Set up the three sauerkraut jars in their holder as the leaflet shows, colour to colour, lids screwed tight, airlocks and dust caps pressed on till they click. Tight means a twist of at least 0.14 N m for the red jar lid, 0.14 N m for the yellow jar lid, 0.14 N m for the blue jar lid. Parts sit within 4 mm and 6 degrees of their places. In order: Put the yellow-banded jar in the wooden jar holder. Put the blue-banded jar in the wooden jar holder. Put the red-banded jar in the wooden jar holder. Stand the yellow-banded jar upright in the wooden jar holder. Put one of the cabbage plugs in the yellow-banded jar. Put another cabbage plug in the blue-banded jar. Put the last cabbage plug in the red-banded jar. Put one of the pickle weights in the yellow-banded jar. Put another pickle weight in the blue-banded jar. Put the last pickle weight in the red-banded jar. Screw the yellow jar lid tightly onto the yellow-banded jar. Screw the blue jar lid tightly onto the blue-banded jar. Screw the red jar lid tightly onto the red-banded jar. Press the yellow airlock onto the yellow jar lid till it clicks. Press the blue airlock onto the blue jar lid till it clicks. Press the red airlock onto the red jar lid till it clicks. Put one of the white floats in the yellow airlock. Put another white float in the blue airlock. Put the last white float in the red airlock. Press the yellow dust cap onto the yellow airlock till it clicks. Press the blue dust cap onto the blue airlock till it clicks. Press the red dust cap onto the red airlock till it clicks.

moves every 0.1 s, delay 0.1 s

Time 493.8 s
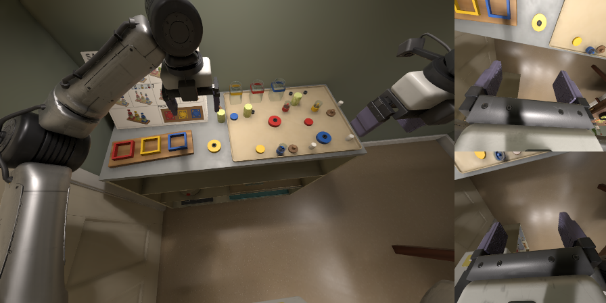C562 R580565299500600501599500512094e641556259 L479574320500600500599500512094e413562286 E494562

hold
L501503496e497498499
L502507491e493495497
L505514481e489489495
L508524470e483487492
L510533461e482485491
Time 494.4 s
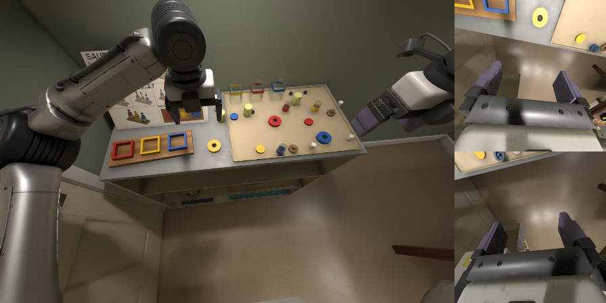C562 R580565299500600501599500512094e641556259 L481580312500600500599500512094e409558283 E494562

L511542456e487496494
L511546455
L511549456
L510551458
L508553461
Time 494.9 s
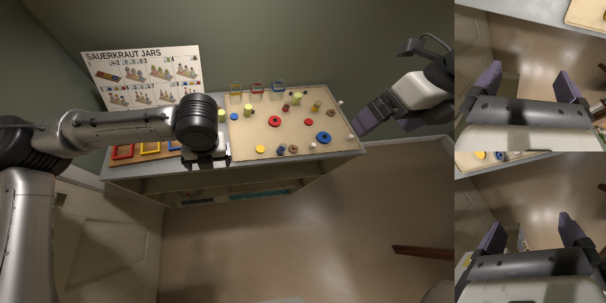C562 R580565299500600501599500512094e641556259 L486602291500600500599500512094e405562282 E494562

L507554464
L507556465
L506557467
L504558470
L502558472
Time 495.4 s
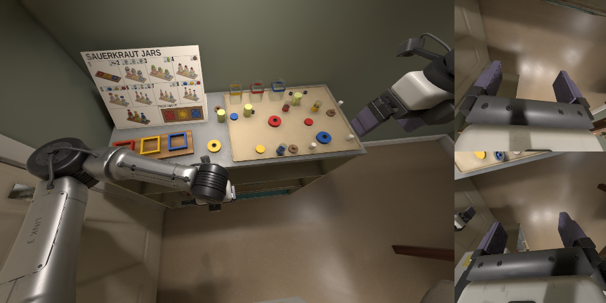C562 R580565299500600501599500512094e641556259 L490633272500600500599500512094e409582283 E494562

L501559472
L501560474
L499561475
L497561477
L496561478
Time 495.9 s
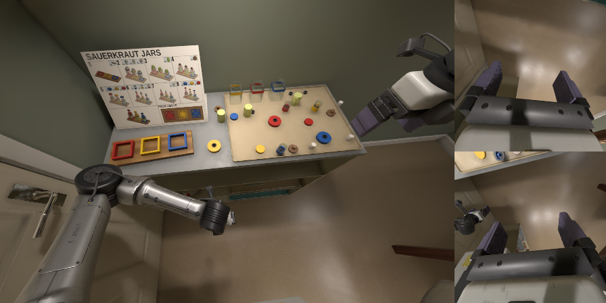C562 R580565299500600501599500512094e641556259 L490669256500600500599500512094e412610274 E494562

L494561478e500534479
L493561479e500531478
L491561480e500530477
L490561480e500529476
L488561479e500527475
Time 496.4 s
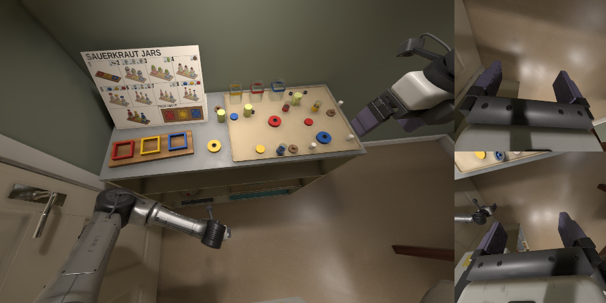C562 R580565299500600501599500512094e641556259 L486703245500600500599500512094e412628262 E494562

L486560479e501525474
L484560480e501524473
L482559479e502524473
L480558478e502522472
L478557478e499524462
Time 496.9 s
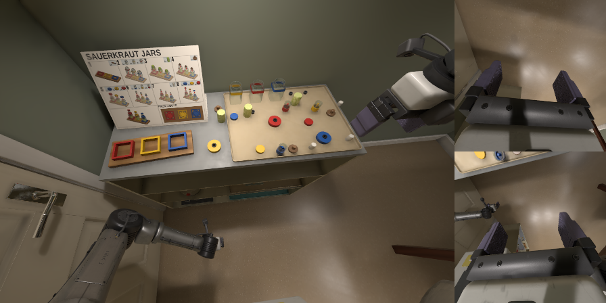C562 R580565299500600501599500512094e641556259 L477736233500600500599500512094e414641247 E494562

L475555477
L472554475
L470551474
L469548474e509516470
L469541474e510514473
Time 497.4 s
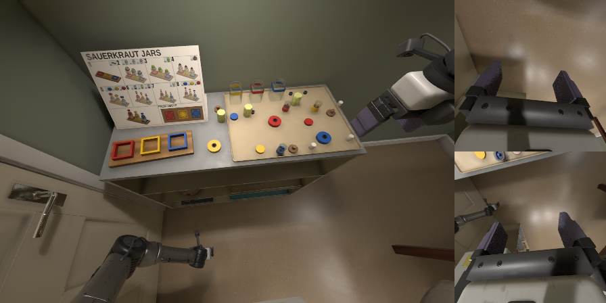C562 R580565299500600501599500512094e641556259 L464763221500600500599500512094e415650231 E494562

L472533477e509511474
L479523483
L487514489
L493507495
hold
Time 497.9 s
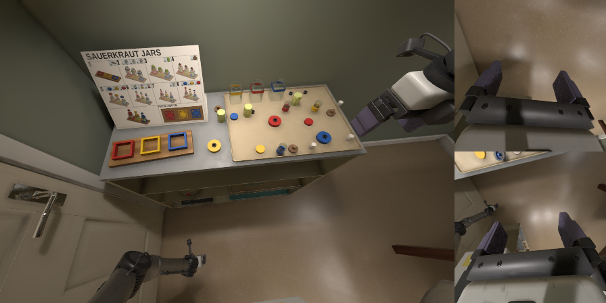C562 R580565299500600501599500512094e641556259 L452777211500600500599500512094e420656218 E494562

L499500500
hold
hold
B500500503
B500500512
B499500525
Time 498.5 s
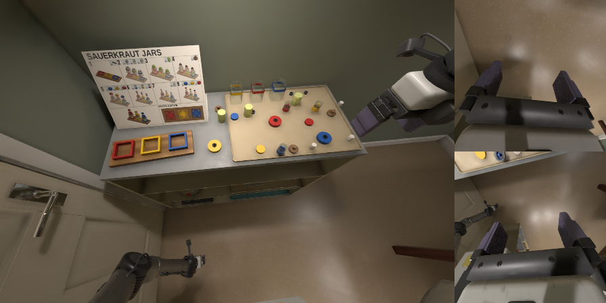C562 R579565300500600501599500513094e640556260 L452777210500600500599500513094e420656217 E494562

B499500537
B499500548
B499500557
B499500565
B498500571
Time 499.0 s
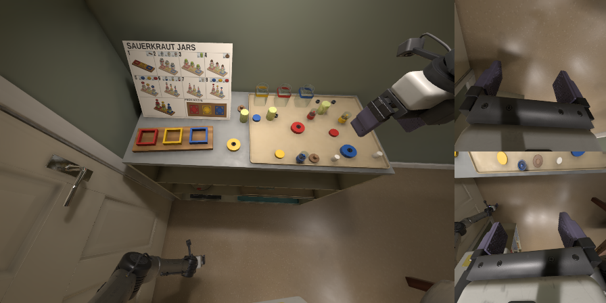C561 R575563308500600500599500517094e638554271 L452776213500600500599500517094e420654218 E494562

B498501575
B498501577
B498500576
B498500574
B499501570
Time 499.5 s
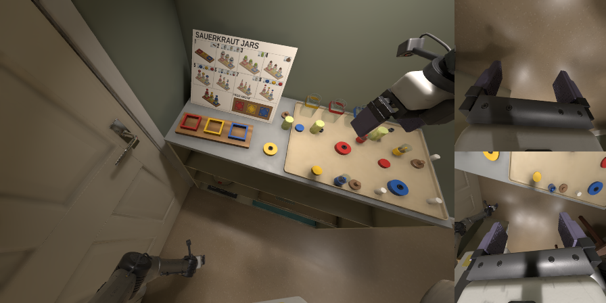C562 R579566300500600500599500514094e643557258 L453778209500600500599500514094e422656218 E494562

B499501564
B499500556
B499501546
B500501535
B500500524
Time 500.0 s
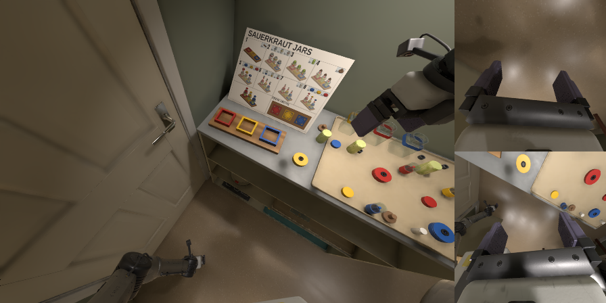C563 R582564296500600500599499513094e644555255 L455776207500600500599500512094e423655215 E494562

B500500512
hold
hold
hold
hold
E496500
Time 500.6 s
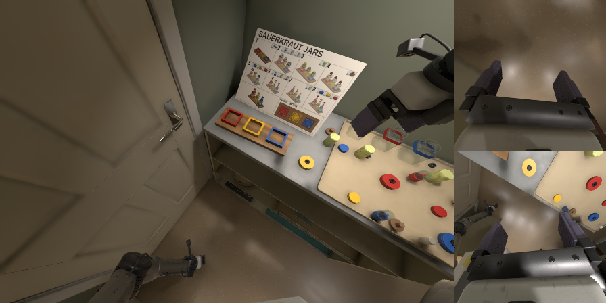C562 R576562297500600501599500511094e637553256 L448774210500600500599500511094e416653217 E494562

E477500
E447501
E413501
E388502
E376502
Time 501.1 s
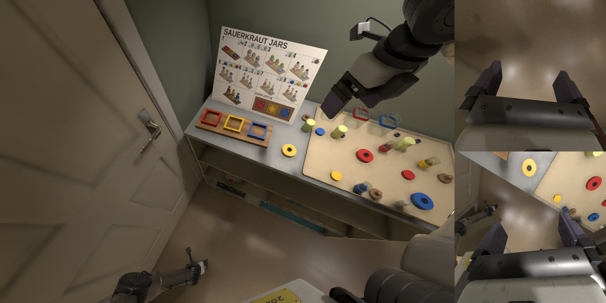C563 R570564308500600501596500529094e638555280 L460776199500600500596500529094e427655201 E476563

E383502
E405501
E440501
hold
hold
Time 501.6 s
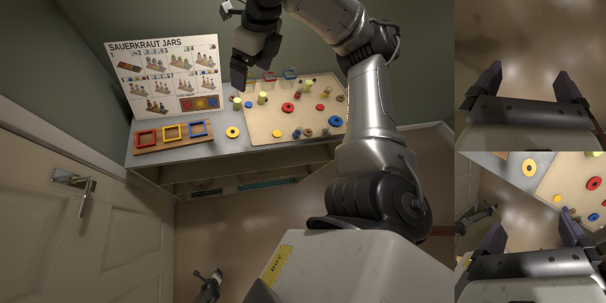C563 R515566337500600501565500576094e587557348 L480778185500600500565500576094e452657169 E449563

hold
hold
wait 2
R501503506500500500484
R502507513500501500500e509500498
R503513525499504500500e515500496
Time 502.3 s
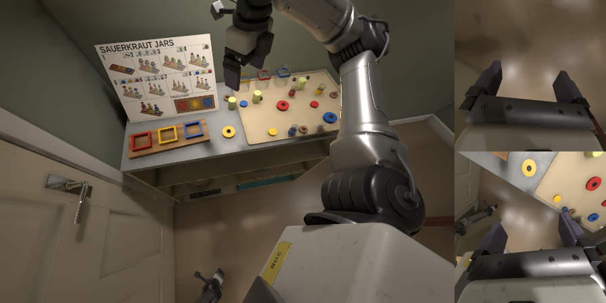C563 R512566341500600501562500579094e584556354 L484777186500600500562500579094e457655169 E448563

R504519537500506500500e514507497
R506525547500511500500e514511497
R507529552500515500500e513510497
R507531554501519500500e509511498
R507532554501521500500
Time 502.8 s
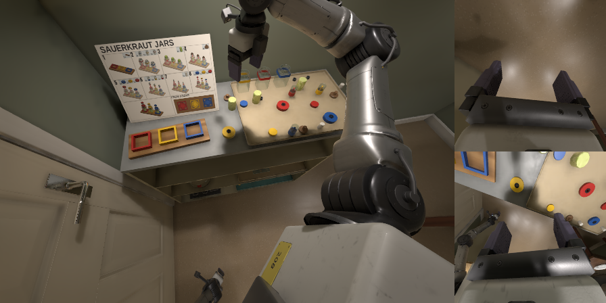C563 R514578364500600499575501566078e591560353 L484777186500600500562500579094e457656169 E448563

R507533554501522500500
R507533553501522500500
R507534553501522500500
R506534553501520500500
R506535552501517500500
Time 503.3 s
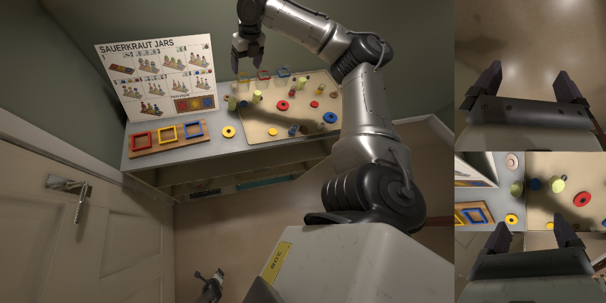C563 R518596393500600499595500531078e587565354 L484777186500600500562500579094e456655169 E448563

R506535549501513500500
R505532541501509500500
R503528531501505500500
R502521519
R500514510
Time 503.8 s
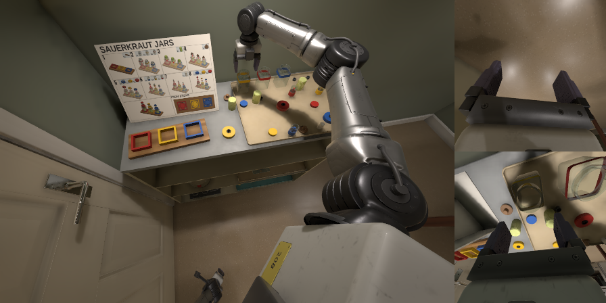C563 R520612415500600500599500513078e577569357 L484777186500600500562500579094e456656169 E448563

R500507504
hold
hold
hold
hold
R499505502
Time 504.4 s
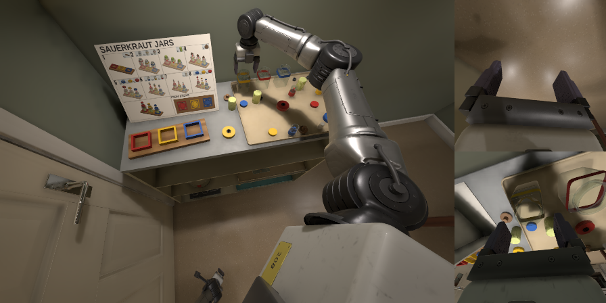C563 R521615416500600500599500513078e577570357 L484777186500600500562500579094e456655169 E448563

R499511504500498500500
R499518507500496500500
R499523510500495500500
R499526507500496500500
R499526502
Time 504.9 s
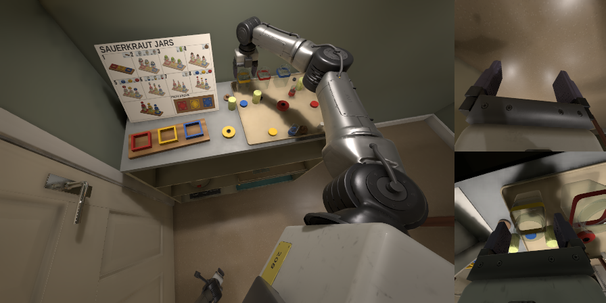C563 R520624420500600500598500519078e573573357 L484777187500600500562500579094e456655169 E448563

R500520500
R500513500
R500506500
R500502500
hold
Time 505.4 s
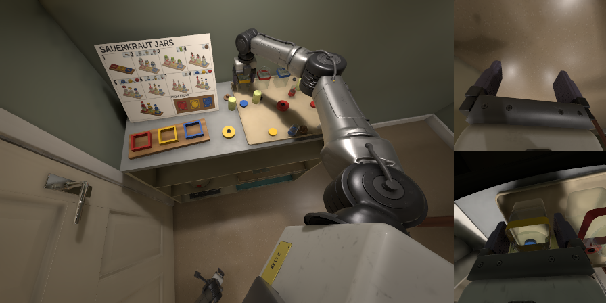C563 R520632420500600500598500520078e572576357 L484777186500600500562500579094e456655169 E448563

hold
R499500500500500500473
hold
hold
hold
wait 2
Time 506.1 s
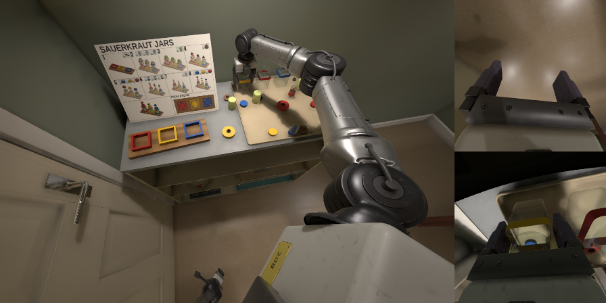C563 R520632420500600500598500520071e572576357 L484777186500600500562500579094e456655169 E448563

hold
hold
hold
R500500500500500500493
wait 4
R500488500
R500476500
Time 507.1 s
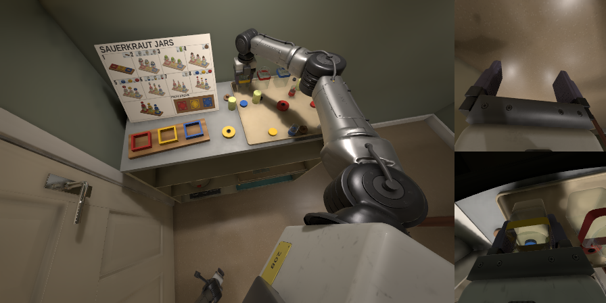C563 R520630420500600500598500520058e572576357 L484777186500600500562500579094e456655169 E448563

R500470501
R501472501
R501482500
R500494500
hold
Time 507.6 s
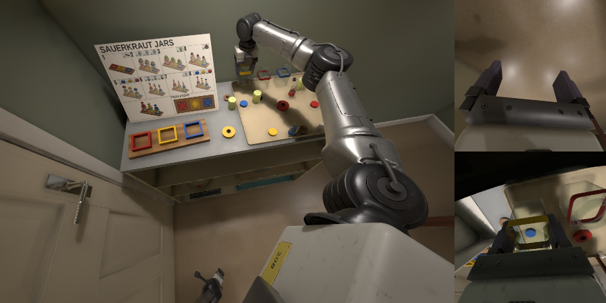C563 R520619420500600500598500520058e573572357 L484777186500600500562500579094e456655169 E448563

hold
R499497494e505495500
R497494485
R494490472
R490487460
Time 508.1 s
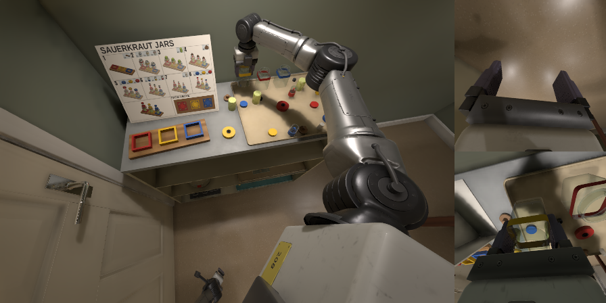C563 R518618413500600501598500520058e578571356 L484777187500600500562500579094e457656169 E448563

R484486450499499500500
R478488444
R472492443499499500500
R467495445499498500500e494498502
R461496448e483498504
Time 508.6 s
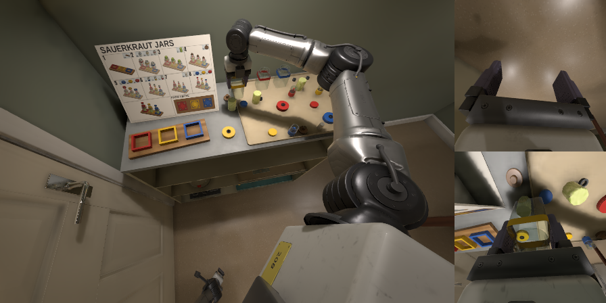C563 R506612384500600500598500522058e583570355 L484777186500600500562500579094e457656169 E448563

R456497452500498500500e472499506
R452499456500498500500
R450501459499498500500
R447502463499498500500
R445503467500498501500
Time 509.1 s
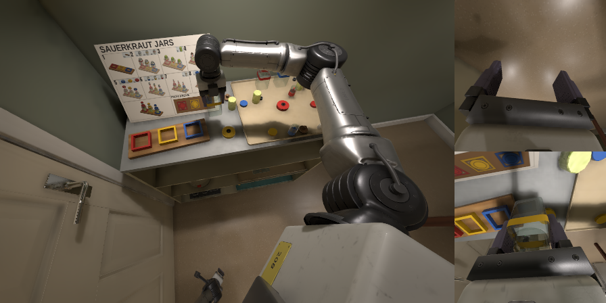C563 R480612361501600500597500525058e562571358 L484777186500600500562500579094e456655169 E448563

R443504470500498501500e444500497
R442505472
R442505475500499500500
R443507477
R451508481
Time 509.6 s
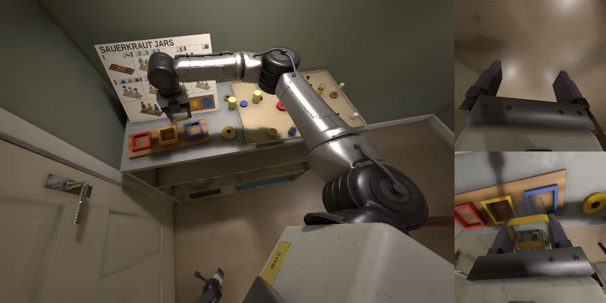C563 R452615347500600500596500527058e537572355 L484777186500600500562500579094e456656169 E448563

R461509486
R475510492
R487509496
R495505499
hold
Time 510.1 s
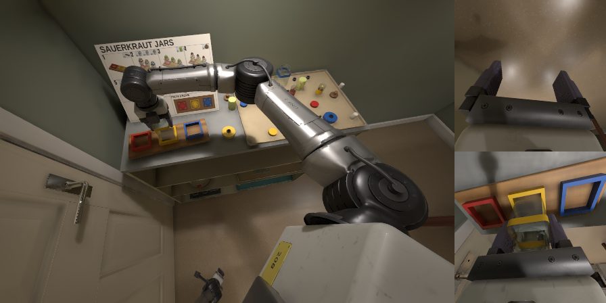C563 R437620341500600500596500527058e518575348 L484777186500600500562500579094e456655169 E448563

hold
hold
R500500501500499500500
hold
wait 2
R500503501
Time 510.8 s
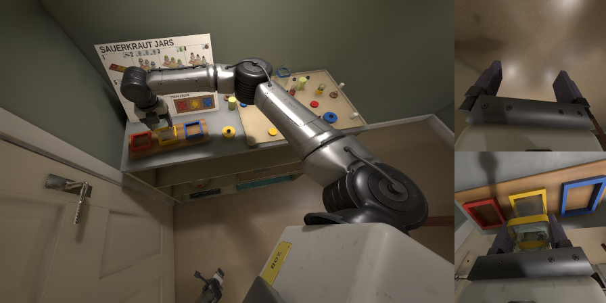C563 R437620341500600500596500528058e518575348 L484777186500600500562500579094e456655169 E448563

R500508501
R499513501
R499516500e499504499
R500514501
R500509501
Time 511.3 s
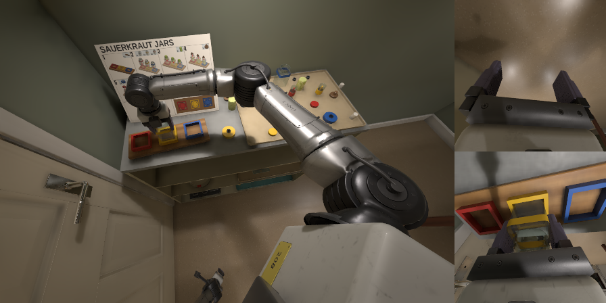C563 R437626341500600500596500528058e518577347 L484777186500600500562500579094e457655169 E448563

R500506501
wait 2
R500501501
R500495501
R500486500
R499479500
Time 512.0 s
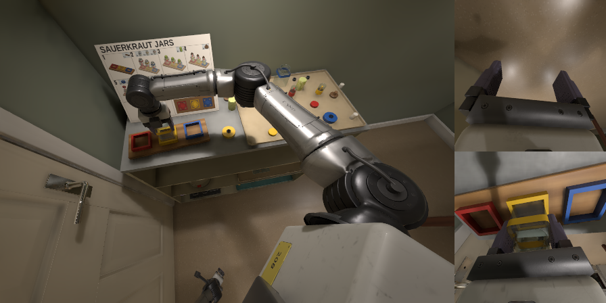C563 R437625341500600500596500528058e518576347 L484777186500600500562500579094e457656169 E448563

R499484500
hold
hold
hold
hold
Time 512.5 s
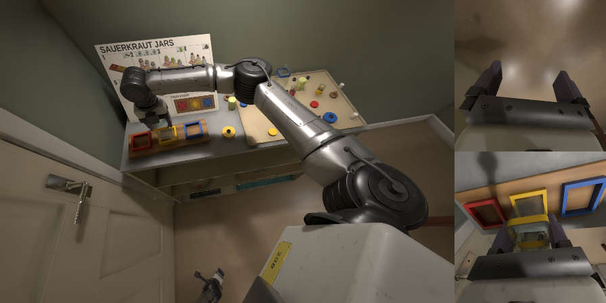C563 R436620341500600500596500528058e518575347 L484777186500600500562500579094e457656169 E448563

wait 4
R500502501501500500500
R500506501502500500500
R500512500
R500516500
R500518500
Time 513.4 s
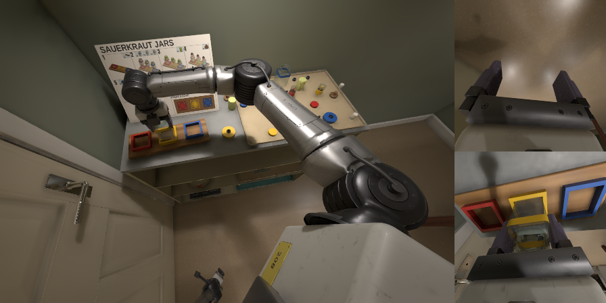C563 R436622341500600502596500528058e518575347 L484777187500600500562500579094e457656169 E448563

R500521500500500500500
R500520499
hold
hold
hold
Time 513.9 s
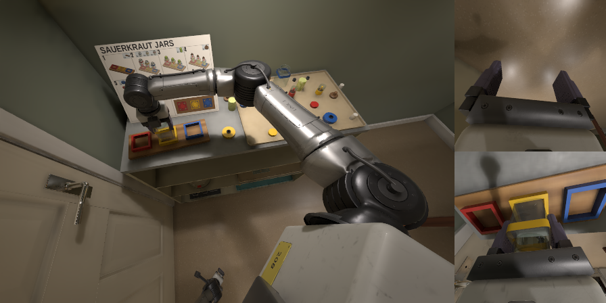C563 R436624341499600503596500528058e518577347 L484777187500600500562500579094e457656169 E448563

R501509500
R501503499
R501494499
R501485499
R499485500
R499493500e498493500
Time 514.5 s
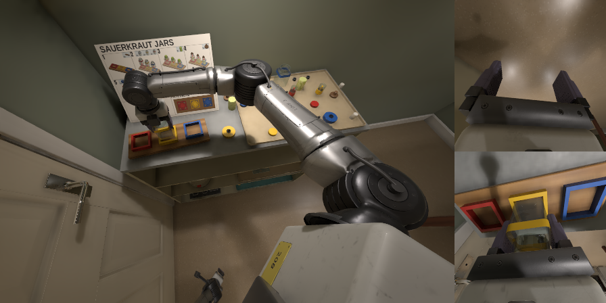C563 R436620341499600502596500528058e518575348 L484777186500600500562500579094e456655169 E448563

hold
hold
hold
hold
hold
R500499500
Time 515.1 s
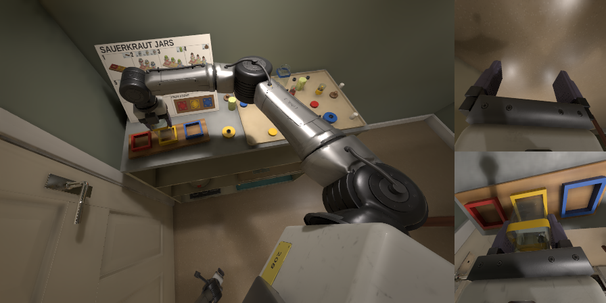C563 R436619341499600502596500528058e518574348 L484777186500600500562500579094e457656169 E448563

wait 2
R501500497
R503502494500501500500
R503504494
R501505496
R500506499
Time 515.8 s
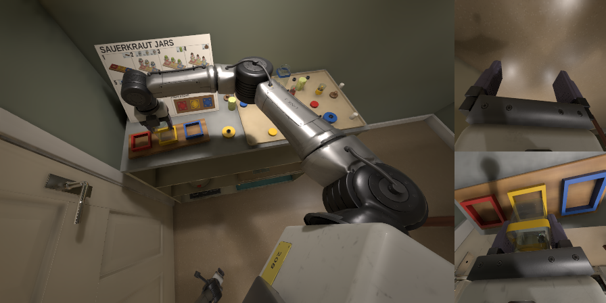C563 R437620339499600502596500527058e519575348 L484777186500600500562500579094e457656169 E448563

R500507500
hold
R500501500
hold
hold
R500501500500500500520
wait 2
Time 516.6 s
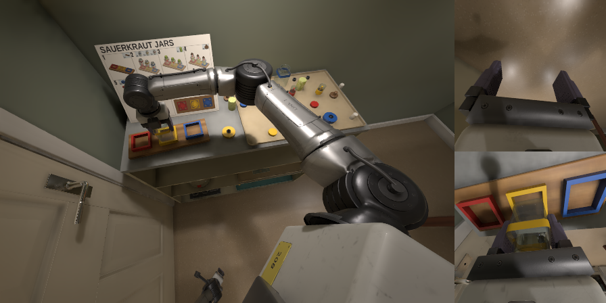C563 R437623339499600502596500527058e519576348 L484777187500600500562500579094e457656169 E448563

hold
hold
hold
hold
hold
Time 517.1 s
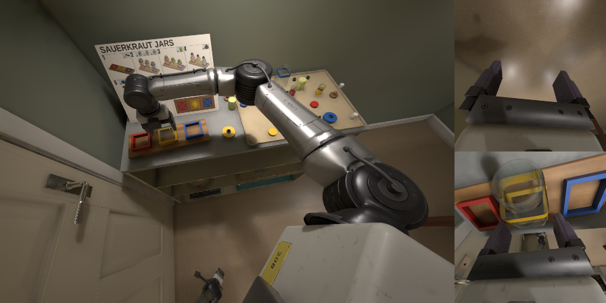C563 R437623339499600502596500527078e519576348 L484777187500600500562500579094e457656169 E448563

hold
hold
R500493500
R500484500
R501471501
R504464503
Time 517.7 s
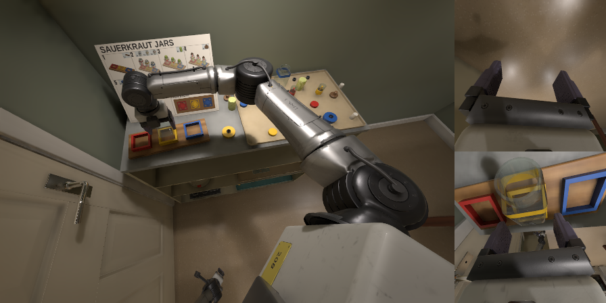C563 R437620339499600502596500527078e519575348 L484777186500600500562500579094e457656169 E448563

R512468508
R523479515e522486511
R537489524
R548495531
R554497534499501500500
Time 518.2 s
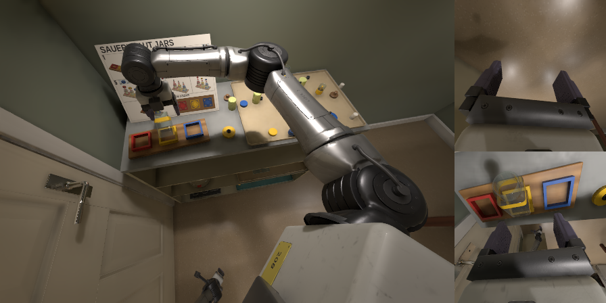C563 R450606347499600502596500527078e535568354 L484777186500600500562500579094e457656169 E448563

R555498535
R555500535500501499500
R555500535500501499500e552498504
R555500536500502500500e551497501
R555500536500502500500e549498498
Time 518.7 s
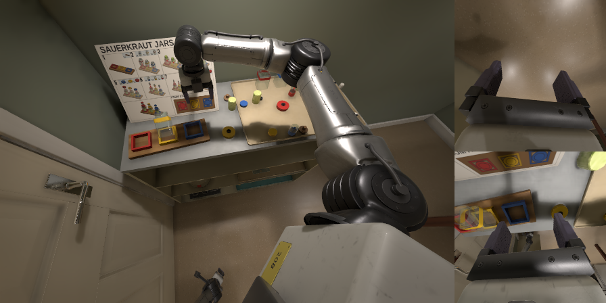C563 R480605366499600501597500525078e564568358 L484777186500600500562500579094e457655169 E448563

R555501535
R555502535499501500500
R555503535499502500500
R555503536500502499500
R554503535500502499500
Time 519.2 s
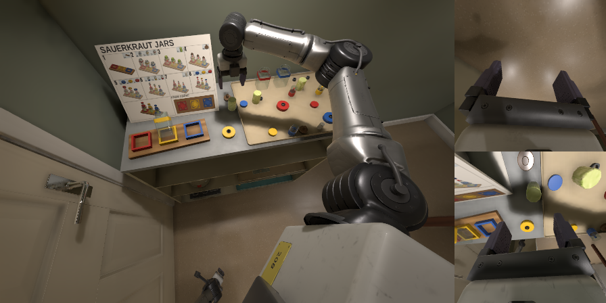C563 R507606384499600500597501523078e583568355 L484777186500600500562500579094e457656169 E448563

R555504535500502500500
R555504535
R555505535500502500500
R554505535
R554506535
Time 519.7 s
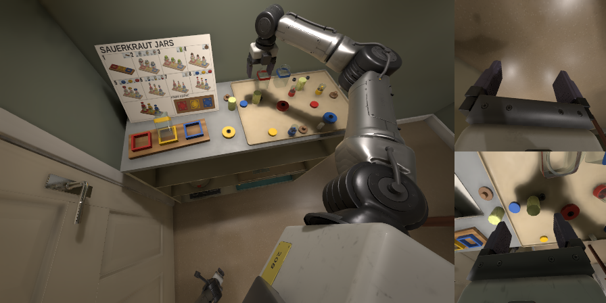C563 R540608406499600499598501519078e600568349 L484777186500600500562500579094e457656169 E448563

R554507535501501499500
R552507534
R545508529
R536510524
R522510516
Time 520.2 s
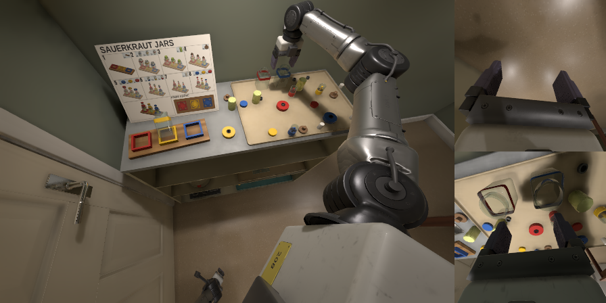C563 R567612423500600500598500518078e601569349 L484777187500600500562500579094e457656169 E448563

R511509509e496498502 Le499500500
R504506503
hold
hold
hold
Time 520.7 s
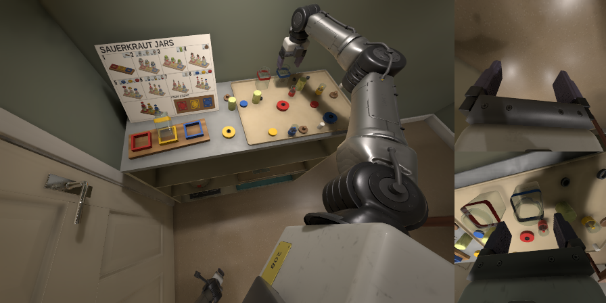C563 R572615426500600500598500518078e600568350 L484777186500600500562500579094e457656169 E448563

hold
R499505502
R499511504
R498518506500499500500
R498523508
R499527506500499500500
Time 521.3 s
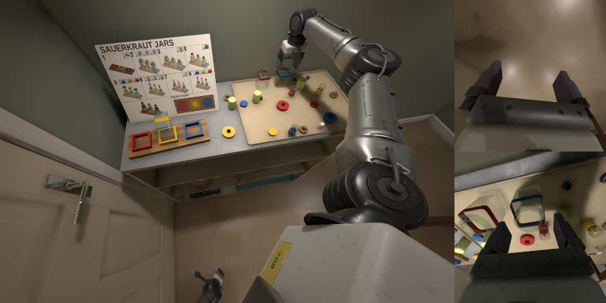C563 R571621429500600500598500519078e596571351 L484777186500600500562500579094e457656169 E448563

R499526503
R500520500
R500513500
hold
hold
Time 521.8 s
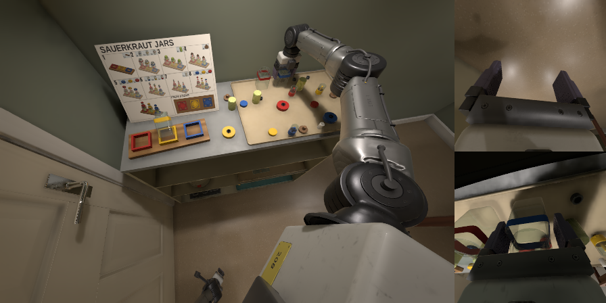C563 R571632430500600500598500520078e594574352 L484777186500600500562500579094e457656169 E448563

R500500500
hold
R500500500500500500473
hold
hold
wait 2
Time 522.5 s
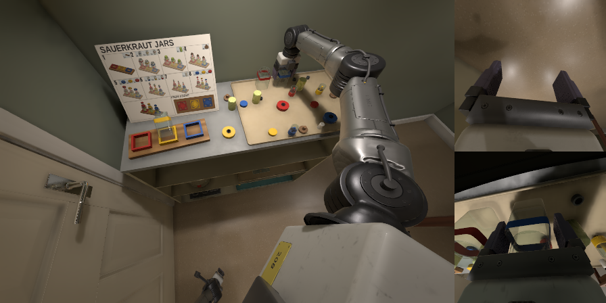C563 R571632430500600500598500520074e594574352 L484777186500600500562500579094e457656169 E448563

hold
hold
hold
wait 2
R500489500
R500477500
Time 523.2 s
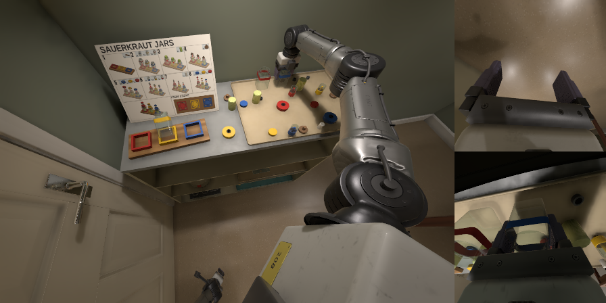C563 R571632430500600500598500520058e594573352 L484777186500600500562500579094e457656169 E448563

R500470500
R500471500
R500482500
R500494500
hold
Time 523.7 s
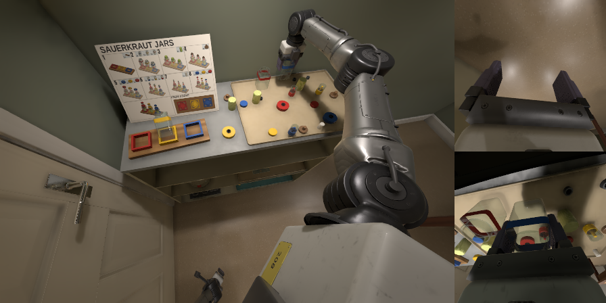C563 R571619430500600500598500520058e595570351 L484777187500600500562500579094e457656169 E448563

hold
R499497495
R497494487
R495489476
R491485464
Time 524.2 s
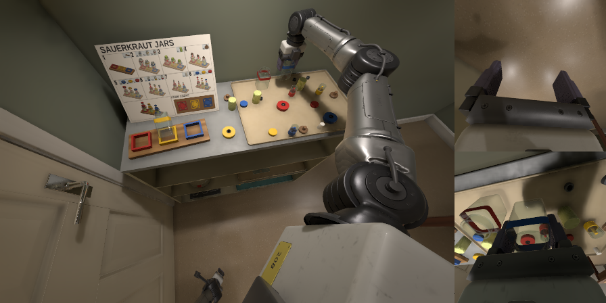C563 R570618426500600500598499520058e602569348 L484777186500600500562500579094e457656169 E448563

R484485454
R477488448499499501500
R469492447
R463494451
R456496456499499500500
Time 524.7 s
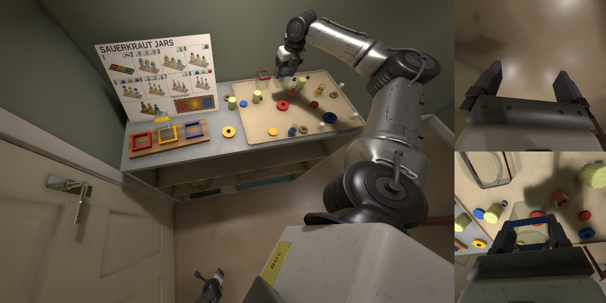C563 R560612403500600501598500521058e615567341 L484777186500600500562500579094e457656169 E448563

R451497460499498500500
R447497466
R444498470499499500500
R442500474499498500500e464502520 Le500500500
R441501477
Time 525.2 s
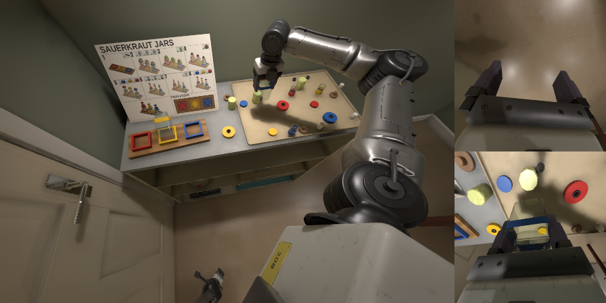C563 R534610382500600500597500522058e608568346 L484777186500600500562500579094e457656169 E448563

R441501480500499501500
R441503480500498500500
R441504480
R441504480500499500500
R442505479500499501500e448502509
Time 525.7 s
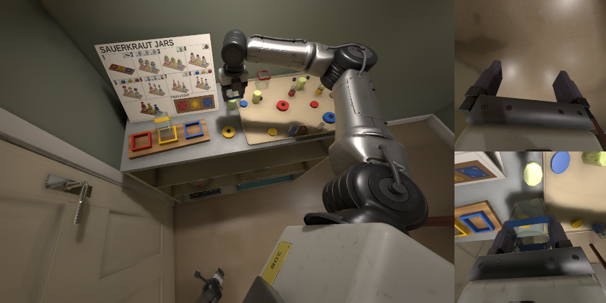C563 R499612369501600500597499526058e577570357 L484777186500600500562500579094e457656169 E448563

R444506477500499501500e448500506
R446506474500499500500 Le500500500
R449506472
R459508473
R471511476
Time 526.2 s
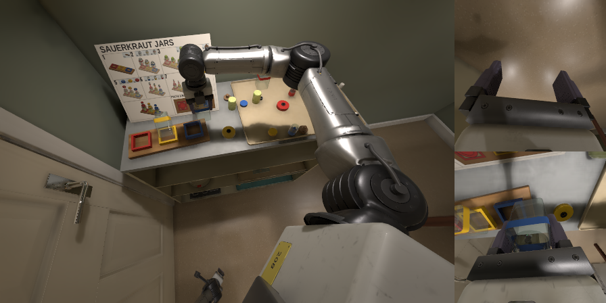C563 R470615355500600500596500527058e550571357 L484777187500600500562500579094e457655169 E448563

R482509484
R490508492
R496505497
hold
hold
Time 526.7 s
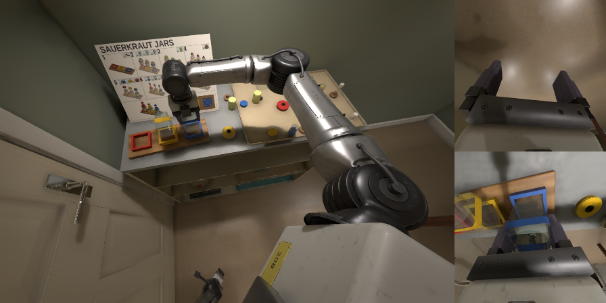C563 R463620349500600500596500527058e544573356 L484777186500600500562500579094e457656169 E448563

hold
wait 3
R500503500500499500500
R501508500
R501513500
R501516500
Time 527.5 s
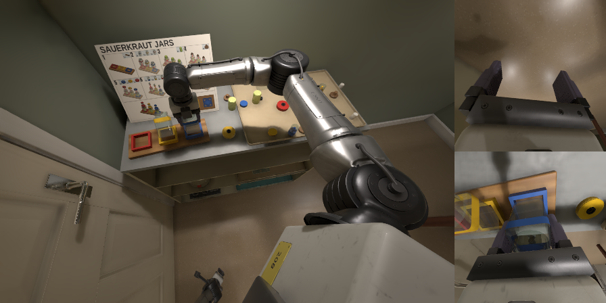C563 R463623349500600500596500528058e545575356 L484777186500600500562500579094e457656169 E448563

R500514500
R500509500
R500503500
hold
R500500500
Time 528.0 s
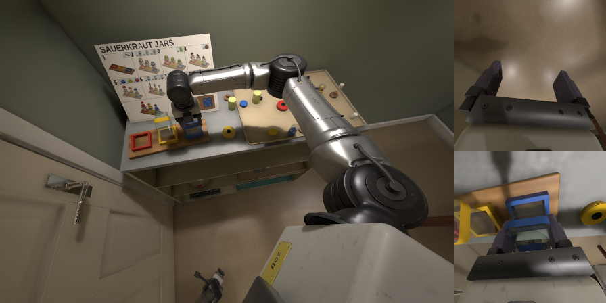C563 R463628348500600500596500528058e545577356 L484777186500600500562500579094e457656169 E448563

hold
R500500500500500500520
hold
hold
hold
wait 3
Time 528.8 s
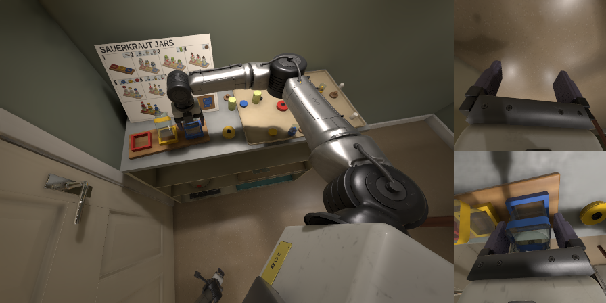C563 R463628348500600500596500528078e545577356 L484777186500600500562500579094e457656169 E448563

hold
R500493500
R500484500
R500470501
R500460501
R504459504
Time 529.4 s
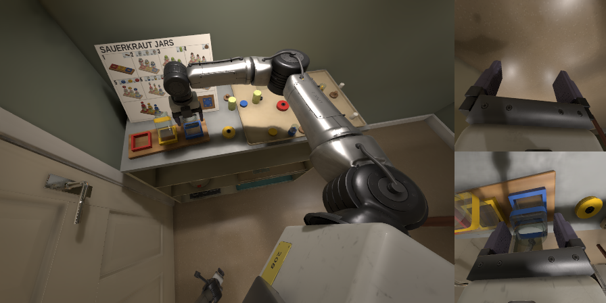C563 R463616349500600500596500528078e545572357 L484777186500600500562500579094e457656169 E448563

R511467510
R523479520
R535490530
R543496538e543495503
R548498541500501500500
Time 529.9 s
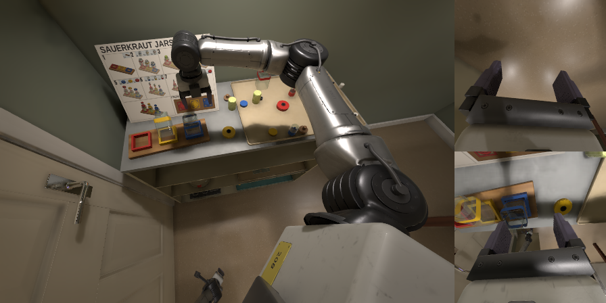C563 R475605359500600500596500528078e554569358 L484777186500600500562500579094e457656169 E448563

R549499543
R549501543500502500500
R549502542
R549503543500502500500
R549504543
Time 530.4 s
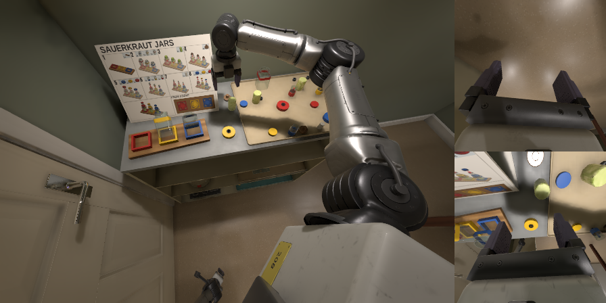C563 R504606385500600499597501525078e580568356 L484777186500600500562500579094e457656169 E448563

R549505542501502500500e525498495
R548505542501502500500e521497494
R548506542e516499495
R548508542500501499500e511501496
R547509541e506501498
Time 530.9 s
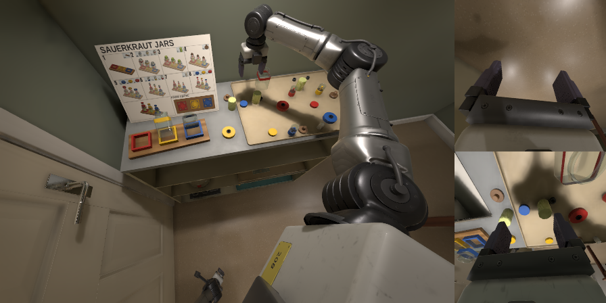C563 R528609406500600499597501523078e590568353 L484777187500600500562500579094e457656169 E448563

R540510535501501500500
R532511528501501500500
R520511518
R510510510
R503506504
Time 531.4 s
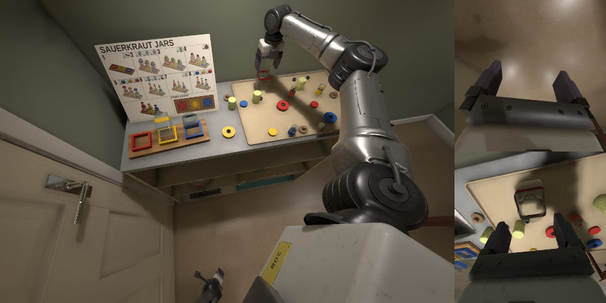C563 R546615421500600500598500522078e591569353 L484777186500600500562500579094e457656169 E448563

hold
hold
hold
hold
R499505501
R499511503
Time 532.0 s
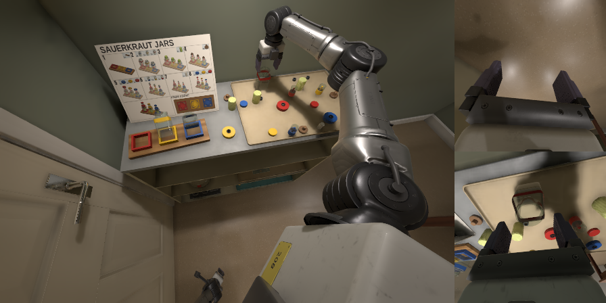C563 R546615422500600500598500521078e591569353 L484777186500600500562500579094e457656169 E448563

R499518506500501500500
R499523508500502500500
R499527505
R500526502
R500520500
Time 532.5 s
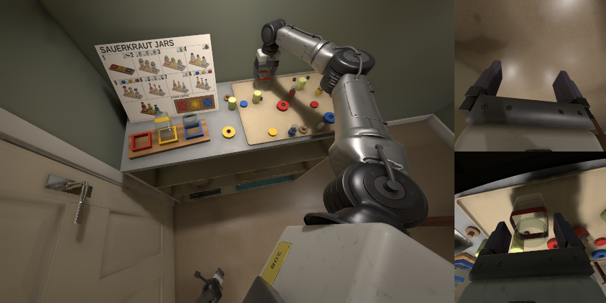C563 R545627425500600500598500520078e587573354 L484777187500600500562500579094e457656169 E448563

R499512500
R500506500
hold
hold
hold
R500499500500500500473
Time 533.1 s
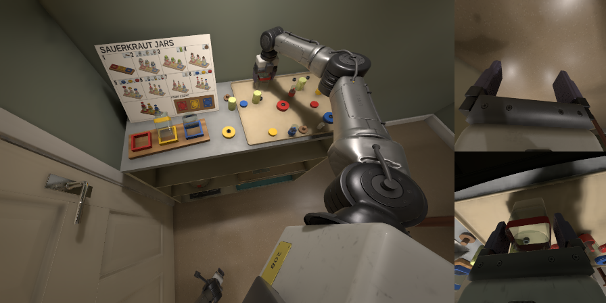C563 R545632424500600500598500520078e586575354 L484777186500600500562500579094e457656169 E448563

hold
hold
hold
hold
hold
hold
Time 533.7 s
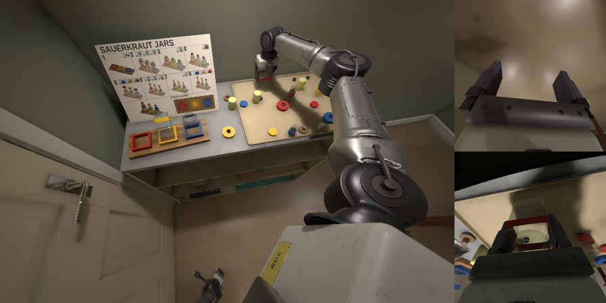C563 R545632424500600500598500520058e586575354 L484777186500600500562500579094e457656169 E448563

hold
R500489500
R500477500
R500470501
R500472501
R500482500
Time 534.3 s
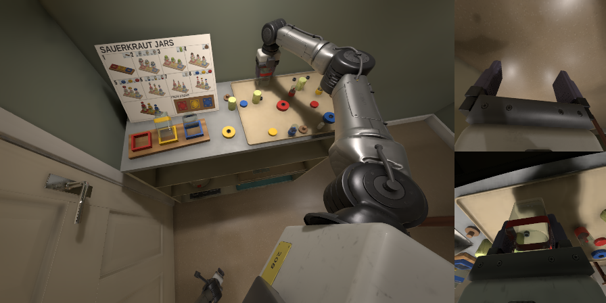C563 R545622425500600500598500520058e587572354 L484777187500600500562500579094e457656169 E448563

hold
hold
R500500500
R499499500
R496496496
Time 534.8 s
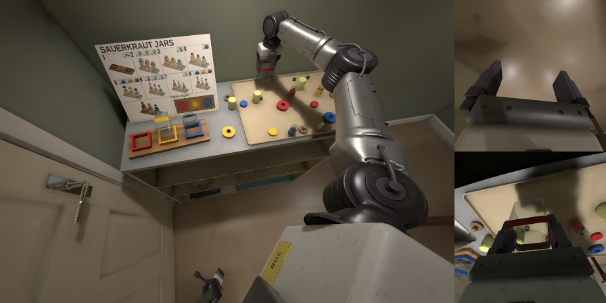C563 R545619424500600500598500520058e587571354 L484777186500600500562500579094e457656169 E448563

R491492489
R482485479e510492498
R473478470
R465474463
R459474459499499500500
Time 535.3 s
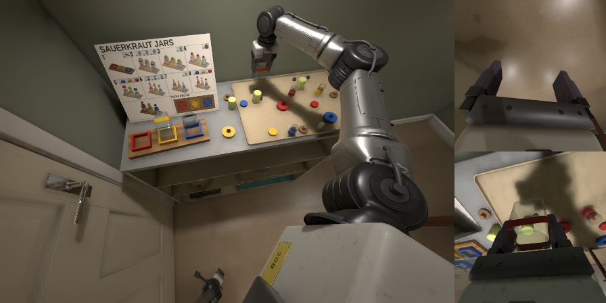C563 R534610412500600501598500520058e591568353 L484777186500600500562500579094e456655169 E448563

R454475457
R453477458
R451478459500499500500e478493506
R450479460e473492507
R448481461499498500500e466494508
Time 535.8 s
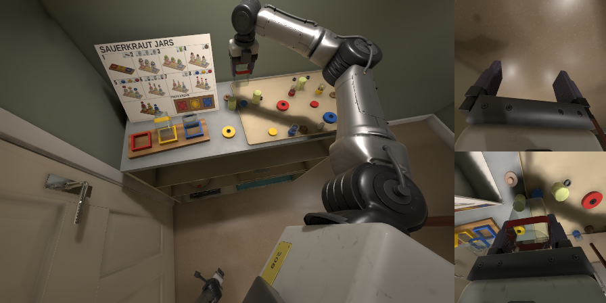C563 R509598389500600501598499521058e582565356 L484777186500600500562500579094e456656169 E448563

R446485463e461495507
R444491464e456496506
R444496465500499501500e454498504
R444499465500498501500e451498502
R443500466500498500500e449497498 Le500500500
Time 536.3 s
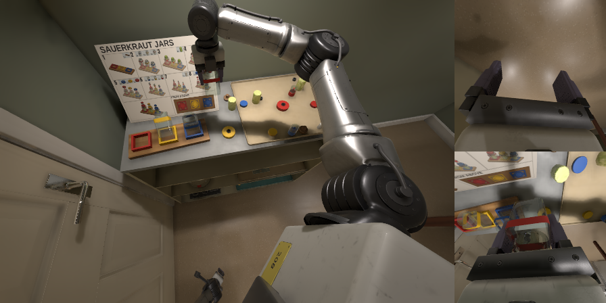C563 R479594369500600500597500524058e559564358 L484777186500600500562500579094e457655169 E448563

R442501468500498500500e445498495
R441501469e444498491
R441501469500499501500e443496487
R442502470 Le501500500
R442502471500499500500
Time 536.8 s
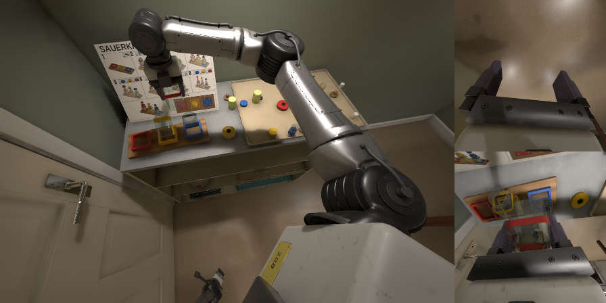C563 R450594353500600500597500526058e534562354 L484776186500600500562500579094e456655168 E448563

R441503472500499500500
R443507473
R447511475501499501500
R456524479
R466537484
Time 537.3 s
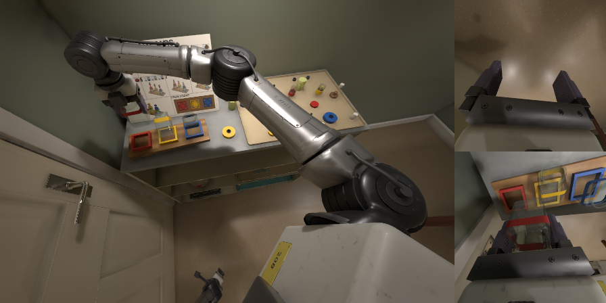C563 R418601337500600500596500528058e500564335 L484777186500600500562500579094e457656169 E448563

R476543489
R483540493
R491529497
R496518500
R499509501
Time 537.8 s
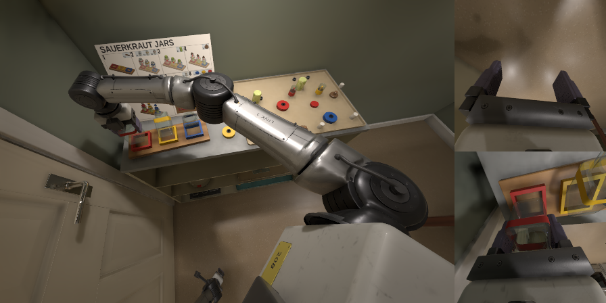C563 R410619333500600500596500528058e492573327 L484777186500600500562500579094e457656169 E448563

hold
hold
hold
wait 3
R501503501
R502508501
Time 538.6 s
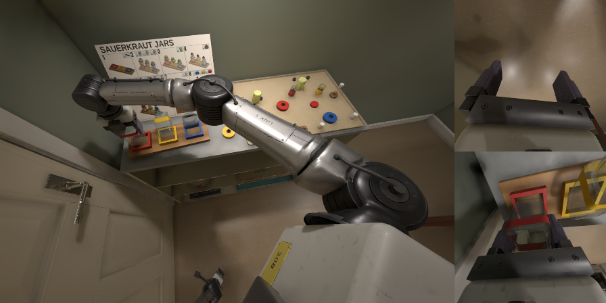C563 R410620333500600500596500528058e492574328 L484777186500600500562500579094e457656169 E448563

R501514501e500505500
R500516501e500505499
R500514500e499505499
R500509500
R500504500
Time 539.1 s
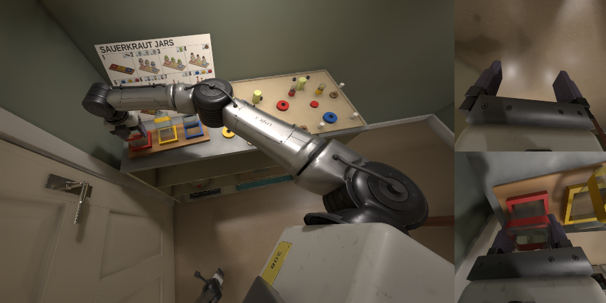C563 R410627333500600500596500528058e492577327 L484777186500600500562500579094e457656169 E448563

hold
hold
hold
R500501500500500500520
hold
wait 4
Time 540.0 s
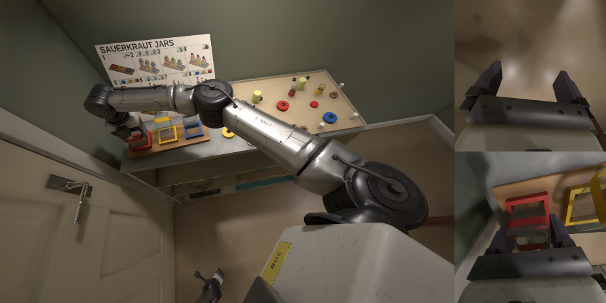C563 R410628333500600500596500528073e492577327 L484777186500600500562500579094e457656169 E448563

hold
hold
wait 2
R500494500
R500486500
R500474501
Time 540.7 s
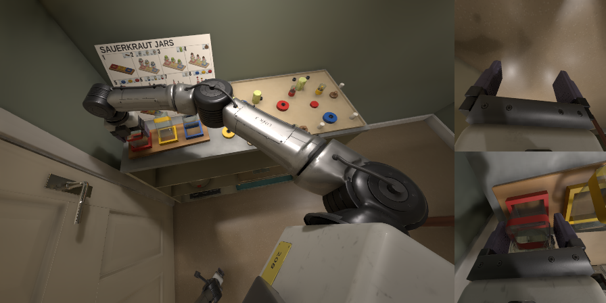C563 R410625333500600500596500528078e492576328 L484777186500600500562500579094e457656169 E448563

R501465501
R505463503498500499500
R510468505497500499500
R518477508493500498500
R524487510489500497500
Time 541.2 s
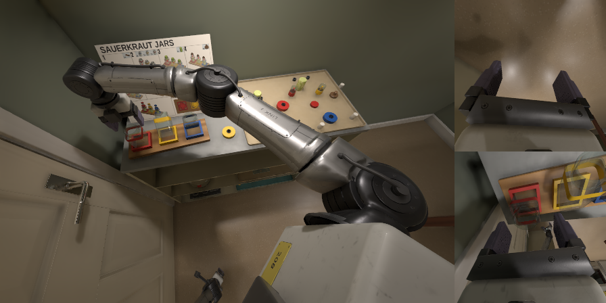C563 R415608335501600495596500528078e496568332 L484777186500600500562500579094e457656169 E448563

R526494512487500496500e518499516
R525496510486500496500
R524497510485500496500
R524499510486500496500
R524502510488500496500
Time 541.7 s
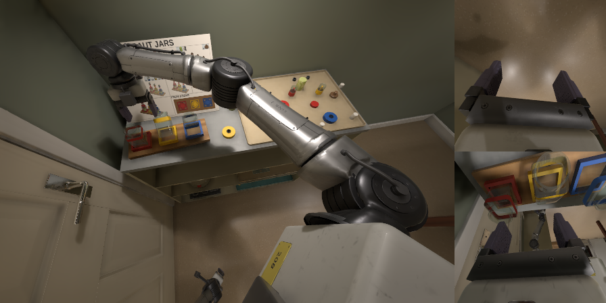C563 R427605341508596472596501528078e503569338 L484777186500600500562500579094e457656169 E448563

R521504509491500497500
R515506507495500498500
R509507504498500499500
R504505502499500500500
hold
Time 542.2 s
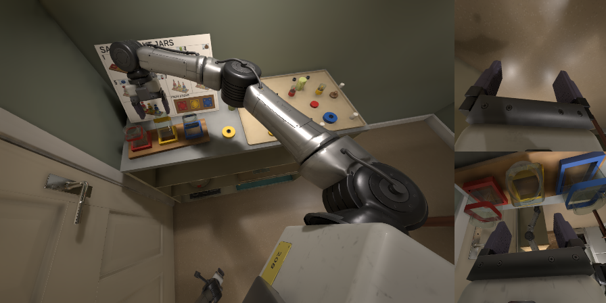C563 R436608345511591461596500528078e510573343 L484777186500600500562500579094e457656169 E448563

R500500500
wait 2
R500504501
R499509502
R498515506
R498520509
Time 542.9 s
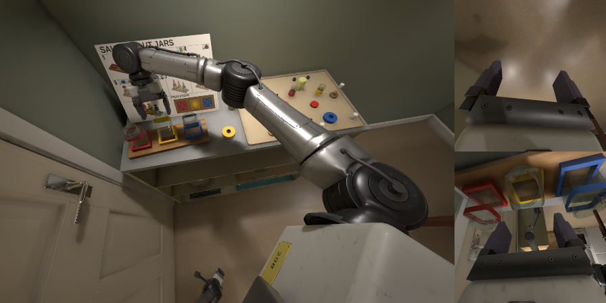C563 R435611345511591461596500528078e509575342 L484777186500600500562500579094e457656169 E448563

R497524511
R497526511
R498525506
R500522502
R500516500
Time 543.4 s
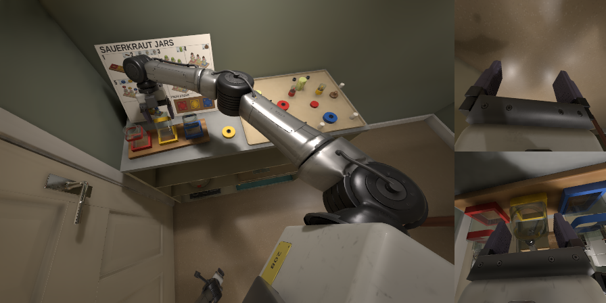C563 R434623350511591461596500528078e506579339 L484777186500600500562500579094e457656169 E448563

R500510500
hold
hold
R500500500
hold
R500500500500500500471
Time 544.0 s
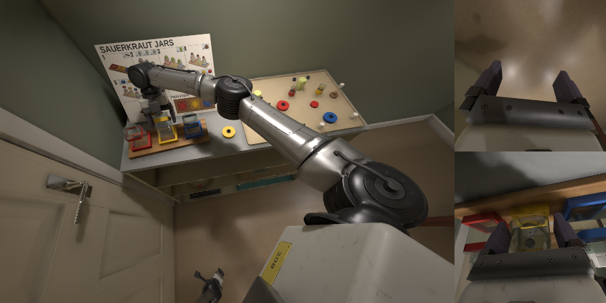C563 R434627350511591461596500528078e505582339 L484777186500600500562500579094e457656169 E448563

hold
hold
hold
hold
hold
hold
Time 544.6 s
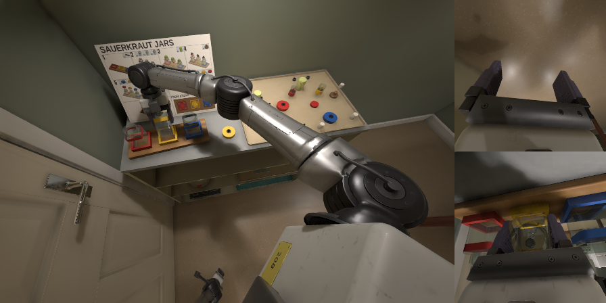C563 R434627350511591461596500528058e505582339 L484777186500600500562500579094e457656169 E448563

hold
R500500500502500500500
R500499500504500501500
R500498500507500502500
R500496500510500503500e513493510
R500496500511500503500
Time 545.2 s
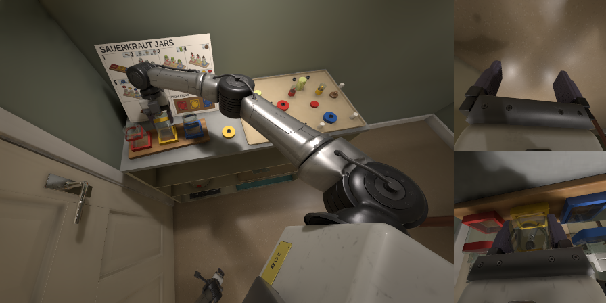C563 R434627350509594468596500528058e509580341 L484777186500600500562500579094e457656169 E448563

R500495500511500503500
R500495499510500503500
R501494500510500503500
R500494500509500503500
R500495499509500503500
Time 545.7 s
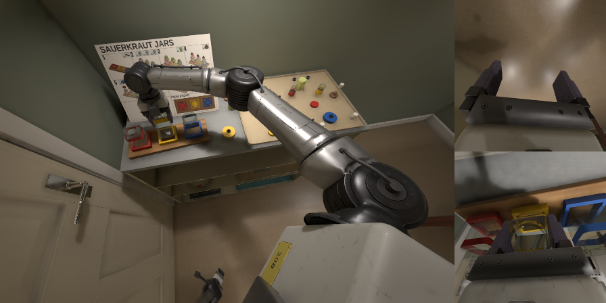C563 R434625349504599486596500528058e514578345 L484777186500600500562500579094e457656169 E448563

R500496498509500502500
R501496497509500502500
R501496498509500503500
R501497498509500503500
R500498497509500502500
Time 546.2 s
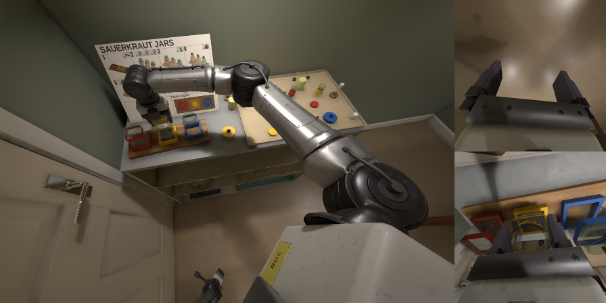C563 R435623349498600505596501528058e518576347 L484777186500600500562500579094e457656169 E448563

R500498497509500502500
R501498497508500502500
R501499498508500502500
R501500498508500502500
R501500497508500503500e503495502
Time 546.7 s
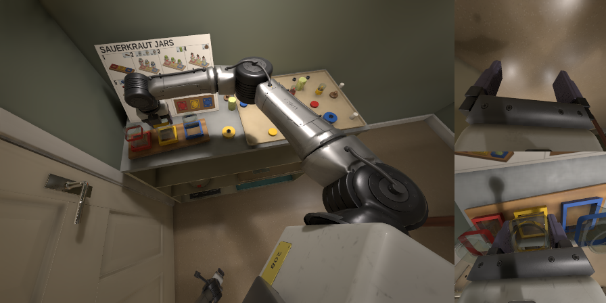C563 R435622347494598520596500528058e519575348 L484777186500600500562500579094e457656169 E448563

R501500497508500503500
R501500498508500502500
R500500498508500502500
R500500498507500502500
R501500498507500502500
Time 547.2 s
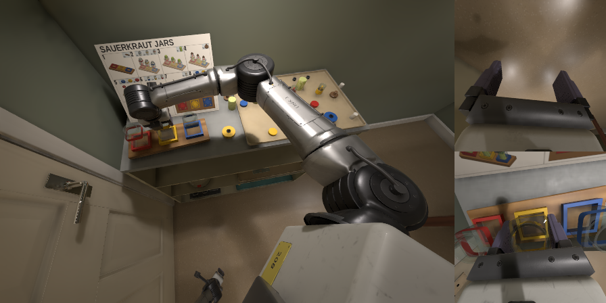C563 R435622345489593536596500528058e520573348 L484777186500600500562500579094e456655169 E448563

R501500497507500502500
R501500498506500501500
R500500498504500501500
hold
R500500500501500500500
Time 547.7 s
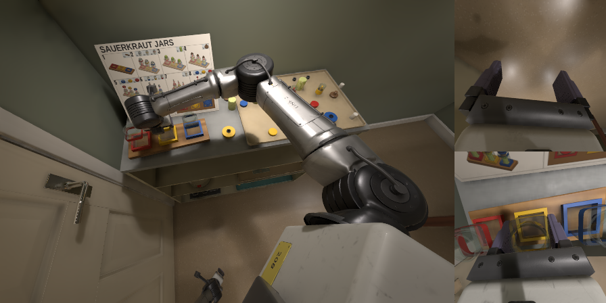C563 R436622344487588545596500528058e520573348 L484777186500600500562500579094e456655169 E448563

hold
hold
hold
R500503500
R500506500
R500506500
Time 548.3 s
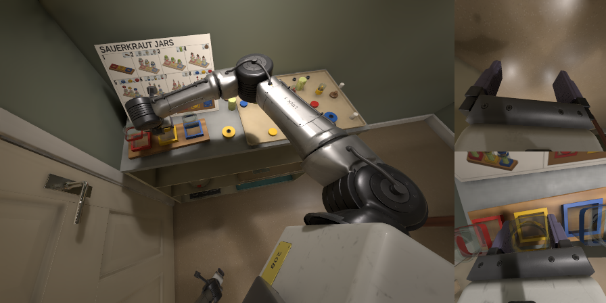C563 R436623344487588545596500528058e519573348 L484777186500600500562500579094e456656169 E448563

R500505500
hold
hold
hold
R500502500500500500520
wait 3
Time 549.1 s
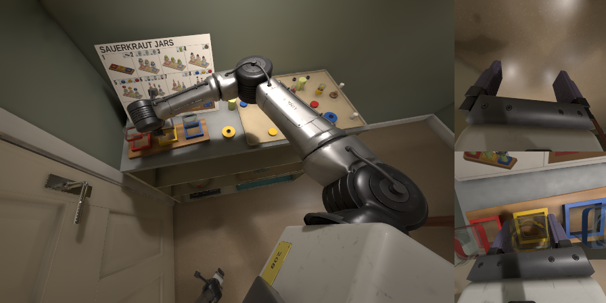C563 R436625344486588546596500528058e519574348 L484777187500600500562500579094e456656169 E448563

hold
hold
hold
hold
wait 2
R500494500
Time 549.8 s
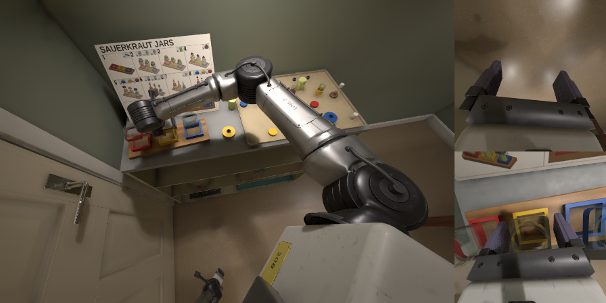C563 R436625344486588546596500528078e519575348 L484777186500600500562500579094e456655169 E448563

R500485500
R500473500
R501464501e502479502
R507465504e507480503
R514471508499500499500e516485507
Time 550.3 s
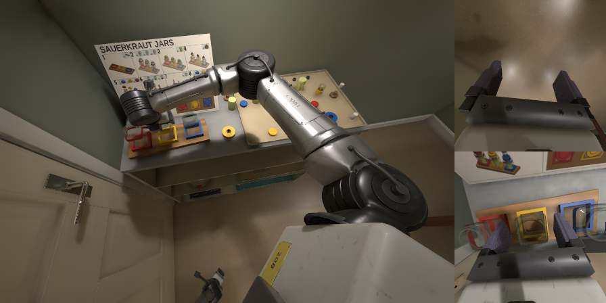C563 R436613344486588546596500528078e521567349 L484777186500600500562500579094e457655169 E448563

R528483515497501499500e527491511
R540492520495501499500e541496515
R549497523492501498500e549499515
R551500523490501497500e553502513
R550501523489502497500e551503509
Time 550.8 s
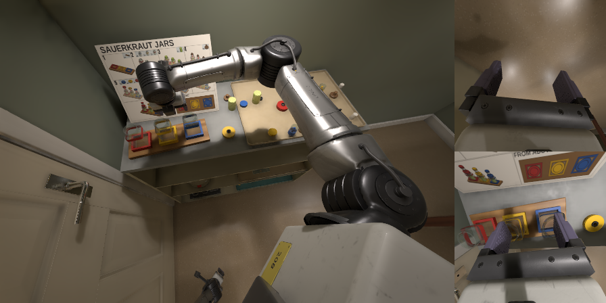C563 R453606352489591539596500527078e537565355 L484777187500600500562500579094e457656169 E448563

R549503522487503496500e549503506
R548505521487503496500e545504503
R547509522487502497500e544505501
R547515524487502497500e542506499
R546520525489502497500e538506497
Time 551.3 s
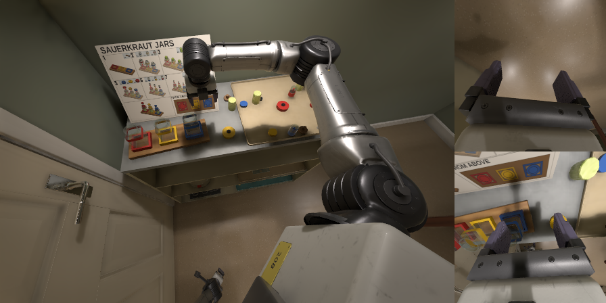C563 R480609365495598517597500523078e564567358 L484777187500600500562500579094e457656169 E448563

R544523527491502498500e535507495
R541524529492501498500e529507495
R534524527495501499500e521505496
R525522521497501499500
R516517514
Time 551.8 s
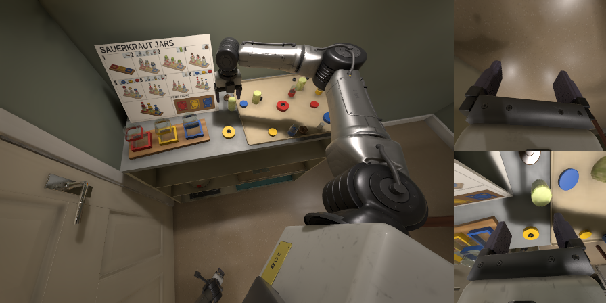C563 R503622380500600501598500520078e582571356 L484777187500600500562500579094e456656169 E448563

R508511507500500500500
R503506503
hold
hold
hold
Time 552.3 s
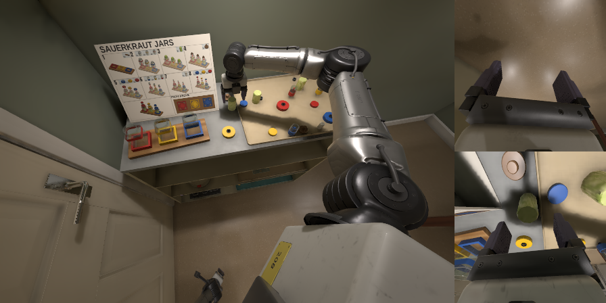C563 R507626383500600500598500520078e583571355 L484777186500600500562500579094e456655169 E448563

hold
R499503503500500500476
R497505507
R497506508
R497507507
R499509504
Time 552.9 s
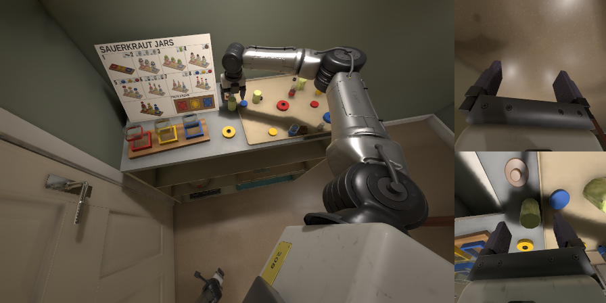C563 R505628386500600500598500520070e581572356 L484777187500600500562500579094e456655169 E448563

R500508501
R500505500
hold
hold
hold
R500500500500500500479
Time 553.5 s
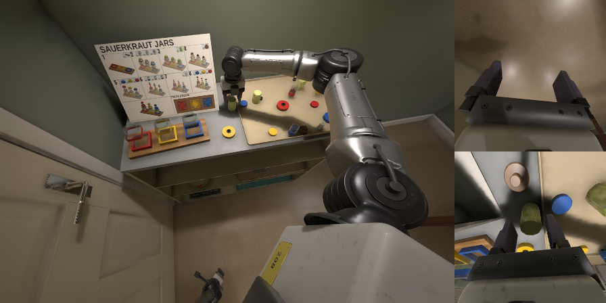C563 R505631387500600500598500520054e580573356 L484777186500600500562500579094e456655169 E448563

hold
hold
hold
hold
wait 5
R500488500
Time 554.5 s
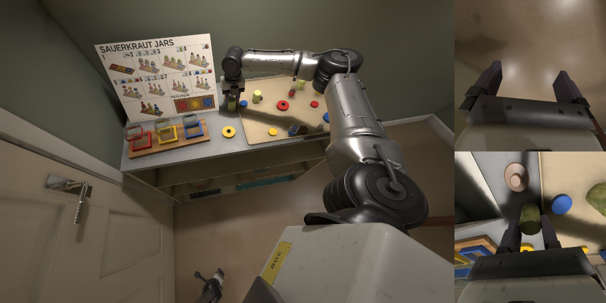C563 R505631387500600500598500520038e580573356 L484777186500600500562500579094e456655169 E448563

R500476500
R500470501
R500473500
R500483500
hold
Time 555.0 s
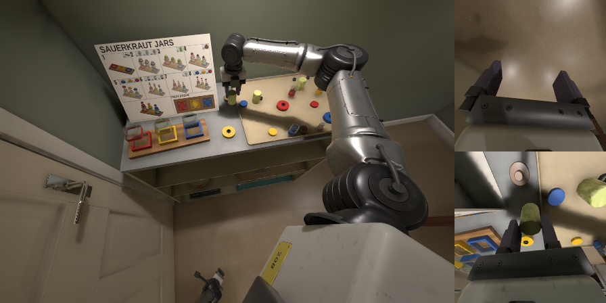C563 R505620387500600500598500520038e581570356 L484777187500600500562500579094e456655169 E448563

R500499500
hold
R500499500
R498495499
R493489496
R484481489
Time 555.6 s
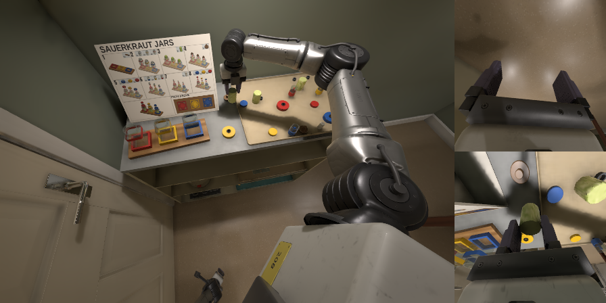C563 R505617386500600500598500520038e580569356 L484777186500600500562500579094e456655169 E448563

R474477483
R463475476e471490504
R456475472e465488504
R453476470
R452477469
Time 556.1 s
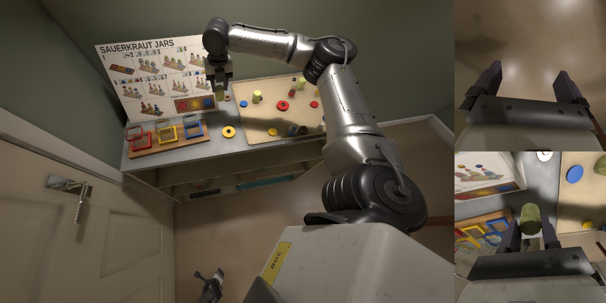C563 R487604375500600500598500520038e565565358 L484777187500600500562500579094e456656169 E448563

R451479468
R451482468
R451489467e453491494
R450495467
R450498468500501500500
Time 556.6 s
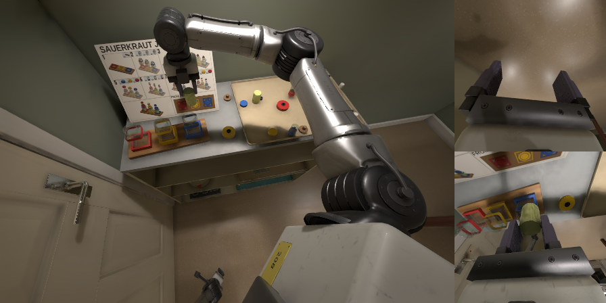C563 R460595357500600500598500520038e539560355 L484776187500600500562500579094e458655169 E448563

R452500468
R459502473
R468505479
R480507487e481500491
R489507493
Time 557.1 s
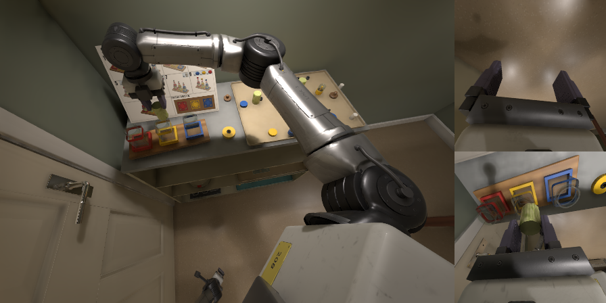C563 R439597342500600500598500519038e519562348 L484777186500600500562500579094e457656169 E448563

R495504497
hold
hold
hold
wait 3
R501505501
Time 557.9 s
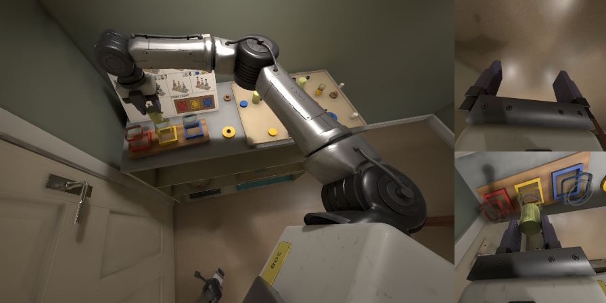C563 R437598341500600500598500519038e518561347 L484777186500600500562500579094e457656169 E448563

R501511501
R501519501
R500523500
R500525500
R500524500
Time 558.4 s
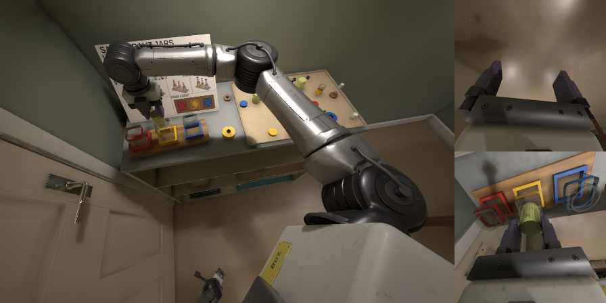C563 R437605341500600500598500519038e518565348 L484777186500600500562500579094e457656169 E448563

R500519500
R500513500
R500506500
hold
hold
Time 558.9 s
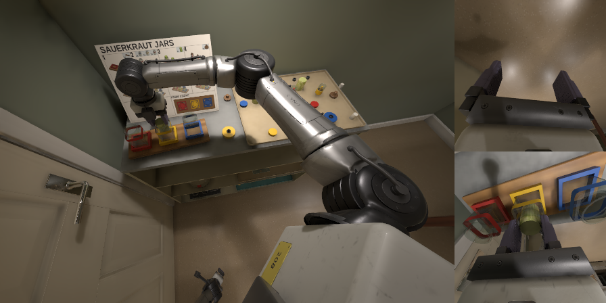C563 R437614341500600500598500519038e519570348 L484777186500600500562500579094e457656169 E448563

R500500500500500500515
R500500500500500500505
hold
hold
hold
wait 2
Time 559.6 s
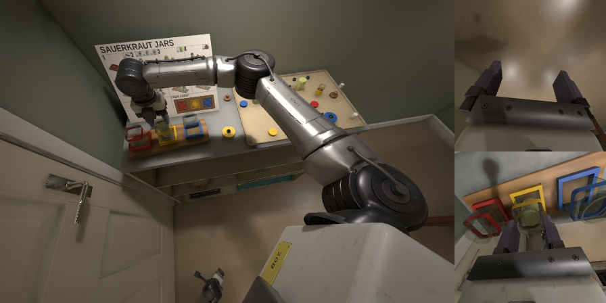C563 R437614341500600500598500519043e519570348 L484777186500600500562500579094e457656169 E448563

hold
hold
hold
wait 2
R502494501500500500511
R507488504
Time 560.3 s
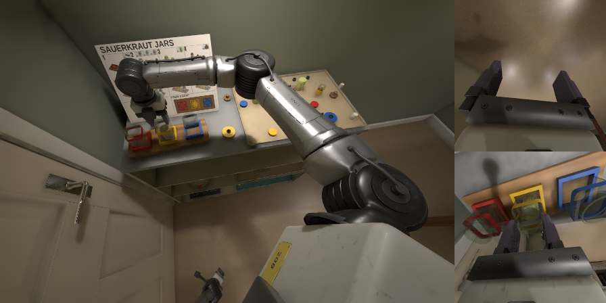C563 R437614341500600500598500519043e519570348 L484777186500600500562500579094e457656169 E448563

R520487510e520491510
R533490516e533493514
R546494522e546496516
R555497525e554499516
R559499527e559501514
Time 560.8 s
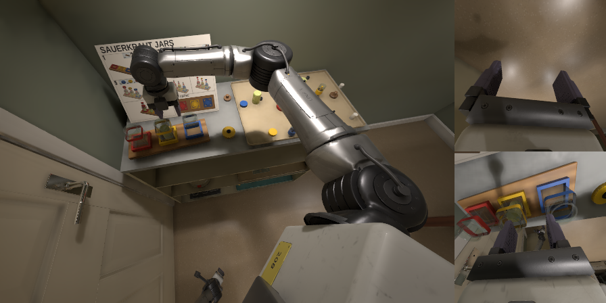C563 R450609348500600500598500519054e532567354 L484777187500600500562500579094e457656169 E448563

R559500528e559500509
R559501528
R559502527
R559503528
R559503528
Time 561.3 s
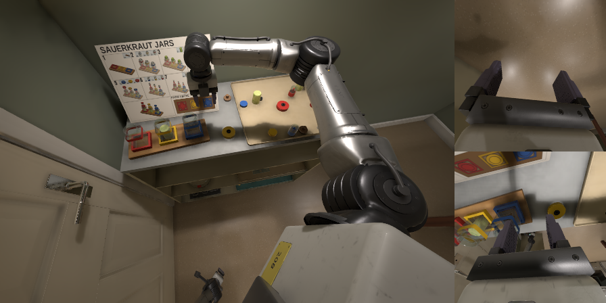C563 R482609363500600500598500519054e564567358 L484777187500600500562500579094e457656169 E448563

R558504527
R559505527
R559505528
R558505528
R558505527
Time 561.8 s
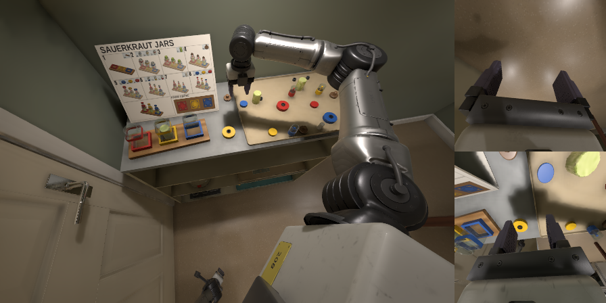C563 R515611379500600500598500519054e592568353 L484777186500600500562500579094e457656169 E448563

R558505527
R559507528
R558507528500499500500
R558507527
R558508527
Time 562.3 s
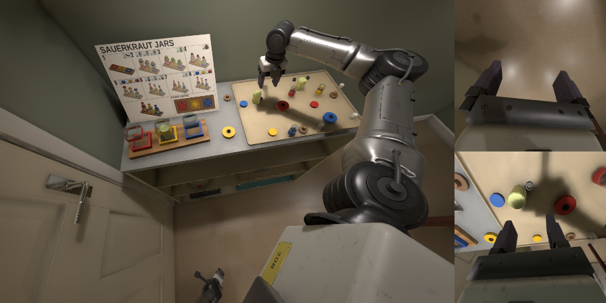C563 R546615394500600499598500520054e611568344 L484777186500600500562500579094e457656169 E448563

R559508528
R558508527e512501491
R557509527e508502494
R555510526e503502497
R548510523
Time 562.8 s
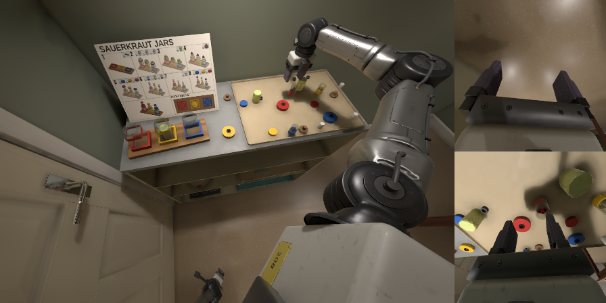C563 R578619409500600499598500520054e618567338 L484776186500600500562500579094e456655168 E448563

R538511518
R524511512501500500500
R512510506
R504506503
hold
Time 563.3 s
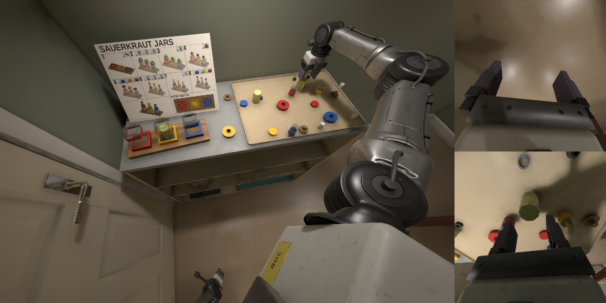C563 R596624417500600499598501520054e617567339 L484776186500600500562500579094e456655168 E448563

hold
hold
hold
R498503503
R497505507
R497507508
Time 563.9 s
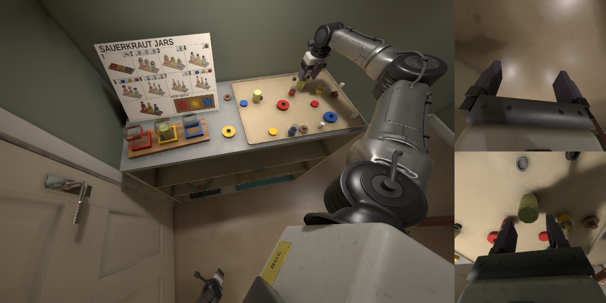C563 R596625418500600500598500520054e617567340 L484776186500600500562500579094e456655168 E448563

R499507506
R499508503
R500508501
hold
hold
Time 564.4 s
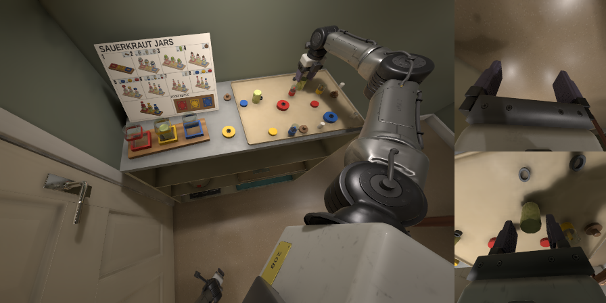C563 R595629421500600500598500520054e613569342 L484776186500600500562500579094e456655168 E448563

R500500501
hold
R500500500500501500479
hold
hold
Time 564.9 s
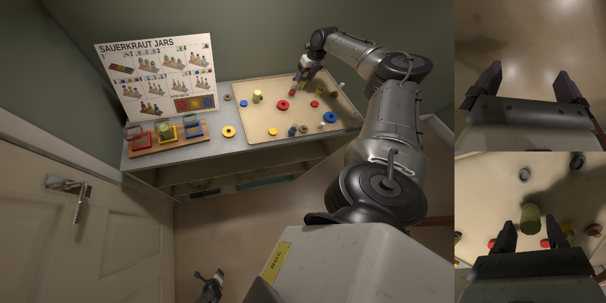C563 R595629421500600500598500520054e613569342 L484776186500600500562500579094e456655168 E448563

hold
hold
hold
hold
hold
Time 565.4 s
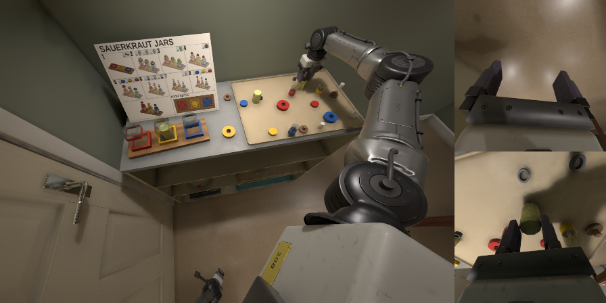C563 R595629421500600500598500519038e613569342 L484776186500600500562500579094e456655168 E448563

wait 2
R500489500
R500477500
R500471500
R500472500
R500483500
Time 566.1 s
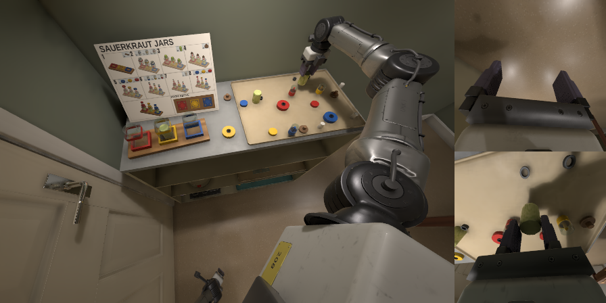C563 R595618421500600500598500519038e614567341 L484776187500600500562500579094e456655168 E448563

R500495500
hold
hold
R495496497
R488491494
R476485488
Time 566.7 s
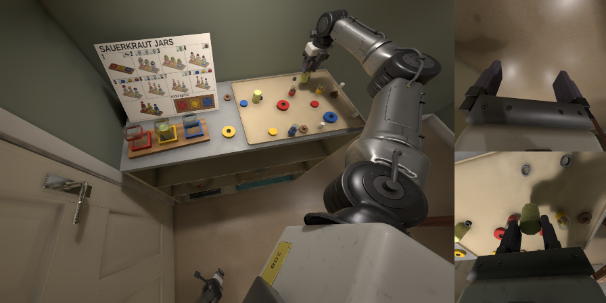C563 R594616420500600500598500519038e615567341 L484776186500600500562500579094e456655168 E448563

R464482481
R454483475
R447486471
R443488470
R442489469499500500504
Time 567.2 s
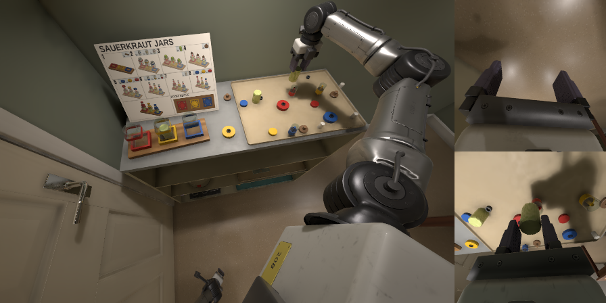C563 R574608409500600501598500519039e617566339 L484776186500600500562500579094e456655168 E448563

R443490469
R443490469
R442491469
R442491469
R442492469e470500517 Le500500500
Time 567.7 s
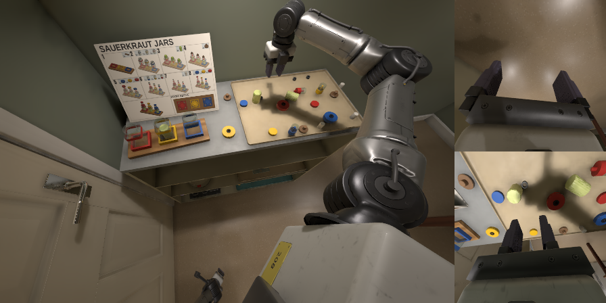C563 R540601391500600500598500519033e606567346 L484776186500600500562500579094e456655168 E448563

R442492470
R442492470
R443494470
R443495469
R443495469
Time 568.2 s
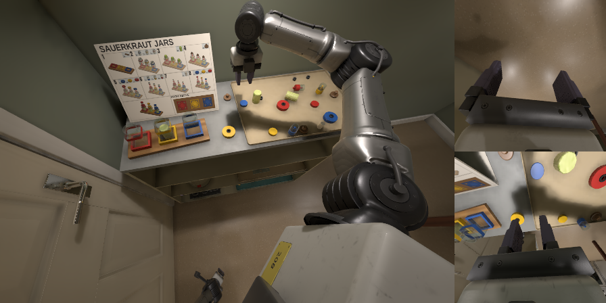C563 R509597374500600500598500519033e584568355 L484776186500600500562500579094e456655168 E448563

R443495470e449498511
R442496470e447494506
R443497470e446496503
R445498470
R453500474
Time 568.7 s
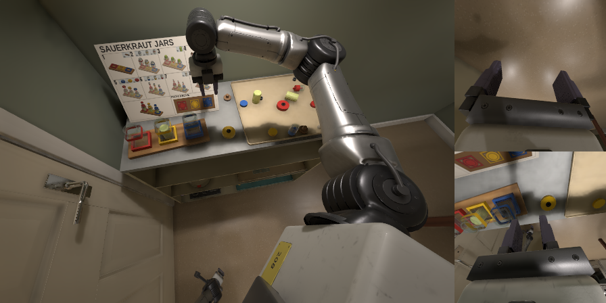C563 R481596359500600500598500519033e561567358 L484776187500600500562500579094e456656168 E448563

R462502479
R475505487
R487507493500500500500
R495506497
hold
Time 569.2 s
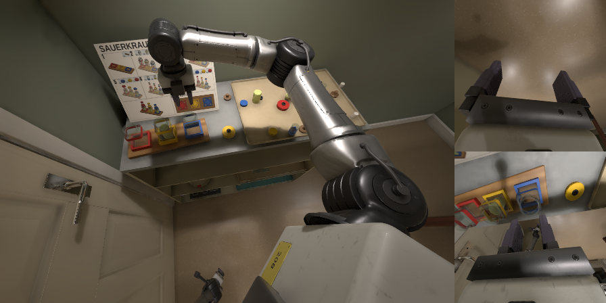C563 R463597349500600500598500519033e543567356 L484776186500600500562500579094e456655168 E448563

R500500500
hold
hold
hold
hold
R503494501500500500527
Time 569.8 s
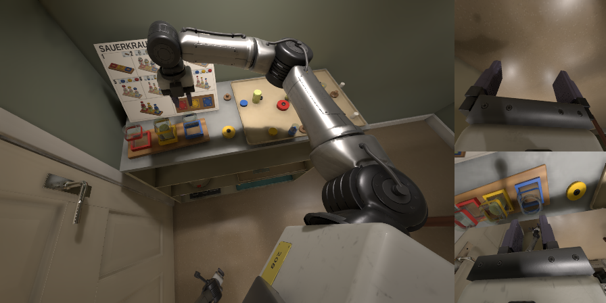C563 R463597349500600500598500519033e543567356 L484776186500600500562500579094e456655168 E448563

R507489503
R518491507500499500500
R531496512501498500500
R544503516502496501500
R553509520503493501500e557502502
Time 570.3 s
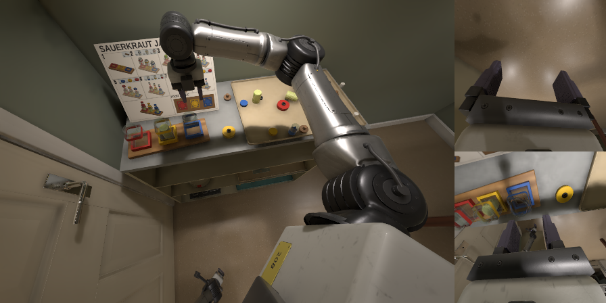C563 R476594354499600501597500522053e556567358 L484776186500600500562500579094e456655168 E448563

R558512522504491501500e562501498
R558512522505489501500
R557513521506487502500
R556513522507485503500
R556513522507484503500
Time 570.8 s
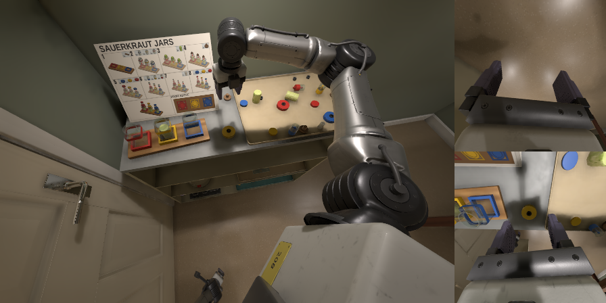C563 R507601366494599511590500544060e590568353 L484776186500600500562500579094e456655168 E448563

R555514521507484504500
R555515521507483504500
R554515521506483505500
R554515521506483505500
R554515520506484506500
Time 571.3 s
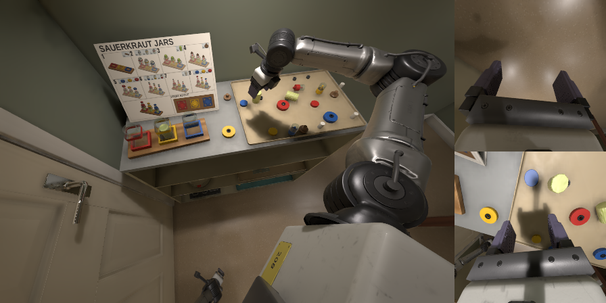C563 R537610378481596519572500570060e621565336 L484776186500600500562500579094e456655168 E448563

R554516520506484506500e539494463
R554517520505485506500
R554518520504487505500
R556519521504488504500
R555519520503490504500e514503481
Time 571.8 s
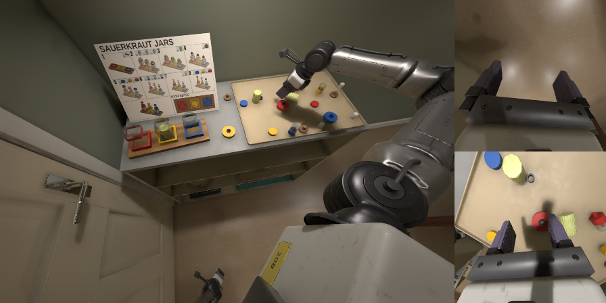C563 R566619389466592520551500586060e636562320 L484776186500600500562500579094e456655168 E448563

R553519519502493503500e509508488
R544519516501495502500
R535518512501497501500
R522515508
R511511504
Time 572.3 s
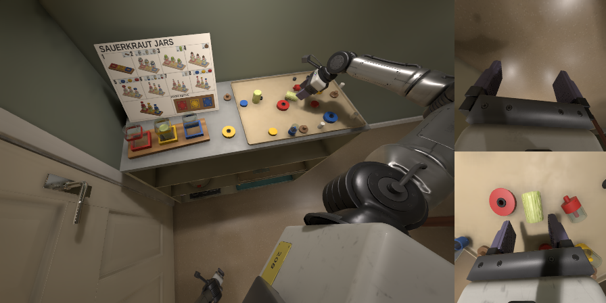C563 R588629397460590519543500590060e639566316 L484776186500600500562500579094e456655168 E448563

R504506502
hold
hold
hold
hold
R497503501
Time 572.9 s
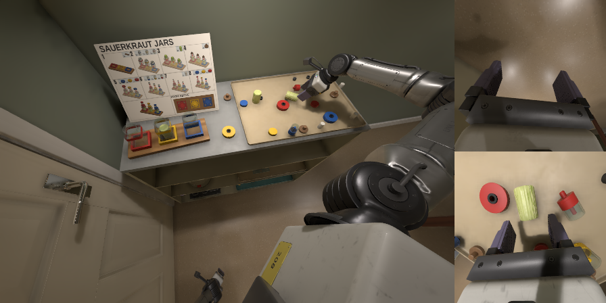C563 R589631397461590519543500590060e639566316 L484776186500600500562500579094e456655168 E448563

R495506502
R492509503500499500500
R490510503
R493512502
R498513501
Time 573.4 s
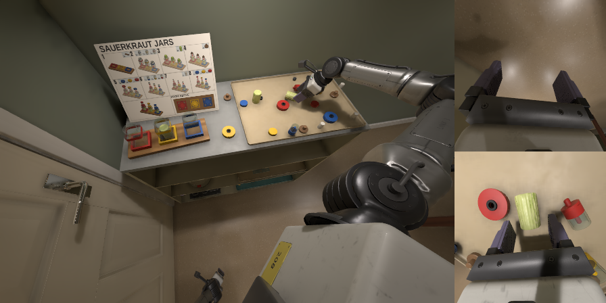C563 R585636398461590518542500591060e636567320 L484776187500600500562500579094e456655168 E448563

R500511500
R500508500
R500504500
hold
hold
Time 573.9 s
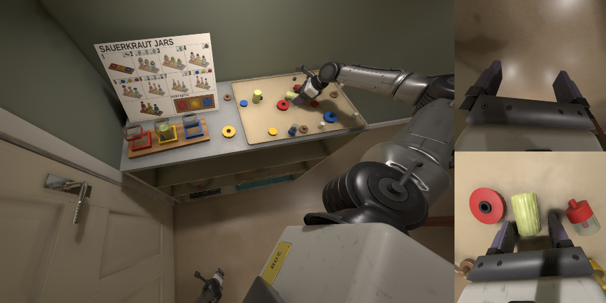C563 R585639398461590518543500590060e636567321 L484776186500600500562500579094e456655168 E448563

R500500500500500500472
R500500500
hold
hold
hold
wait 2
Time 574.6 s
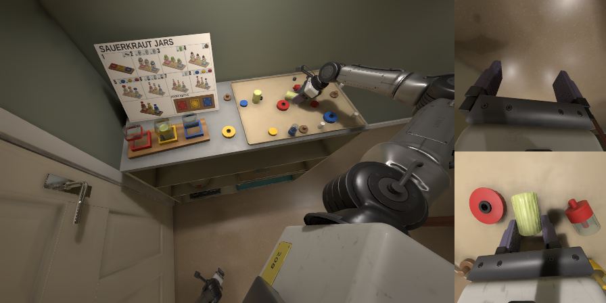C563 R585639398461590518543500590038e636567321 L484776186500600500562500579094e456655168 E448563

hold
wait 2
R500494500
R500487499500502499500
R502482498498507496500
R503481496496512494500
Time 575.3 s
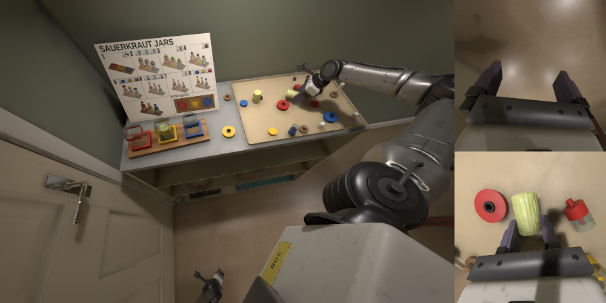C563 R585636398462591519545500589037e636566320 L484776186500600500562500579094e456655168 E448563

R503485495494518491500
R503491494492523490500
R502495494490524490500e494496508
R502497494489525490500e493499509
R501497494489525491500
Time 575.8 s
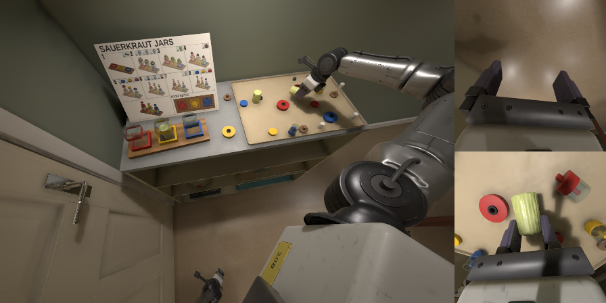C563 R587630395486598516575501566037e636561321 L484776186500600500562500579094e456655168 E448563

R501498494488525492500
R501498494487525494500
R500498494486525495500
R500498494486525496500
R500498494486525497500
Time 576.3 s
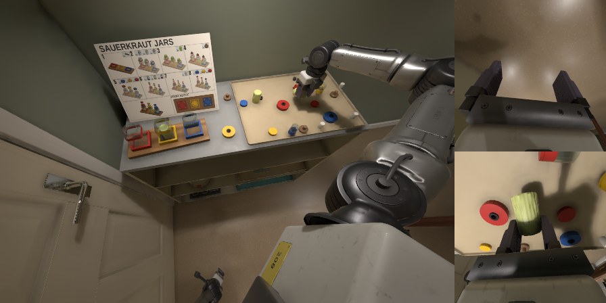C563 R588628391501600492598500519037e629562328 L484776186500600500562500579094e456655168 E448563

R499498494485525499500
R499498494485525501500
R498498495486525502500
R498498495486525503500
R498497495486524504500
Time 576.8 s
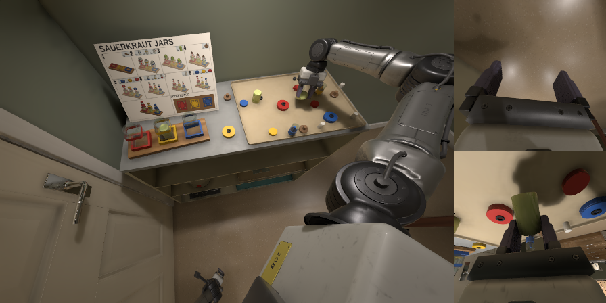C563 R587627388490594466596500472037e625563332 L484776186500600500562500579094e456655168 E448563

R497497496487524506500
R497498496488525507500
R498498496488525508500
R498497497489525509500e507502494
R498497498490525510500
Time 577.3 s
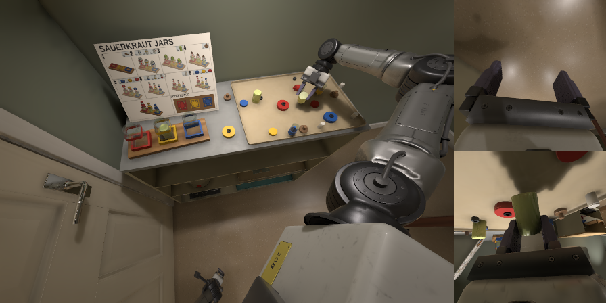C563 R586626386459581457573500431037e627564331 L484776186500600500562500579094e456655168 E448563

R498497499491525511500
R499497499492525512500
R499496499494525513500
R500496500495525513500e518504479
R502496500496525514500e521513474 Le500500500
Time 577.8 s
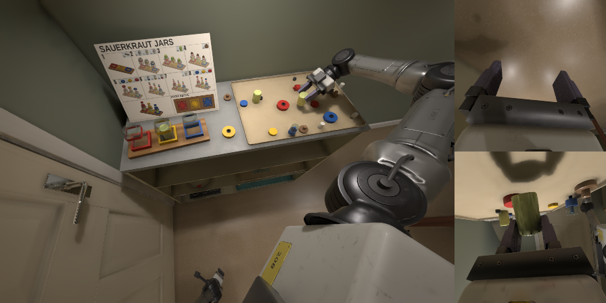C563 R585624386429564472537500407037e632563326 L484776186500600500562500579094e456655168 E448563

R504497500497524514500e522521470 Le500499500
R505500500498520512500e519524470
R505503500499516510500e514522475
R505503500500511506500e509516483
R504504500500507504500e505512489
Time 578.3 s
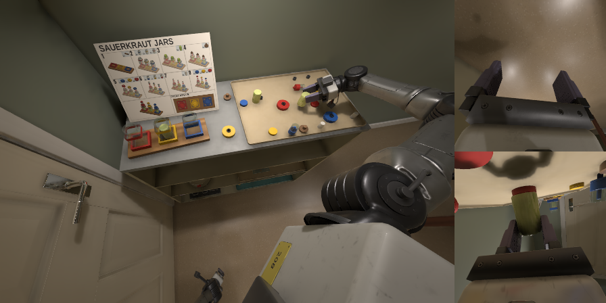C563 R587624380411545503497500400037e641574304 L480775183500600500563500578094e452655165 E448563

R502508500e502511493
R501511500500501500500e500511497
R500511500e499511499
R500510500e499508499
R500506500e499505500
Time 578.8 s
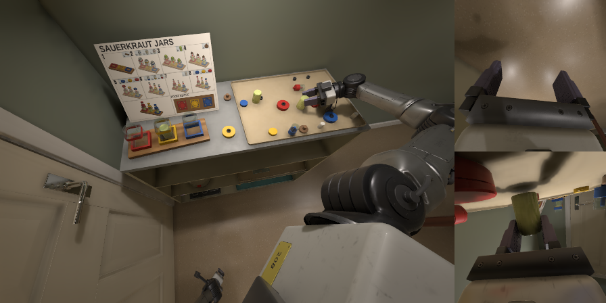C563 R588629386410544504496500400037e643580308 L484776186500600500562500579094e456655168 E448563

hold
hold
hold
R500500500500500500523
hold
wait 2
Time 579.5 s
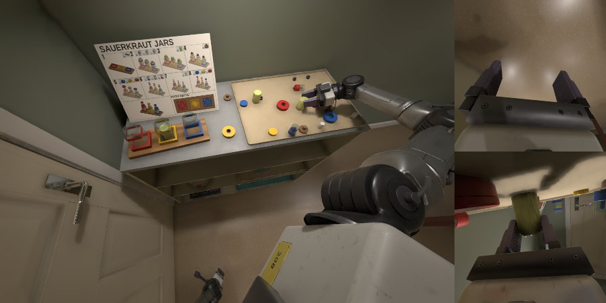C563 R588630386410544504496500400041e642581308 L484776186500600500562500579094e456655168 E448563

hold
hold
hold
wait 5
R500493500e501503498
R499486500500500499500e503504493
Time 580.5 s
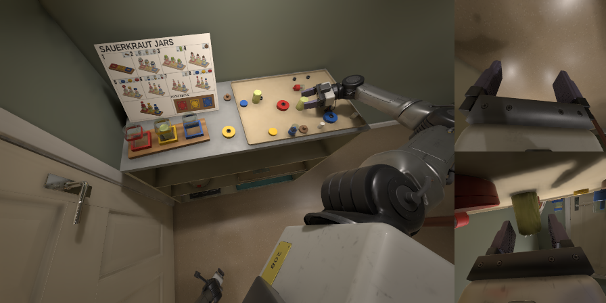C563 R588630386410544504496500400060e643581308 L484776186500600500562500579094e456655168 E448563

R498483500500500495500e503500494
R498483500500499491500e502496498
R498487500499498487500e501487502
R498494500499498484500
R498498500500498483500
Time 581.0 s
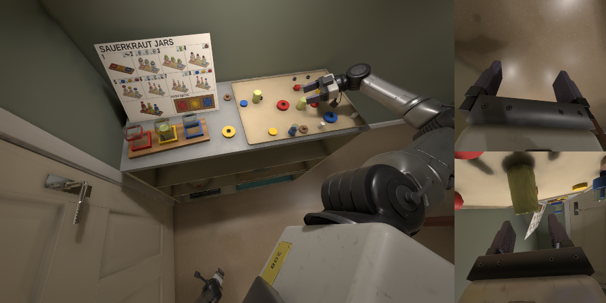C563 R587622386418558502497500400060e644577307 L484776186500600500562500579094e456655168 E448563

R499499499500498483500
R499500499499499483500
R500500500500499482500
R500501500500498482500
R500501500500498483500
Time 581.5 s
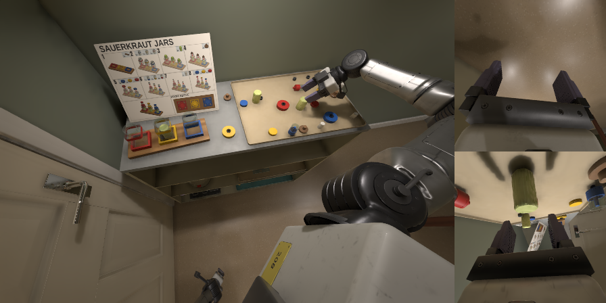C563 R586622386441581500500501400060e642566311 L484776187500600500562500579094e456655168 E448563

R500501500500498483500
R500501500500498483500
R500501499500498483500
R500501499500498482500
R500501500501498482500
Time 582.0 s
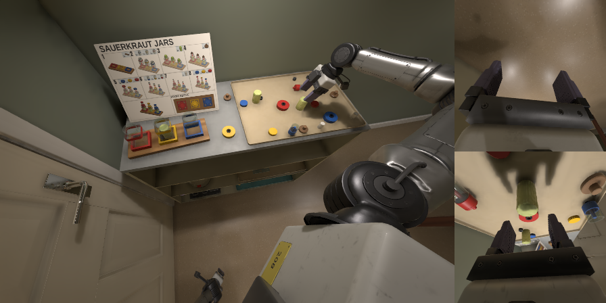C563 R586622385467594499504500400060e639561315 L484776186500600500562500579094e456655168 E448563

R499502500501498484500
R499504500500499486500
R499505500500499488500
R499504500500499491500
R500503500500500495500
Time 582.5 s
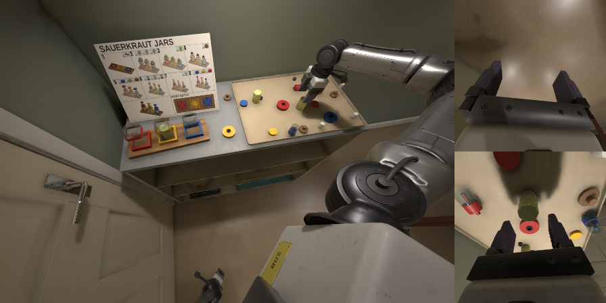C563 R586624385495600500507500400060e635558321 L484776186500600500562500579094e456655168 E448563

R500502500500500498500
hold
hold
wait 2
R503502500500500500493
R507504501
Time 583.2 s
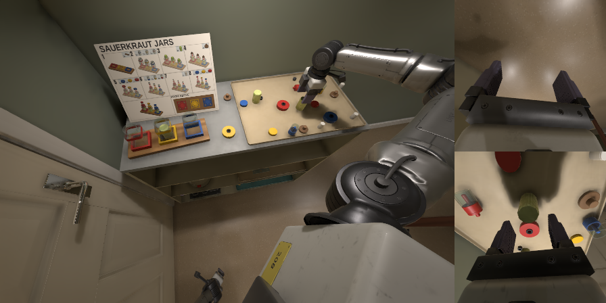C563 R586625385500600500507500400060e634558322 L484776186500600500562500579094e456655168 E448563

R508506501
R507507501
R503508500
R501507500
R500505500
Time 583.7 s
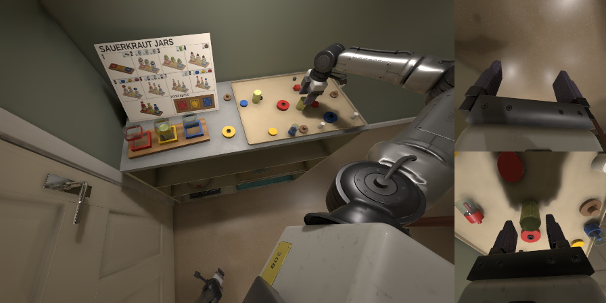C563 R589628386500600500507500400053e634558322 L484776186500600500562500579094e456655168 E448563

hold
hold
hold
R500500500501500500480
hold
hold
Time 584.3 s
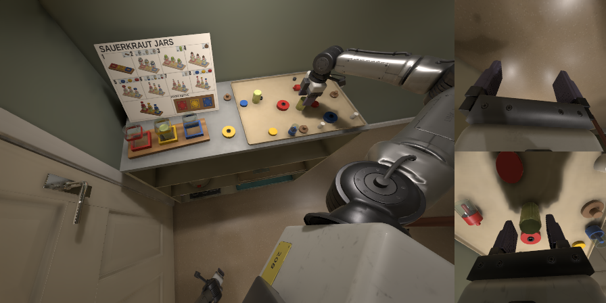C563 R589629386500600501507501400053e634558322 L484776186500600500562500579094e456655168 E448563

hold
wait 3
R500500500500500500495
hold
hold
R500488500
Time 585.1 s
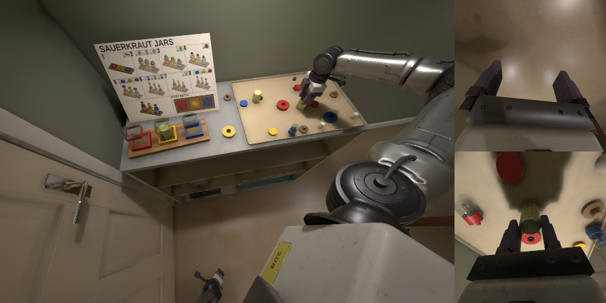C563 R589629386500600501507501400038e634558322 L484776186500600500562500579094e456655168 E448563

R500476500
R500471500
R500473500
R500483500499500500500
R500494500
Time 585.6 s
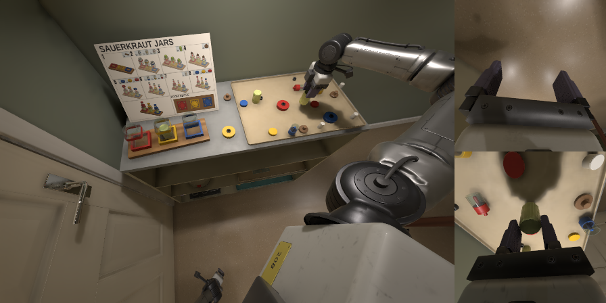C563 R589617386500600501507501400038e636556320 L484776186500600500562500579094e456655168 E448563

hold
hold
R493498498
R485496496500499500500
R473493493500497500500
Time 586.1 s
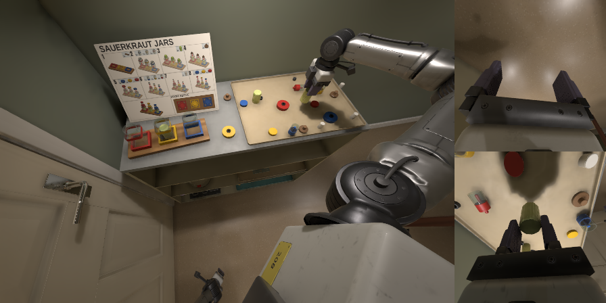C563 R587616385500600500507500400038e635556321 L484776186500600500562500579094e456655168 E448563

R461489489500494500500
R450487485500490500500
R443486484500486500500e483513522
R441486483500482500500
R441486483499478500500
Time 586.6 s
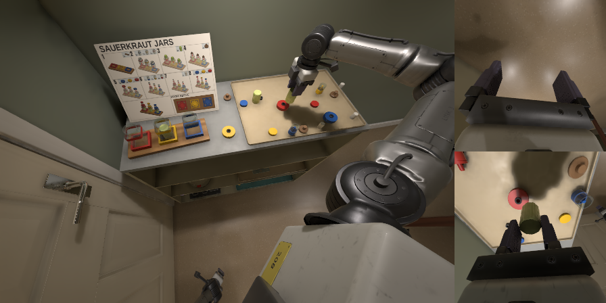C563 R562609378500600501525501403038e627561331 L484776186500600500562500579094e456655168 E448563

R441487483499475500500
R441487483500473501500
R441489483500472501500
R442490484500471500500
R442490484500470500500
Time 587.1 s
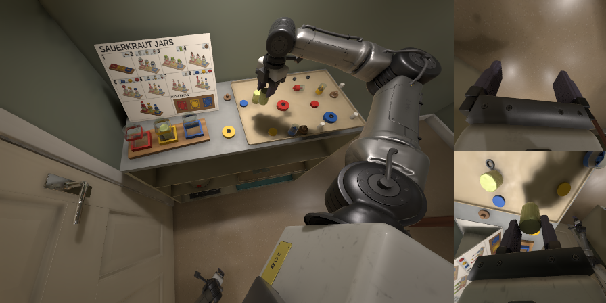C563 R531603368500600500568500427038e606568347 L484776186500600500562500579094e456655168 E448563

R442490483500470500500
R441491483500472500500
R441492483499473500500e442505517
R440493483499475500500
R440493483500478501500
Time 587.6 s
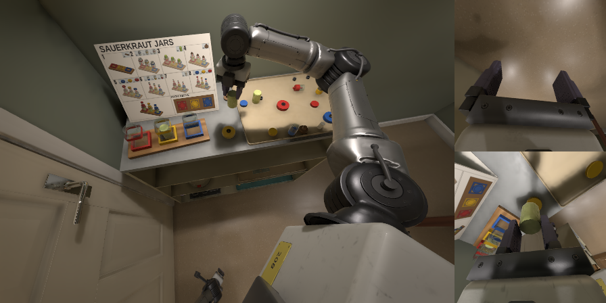C563 R502598360500600500595500468038e581573356 L484776186500600500562500579094e456655168 E448563

R441494483500481501500e442492505
R443495483500485500500e444487501 Le500500500
R450497486501490500500e453487498
R459501488501494501500e463488497
R475506493
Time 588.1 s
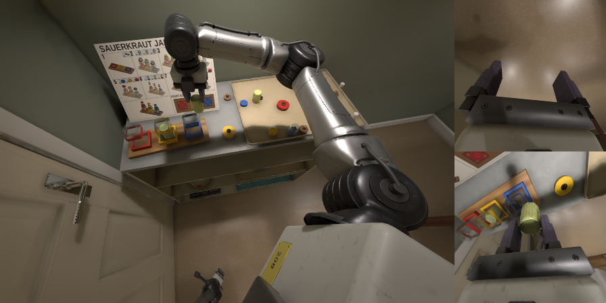C563 R471595351501600500600499500038e550569357 L484776186500600500562500579094e456655168 E448563

R487507496
R495506499
hold
hold
R500499500
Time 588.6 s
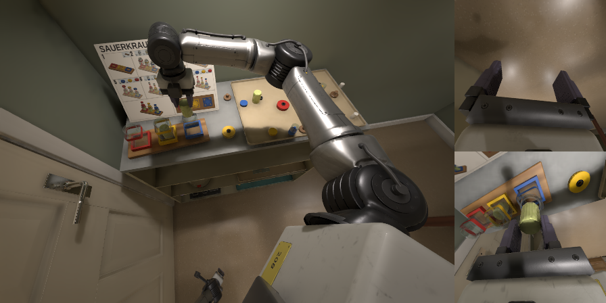C563 R463598348500600500600500502038e543568356 L484776186500600500562500579094e456655168 E448563

hold
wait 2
R501505500
R501511500
R501518500
R500523500
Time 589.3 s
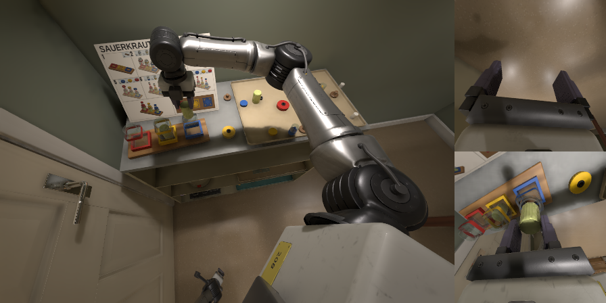C563 R463602348500600501600500502038e544570356 L484776186500600500562500579094e456655168 E448563

R500526500
R500524500
R501519500
R500512500
R500506501
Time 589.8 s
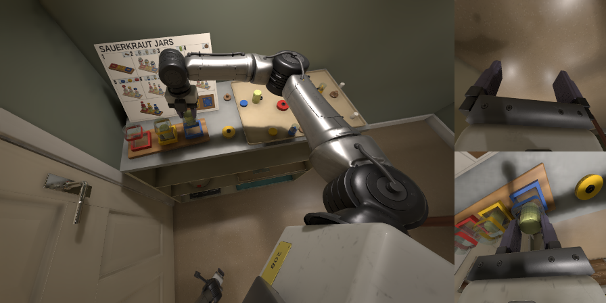C563 R463613348500600500600500502038e544575356 L484776186500600500562500579094e456655168 E448563

hold
R500500500
hold
R500499500500500500514
R500499500500500500506
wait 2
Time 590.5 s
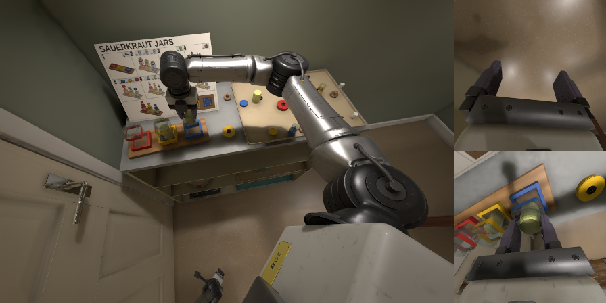C563 R463613349500600500600500502047e545576356 L484776186500600500562500579094e456655168 E448563

hold
hold
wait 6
R502495501500500500510
R506489504
R517488511500499500500
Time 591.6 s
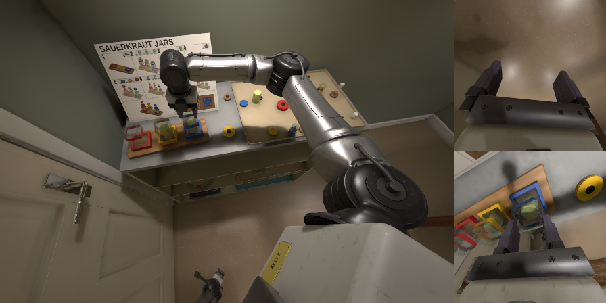C563 R464612349500600500600500502045e545575356 L484776186500600500562500579094e456655168 E448563

R528491517
R540497524500498500500e541494504
R549502530500497500500 Le500500500
R553505532499496500500
R553507533499495499500
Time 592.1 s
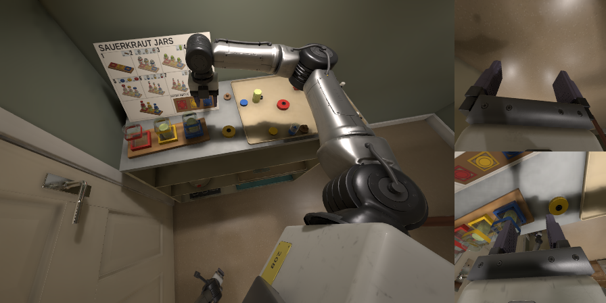C563 R483608358500600500600500504054e562571353 L480775183500600500563500578094e451655165 E448563

R553510532500495499500
R553509532500495500500
R553511532500495500500
R553512532500495500500
R552513532500496500500
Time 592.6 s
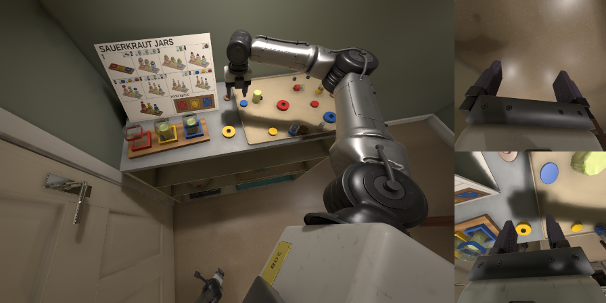C563 R515616381500600500599500516054e592572353 L484776187500600500562500579094e456655168 E448563

R549513530501497500500
R541514525501498500500
R532514520
R520513513500499500500
R511510506
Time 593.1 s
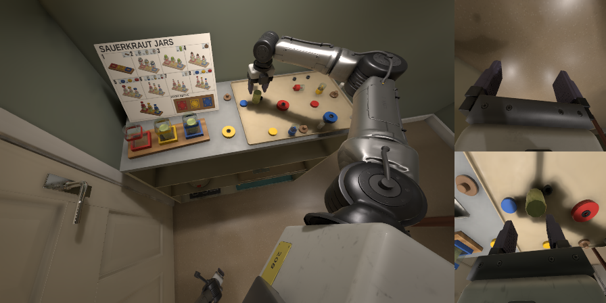C563 R535622393500600500598500520054e602571348 L484776186500600500562500579094e456655168 E448563

R504506502
R501502501
hold
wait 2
R500502503
R499505506
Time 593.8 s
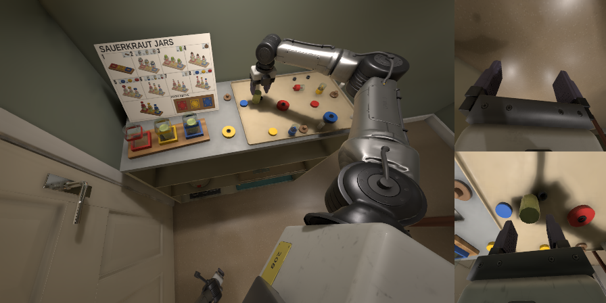C563 R536625394500600500598500520054e604571348 L484776186500600500562500579094e456655168 E448563

R499507507
R499507506
R500508503
R500508501
hold
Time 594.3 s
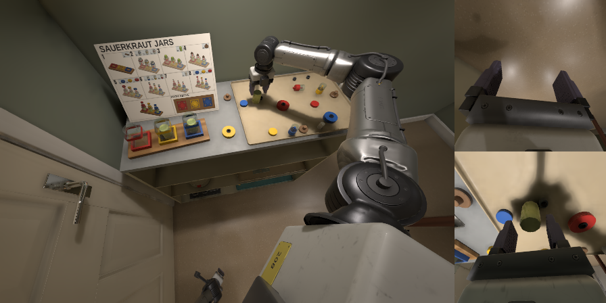C563 R536629397500600500598500520054e601572349 L484776186500600500562500579094e456655168 E448563

R500501500
hold
hold
R500500500500500500480
hold
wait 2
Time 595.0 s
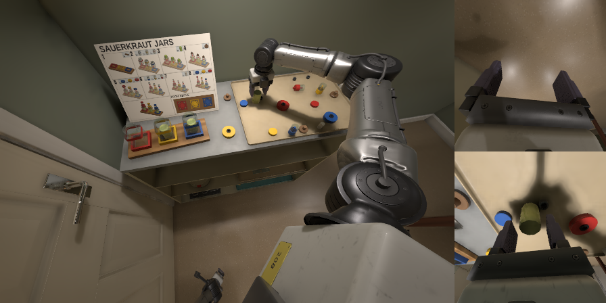C563 R536629397500600500598500520051e601572349 L484776186500600500562500579094e456655168 E448563

hold
hold
hold
R500500500500500500495
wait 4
R500488500
R500476500
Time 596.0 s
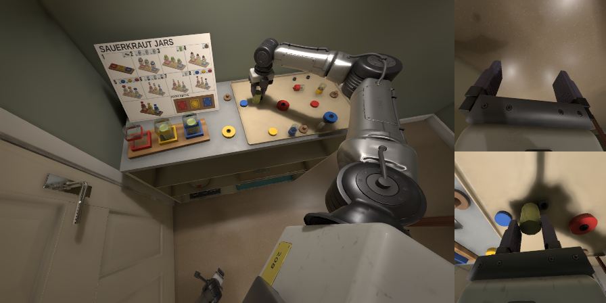C563 R536628397500600500598500520038e602572349 L484776186500600500562500579094e456655168 E448563

R500471500
R500473500
R500483500
R500494500
hold
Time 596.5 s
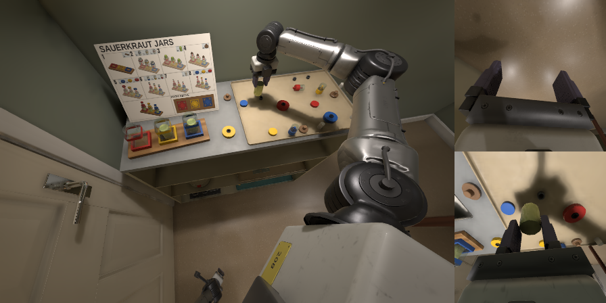C563 R536617397500600500598500520038e602570348 L484776186500600500562500579094e456655168 E448563

hold
R494498497
R487495494
R476491489
R466487483e482498509
R456484478
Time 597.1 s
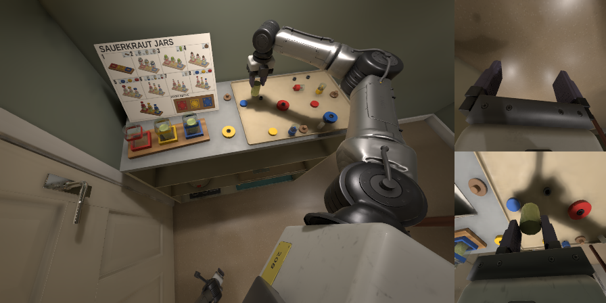C563 R530614394500600500598500520038e599571350 L484776186500600500562500579094e456655168 E448563

R450482476
R447482474
R446482474
R446483474
R447483474e453496508
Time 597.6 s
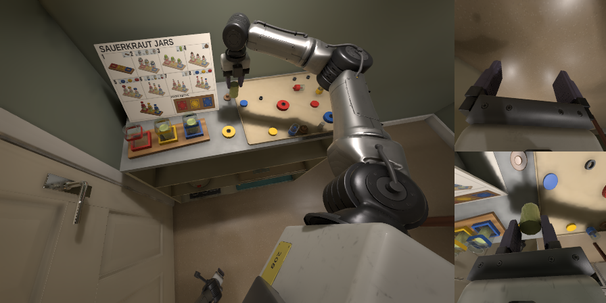C563 R504605381500600500598500520038e581571356 L484776186500600500562500579094e456655168 E448563

R447484474500501500500e452492506
R446484474
R446485473
R446486473
R445491473
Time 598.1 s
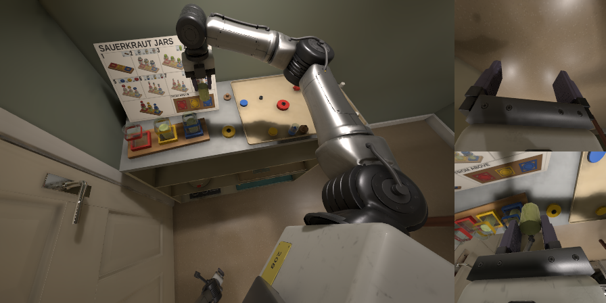C563 R471595361500600500598500517038e548566353 L480775183500600500563500578094e451655165 E448563

R445495473500500500500
R445498473
R445499473e448494482
R445501473e447493477 Le502499501
R445501473e448493473
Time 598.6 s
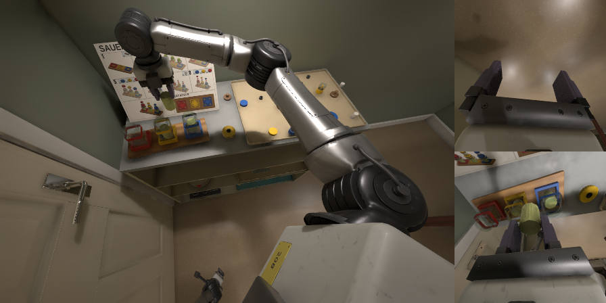C563 R441592347501600500598499517038e518564344 L480775183500600500563500578094e452654166 E448563

R445502473
R447501474
R456505478
R465507483
R477508490
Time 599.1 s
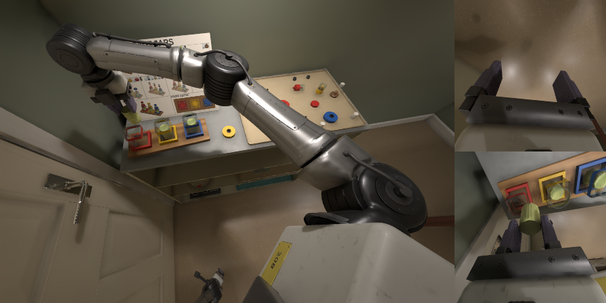C563 R415595336501600500598499519038e494563330 L484776186500600500562500579094e456655168 E448563

R488508495
R496506499500501500500
R499502500
hold
hold
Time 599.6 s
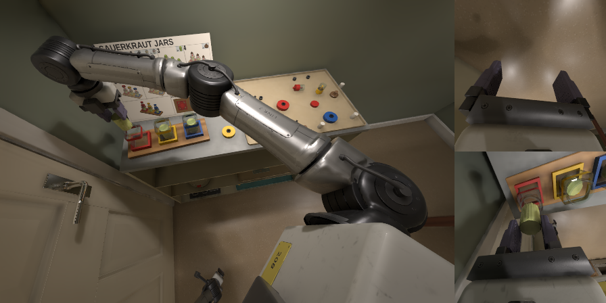C563 R410598333501600500598499518038e490564326 L484776186500600500562500579094e456655168 E448563

hold
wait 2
R500504501
R501510502
R501518501
R500523500
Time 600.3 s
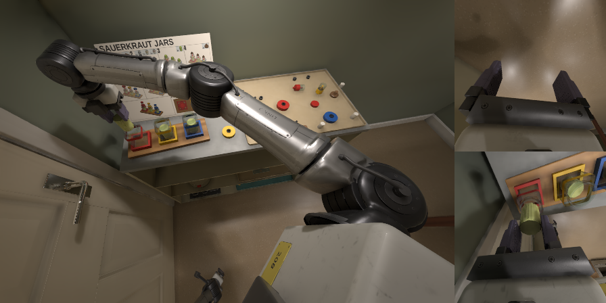C563 R410600334500600500598500518038e491565327 L484776186500600500562500579094e456655168 E448563

R500526499
R500524500
R500519500
R500512500
R500506500
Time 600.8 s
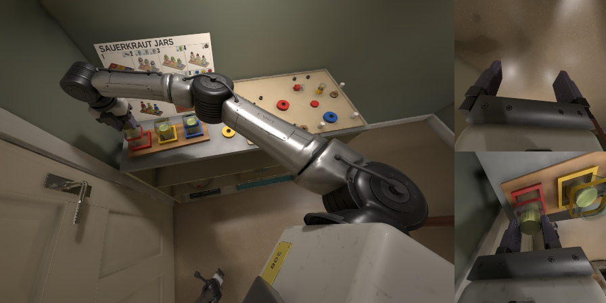C563 R410612334501600500598499518038e491572327 L484776186500600500562500579094e456655168 E448563

hold
hold
R500499500500500500514
R500500500500500500505
R500500500
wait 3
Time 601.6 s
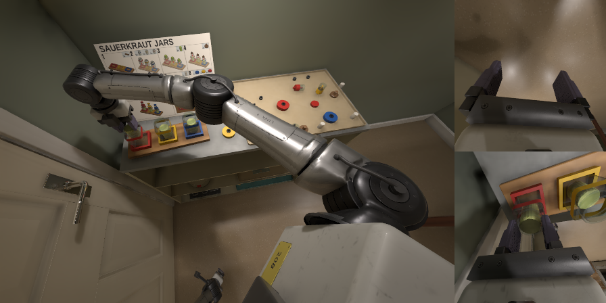C563 R410613334500600500598500518043e491573327 L484776186500600500562500579094e456655168 E448563

hold
hold
hold
hold
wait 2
R501494502500500500491e503493502
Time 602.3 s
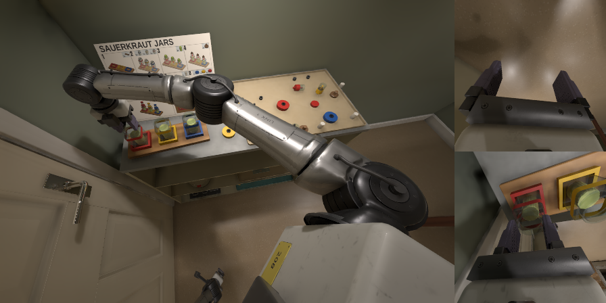C563 R410613334500600500598500518043e491573327 L484776186500600500562500579094e456655168 E448563

R505487505500499500500
R514480513500498500500
R525477521500496500500
R537477528501491501500
R545479531501486501500
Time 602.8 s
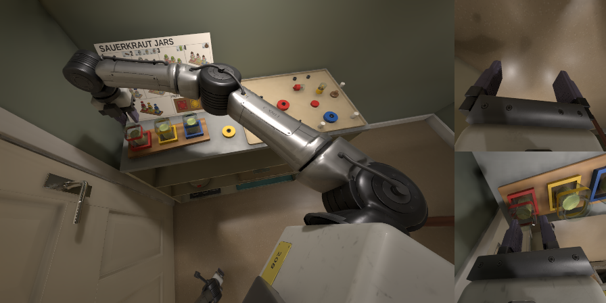C563 R416605339500600500598500522034e497568333 L484776186500600500562500579094e456655168 E448563

R551482530501480500500e548494533
R553484527501476500500e552493530
R554486524501473501500e556495527
R554487523502470501500
R554489522502468501500
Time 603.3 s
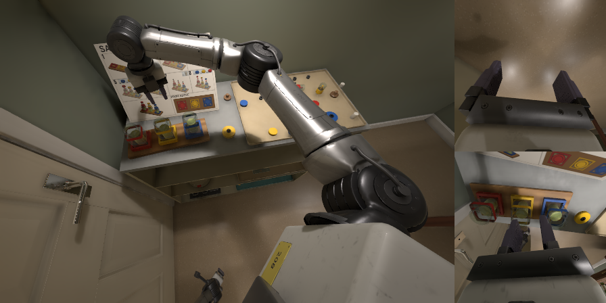C563 R443596354498600503582500557034e524565351 L484776186500600500562500579094e456655168 E448563

R554490522501467501500
R553490523501467502500
R552490526501467502500
R550491529500468502500
R548491532500469502500e544496500
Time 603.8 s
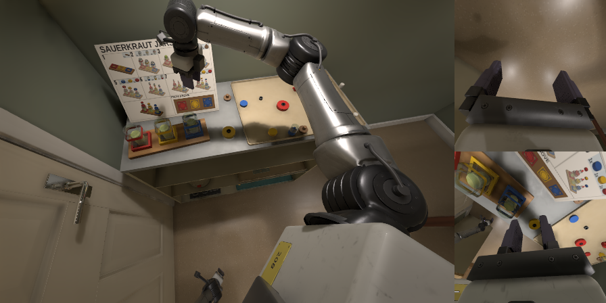C563 R475590369492600503529500596034e559566358 L484777186500600500562500579094e456655169 E448563

R545492538500472502500
R542493543500476502500
R536500546500482501500
R529508546501487501500
R519520537501492500500
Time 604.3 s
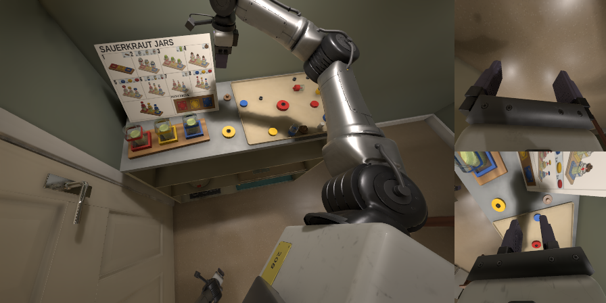C563 R495587389488599498488501599034e572565357 L484776187500600500562500579094e456655168 E448563

R511531526
R505546515500499500500
R502556508e505515499
R501560504
R501559503
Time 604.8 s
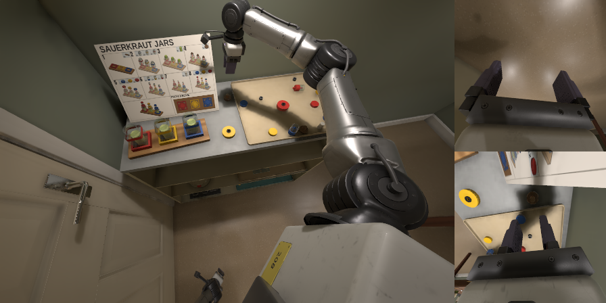C563 R502610402488599497480500598034e574573357 L484776186500600500562500579094e456655168 E448563

R501552502
R500541502
R500527502
R500516501
R500507500
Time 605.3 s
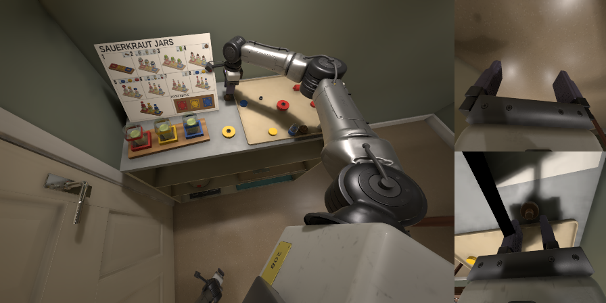C563 R502631403488599497480500598034e573579356 L484776186500600500562500579094e456655168 E448563

R500502500
hold
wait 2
R498503499
R496505498
R495508498
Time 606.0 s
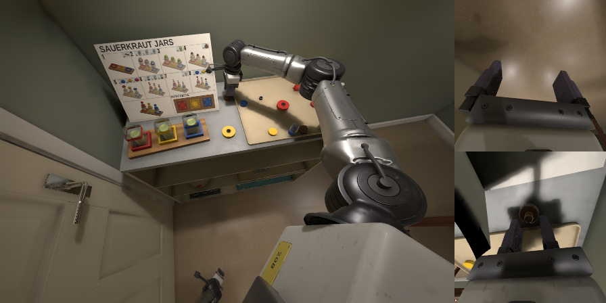C563 R501634403488599497480500598034e573581356 L484776186500600500562500579094e456655168 E448563

R495509498
R497509498
R499506499
R500503500
hold
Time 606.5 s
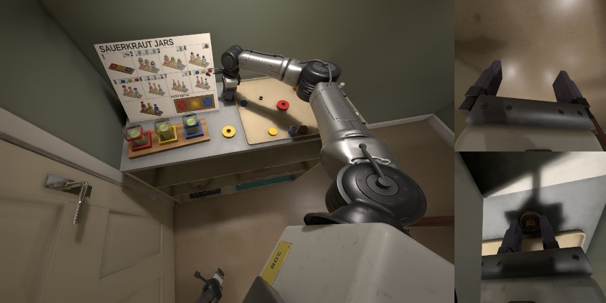C563 R500638402488599497480500598034e572582356 L484776186500600500562500579094e456655168 E448563

hold
R500500500500500500477
hold
hold
hold
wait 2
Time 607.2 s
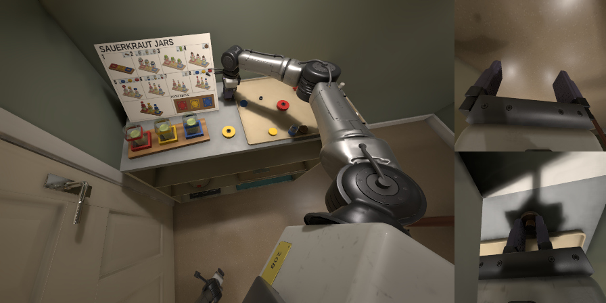C563 R500638402488599497480500598015e571582356 L484776186500600500562500579094e456655168 E448563

hold
hold
R500489500500500500495
R500477500e503489501
R500470501e502486502
R500472501
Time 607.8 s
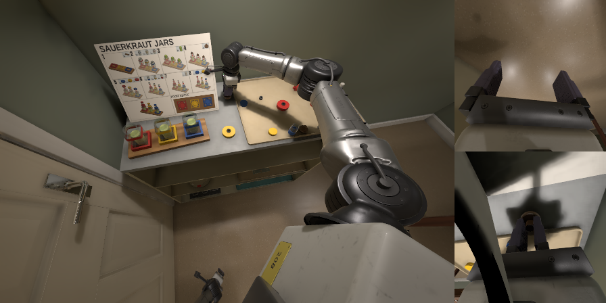C563 R500633402488599498480500598015e572580357 L484776186500600500562500579094e456655168 E448563

R500483500
hold
hold
R500500500
hold
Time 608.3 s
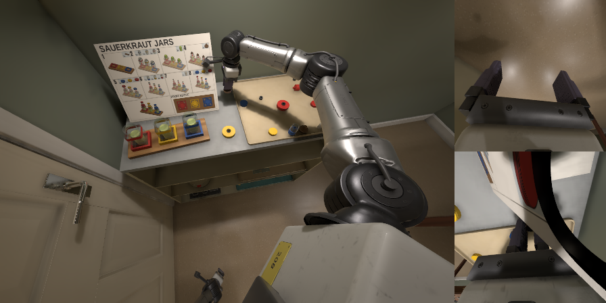C563 R500625402488599497480500598015e573577357 L484776187500600500562500579094e456655168 E448563

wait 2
R500493500
R500483500
R500467500
R500454500
R500442501
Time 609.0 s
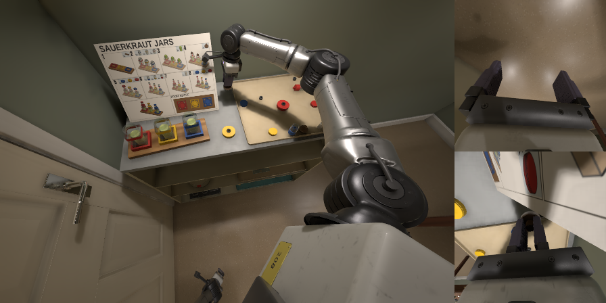C563 R500615402488599498480500598015e573573357 L484776186500600500562500579094e456655168 E448563

R499438500
R498441497e493477500
R496451491500501499500
R490465478500503499500
R482480464500507500500
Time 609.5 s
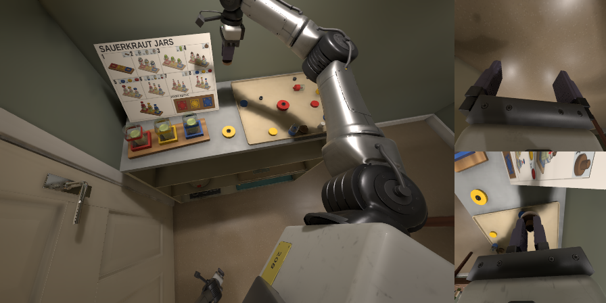C563 R499585399488599498481500598015e570563358 L484776187500600500562500579094e456655168 E448563

R472496456500514500500
R463506453499521500500
R455512456499527500500e477502501
R452514460500532500500
R449514464500534500500
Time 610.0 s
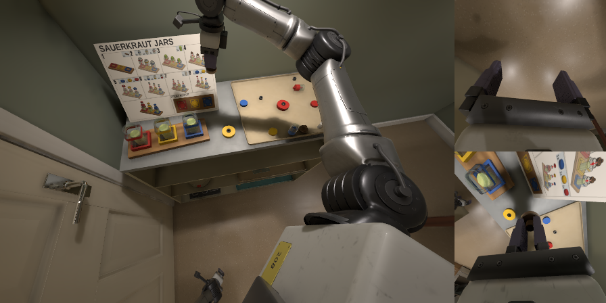C563 R480586376489599503518499598015e560563358 L484776186500600500562500579094e455655168 E448563

R449516467499535500500
R449517468500534501500
R449517467500532501500
R450519465500528500500e451505489
R454520463500524500500e453504487
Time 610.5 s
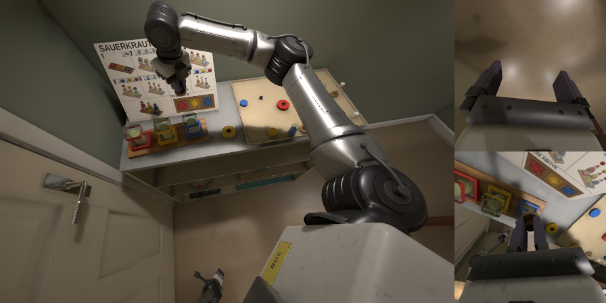C563 R455593356491599508570500572015e538565351 L480775183500600500563500578094e451655165 E448563

R463519465500516500500e461507486
R473519470500509500500e473508489
R483515480
R491511489500502501500
R497506496
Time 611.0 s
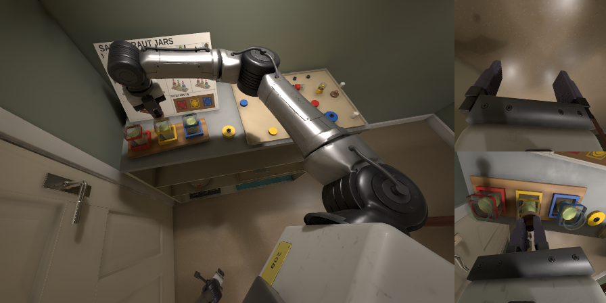C563 R436603339494599511586500551015e519569344 L480775183500600500563500578094e451655165 E448563

R500503499500500500500
hold
hold
R500499500
hold
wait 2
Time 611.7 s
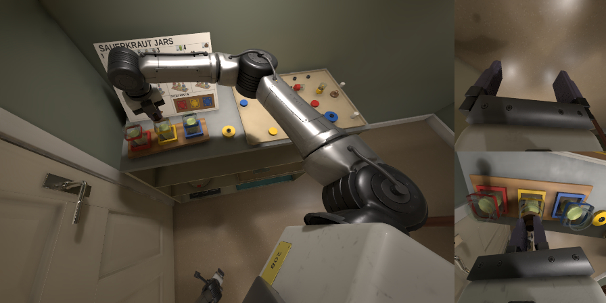C563 R436604339494599510587500550015e519569344 L480775183500600500563500578094e451655165 E448563

R500503500
R501508500
R501514500
R500516500
R500514500
R500509500
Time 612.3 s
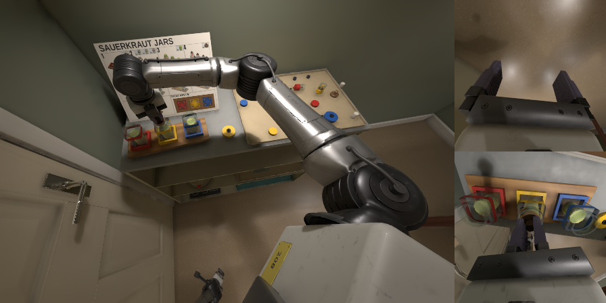C563 R436610339494599510587500550015e519573344 L480775183500600500563500578094e451655165 E448563

hold
hold
hold
R500500500500500500514
R500500500500500500507
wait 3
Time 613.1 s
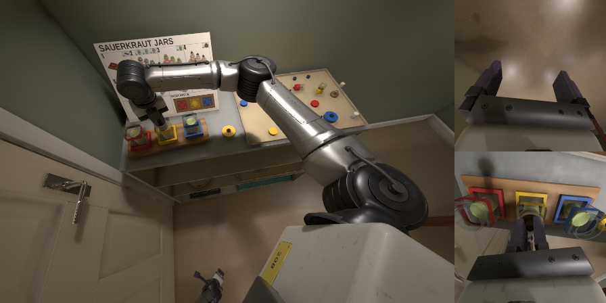C563 R436612339494599510587500550017e519574344 L480775183500600500563500578094e451655165 E448563

hold
hold
hold
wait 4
R503494501500500500512
R508489503
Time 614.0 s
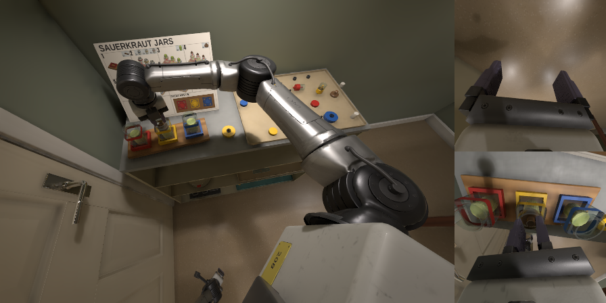C563 R436612339494599510587500550022e519574344 L480775183500600500563500578094e451655165 E448563

R520488507
R533490511
R546494515500501500500
R556498518e554499515
R560501519499502499500e561497513
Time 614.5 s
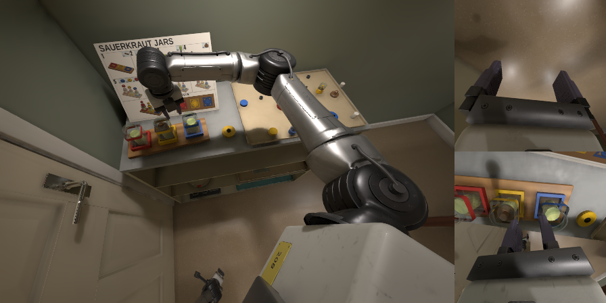C563 R453607344494599511587500549034e533572349 L480775183500600500563500578094e451655165 E448563

R561501520499502499500 Le501500500
R561502520499503499500
R561502520499503499500
R561505519498503499500
R561503519498503499500
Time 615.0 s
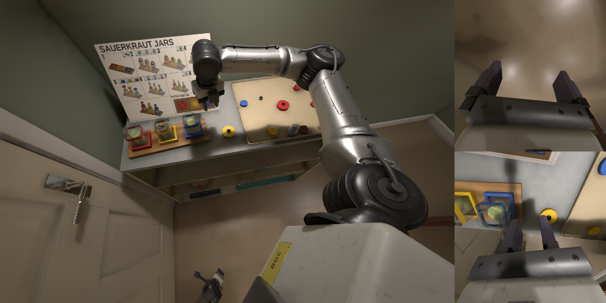C563 R490609359495599509588500547034e574572357 L484776186500600500562500579094e456655168 E448563

R560504520499504499500
R560504520499504499500
R560504519498504499500
R561504519498504499500
R560505519499504499500
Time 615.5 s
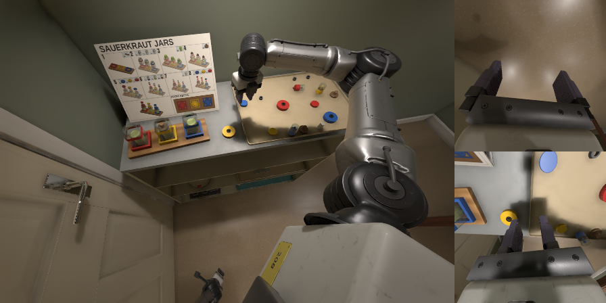C563 R523611370497600507592500540034e604569348 L484776186500600500562500579094e456655168 E448563

R560505519499505499500
R560506519499505499500
R560506520499505499500
R561506520498504499500e530494475
R561506520499504500500
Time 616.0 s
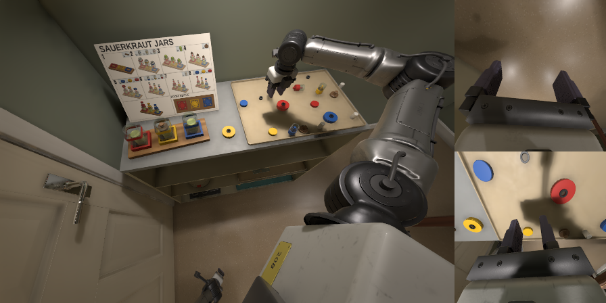C563 R556614381499600504595500532034e624564333 L484776186500600500562500579094e456655168 E448563

R560506519499504500500
R560507519499504499500
R560507519499504499500
R560507519499504499500e511500487
R560508519499503499500
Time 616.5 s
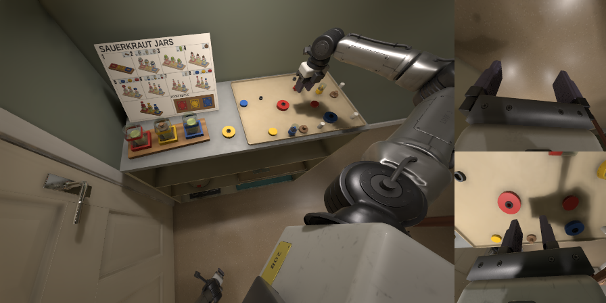C563 R589618392500600502597500525034e634562323 L484776187500600500562500579094e456655168 E448563

R559508519500503500500
R560508520500503500500
R560509520
R558510520500501499500
R555511519500502499500
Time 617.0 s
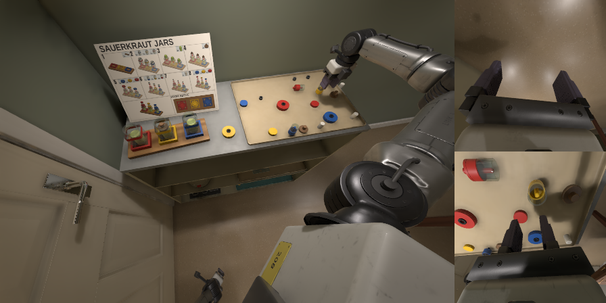C563 R618622401499600500598501521034e635562322 L484776186500600500562500579094e456655168 E448563

R545515515
R533519512
R520518508
R510513504
R503507502
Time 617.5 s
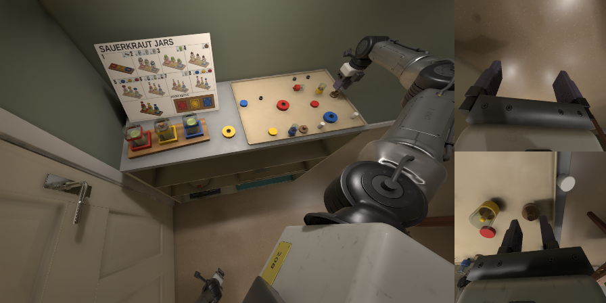C563 R638631408500600500598500520034e629565329 L484776186500600500562500579094e456655168 E448563

hold
hold
hold
hold
R499506500
R498511499
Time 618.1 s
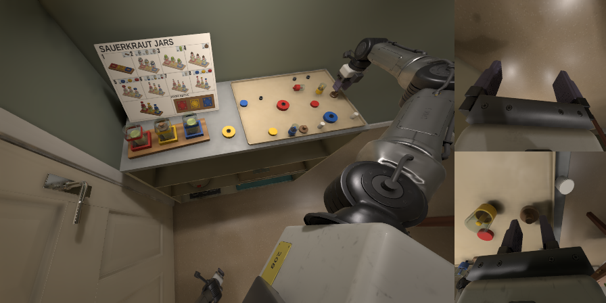C563 R638633408500600500598500520034e629566329 L484776187500600500562500579094e456655168 E448563

R498513499
R499511500
R500506500
R500502500
hold
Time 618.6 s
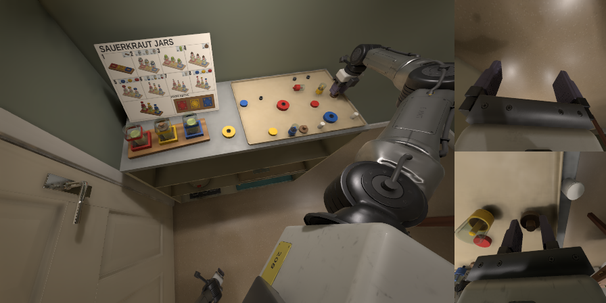C563 R638637408500600500598500520034e628566330 L484776187500600500562500579094e456655168 E448563

R500500500
R500500500500500500477
hold
hold
hold
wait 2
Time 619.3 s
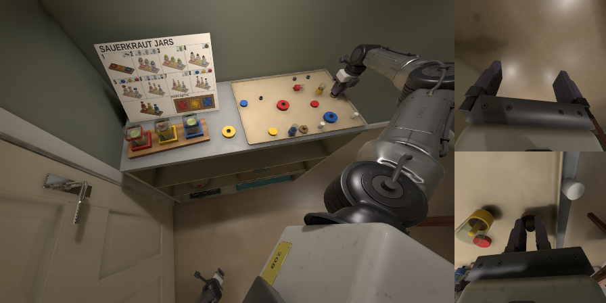C563 R638637408500600500598500520015e628567330 L484776186500600500562500579094e456655168 E448563

hold
hold
R500500500500500500495
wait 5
R500488500
R500476500
R500471500
R500473500
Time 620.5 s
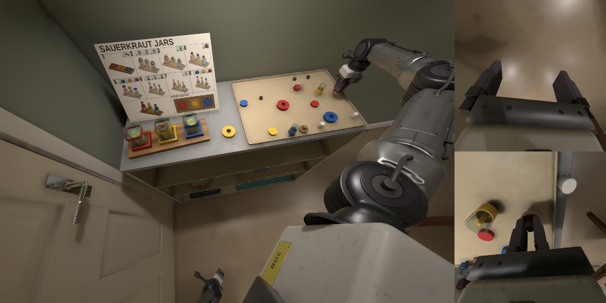C563 R638629408500600501598500520015e630565328 L484776186500600500562500579094e456655168 E448563

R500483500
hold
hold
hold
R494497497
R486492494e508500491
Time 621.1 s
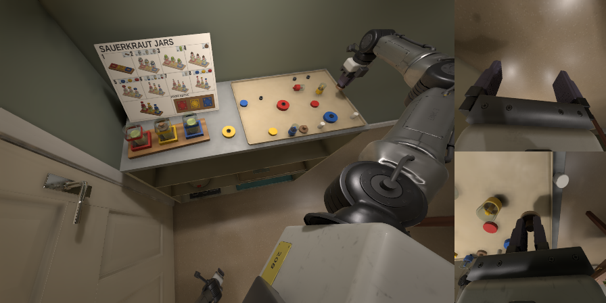C563 R637625408500600500598500520015e631563327 L484776186500600500562500579094e456655168 E448563

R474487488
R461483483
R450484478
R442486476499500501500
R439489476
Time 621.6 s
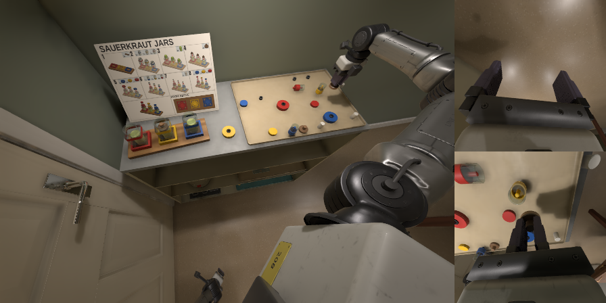C563 R618617399501600501598499520016e637560319 L484776186500600500562500579094e456655168 E448563

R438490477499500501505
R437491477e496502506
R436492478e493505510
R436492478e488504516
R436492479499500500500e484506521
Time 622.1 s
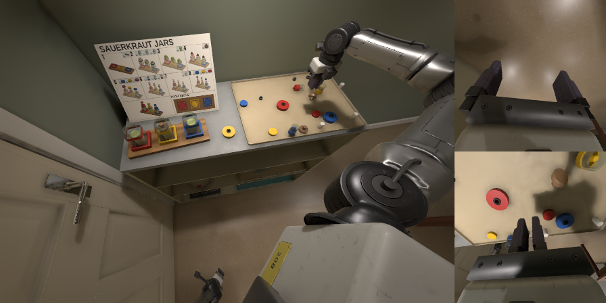C563 R584612386500600501598500520011e634561322 L484776186500600500562500579094e456656168 E448563

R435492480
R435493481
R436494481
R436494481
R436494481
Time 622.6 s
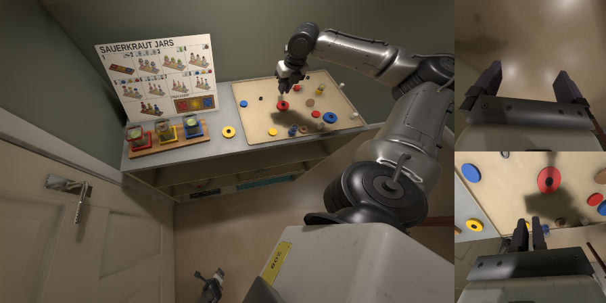C563 R553609376500600501598499520011e623564334 L484777186500600500562500579094e457656169 E448563

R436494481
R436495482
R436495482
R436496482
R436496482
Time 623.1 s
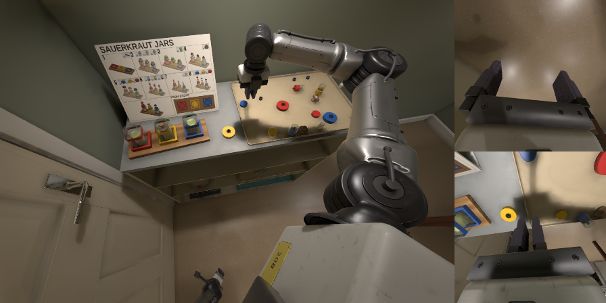C563 R515605365500600500598500520011e591571353 L484777186500600500562500579094e457656169 E448563

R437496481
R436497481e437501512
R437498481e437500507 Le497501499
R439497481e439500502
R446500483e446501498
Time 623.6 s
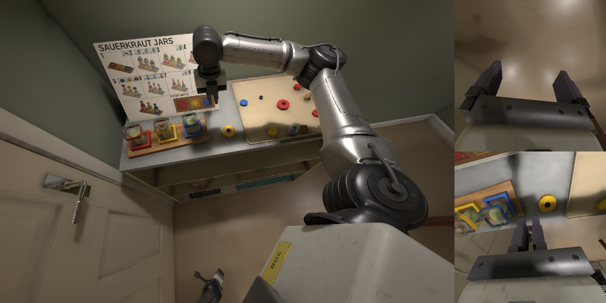C563 R479601351500600500598500518011e557570353 L480775183500600500563500578094e452654165 E448563

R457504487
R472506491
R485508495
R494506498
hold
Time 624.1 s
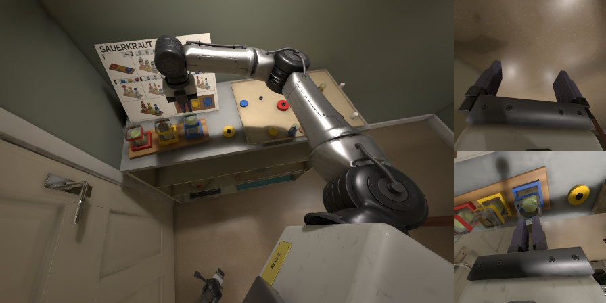C563 R463605349500600500598500520011e544573356 L484776186500600500562500579094e456655168 E448563

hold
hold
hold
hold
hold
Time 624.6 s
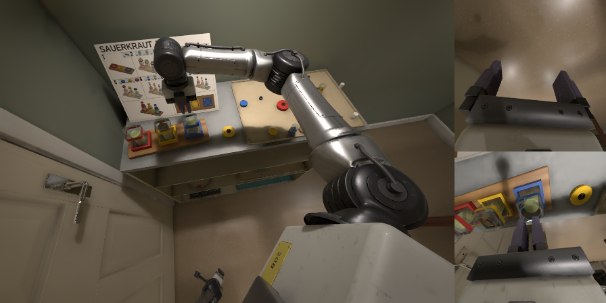C563 R463606349500600500598500520011e543574356 L484776186500600500562500579094e456655168 E448563

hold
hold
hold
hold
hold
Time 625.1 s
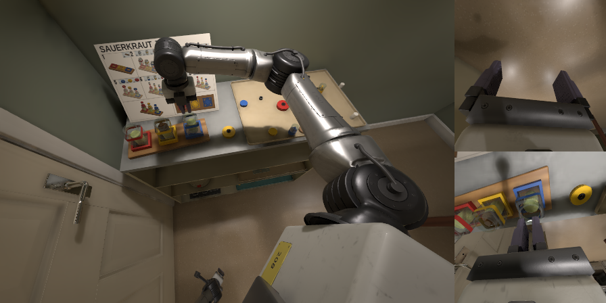C563 R463606349500600500598500520011e543574356 L484776186500600500562500579094e456655168 E448563

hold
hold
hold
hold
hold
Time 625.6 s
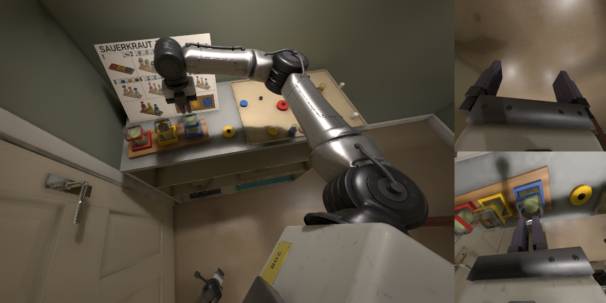C563 R463606349500600500598500520011e543574356 L484776186500600500562500579094e456655168 E448563

hold
R503494501500501500540
R508488503500501500540
R520488507500501500540
R534492511500502500540
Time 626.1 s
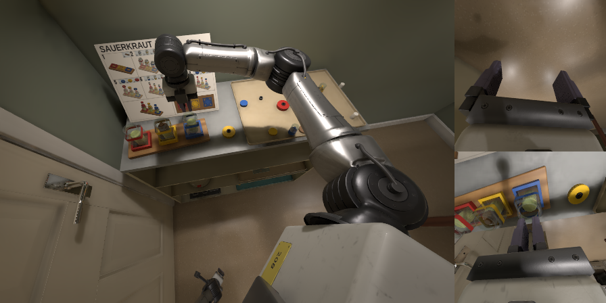C563 R465603349500600500598500519015e545573357 L484776186500600500562500579094e456655168 E448563

R548498516500506499538
R558502519500510499500
R561504519500513500500
R561505519500516500500
R562505520500518500500
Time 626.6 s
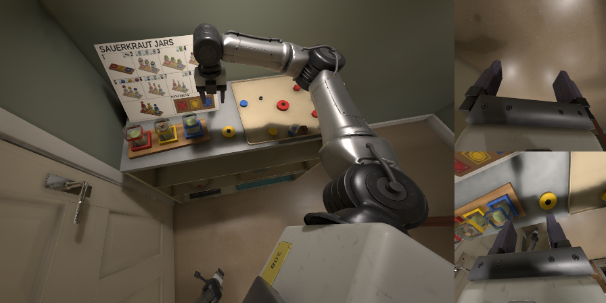C563 R494602359500600501600500502062e578572356 L484776187500600500562500579094e456655168 E448563

R562506520500520500500
R561507519499522499500
R560507519499523500500
R560507520500524500500
R561508520500525499500
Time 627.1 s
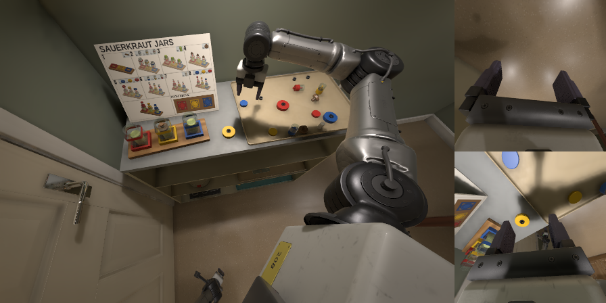C563 R527606370500600500593500462062e608568345 L484776186500600500562500579094e456655168 E448563

R561509519500524499500
R560509519500523500500e538491472
R560510520500523500500e533494472
R561510520500521500500
R561511520501519500500
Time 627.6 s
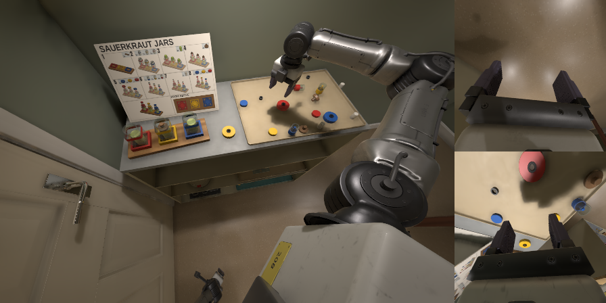C563 R560611381500600500567500426062e627563330 L484776186500600500562500579094e456655168 E448563

R561512519501517500500
R560513519500514499500
R558513519500510499500
R550513516501507500500e508500490
R539513512501504500500e505503494
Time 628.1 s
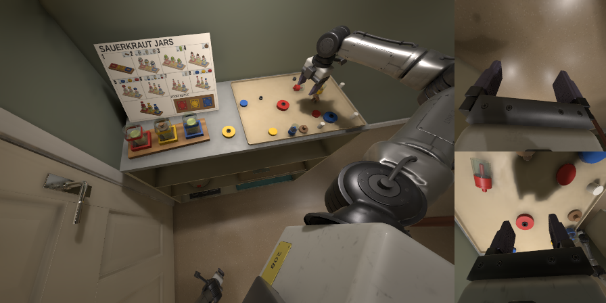C563 R590617391500600500546500411062e634559323 L484776186500600500562500579094e456655168 E448563

R525512508
R513511505
R505506502
hold
hold
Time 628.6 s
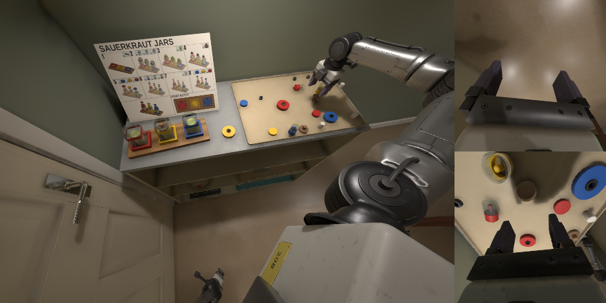C563 R603622395500600500543500410062e635560321 L484776187500600500562500579094e456655168 E448563

hold
hold
R500503501500500499500
R501506501501500497500
R502507502502501495500
R503507502503501494500
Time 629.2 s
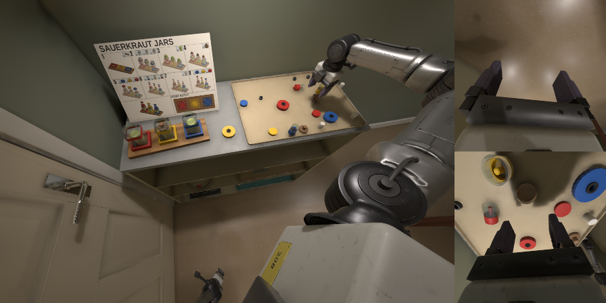C563 R603624395503600501543500410062e635560321 L484776186500600500562500579094e456655168 E448563

R504506502503500493500
R504506502503500493500
R504505502503500493500
R504504502504501493500
R505504502504501493500
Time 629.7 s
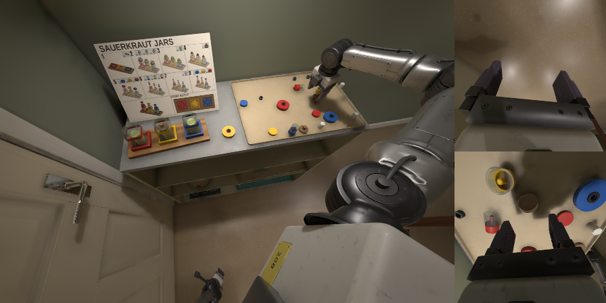C563 R605628396517598508542500409062e634559323 L484776186500600500562500579094e456655168 E448563

R505504502503500492500
R504504502503500492500
R504504502503501493500
R504504502503501493500
R504504502503500492500
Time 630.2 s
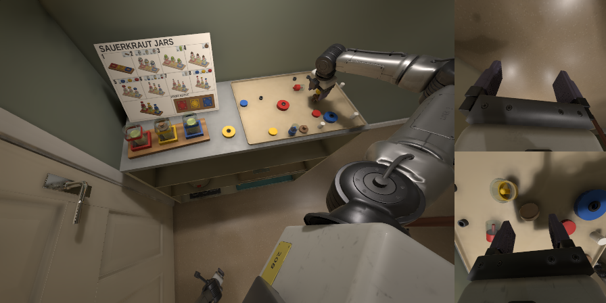C563 R607630397529595513541500409062e633559324 L484776186500600500562500579094e456655168 E448563

R504505502503500492500
R504506502504500493500
R504506502504500493500
R504507502503500494500
R503512501501501496500
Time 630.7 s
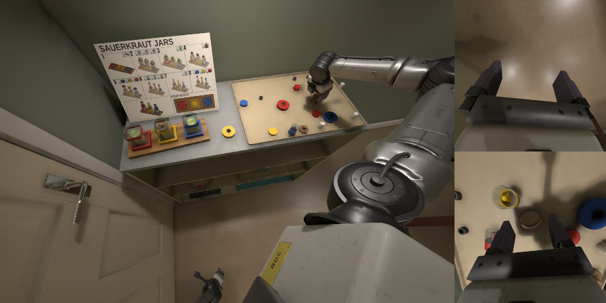C563 R610633398543588520541500409062e631559326 L484776186500600500562500579094e456655168 E448563

R501515500501501498500
R500514500
R500511500
R500506500
R500502500
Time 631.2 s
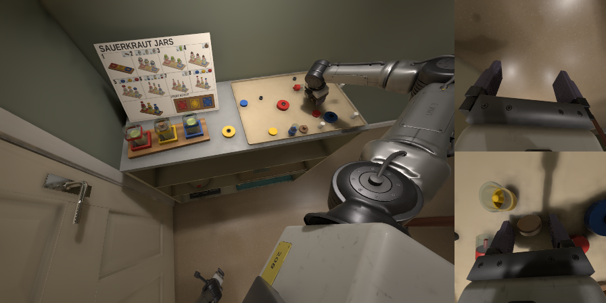C563 R610639399545587520540500408062e629560329 L484776186500600500562500579094e456655168 E448563

hold
hold
R500500500500500500472
hold
hold
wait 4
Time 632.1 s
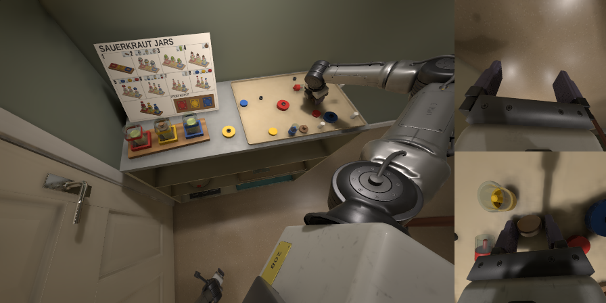C563 R610639399544587520540500408041e629560329 L484776186500600500562500579094e456655168 E448563

hold
hold
hold
R500493500
R500485500
R499473500
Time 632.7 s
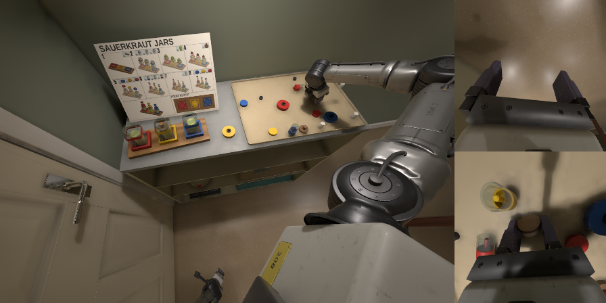C563 R610637398544587520540500409039e629560328 L484776186500600500562500579094e456655168 E448563

R497465499499500500500e508498491
R488469495498499502500
R479481491498497504500
R470492486496495507500
R465498484494494512500
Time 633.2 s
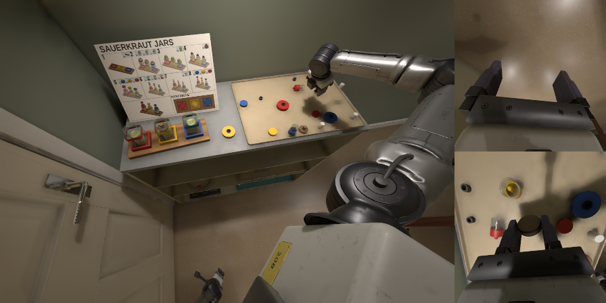C563 R603624396540590519543500410039e632559324 L484776186500600500562500579094e456655168 E448563

R466501485493493514500
R470502487492492515500
R473503488491492515500
R475503488491492514500
R476502489490492514500
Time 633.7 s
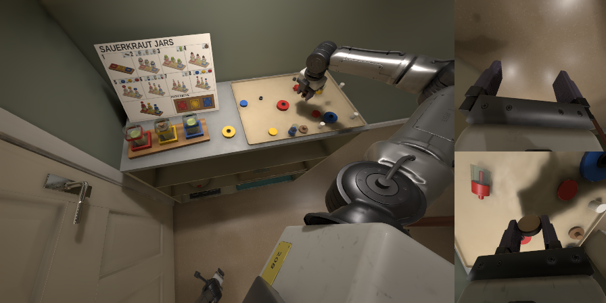C563 R585625387511599507557500418039e633560324 L484776186500600500562500579094e456655168 E448563

R477501490490492514500
R478501490490492514500
R479501489489492513500
R480501489489492513500
R480501490489492512500
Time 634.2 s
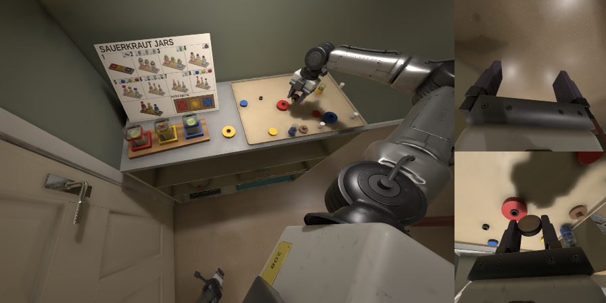C563 R574626381486598487569500428039e631562326 L484776186500600500562500579094e456655168 E448563

R480501490488492512500
R480501489487492512500
R481501489487492511500
R481501489487492510500
R480501489487492510500
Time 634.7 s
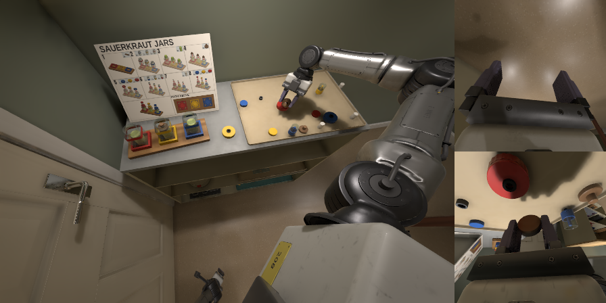C563 R563626375471587461579500439039e626564331 L484776186500600500562500579094e456655168 E448563

R480501489487492510500
R480501488486492510500
R479501488486492509500
R478502488486492508500
R476502487485492508500
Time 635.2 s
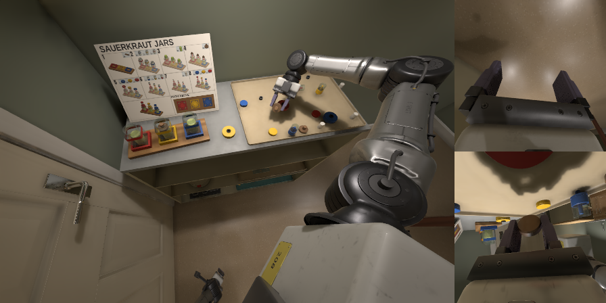C563 R552627368465568436588500452039e617568339 L484776186500600500562500579094e456655168 E448563

R473503485485492508500
R471504484486493507500
R470507484489494505500
R471510485492495503500
R479510490495498502500
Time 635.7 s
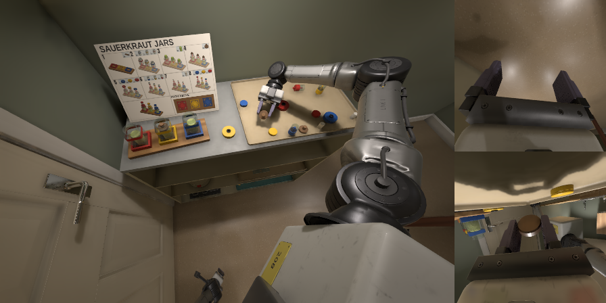C563 R536630360468547418593500464039e605574347 L484776186500600500562500579094e456655168 E448563

R488510495
R496511498499500500500
R499512499
R500512500
R500510500
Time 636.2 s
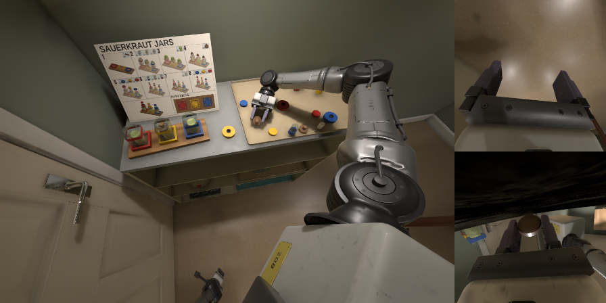C563 R533636358468545417593500464039e602576348 L484776186500600500562500579094e456655168 E448563

R500506500
hold
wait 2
R500500500500500500523
hold
hold
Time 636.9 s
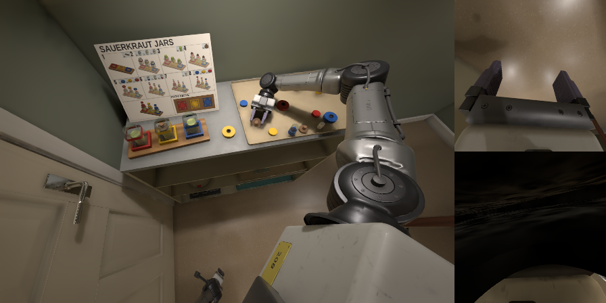C563 R533638358468545417593500464039e601577349 L484776186500600500562500579094e456655168 E448563

hold
hold
hold
hold
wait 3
R500493500501500500500
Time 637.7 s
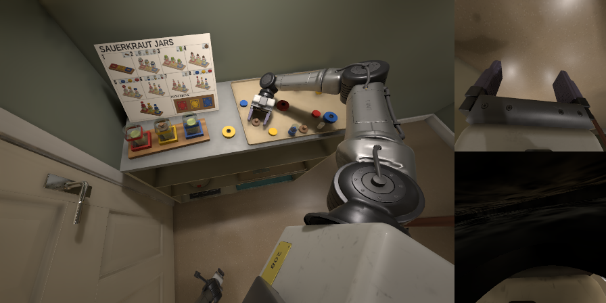C563 R533638358468545417593500464062e601577349 L484776186500600500562500579094e456655168 E448563

R500486500502500500500
R500482501505500498500
R500483501508499496500
R500488501512499495500
R500493501514500495500
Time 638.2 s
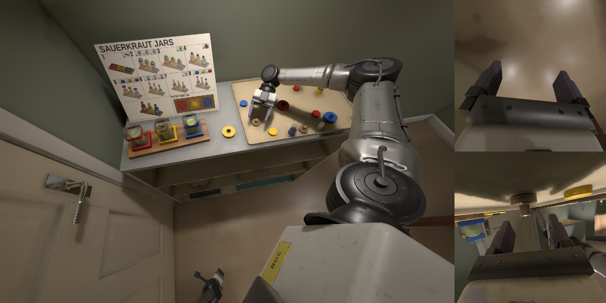C563 R533630359471554421594500465062e604574347 L484776186500600500562500579094e456655168 E448563

R500497501515500494500
R500499501516499494500
R500500501516499494500
R501500502516499494500
R501500502516499494500
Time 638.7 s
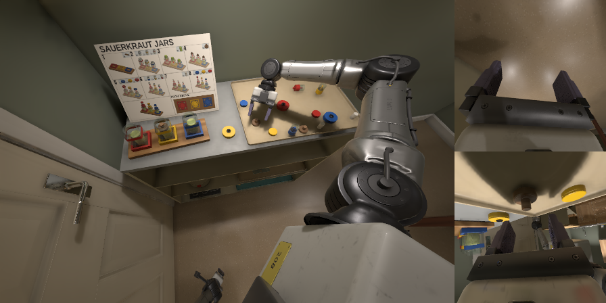C563 R533629359479580443594500466062e610570344 L484776186500600500562500579094e456655168 E448563

R500501502516499494500
R500501502516499494500
R500501502516500494500
R501501502516500494500
R501501502516499494500
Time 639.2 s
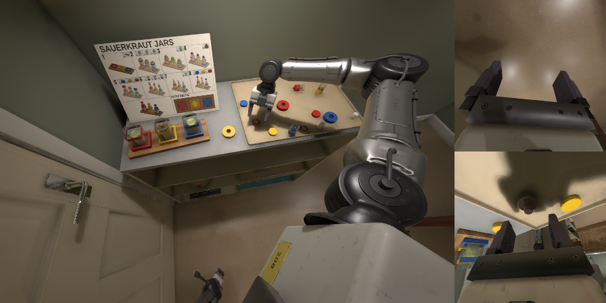C563 R533630361488594467594500466062e611569343 L484776186500600500562500579094e456655168 E448563

R500502502516499495500
R500503502515499495500
R501504502513499495500
R500504502511499496500
R500504501507500497500
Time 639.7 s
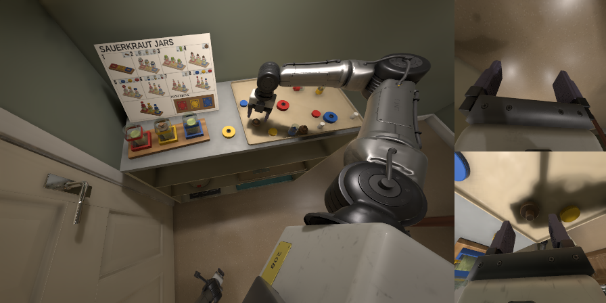C563 R533631362498600494595500468062e612569343 L484776186500600500562500579094e456655168 E448563

R500503500504500498500
hold
R500500500501500500500
hold
hold
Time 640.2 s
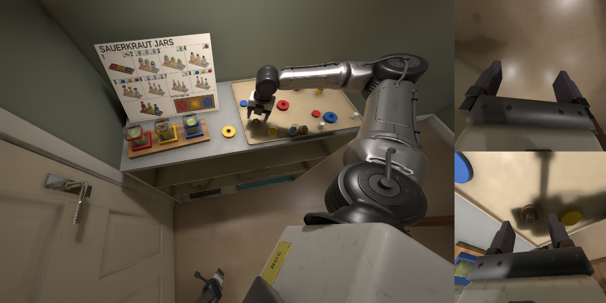C563 R533632362500600500595500468062e611569343 L484776186500600500562500579094e456655168 E448563

hold
R501505501500500500472
R501511501
R501513501
R500511500
R500506500
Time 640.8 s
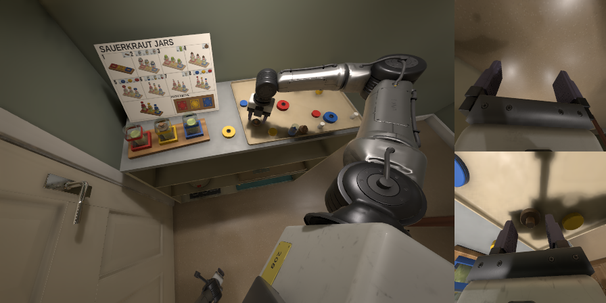C563 R534636362500600500595500468048e611570344 L484776186500600500562500579094e456655168 E448563

hold
R500500500
hold
R500500500500500500477
hold
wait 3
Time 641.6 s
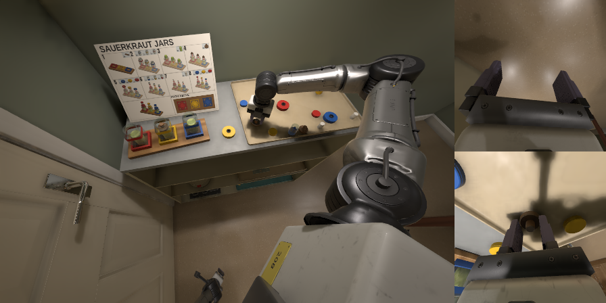C563 R534637362500600500595500468028e611570344 L484776186500600500562500579094e456655168 E448563

hold
hold
hold
R500500500500500500495
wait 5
R500488500
R500476500
R500471500
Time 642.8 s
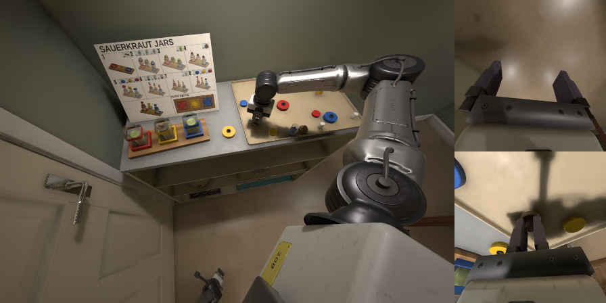C563 R533635362500600500595500468015e611570344 L484776186500600500562500579094e456655168 E448563

R500473500
R500483500
hold
hold
hold
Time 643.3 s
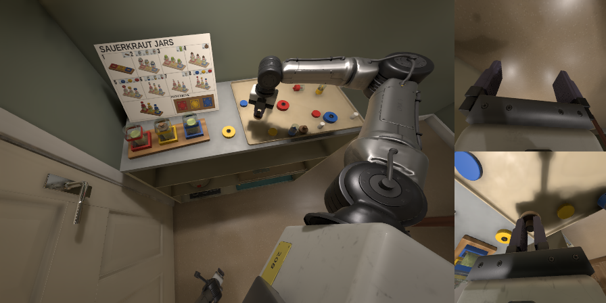C563 R534625362500600500595500468015e612568343 L484776186500600500562500579094e456655168 E448563

R494497499
R487494498500499500500
R475489496500498500500
R464485493500497500500
R454481491500495500500
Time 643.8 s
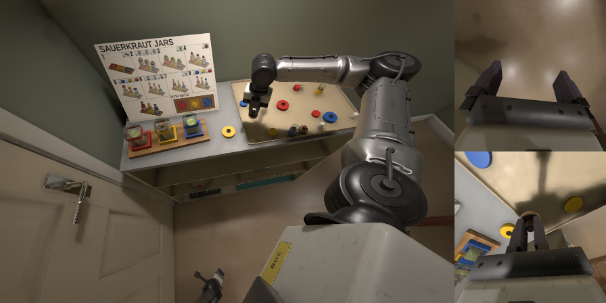C563 R523620360500600500596500471015e604570347 L484776186500600500562500579094e456655168 E448563

R447479491500493500500
R444478490500491500500e446501520
R443479490500489500500e443497517
R443481490500488500500
R443482489500489500500
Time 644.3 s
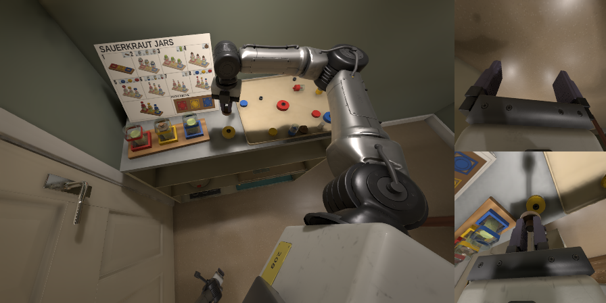C563 R493609355501600500599499488015e575571357 L484776187500600500562500579094e456656168 E448563

R443484489500491501500
R445488490500492501500
R453493492500494500500
R462498493500496500500
R475504495
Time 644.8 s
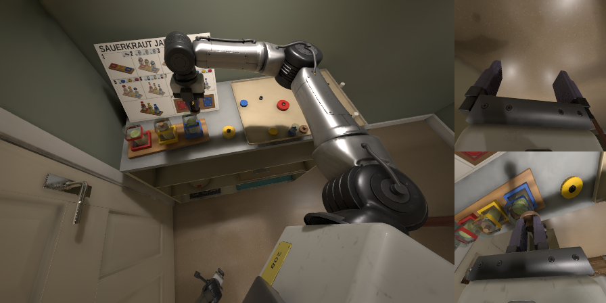C563 R468603350501600500600499501015e551570357 L484776186500600500562500579094e456655168 E448563

R487506497
R495505499
hold
hold
hold
hold
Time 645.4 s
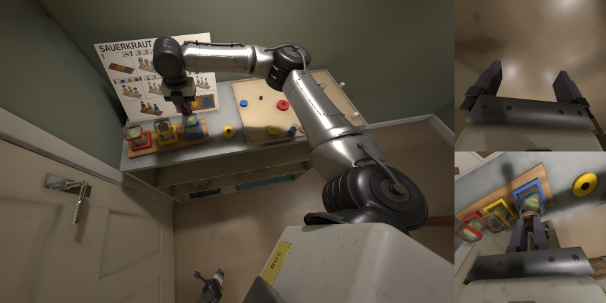C563 R463605349500600500600500502015e543571356 L484776186500600500562500579094e456655168 E448563

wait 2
R501504500
R502508501
R502514500
R501517500
R500515500
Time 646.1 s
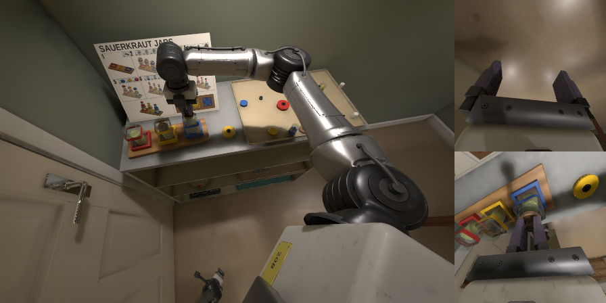C563 R463611349500600500600500502015e544573356 L484776186500600500562500579094e456655168 E448563

R500509500
R500504500
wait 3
R499500500500500500514
R500500500500500500507
R500500500
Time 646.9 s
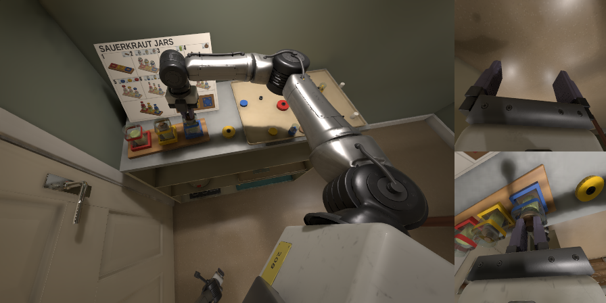C563 R463613349500600500600500502015e545574356 L484776186500600500562500579094e456655168 E448563

hold
hold
hold
hold
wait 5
R503494500500500500512e503493501
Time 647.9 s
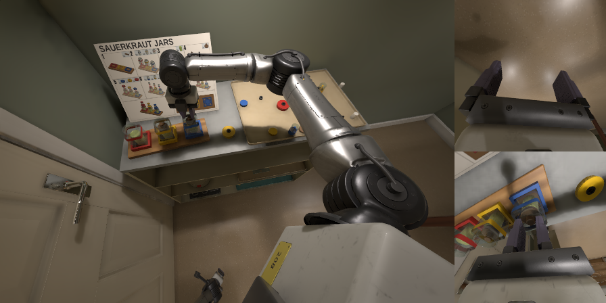C563 R463613349500600500600500502022e545574356 L484776186500600500562500579094e456655168 E448563

R508487500
R521483501
R536483501
R552486502500499500500
R561491502500498500500
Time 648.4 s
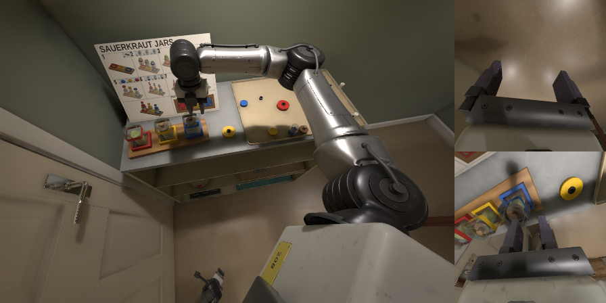C563 R478606349500600500600500502034e559571358 L484776186500600500562500579094e456655168 E448563

R565498502500497500500
R566503502500497500500
R566506502499497499500
R565507501499496499500
R565508501500496500500
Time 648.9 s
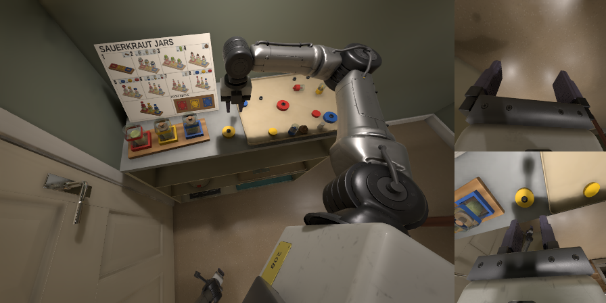C563 R514607351500600500600500508034e595569352 L484776187500600500562500579094e456655168 E448563

R565508502500496500500
R565509502500496499500
R565510502500496499500
R564511502500496500500e553491453
R564512502500497500500
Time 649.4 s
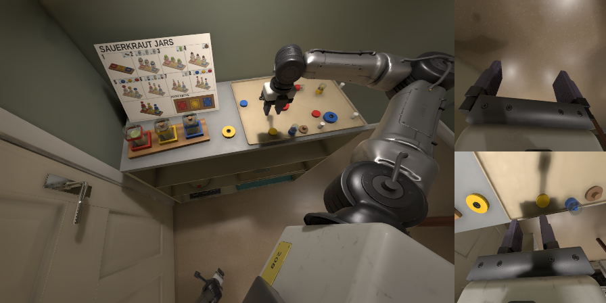C563 R549612352500600500599500516034e628564330 L484776186500600500562500579094e456655168 E448563

R563513501500497500500
R563514501
R558515502500499500500e527492454
R550519502500499500500e519496463
R534526501e510499479
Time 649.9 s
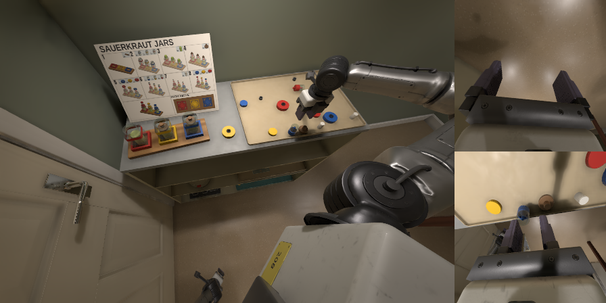C563 R581621353499600500598501520034e645559304 L484776186500600500562500579094e456655168 E448563

R519530500e503501494 Le500500500
R507525501
R502517500
R500508500
hold
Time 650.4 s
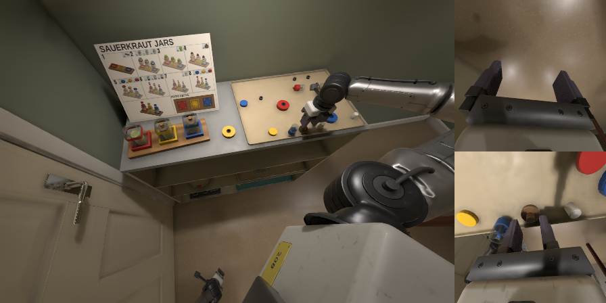C563 R586632353500600500598500520034e646559303 L484776186500600500562500579094e456655168 E448563

hold
hold
hold
R500506500
R500511499
R500512499
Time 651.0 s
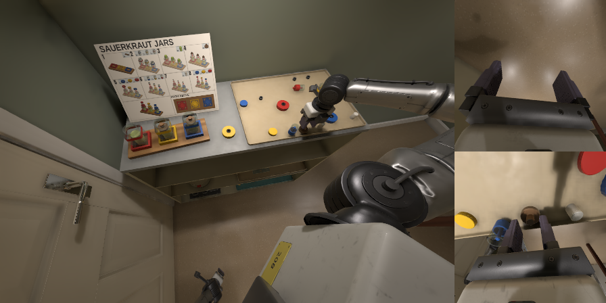C563 R586634353500600500598500520034e645560304 L484776186500600500562500579094e456655168 E448563

R500511500
hold
R500502500
hold
hold
R500500500500500500477
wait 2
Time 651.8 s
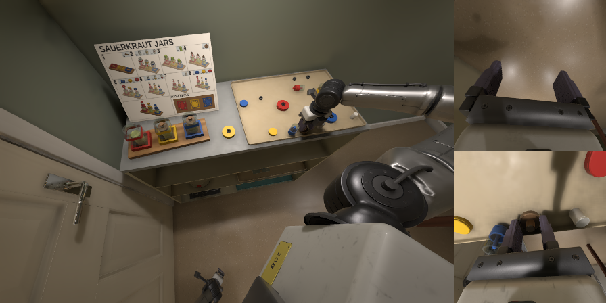C563 R586637353500600500598500520034e645560305 L484776186500600500562500579094e456655168 E448563

hold
hold
hold
hold
hold
R500488500500500500495
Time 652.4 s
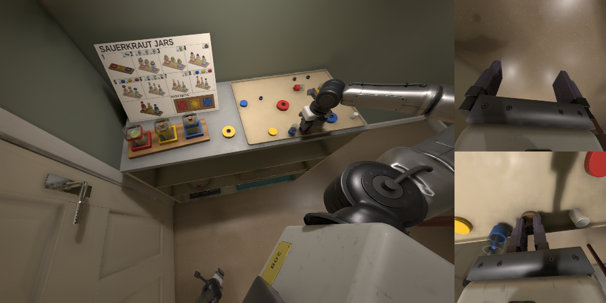C563 R586637353500600500598500520015e645560305 L484776186500600500562500579094e456655168 E448563

R500477500e504499492
R500472500e504499491 Le500500500
R500473500e503498492
R500483500
hold
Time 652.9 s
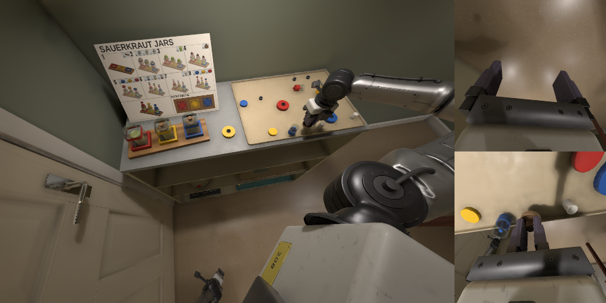C563 R586625353500600500598500520015e647559301 L484776186500600500562500579094e456656168 E448563

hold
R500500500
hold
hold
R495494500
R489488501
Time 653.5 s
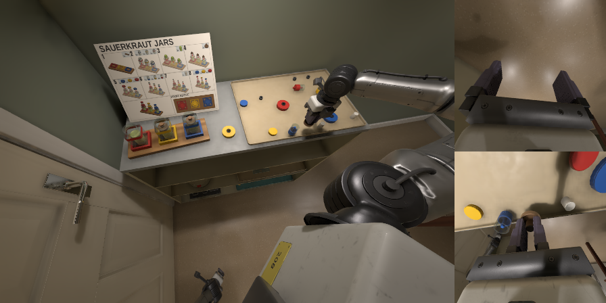C563 R585624353500600500598500520015e647558301 L484776186500600500562500579094e456655168 E448563

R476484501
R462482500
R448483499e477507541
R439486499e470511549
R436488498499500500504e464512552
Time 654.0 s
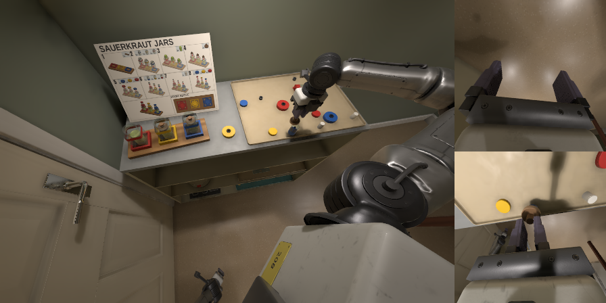C563 R566616353500600500598500520016e641560313 L484776186500600500562500579094e456655168 E448563

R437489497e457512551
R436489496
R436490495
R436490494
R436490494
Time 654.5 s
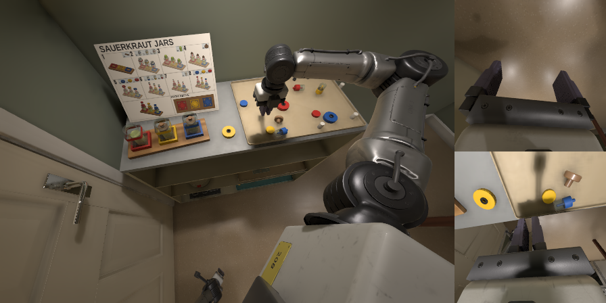C563 R528609350500600500598500519010e610567344 L484776186500600500562500579094e456655168 E448563

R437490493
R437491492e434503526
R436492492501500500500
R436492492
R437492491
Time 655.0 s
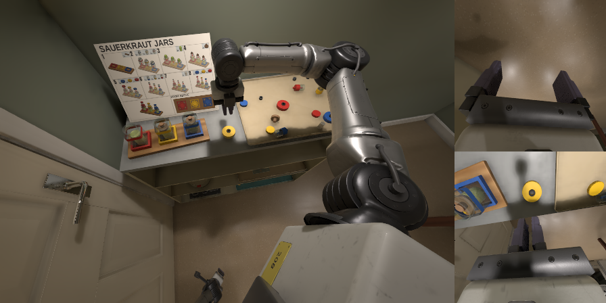C563 R497604346500600500598500519010e581569356 L484776187500600500562500579094e456655168 E448563

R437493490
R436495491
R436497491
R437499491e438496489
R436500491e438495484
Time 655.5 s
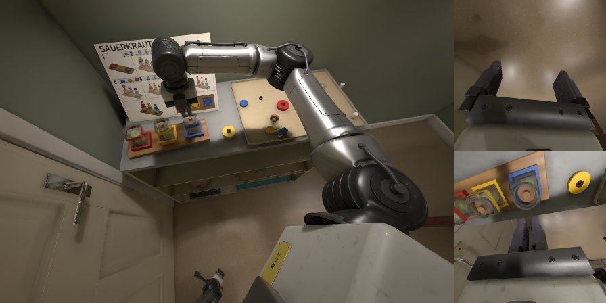C563 R459601340501600500598499519010e538569355 L484776186500600500562500579094e456655168 E448563

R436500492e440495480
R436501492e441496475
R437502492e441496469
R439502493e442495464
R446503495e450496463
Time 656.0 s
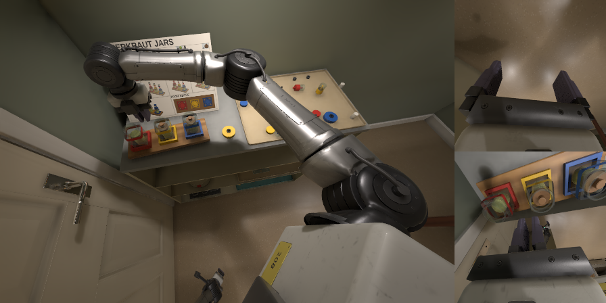C563 R427602335501600500598499519010e511567344 L484776186500600500562500579094e456655168 E448563

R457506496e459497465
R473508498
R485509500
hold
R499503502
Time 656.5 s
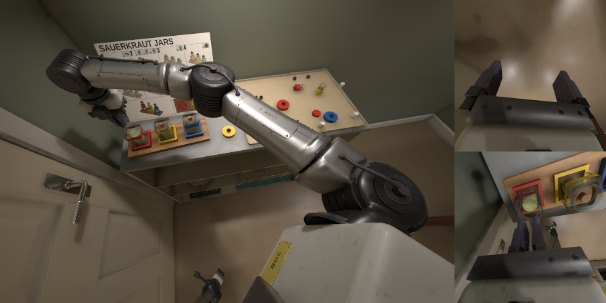C563 R409604331501600500598499518010e490566324 L480775183500600500563500578094e451655165 E448563

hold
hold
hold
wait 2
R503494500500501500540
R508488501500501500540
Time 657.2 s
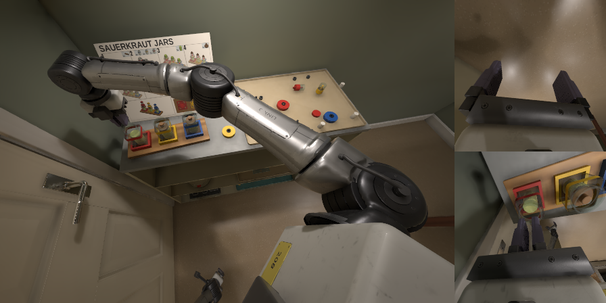C563 R409605331500600500598500517010e490566324 L480775183500600500563500578094e451655165 E448563

R520487503500501500540
R534491506500503500540
R549496508500507500540
R559501508499511500538
R564503508499514500500e560506535
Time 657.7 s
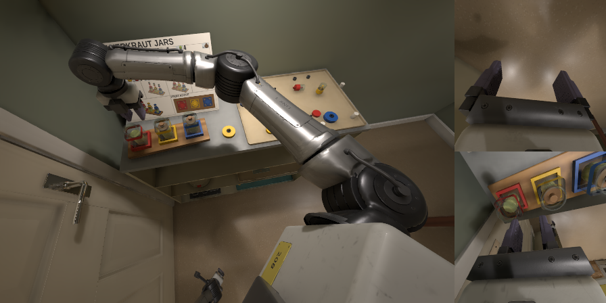C563 R427600334500600501600500510038e505566336 L480775183500600500563500578094e451655165 E448563

R565503508499518499500
R564504509499521499500
R564506509499523499500
R563506508499524499500
R563507508500525499500
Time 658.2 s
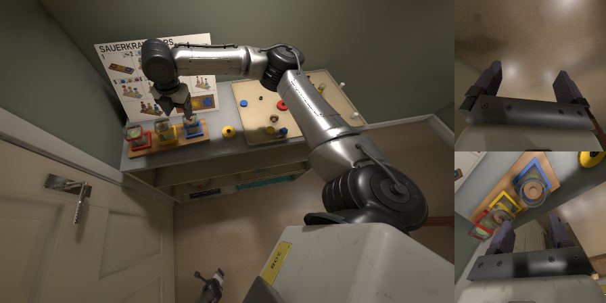C563 R462603341499600500597501475062e538570355 L484776186500600500562500579094e456655168 E448563

R563507508500526499500
R564508508499526499500e565499500
R563509508499525500500e567497495 Le501500500
R563509509500524500500
R563510508499521499500
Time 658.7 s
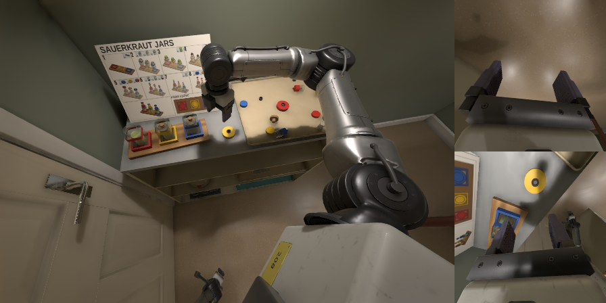C563 R496608346499600500575501434062e573571357 L484777187500600500562500579094e457656169 E448563

R563511508499519499500
R561512508500516500500
R559512508500512500500
R551512507500508499500
R540513505500504499500
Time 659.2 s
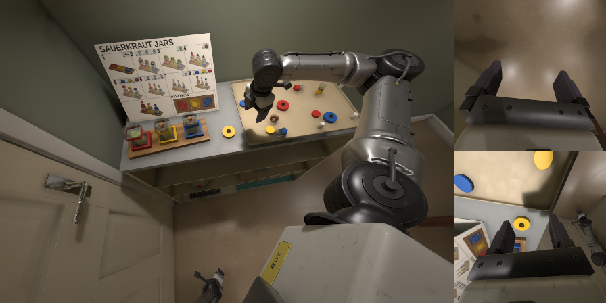C563 R529613350500600500552500414062e608568345 L484776186500600500562500579094e456655168 E448563

R526512503500502500500
R514510502
R505506501
hold
hold
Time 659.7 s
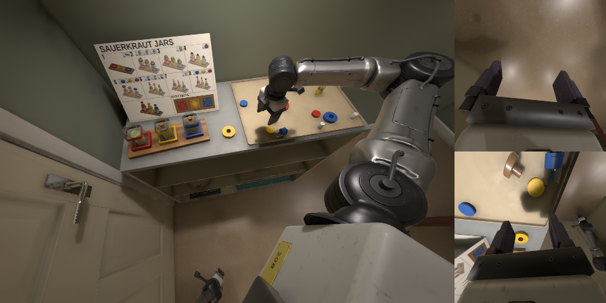C563 R539618352500600500549500413062e620565337 L484776187500600500562500579094e456655168 E448563

hold
hold
R502504502500496500500
R505508505500492500500
R511510509500484500500
R516511513500476500500
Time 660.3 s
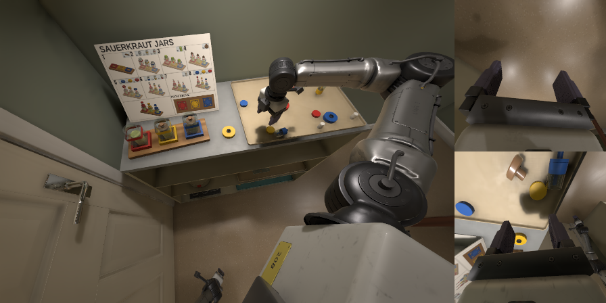C563 R540621353500600500557500418062e620565337 L484776186500600500562500579094e456655168 E448563

R519511516500472500500
R520510517500470500500
R520510516500470500500e509500492
R518511514500473500500
R512513511500480500500
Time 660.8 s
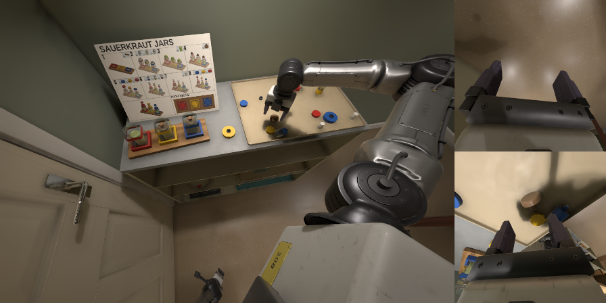C563 R551626362500600500591500458062e625564333 L484776187500600500562500579094e456655168 E448563

R507515506500488500500
R503520503
R502525501500499500500
R500521500
R500514499
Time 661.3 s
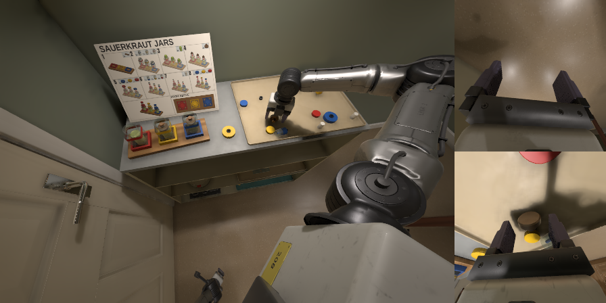C563 R554637364500600499596500473062e625564333 L484776186500600500562500579094e456655168 E448563

R500506500501500500500
R500502500
hold
hold
R500500500500500500472
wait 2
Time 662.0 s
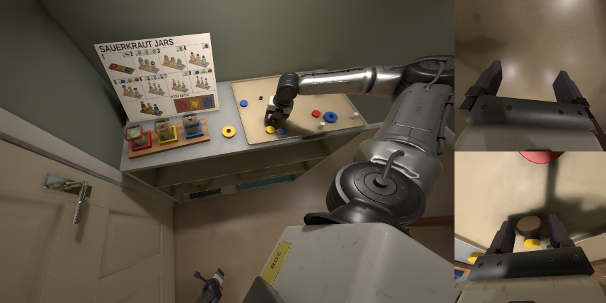C563 R554639364500600500596500473062e624564334 L484776186500600500562500579094e456655168 E448563

hold
hold
hold
hold
hold
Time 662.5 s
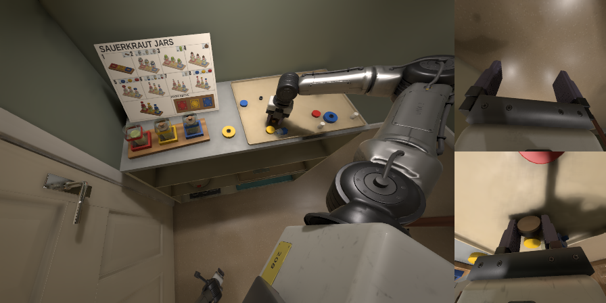C563 R554639364500600500596500473039e624564334 L484776186500600500562500579094e456655168 E448563

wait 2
R499493500499500500500
R498487501
R496484502496502501500
R494485502492503503500
R491488503489504504500
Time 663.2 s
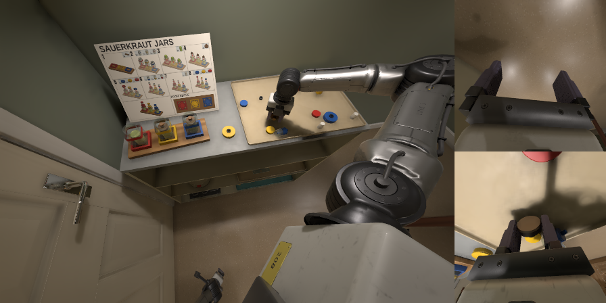C563 R552634364499600495596500471039e624564334 L484776186500600500562500579094e456655168 E448563

R490493502487505505500
R490497502485506505500
R491498502485507506500
R491499501485506506500
R492499501486506507500
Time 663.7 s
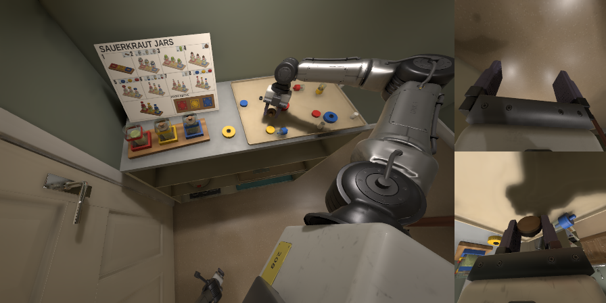C563 R548631365489596473593500462039e620566337 L484776186500600500562500579094e456655168 E448563

R492499501486506507500
R492499501486506507500
R492499502486506508500
R492498502486507508500
R491499502486507508500
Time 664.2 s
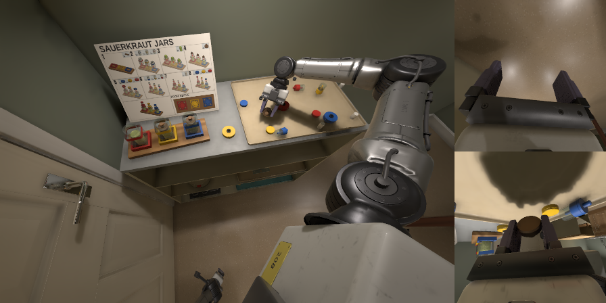C563 R543631366473583451588500452039e617568340 L484776186500600500562500579094e456655168 E448563

R491499503486506509500
R491500503487506509500
R490501503488506508500
R490503503490505507500
R491505503492504506500
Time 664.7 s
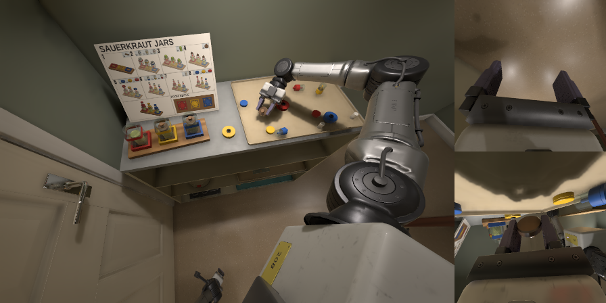C563 R538631367453560436581500441039e611571343 L484776186500600500562500579094e456655168 E448563

R494505503495503505500
R496505502497502503500
R498508501
R500511500499500500500
R500512500
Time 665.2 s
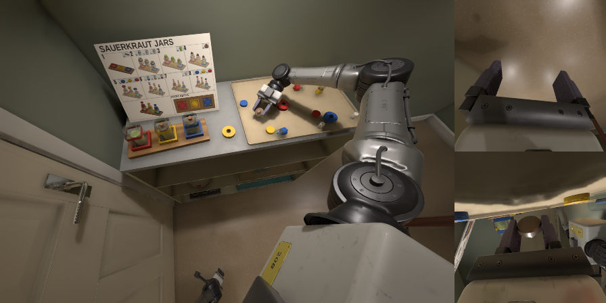C563 R535634369447552433578500438039e608574345 L484776186500600500562500579094e456655168 E448563

R500511500
R500506500
hold
hold
R500500500500500500523
R500500500
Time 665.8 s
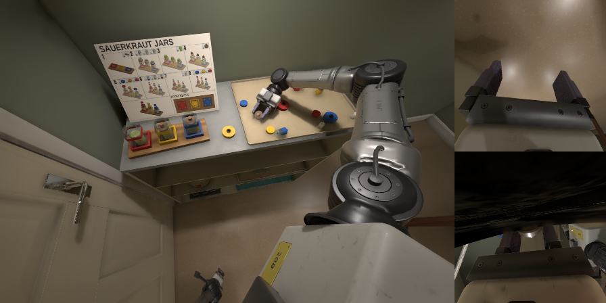C563 R535638369447552433578500438039e607575345 L484776186500600500562500579094e456655168 E448563

hold
hold
hold
hold
hold
hold
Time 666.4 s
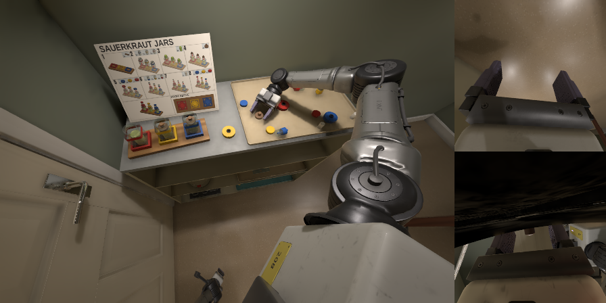C563 R535638369447552433578500438062e607575345 L484776186500600500562500579094e456655168 E448563

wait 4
R500493500
R500485500502500499500
R501482501505499497500
R501484501508499494500
R501488501510499491500
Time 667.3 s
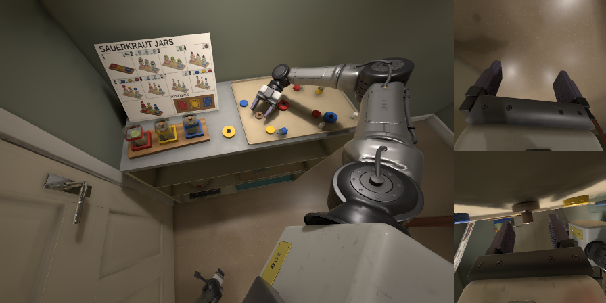C563 R535633369449556435579500438062e609573344 L484776186500600500562500579094e456655168 E448563

R501494501512499490500
R501497501514498489500
R502499501514498489500
R501500502514499489500
R501501502514499490500
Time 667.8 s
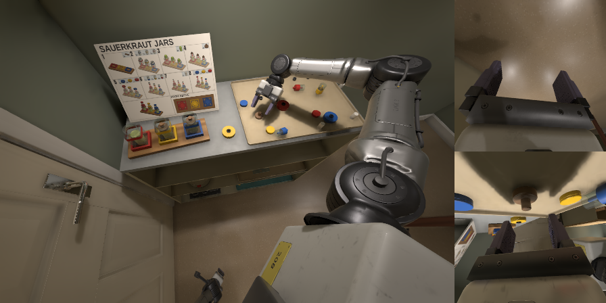C563 R536629369464580451580500441062e613569342 L484776186500600500562500579094e456655168 E448563

R502501502514498490500
R502501502514498489500
R502501502514499489500
R502501502515499490500
R502501503515498490500
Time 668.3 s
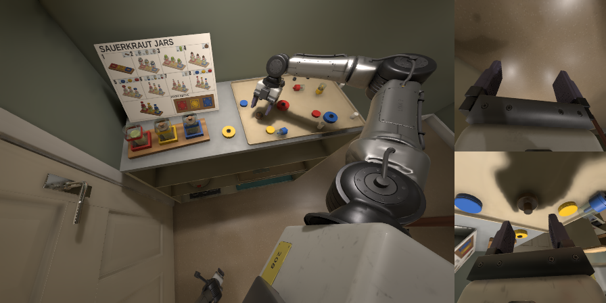C563 R537630371483595475582500442062e614568341 L484776186500600500562500579094e456655168 E448563

R502502502514498490500
R501504502512499492500
R501505502510499493500
R501504501507499495500
R500502500504500497500
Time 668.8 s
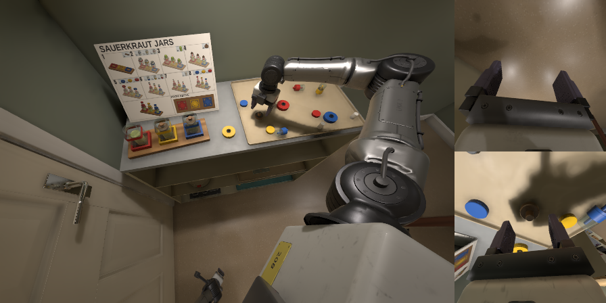C563 R538632372498600497583500445062e613569342 L484776186500600500562500579094e456655168 E448563

hold
R500501500
hold
R500500500
hold
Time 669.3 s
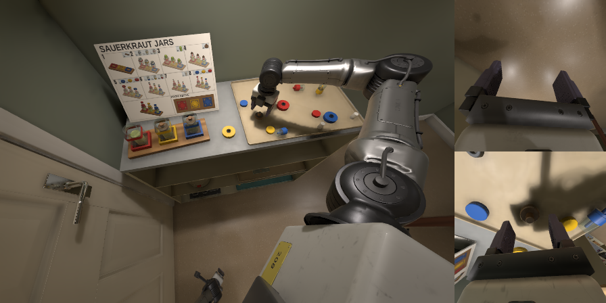C563 R538632372500600500583500444062e612569343 L484776186500600500562500579094e456655168 E448563

hold
R500505501501500500472
R501511501
R501512501
R500511500
R500507500
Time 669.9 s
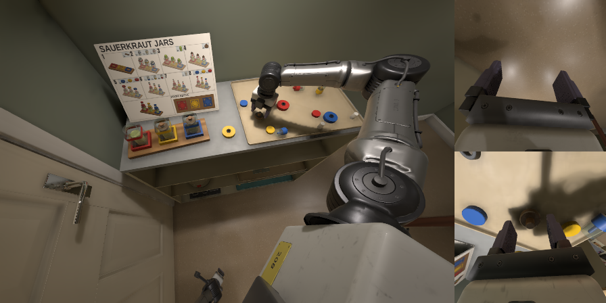C563 R538636372500600500583500445051e612569343 L484776186500600500562500579094e456655168 E448563

hold
hold
hold
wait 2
R500500500500499500477
hold
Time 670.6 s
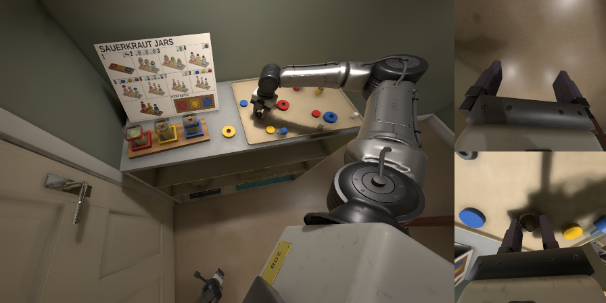C563 R538637372500600500583500445034e612570343 L484776186500600500562500579094e456655168 E448563

hold
hold
hold
hold
hold
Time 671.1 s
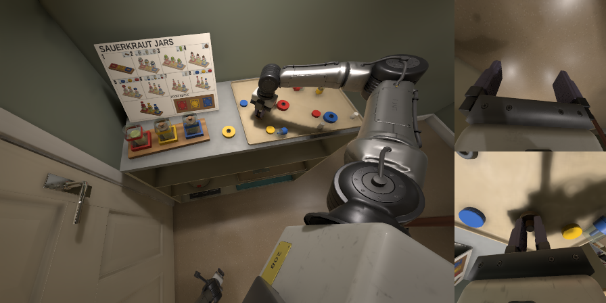C563 R538637372500600500584500445016e612570343 L484776186500600500562500579094e456655168 E448563

hold
hold
R500500500500500500496
R500500500500500500505
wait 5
R500488500
R500476500
R500471500
R499473500
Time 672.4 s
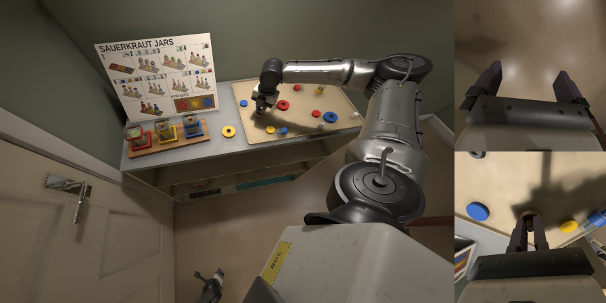C563 R538631372500600500584501445015e613569342 L484776186500600500562500579094e456655168 E448563

R499483500
hold
hold
R500500500
R499499500
R494497498
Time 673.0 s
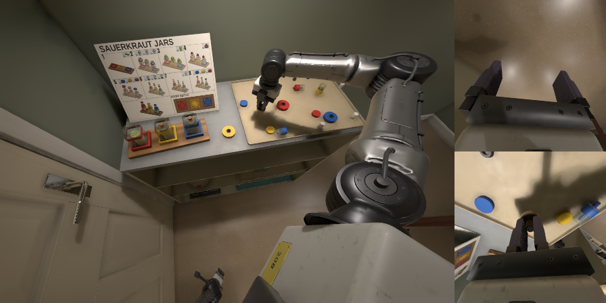C563 R538625372500600500584500445015e613568342 L484776186500600500562500579094e456655168 E448563

R486494496
R473489493500499500500
R461484489500498500500
R451480485500496500500
R445479484500495500500
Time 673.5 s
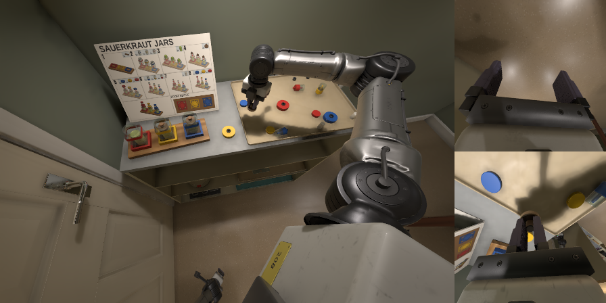C563 R521618367500600500585500448015e601571349 L484776186500600500562500579094e456655168 E448563

R442478483499493500500e446504521
R441479483499492500500
R441479483500491500500
R442480482500489500500
R441481482500488500500
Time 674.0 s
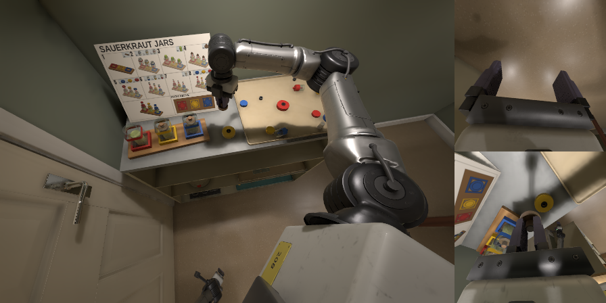C563 R493607359500600500592500460015e577573356 L484776186500600500562500579094e456655168 E448563

R440484482500488501500
R439490482500488501500
R439495482501488500500
R439498482501489500500e438496488
R438499482500489501500e440492484
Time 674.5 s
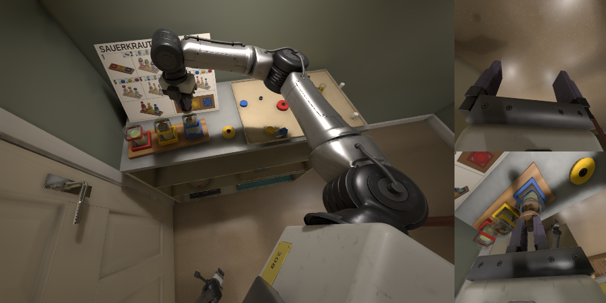C563 R460601348501600500598499482015e543573356 L484776186500600500562500579094e456655168 E448563

R439500482500490501500
R439501482500491501500
R439503482500492501500
R441504483501494501500
R449505485501496501500
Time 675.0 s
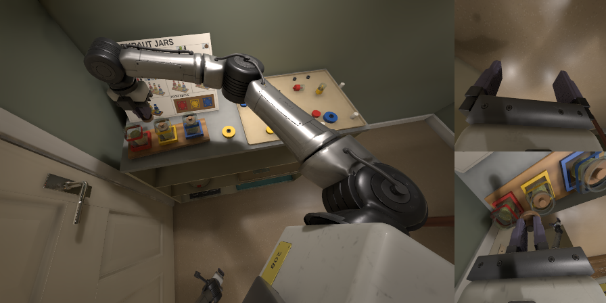C563 R423602337500600500600500500015e504569339 L484776186500600500562500579094e456655168 E448563

R459506489
R474509494
R486509497
R495506500500500500500
R499502501
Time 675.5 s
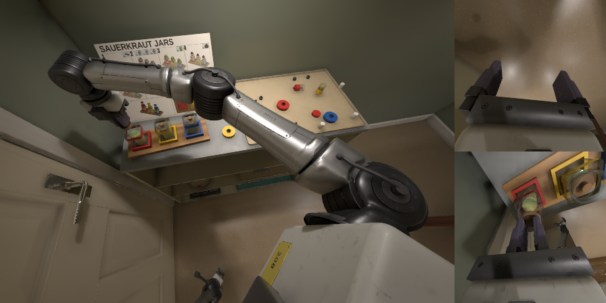C563 R410605333500600500600500501015e491569327 L484776186500600500562500579094e456655168 E448563

hold
hold
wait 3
R500504501
R500509501
R500514501
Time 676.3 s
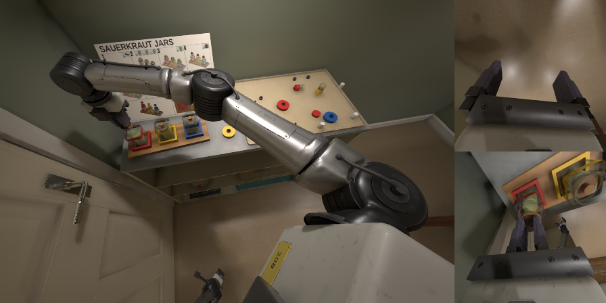C563 R410607334500600500600500501015e492570328 L484776186500600500562500579094e456655168 E448563

R500517500
R500515500
R500510500
hold
hold
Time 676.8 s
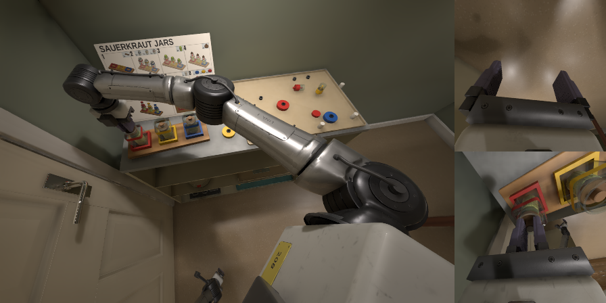C563 R410613334500600500600500501015e492573328 L484776186500600500562500579094e456655168 E448563

hold
R500500500500500500515
R500500500500500500508
hold
hold
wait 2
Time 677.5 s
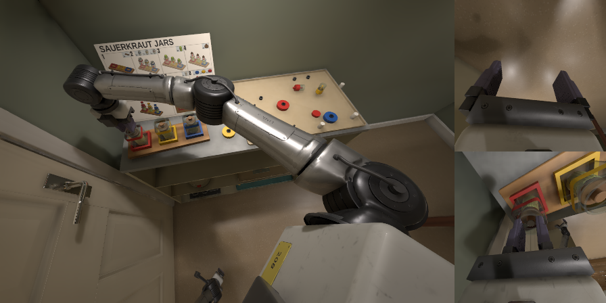C563 R410613334500600500600500501023e492574328 L484776186500600500562500579094e456655168 E448563

hold
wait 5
R503494501500499500540
R507488502500499500540e508493508
R520486504500496500540e519494520
R534488507500491500540e534497531
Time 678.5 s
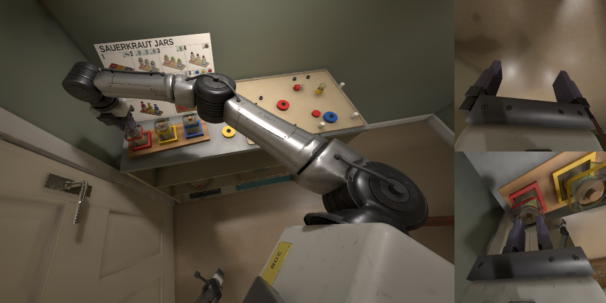C563 R413610334500600500600500503030e496572332 L484776186500600500562500579094e456655168 E448563

R547493511500481500540
R554496513500471500500
R555498513499464500500
R554499513499459499500
R551500513500456499500e548500521
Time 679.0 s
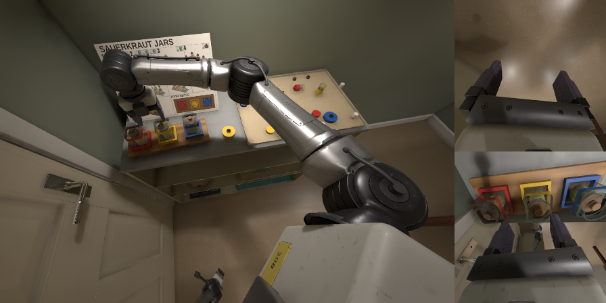C563 R439607340499600500587501549075e522573350 L484776186500600500562500579094e456655168 E448563

R548501512500454500500e547499517
R547502511499453500500e547499514 Le500500500
R548503511499453499500
R548505510500455499500
R549509509500456500500
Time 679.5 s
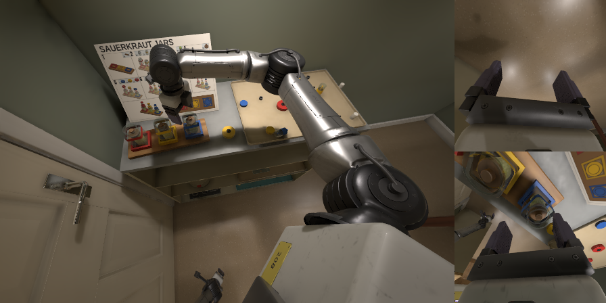C563 R462608346500600500527500596075e543573356 L484776187500600500562500579094e456655168 E448563

R549521508500459500500
R549530506500464500500
R549535504500471499500
R547536503500477499500
R539533501499485500500
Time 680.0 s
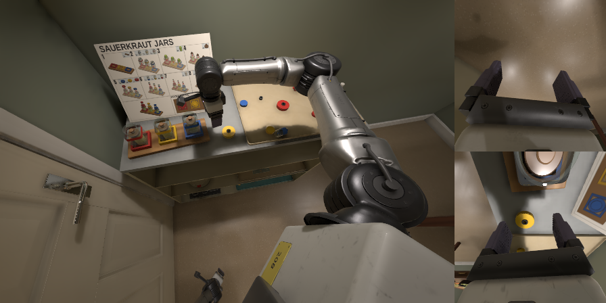C563 R489620350500600501457499590075e571577357 L484776186500600500562500579094e456655168 E448563

R530529500500492500500
R519522499500497500500
R510514499
R504506500
hold
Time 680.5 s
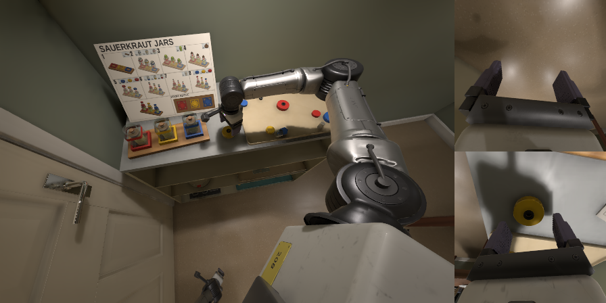C563 R504634350500600500444500583075e585579354 L484776186500600500562500579094e456655168 E448563

hold
hold
hold
R497505499e497499501
R495510498e493500502
R495514497
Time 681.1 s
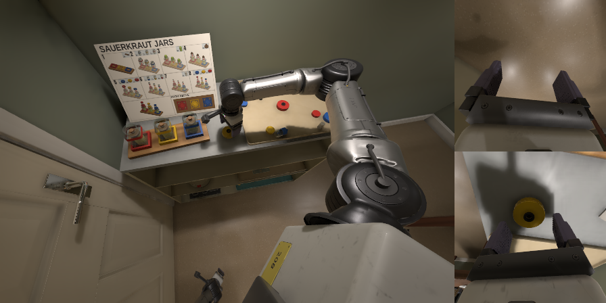C563 R503636350500600500444500583075e584579354 L484776186500600500562500579094e456655168 E448563

R496516497
R498514498
R500511500
R500507500
hold
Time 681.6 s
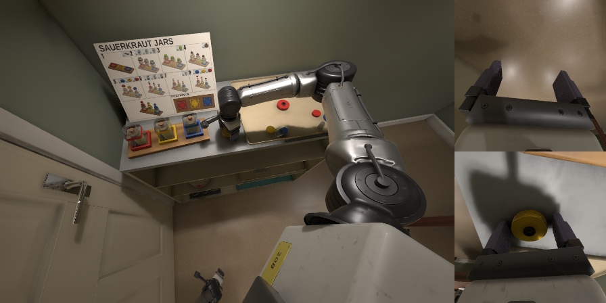C563 R501642345500600500446500584075e581581349 L480775183500600500563500578094e451655165 E448563

hold
hold
R500499500500500500479
hold
R500500500
hold
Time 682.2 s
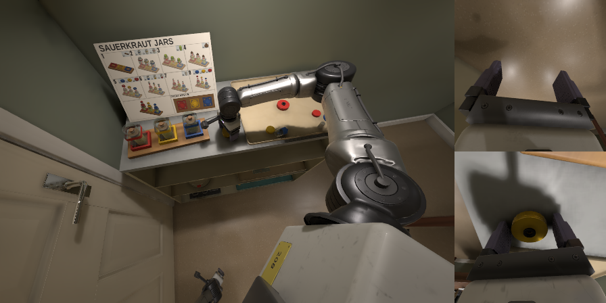C563 R501642345500600500446500584072e581581349 L480775183500600500563500578094e451655165 E448563

hold
hold
hold
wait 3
R500488500
R500477500
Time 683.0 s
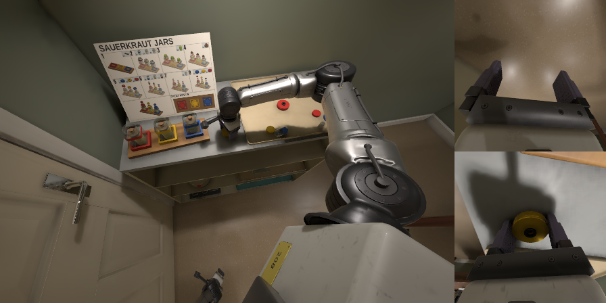C563 R501642345500600500446500584058e581580349 L480775183500600500563500578094e451655165 E448563

R500471500
R500472500
R500483500
hold
R500500500
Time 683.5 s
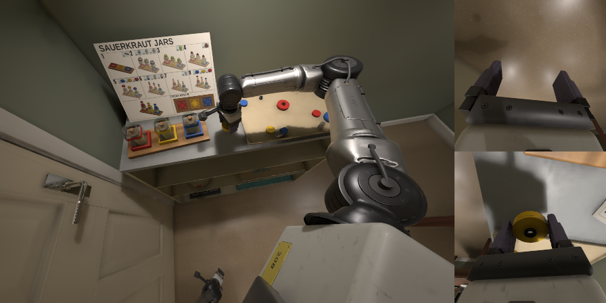C563 R501630345500600500446500584058e582577349 L480775183500600500563500578094e451655165 E448563

hold
R499499500
R496495500500499500500
R491489499500497500500
R482480498500493500500
R474471497500488500500
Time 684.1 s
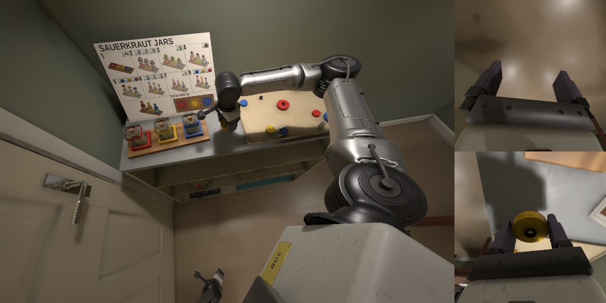C563 R499627345500600500444500583058e580577350 L480775183500600500563500578094e451655165 E448563

R467463497500478500500
R464462496500468500500
R463470496500461500500e460490503
R464481496500456500500e462491501 Le502499501
R466490496500453500500e466494500
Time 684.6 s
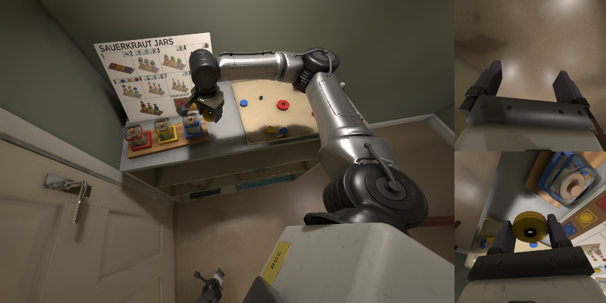C563 R481610343500600500412500548058e562573353 L480775183500600500563500578094e452654165 E448563

R468495496500452501500
R468496496500452501500
R468498497500452500500
R467499496500452500500
R465499496500453501500e467497493
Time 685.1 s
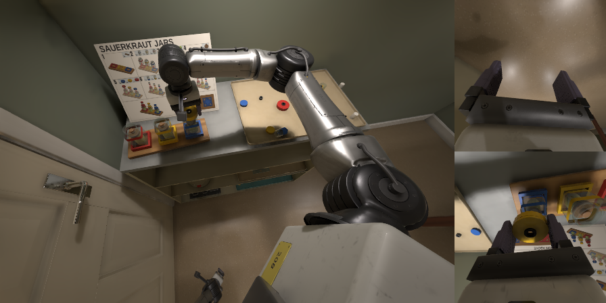C563 R463607344501600500413501451058e541572356 L484776187500600500562500579094e456655168 E448563

R462500496500455501500e466496491
R460500496500457501500e461497488
R462503495500467501500e463499487
R466505496500478501500e467499487
R476508497500488500500
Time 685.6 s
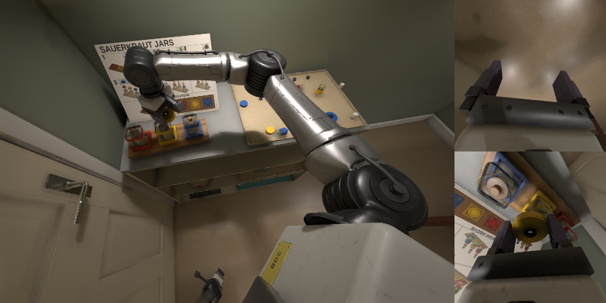C563 R442608342500600500468500405058e521571349 L484777186500600500562500579094e456656168 E448563

R487507498500495500500
R495506500
hold
hold
hold
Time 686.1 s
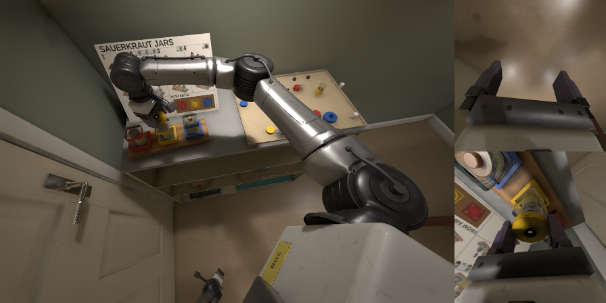C563 R437610341501600500476500403058e518572348 L484776186500600500562500579094e456655168 E448563

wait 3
R501503499
R501507499
R501510499
R500510500
R500509500
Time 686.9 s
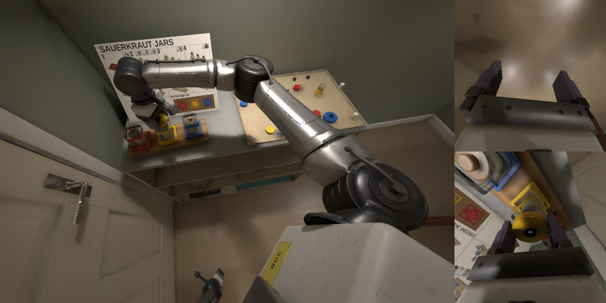C563 R437614341500600500476500403058e518573348 L484776186500600500562500579094e456655168 E448563

R500507500500501500500
R500504500500508500500
R500504500500518500500
R500504500500533500500
R500504500500546500500
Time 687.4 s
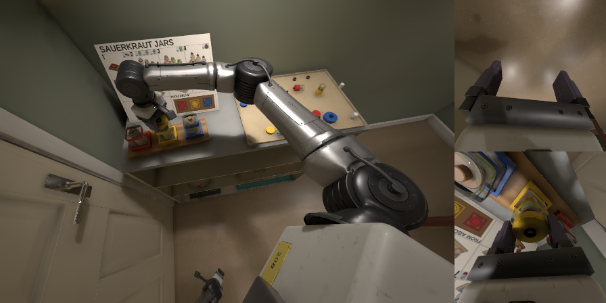C563 R437615341500600500450500413058e518575347 L484776186500600500562500579094e456655168 E448563

R500504500500552500500e500503500
R500504500500555500500e500502500
R500503500500556500500e501503500
R501503500500556500500
R501503500500556500500
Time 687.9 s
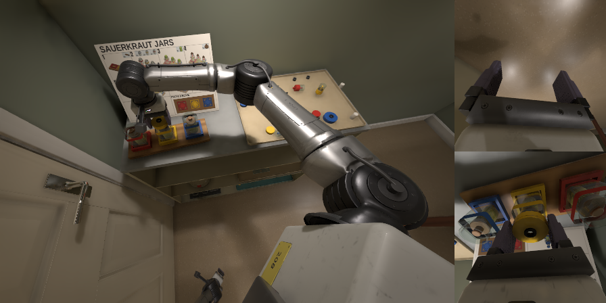C563 R437615341500600500400500496058e518576347 L484776187500600500562500579094e456655168 E448563

R501503500500557499500
R501503500500556499500e500501500
R501503500500556499500
R501503500500556499500
R501503500500556499500
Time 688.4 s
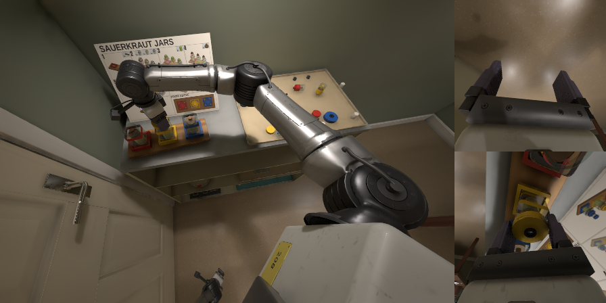C563 R437615341499600500438500578058e518577347 L484776187500600500562500579094e456655168 E448563

R501502500500556499500
R501502500500557499500
R501502500500556499500e500503499
R501502500500556499500
R501502500500556499500
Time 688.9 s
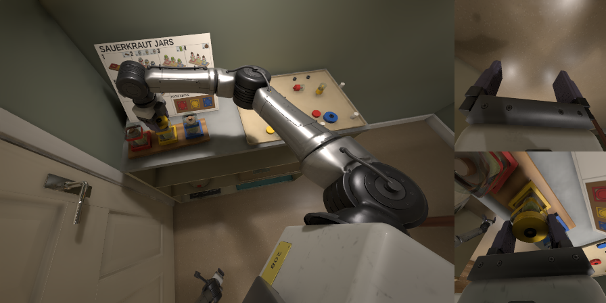C563 R437615341499600501546500589058e518580347 L484776187500600500562500579094e456655168 E448563

R501502500500556500500
R501502500500556500500e500502500
R501501499500555499500
R501501499500556500500
R501501499500556500500
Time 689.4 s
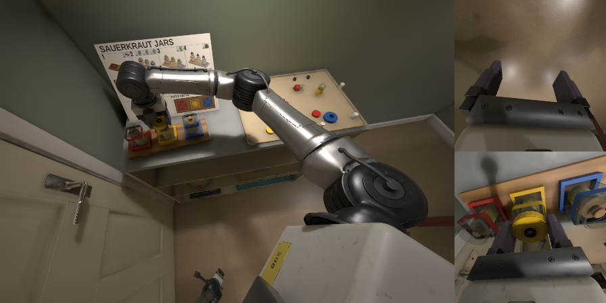C563 R437615341499600501600500504058e518582346 L484776187500600500562500579094e456655168 E448563

R501501499499555499500
R501501500499554499500
R501501500500552500500e499504499
R501501499500548500500
R500501500500536500500
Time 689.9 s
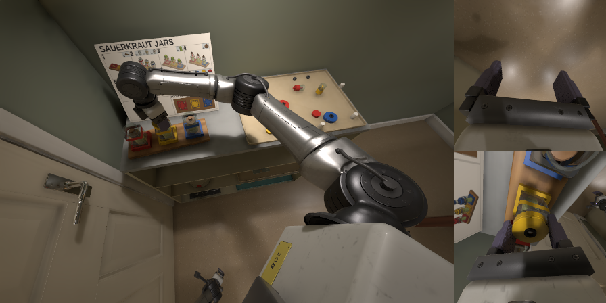C563 R437616341500600501558501419058e517586345 L484776186500600500562500579094e456655168 E448563

R500501500500522499500
R500500500500510500500
R500500500500503500500
hold
hold
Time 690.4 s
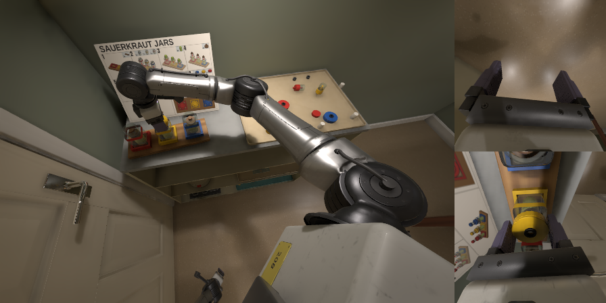C563 R437616341500600501540501409058e517586345 L484776186500600500562500579094e456655168 E448563

R500500500500500500516
hold
hold
hold
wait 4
R500500500500491500500
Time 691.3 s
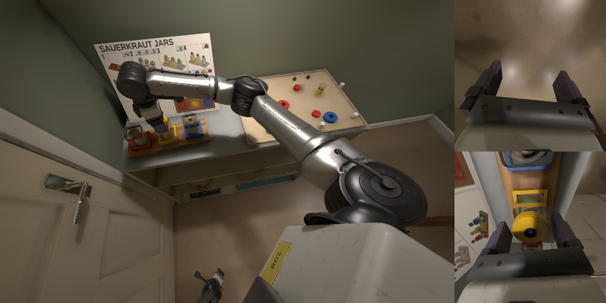C563 R437616341500600501540501409074e517586345 L484776186500600500562500579094e456655168 E448563

R500500500500481500500
R500500500500466500500e501494502
R500500500499453500500
R500500500499447500500
R500500500500445500500
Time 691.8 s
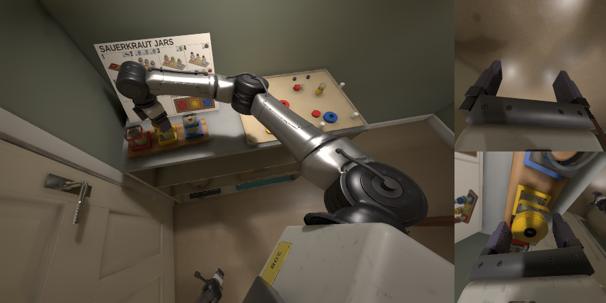C563 R437616341500600500578500438074e517585346 L484776186500600500562500579094e456655168 E448563

R500500500500443500500e502492502
R500500500500443500500
R500500501500444500500
R500500500499444500500
R500500499499443500500
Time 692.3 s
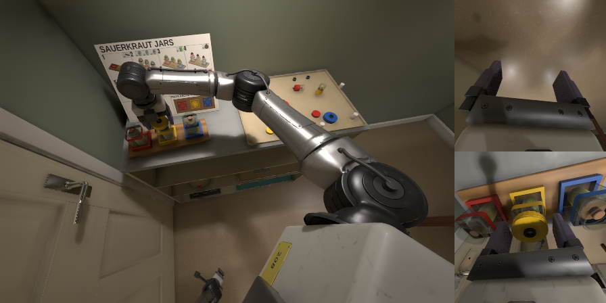C563 R437616341500600501588500547074e518582346 L484776187500600500562500579094e456655168 E448563

R500500499500443501500e501494502
R500500500500444501500
R500499500500444500500
R500499500500444500500
R500500500500444500500e500494501
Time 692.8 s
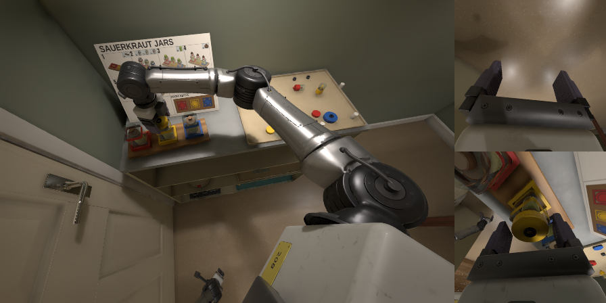C563 R437615341500600500501500600074e518579347 L484776186500600500562500579094e456655168 E448563

R500500500500444500500
R500500500500443500500
R500500500500443500500
R500500500500444500500e502494501
R500500500500447500500
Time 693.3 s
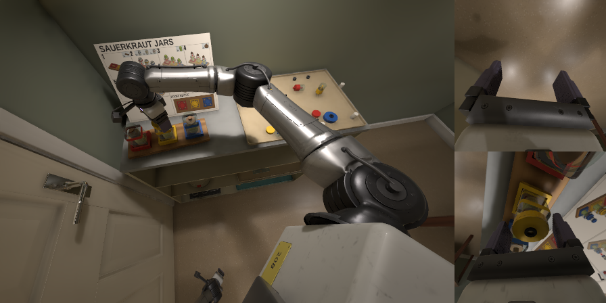C563 R437615341500600500419500558074e518578347 L484776186500600500562500579094e456655168 E448563

R500499500499452500500
R500500500499464500500
R500500500500477501500
R500500500500489501500
R501500500500497500500
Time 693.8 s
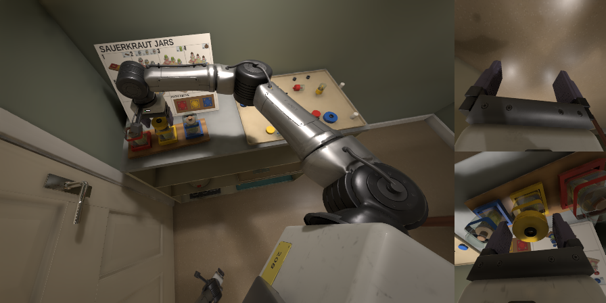C563 R437616341500600500401500483074e518576347 L484776186500600500562500579094e456655168 E448563

hold
hold
R500500500500500500494
hold
hold
hold
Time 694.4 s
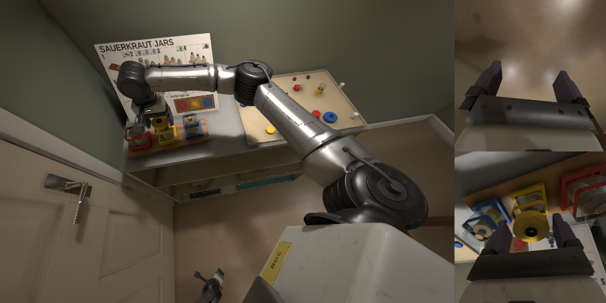C563 R437616341500600500402500482068e519576348 L484776186500600500562500579094e456655168 E448563

R500501500500500500494
hold
R500500500500500500494
hold
R500500500500500500494
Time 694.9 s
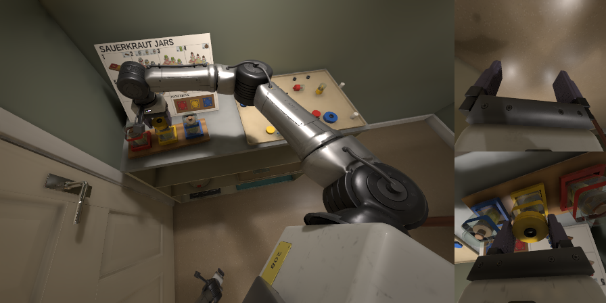C563 R437616341500600500402500482059e519576348 L484776186500600500562500579094e456655168 E448563

hold
R500500500500500500494
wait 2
R500500500500508500500
R500500500500518500500
R500500500500532500500
R500500500500544500500e499500500
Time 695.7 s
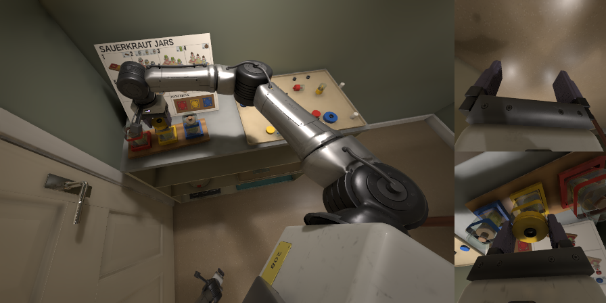C563 R437616341500600500400500501058e518577347 L484776186500600500562500579094e456655168 E448563

R500500500500551500500
R500500501500553500500
R500500501500553499500
R500500501500554499500e499502499
R501500500501554499500
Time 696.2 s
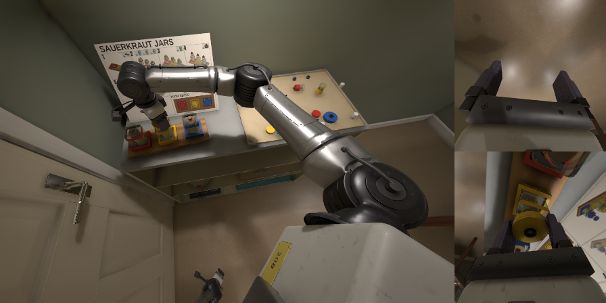C563 R437616341499600500436500577059e518578347 L484776186500600500562500579094e456655168 E448563

R501500500501554499500
R500500500500554500500e500502500
R500500500500554500500
R500500501500554500500
R500500501500554499500
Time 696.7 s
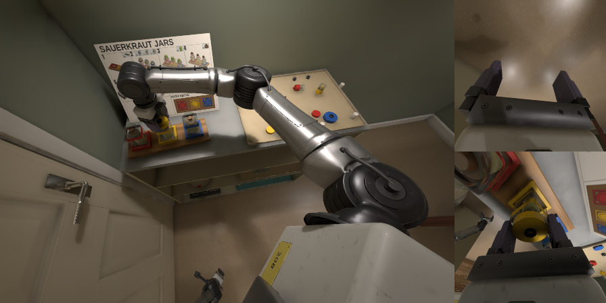C563 R437616341499600500541500591058e518580347 L484776186500600500562500579094e456655168 E448563

R501500500500554499500
R501500500501554499500e501501500
R501500500501554500500
R501500501500553499500
R501500501500549499500
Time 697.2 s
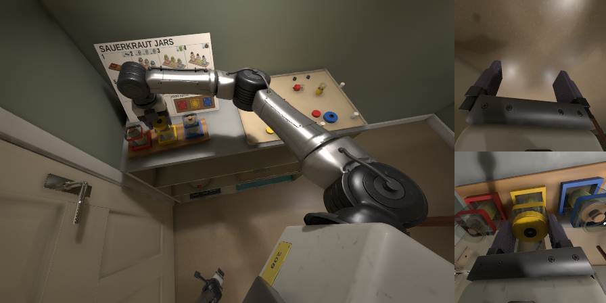C563 R437616341499600500597501522058e518582347 L484776186500600500562500579094e456655168 E448563

R501500500500542499500
R501500500500533499500
R501500500500525498500
R501500500500522498500
R501500500500521499500
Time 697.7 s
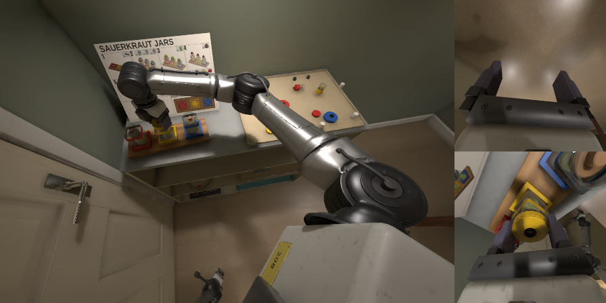C563 R437616341499600501587501450059e517585346 L484776186500600500562500579094e456655168 E448563

R501500500500521499500e500499500
R501500500500521500500
R501500501500519500500
R501500500500516499500
R500500500500510499500
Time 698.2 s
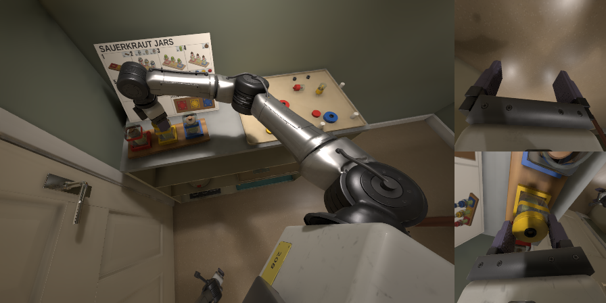C563 R437616341500600501564501424059e517585345 L484776186500600500562500579094e456655168 E448563

hold
hold
hold
R500500500500502500516
hold
hold
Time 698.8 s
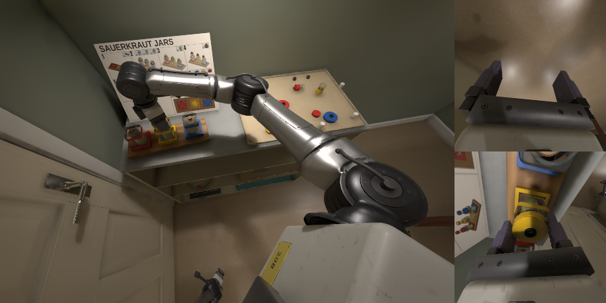C563 R437616341500600501561500420059e517585345 L484776186500600500562500579094e456655168 E448563

hold
hold
hold
hold
hold
R500493500
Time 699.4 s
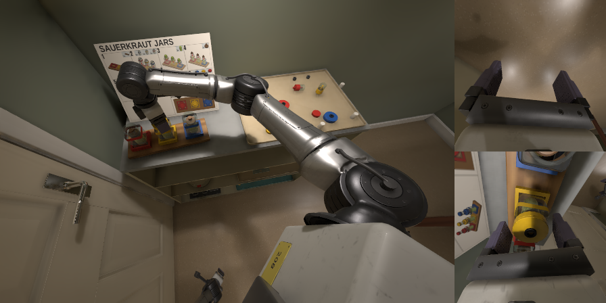C563 R437616341500600501559500419075e517585345 L484776186500600500562500579094e456655168 E448563

R501485500
R504475500
R509470501500499500500e507479507
R523476504e522477514
R538486506500497500500e538479519
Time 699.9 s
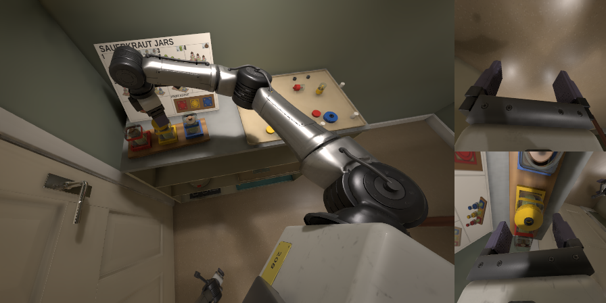C563 R442604342500600501560501420075e521577349 L484776186500600500562500579094e456655168 E448563

R552496508499494500500e551490520
R561500509499492500500e559498518
R565502509500489500500e563502514
R565502508500486500500e564502509
R564504509499483499500e564500504
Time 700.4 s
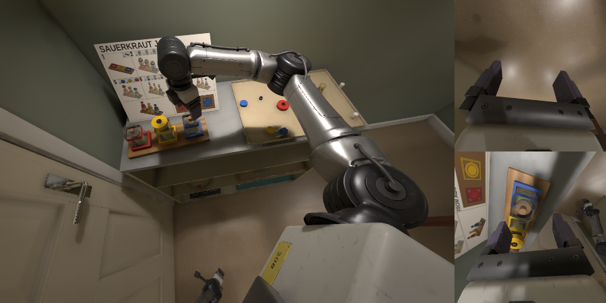C563 R474603346499600501573501432075e553575357 L484776186500600500562500579094e456655168 E448563

R564506509499480499500e566497500 Le499501499
R565508509500478500500
R565509509500478500500
R563509509499477499500
R563509509499475499500
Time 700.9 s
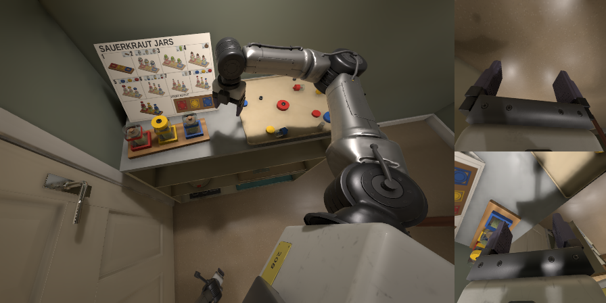C563 R505607351499600501592501462075e582574355 L484776186500600500562500579094e456655168 E448563

R563510509500475500500
R563510509500475500500
R562510508500474499500
R562510509500474500500
R562511509500475500500
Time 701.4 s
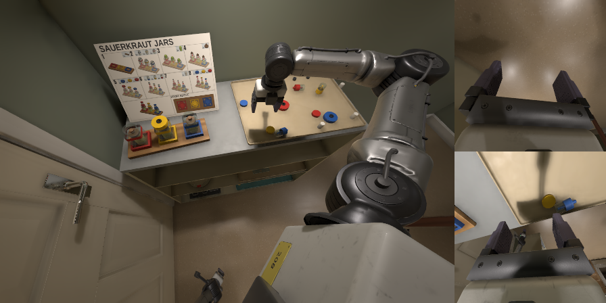C563 R542613357500600500599500514075e622563336 L484776186500600500562500579094e456655168 E448563

R562511509500476500500
R562511509500477500500
R562512509500478500500e527484461
R562512509500479500500e524488462
R563513509500480499500e520489465
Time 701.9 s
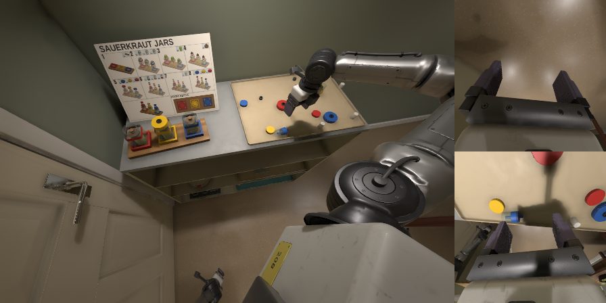C563 R573619361499600500586501550075e637554317 L484776186500600500562500579094e456655168 E448563

R563513509501483499500e516490468
R562513509501485500500e513493472
R561513509500488500500e510498478
R559514509500491499500e508501483
R551514507500494499500
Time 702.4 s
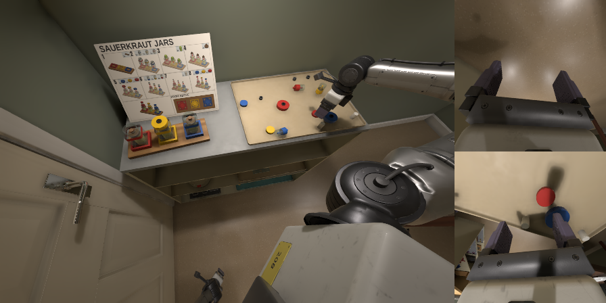C563 R610627367500600500568500573075e646550300 L484776186500600500562500579094e456655168 E448563

R541514505500497500500
R526513504
R513510502500499499500
R505506501
hold
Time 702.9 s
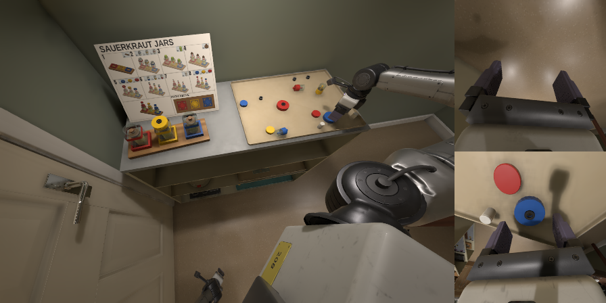C563 R623633369500600500565500576075e647552299 L484776186500600500562500579094e456655168 E448563

hold
hold
hold
R497504501
R496510502
R496515503
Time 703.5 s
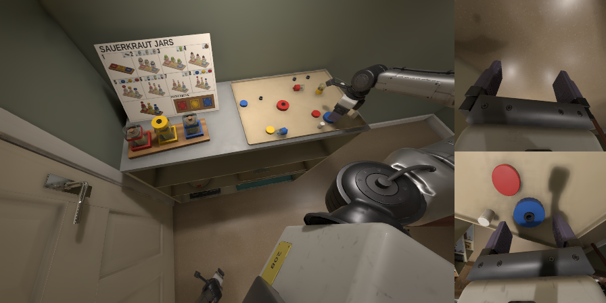C563 R622635369500600500565500576075e647552299 L484776186500600500562500579094e456655168 E448563

R497517503
R498515501
R500511500
R501506500
hold
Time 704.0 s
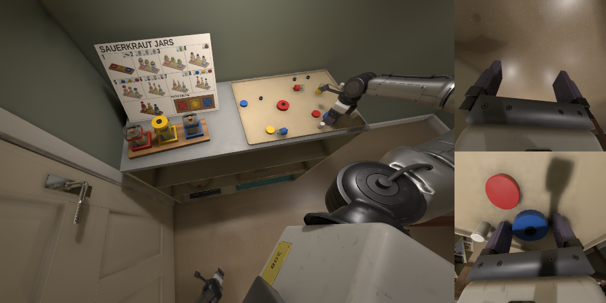C563 R621642370500600500565500576075e645555303 L484776186500600500562500579094e456655168 E448563

hold
R499499500501500500479
hold
R500500500
hold
hold
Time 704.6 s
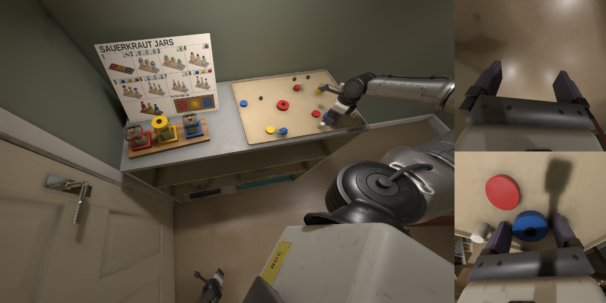C563 R621642370500600501565499576075e645555303 L484776186500600500562500579094e456655168 E448563

hold
hold
hold
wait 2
R500488500e503500493
R500477500
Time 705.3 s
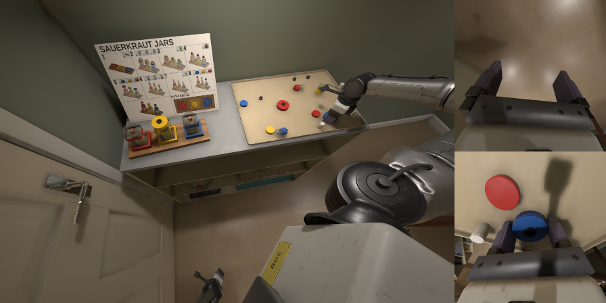C563 R621642370500600500565499576058e646555302 L484776186500600500562500579094e456655168 E448563

R501471500
R500473500
R500483500
hold
hold
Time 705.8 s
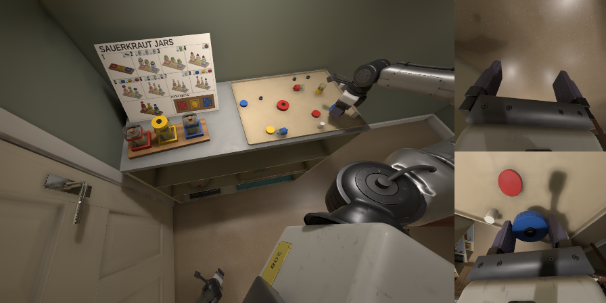C563 R621629370500600501565499576058e647551298 L484776187500600500562500579094e456655168 E448563

hold
R493498499
R484496498500498501500
R469493496499494500500
R455490495499490500500
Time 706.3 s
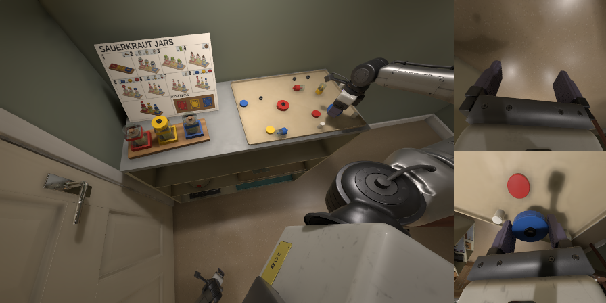C563 R617628369500600500564500577058e647551299 L484776186500600500562500579094e456655168 E448563

R444488493500482500500e493502516
R439488492500473500500e493505518
R439488492500466501500e489507524
R441489492500461501500e487509527
R443489493500458500500
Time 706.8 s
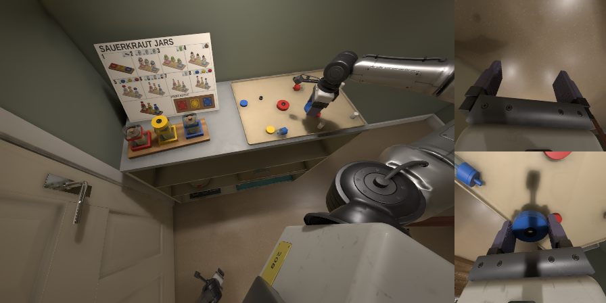C563 R582621364500600500514500599058e641553311 L484776186500600500562500579094e456655168 E448563

R445490494500456500500
R448491494499455500500
R449492493499453500500
R450492493500452501500
R451493494500452501500
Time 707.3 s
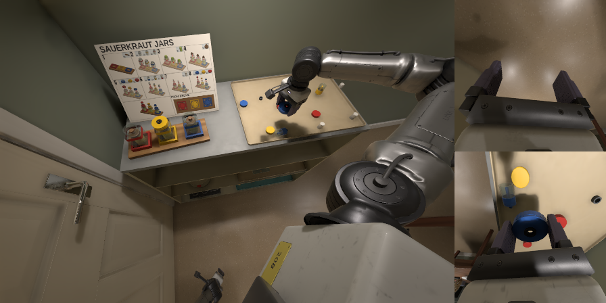C563 R556617361500600500440500580058e631558325 L484777186500600500562500579094e456655168 E448563

R452493494500452500500
R452493494500452500500
R451493494500452501500
R451494494500452501500
R450494494500453500500
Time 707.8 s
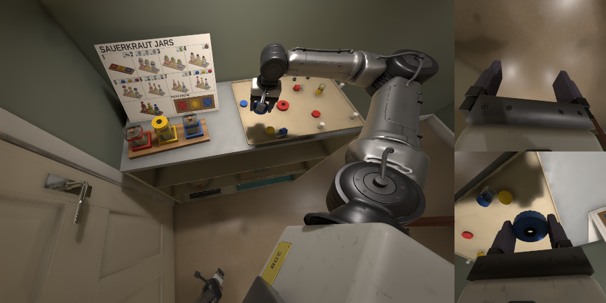C563 R530613357500600500400500501058e613567342 L484777186500600500562500579094e456655168 E448563

R449494493500453500500e450513525
R447494493500453500500
R446494493500455500500
R443495493500458500500
R441496493500460501500
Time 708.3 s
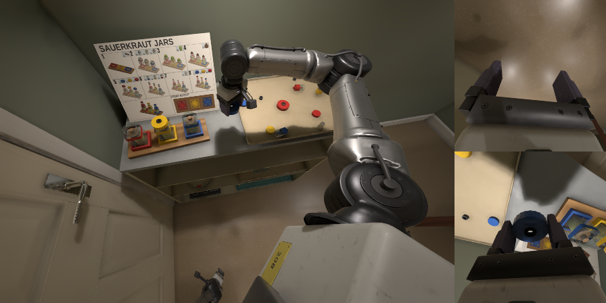C563 R501609353501600500435500424058e585574355 L484776186500600500562500579094e456655168 E448563

R438496492500465501500
R439496492500472500500
R445498493500481500500
R455501494500489501500
R470505496501495501500
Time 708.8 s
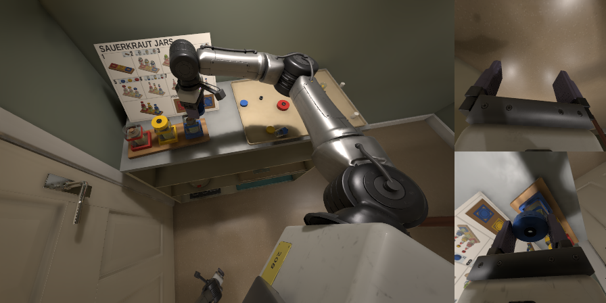C563 R468607349501600500483500401058e547577357 L484776186500600500562500579094e456655168 E448563

R484508498
R494506499
hold
hold
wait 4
R501504501
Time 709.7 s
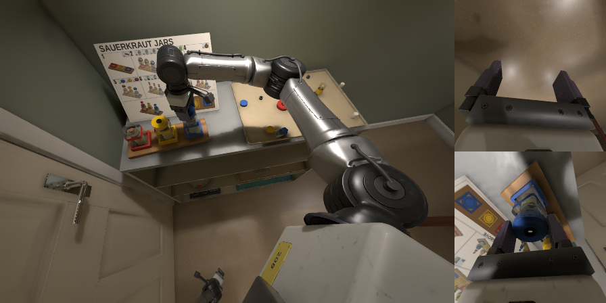C563 R463610348500600501484501401058e543578356 L484776186500600500562500579094e456655168 E448563

R501508501
R501511500
R501511500
R501509500
R501508500499501500500
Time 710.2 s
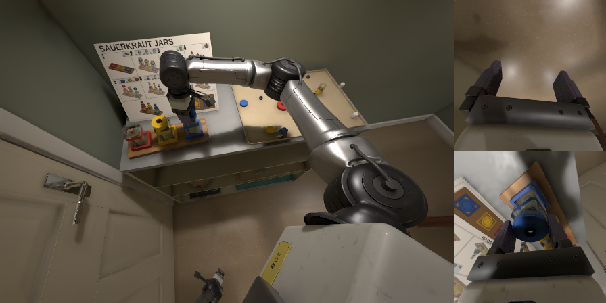C563 R464614348500600500484500401058e544580356 L484776186500600500562500579094e456655168 E448563

R500506500499508500500e500499500
R500505500500518499500
R501504500500533499500
R501504499500547500500
R501504499500554500500
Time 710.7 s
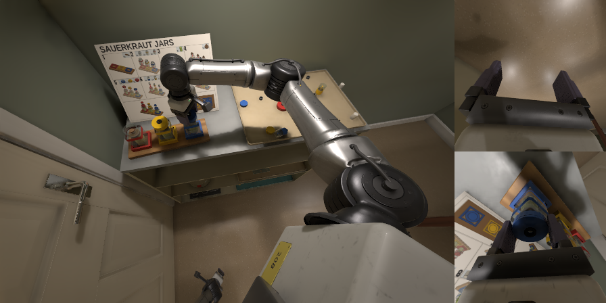C563 R463615348500600500450500413058e544581356 L484776186500600500562500579094e456655168 E448563

R501504499500556499500
R500504500500556499500
R500504500500556500500e501502500
R500504500500557500500
R500504500500557499500
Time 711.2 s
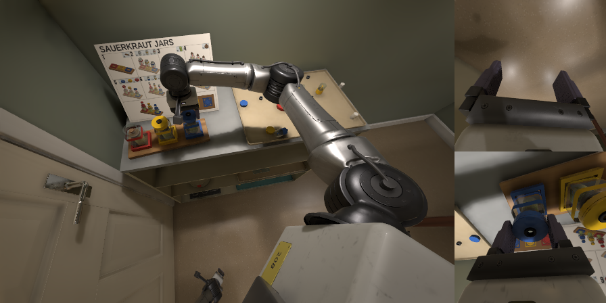C563 R463615348500600500401500489058e544582355 L484776186500600500562500579094e456655168 E448563

R500504500500557500500
R500503500500557500500
R500503500500557499500
R500503500500557499500
R500503501500557500500
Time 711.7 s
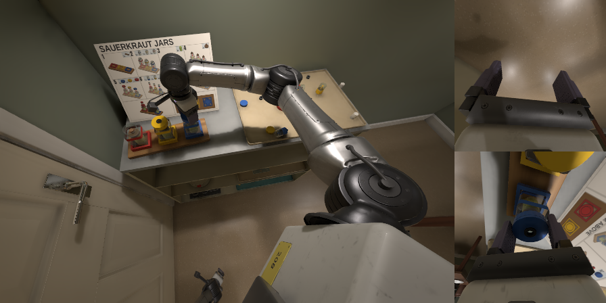C563 R463615348500600500450500587058e543585355 L484776187500600500562500579094e456655168 E448563

R500503501500556500500e500504499
R500503501500556500500
R500503501500557500500e500501500
R501503501500557499500e503493502
R501502501500557500500
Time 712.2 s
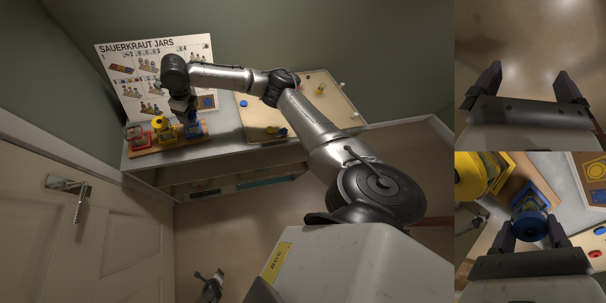C563 R463615348500600500551500586058e543585355 L484776186500600500562500579094e456655168 E448563

R501502501500557500500
R501502500500557499500
R501502501500557499500
R501502500500557499500e501496501
R502502500500557499500e503493502
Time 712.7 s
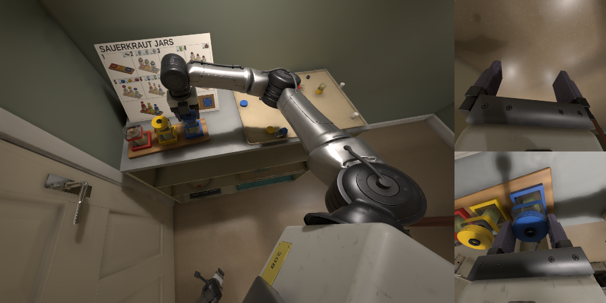C563 R463615349500600500600500508058e543587354 L484776187500600500562500579094e456655168 E448563

R502502500500556500500
R502501500500553499500
R501501500500549499500e498503499
R501501500500536499500
R501501500500523499500
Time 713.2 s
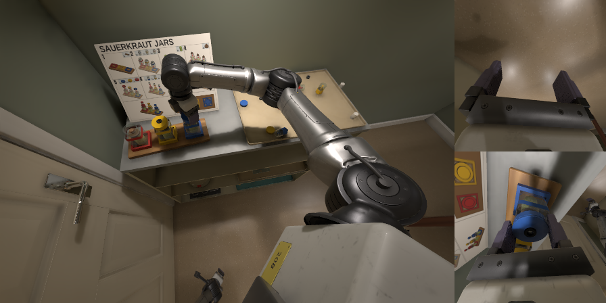C563 R463615348500600500555500417058e544587354 L484776186500600500562500579094e456655168 E448563

R501501500500511499500
hold
hold
R501501500500500500517
hold
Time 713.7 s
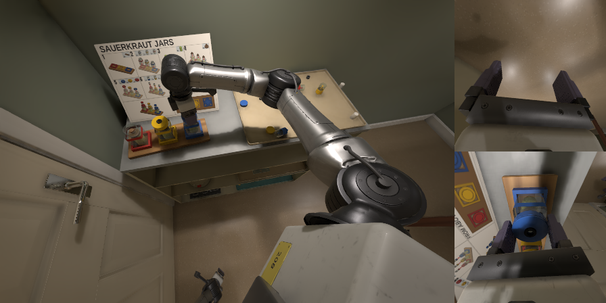C563 R463616348500600500543500410058e544587354 L484776186500600500562500579094e456655168 E448563

hold
hold
hold
hold
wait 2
R500500500500492500500
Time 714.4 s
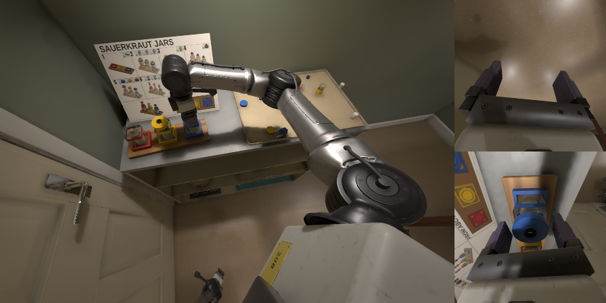C563 R464616348500600500543500410075e544587354 L484776186500600500562500579094e456655168 E448563

R500500500500481500500
R500500501500467500500
R500500501500454500500e501492502
R499500501500447500500
R499499500500445500500
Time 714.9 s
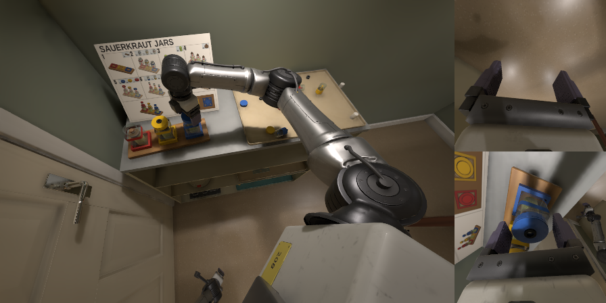C563 R464616349500600500585500447075e544585355 L484776186500600500562500579094e456655168 E448563

R499500499499444500500
R500500500499444500500
R500500500500444500500
R499500500500444501500e501494501
R499500500500444501500
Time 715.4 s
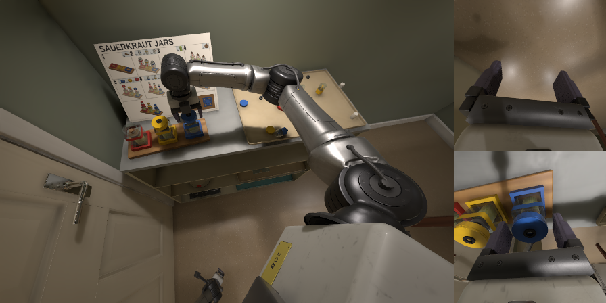C563 R463616349500600500588500548075e544583355 L484776187500600500562500579094e456655168 E448563

R500499500500445500500
R500500499500445500500
R499500499500444500500
R500500499500444500500e500495501
R500500500500444500500
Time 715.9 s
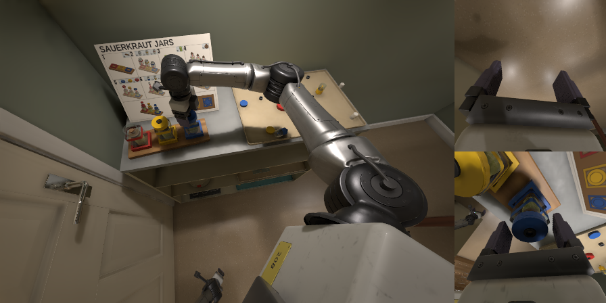C563 R463616348500600500513500599075e544582355 L484776186500600500562500579094e456655168 E448563

R500500500500444500500
R500500500500444500500
R500500499500444500500
R501500499499445500500e502494501
R501500500499448500500
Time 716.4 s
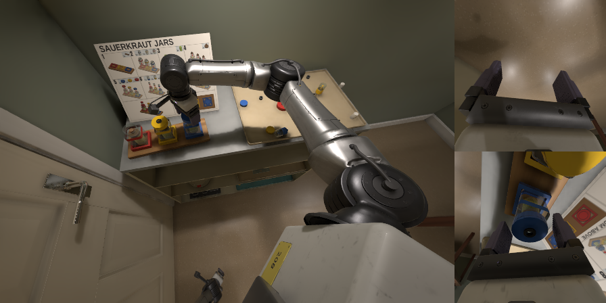C563 R463615348500600500420500560075e544580356 L484776186500600500562500579094e456655168 E448563

R501499501500453501500
R500500500500464501500
R500500500500478500500
R500500500500490500500
R500500500500497500500
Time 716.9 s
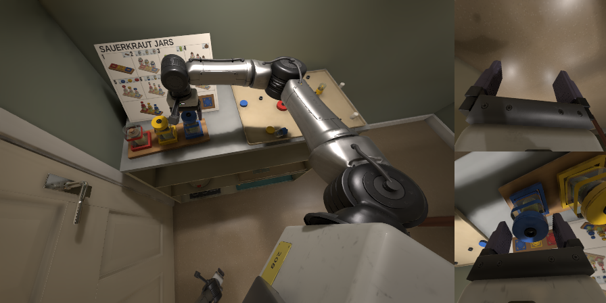C563 R463616348500600500401500489075e544579356 L484776186500600500562500579094e456655168 E448563

R500500500
hold
R500500500500500500494
hold
hold
R500500500500500500494
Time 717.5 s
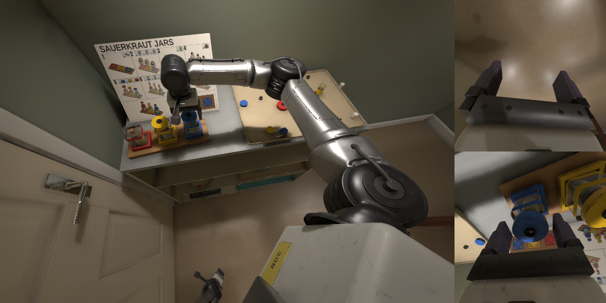C563 R463616348500600500401500486069e544579356 L484776186500600500562500579094e456655168 E448563

R500500500500500500494
R500500500500500500494
R500500500500500500494
R500500500500500500494
hold
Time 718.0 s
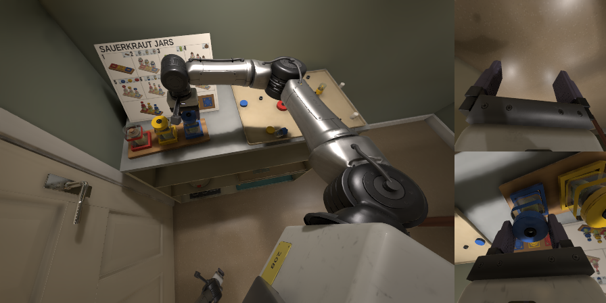C563 R463616348500600500401500486059e544579356 L484776186500600500562500579094e456655168 E448563

R500500500500500500494
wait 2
R500500500500508500500
R500500500500518500500
R500500500500531500500
R500500500500543500500
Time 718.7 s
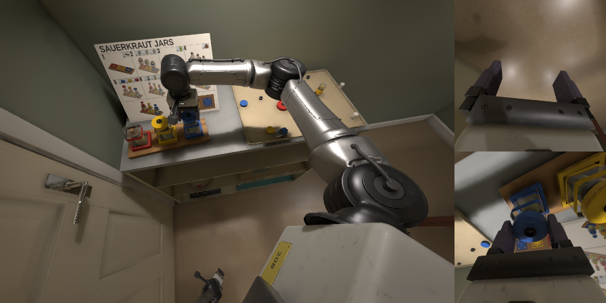C563 R463616348500600500400500499059e544579356 L484776186500600500562500579094e456655168 E448563

R499500500500550500500e500500500
R499500500500552499500
R500500501500553499500
R500500501501553500500
R500500501501553500500
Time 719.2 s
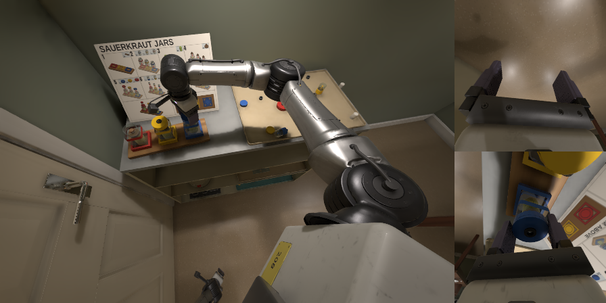C563 R463616348500600500446500584059e544581356 L484776186500600500562500579094e456655168 E448563

R500500501500553499500e500500500
R500500501500554499500
R500500501500554499500
R501500501500553500500
R501500501501553500500
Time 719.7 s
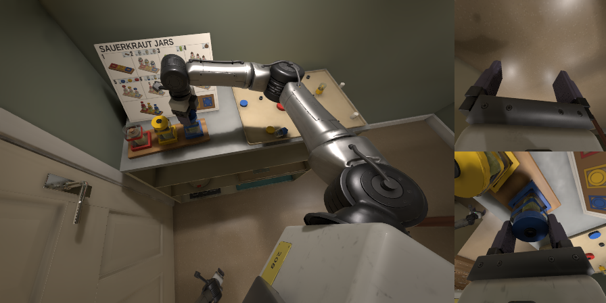C563 R463616349500600500543500590059e544582355 L484776186500600500562500579094e456655168 E448563

R501500501501553499500
R501500501500553499500
R501500501500553499500e500500500
R501500501500553499500
R501500501501548499500
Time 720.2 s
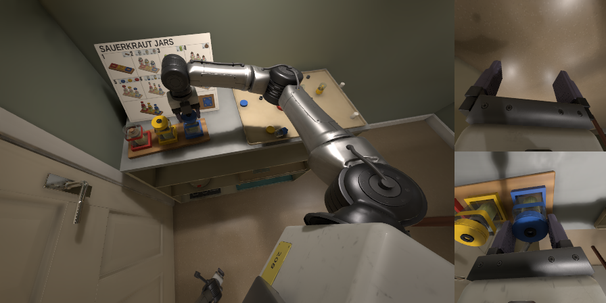C563 R463616349500600500599500513059e544584355 L484776186500600500562500579094e456655168 E448563

R501500500501542499500
R502500500500532499500
R502500500500525499500
R501500500500522499500
R501500500500521499500
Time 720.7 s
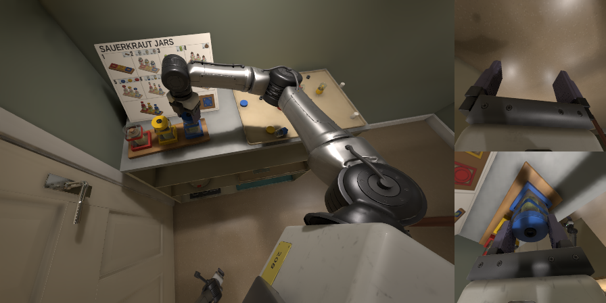C563 R463616349500600500587500451059e544586355 L484776186500600500562500579094e456655168 E448563

R501500500500521500500
R501500499500520500500
R501500499500518500500
R500500500500515500504
R500500500500510499500
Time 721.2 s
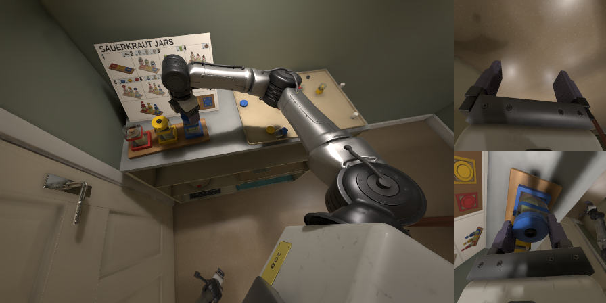C563 R464616349500600500568501427058e544587354 L484776186500600500562500579094e456655168 E448563

R500500500500505499504
hold
hold
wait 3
R500500500500502500517
hold
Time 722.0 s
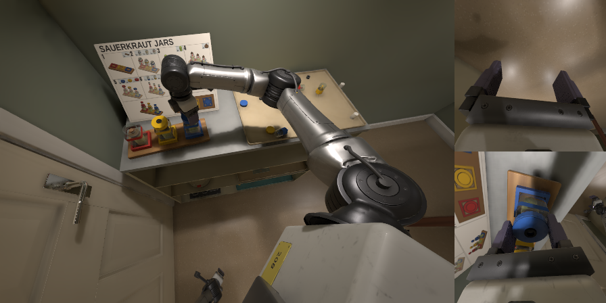C563 R464616349500600501563500422062e543587354 L484776186500600500562500579094e456655168 E448563

hold
hold
hold
hold
R501494500
R502486501e501491502
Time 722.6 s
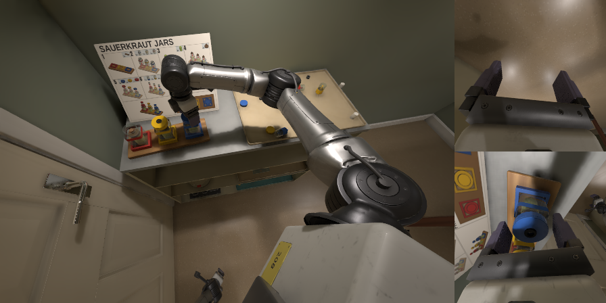C563 R464616349500600501561500421075e543587354 L484776186500600500562500579094e456655168 E448563

R505477504e504483504
R511473507499499500500e512476506
R525478513499496500500e524481506
R539486520500493500500e538490505
R550497523500488500500e550495503
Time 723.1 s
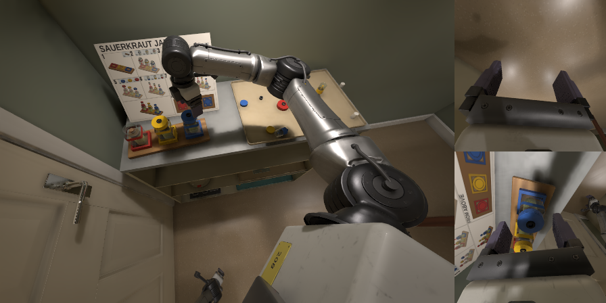C563 R472604353500600500565500424075e554578357 L484776187500600500562500579094e456655168 E448563

R555504524500483500500e557496500 Le498501499
R556508523500478500500e557495497
R556511522500475500500
R557512520500472500500
R557513518500471500500
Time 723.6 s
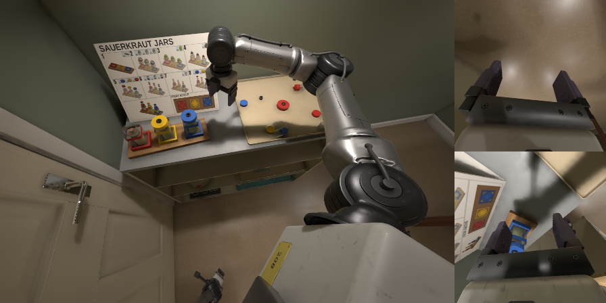C563 R501607362500600500588500452075e584575349 L480775183500600500563500578094e451655165 E448563

R556513517500470500500
R556514517500470500500
R556515517500470500500
R557516516500471500500
R557516516500474500500
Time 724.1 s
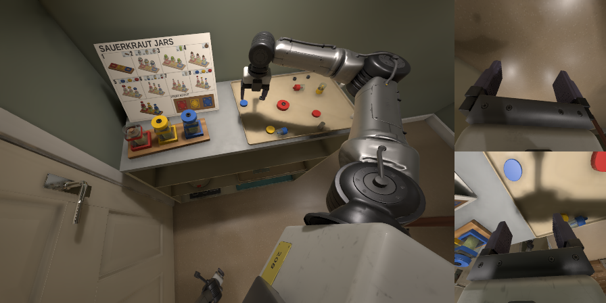C563 R532615375499600500600501508075e611568344 L484776186500600500562500579094e456655168 E448563

R557517516500477499500
R556518517500482499500
R553519517500486500500
R544520514500491500500
R533521510500495500500
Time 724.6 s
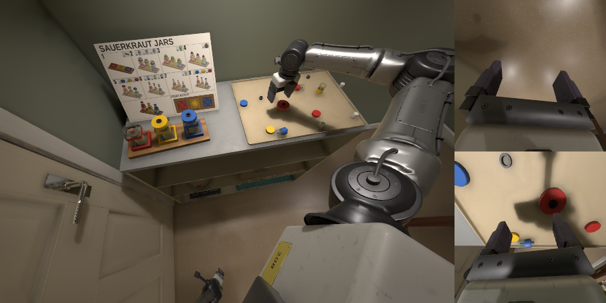C563 R560624384500600500591500541075e623561334 L484776186500600500562500579094e456655168 E448563

R519518506
R508513503
R502507501
hold
hold
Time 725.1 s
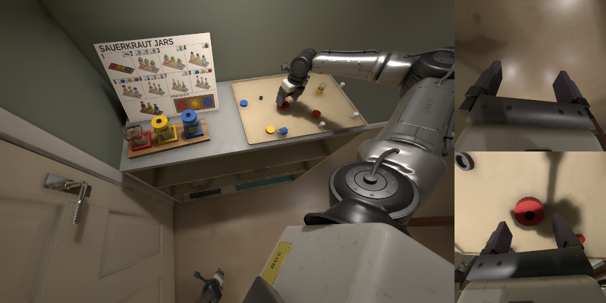C563 R569632387500600500589500545075e625560332 L484776186500600500562500579094e456655168 E448563

hold
hold
R499504501
R498510502
R498516503
R498518502
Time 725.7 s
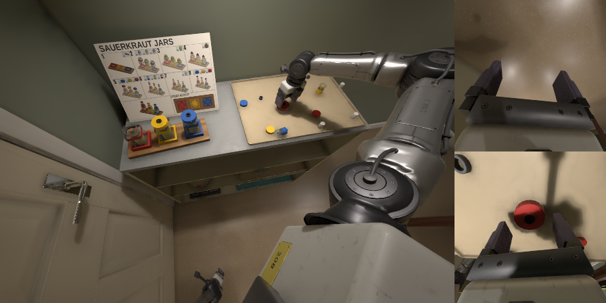C563 R569635387500600500590500544075e624560333 L484776186500600500562500579094e456655168 E448563

R499516501
R500511501
R500505500
hold
R500500500
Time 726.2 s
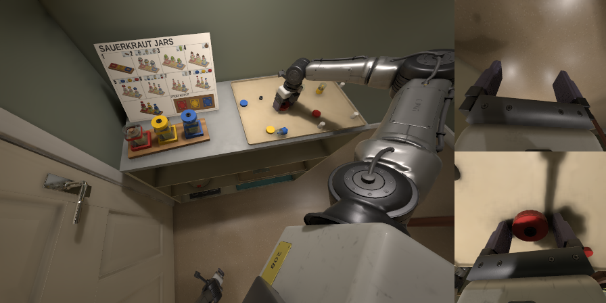C563 R568642388500600500590500545075e622562335 L484776186500600500562500579094e456655168 E448563

hold
R500500500500500500479
hold
hold
hold
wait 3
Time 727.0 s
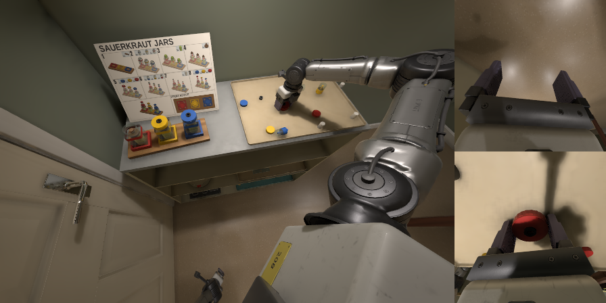C563 R569642388500600500590500545059e622562335 L484776186500600500562500579094e456655168 E448563

hold
R500500500500500500495
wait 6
R500488500
R500477500
R500471501
R500472500
R500483500
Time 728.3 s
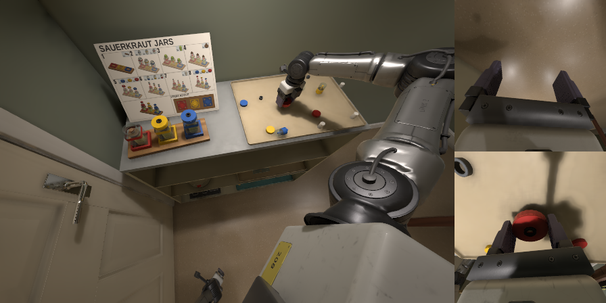C563 R569632388500600500590500544058e624560333 L484776186500600500562500579094e456655168 E448563

R500495500
hold
hold
R493498498500499500500
R485495495500498500500
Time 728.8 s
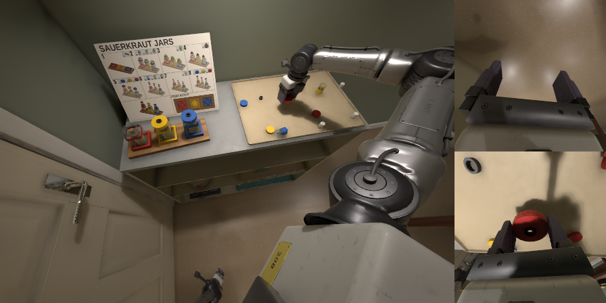C563 R568629388500600500590500545058e624559333 L484776186500600500562500579094e456655168 E448563

R471491490500495500500
R459487486500491500500
R449484483500483500500
R443483481500476500500
R443483481500469500500
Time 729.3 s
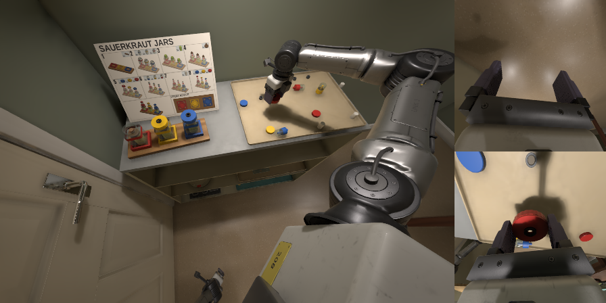C563 R548622381500600500579500562058e619564338 L484776186500600500562500579094e456655168 E448563

R444484481500464500500
R446485482500460500500e463516522
R448485483499457500500e461513520
R451486484499456500500e459511518
R452488484500455500500e457510516
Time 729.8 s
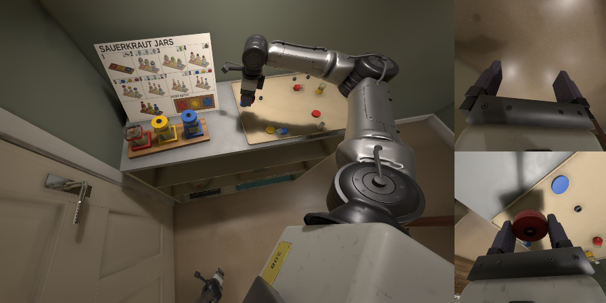C563 R516613370501600500509500600058e595574351 L484776187500600500562500579094e456655168 E448563

R452488484500454501500
R453488484500453501500
R455489484500453500500
R455489485500453500500
R455490485500452500500
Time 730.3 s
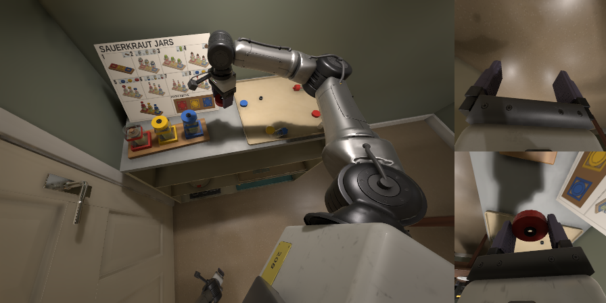C563 R491607361500600500428500570058e570578357 L484776186500600500562500579094e456655168 E448563

R455491485500452501500e455499502
R454494484500452501500e454497500
R454498484500452500500e454496498
R453500484500453500500
R451500483500454501500
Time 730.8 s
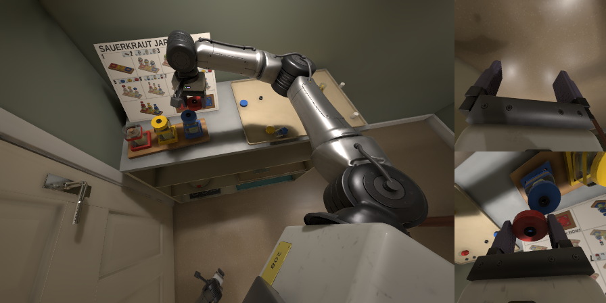C563 R465604352501600500401501486058e545577356 L484776186500600500562500579094e455655168 E448563

R449501483500455501500
R448502483500456501500
R446502482500459501500
R443503481500462501500
R441503480500467501500
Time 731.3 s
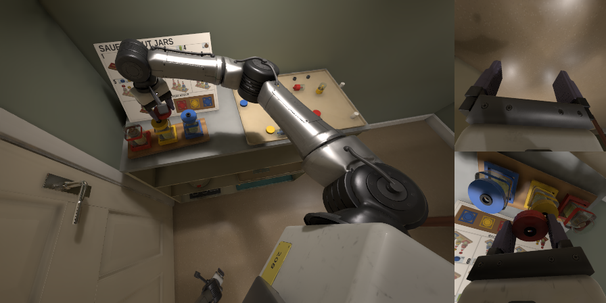C563 R435604339500600500439500421058e515575342 L480775183500600500563500578094e451655165 E448563

R442504480500474501500
R449505483501483501500
R458507486501490501500
R473509491
R485509496500499500500
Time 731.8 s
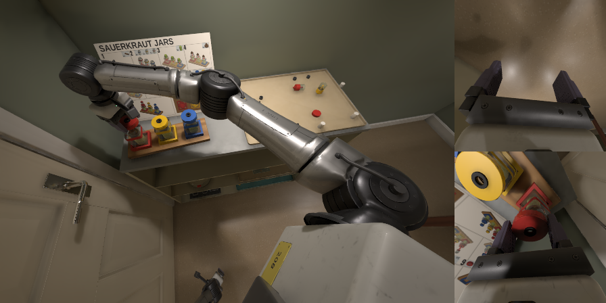C563 R411607331500600500465500406058e492572325 L480775183500600500563500578094e451655165 E448563

R494507500
hold
R500500500
hold
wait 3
R501504500501500501500
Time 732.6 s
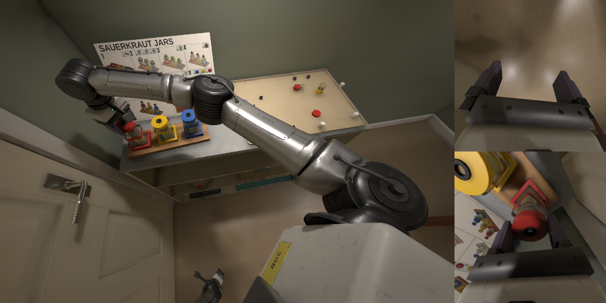C563 R409609331500600500465500406058e490572323 L480775183500600500563500578094e451655165 E448563

R501508501
R501511501500500501500
R501511500e503502503
R501510500e502502502
R501510501500501500500
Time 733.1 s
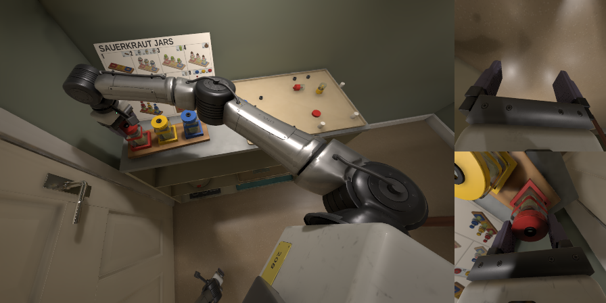C563 R409612331499600501466501406058e492574325 L480775183500600500563500578094e452654165 E448563

R501510500499508500500
R501508499499518500500
R501505500499533500500
R501503500500546499500
R501503500500554499500
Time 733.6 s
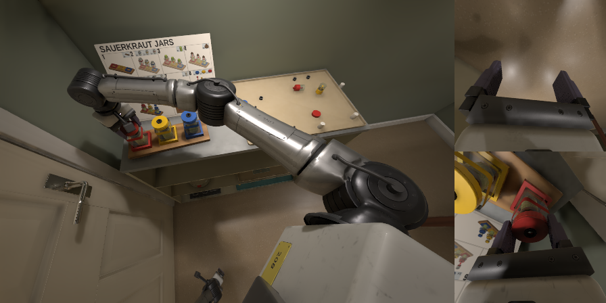C563 R410615333498600501436499423058e493577328 L484776187500600500562500579094e456655168 E448563

R501503499500556499500
R501502499500557499500e498501498
R501502499500557499500
R501502499500556499500
R501502499500556499500
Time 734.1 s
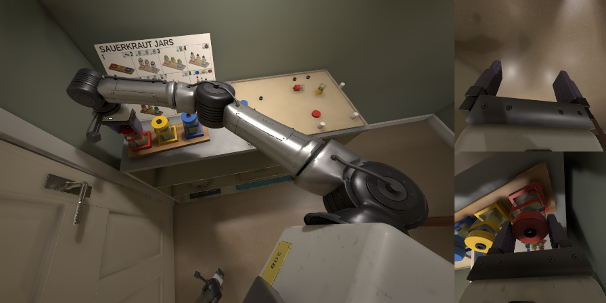C563 R410615333499600502402499517058e492578327 L484776187500600500562500579094e456655168 E448563

R501502499499556499500
R501502499499557499500e497502497
R500502499499557499500
R500502499499557499500
R501502499499556499500
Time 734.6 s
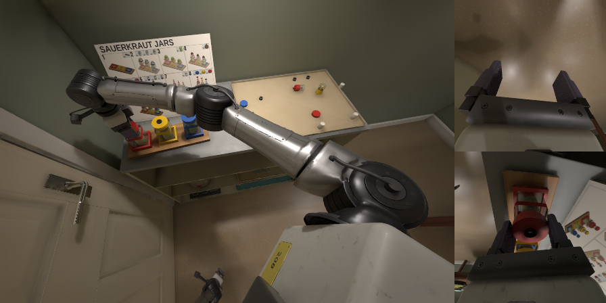C563 R410616333500600501457499590058e491580326 L484776187500600500562500579094e456655168 E448563

R501502499499556499500
R501501499499556499500e498503498
R501501500499556500500
R500501500499557500500
R500501500500556500500
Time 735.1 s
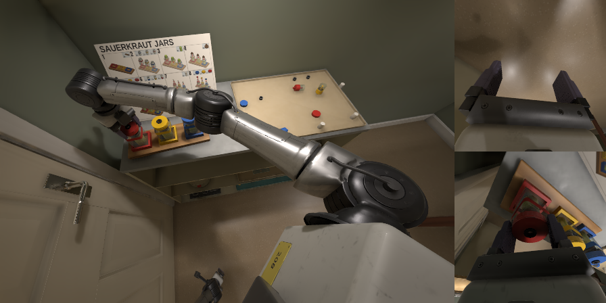C563 R411616333501600499566500575058e490582324 L484776186500600500562500579094e456655168 E448563

R500501500500556500500e501504500
R501501500500556500500
R501501500500556500500
R500501500500556500500
R500501501500556500500
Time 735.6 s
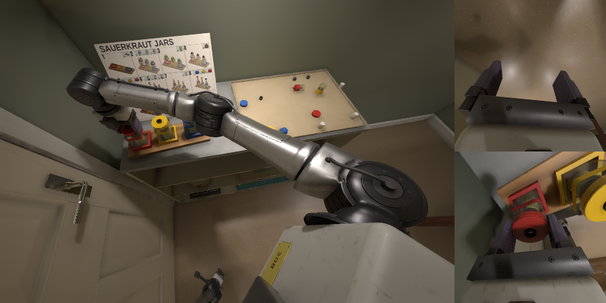C563 R410616333500600499598500480058e490585324 L484776186500600500562500579094e456655168 E448563

R501500501500556500500e500504500
R501500500500553500500
R501500500500548499500
R500500500500536499500
R500500500501522499500
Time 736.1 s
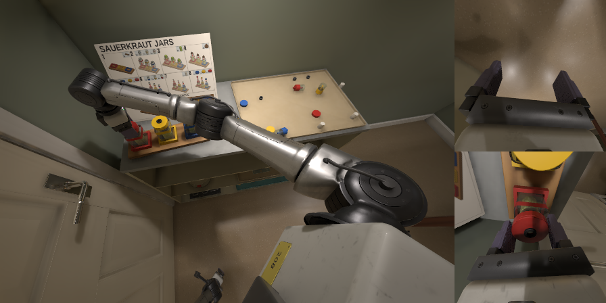C563 R411616333498600499539500408058e490588323 L484776186500600500562500579094e456655168 E448563

R501500500501510500500
R501500500500503500500
hold
hold
R500500500501500499516
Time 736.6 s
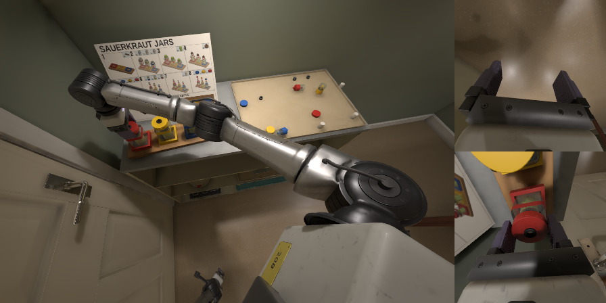C563 R411616333498600499526500404058e490589322 L484776186500600500562500579094e456655168 E448563

hold
R501500501500500500500
R501500501
hold
hold
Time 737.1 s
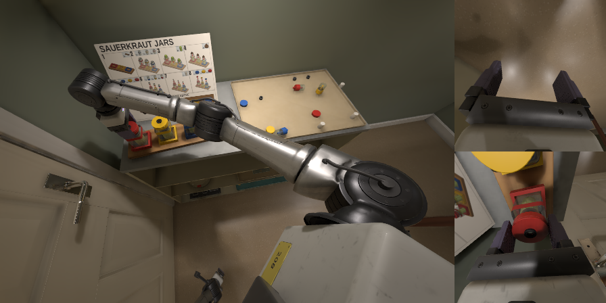C563 R411616333498600499526500403064e490589322 L484776186500600500562500579094e456655168 E448563

hold
hold
hold
hold
R500500500500492500500
R500500500500482500500
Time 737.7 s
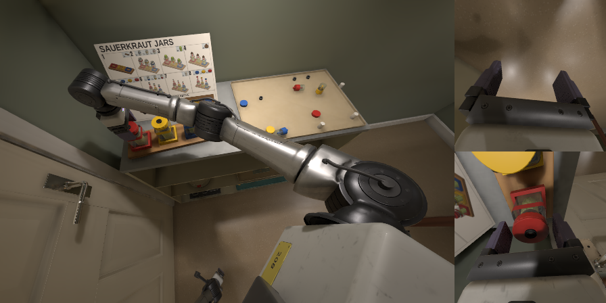C563 R411616333499600500528500404074e490589322 L484776186500600500562500579094e456655168 E448563

R500500500500467500500
R500500500500455500500
R500500500500448500500e501492504
R500500500500446500500
R500499501500445500500
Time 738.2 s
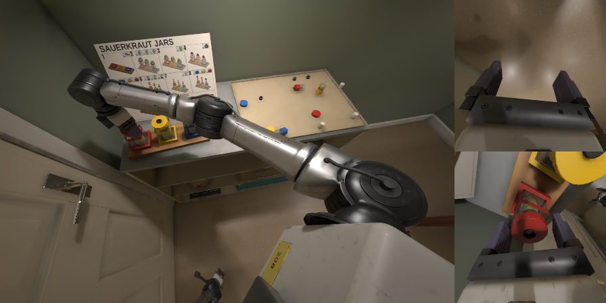C563 R411616333500600499591500458074e491585324 L484776186500600500562500579094e456655168 E448563

R500500500500445500500
R500499500499445500500
R500500500499445500500
R499500500500445501500e501493503
R500500500500445501500
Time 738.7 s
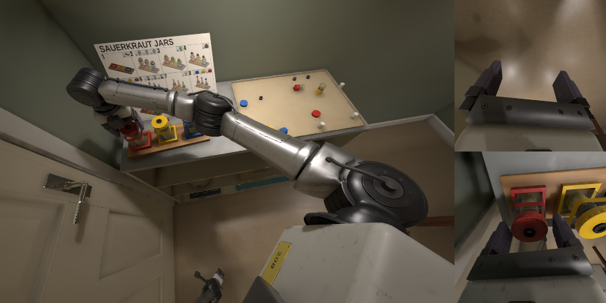C563 R410616333501600499582500557074e491583325 L484776186500600500562500579094e456655168 E448563

R500499500500445500500
R500499500500445500500
R500500499500445500500
R500500500500445500500
R500500500500445500500e501492503
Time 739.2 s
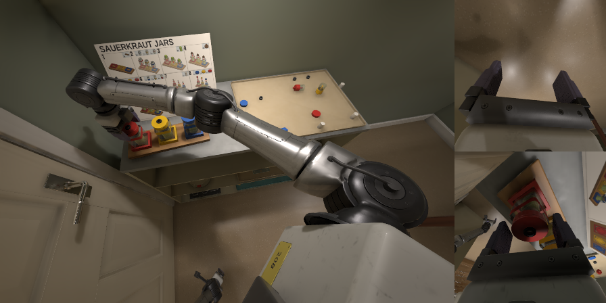C563 R411616333501600500503500600074e491581325 L484776186500600500562500579094e456655168 E448563

R500500500500445500500
R500499500500445500500
R500500500500446500500
R500500500500448500500
R500500500499453500500
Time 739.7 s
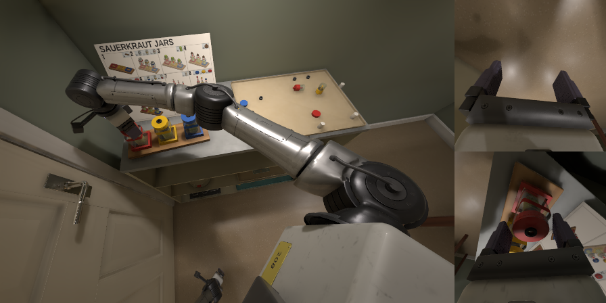C563 R411616333501600502416500553074e491578326 L484776186500600500562500579094e456655168 E448563

R500500500499466500500
R500500501500478500500
R500500500500489500500
hold
hold
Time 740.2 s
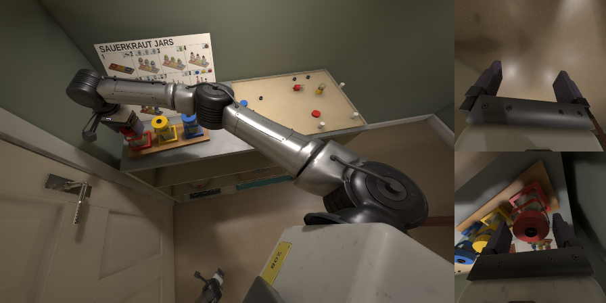C563 R411616333501600501400500509074e492578327 L484776186500600500562500579094e456655168 E448563

R500500500500501500494
hold
hold
R500500500500500500494
hold
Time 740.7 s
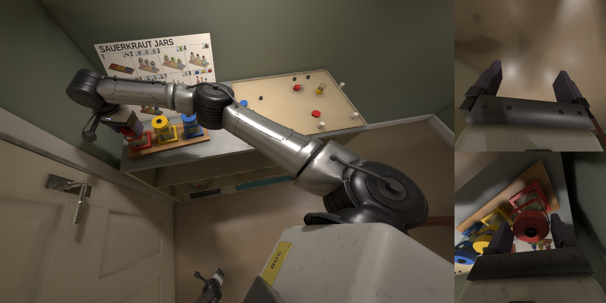C563 R411616333501600501401500510063e492578327 L484776186500600500562500579094e456655168 E448563

R500500500500500500494
hold
R500500500500500500494
hold
R500500500500500500494
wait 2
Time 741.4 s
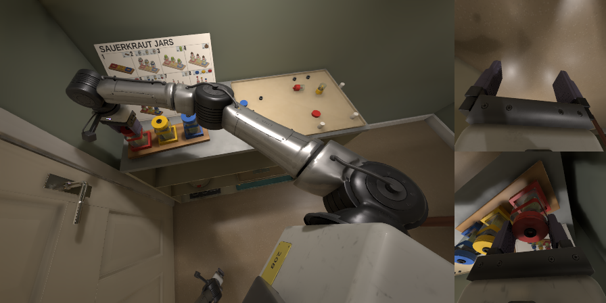C563 R410616333501600501400501510059e491578327 L484776186500600500562500579094e456655168 E448563

R500500500500508501500
R500500500500517500500
R500500500500531500500
R500500500501543500500e500500500
R500500500501550500500
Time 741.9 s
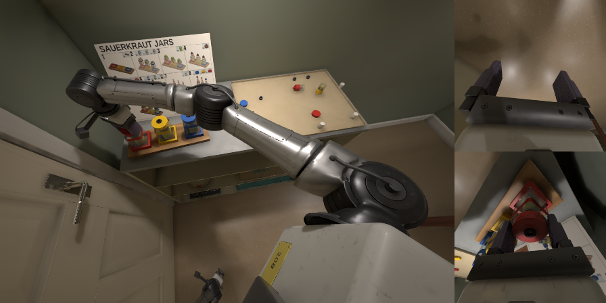C563 R410616333501600501414500551059e491578326 L484776186500600500562500579094e456655168 E448563

R500500501500552500500
R500500501500553500500
R500500501500553499500
R501500500501553499500
R501500500501554499500e500500500
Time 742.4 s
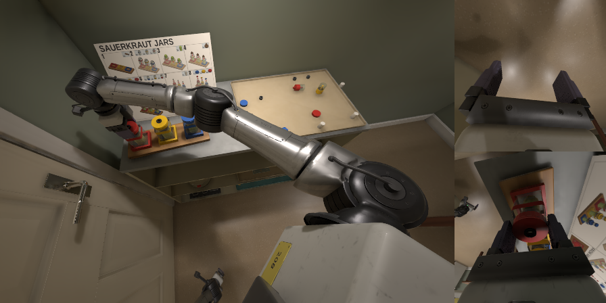C563 R410616333501600500496500600059e491581325 L484776186500600500562500579094e456655168 E448563

R500500501500554500500
R500500501500553500500
R501500500501553499500
R501500500501553499500
R501500501500554499500
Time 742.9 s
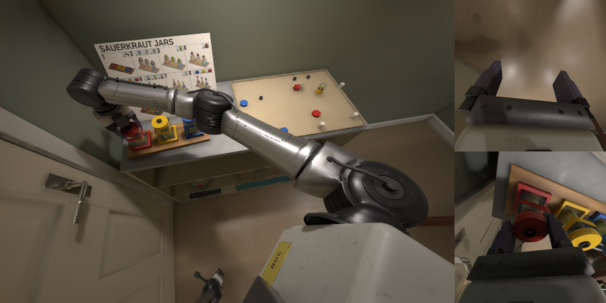C563 R410616333500600499582501557059e491583325 L484776186500600500562500579094e456655168 E448563

R501500501500554499500
R501500501501553499500
R501500501500552499500e500502500
R501500501500548499500
R501500500500541499500
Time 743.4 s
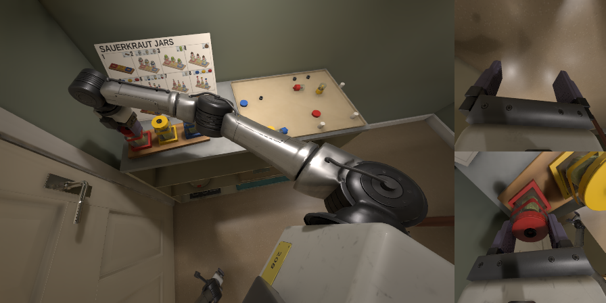C563 R410616333499600499593501464059e491585324 L484776187500600500562500579094e456655168 E448563

R501500499500532499500
R501500499500525499500
R501500500499521499500
R501500500499521499500
R501500499500521499500
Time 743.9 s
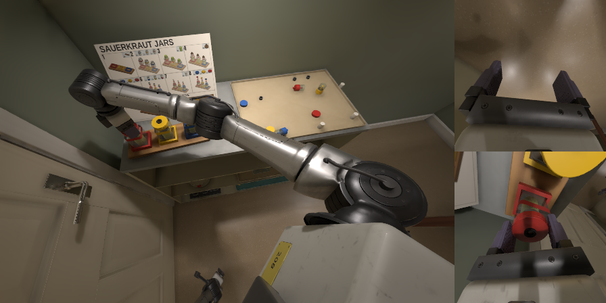C563 R410616333498600499566501425059e491587323 L484776186500600500562500579094e456655168 E448563

R501500499500521499500
R500500499500518500500
R500500499500514500500
R500500500500508500500
R500500500500504500494
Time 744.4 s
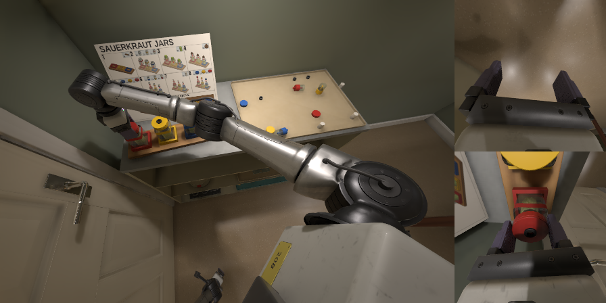C563 R411616333498600500543501410058e490588323 L484776186500600500562500579094e456655168 E448563

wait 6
R500500500500502500517
hold
hold
hold
hold
hold
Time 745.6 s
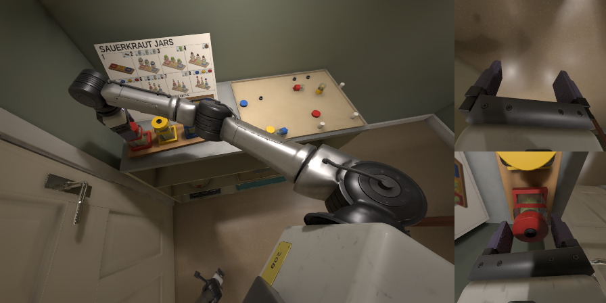C563 R411616333498600500542501409075e490588323 L484776186500600500562500579094e456655168 E448563

hold
hold
R500494500
R502486500
R506477502
R513475506e509492513
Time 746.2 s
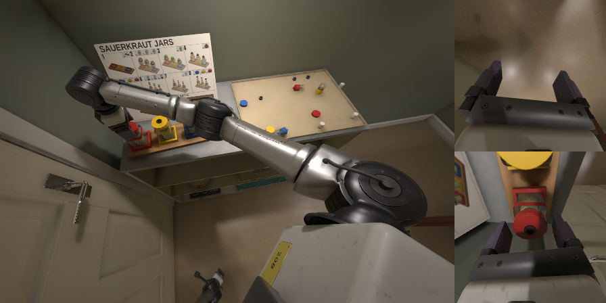C563 R411612333498600500542501409075e491587324 L484776186500600500562500579094e456655168 E448563

R528481511499499500500e522501524
R543490516499498499500e538507534
R554495520500496499500e551502542
R560496521500494500500e560493545
R562498522500493500500e566483543
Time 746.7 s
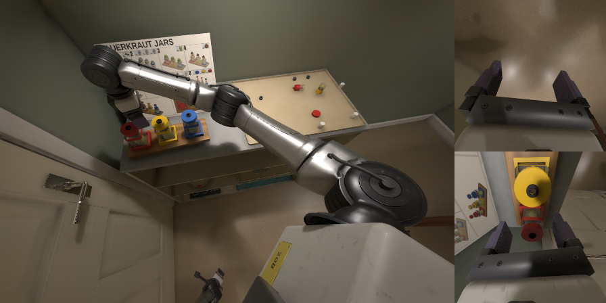C563 R431604341498600500546501411075e513586343 L484776186500600500562500579094e456655168 E448563

R562498522499492499500e568474537
R562498522499490499500e566478528
R562499522499488499500e564490519
R562501521499487500500
R561503521499487500500
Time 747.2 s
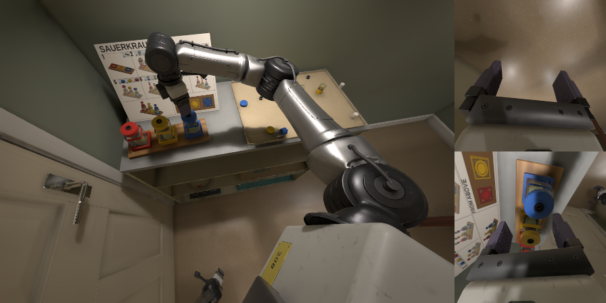C563 R465603353499600500561501421075e548578356 L484776187500600500562500579094e456655168 E448563

R562503522499486499500
R561504522500485499500
R560505522500484500500
R561505522500483500500
R561506521500483499500
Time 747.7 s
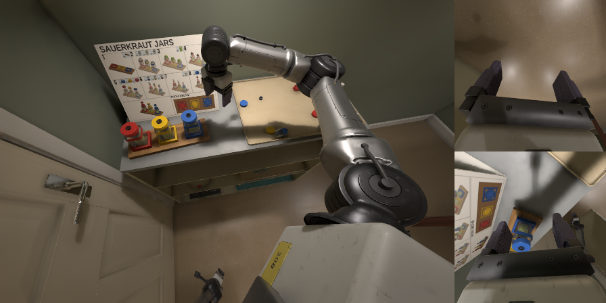C563 R494606364499600500579501439075e575577356 L484776186500600500562500579094e456655168 E448563

R560506521500484499500
R560506521500484500500
R560506521500484500500
R560506522500484500500
R560506522500484500500
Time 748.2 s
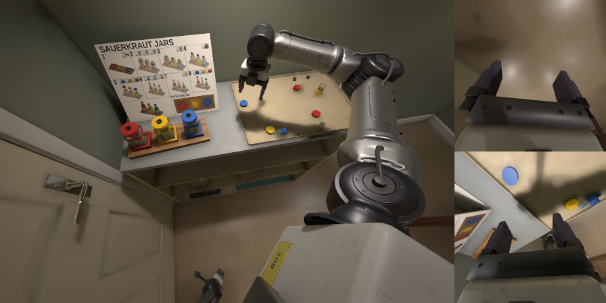C563 R528609375500600500594500466075e604571347 L484776186500600500562500579094e456655168 E448563

R561507522500484500500
R560507521501485500500
R560507521501486500500e526487478
R560508521500487500500
R560508521500488500500
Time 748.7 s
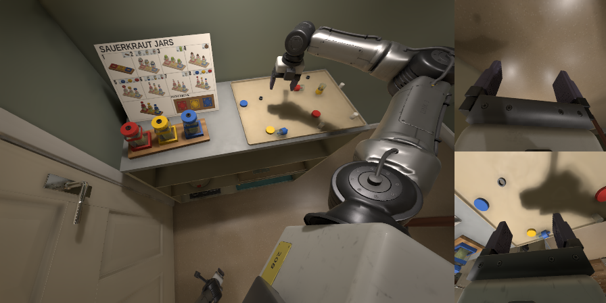C563 R564613389499600500600501497075e625560332 L484776186500600500562500579094e456655168 E448563

R560508521501489499500
R560508521501490499500
R560509522500491500500
R559509521500493500500
R556509520501495500500
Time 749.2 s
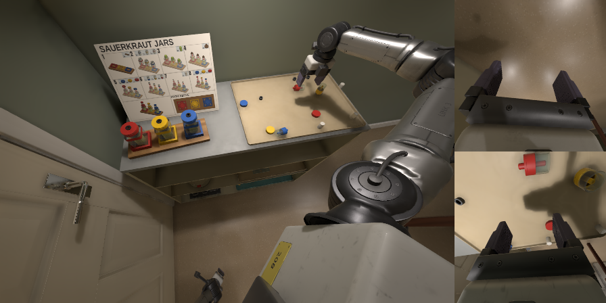C563 R593617399500600500599501514075e629557327 L484776186500600500562500579094e456655168 E448563

R549510517501497499500
R539511514501498499500
R524511509
R512510505
R504506503
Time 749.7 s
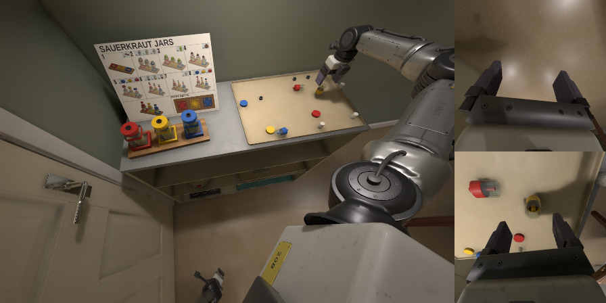C563 R618623408500600500598500520075e628558329 L484776186500600500562500579094e456655168 E448563

R501502501
hold
hold
hold
R499504501500500500477
R499509502
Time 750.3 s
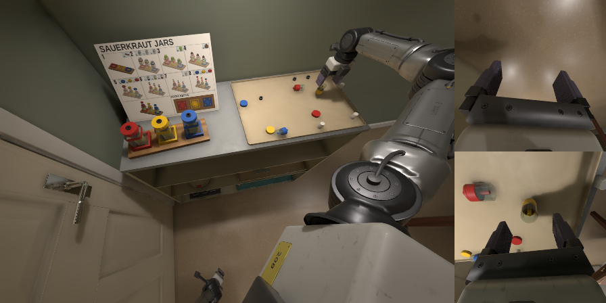C563 R618624408500600501598500520075e628559329 L484776186500600500562500579094e456655168 E448563

R499516504
R499520506
R499522504
R499521502
R500516500500500500500
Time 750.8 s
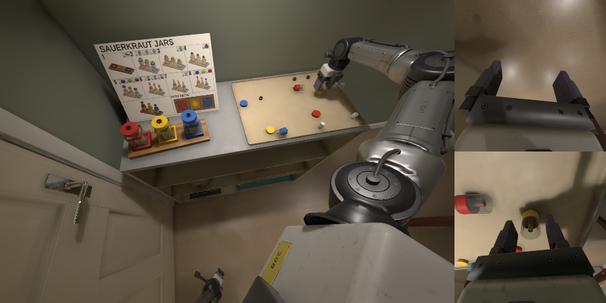C563 R618635410500600501598500520052e624562333 L484776186500600500562500579094e456655168 E448563

R500511500
hold
R500501500
hold
hold
R500500500500500500471
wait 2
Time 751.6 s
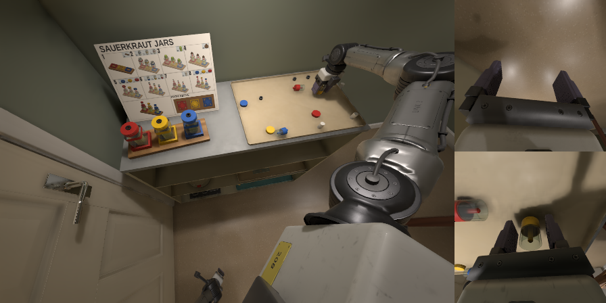C563 R618638410500600500598500520052e624563334 L484776186500600500562500579094e456655168 E448563

hold
hold
hold
hold
hold
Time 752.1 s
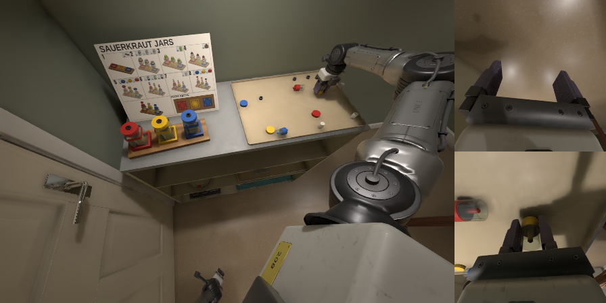C563 R618638410500600500598500520030e624563334 L484776186500600500562500579094e456655168 E448563

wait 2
R500489500
R500477500
R501470500
R500473500
R500483500
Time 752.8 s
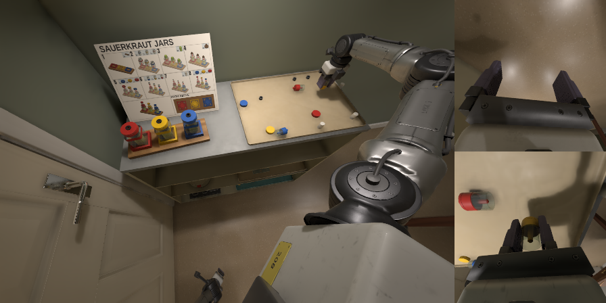C563 R618628410500600501598500520030e626561332 L484776186500600500562500579094e456655168 E448563

hold
hold
hold
R494499498
R485497494
R472493489e506498494
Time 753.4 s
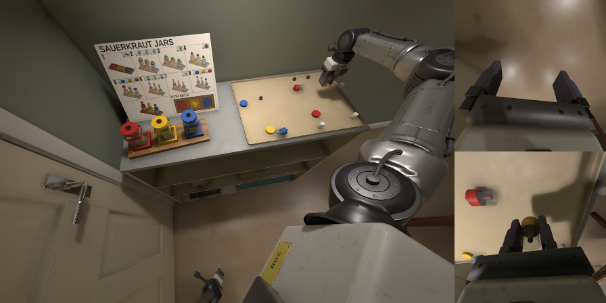C563 R616625410500600500598500520030e627559330 L484776187500600500562500579094e456655168 E448563

R459490485499500500500e505498494
R449489481e503497496
R443488479e501497498
R440488478e498500502
R439488477e494504507
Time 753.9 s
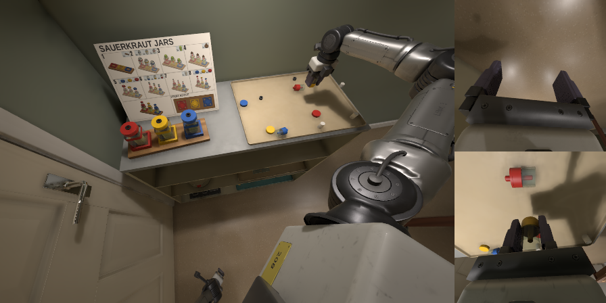C563 R591619400500600500598499520030e628558329 L484776186500600500562500579094e456655168 E448563

R439488477
R440489477
R439489477
R439489478
R439489478
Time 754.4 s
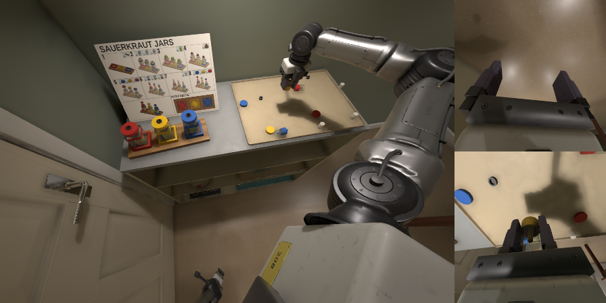C563 R558613387500600500598500520030e620563337 L484776186500600500562500579094e456655168 E448563

R440490477
R440491477
R440491478
R439491477
R439491477
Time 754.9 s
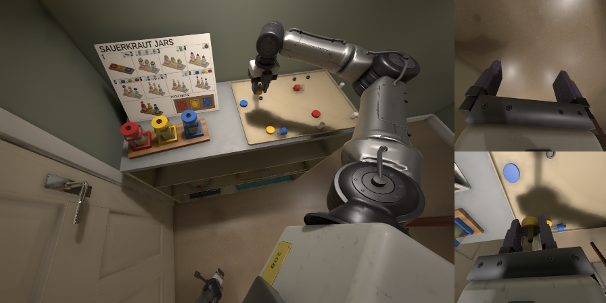C563 R525608375500600500598500520030e599572350 L484776186500600500562500579094e456655168 E448563

R439492477500501500500e448511519
R439492477
R440492478
R440493477
R439494477e440497505
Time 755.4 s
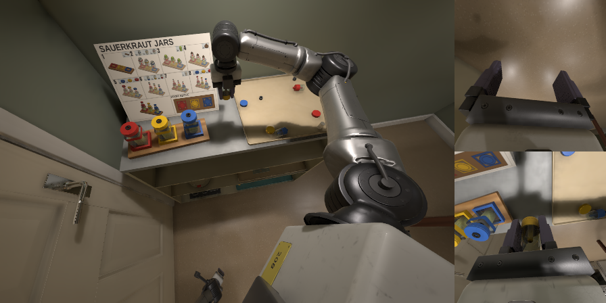C563 R496603363500600500598500519030e575576357 L484776186500600500562500579094e456655168 E448563

R439495477e440492501
R440496478e442487497
R440498477e443487493 Le501500501
R440498477e443490489
R442500478
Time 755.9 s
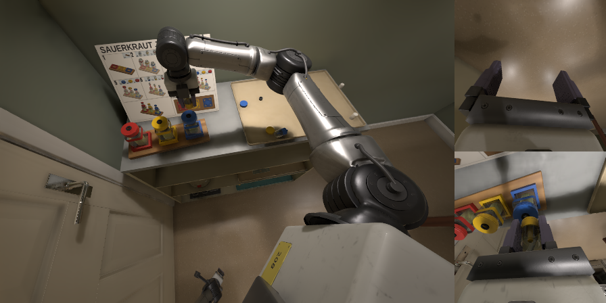C563 R462601351500600500598500519030e542573356 L484777187500600500562500579094e457656169 E448563

R449501481
R459504485
R474507491
R486508495
R495506498
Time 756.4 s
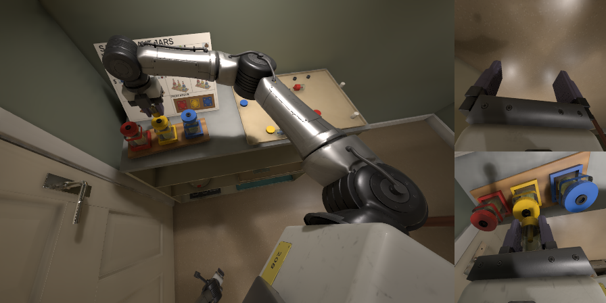C563 R436602338500600500599500517030e516571343 L480775183500600500563500578094e451655165 E448563

hold
hold
hold
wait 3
R500504501
R500508502
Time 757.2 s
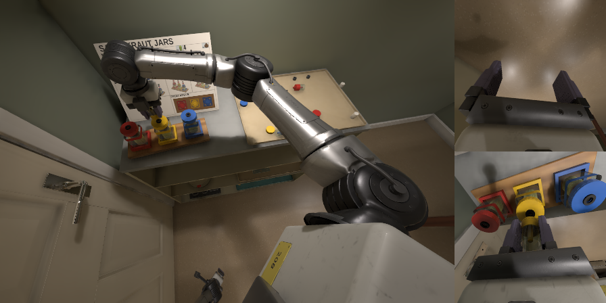C563 R436603338500600500599500517030e516572343 L480775183500600500563500578094e451655165 E448563

R500510502
R500510501
R500509501
R500508500
R500508500
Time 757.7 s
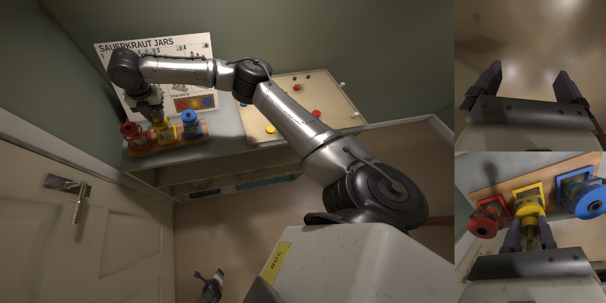C563 R436608338500600500599500517030e517574343 L480775183500600500563500578094e451655165 E448563

R500508500
R500507501
R500509501
R500510500
hold
R500507500
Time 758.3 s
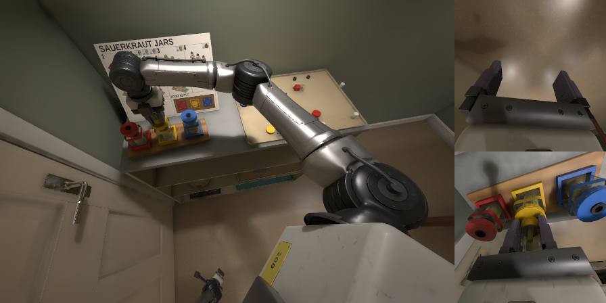C563 R436609338500600500598500517030e517575343 L480776183500600500563500578094e451655165 E448563

R500504500
R500503500
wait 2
R500502501500500500509
R500501501
R500500500
R500498500
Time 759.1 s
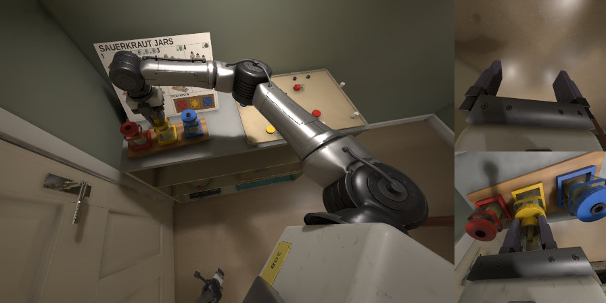C563 R436609338500600500598500517030e517575343 L480775183500600500563500578094e451655165 E448563

R500497500
R500496500500500500509
R500497501500500500509
hold
hold
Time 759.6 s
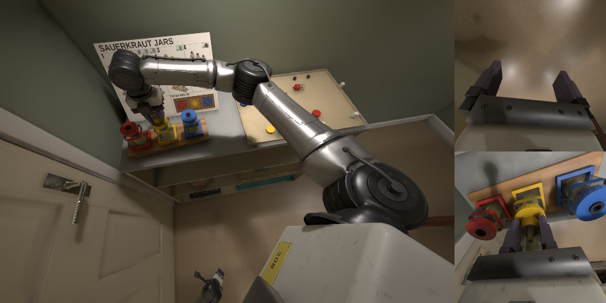C563 R436608339500600500599500517031e517575343 L480775183500600500563500578094e451655165 E448563

R500499500500500500509
hold
hold
R500500500
R500501500
R500502500
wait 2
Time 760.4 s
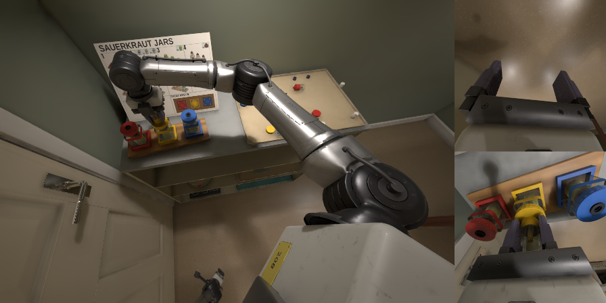C563 R436609338500600500598500517031e517575343 L480775183500600500563500578094e451655165 E448563

R500500500500500500521
hold
hold
hold
hold
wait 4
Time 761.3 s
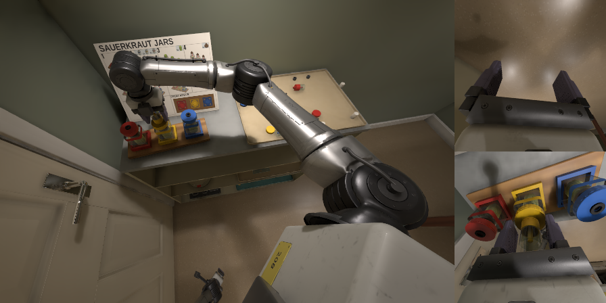C563 R436609338500600500599500517052e517575343 L480775183500600500563500578094e451655165 E448563

hold
R500494500500500500492
R500485500
R500473500e497483500
R502464500e500478501
R509466501500501500500e506479504
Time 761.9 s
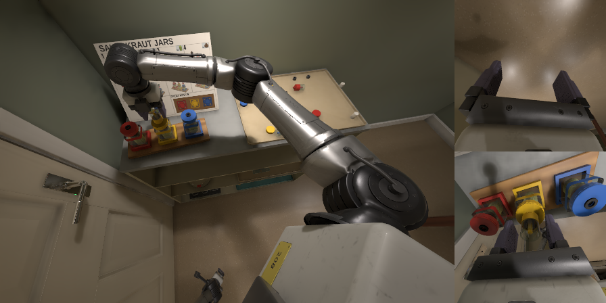C563 R436603338500600500599500517047e516572343 L480775183500600500563500578094e452655165 E448563

R519474501501502500500e517480508
R534484502502504500500e532485514
R548494503503508500500
R556504504504513500500
R558512503506516500500
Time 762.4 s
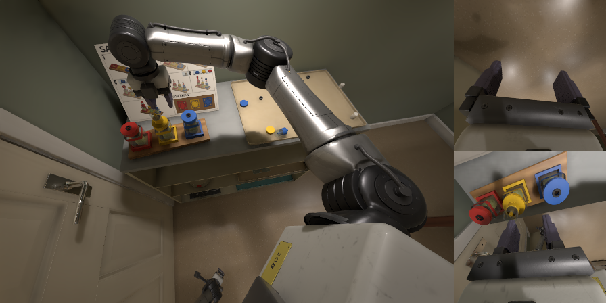C563 R451592342499600503599500512044e530564353 L484776187500600500562500579094e456655168 E448563

R558515503507519499500
R558516504508522498500
R556516504509524497500
R555517504509525497500e544498501
R555518504509526496500e543492498
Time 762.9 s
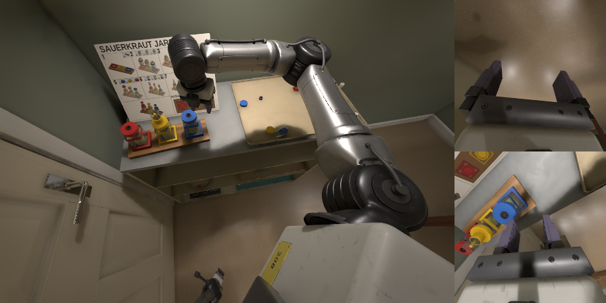C563 R485600344505598519596500471044e562567358 L484776187500600500562500579094e456655169 E448563

R555517503509526495500
R554517502508525494500
R554518502508525493500
R556519503507525492500
R557520502506524492500
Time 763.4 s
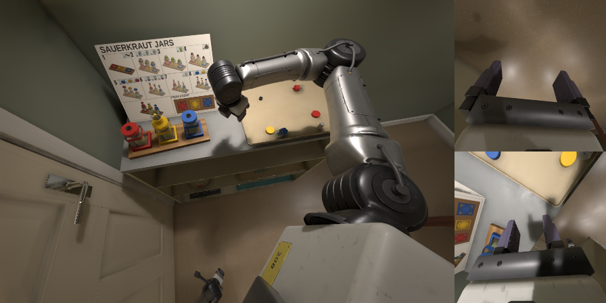C563 R511609346523593527575500434044e579568356 L484777186500600500562500579094e457656169 E448563

R557521502505521493500
R557521501504518493500
R557522501503515494500
R554523501502512496500
R546522501501508497500
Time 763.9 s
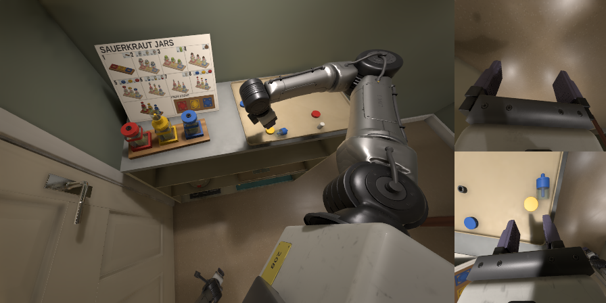C563 R542620347544587522545500411044e603570348 L484777186500600500562500579094e457656169 E448563

R535520501501505498500
R522516500
R511511500500501500500
R504505500
hold
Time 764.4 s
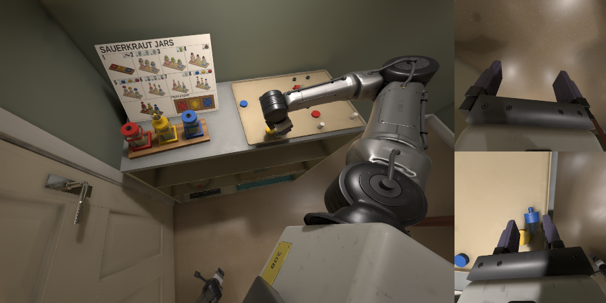C563 R559631348549585519537500407044e616569340 L484777186500600500562500579094e457656169 E448563

R500500500
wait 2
R503502502
R506505505500499500500
R507506506
R506507505500499500500
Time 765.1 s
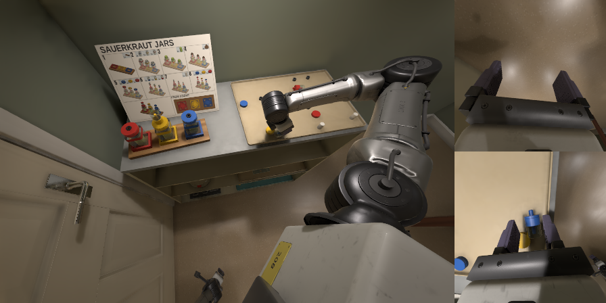C563 R561632349548585519537500407044e617568339 L484777186500600500562500579094e457656169 E448563

R504511502
R501514501
R500513500
R500510500
R500505500
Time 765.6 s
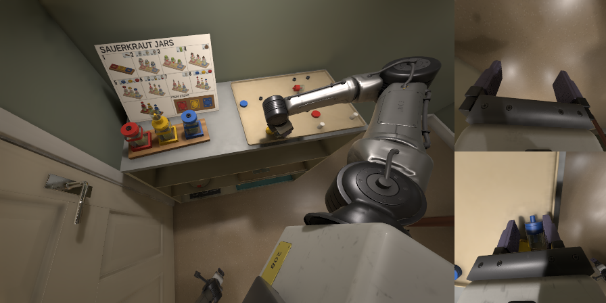C563 R563638350548585520538500407044e617569340 L484777186500600500562500579094e457656169 E448563

hold
hold
R500500500500500500481
hold
hold
hold
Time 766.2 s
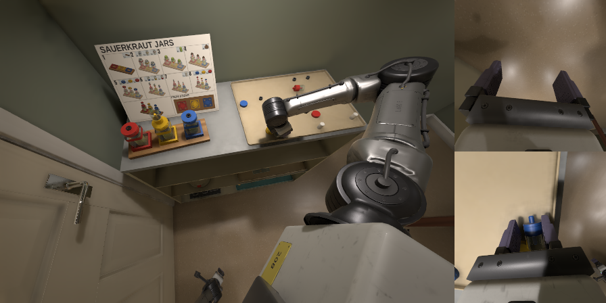C563 R563639350548585520538500407031e616569340 L484777186500600500562500579094e457656169 E448563

hold
hold
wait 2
R500494501
R499487502500500501500
R497484505498500504500e508498493
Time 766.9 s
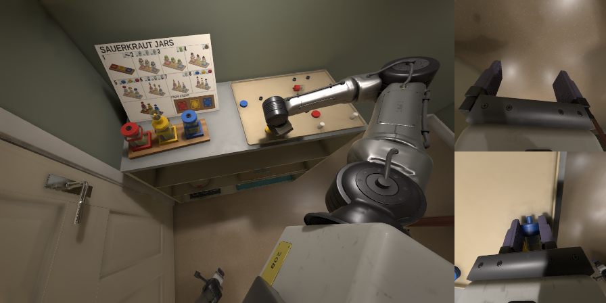C563 R562636350548586520538500407030e617569339 L484777186500600500562500579094e457656169 E448563

R495485508497500508500e510498491
R494490510496500512500e513497490
R494495511495500514500e513496490
R494499510494500515500e513497488
R494500508494500516500
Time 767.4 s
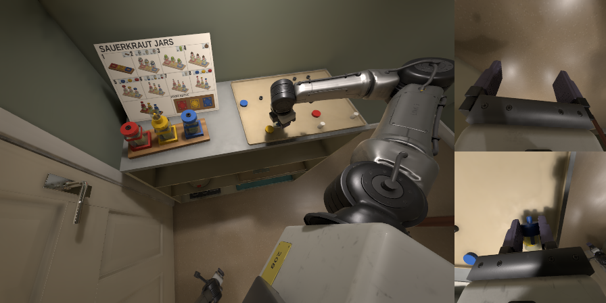C563 R559631355528595512538500407030e624566334 L484776187500600500562500579094e456655168 E448563

R494500507494500516500
R494500507494500516500
R494500506494500516500
R495500506494500515500
R495500506494500515500
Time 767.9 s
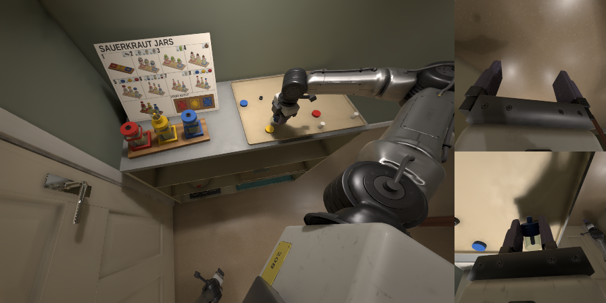C563 R556631359499600500538500407030e630565328 L484776186500600500562500579094e456655168 E448563

R495500505494500516500
R495500505493500516500
R495500505494500515500e506504494
R494499505494500516500e506506494
R495499505494500516500
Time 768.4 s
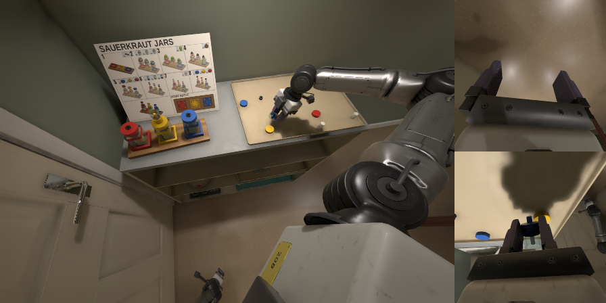C563 R553631362470595488538500408030e633566324 L484776186500600500562500579094e456655168 E448563

R496499506494501516500
R495499506494501515500
R494498506494500515500
R494499506494500516500
R495499507494500516500
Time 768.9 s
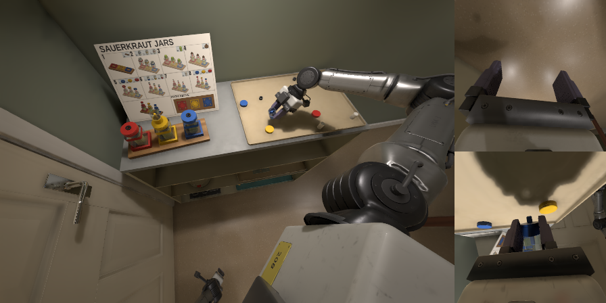C563 R550630365444580477538500407030e634569323 L484776187500600500562500579094e456655168 E448563

R495499508494500515500
R495499509494500515500
R495500510494500515500
R495503510495500513500
R495505510496501510500
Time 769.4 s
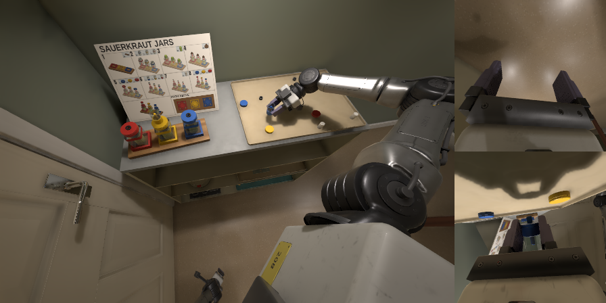C563 R548630369426561470538500408030e632572325 L484776186500600500562500579094e456655168 E448563

R496505508498501507500
R498506505499500504500
R499509502
R500512500
R500512500
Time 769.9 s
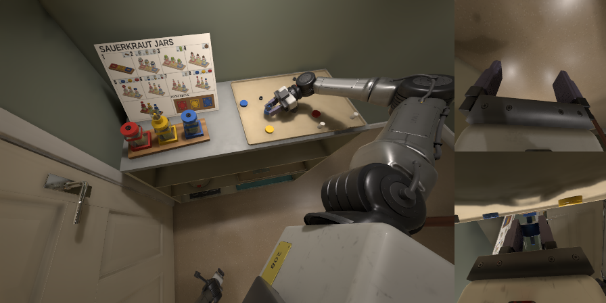C563 R546634372421552468538500407030e628573329 L484776186500600500562500579094e456655168 E448563

R500510500
R500506500
R500502500
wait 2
R500500500500500500524
hold
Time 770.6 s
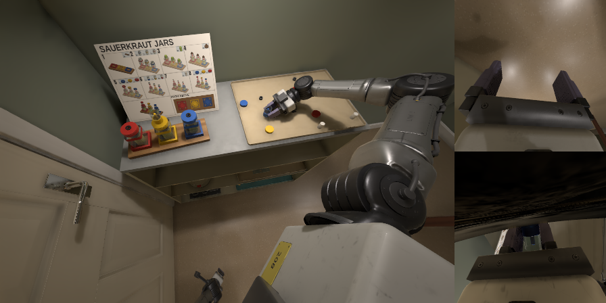C563 R546638372421553468538500407030e627573331 L484776186500600500562500579094e456655168 E448563

hold
hold
hold
hold
hold
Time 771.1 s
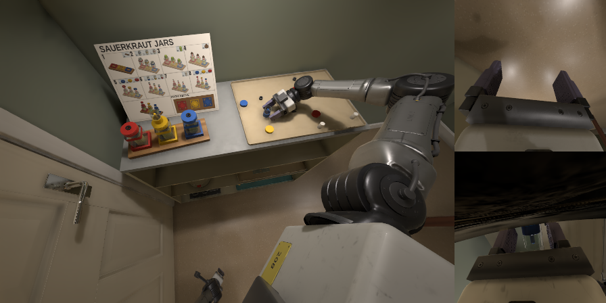C563 R546638372421553468538500407054e627573331 L484776186500600500562500579094e456655168 E448563

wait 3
R500493500e503502497
R500484500e506502494
R500472500e510501489
R500466500500500498500e511499488
R498472499502499494500
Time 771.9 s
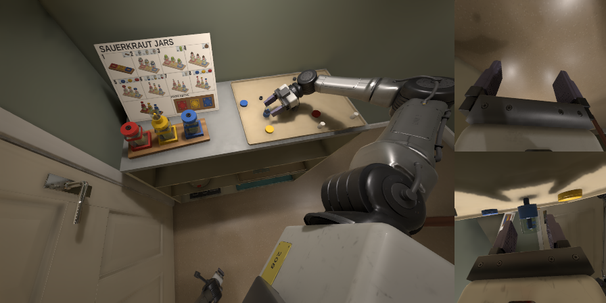C563 R546627372422554469537500407054e631573327 L484776186500600500562500579094e456655168 E448563

R497483499504499489500
R497491499505499487500
R498496498506498485500
R498498498507498484500
R498499499507498484500
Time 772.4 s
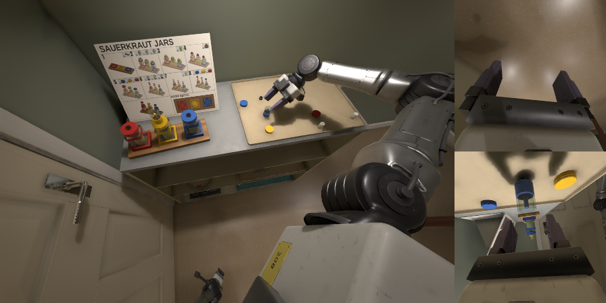C563 R545622371439575474540500408054e630570327 L484776186500600500562500579094e456655168 E448563

R499500500507499484500
R499501500507499484500
R499501499507499484500
R500501499507498484500
R500501500507498484500
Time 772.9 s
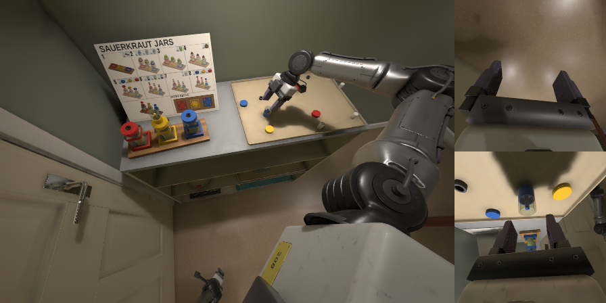C563 R545622371465592484542500409054e627568331 L484776186500600500562500579094e456655168 E448563

R499501500507499484500
R499501500507499484500
R499502500507499485500
R498504499506499487500
R498505499505499489500
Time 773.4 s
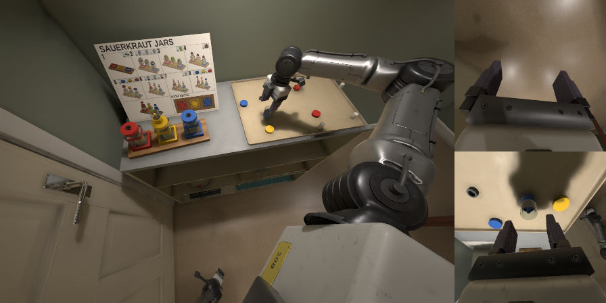C563 R544623371490599495544500410054e622567335 L484776186500600500562500579094e456655168 E448563

R499504499503499492500
R499503499502499496500
R500502500501500498500
hold
R500500500500500500500
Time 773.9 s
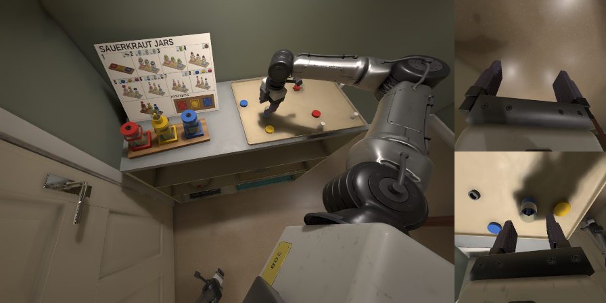C563 R544625371500600500544500410054e618568338 L484776186500600500562500579094e456655168 E448563

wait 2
R501504501500500500503
R503509502
R506515503
R507518504500500500497
R505521502
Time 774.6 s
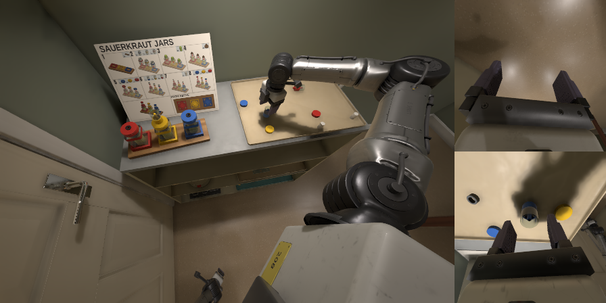C563 R545628372500600500545500410057e618568338 L484776186500600500562500579094e456655168 E448563

R501521501
R500516500
R500510500
R500505500
hold
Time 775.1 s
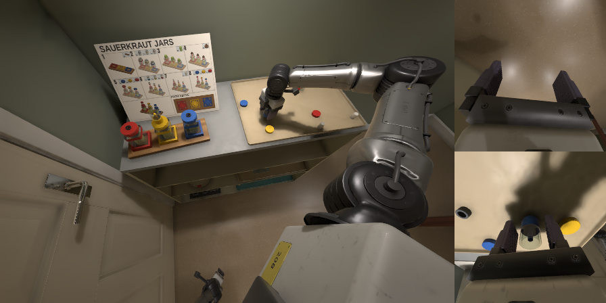C563 R546638372500600500545500410052e617568339 L484776186500600500562500579094e456655168 E448563

hold
hold
R500500500500500500471
hold
hold
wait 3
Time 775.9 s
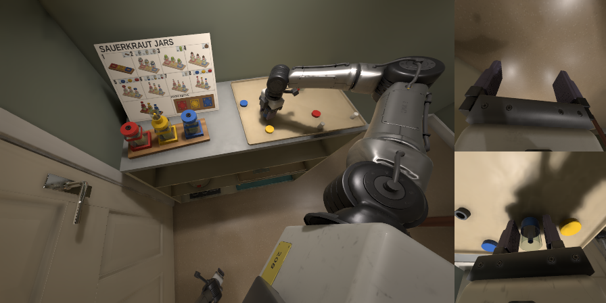C563 R546638372500600500545500410039e617568339 L484776186500600500562500579094e456655168 E448563

hold
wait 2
R500499500500500500492
hold
R500500500
hold
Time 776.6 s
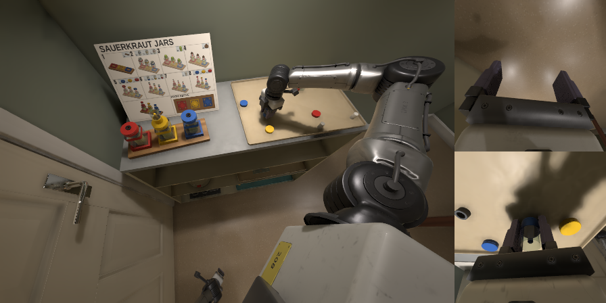C563 R546638372500600500545500410031e617568339 L484776186500600500562500579094e456655168 E448563

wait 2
R500488500
R500476500
R500471500
R500473500
R500483500
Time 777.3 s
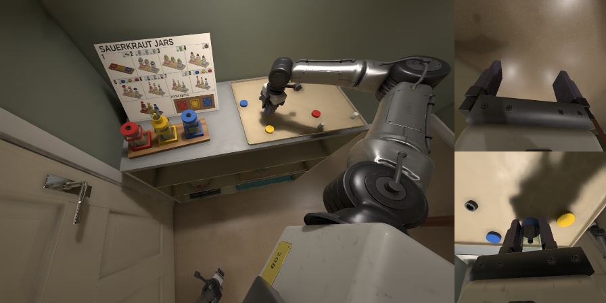C563 R546628372500600500545500410031e619567338 L484776186500600500562500579094e456655168 E448563

hold
hold
hold
R494498499500499500500
R487494496500498500500
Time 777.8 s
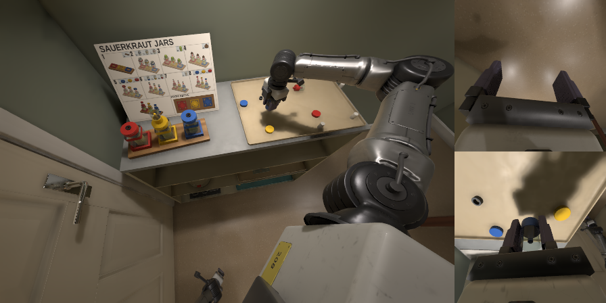C563 R545625372500600500545500411031e619567338 L484776186500600500562500579094e456655168 E448563

R474489493500496500500
R463485490500493500500
R452481487500487500500
R447480485500481500500e460498524 Le500500500
R444480484500475500500e454495523
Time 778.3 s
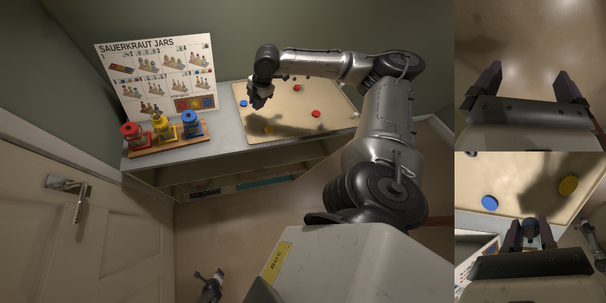C563 R524617366500600500562500421031e604568348 L484776186500600500562500579094e456655168 E448563

R444480485500472501500e452494521
R445483484499470500500e450494518
R445483484500469500500
R444484484500470501500
R443484484500471501500
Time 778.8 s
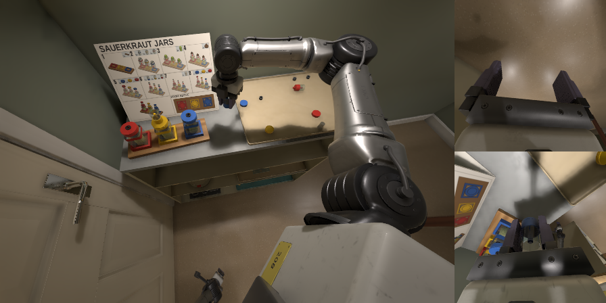C563 R494607357500600500594500466031e576564357 L484776186500600500562500579094e456655168 E448563

R444487484500475500500
R445489484500479500500
R451493486500485501500e451493498
R461498489500492501500
R475504493500496500500
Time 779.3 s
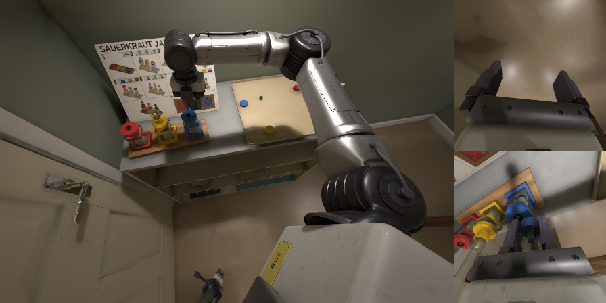C563 R467602349500600500600500500031e548562357 L484776186500600500562500579094e456655168 E448563

R486507496
hold
hold
R500500500
hold
hold
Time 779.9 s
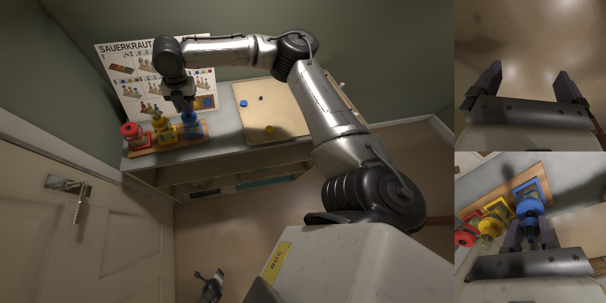C563 R463604348500600500600500501031e544562356 L484776186500600500562500579094e456655168 E448563

hold
hold
R501504501
R500508502
R500510501
R500509500
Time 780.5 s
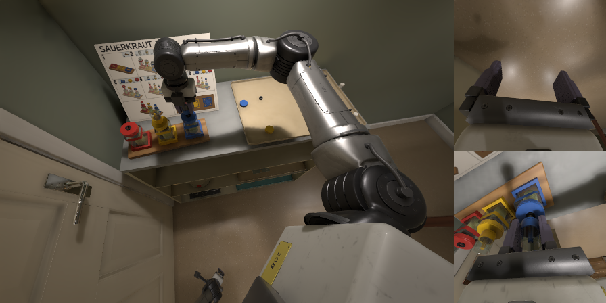C563 R463606348500600500600500501031e544563357 L484776186500600500562500579094e456655168 E448563

R500508500
R500508501
R500508500
R500508500
R500507500
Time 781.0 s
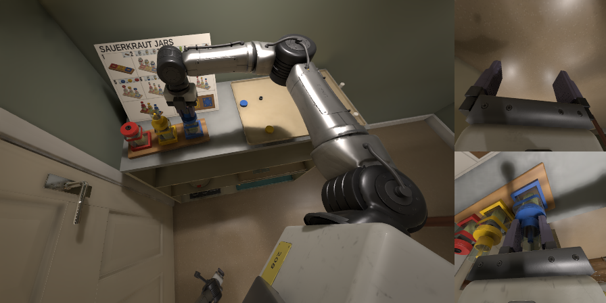C563 R463610349500600500600500501031e544566357 L484776187500600500562500579094e456655168 E448563

R500508499
hold
hold
R500505500
R500503500
R500502499
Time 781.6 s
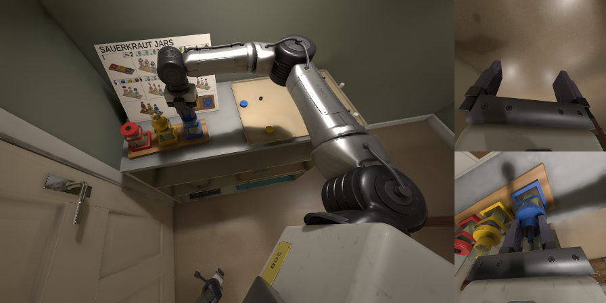C563 R463611348500600500600500501031e544566356 L484776187500600500562500579094e456655168 E448563

hold
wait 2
R500501500500500500509
R500500500
R500498500
R500497500
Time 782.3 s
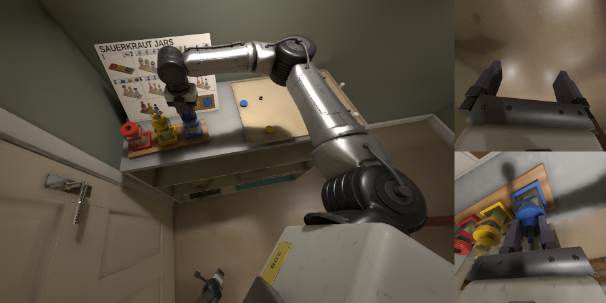C563 R463610349500600500600500501031e545566357 L484776186500600500562500579094e456655168 E448563

R500496500500500500509
R499496500500500500509
R499497500
R500498500500500500509
hold
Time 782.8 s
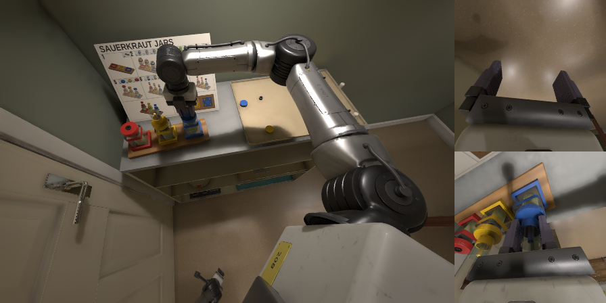C563 R463609348500600500600500501031e544565357 L484776186500600500562500579094e456655168 E448563

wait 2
R500500500
R500502500
R500502500
R500501500
hold
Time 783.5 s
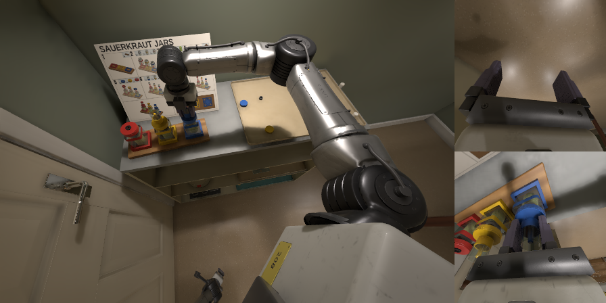C563 R463610348500600500600500501031e545566357 L484776186500600500562500579094e456655168 E448563

hold
hold
R500499500500500500521
hold
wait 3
R500501500
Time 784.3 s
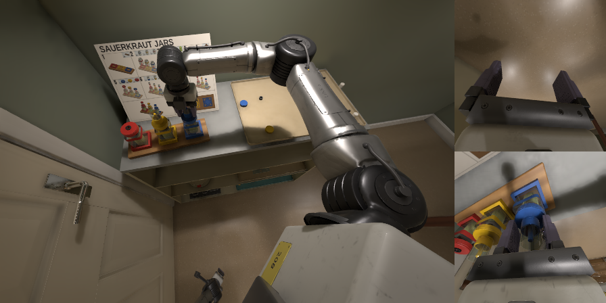C563 R463610348500600500600500501048e545566357 L484776186500600500562500579094e456655168 E448563

hold
hold
hold
R500493500
R500483500500500500505
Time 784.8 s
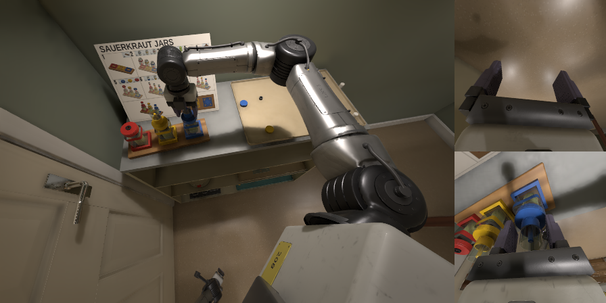C563 R463609348500600500600500501052e545565357 L484776186500600500562500579094e456655168 E448563

R500470501e499483499
R503462502
R512465506
R523477511500498500505
R538489519501495500497
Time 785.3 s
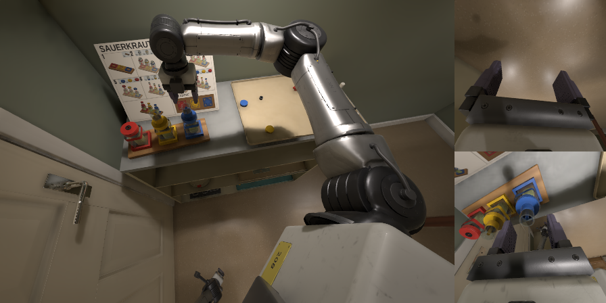C563 R467593350500600500600500502057e546558356 L484776187500600500562500579094e456655168 E448563

R550497526503492500500
R556504529504488500500
R558510529505484501507e560507496
R557513529507481501500e560508492
R555514529507479502500e558510488
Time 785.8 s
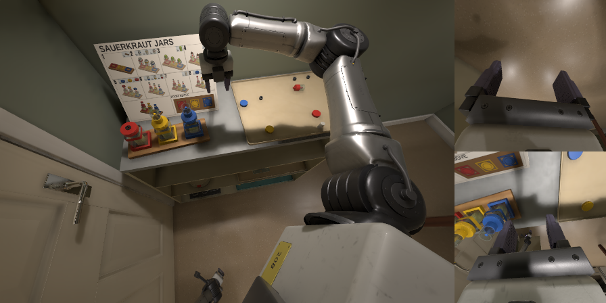C563 R494595365498600507597501524054e573560357 L484776186500600500562500579094e456655168 E448563

R554514529507477503500e559510483
R553514528508476504500
R552514527508474505500
R551515527508474505500
R551514527507474506500
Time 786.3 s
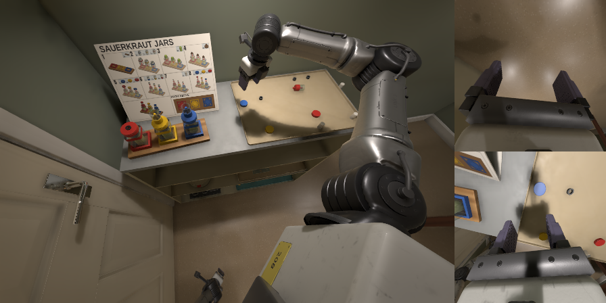C563 R526603382483597518573500568054e610566344 L484776186500600500562500579094e456655168 E448563

R551515526506473507500
R551515526506474508500e535504471
R552516526505475508500e528505474
R552517526504475508500e520506481 Le499501499
R552517526503477507500e512506486
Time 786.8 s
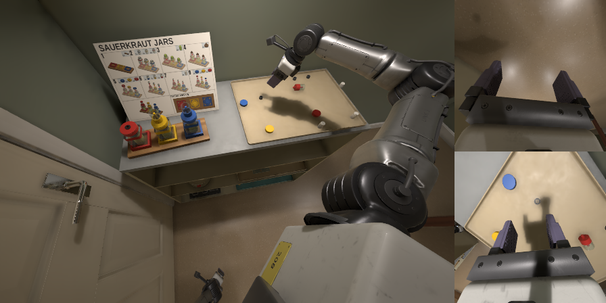C563 R554611391461591514535501594054e626568324 L480775183500600500563500578094e451655165 E448563

R553518526503479507500
R554519526502481506500
R555520526501484505500
R552520526501488504500
R545520522501492502500
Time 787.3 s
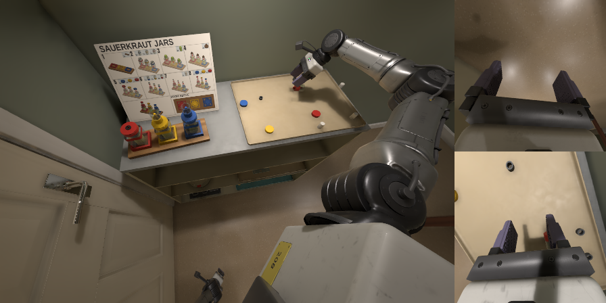C563 R583623411448586500502501600054e626570332 L484776186500600500562500579094e456655168 E448563

R536519518501495501500
R523516512
R512512506
R504507502
hold
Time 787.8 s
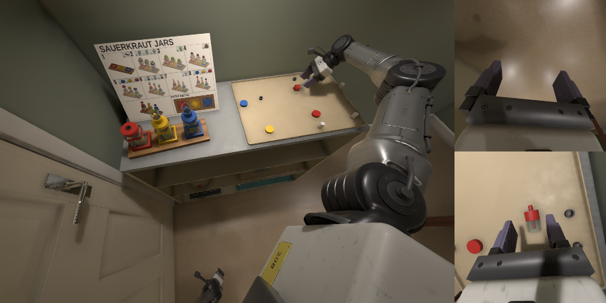C563 R595630416447585499498500600054e619570338 L484776186500600500562500579094e456655168 E448563

hold
hold
R500501500
hold
R500500500
hold
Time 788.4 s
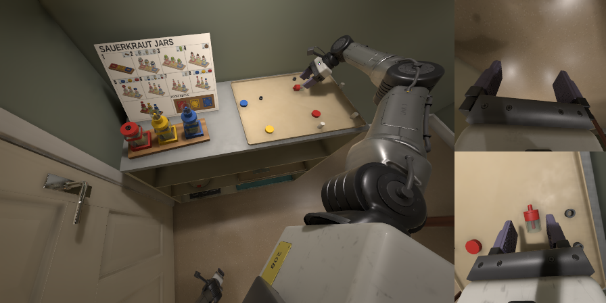C563 R595630416448585499497500600054e619570338 L484776186500600500562500579094e456655168 E448563

R500500500
R497503500
R494506501
R491508501500499500500
R490509501
R493512501
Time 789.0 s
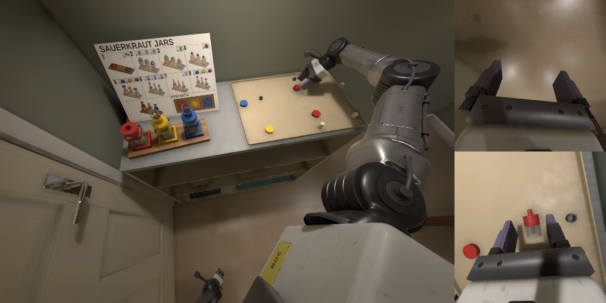C563 R592633417448585498497500600054e617571339 L484776187500600500562500579094e456655168 E448563

R497513501
R500512500
R500509500
R500505500
hold
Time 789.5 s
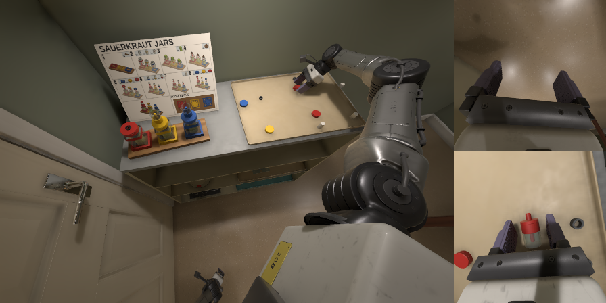C563 R591639417448585498497500600054e615571341 L484776186500600500562500579094e456655168 E448563

hold
R500499500500500500471
hold
R500500500
hold
hold
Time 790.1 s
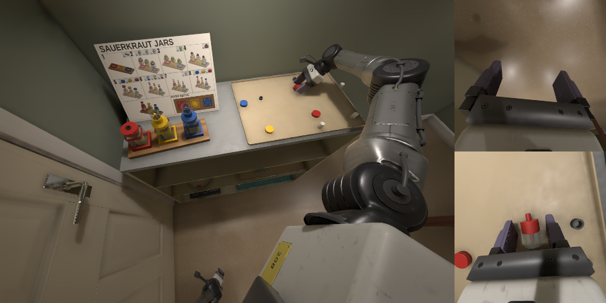C563 R591639417448585498497500600043e615571341 L484776186500600500562500579094e456655168 E448563

hold
hold
hold
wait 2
R499493499
R498486498500501499500
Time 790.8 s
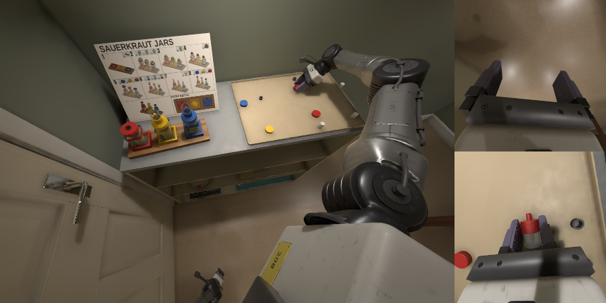C563 R591639417448585498497500600031e615571341 L484776186500600500562500579094e456655168 E448563

R494483493499505497500
R489484489499510494500
R486489486499515489500
R486495486498520486500e517500484
R488498487497523486500
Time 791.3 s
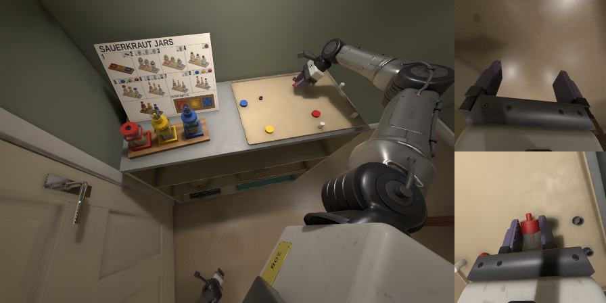C563 R587631413457590504511501599031e624570333 L484776186500600500562500579094e456655168 E448563

R491499489496523486500
R492500490494523486500
R492500490492524486500
R493500489491524487500
R493500489490524487500
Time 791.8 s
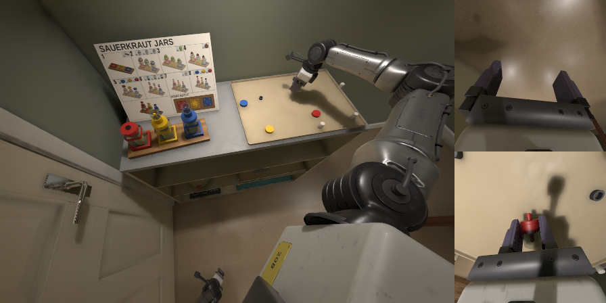C563 R581630406486599509552500585031e626568332 L484776186500600500562500579094e456655168 E448563

R494500489489523488500
R493500490488523490500
R493500490487524491500
R492499489486523491500
R492499489485523493500
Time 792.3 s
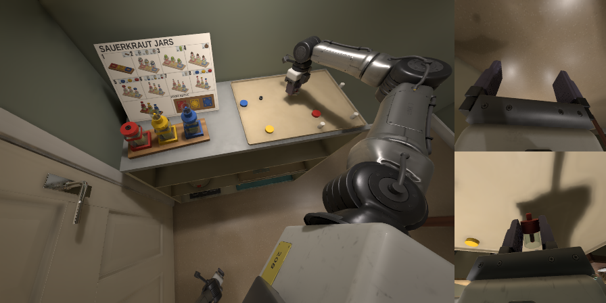C563 R577630400508599486586500551031e617568340 L484776186500600500562500579094e456655168 E448563

R491499489485523494500
R491499488485523496500
R490499488485523497500
R490499489484523498500
R489499489484523500500
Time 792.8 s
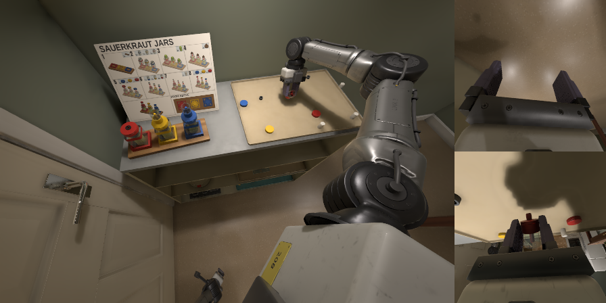C563 R573630394505591459599500513031e610570344 L484776186500600500562500579094e456655168 E448563

R488499489484524501500
R488498489485524502500
R487498489485523504500
R485499488485523506500
R483499487486523507500
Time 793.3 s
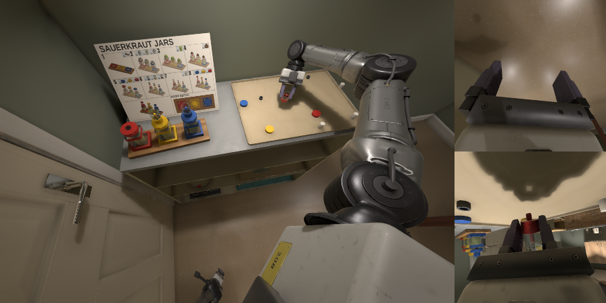C563 R566629388479575437595500469031e608571345 L484776186500600500562500579094e456655168 E448563

R482499487487522507500
R483501486489520507500
R483505487492516507500
R487507489495511505500
R491509493497506503500
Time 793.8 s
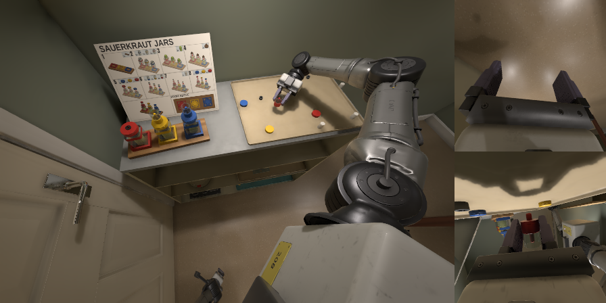C563 R556630380445554436575500434031e613571342 L484776186500600500562500579094e456655168 E448563

R496510497
R499512499
R500512500
R500510500
R500506500
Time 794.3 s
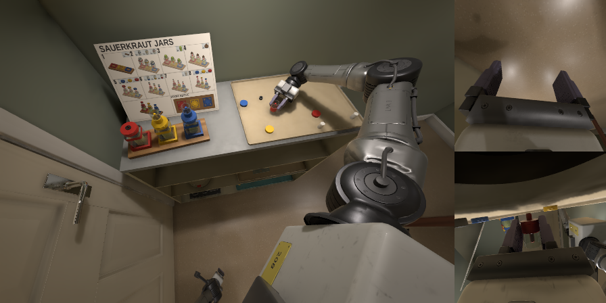C563 R555636378442552437573500432031e612572343 L484776186500600500562500579094e456655168 E448563

hold
hold
R500500500500500500523
hold
hold
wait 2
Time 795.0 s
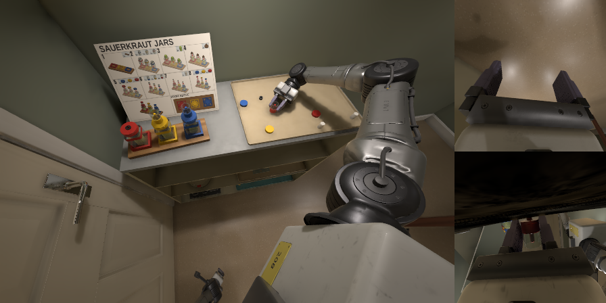C563 R555637379442552437573500432038e612572343 L484776186500600500562500579094e456655168 E448563

hold
hold
hold
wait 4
R500493500
R500485500
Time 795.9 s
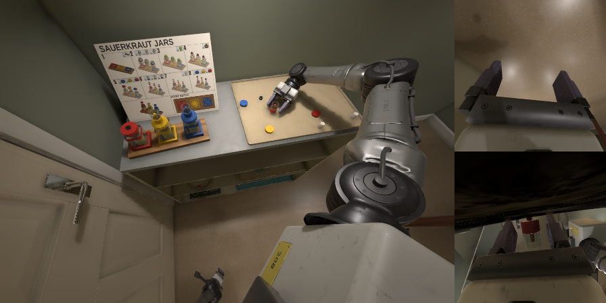C563 R555636378442552437573500432054e612572343 L484776186500600500562500579094e456655168 E448563

R500474500501500499500
R500467499502500498500
R499472499505500495500
R498483498508500492500
R498492498511499490500
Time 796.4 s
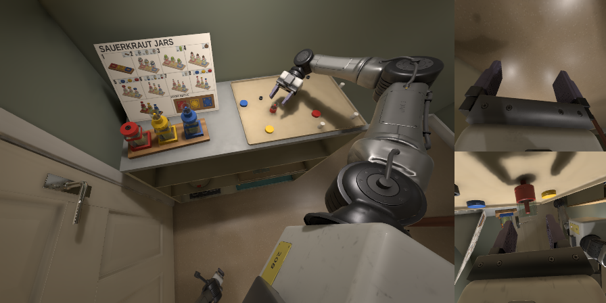C563 R554623378445559441573500432054e617568339 L484776187500600500562500579094e456655168 E448563

R499496498512499489500
R499498498512499488500
R499500499512499488500
R499500500513500489500
R499500499513500489500
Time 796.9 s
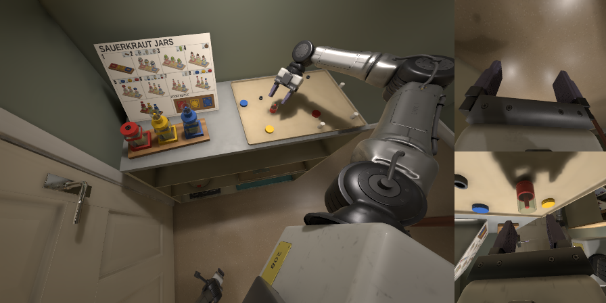C563 R554622377461581456574500433054e622566336 L484776186500600500562500579094e456655168 E448563

R500501499513499488500
R500501500513499488500
R500501500512499489500
R500501499512499489500
R499502499513500488500
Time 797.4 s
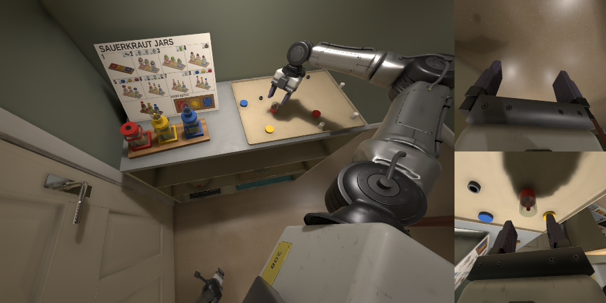C563 R554622377482596480575500434054e623564334 L484776186500600500562500579094e456655168 E448563

R499503499513500489500
R499504499510499491500
R499504499508499492500
R499504499506500494500
R499503499504500497500
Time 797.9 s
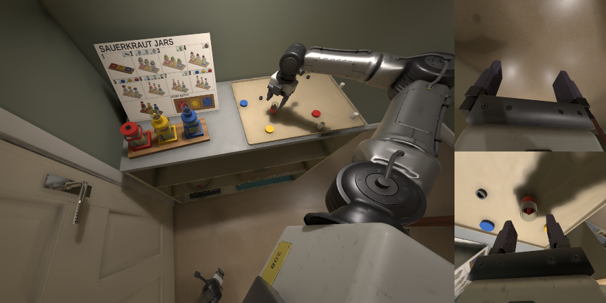C563 R553624377498600498576500434054e623564335 L484776186500600500562500579094e456655168 E448563

R500502500
R500501500500500499500
hold
hold
hold
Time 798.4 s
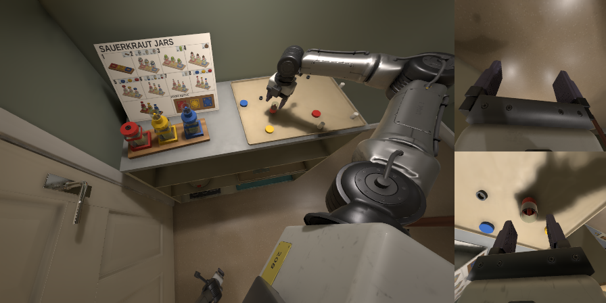C563 R553625377500600500575500434054e622564335 L484776186500600500562500579094e456655168 E448563

hold
R501504501500500500503
R502508502
R504514504
R506518506
R504521505500500500495
R501520502
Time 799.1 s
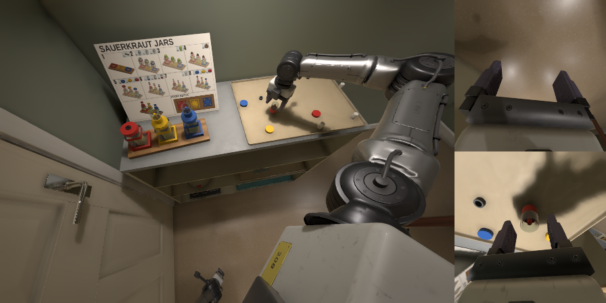C563 R555631379500600500575500434057e621565336 L484776186500600500562500579094e456655168 E448563

R500516500
R500511499500500500505
R500505500
hold
hold
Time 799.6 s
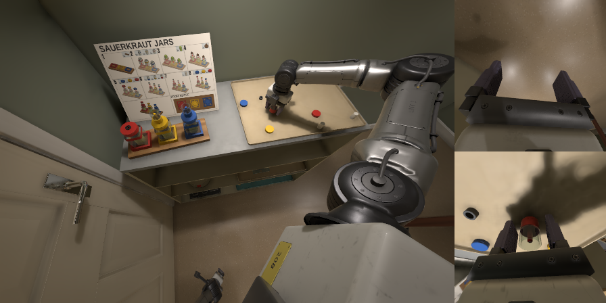C563 R555638379500600500575500434052e620566337 L484776186500600500562500579094e456655168 E448563

hold
hold
hold
R500500500500500500471
hold
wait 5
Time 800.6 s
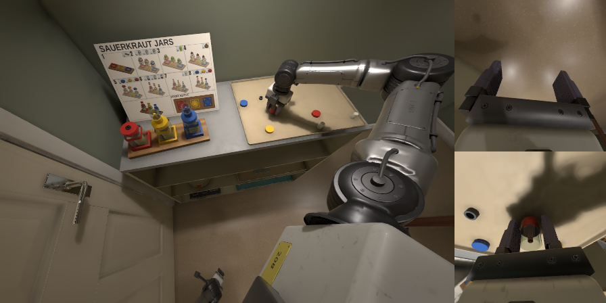C563 R555638379500600500575500434032e620566337 L484776186500600500562500579094e456655168 E448563

hold
hold
hold
R500488500
R500476500e506499496
R500471500e508500495
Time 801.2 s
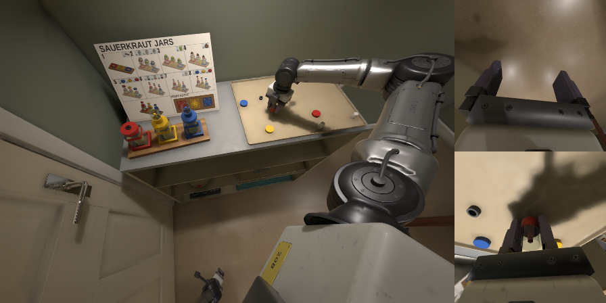C563 R555634379500600500575500434031e620565337 L484776186500600500562500579094e456655168 E448563

R500473500500500500500
R500483500
hold
hold
hold
R494497498
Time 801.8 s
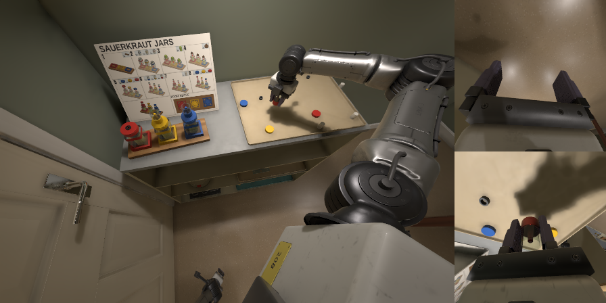C563 R555625379500600500575500434031e623565335 L484776186500600500562500579094e456655168 E448563

R487493496
R474488493500499500500
R463483489500498500500
R453477486500496500500
R447475484500495500500
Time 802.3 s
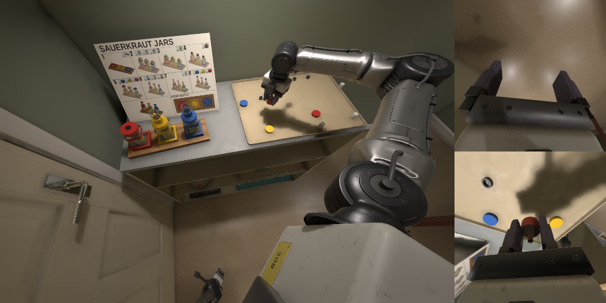C563 R544620375500600500576500435031e617566339 L484776186500600500562500579094e456655168 E448563

R445475483500494500500
R445475482500493500500
R444475482499491500500
R444475483499490501500
R444476483500490501500e447497517
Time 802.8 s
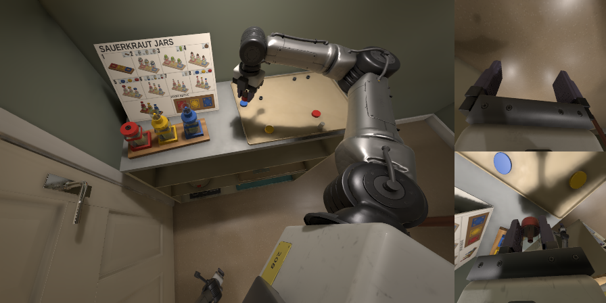C563 R512605365500600500585500447031e589570354 L484776186500600500562500579094e456655168 E448563

R444476483500489500500e444493514
R444477483500488500500
R444478483500488500500
R443480482500488500500
R442485482500488501500e441485497
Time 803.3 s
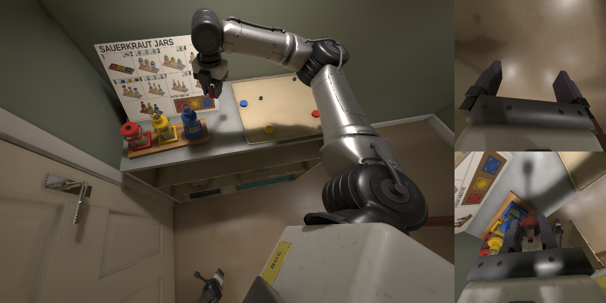C563 R481592355500600500594499466031e557567358 L484776186500600500562500579094e456655168 E448563

R441492482500488501500e443481493
R440497482500488501500
R440501481500488500500
R440504481500489500500
R439505482501491501500
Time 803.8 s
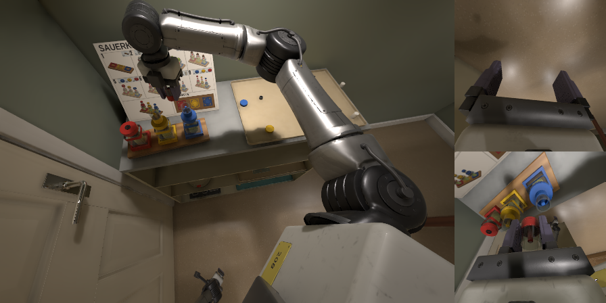C563 R448588342501600499599499487031e524560346 L480775183500600500563500578094e451655165 E448563

R440508482501492501500
R442514482500494501500e447500468
R447521484500496501500
R456524487
R467525491501499501500
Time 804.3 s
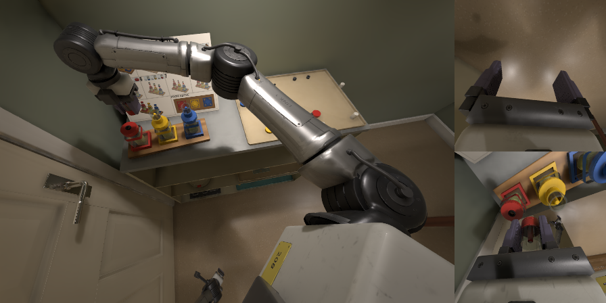C563 R418596335501600499600499500031e497563333 L484776186500600500562500579094e456655168 E448563

R480520495
R490515498
R496508501500500500500
hold
hold
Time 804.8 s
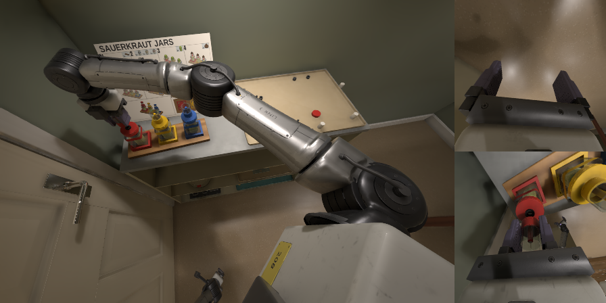C563 R410604333500600500600500501031e491565328 L484776186500600500562500579094e456655168 E448563

hold
hold
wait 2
R500504500
R500507501499500500500
R501509501
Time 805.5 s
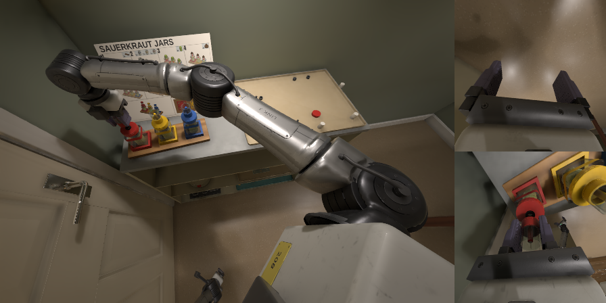C563 R410605333500600500600500501031e492566328 L484776186500600500562500579094e456655168 E448563

R500509500499500500500
R500509500
R500508500
R500508500
R500507500
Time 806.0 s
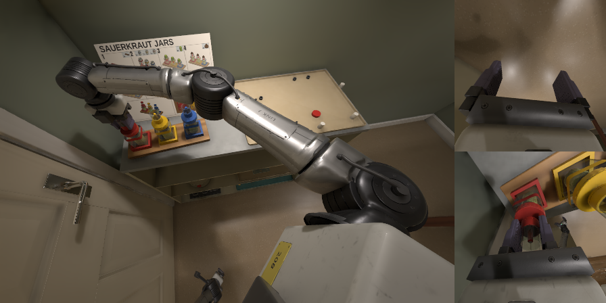C563 R410610333500600499600500501031e492569328 L484776186500600500562500579094e456655168 E448563

R500507500
R500508499
R501509499
hold
R501506499
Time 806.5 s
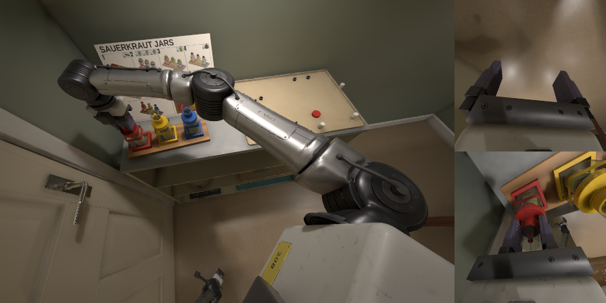C563 R410610333500600499600500501031e492570328 L484776187500600500562500579094e456655168 E448563

R501503499
R501502499
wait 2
R500501499499500500509
R500500499
R500499499
R500497499
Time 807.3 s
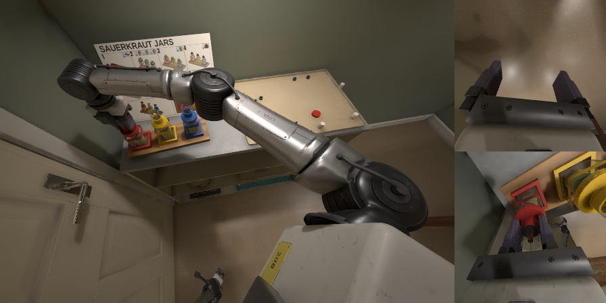C563 R410610333500600499600500501031e492569328 L484776186500600500562500579094e456655168 E448563

R500496500499500500509
R500496500500500500509
R500497500
hold
hold
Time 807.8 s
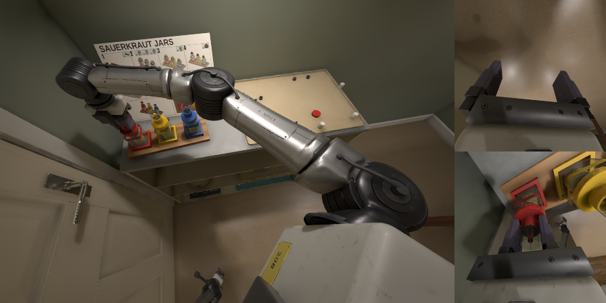C563 R410609333500600499600500501032e492569328 L484776186500600500562500579094e456655168 E448563

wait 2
R500500501
R500502501
R500502500
R500501500
hold
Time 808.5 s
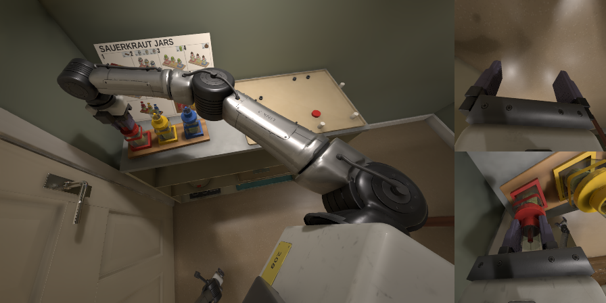C563 R410610333500600498600500501032e492569328 L484776186500600500562500579094e456655168 E448563

hold
hold
R500499500500500500520
hold
hold
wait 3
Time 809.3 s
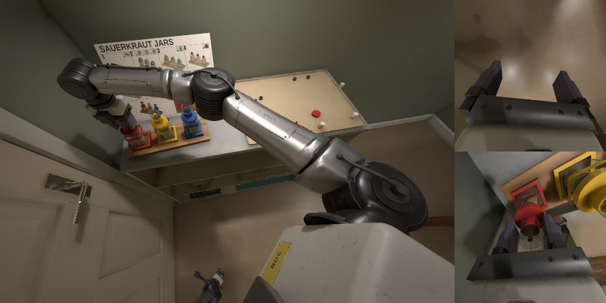C563 R410610333500600498600500501052e492569328 L484776186500600500562500579094e456655168 E448563

hold
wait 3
R500493500
R500483500e500487499
R500469500
R502460501
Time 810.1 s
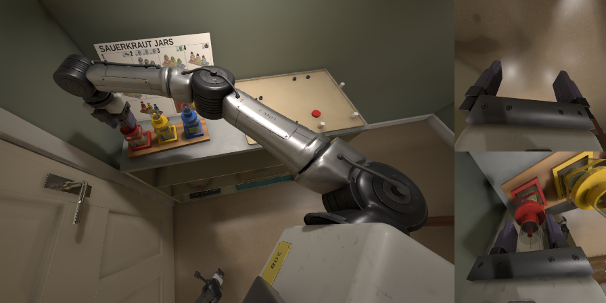C563 R410605333500600499600500501052e492565328 L484776186500600500562500579094e456655168 E448563

R509462501
R519471502
R536484505
R551493506e550501540
R562498507500499499500
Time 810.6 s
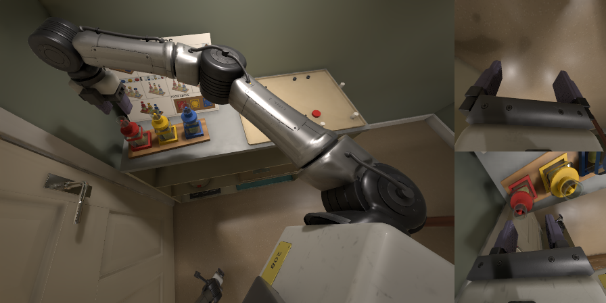C563 R422589335499600499600501501052e506560340 L484776186500600500562500579094e456655168 E448563

R566499508499498499500
R567500508499498500500
R567501507
R567500507500498499500
R567501508e563502514
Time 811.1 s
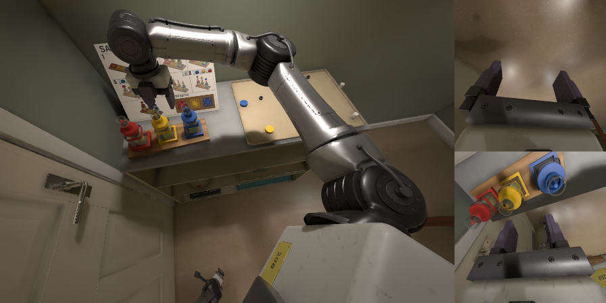C563 R457589339499600499600501504052e539563355 L484776187500600500562500579094e456655168 E448563

R567504508499498499500e565501509
R566508508499497499500 Le500500500
R566513507500497499500
R565516507500497500500
R565519507
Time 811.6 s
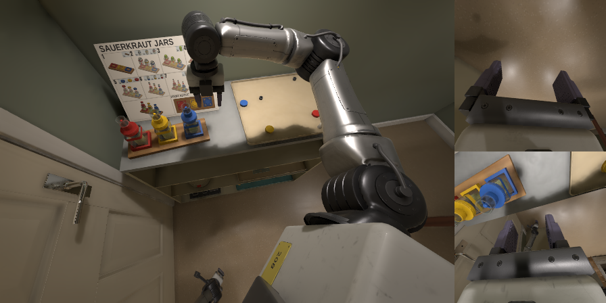C563 R493593343500600500600500509052e576565357 L484776187500600500562500579094e456655168 E448563

R564518507499498499500
R564519507500497499500
R564519507500497500500
R564519507500498500500
R564519508500498500500
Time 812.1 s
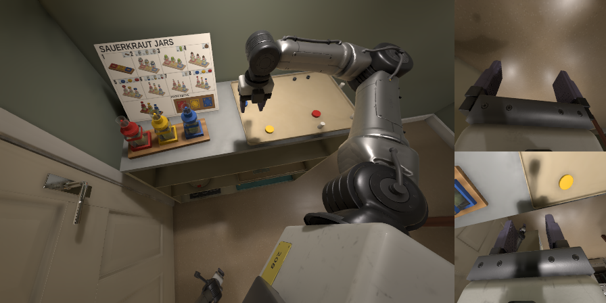C563 R528603347499600500599501513052e613566342 L484776186500600500562500579094e456655168 E448563

R562519507500498500500
R563520507500498499500e549492452
R563520507500498499500e544493450
R562520507500498500500e536494451
R563520507500498500500e531492451
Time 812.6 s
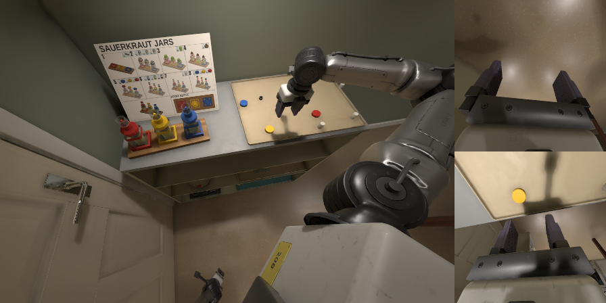C563 R562614351500600500598500518052e639562316 L484776186500600500562500579094e456655168 E448563

R563520507e525494454
R563521507501499500500e520495457
R560521507e515497464 Le501499500
R551520506e510499474
R541519505e507500481
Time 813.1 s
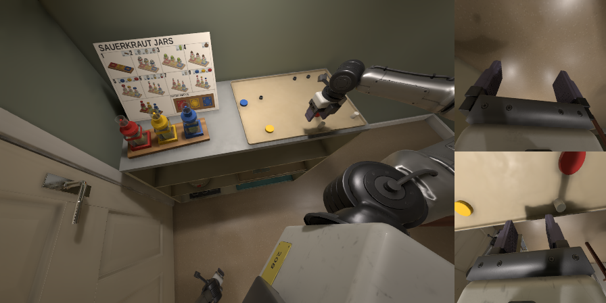C563 R595624350499600500598501518052e647559288 L480775183500600500563500578094e452654165 E448563

R526516503e503500491
R514511502e501502497
R505506501
hold
hold
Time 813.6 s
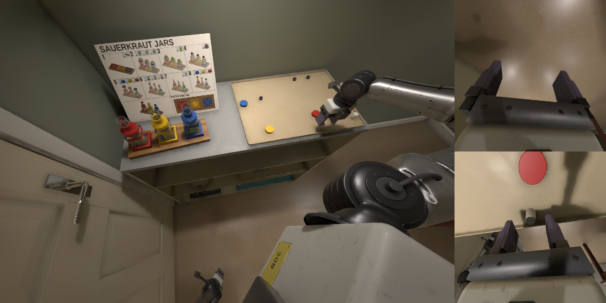C563 R606632357499600500598501520052e650561292 L484776187500600500562500579094e456655168 E448563

hold
hold
R500505501500499500486
R501511501
R500512500500500499500
R500510499
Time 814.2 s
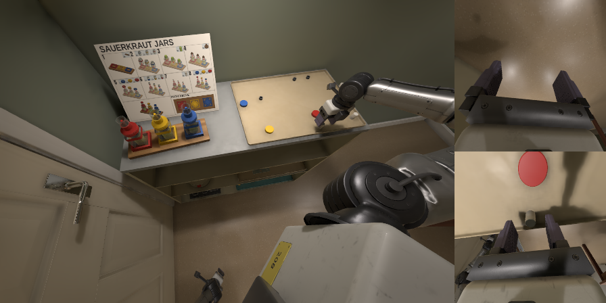C563 R606634357500600500598500521052e650561293 L484776186500600500562500579094e456655168 E448563

R500506500
hold
hold
R500500500
hold
hold
R500500500500500500477
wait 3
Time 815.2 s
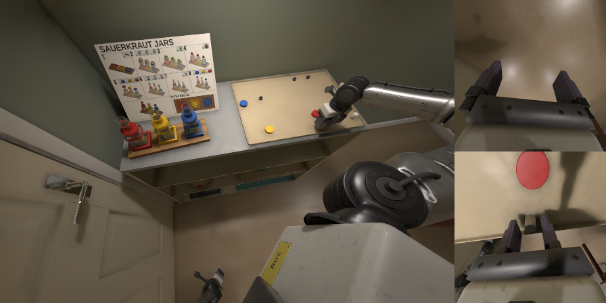C563 R606637357500600500598500520038e650561294 L484776186500600500562500579094e456655168 E448563

hold
hold
hold
hold
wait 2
R500488500
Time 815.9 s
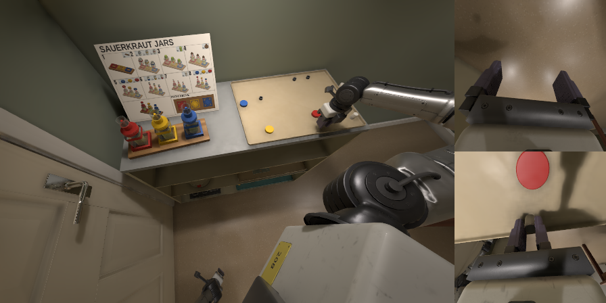C563 R606637357500600500598500520019e650561294 L484776186500600500562500579094e456655168 E448563

R500477500e503497491
R500472500
R500473500
R500483500
R500495500
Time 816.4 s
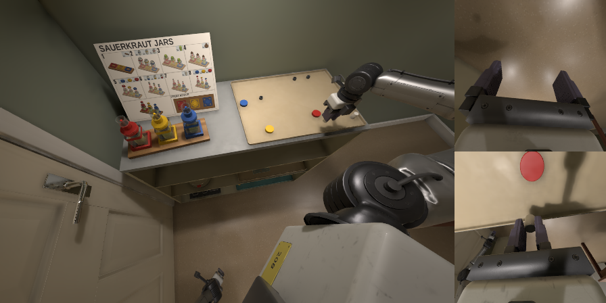C563 R606624357501600500598499520019e650558291 L484776187500600500562500579094e456655168 E448563

hold
R500500500
R499499500
R494498500
R486496499
R473492497
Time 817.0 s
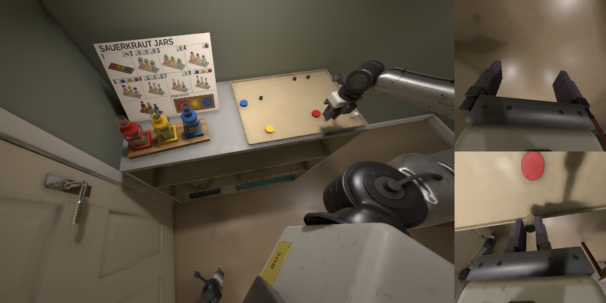C563 R604623357500600500598500520019e650558292 L484776186500600500562500579094e456655168 E448563

R461488496e494502519
R449484496e491504527
R442482495e486504535
R440482494e481506541
R440483495e476507545
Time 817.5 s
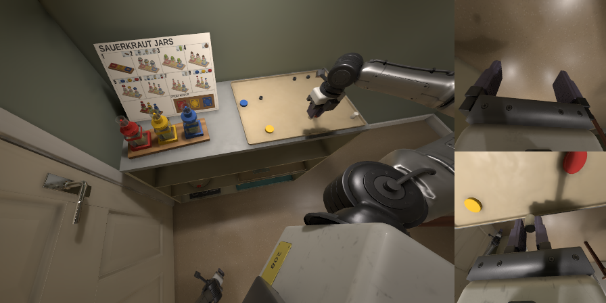C563 R579616354501600500598499520019e643560308 L484776186500600500562500579094e456655168 E448563

R440483495e471506547
R440483495e466508548
R440484495e461510548
R439484495
R439485494
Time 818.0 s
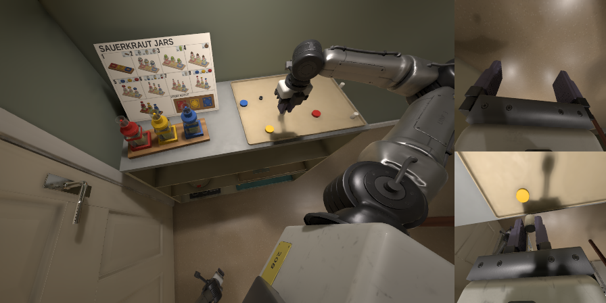C563 R550607351500600500598499520019e628563329 L484776186500600500562500579094e456655168 E448563

R440485494
R440485495
R439486495
R438487495500501500500e436502528
R439486494e435498521
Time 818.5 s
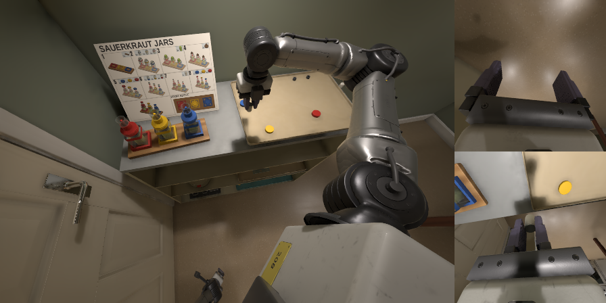C563 R517599348500600500598500520019e597568351 L484776186500600500562500579094e456655168 E448563

R439486494e436498516
R439488495e436498510
R439488495e435495504
R439488494500500501500e440489500
R438491494e440484495
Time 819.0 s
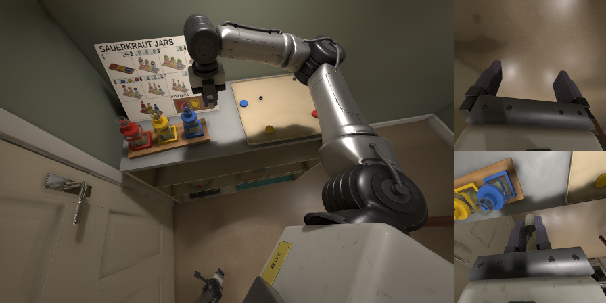C563 R480591344501600500598499519019e554565358 L484776186500600500562500579094e456655168 E448563

R438495495e441486491
R438497495e443491487
R440499495
R449502496
R460505497
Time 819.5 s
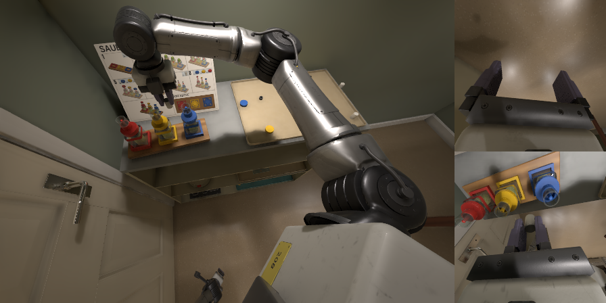C563 R447589341501600500598499519019e524560350 L484776186500600500562500579094e456655168 E448563

R474507499
R486509500
R495506501
hold
hold
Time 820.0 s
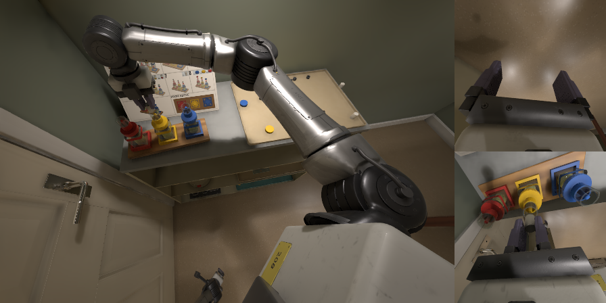C563 R437592340500600500598500519019e517561347 L484776186500600500562500579094e456655168 E448563

hold
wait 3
R500504502
R501509503
R501514502
R500517500
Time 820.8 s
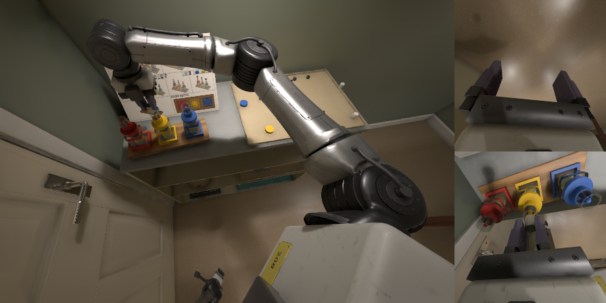C563 R437595341500600500598500519019e517563347 L484776187500600500562500579094e456655168 E448563

R500516500
R500511500
R500505500
hold
hold
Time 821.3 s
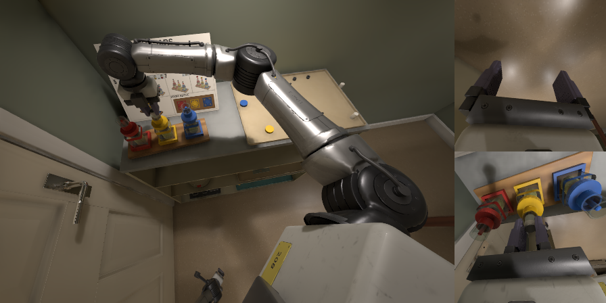C563 R437600341500600500598500519019e518566348 L484776186500600500562500579094e456655168 E448563

R500500500500500500515
R500500500500500500506
hold
hold
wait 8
R503494501500500500513
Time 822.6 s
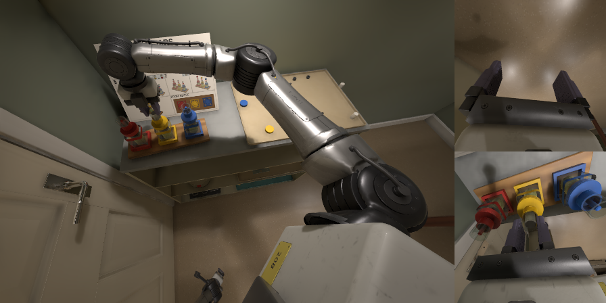C563 R437600341500600500598500519025e518566348 L484776186500600500562500579094e456655168 E448563

R508489501
R521488503
R535490505e532495514
R550494507e548497518
R559498508 Le500500500
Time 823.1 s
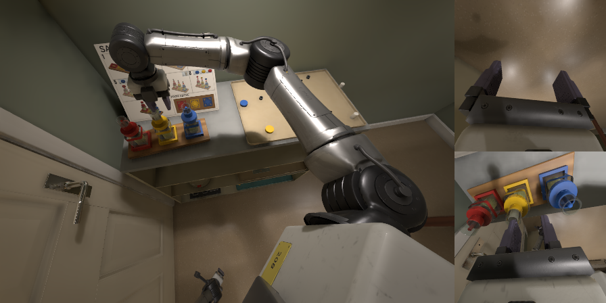C563 R448595343500600500598500519038e526564351 L484776186500600500562500579094e456655168 E448563

R563501509
R564502508
R564504508
R565507509
R564509509e566501495
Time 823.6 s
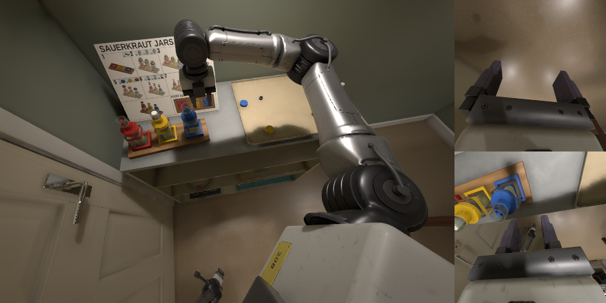C563 R486597348499600500598501519038e566567358 L484776187500600500562500579094e456655168 E448563

R564509508
R564510508
R563510509
R563510509
R563510508
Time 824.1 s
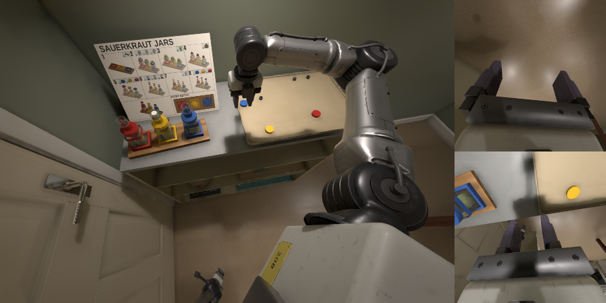C563 R520602353500600500598500519038e602567349 L484776186500600500562500579094e456655168 E448563

R563511508
R563511509
R563511509e550495458
R563511508e546497455
R562511508500499500500e541497454
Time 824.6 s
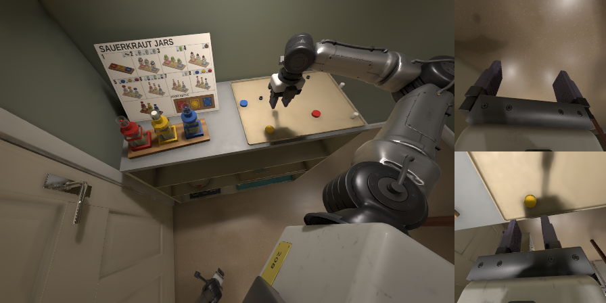C563 R551607357500600500598500519038e626565332 L484776187500600500562500579094e456655168 E448563

R562512508e534496455
R562512509e529497457
R563512509
R562513509
R563513508
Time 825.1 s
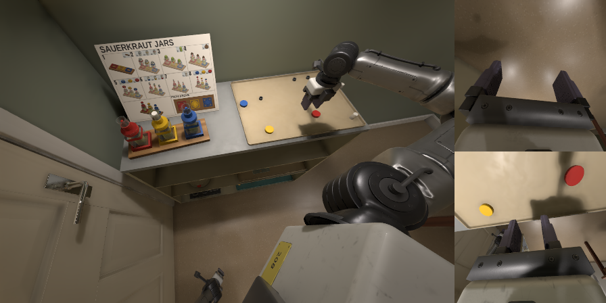C563 R589615363500600500598500520038e646563304 L484777186500600500562500579094e456656168 E448563

R562513508e513501469
R562513508e510504474
R562514509e507503480
R562514509e505503485
R561514509
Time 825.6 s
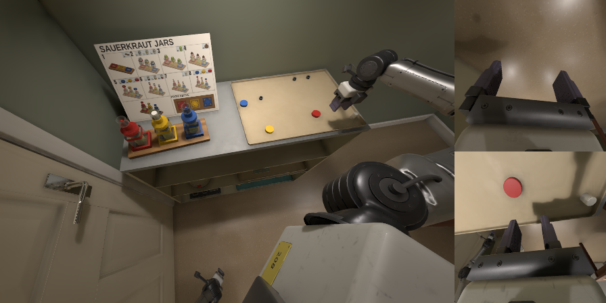C563 R623623367500600499598500520038e651564291 L484776187500600500562500579094e456655168 E448563

R558514508
R550514507
R539514506
R525512505
R513510503
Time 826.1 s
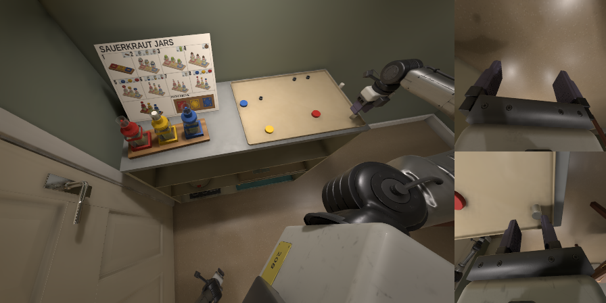C563 R647630370500600499598500520038e651567291 L484776186500600500562500579094e456655168 E448563

R504506502
hold
R499500501501500500500
hold
hold
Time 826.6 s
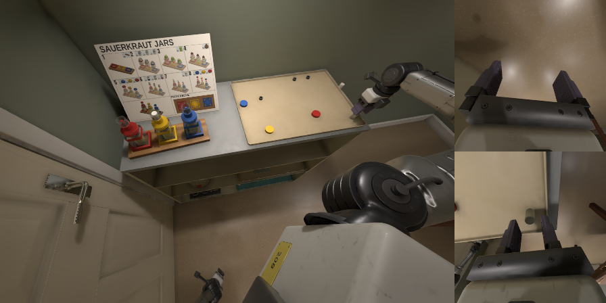C563 R649632371500600500598500520038e651567291 L484776186500600500562500579094e456655168 E448563

R499505501
R498511502
R499513501
R500512500
R500507500
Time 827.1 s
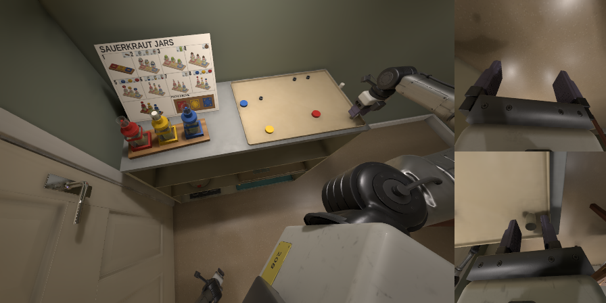C563 R648636371500600500598500520038e650568292 L484776186500600500562500579094e456655168 E448563

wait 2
R500500500
R500500500500500500477
hold
R500500500
hold
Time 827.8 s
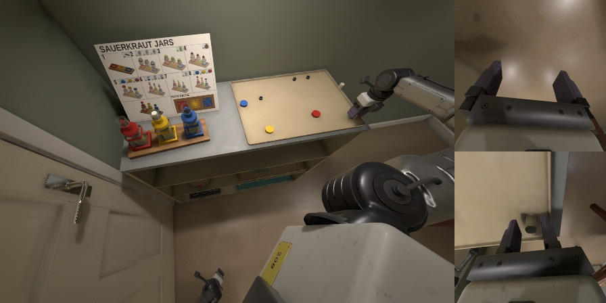C563 R648637372500600500598500520034e650569293 L484776186500600500562500579094e456655168 E448563

hold
hold
hold
hold
R500489500e501499498
R500477500e502495496
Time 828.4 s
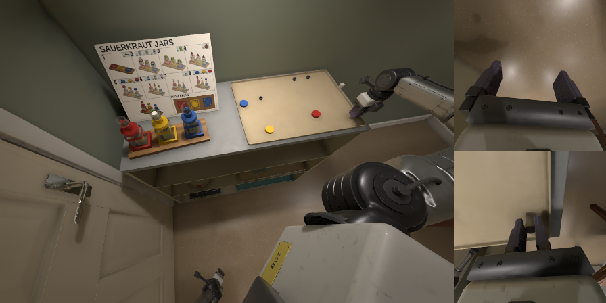C563 R648636372500600500598500520018e650569292 L484776186500600500562500579094e456656168 E448563

R500471500e501491496
R500472500e501491496
R500483500
R500495500
hold
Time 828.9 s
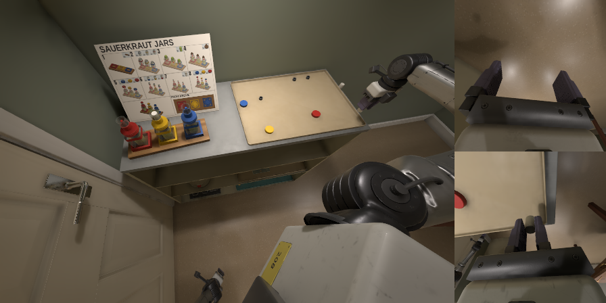C563 R648625371500600500598500520018e651566290 L484776186500600500562500579094e456655168 E448563

hold
B501499499
B507493492
B518484479
B528477468
B531475465
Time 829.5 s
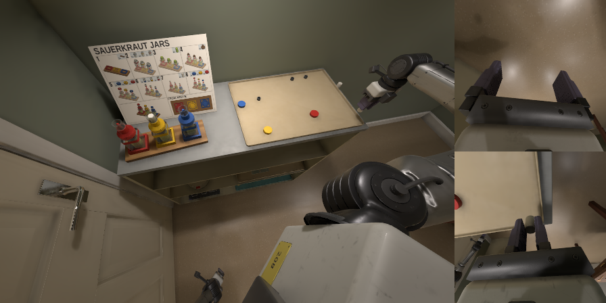C564 R649630370500600500598500518018e651571290 L482781187500600500563500578094e453660174 E448563

B527479472
B515489484
hold
hold
hold
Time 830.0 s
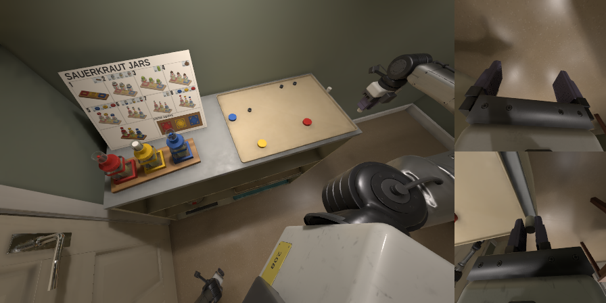C563 R648624362500600500598500520018e650564281 L483775178500600500562500578094e455654160 E448563

hold
hold
hold
hold
hold
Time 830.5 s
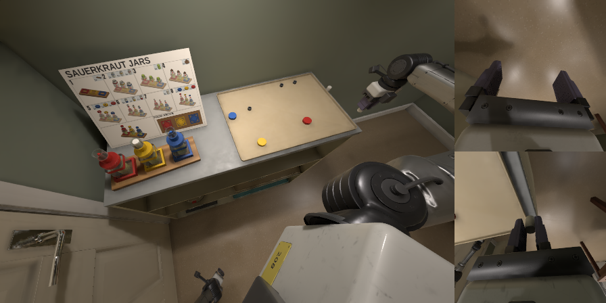C564 R648623363500600500598500519018e650564282 L482775179500600500562500578094e454654161 E448563

hold
R494498499
R486496496
R473493493
R460490490
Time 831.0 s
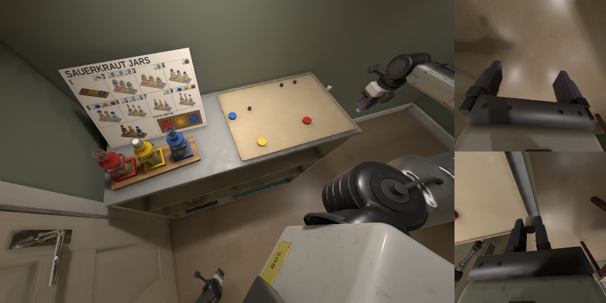C564 R643622362500600500598500519018e650563281 L482775179500600500562500578094e454654161 E448563

R449488488
R443486487e500497500
R440486486
R439486485
R439486485e494497517
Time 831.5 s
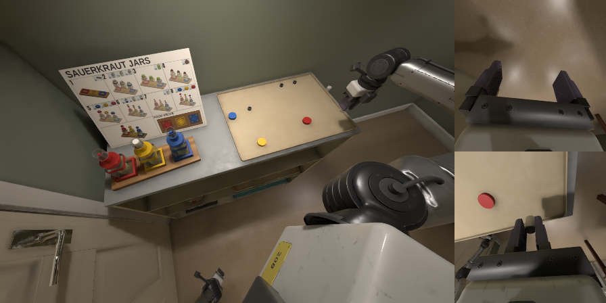C564 R615615355500600501598499519018e650560282 L482775179500600500562500578094e455654161 E448563

R439486486e493499521
R439487485e490501527
R439487485e487501532
R438487486e484502537
R439488486e480503541
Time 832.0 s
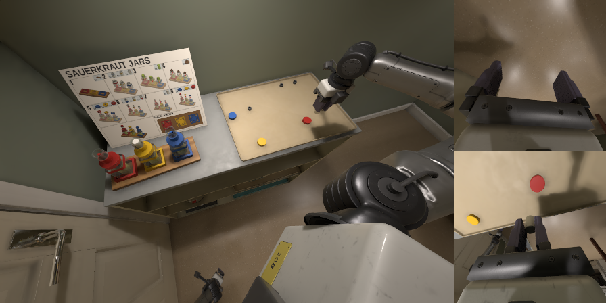C563 R584608353500600501598500519018e646560303 L484775186500600500563500578094e456654168 E448563

R439488485e474504545
R439488485499499500500e468505549
R439488486e462507551
R438489486
R439489485
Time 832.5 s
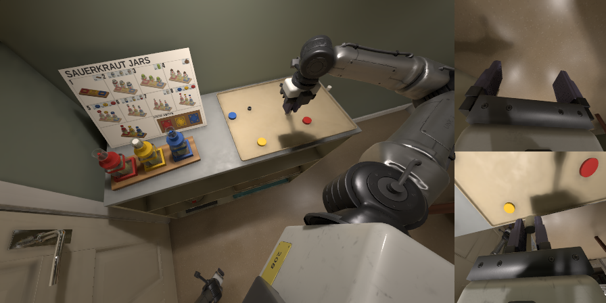C563 R551601345500600500598500519018e628563329 L484775186500600500563500578094e456654168 E448563

R440490485
R440490485
R439490485
R439490486
R439491486e430501525
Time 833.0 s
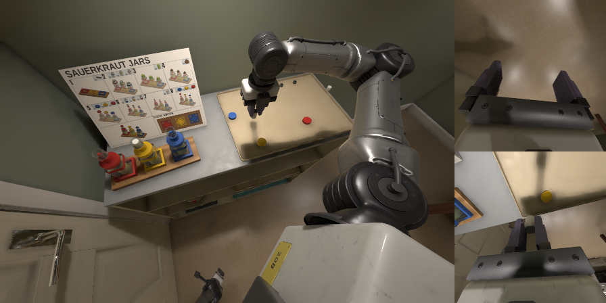C564 R516595330500600500598500520018e591566345 L482775179500600500562500578094e455654161 E448563

R439492485e431498518
R439492485e431496510
R440492485
R439492485
R440493485e440484495
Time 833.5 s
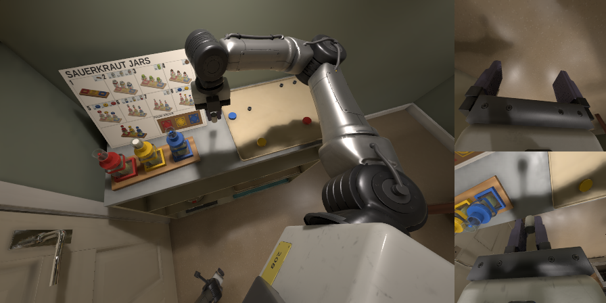C564 R486591323500600500598500520018e560565350 L482775179500600500562500578094e455654161 E448563

R443493486e444483491
R450495489e451490489
R460500491
R474504494
R486507497
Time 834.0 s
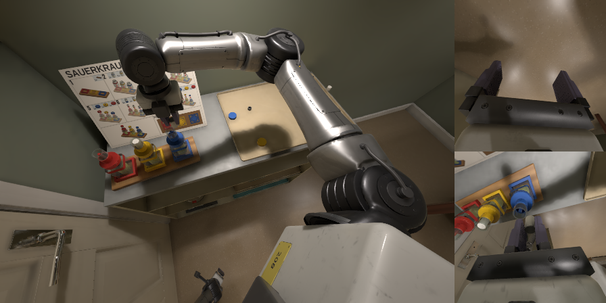C564 R457588316500600500598500520018e532559346 L482775179500600500562500578094e455654161 E448563

R494505500
hold
hold
hold
hold
hold
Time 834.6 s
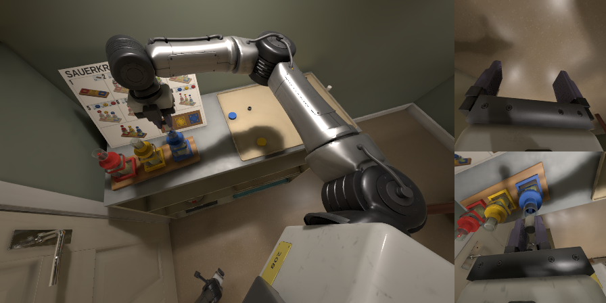C564 R453590315500600500598500520018e528560344 L482775179500600500562500578094e455654161 E448563

hold
R500505501
R500510502
R501515501
R501517501
R500516500
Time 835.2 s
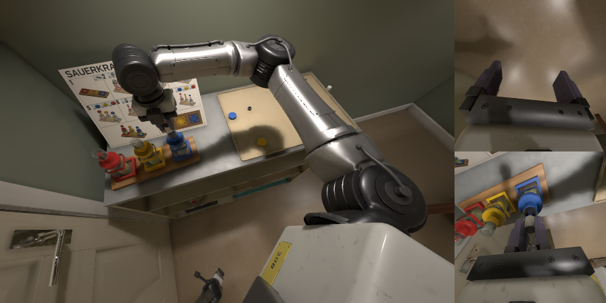C564 R453595316500600500598500520018e529562345 L482775179500600500562500578094e455654161 E448563

R499511500
R500505500
hold
hold
R500500500
R500500500500500500514
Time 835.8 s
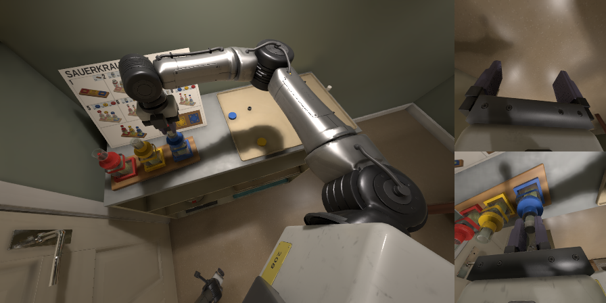C564 R453599316500600500598500520018e529565345 L482775179500600500562500578094e455654161 E448563

R500500500500500500507
hold
hold
hold
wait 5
R503494502500500500513
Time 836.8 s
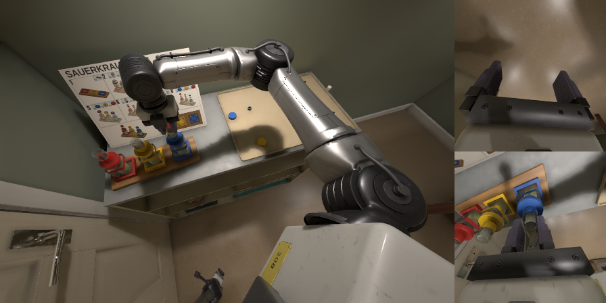C564 R453599316500600500598500520025e529565345 L482775179500600500562500578094e455654161 E448563

R507489504
R518490510
R531495516
R545500523
R553505527e559502510
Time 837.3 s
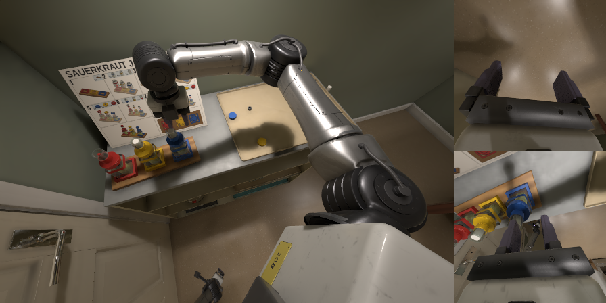C564 R466595323499600500598501520038e543564349 L482775179500600500562500578094e455654161 E448563

R557507529500499499500e563501506
R557507529e563501501
R557508529500499500500
R557508530500499500500
R557508530
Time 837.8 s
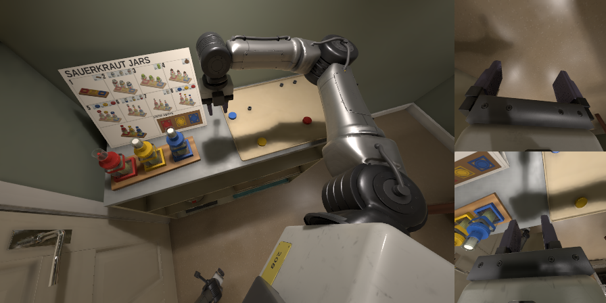C564 R494599337499600500598501522038e571565349 L482775179500600500562500578094e454654161 E448563

R557509529500499499500
R557510529500499500500
R557510529500499500500
R556509529500499500500
R556509530500498500500
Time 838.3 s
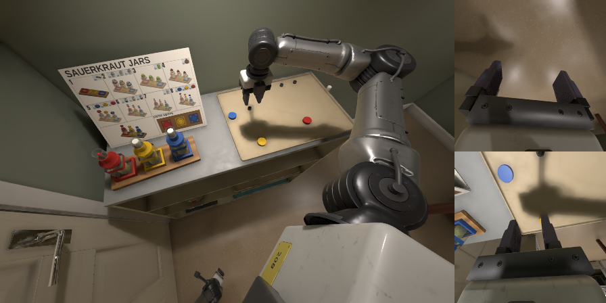C564 R526604353500600500597500523038e603566339 L482775179500600500562500578094e454654161 E448563

R557510530
R557511529500499499500
R556511529501499499500e529498477
R556511529501499500500
R556512529500499500500
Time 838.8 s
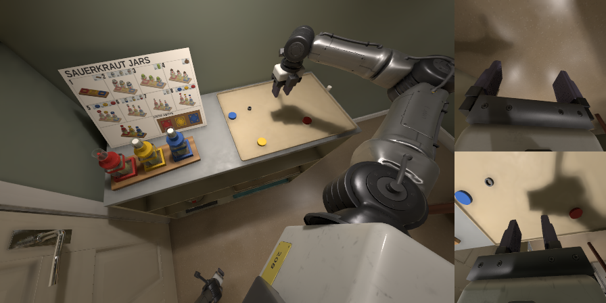C564 R559610371500600500596500526038e626563323 L482775179500600500562500578094e454654161 E448563

R557513529500499500500
R556512529500498500500
R556512529e509501490
R556513529
R555513530501499500500
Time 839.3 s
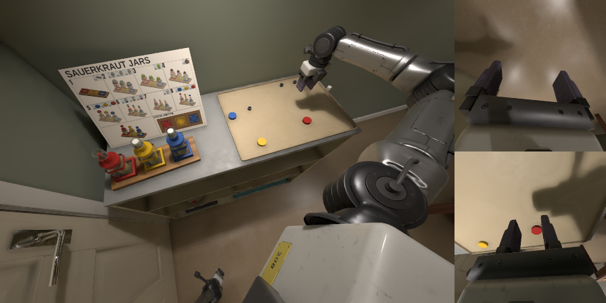C564 R591617387500600499596501528038e632563316 L482775179500600500562500578094e455654161 E448563

R555513530
R555514530
R554514529
R552514528
R544515525501499499500
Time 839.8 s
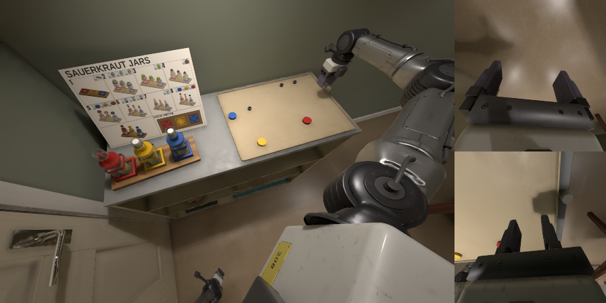C564 R618624401499600499596501529038e629563320 L482775179500600500562500578094e455654161 E448563

R534515520
R521514513
R511511508
R503506504
hold
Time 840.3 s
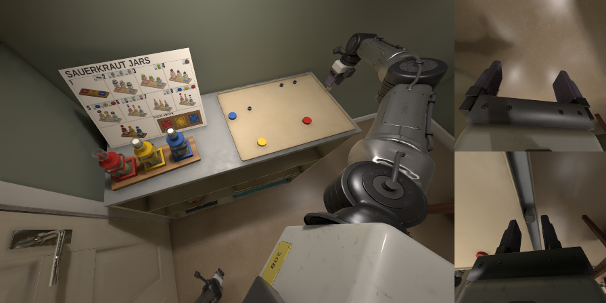C564 R632631408500600500595500530038e618567330 L482775179500600500562500578094e455654161 E448563

hold
hold
hold
R500506500
R500512501
R499514501
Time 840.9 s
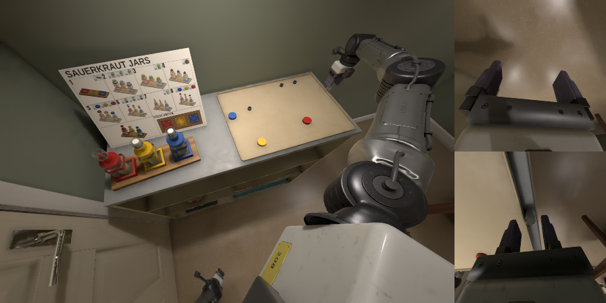C564 R632633409500600500595500530038e617568331 L482775179500600500562500578094e455654161 E448563

R499512500
R500507500
hold
R500500500
hold
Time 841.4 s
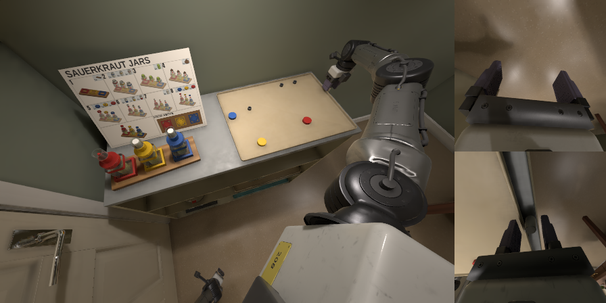C563 R635637415500600500596500530038e618569338 L484775186500600500563500578094e456654168 E448563

R500500500500500500477
hold
hold
hold
hold
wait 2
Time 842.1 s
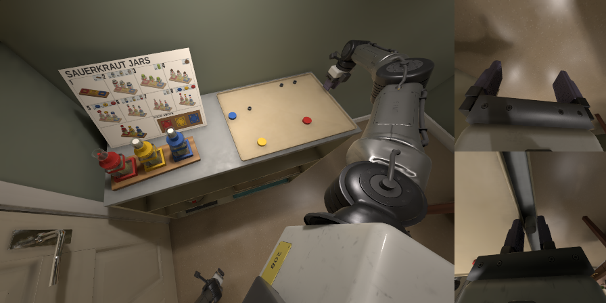C564 R632637409500600500595500530022e616569332 L482775179500600500562500578094e455654161 E448563

hold
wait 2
R500487500
R499475499
R496473498
R490478496
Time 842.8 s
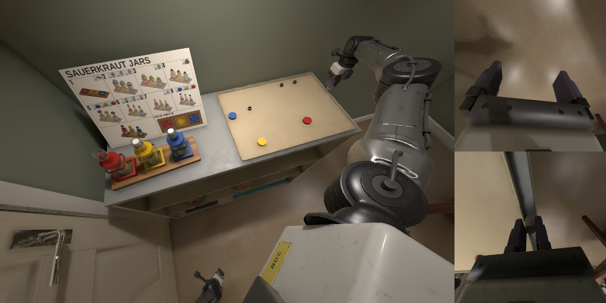C564 R632630409500600500595500530019e619567329 L482775179500600500562500578094e455654161 E448563

R480484490e518496486
R473490487e519497484
R481495490e511499490
R493499496
R499500500
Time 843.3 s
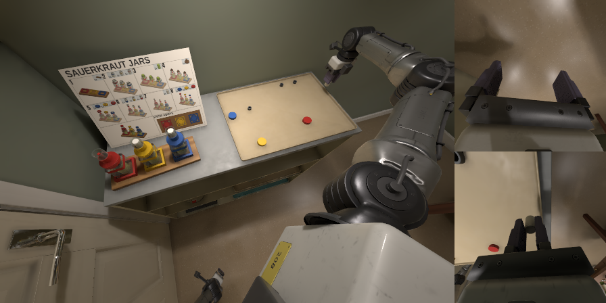C563 R626624410501600500596499530019e628565329 L484775186500600500563500578094e456654168 E448563

hold
R499500500
R494499497
R487497493
R474493487
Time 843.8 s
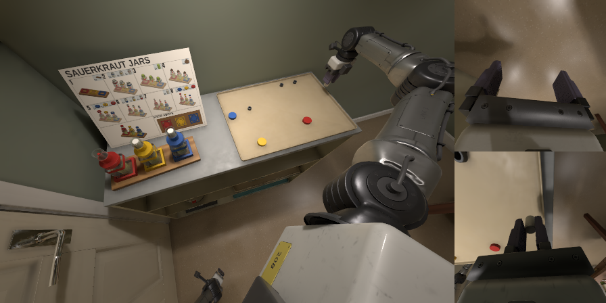C564 R621623403500600500595500530019e627565322 L482775179500600500562500578094e454654161 E448563

R463490481
R452488477
R446487474
R444486472e504501496
R444486472e500503500
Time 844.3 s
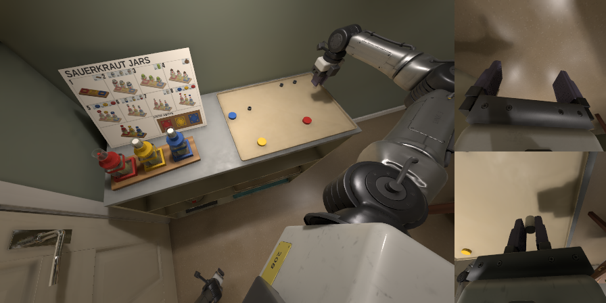C563 R600617398501600501596499529019e634563323 L484775186500600500563500578094e456654168 E448563

R443486472499500501500
R443487472
R443487472
R442487472
R442487472
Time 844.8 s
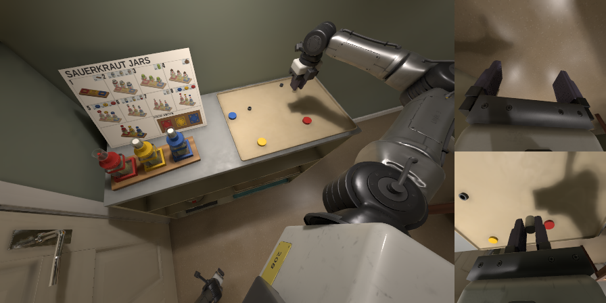C564 R567610376500600501595500530019e627563322 L482775179500600500562500578094e455654161 E448563

R442487472
R443487472
R443488472
R443488472
R442488472
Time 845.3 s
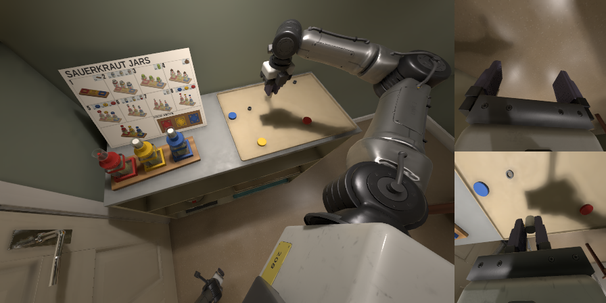C564 R536603361500600501595500530019e610565335 L482775179500600500562500578094e455654161 E448563

R442488473500501500500e453500526 Le500500499
R443489473e448498524
R444488472e446496520
R444489472
R443489472
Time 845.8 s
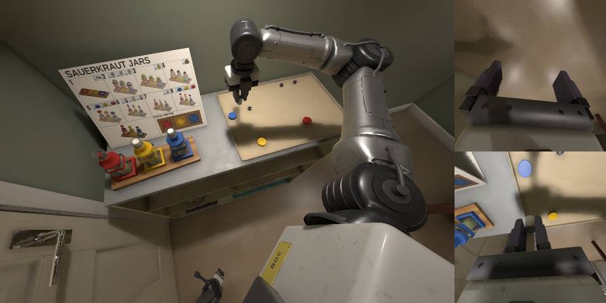C564 R505596346500600501596500529019e582564347 L482775179500600500562500578094e455654161 E448563

R443490472
R443490472
R443490472e437492500
R443490472e439491496
R443490472e439491491
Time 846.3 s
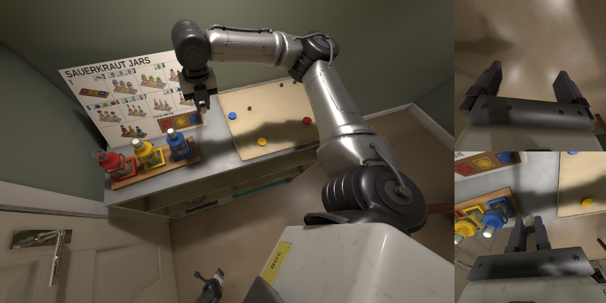C564 R477591332500600501596500529019e554562350 L482775179500600500562500578094e455654161 E448563

R443492472e439491486
R443495472
R443497471
R443499472
R442500472501500501500
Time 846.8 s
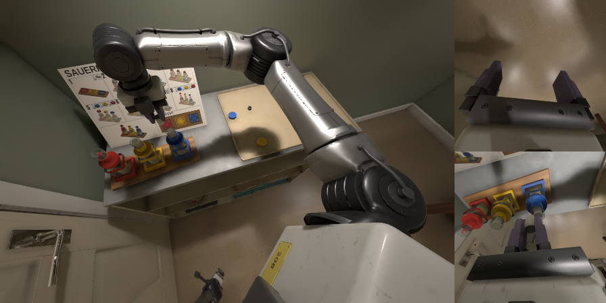C564 R445587316500600500596500529019e521557342 L482774179500600500562500578094e454654161 E448563

R442500472
R443500473
R445501474e452493456
R452503477
R462505482
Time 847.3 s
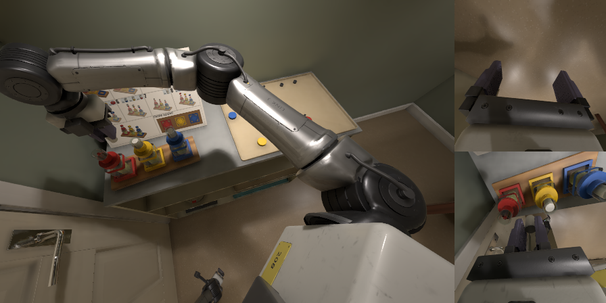C564 R412587299500600501596499529019e488555316 L482774179500600500562500578094e455653161 E448563

R476508489
R487508495
R494506500
R498502501
hold
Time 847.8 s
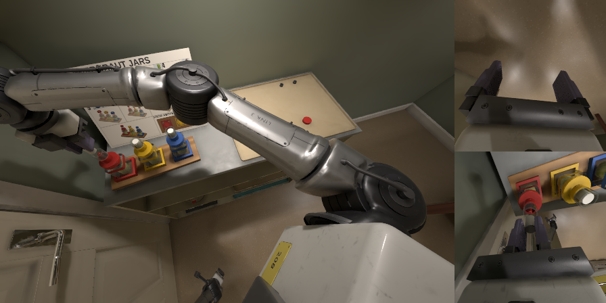C563 R404590303500600501596500528019e484556315 L484775186500600500563500578094e456654168 E448563

hold
hold
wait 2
R500502501499500499500
R500505502497500499500
R500506502495500499500
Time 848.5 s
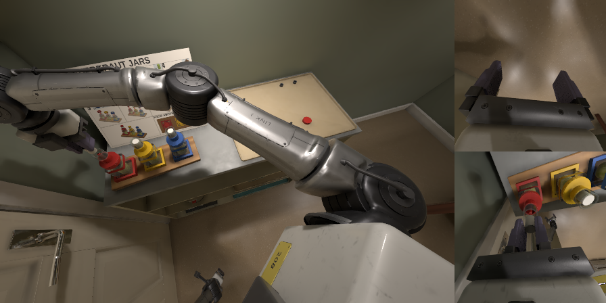C564 R402591295500600499596500529019e482557308 L482775179500600500562500578094e455654161 E448563

R500507503495500499500
R500510502497500499500
R500513501
R500513500
R500511500
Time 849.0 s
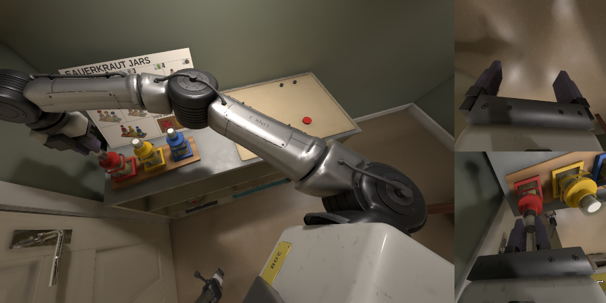C564 R402597296502600494596500529019e482561309 L482775179500600500562500578094e455654161 E448563

R500507500
hold
hold
hold
R500500500499500500514
R500500500499500500507
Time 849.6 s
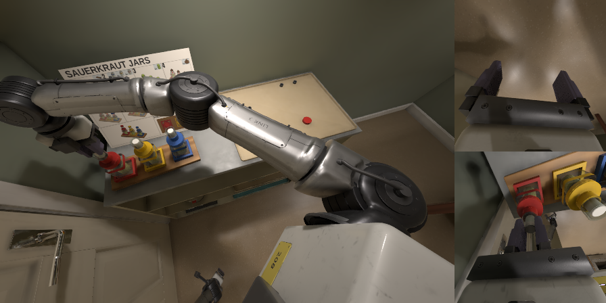C564 R402599296502600494596500529019e482562309 L482775179500600500562500578094e455654161 E448563

hold
hold
hold
hold
hold
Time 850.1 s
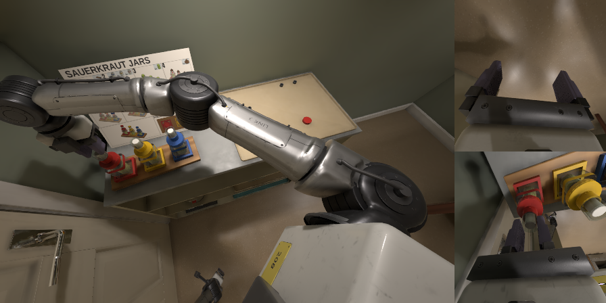C564 R402599296502600494596500529026e482562309 L482775179500600500562500578094e455654161 E448563

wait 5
R503493501500500500530
R508487502
R521486506500499500500e518492523
R536490508500496500500
R550493511501492500500
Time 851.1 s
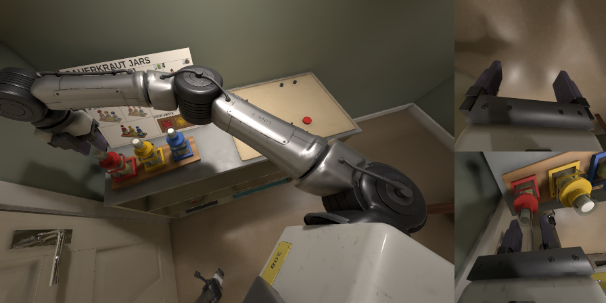C563 R409594305501600494596500529039e488560321 L483775186500600500563500578094e456654168 E448563

R560496512501488499500
R564498513500483499500
R564499513500479500500e552504537
R565500512500475500500e555502533
R564501512500473500500
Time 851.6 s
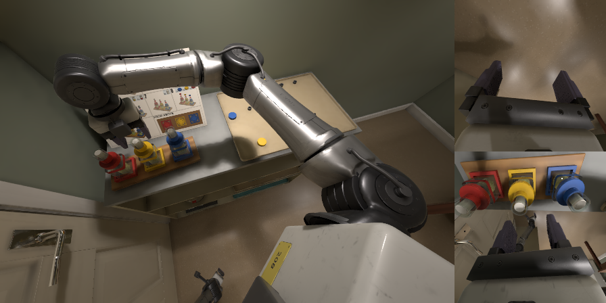C564 R437592303502600496585501553056e511562336 L482775179500600500562500578094e455654161 E448563

R563507511500472500500
R561513511501471500500
R560519512501470500500
R559523512500470500500
R558525512500471500500
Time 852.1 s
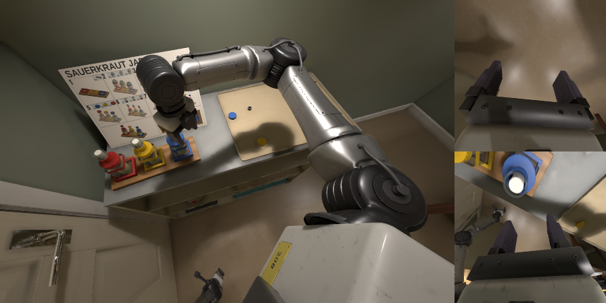C564 R474598311502600499541500591056e548568349 L482775179500600500562500578094e454654161 E448563

R558526512500473500500
R558527513500474500500
R557526514500476501500
R557526515500479501500
R557527516500481500500
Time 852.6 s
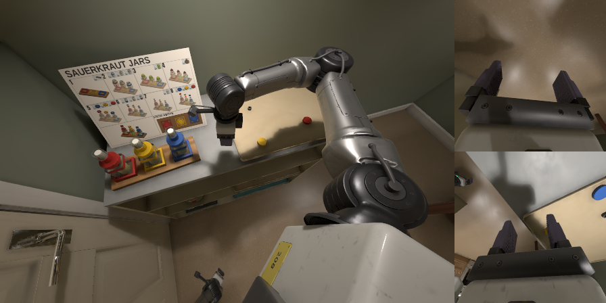C564 R502611317501600500498500600056e577572348 L482775179500600500562500578094e454654161 E448563

R555528517500484500500
R553528517500488500500
R545526516500493500500
R535522513500496500500
R522517509
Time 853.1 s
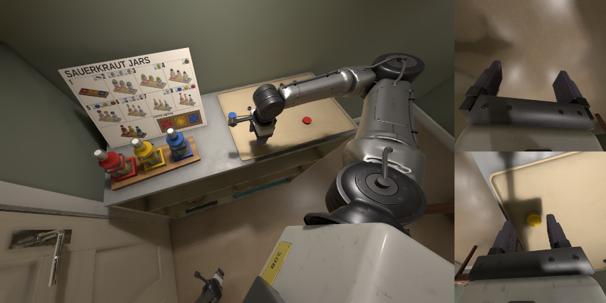C564 R531626326500600500472500596056e611568335 L483775179500600500562500578094e454654161 E448563

R512513505
R504507502
R501502500500500500500
hold
R500500500
hold
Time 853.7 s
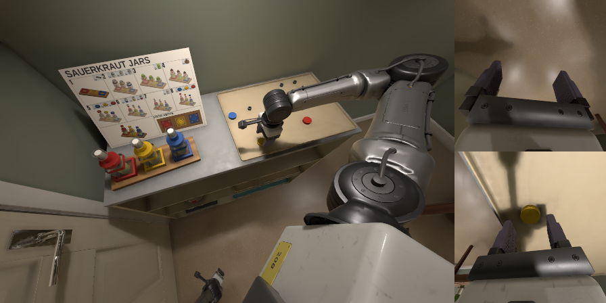C564 R537632328500600500470500595056e617565331 L482775179500600500562500578094e454654161 E448563

hold
R499504500
R499509500
R498515500
R498519500
R500516499
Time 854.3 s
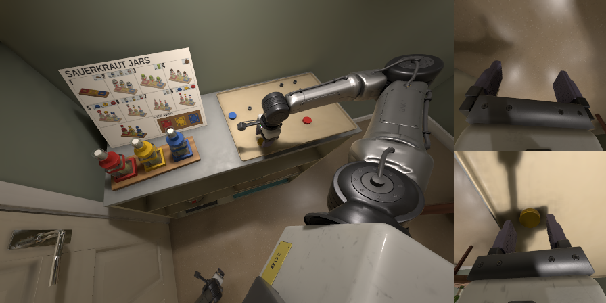C564 R537636328500600500470500595056e616566332 L482775179500600500562500578094e454654161 E448563

R500510500
hold
R500501500
hold
hold
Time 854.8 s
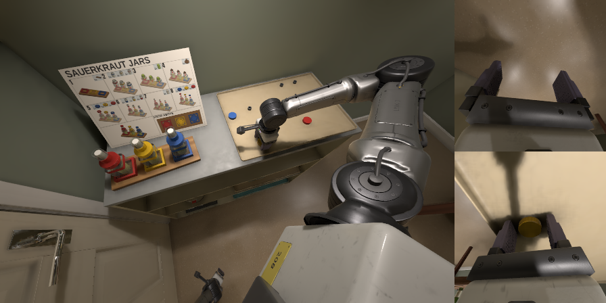C564 R537641328500600500470500595056e614568333 L482775179500600500562500578094e454654161 E448563

R500500500500500500474
hold
hold
hold
hold
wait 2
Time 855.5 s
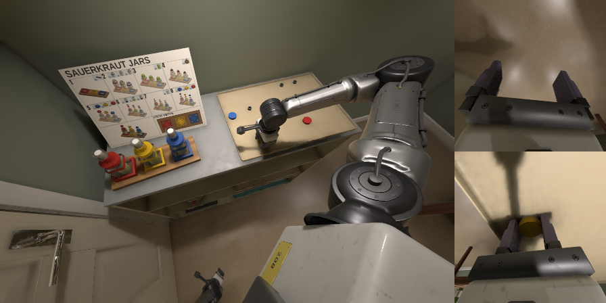C564 R537641328500600500470500595038e614568333 L482775179500600500562500578094e454654161 E448563

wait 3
R500488500
R500476500
R500471500
R500473500
R500484500
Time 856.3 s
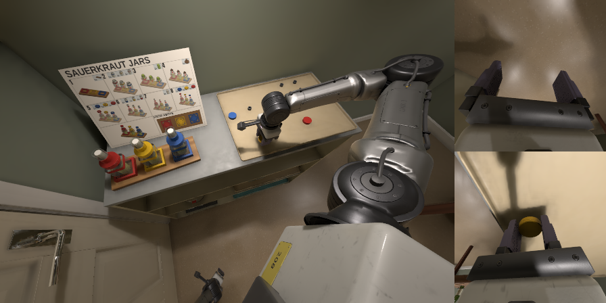C564 R537632328500600500470500595038e616566331 L482775179500600500562500578094e454654161 E448563

R500495500
hold
R500500500
R499499500
R494497499
R487493497500501500500
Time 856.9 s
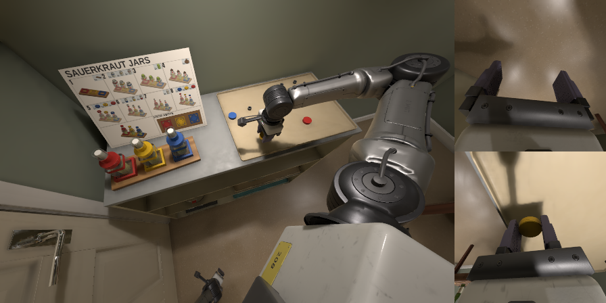C564 R536628328500600500470500595038e616565331 L482775179500600500562500578094e454654161 E448563

R475487494500503500500
R464481491500505500500
R453476489500508500500e450510528
R447473487499513500500e441506528
R446472486500517500500e434503524
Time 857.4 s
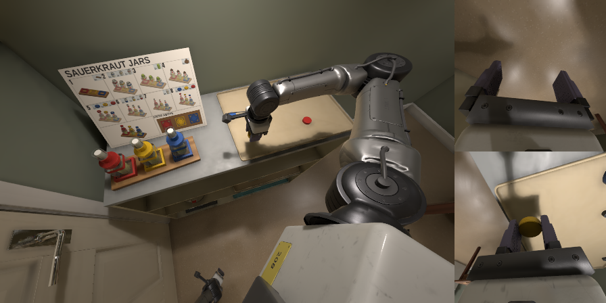C563 R523620331500600500479500598038e604570347 L484775186500600500563500578094e456654168 E448563

R446473485500520500500e432501519
R446474485500522500500
R445474485500524500500
R445475485500526500500
R445476485500527500500
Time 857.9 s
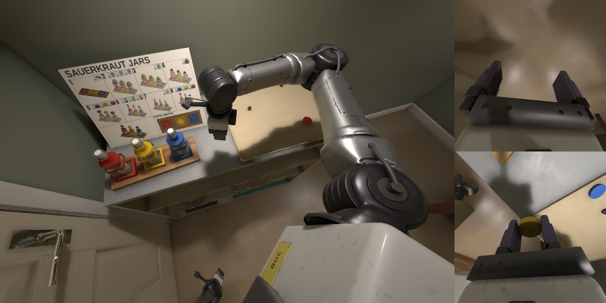C564 R488603315501600500521500598038e558569350 L482775179500600500562500578094e454654161 E448563

R444477486500527501500
R443479487500526501500
R442485488500525500500e444487486
R440491489501523500500
R439496491501520501500
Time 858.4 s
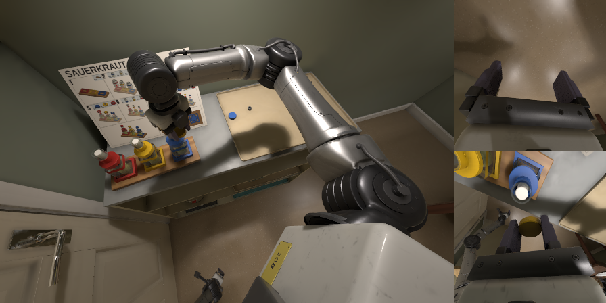C564 R457593308501600500565500576038e525563343 L482775179500600500562500578094e455654161 E448563

R441500493500516501500
R449503495500511501500
R459506498501506501500
R473508500
R485509501
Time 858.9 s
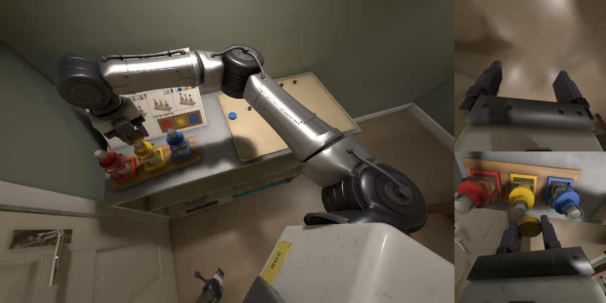C564 R430593305501600500580499560038e505562332 L482775179500600500562500578094e455654161 E448563

R494507502500500501500
R499503501
hold
hold
hold
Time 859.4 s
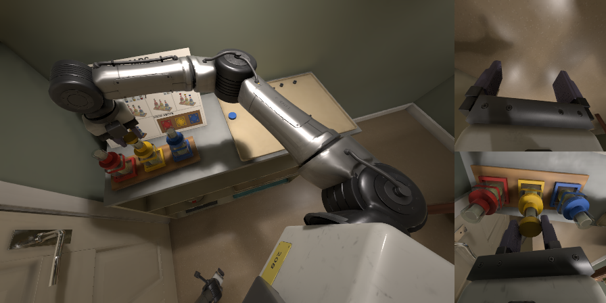C564 R428595305500600500580500560038e504563332 L482775179500600500562500578094e455654161 E448563

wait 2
R500504500
R501508500
R501510500
R500510501
R500510501
R500508500
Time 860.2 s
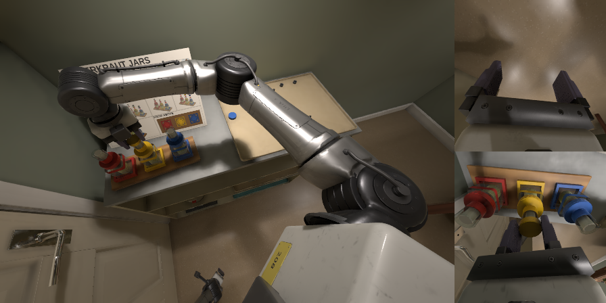C564 R428600305500600500580500560038e504566332 L482775179500600500562500578094e455654161 E448563

R500507500
R500510500
hold
hold
R501506500
R501503500e500497501
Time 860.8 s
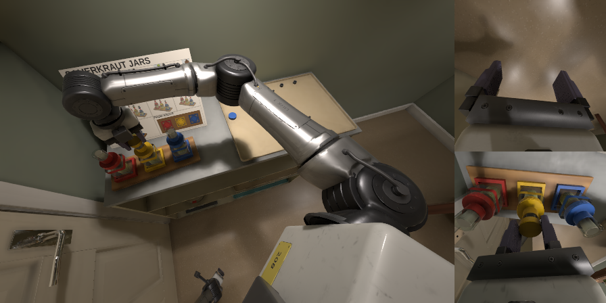C564 R428601305499600500580500560038e504567332 L482775179500600500562500578094e455654161 E448563

hold
hold
R500502500500500499509
R500501500
R500499500
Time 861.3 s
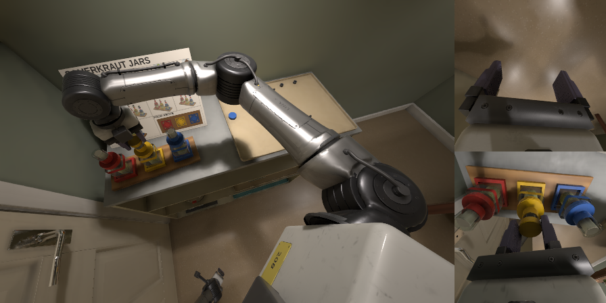C564 R428601305500600500580500560038e504565332 L482775179500600500562500578094e455654161 E448563

R501498500
R500497501500500500509
R500496501500500500509
R500496500500500500509
hold
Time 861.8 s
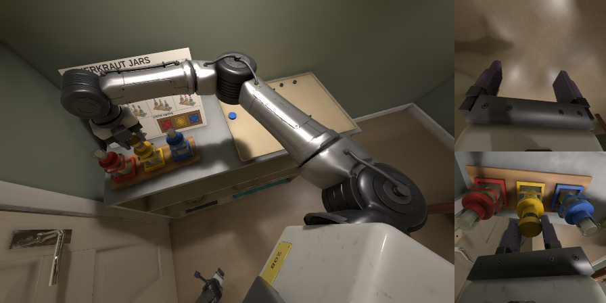C563 R430600313500600500581500559038e507565339 L484775186500600500563500578094e456654168 E448563

R500499500500500500509
hold
hold
R500501500
R500502500
R500502500
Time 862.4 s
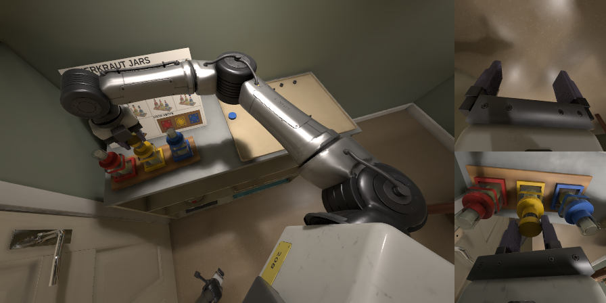C564 R428600305500600500580500560038e504565332 L482775179500600500562500578094e455654161 E448563

R500501501
hold
hold
R500500500
hold
R500500500500500500518
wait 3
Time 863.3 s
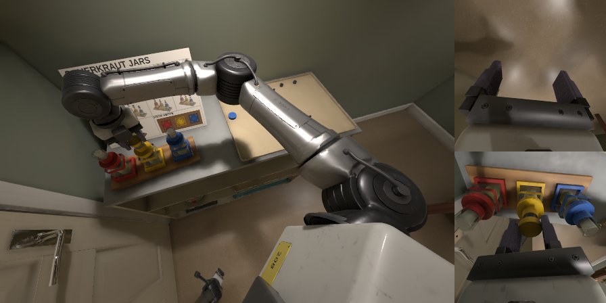C564 R428601305500600500580500560039e504565332 L482775179500600500562500578094e455654161 E448563

hold
hold
hold
hold
R500493500
R501485501
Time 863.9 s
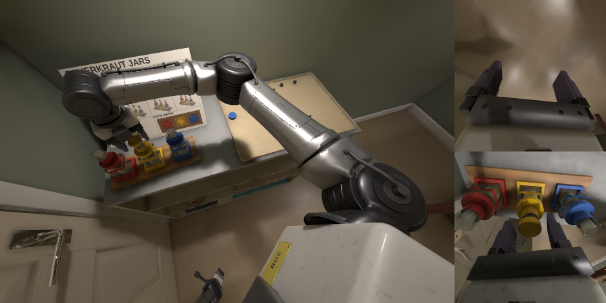C564 R428600305500600500580500560056e504565332 L482775179500600500562500578094e455654161 E448563

R505477504
R511475509500499500500
R524481518500495500500
R537490528500491500500
R546497535500485500500
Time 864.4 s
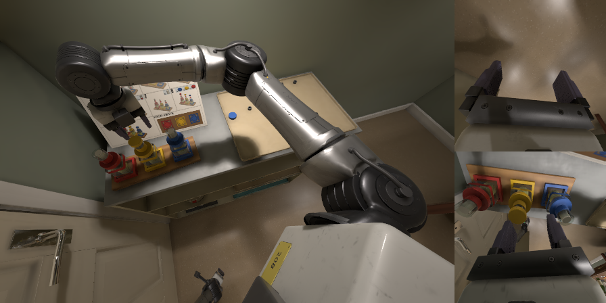C564 R438589313499600500576500565056e514561338 L482775179500600500562500578094e455654161 E448563

R550501538500479499500e552501524
R551506538500473499500
R550510538500470500500
R548520536500470500500
R545529534500470500500
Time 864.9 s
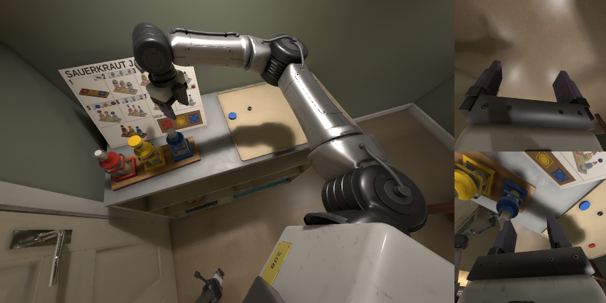C564 R462592332499600500541500591056e538563347 L482775179500600500562500578094e455654161 E448563

R543534533500471499500
R543535533500473499500e549511502
R543535532500475500500e548509499
R543536532500477500500e545508497
R543537532500481500500
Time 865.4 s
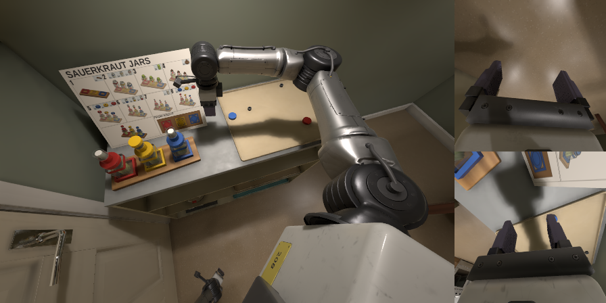C564 R486611349500600500491500600056e565571350 L482775179500600500562500578094e455654161 E448563

R541536531500485500500
R535533526500490500500
R527529520500495500500
R517522513
R508515507
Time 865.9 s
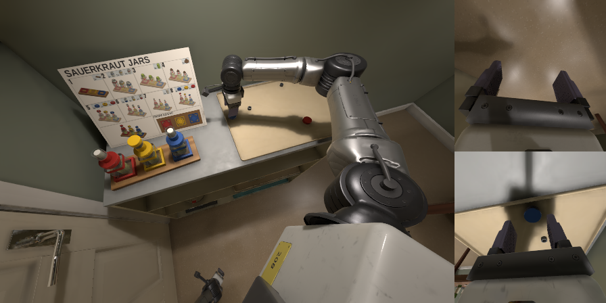C564 R505628363500600500471500596056e584574347 L482774179500600500562500578094e454654161 E448563

R503507503
R501502501
hold
R499500500500499500500
hold
hold
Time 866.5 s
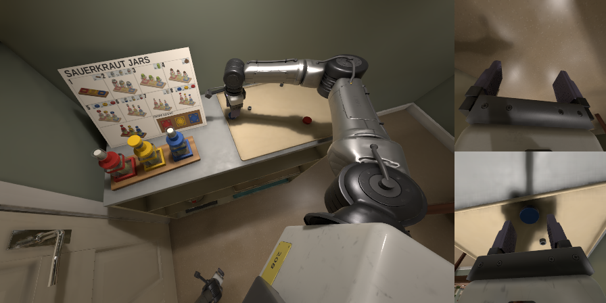C564 R506631365500600500470500595056e585575346 L482774179500600500562500578094e454654161 E448563

hold
R500504499
R499509498
R499515498
R500518499
R500516500
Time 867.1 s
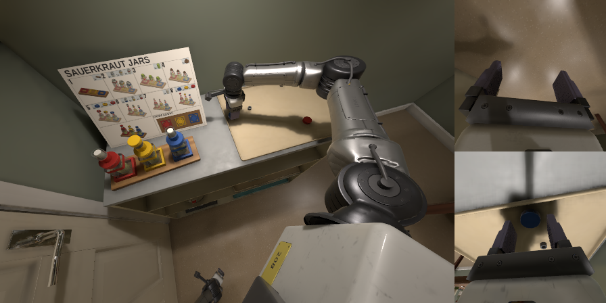C564 R505635364500600500470500595056e584576346 L482774179500600500562500578094e454654161 E448563

R500511500
R500505500
hold
hold
R500500500501500500474
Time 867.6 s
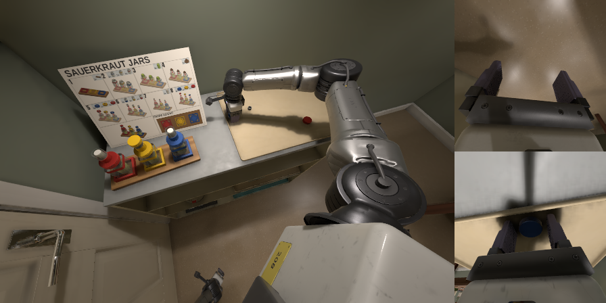C564 R506640364500600500470500595056e584578346 L482774179500600500562500578094e454654161 E448563

hold
hold
hold
hold
hold
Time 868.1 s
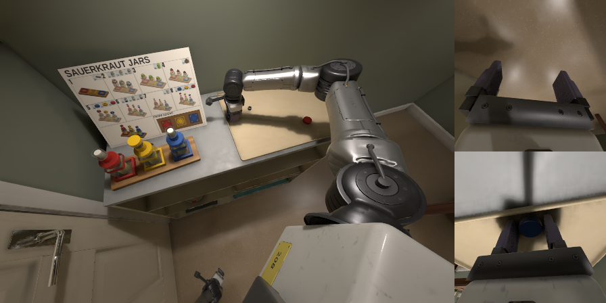C564 R506640364500600501470500595043e584578346 L482774179500600500562500578094e454654161 E448563

hold
hold
R500500500500500500492
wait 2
R499488500
R499476500
R500471501
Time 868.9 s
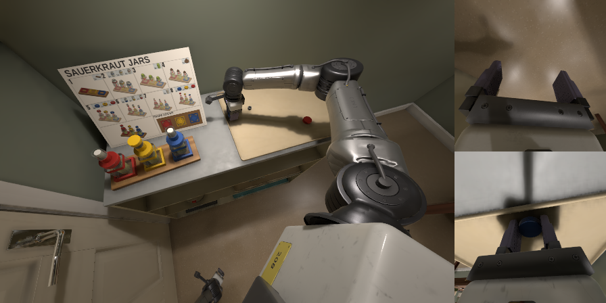C563 R508637371500600501470499596037e587577353 L484774186500600500563500578094e455654168 E448563

R501473501e503490500
R500483500e502492500
hold
R500500499
hold
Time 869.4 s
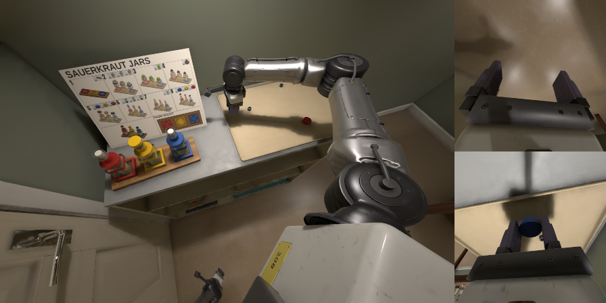C564 R505628364500600501470500595037e585574346 L482775179500600500562500578094e455654161 E448563

hold
hold
R495496496500501500500
R490491491499502500500
R481483482500506500500
R472476474500511500500
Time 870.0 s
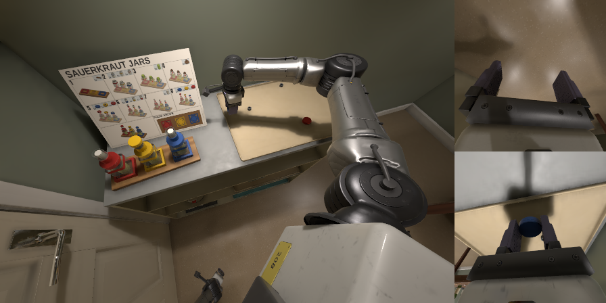C564 R503625361500600500472500596037e582574347 L482775179500600500562500578094e455654161 E448563

R465470468500519500500
R462467465499527500500e463491507
R461468463499533499500e459491505 Le498500500
R461469463500536499500e455493503
R461471463500537500500e455492501
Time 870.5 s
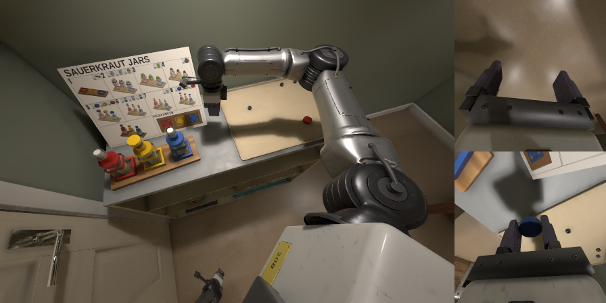C563 R481609351500600500519500598037e560571358 L481775187500600500562500578094e453654169 E448563

R462473464500538500500e455490499
R460473463500536500500e451488495
R459476462500531500500e448488491
R463485465500523500500e454491490
R469495470500515500500
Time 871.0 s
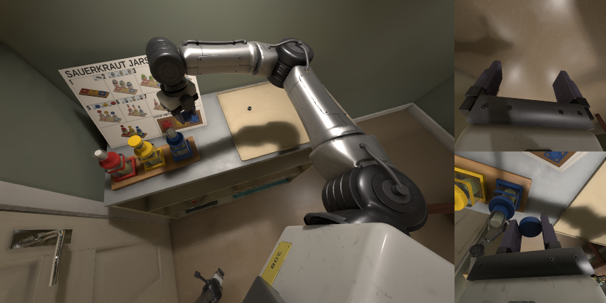C563 R464594330501600500574499567037e538564354 L483775186500600500563500578094e456654168 E448563

R479501480499508500500
R488505489
R495505495500501501500
hold
hold
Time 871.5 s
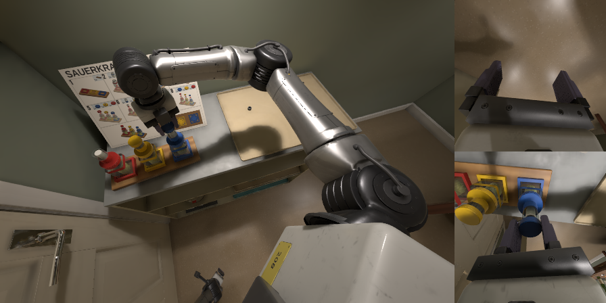C564 R453595315500600500580500559037e528565345 L482775179500600500562500578094e455654161 E448563

hold
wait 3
R500504502
R500508504
R500510503
R500510501
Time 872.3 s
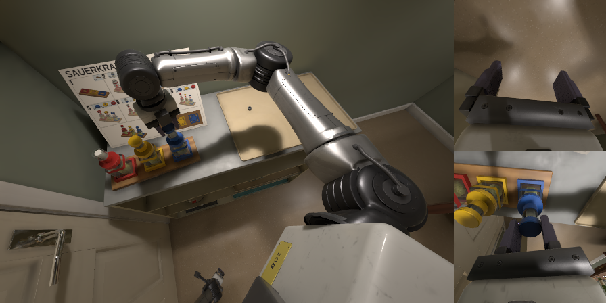C564 R453598316500600500580500560037e529567345 L482775179500600500562500578094e455654161 E448563

R500509500
R500510500
R500512500
R500511499
R501509500
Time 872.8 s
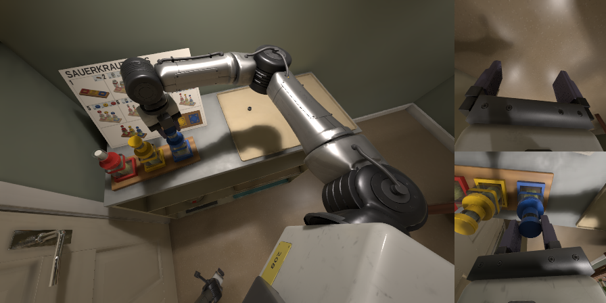C564 R453601316500600500580500559037e529568345 L482775179500600500562500578094e455654161 E448563

R501508500
R501506499
R501503499
R501502500
hold
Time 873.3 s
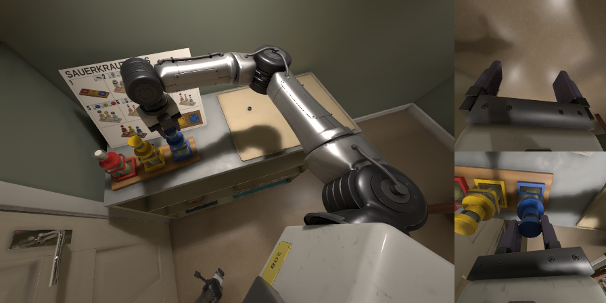C564 R453601316500600500580500559037e529568345 L482775179500600500562500578094e455654161 E448563

hold
R501501500500500499509
R501500499
R500499500
R500497500
R500496500499500500509
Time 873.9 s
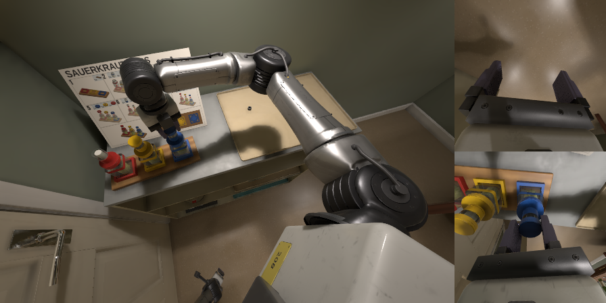C563 R456601323500600500581500559038e531568352 L484775186500600500563500578094e456654168 E448563

R500495500500500500509
R500497500500500500509
R500498500
hold
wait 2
R500501500
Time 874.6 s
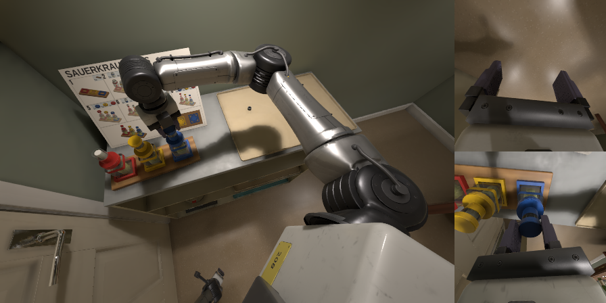C563 R456599323500600500581500559038e531567352 L484775186500600500563500578094e456654168 E448563

R500503500
R500503500
R500502500
hold
hold
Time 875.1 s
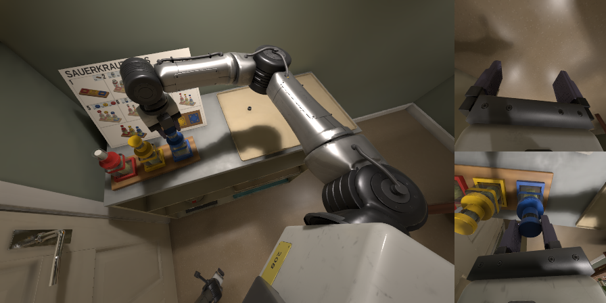C563 R456601323500600500581500559038e531568352 L484775186500600500563500578094e456654168 E448563

R500500501500500500518
hold
hold
hold
hold
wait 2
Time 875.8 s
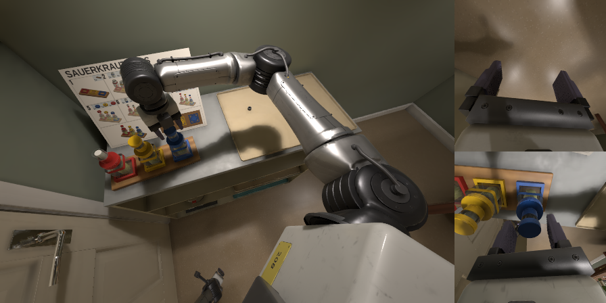C564 R453601316500600500580500560056e529568345 L482775179500600500562500578094e455654161 E448563

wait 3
R500493500
R501485500
R505477501
R513474504e510483503
R528481509e529478508
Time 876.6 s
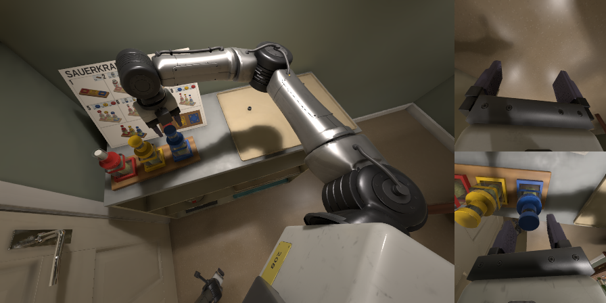C564 R455593316500600500580500560056e531563345 L482775179500600500562500578094e455654161 E448563

R543491513500501500500e545485511
R555500516500502500500e556498511
R560507517500503500500e562505508
R561513517499504499500
R561515517499504499500
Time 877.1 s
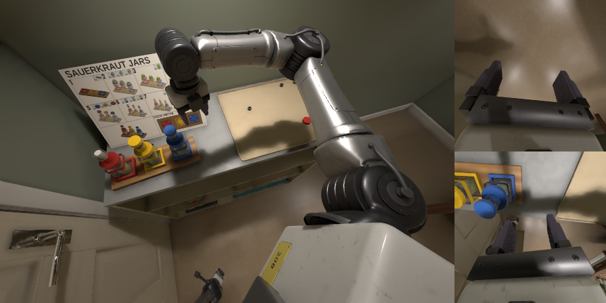C564 R478591323500600500582500557056e554560350 L482775179500600500562500578094e454654161 E448563

R561516518500505500500
R561517518500506500500
R560517518500506499500
R560518518500506499500
R559518517500506500500
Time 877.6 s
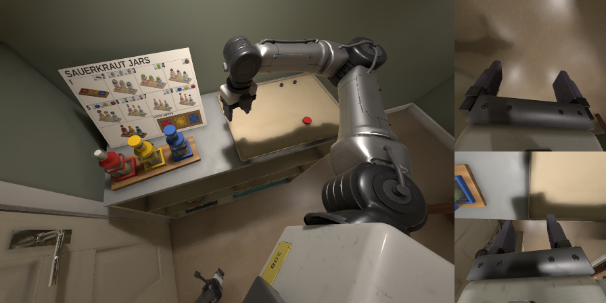C564 R514600334500600500588500548056e598565342 L482775179500600500562500578094e454654161 E448563

R560518517500506500500
R560519518500506499500
R560519518500506499500
R559519517501505500500
R558520517501505500500e538494459
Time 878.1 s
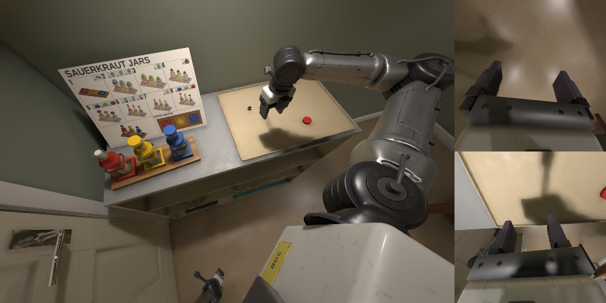C564 R544610342500600500592500539056e623563325 L482775179500600500562500578094e454654161 E448563

R558521517500505500500
R558521517500504500500
R558522517500503500500
R556522517500503500500e516497473
R548521514e511500479 Le499500499
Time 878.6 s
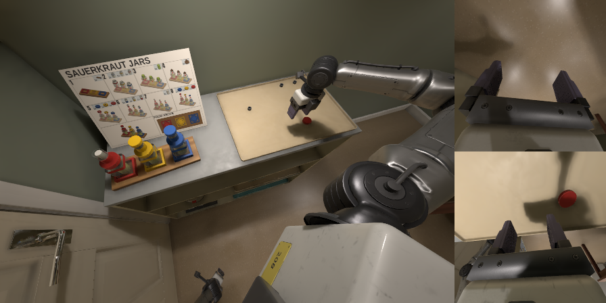C564 R579623353500600499595500531056e642560301 L482775179500600500562500578094e455654161 E448563

R537519511e506500488
R523516507e503501494
R512511504
R505506501501500499500
hold
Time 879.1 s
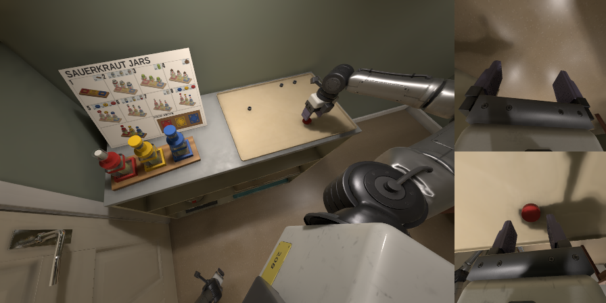C564 R593631357500600499595500530056e644560298 L482775179500600500562500578094e455654161 E448563

hold
R499500501
hold
hold
hold
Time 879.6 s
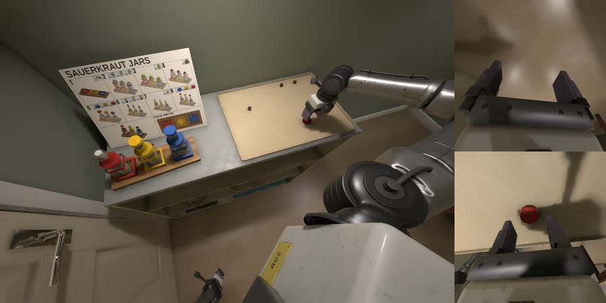C564 R593632357500600500595499530056e644560298 L482775179500600500562500578094e455654161 E448563

R500504500
R499510501
R498516501
R498519501
R499516500
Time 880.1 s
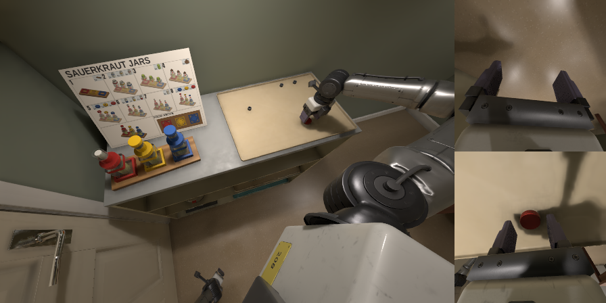C564 R593638358500600500595499530056e642560300 L482775179500600500562500578094e455654161 E448563

R500511500
hold
hold
R500500500
hold
R500500500500501500474
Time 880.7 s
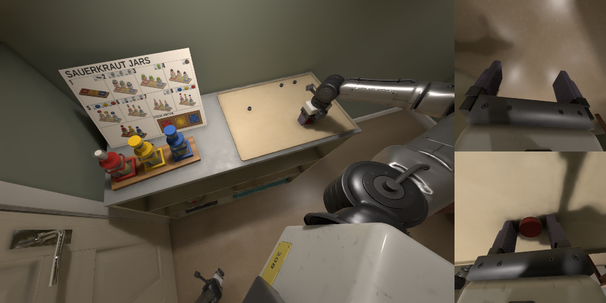C564 R593641358500600500595499530056e642560301 L482775179500600500562500578094e455654161 E448563

hold
hold
hold
hold
hold
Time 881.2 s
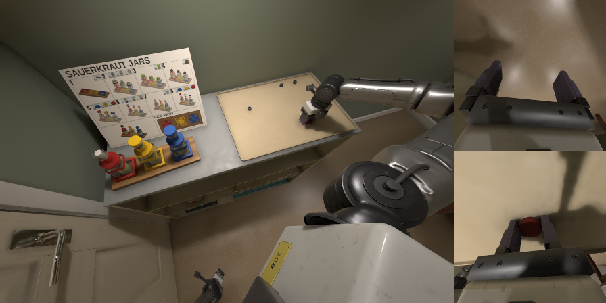C564 R593641358500600500596499529038e642560301 L482775179500600500562500578094e455654161 E448563

hold
R500500500500500500491
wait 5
R500489500e502502496
R500477500e504500492
R500471500e505497490
R500473500
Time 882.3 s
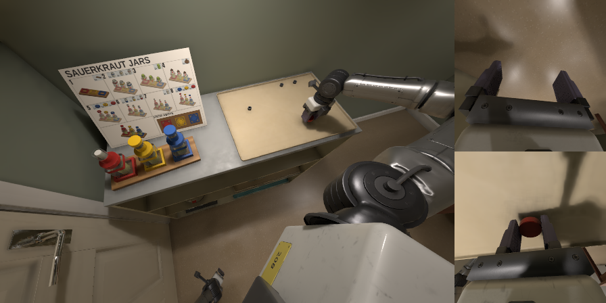C564 R593632358500600501596499529038e643560299 L483775179500600500562500578094e454654161 E448563

R500483500
hold
hold
hold
R494498498
R486495496
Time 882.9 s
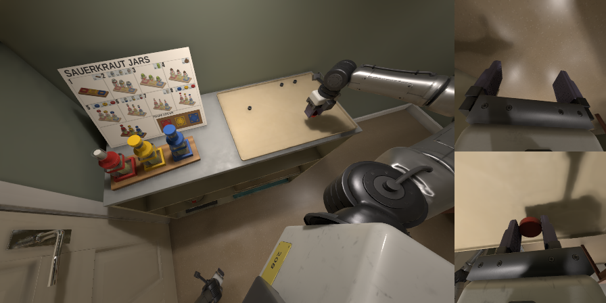C563 R591629365501600500596499529038e642560306 L481776187500600500562500578094e452655168 E448563

R473491492
R461487487
R451484484e489505521
R445482482e483508528
R442481481499499501500e478507533
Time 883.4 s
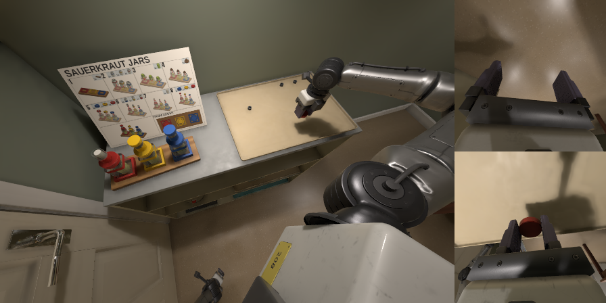C564 R573621351501600501596499529038e638560307 L482774179500600500562500578094e455653161 E448563

R442482481e472509537
R441482481
R441482481
R442482481
R442483481
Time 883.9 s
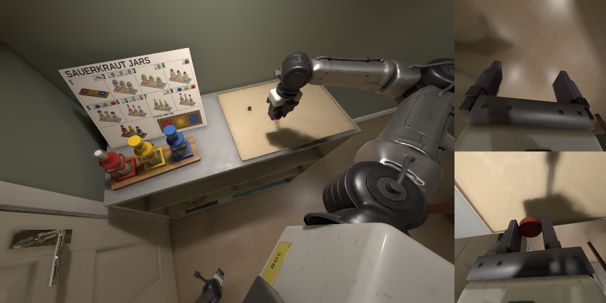C564 R544612342500600500595500530038e624564324 L482775179500600500562500578094e455654161 E448563

R441484481500501500500
R441484481
R442483481
R442483481e433498525
R442484480e432495519
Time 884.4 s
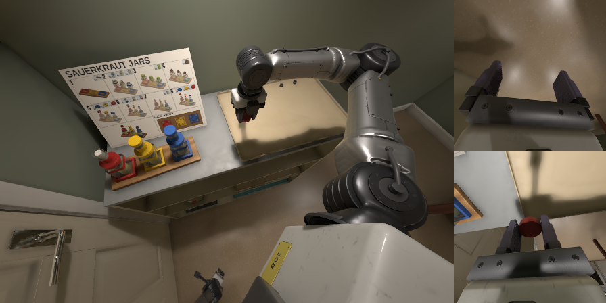C564 R509602330500600500596500529038e585566347 L482775179500600500562500578094e455654161 E448563

R441485481e432493512
R441485481
R441485480
R441486480
R441489481500500500500
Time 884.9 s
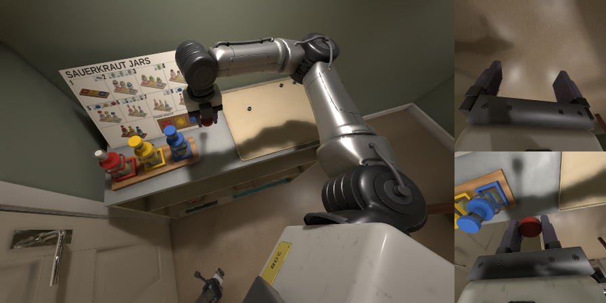C564 R477594319500600500596500529038e548563349 L482775179500600500562500578094e455654161 E448563

R440493481
R440497480e441492482
R440500480
R440501481
R439502481
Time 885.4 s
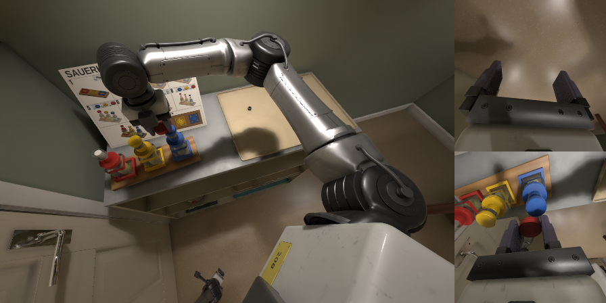C564 R448591310501600500596499529038e521560342 L482775179500600500562500578094e454654161 E448563

R440502481
R440503481
R442503482
R450505485
R461507488
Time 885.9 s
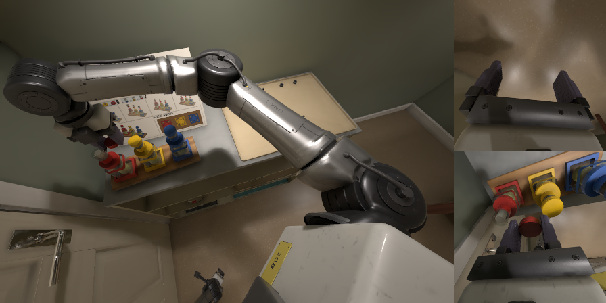C564 R412592298501600499596499529038e488559316 L482775179500600500562500578094e454654161 E448563

R475509493
R486509497
R494506501
hold
R500500501
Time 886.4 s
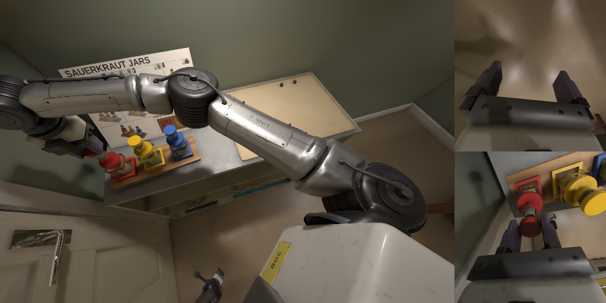C563 R404595302500600500596500528038e484560316 L484775186500600500563500578094e456654168 E448563

hold
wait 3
R500504501e501498501
R500508502
R499510502
R500510501
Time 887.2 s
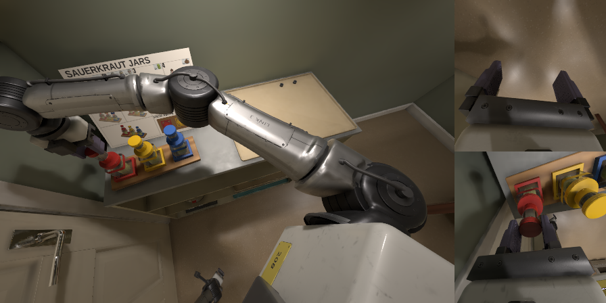C564 R402597295500600500596500529038e482560309 L482775179500600500562500578094e454654161 E448563

R500509500
R500509501
R500508500
R500510500500501500500
hold
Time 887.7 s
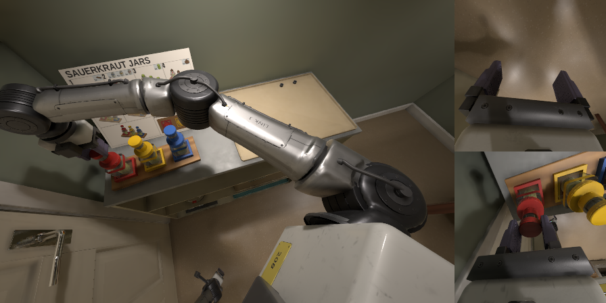C564 R402601295500600500596500529038e482562309 L482775179500600500562500578094e455654161 E448563

hold
R500506500
R500503500
hold
hold
R500503501
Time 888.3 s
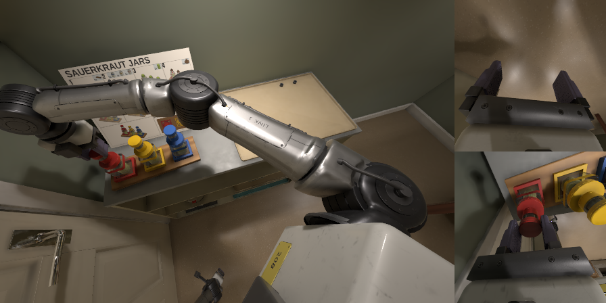C564 R402600295500600500596500528038e482562309 L482775179500600500562500578094e454654161 E448563

hold
R500503500500500500509
R500502500
R500501500
R500499500
R500498500500500500509
R500497500500500500509
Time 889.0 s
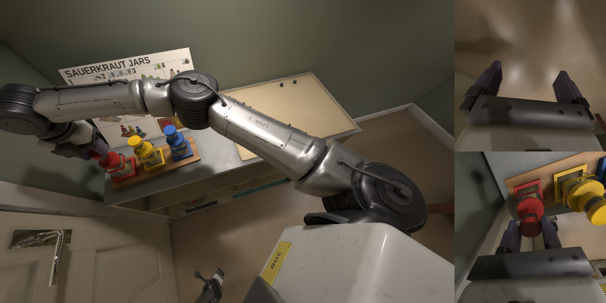C564 R402600295500600500596500528038e482562309 L482775179500600500562500578094e454654161 E448563

R500496500500500500509
R500496500500500500509
hold
hold
R500499501500500500509
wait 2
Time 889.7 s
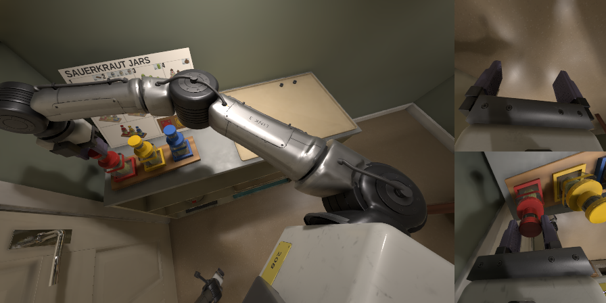C563 R404599303500600500596500528039e485561316 L484775186500600500563500578094e456654168 E448563

hold
R500501500
R500503500
R500503500
R500502500
hold
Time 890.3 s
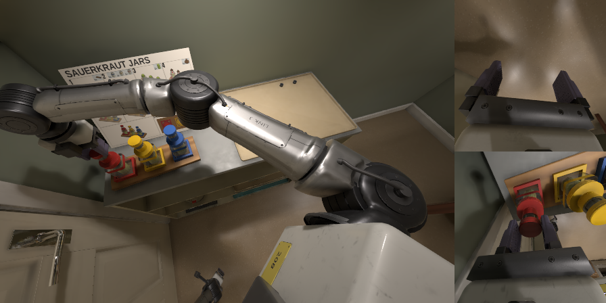C563 R404600303500600500596500528039e485562316 L484775186500600500563500578094e456654168 E448563

R500501500
hold
hold
R500501500500500500517
hold
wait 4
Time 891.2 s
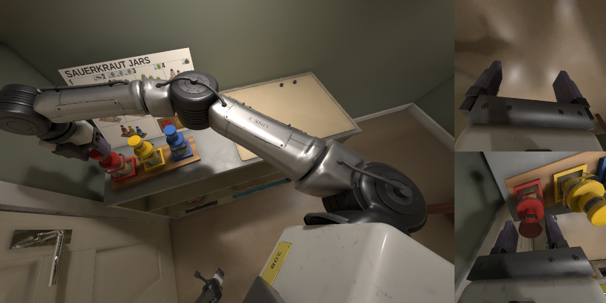C564 R402601295500600500596500528056e482562309 L482775179500600500562500578094e454654161 E448563

hold
hold
R500494499500500500538
R501487496
R504479488
R507474479
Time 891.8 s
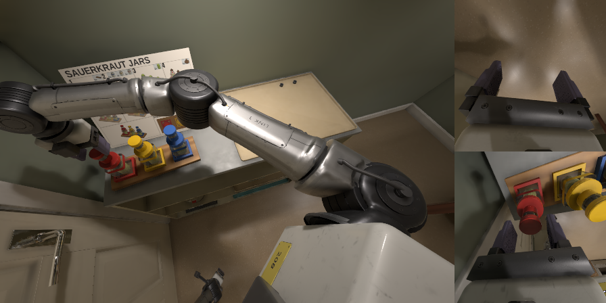C564 R402597294500600500596500528063e482560309 L482775179500600500562500578094e454654161 E448563

R509472468
R512473461e499484496
R511477462e500484495
R509482470
R507488479
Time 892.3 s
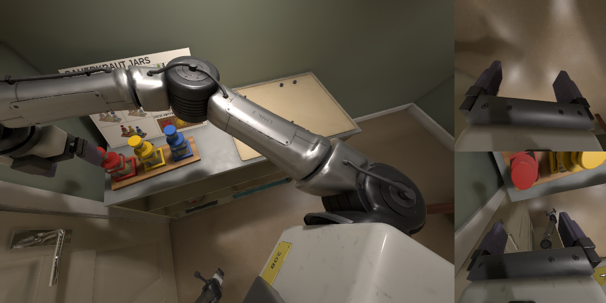C563 R409584286500600500596500528094e484553315 L484775186500600500563500578094e456654168 E448563

R504493487
R502498495
hold
R500500500
hold
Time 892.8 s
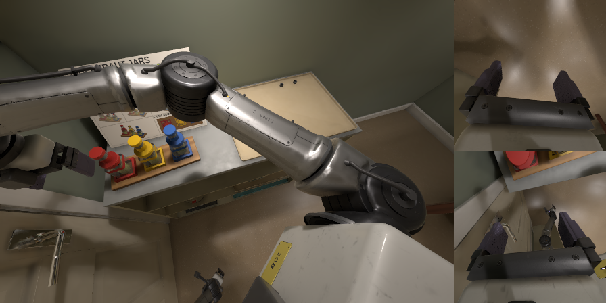C564 R410580272500600500596500528094e482551306 L482775179500600500562500578094e454654161 E448563

hold
hold
hold
hold
hold
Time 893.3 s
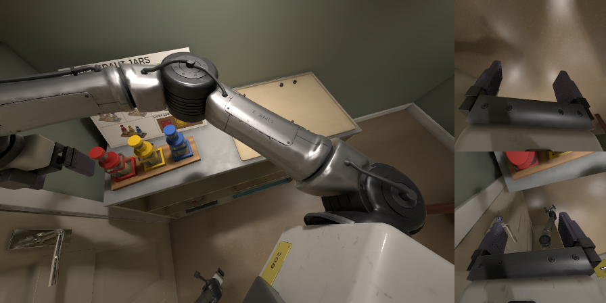C564 R409580271500600500596500528094e482551306 L482775179500600500562500578094e454654161 E448563

hold
hold
hold
hold
hold
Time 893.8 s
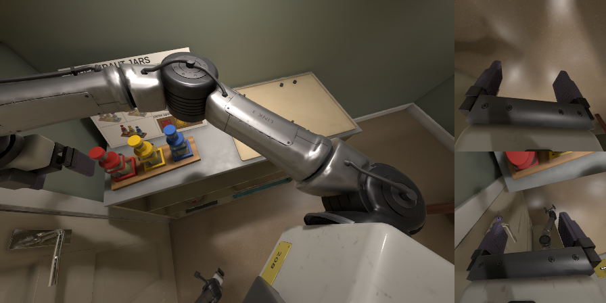C564 R409580271500600500596500528094e482551306 L482775179500600500562500578094e454654161 E448563

done
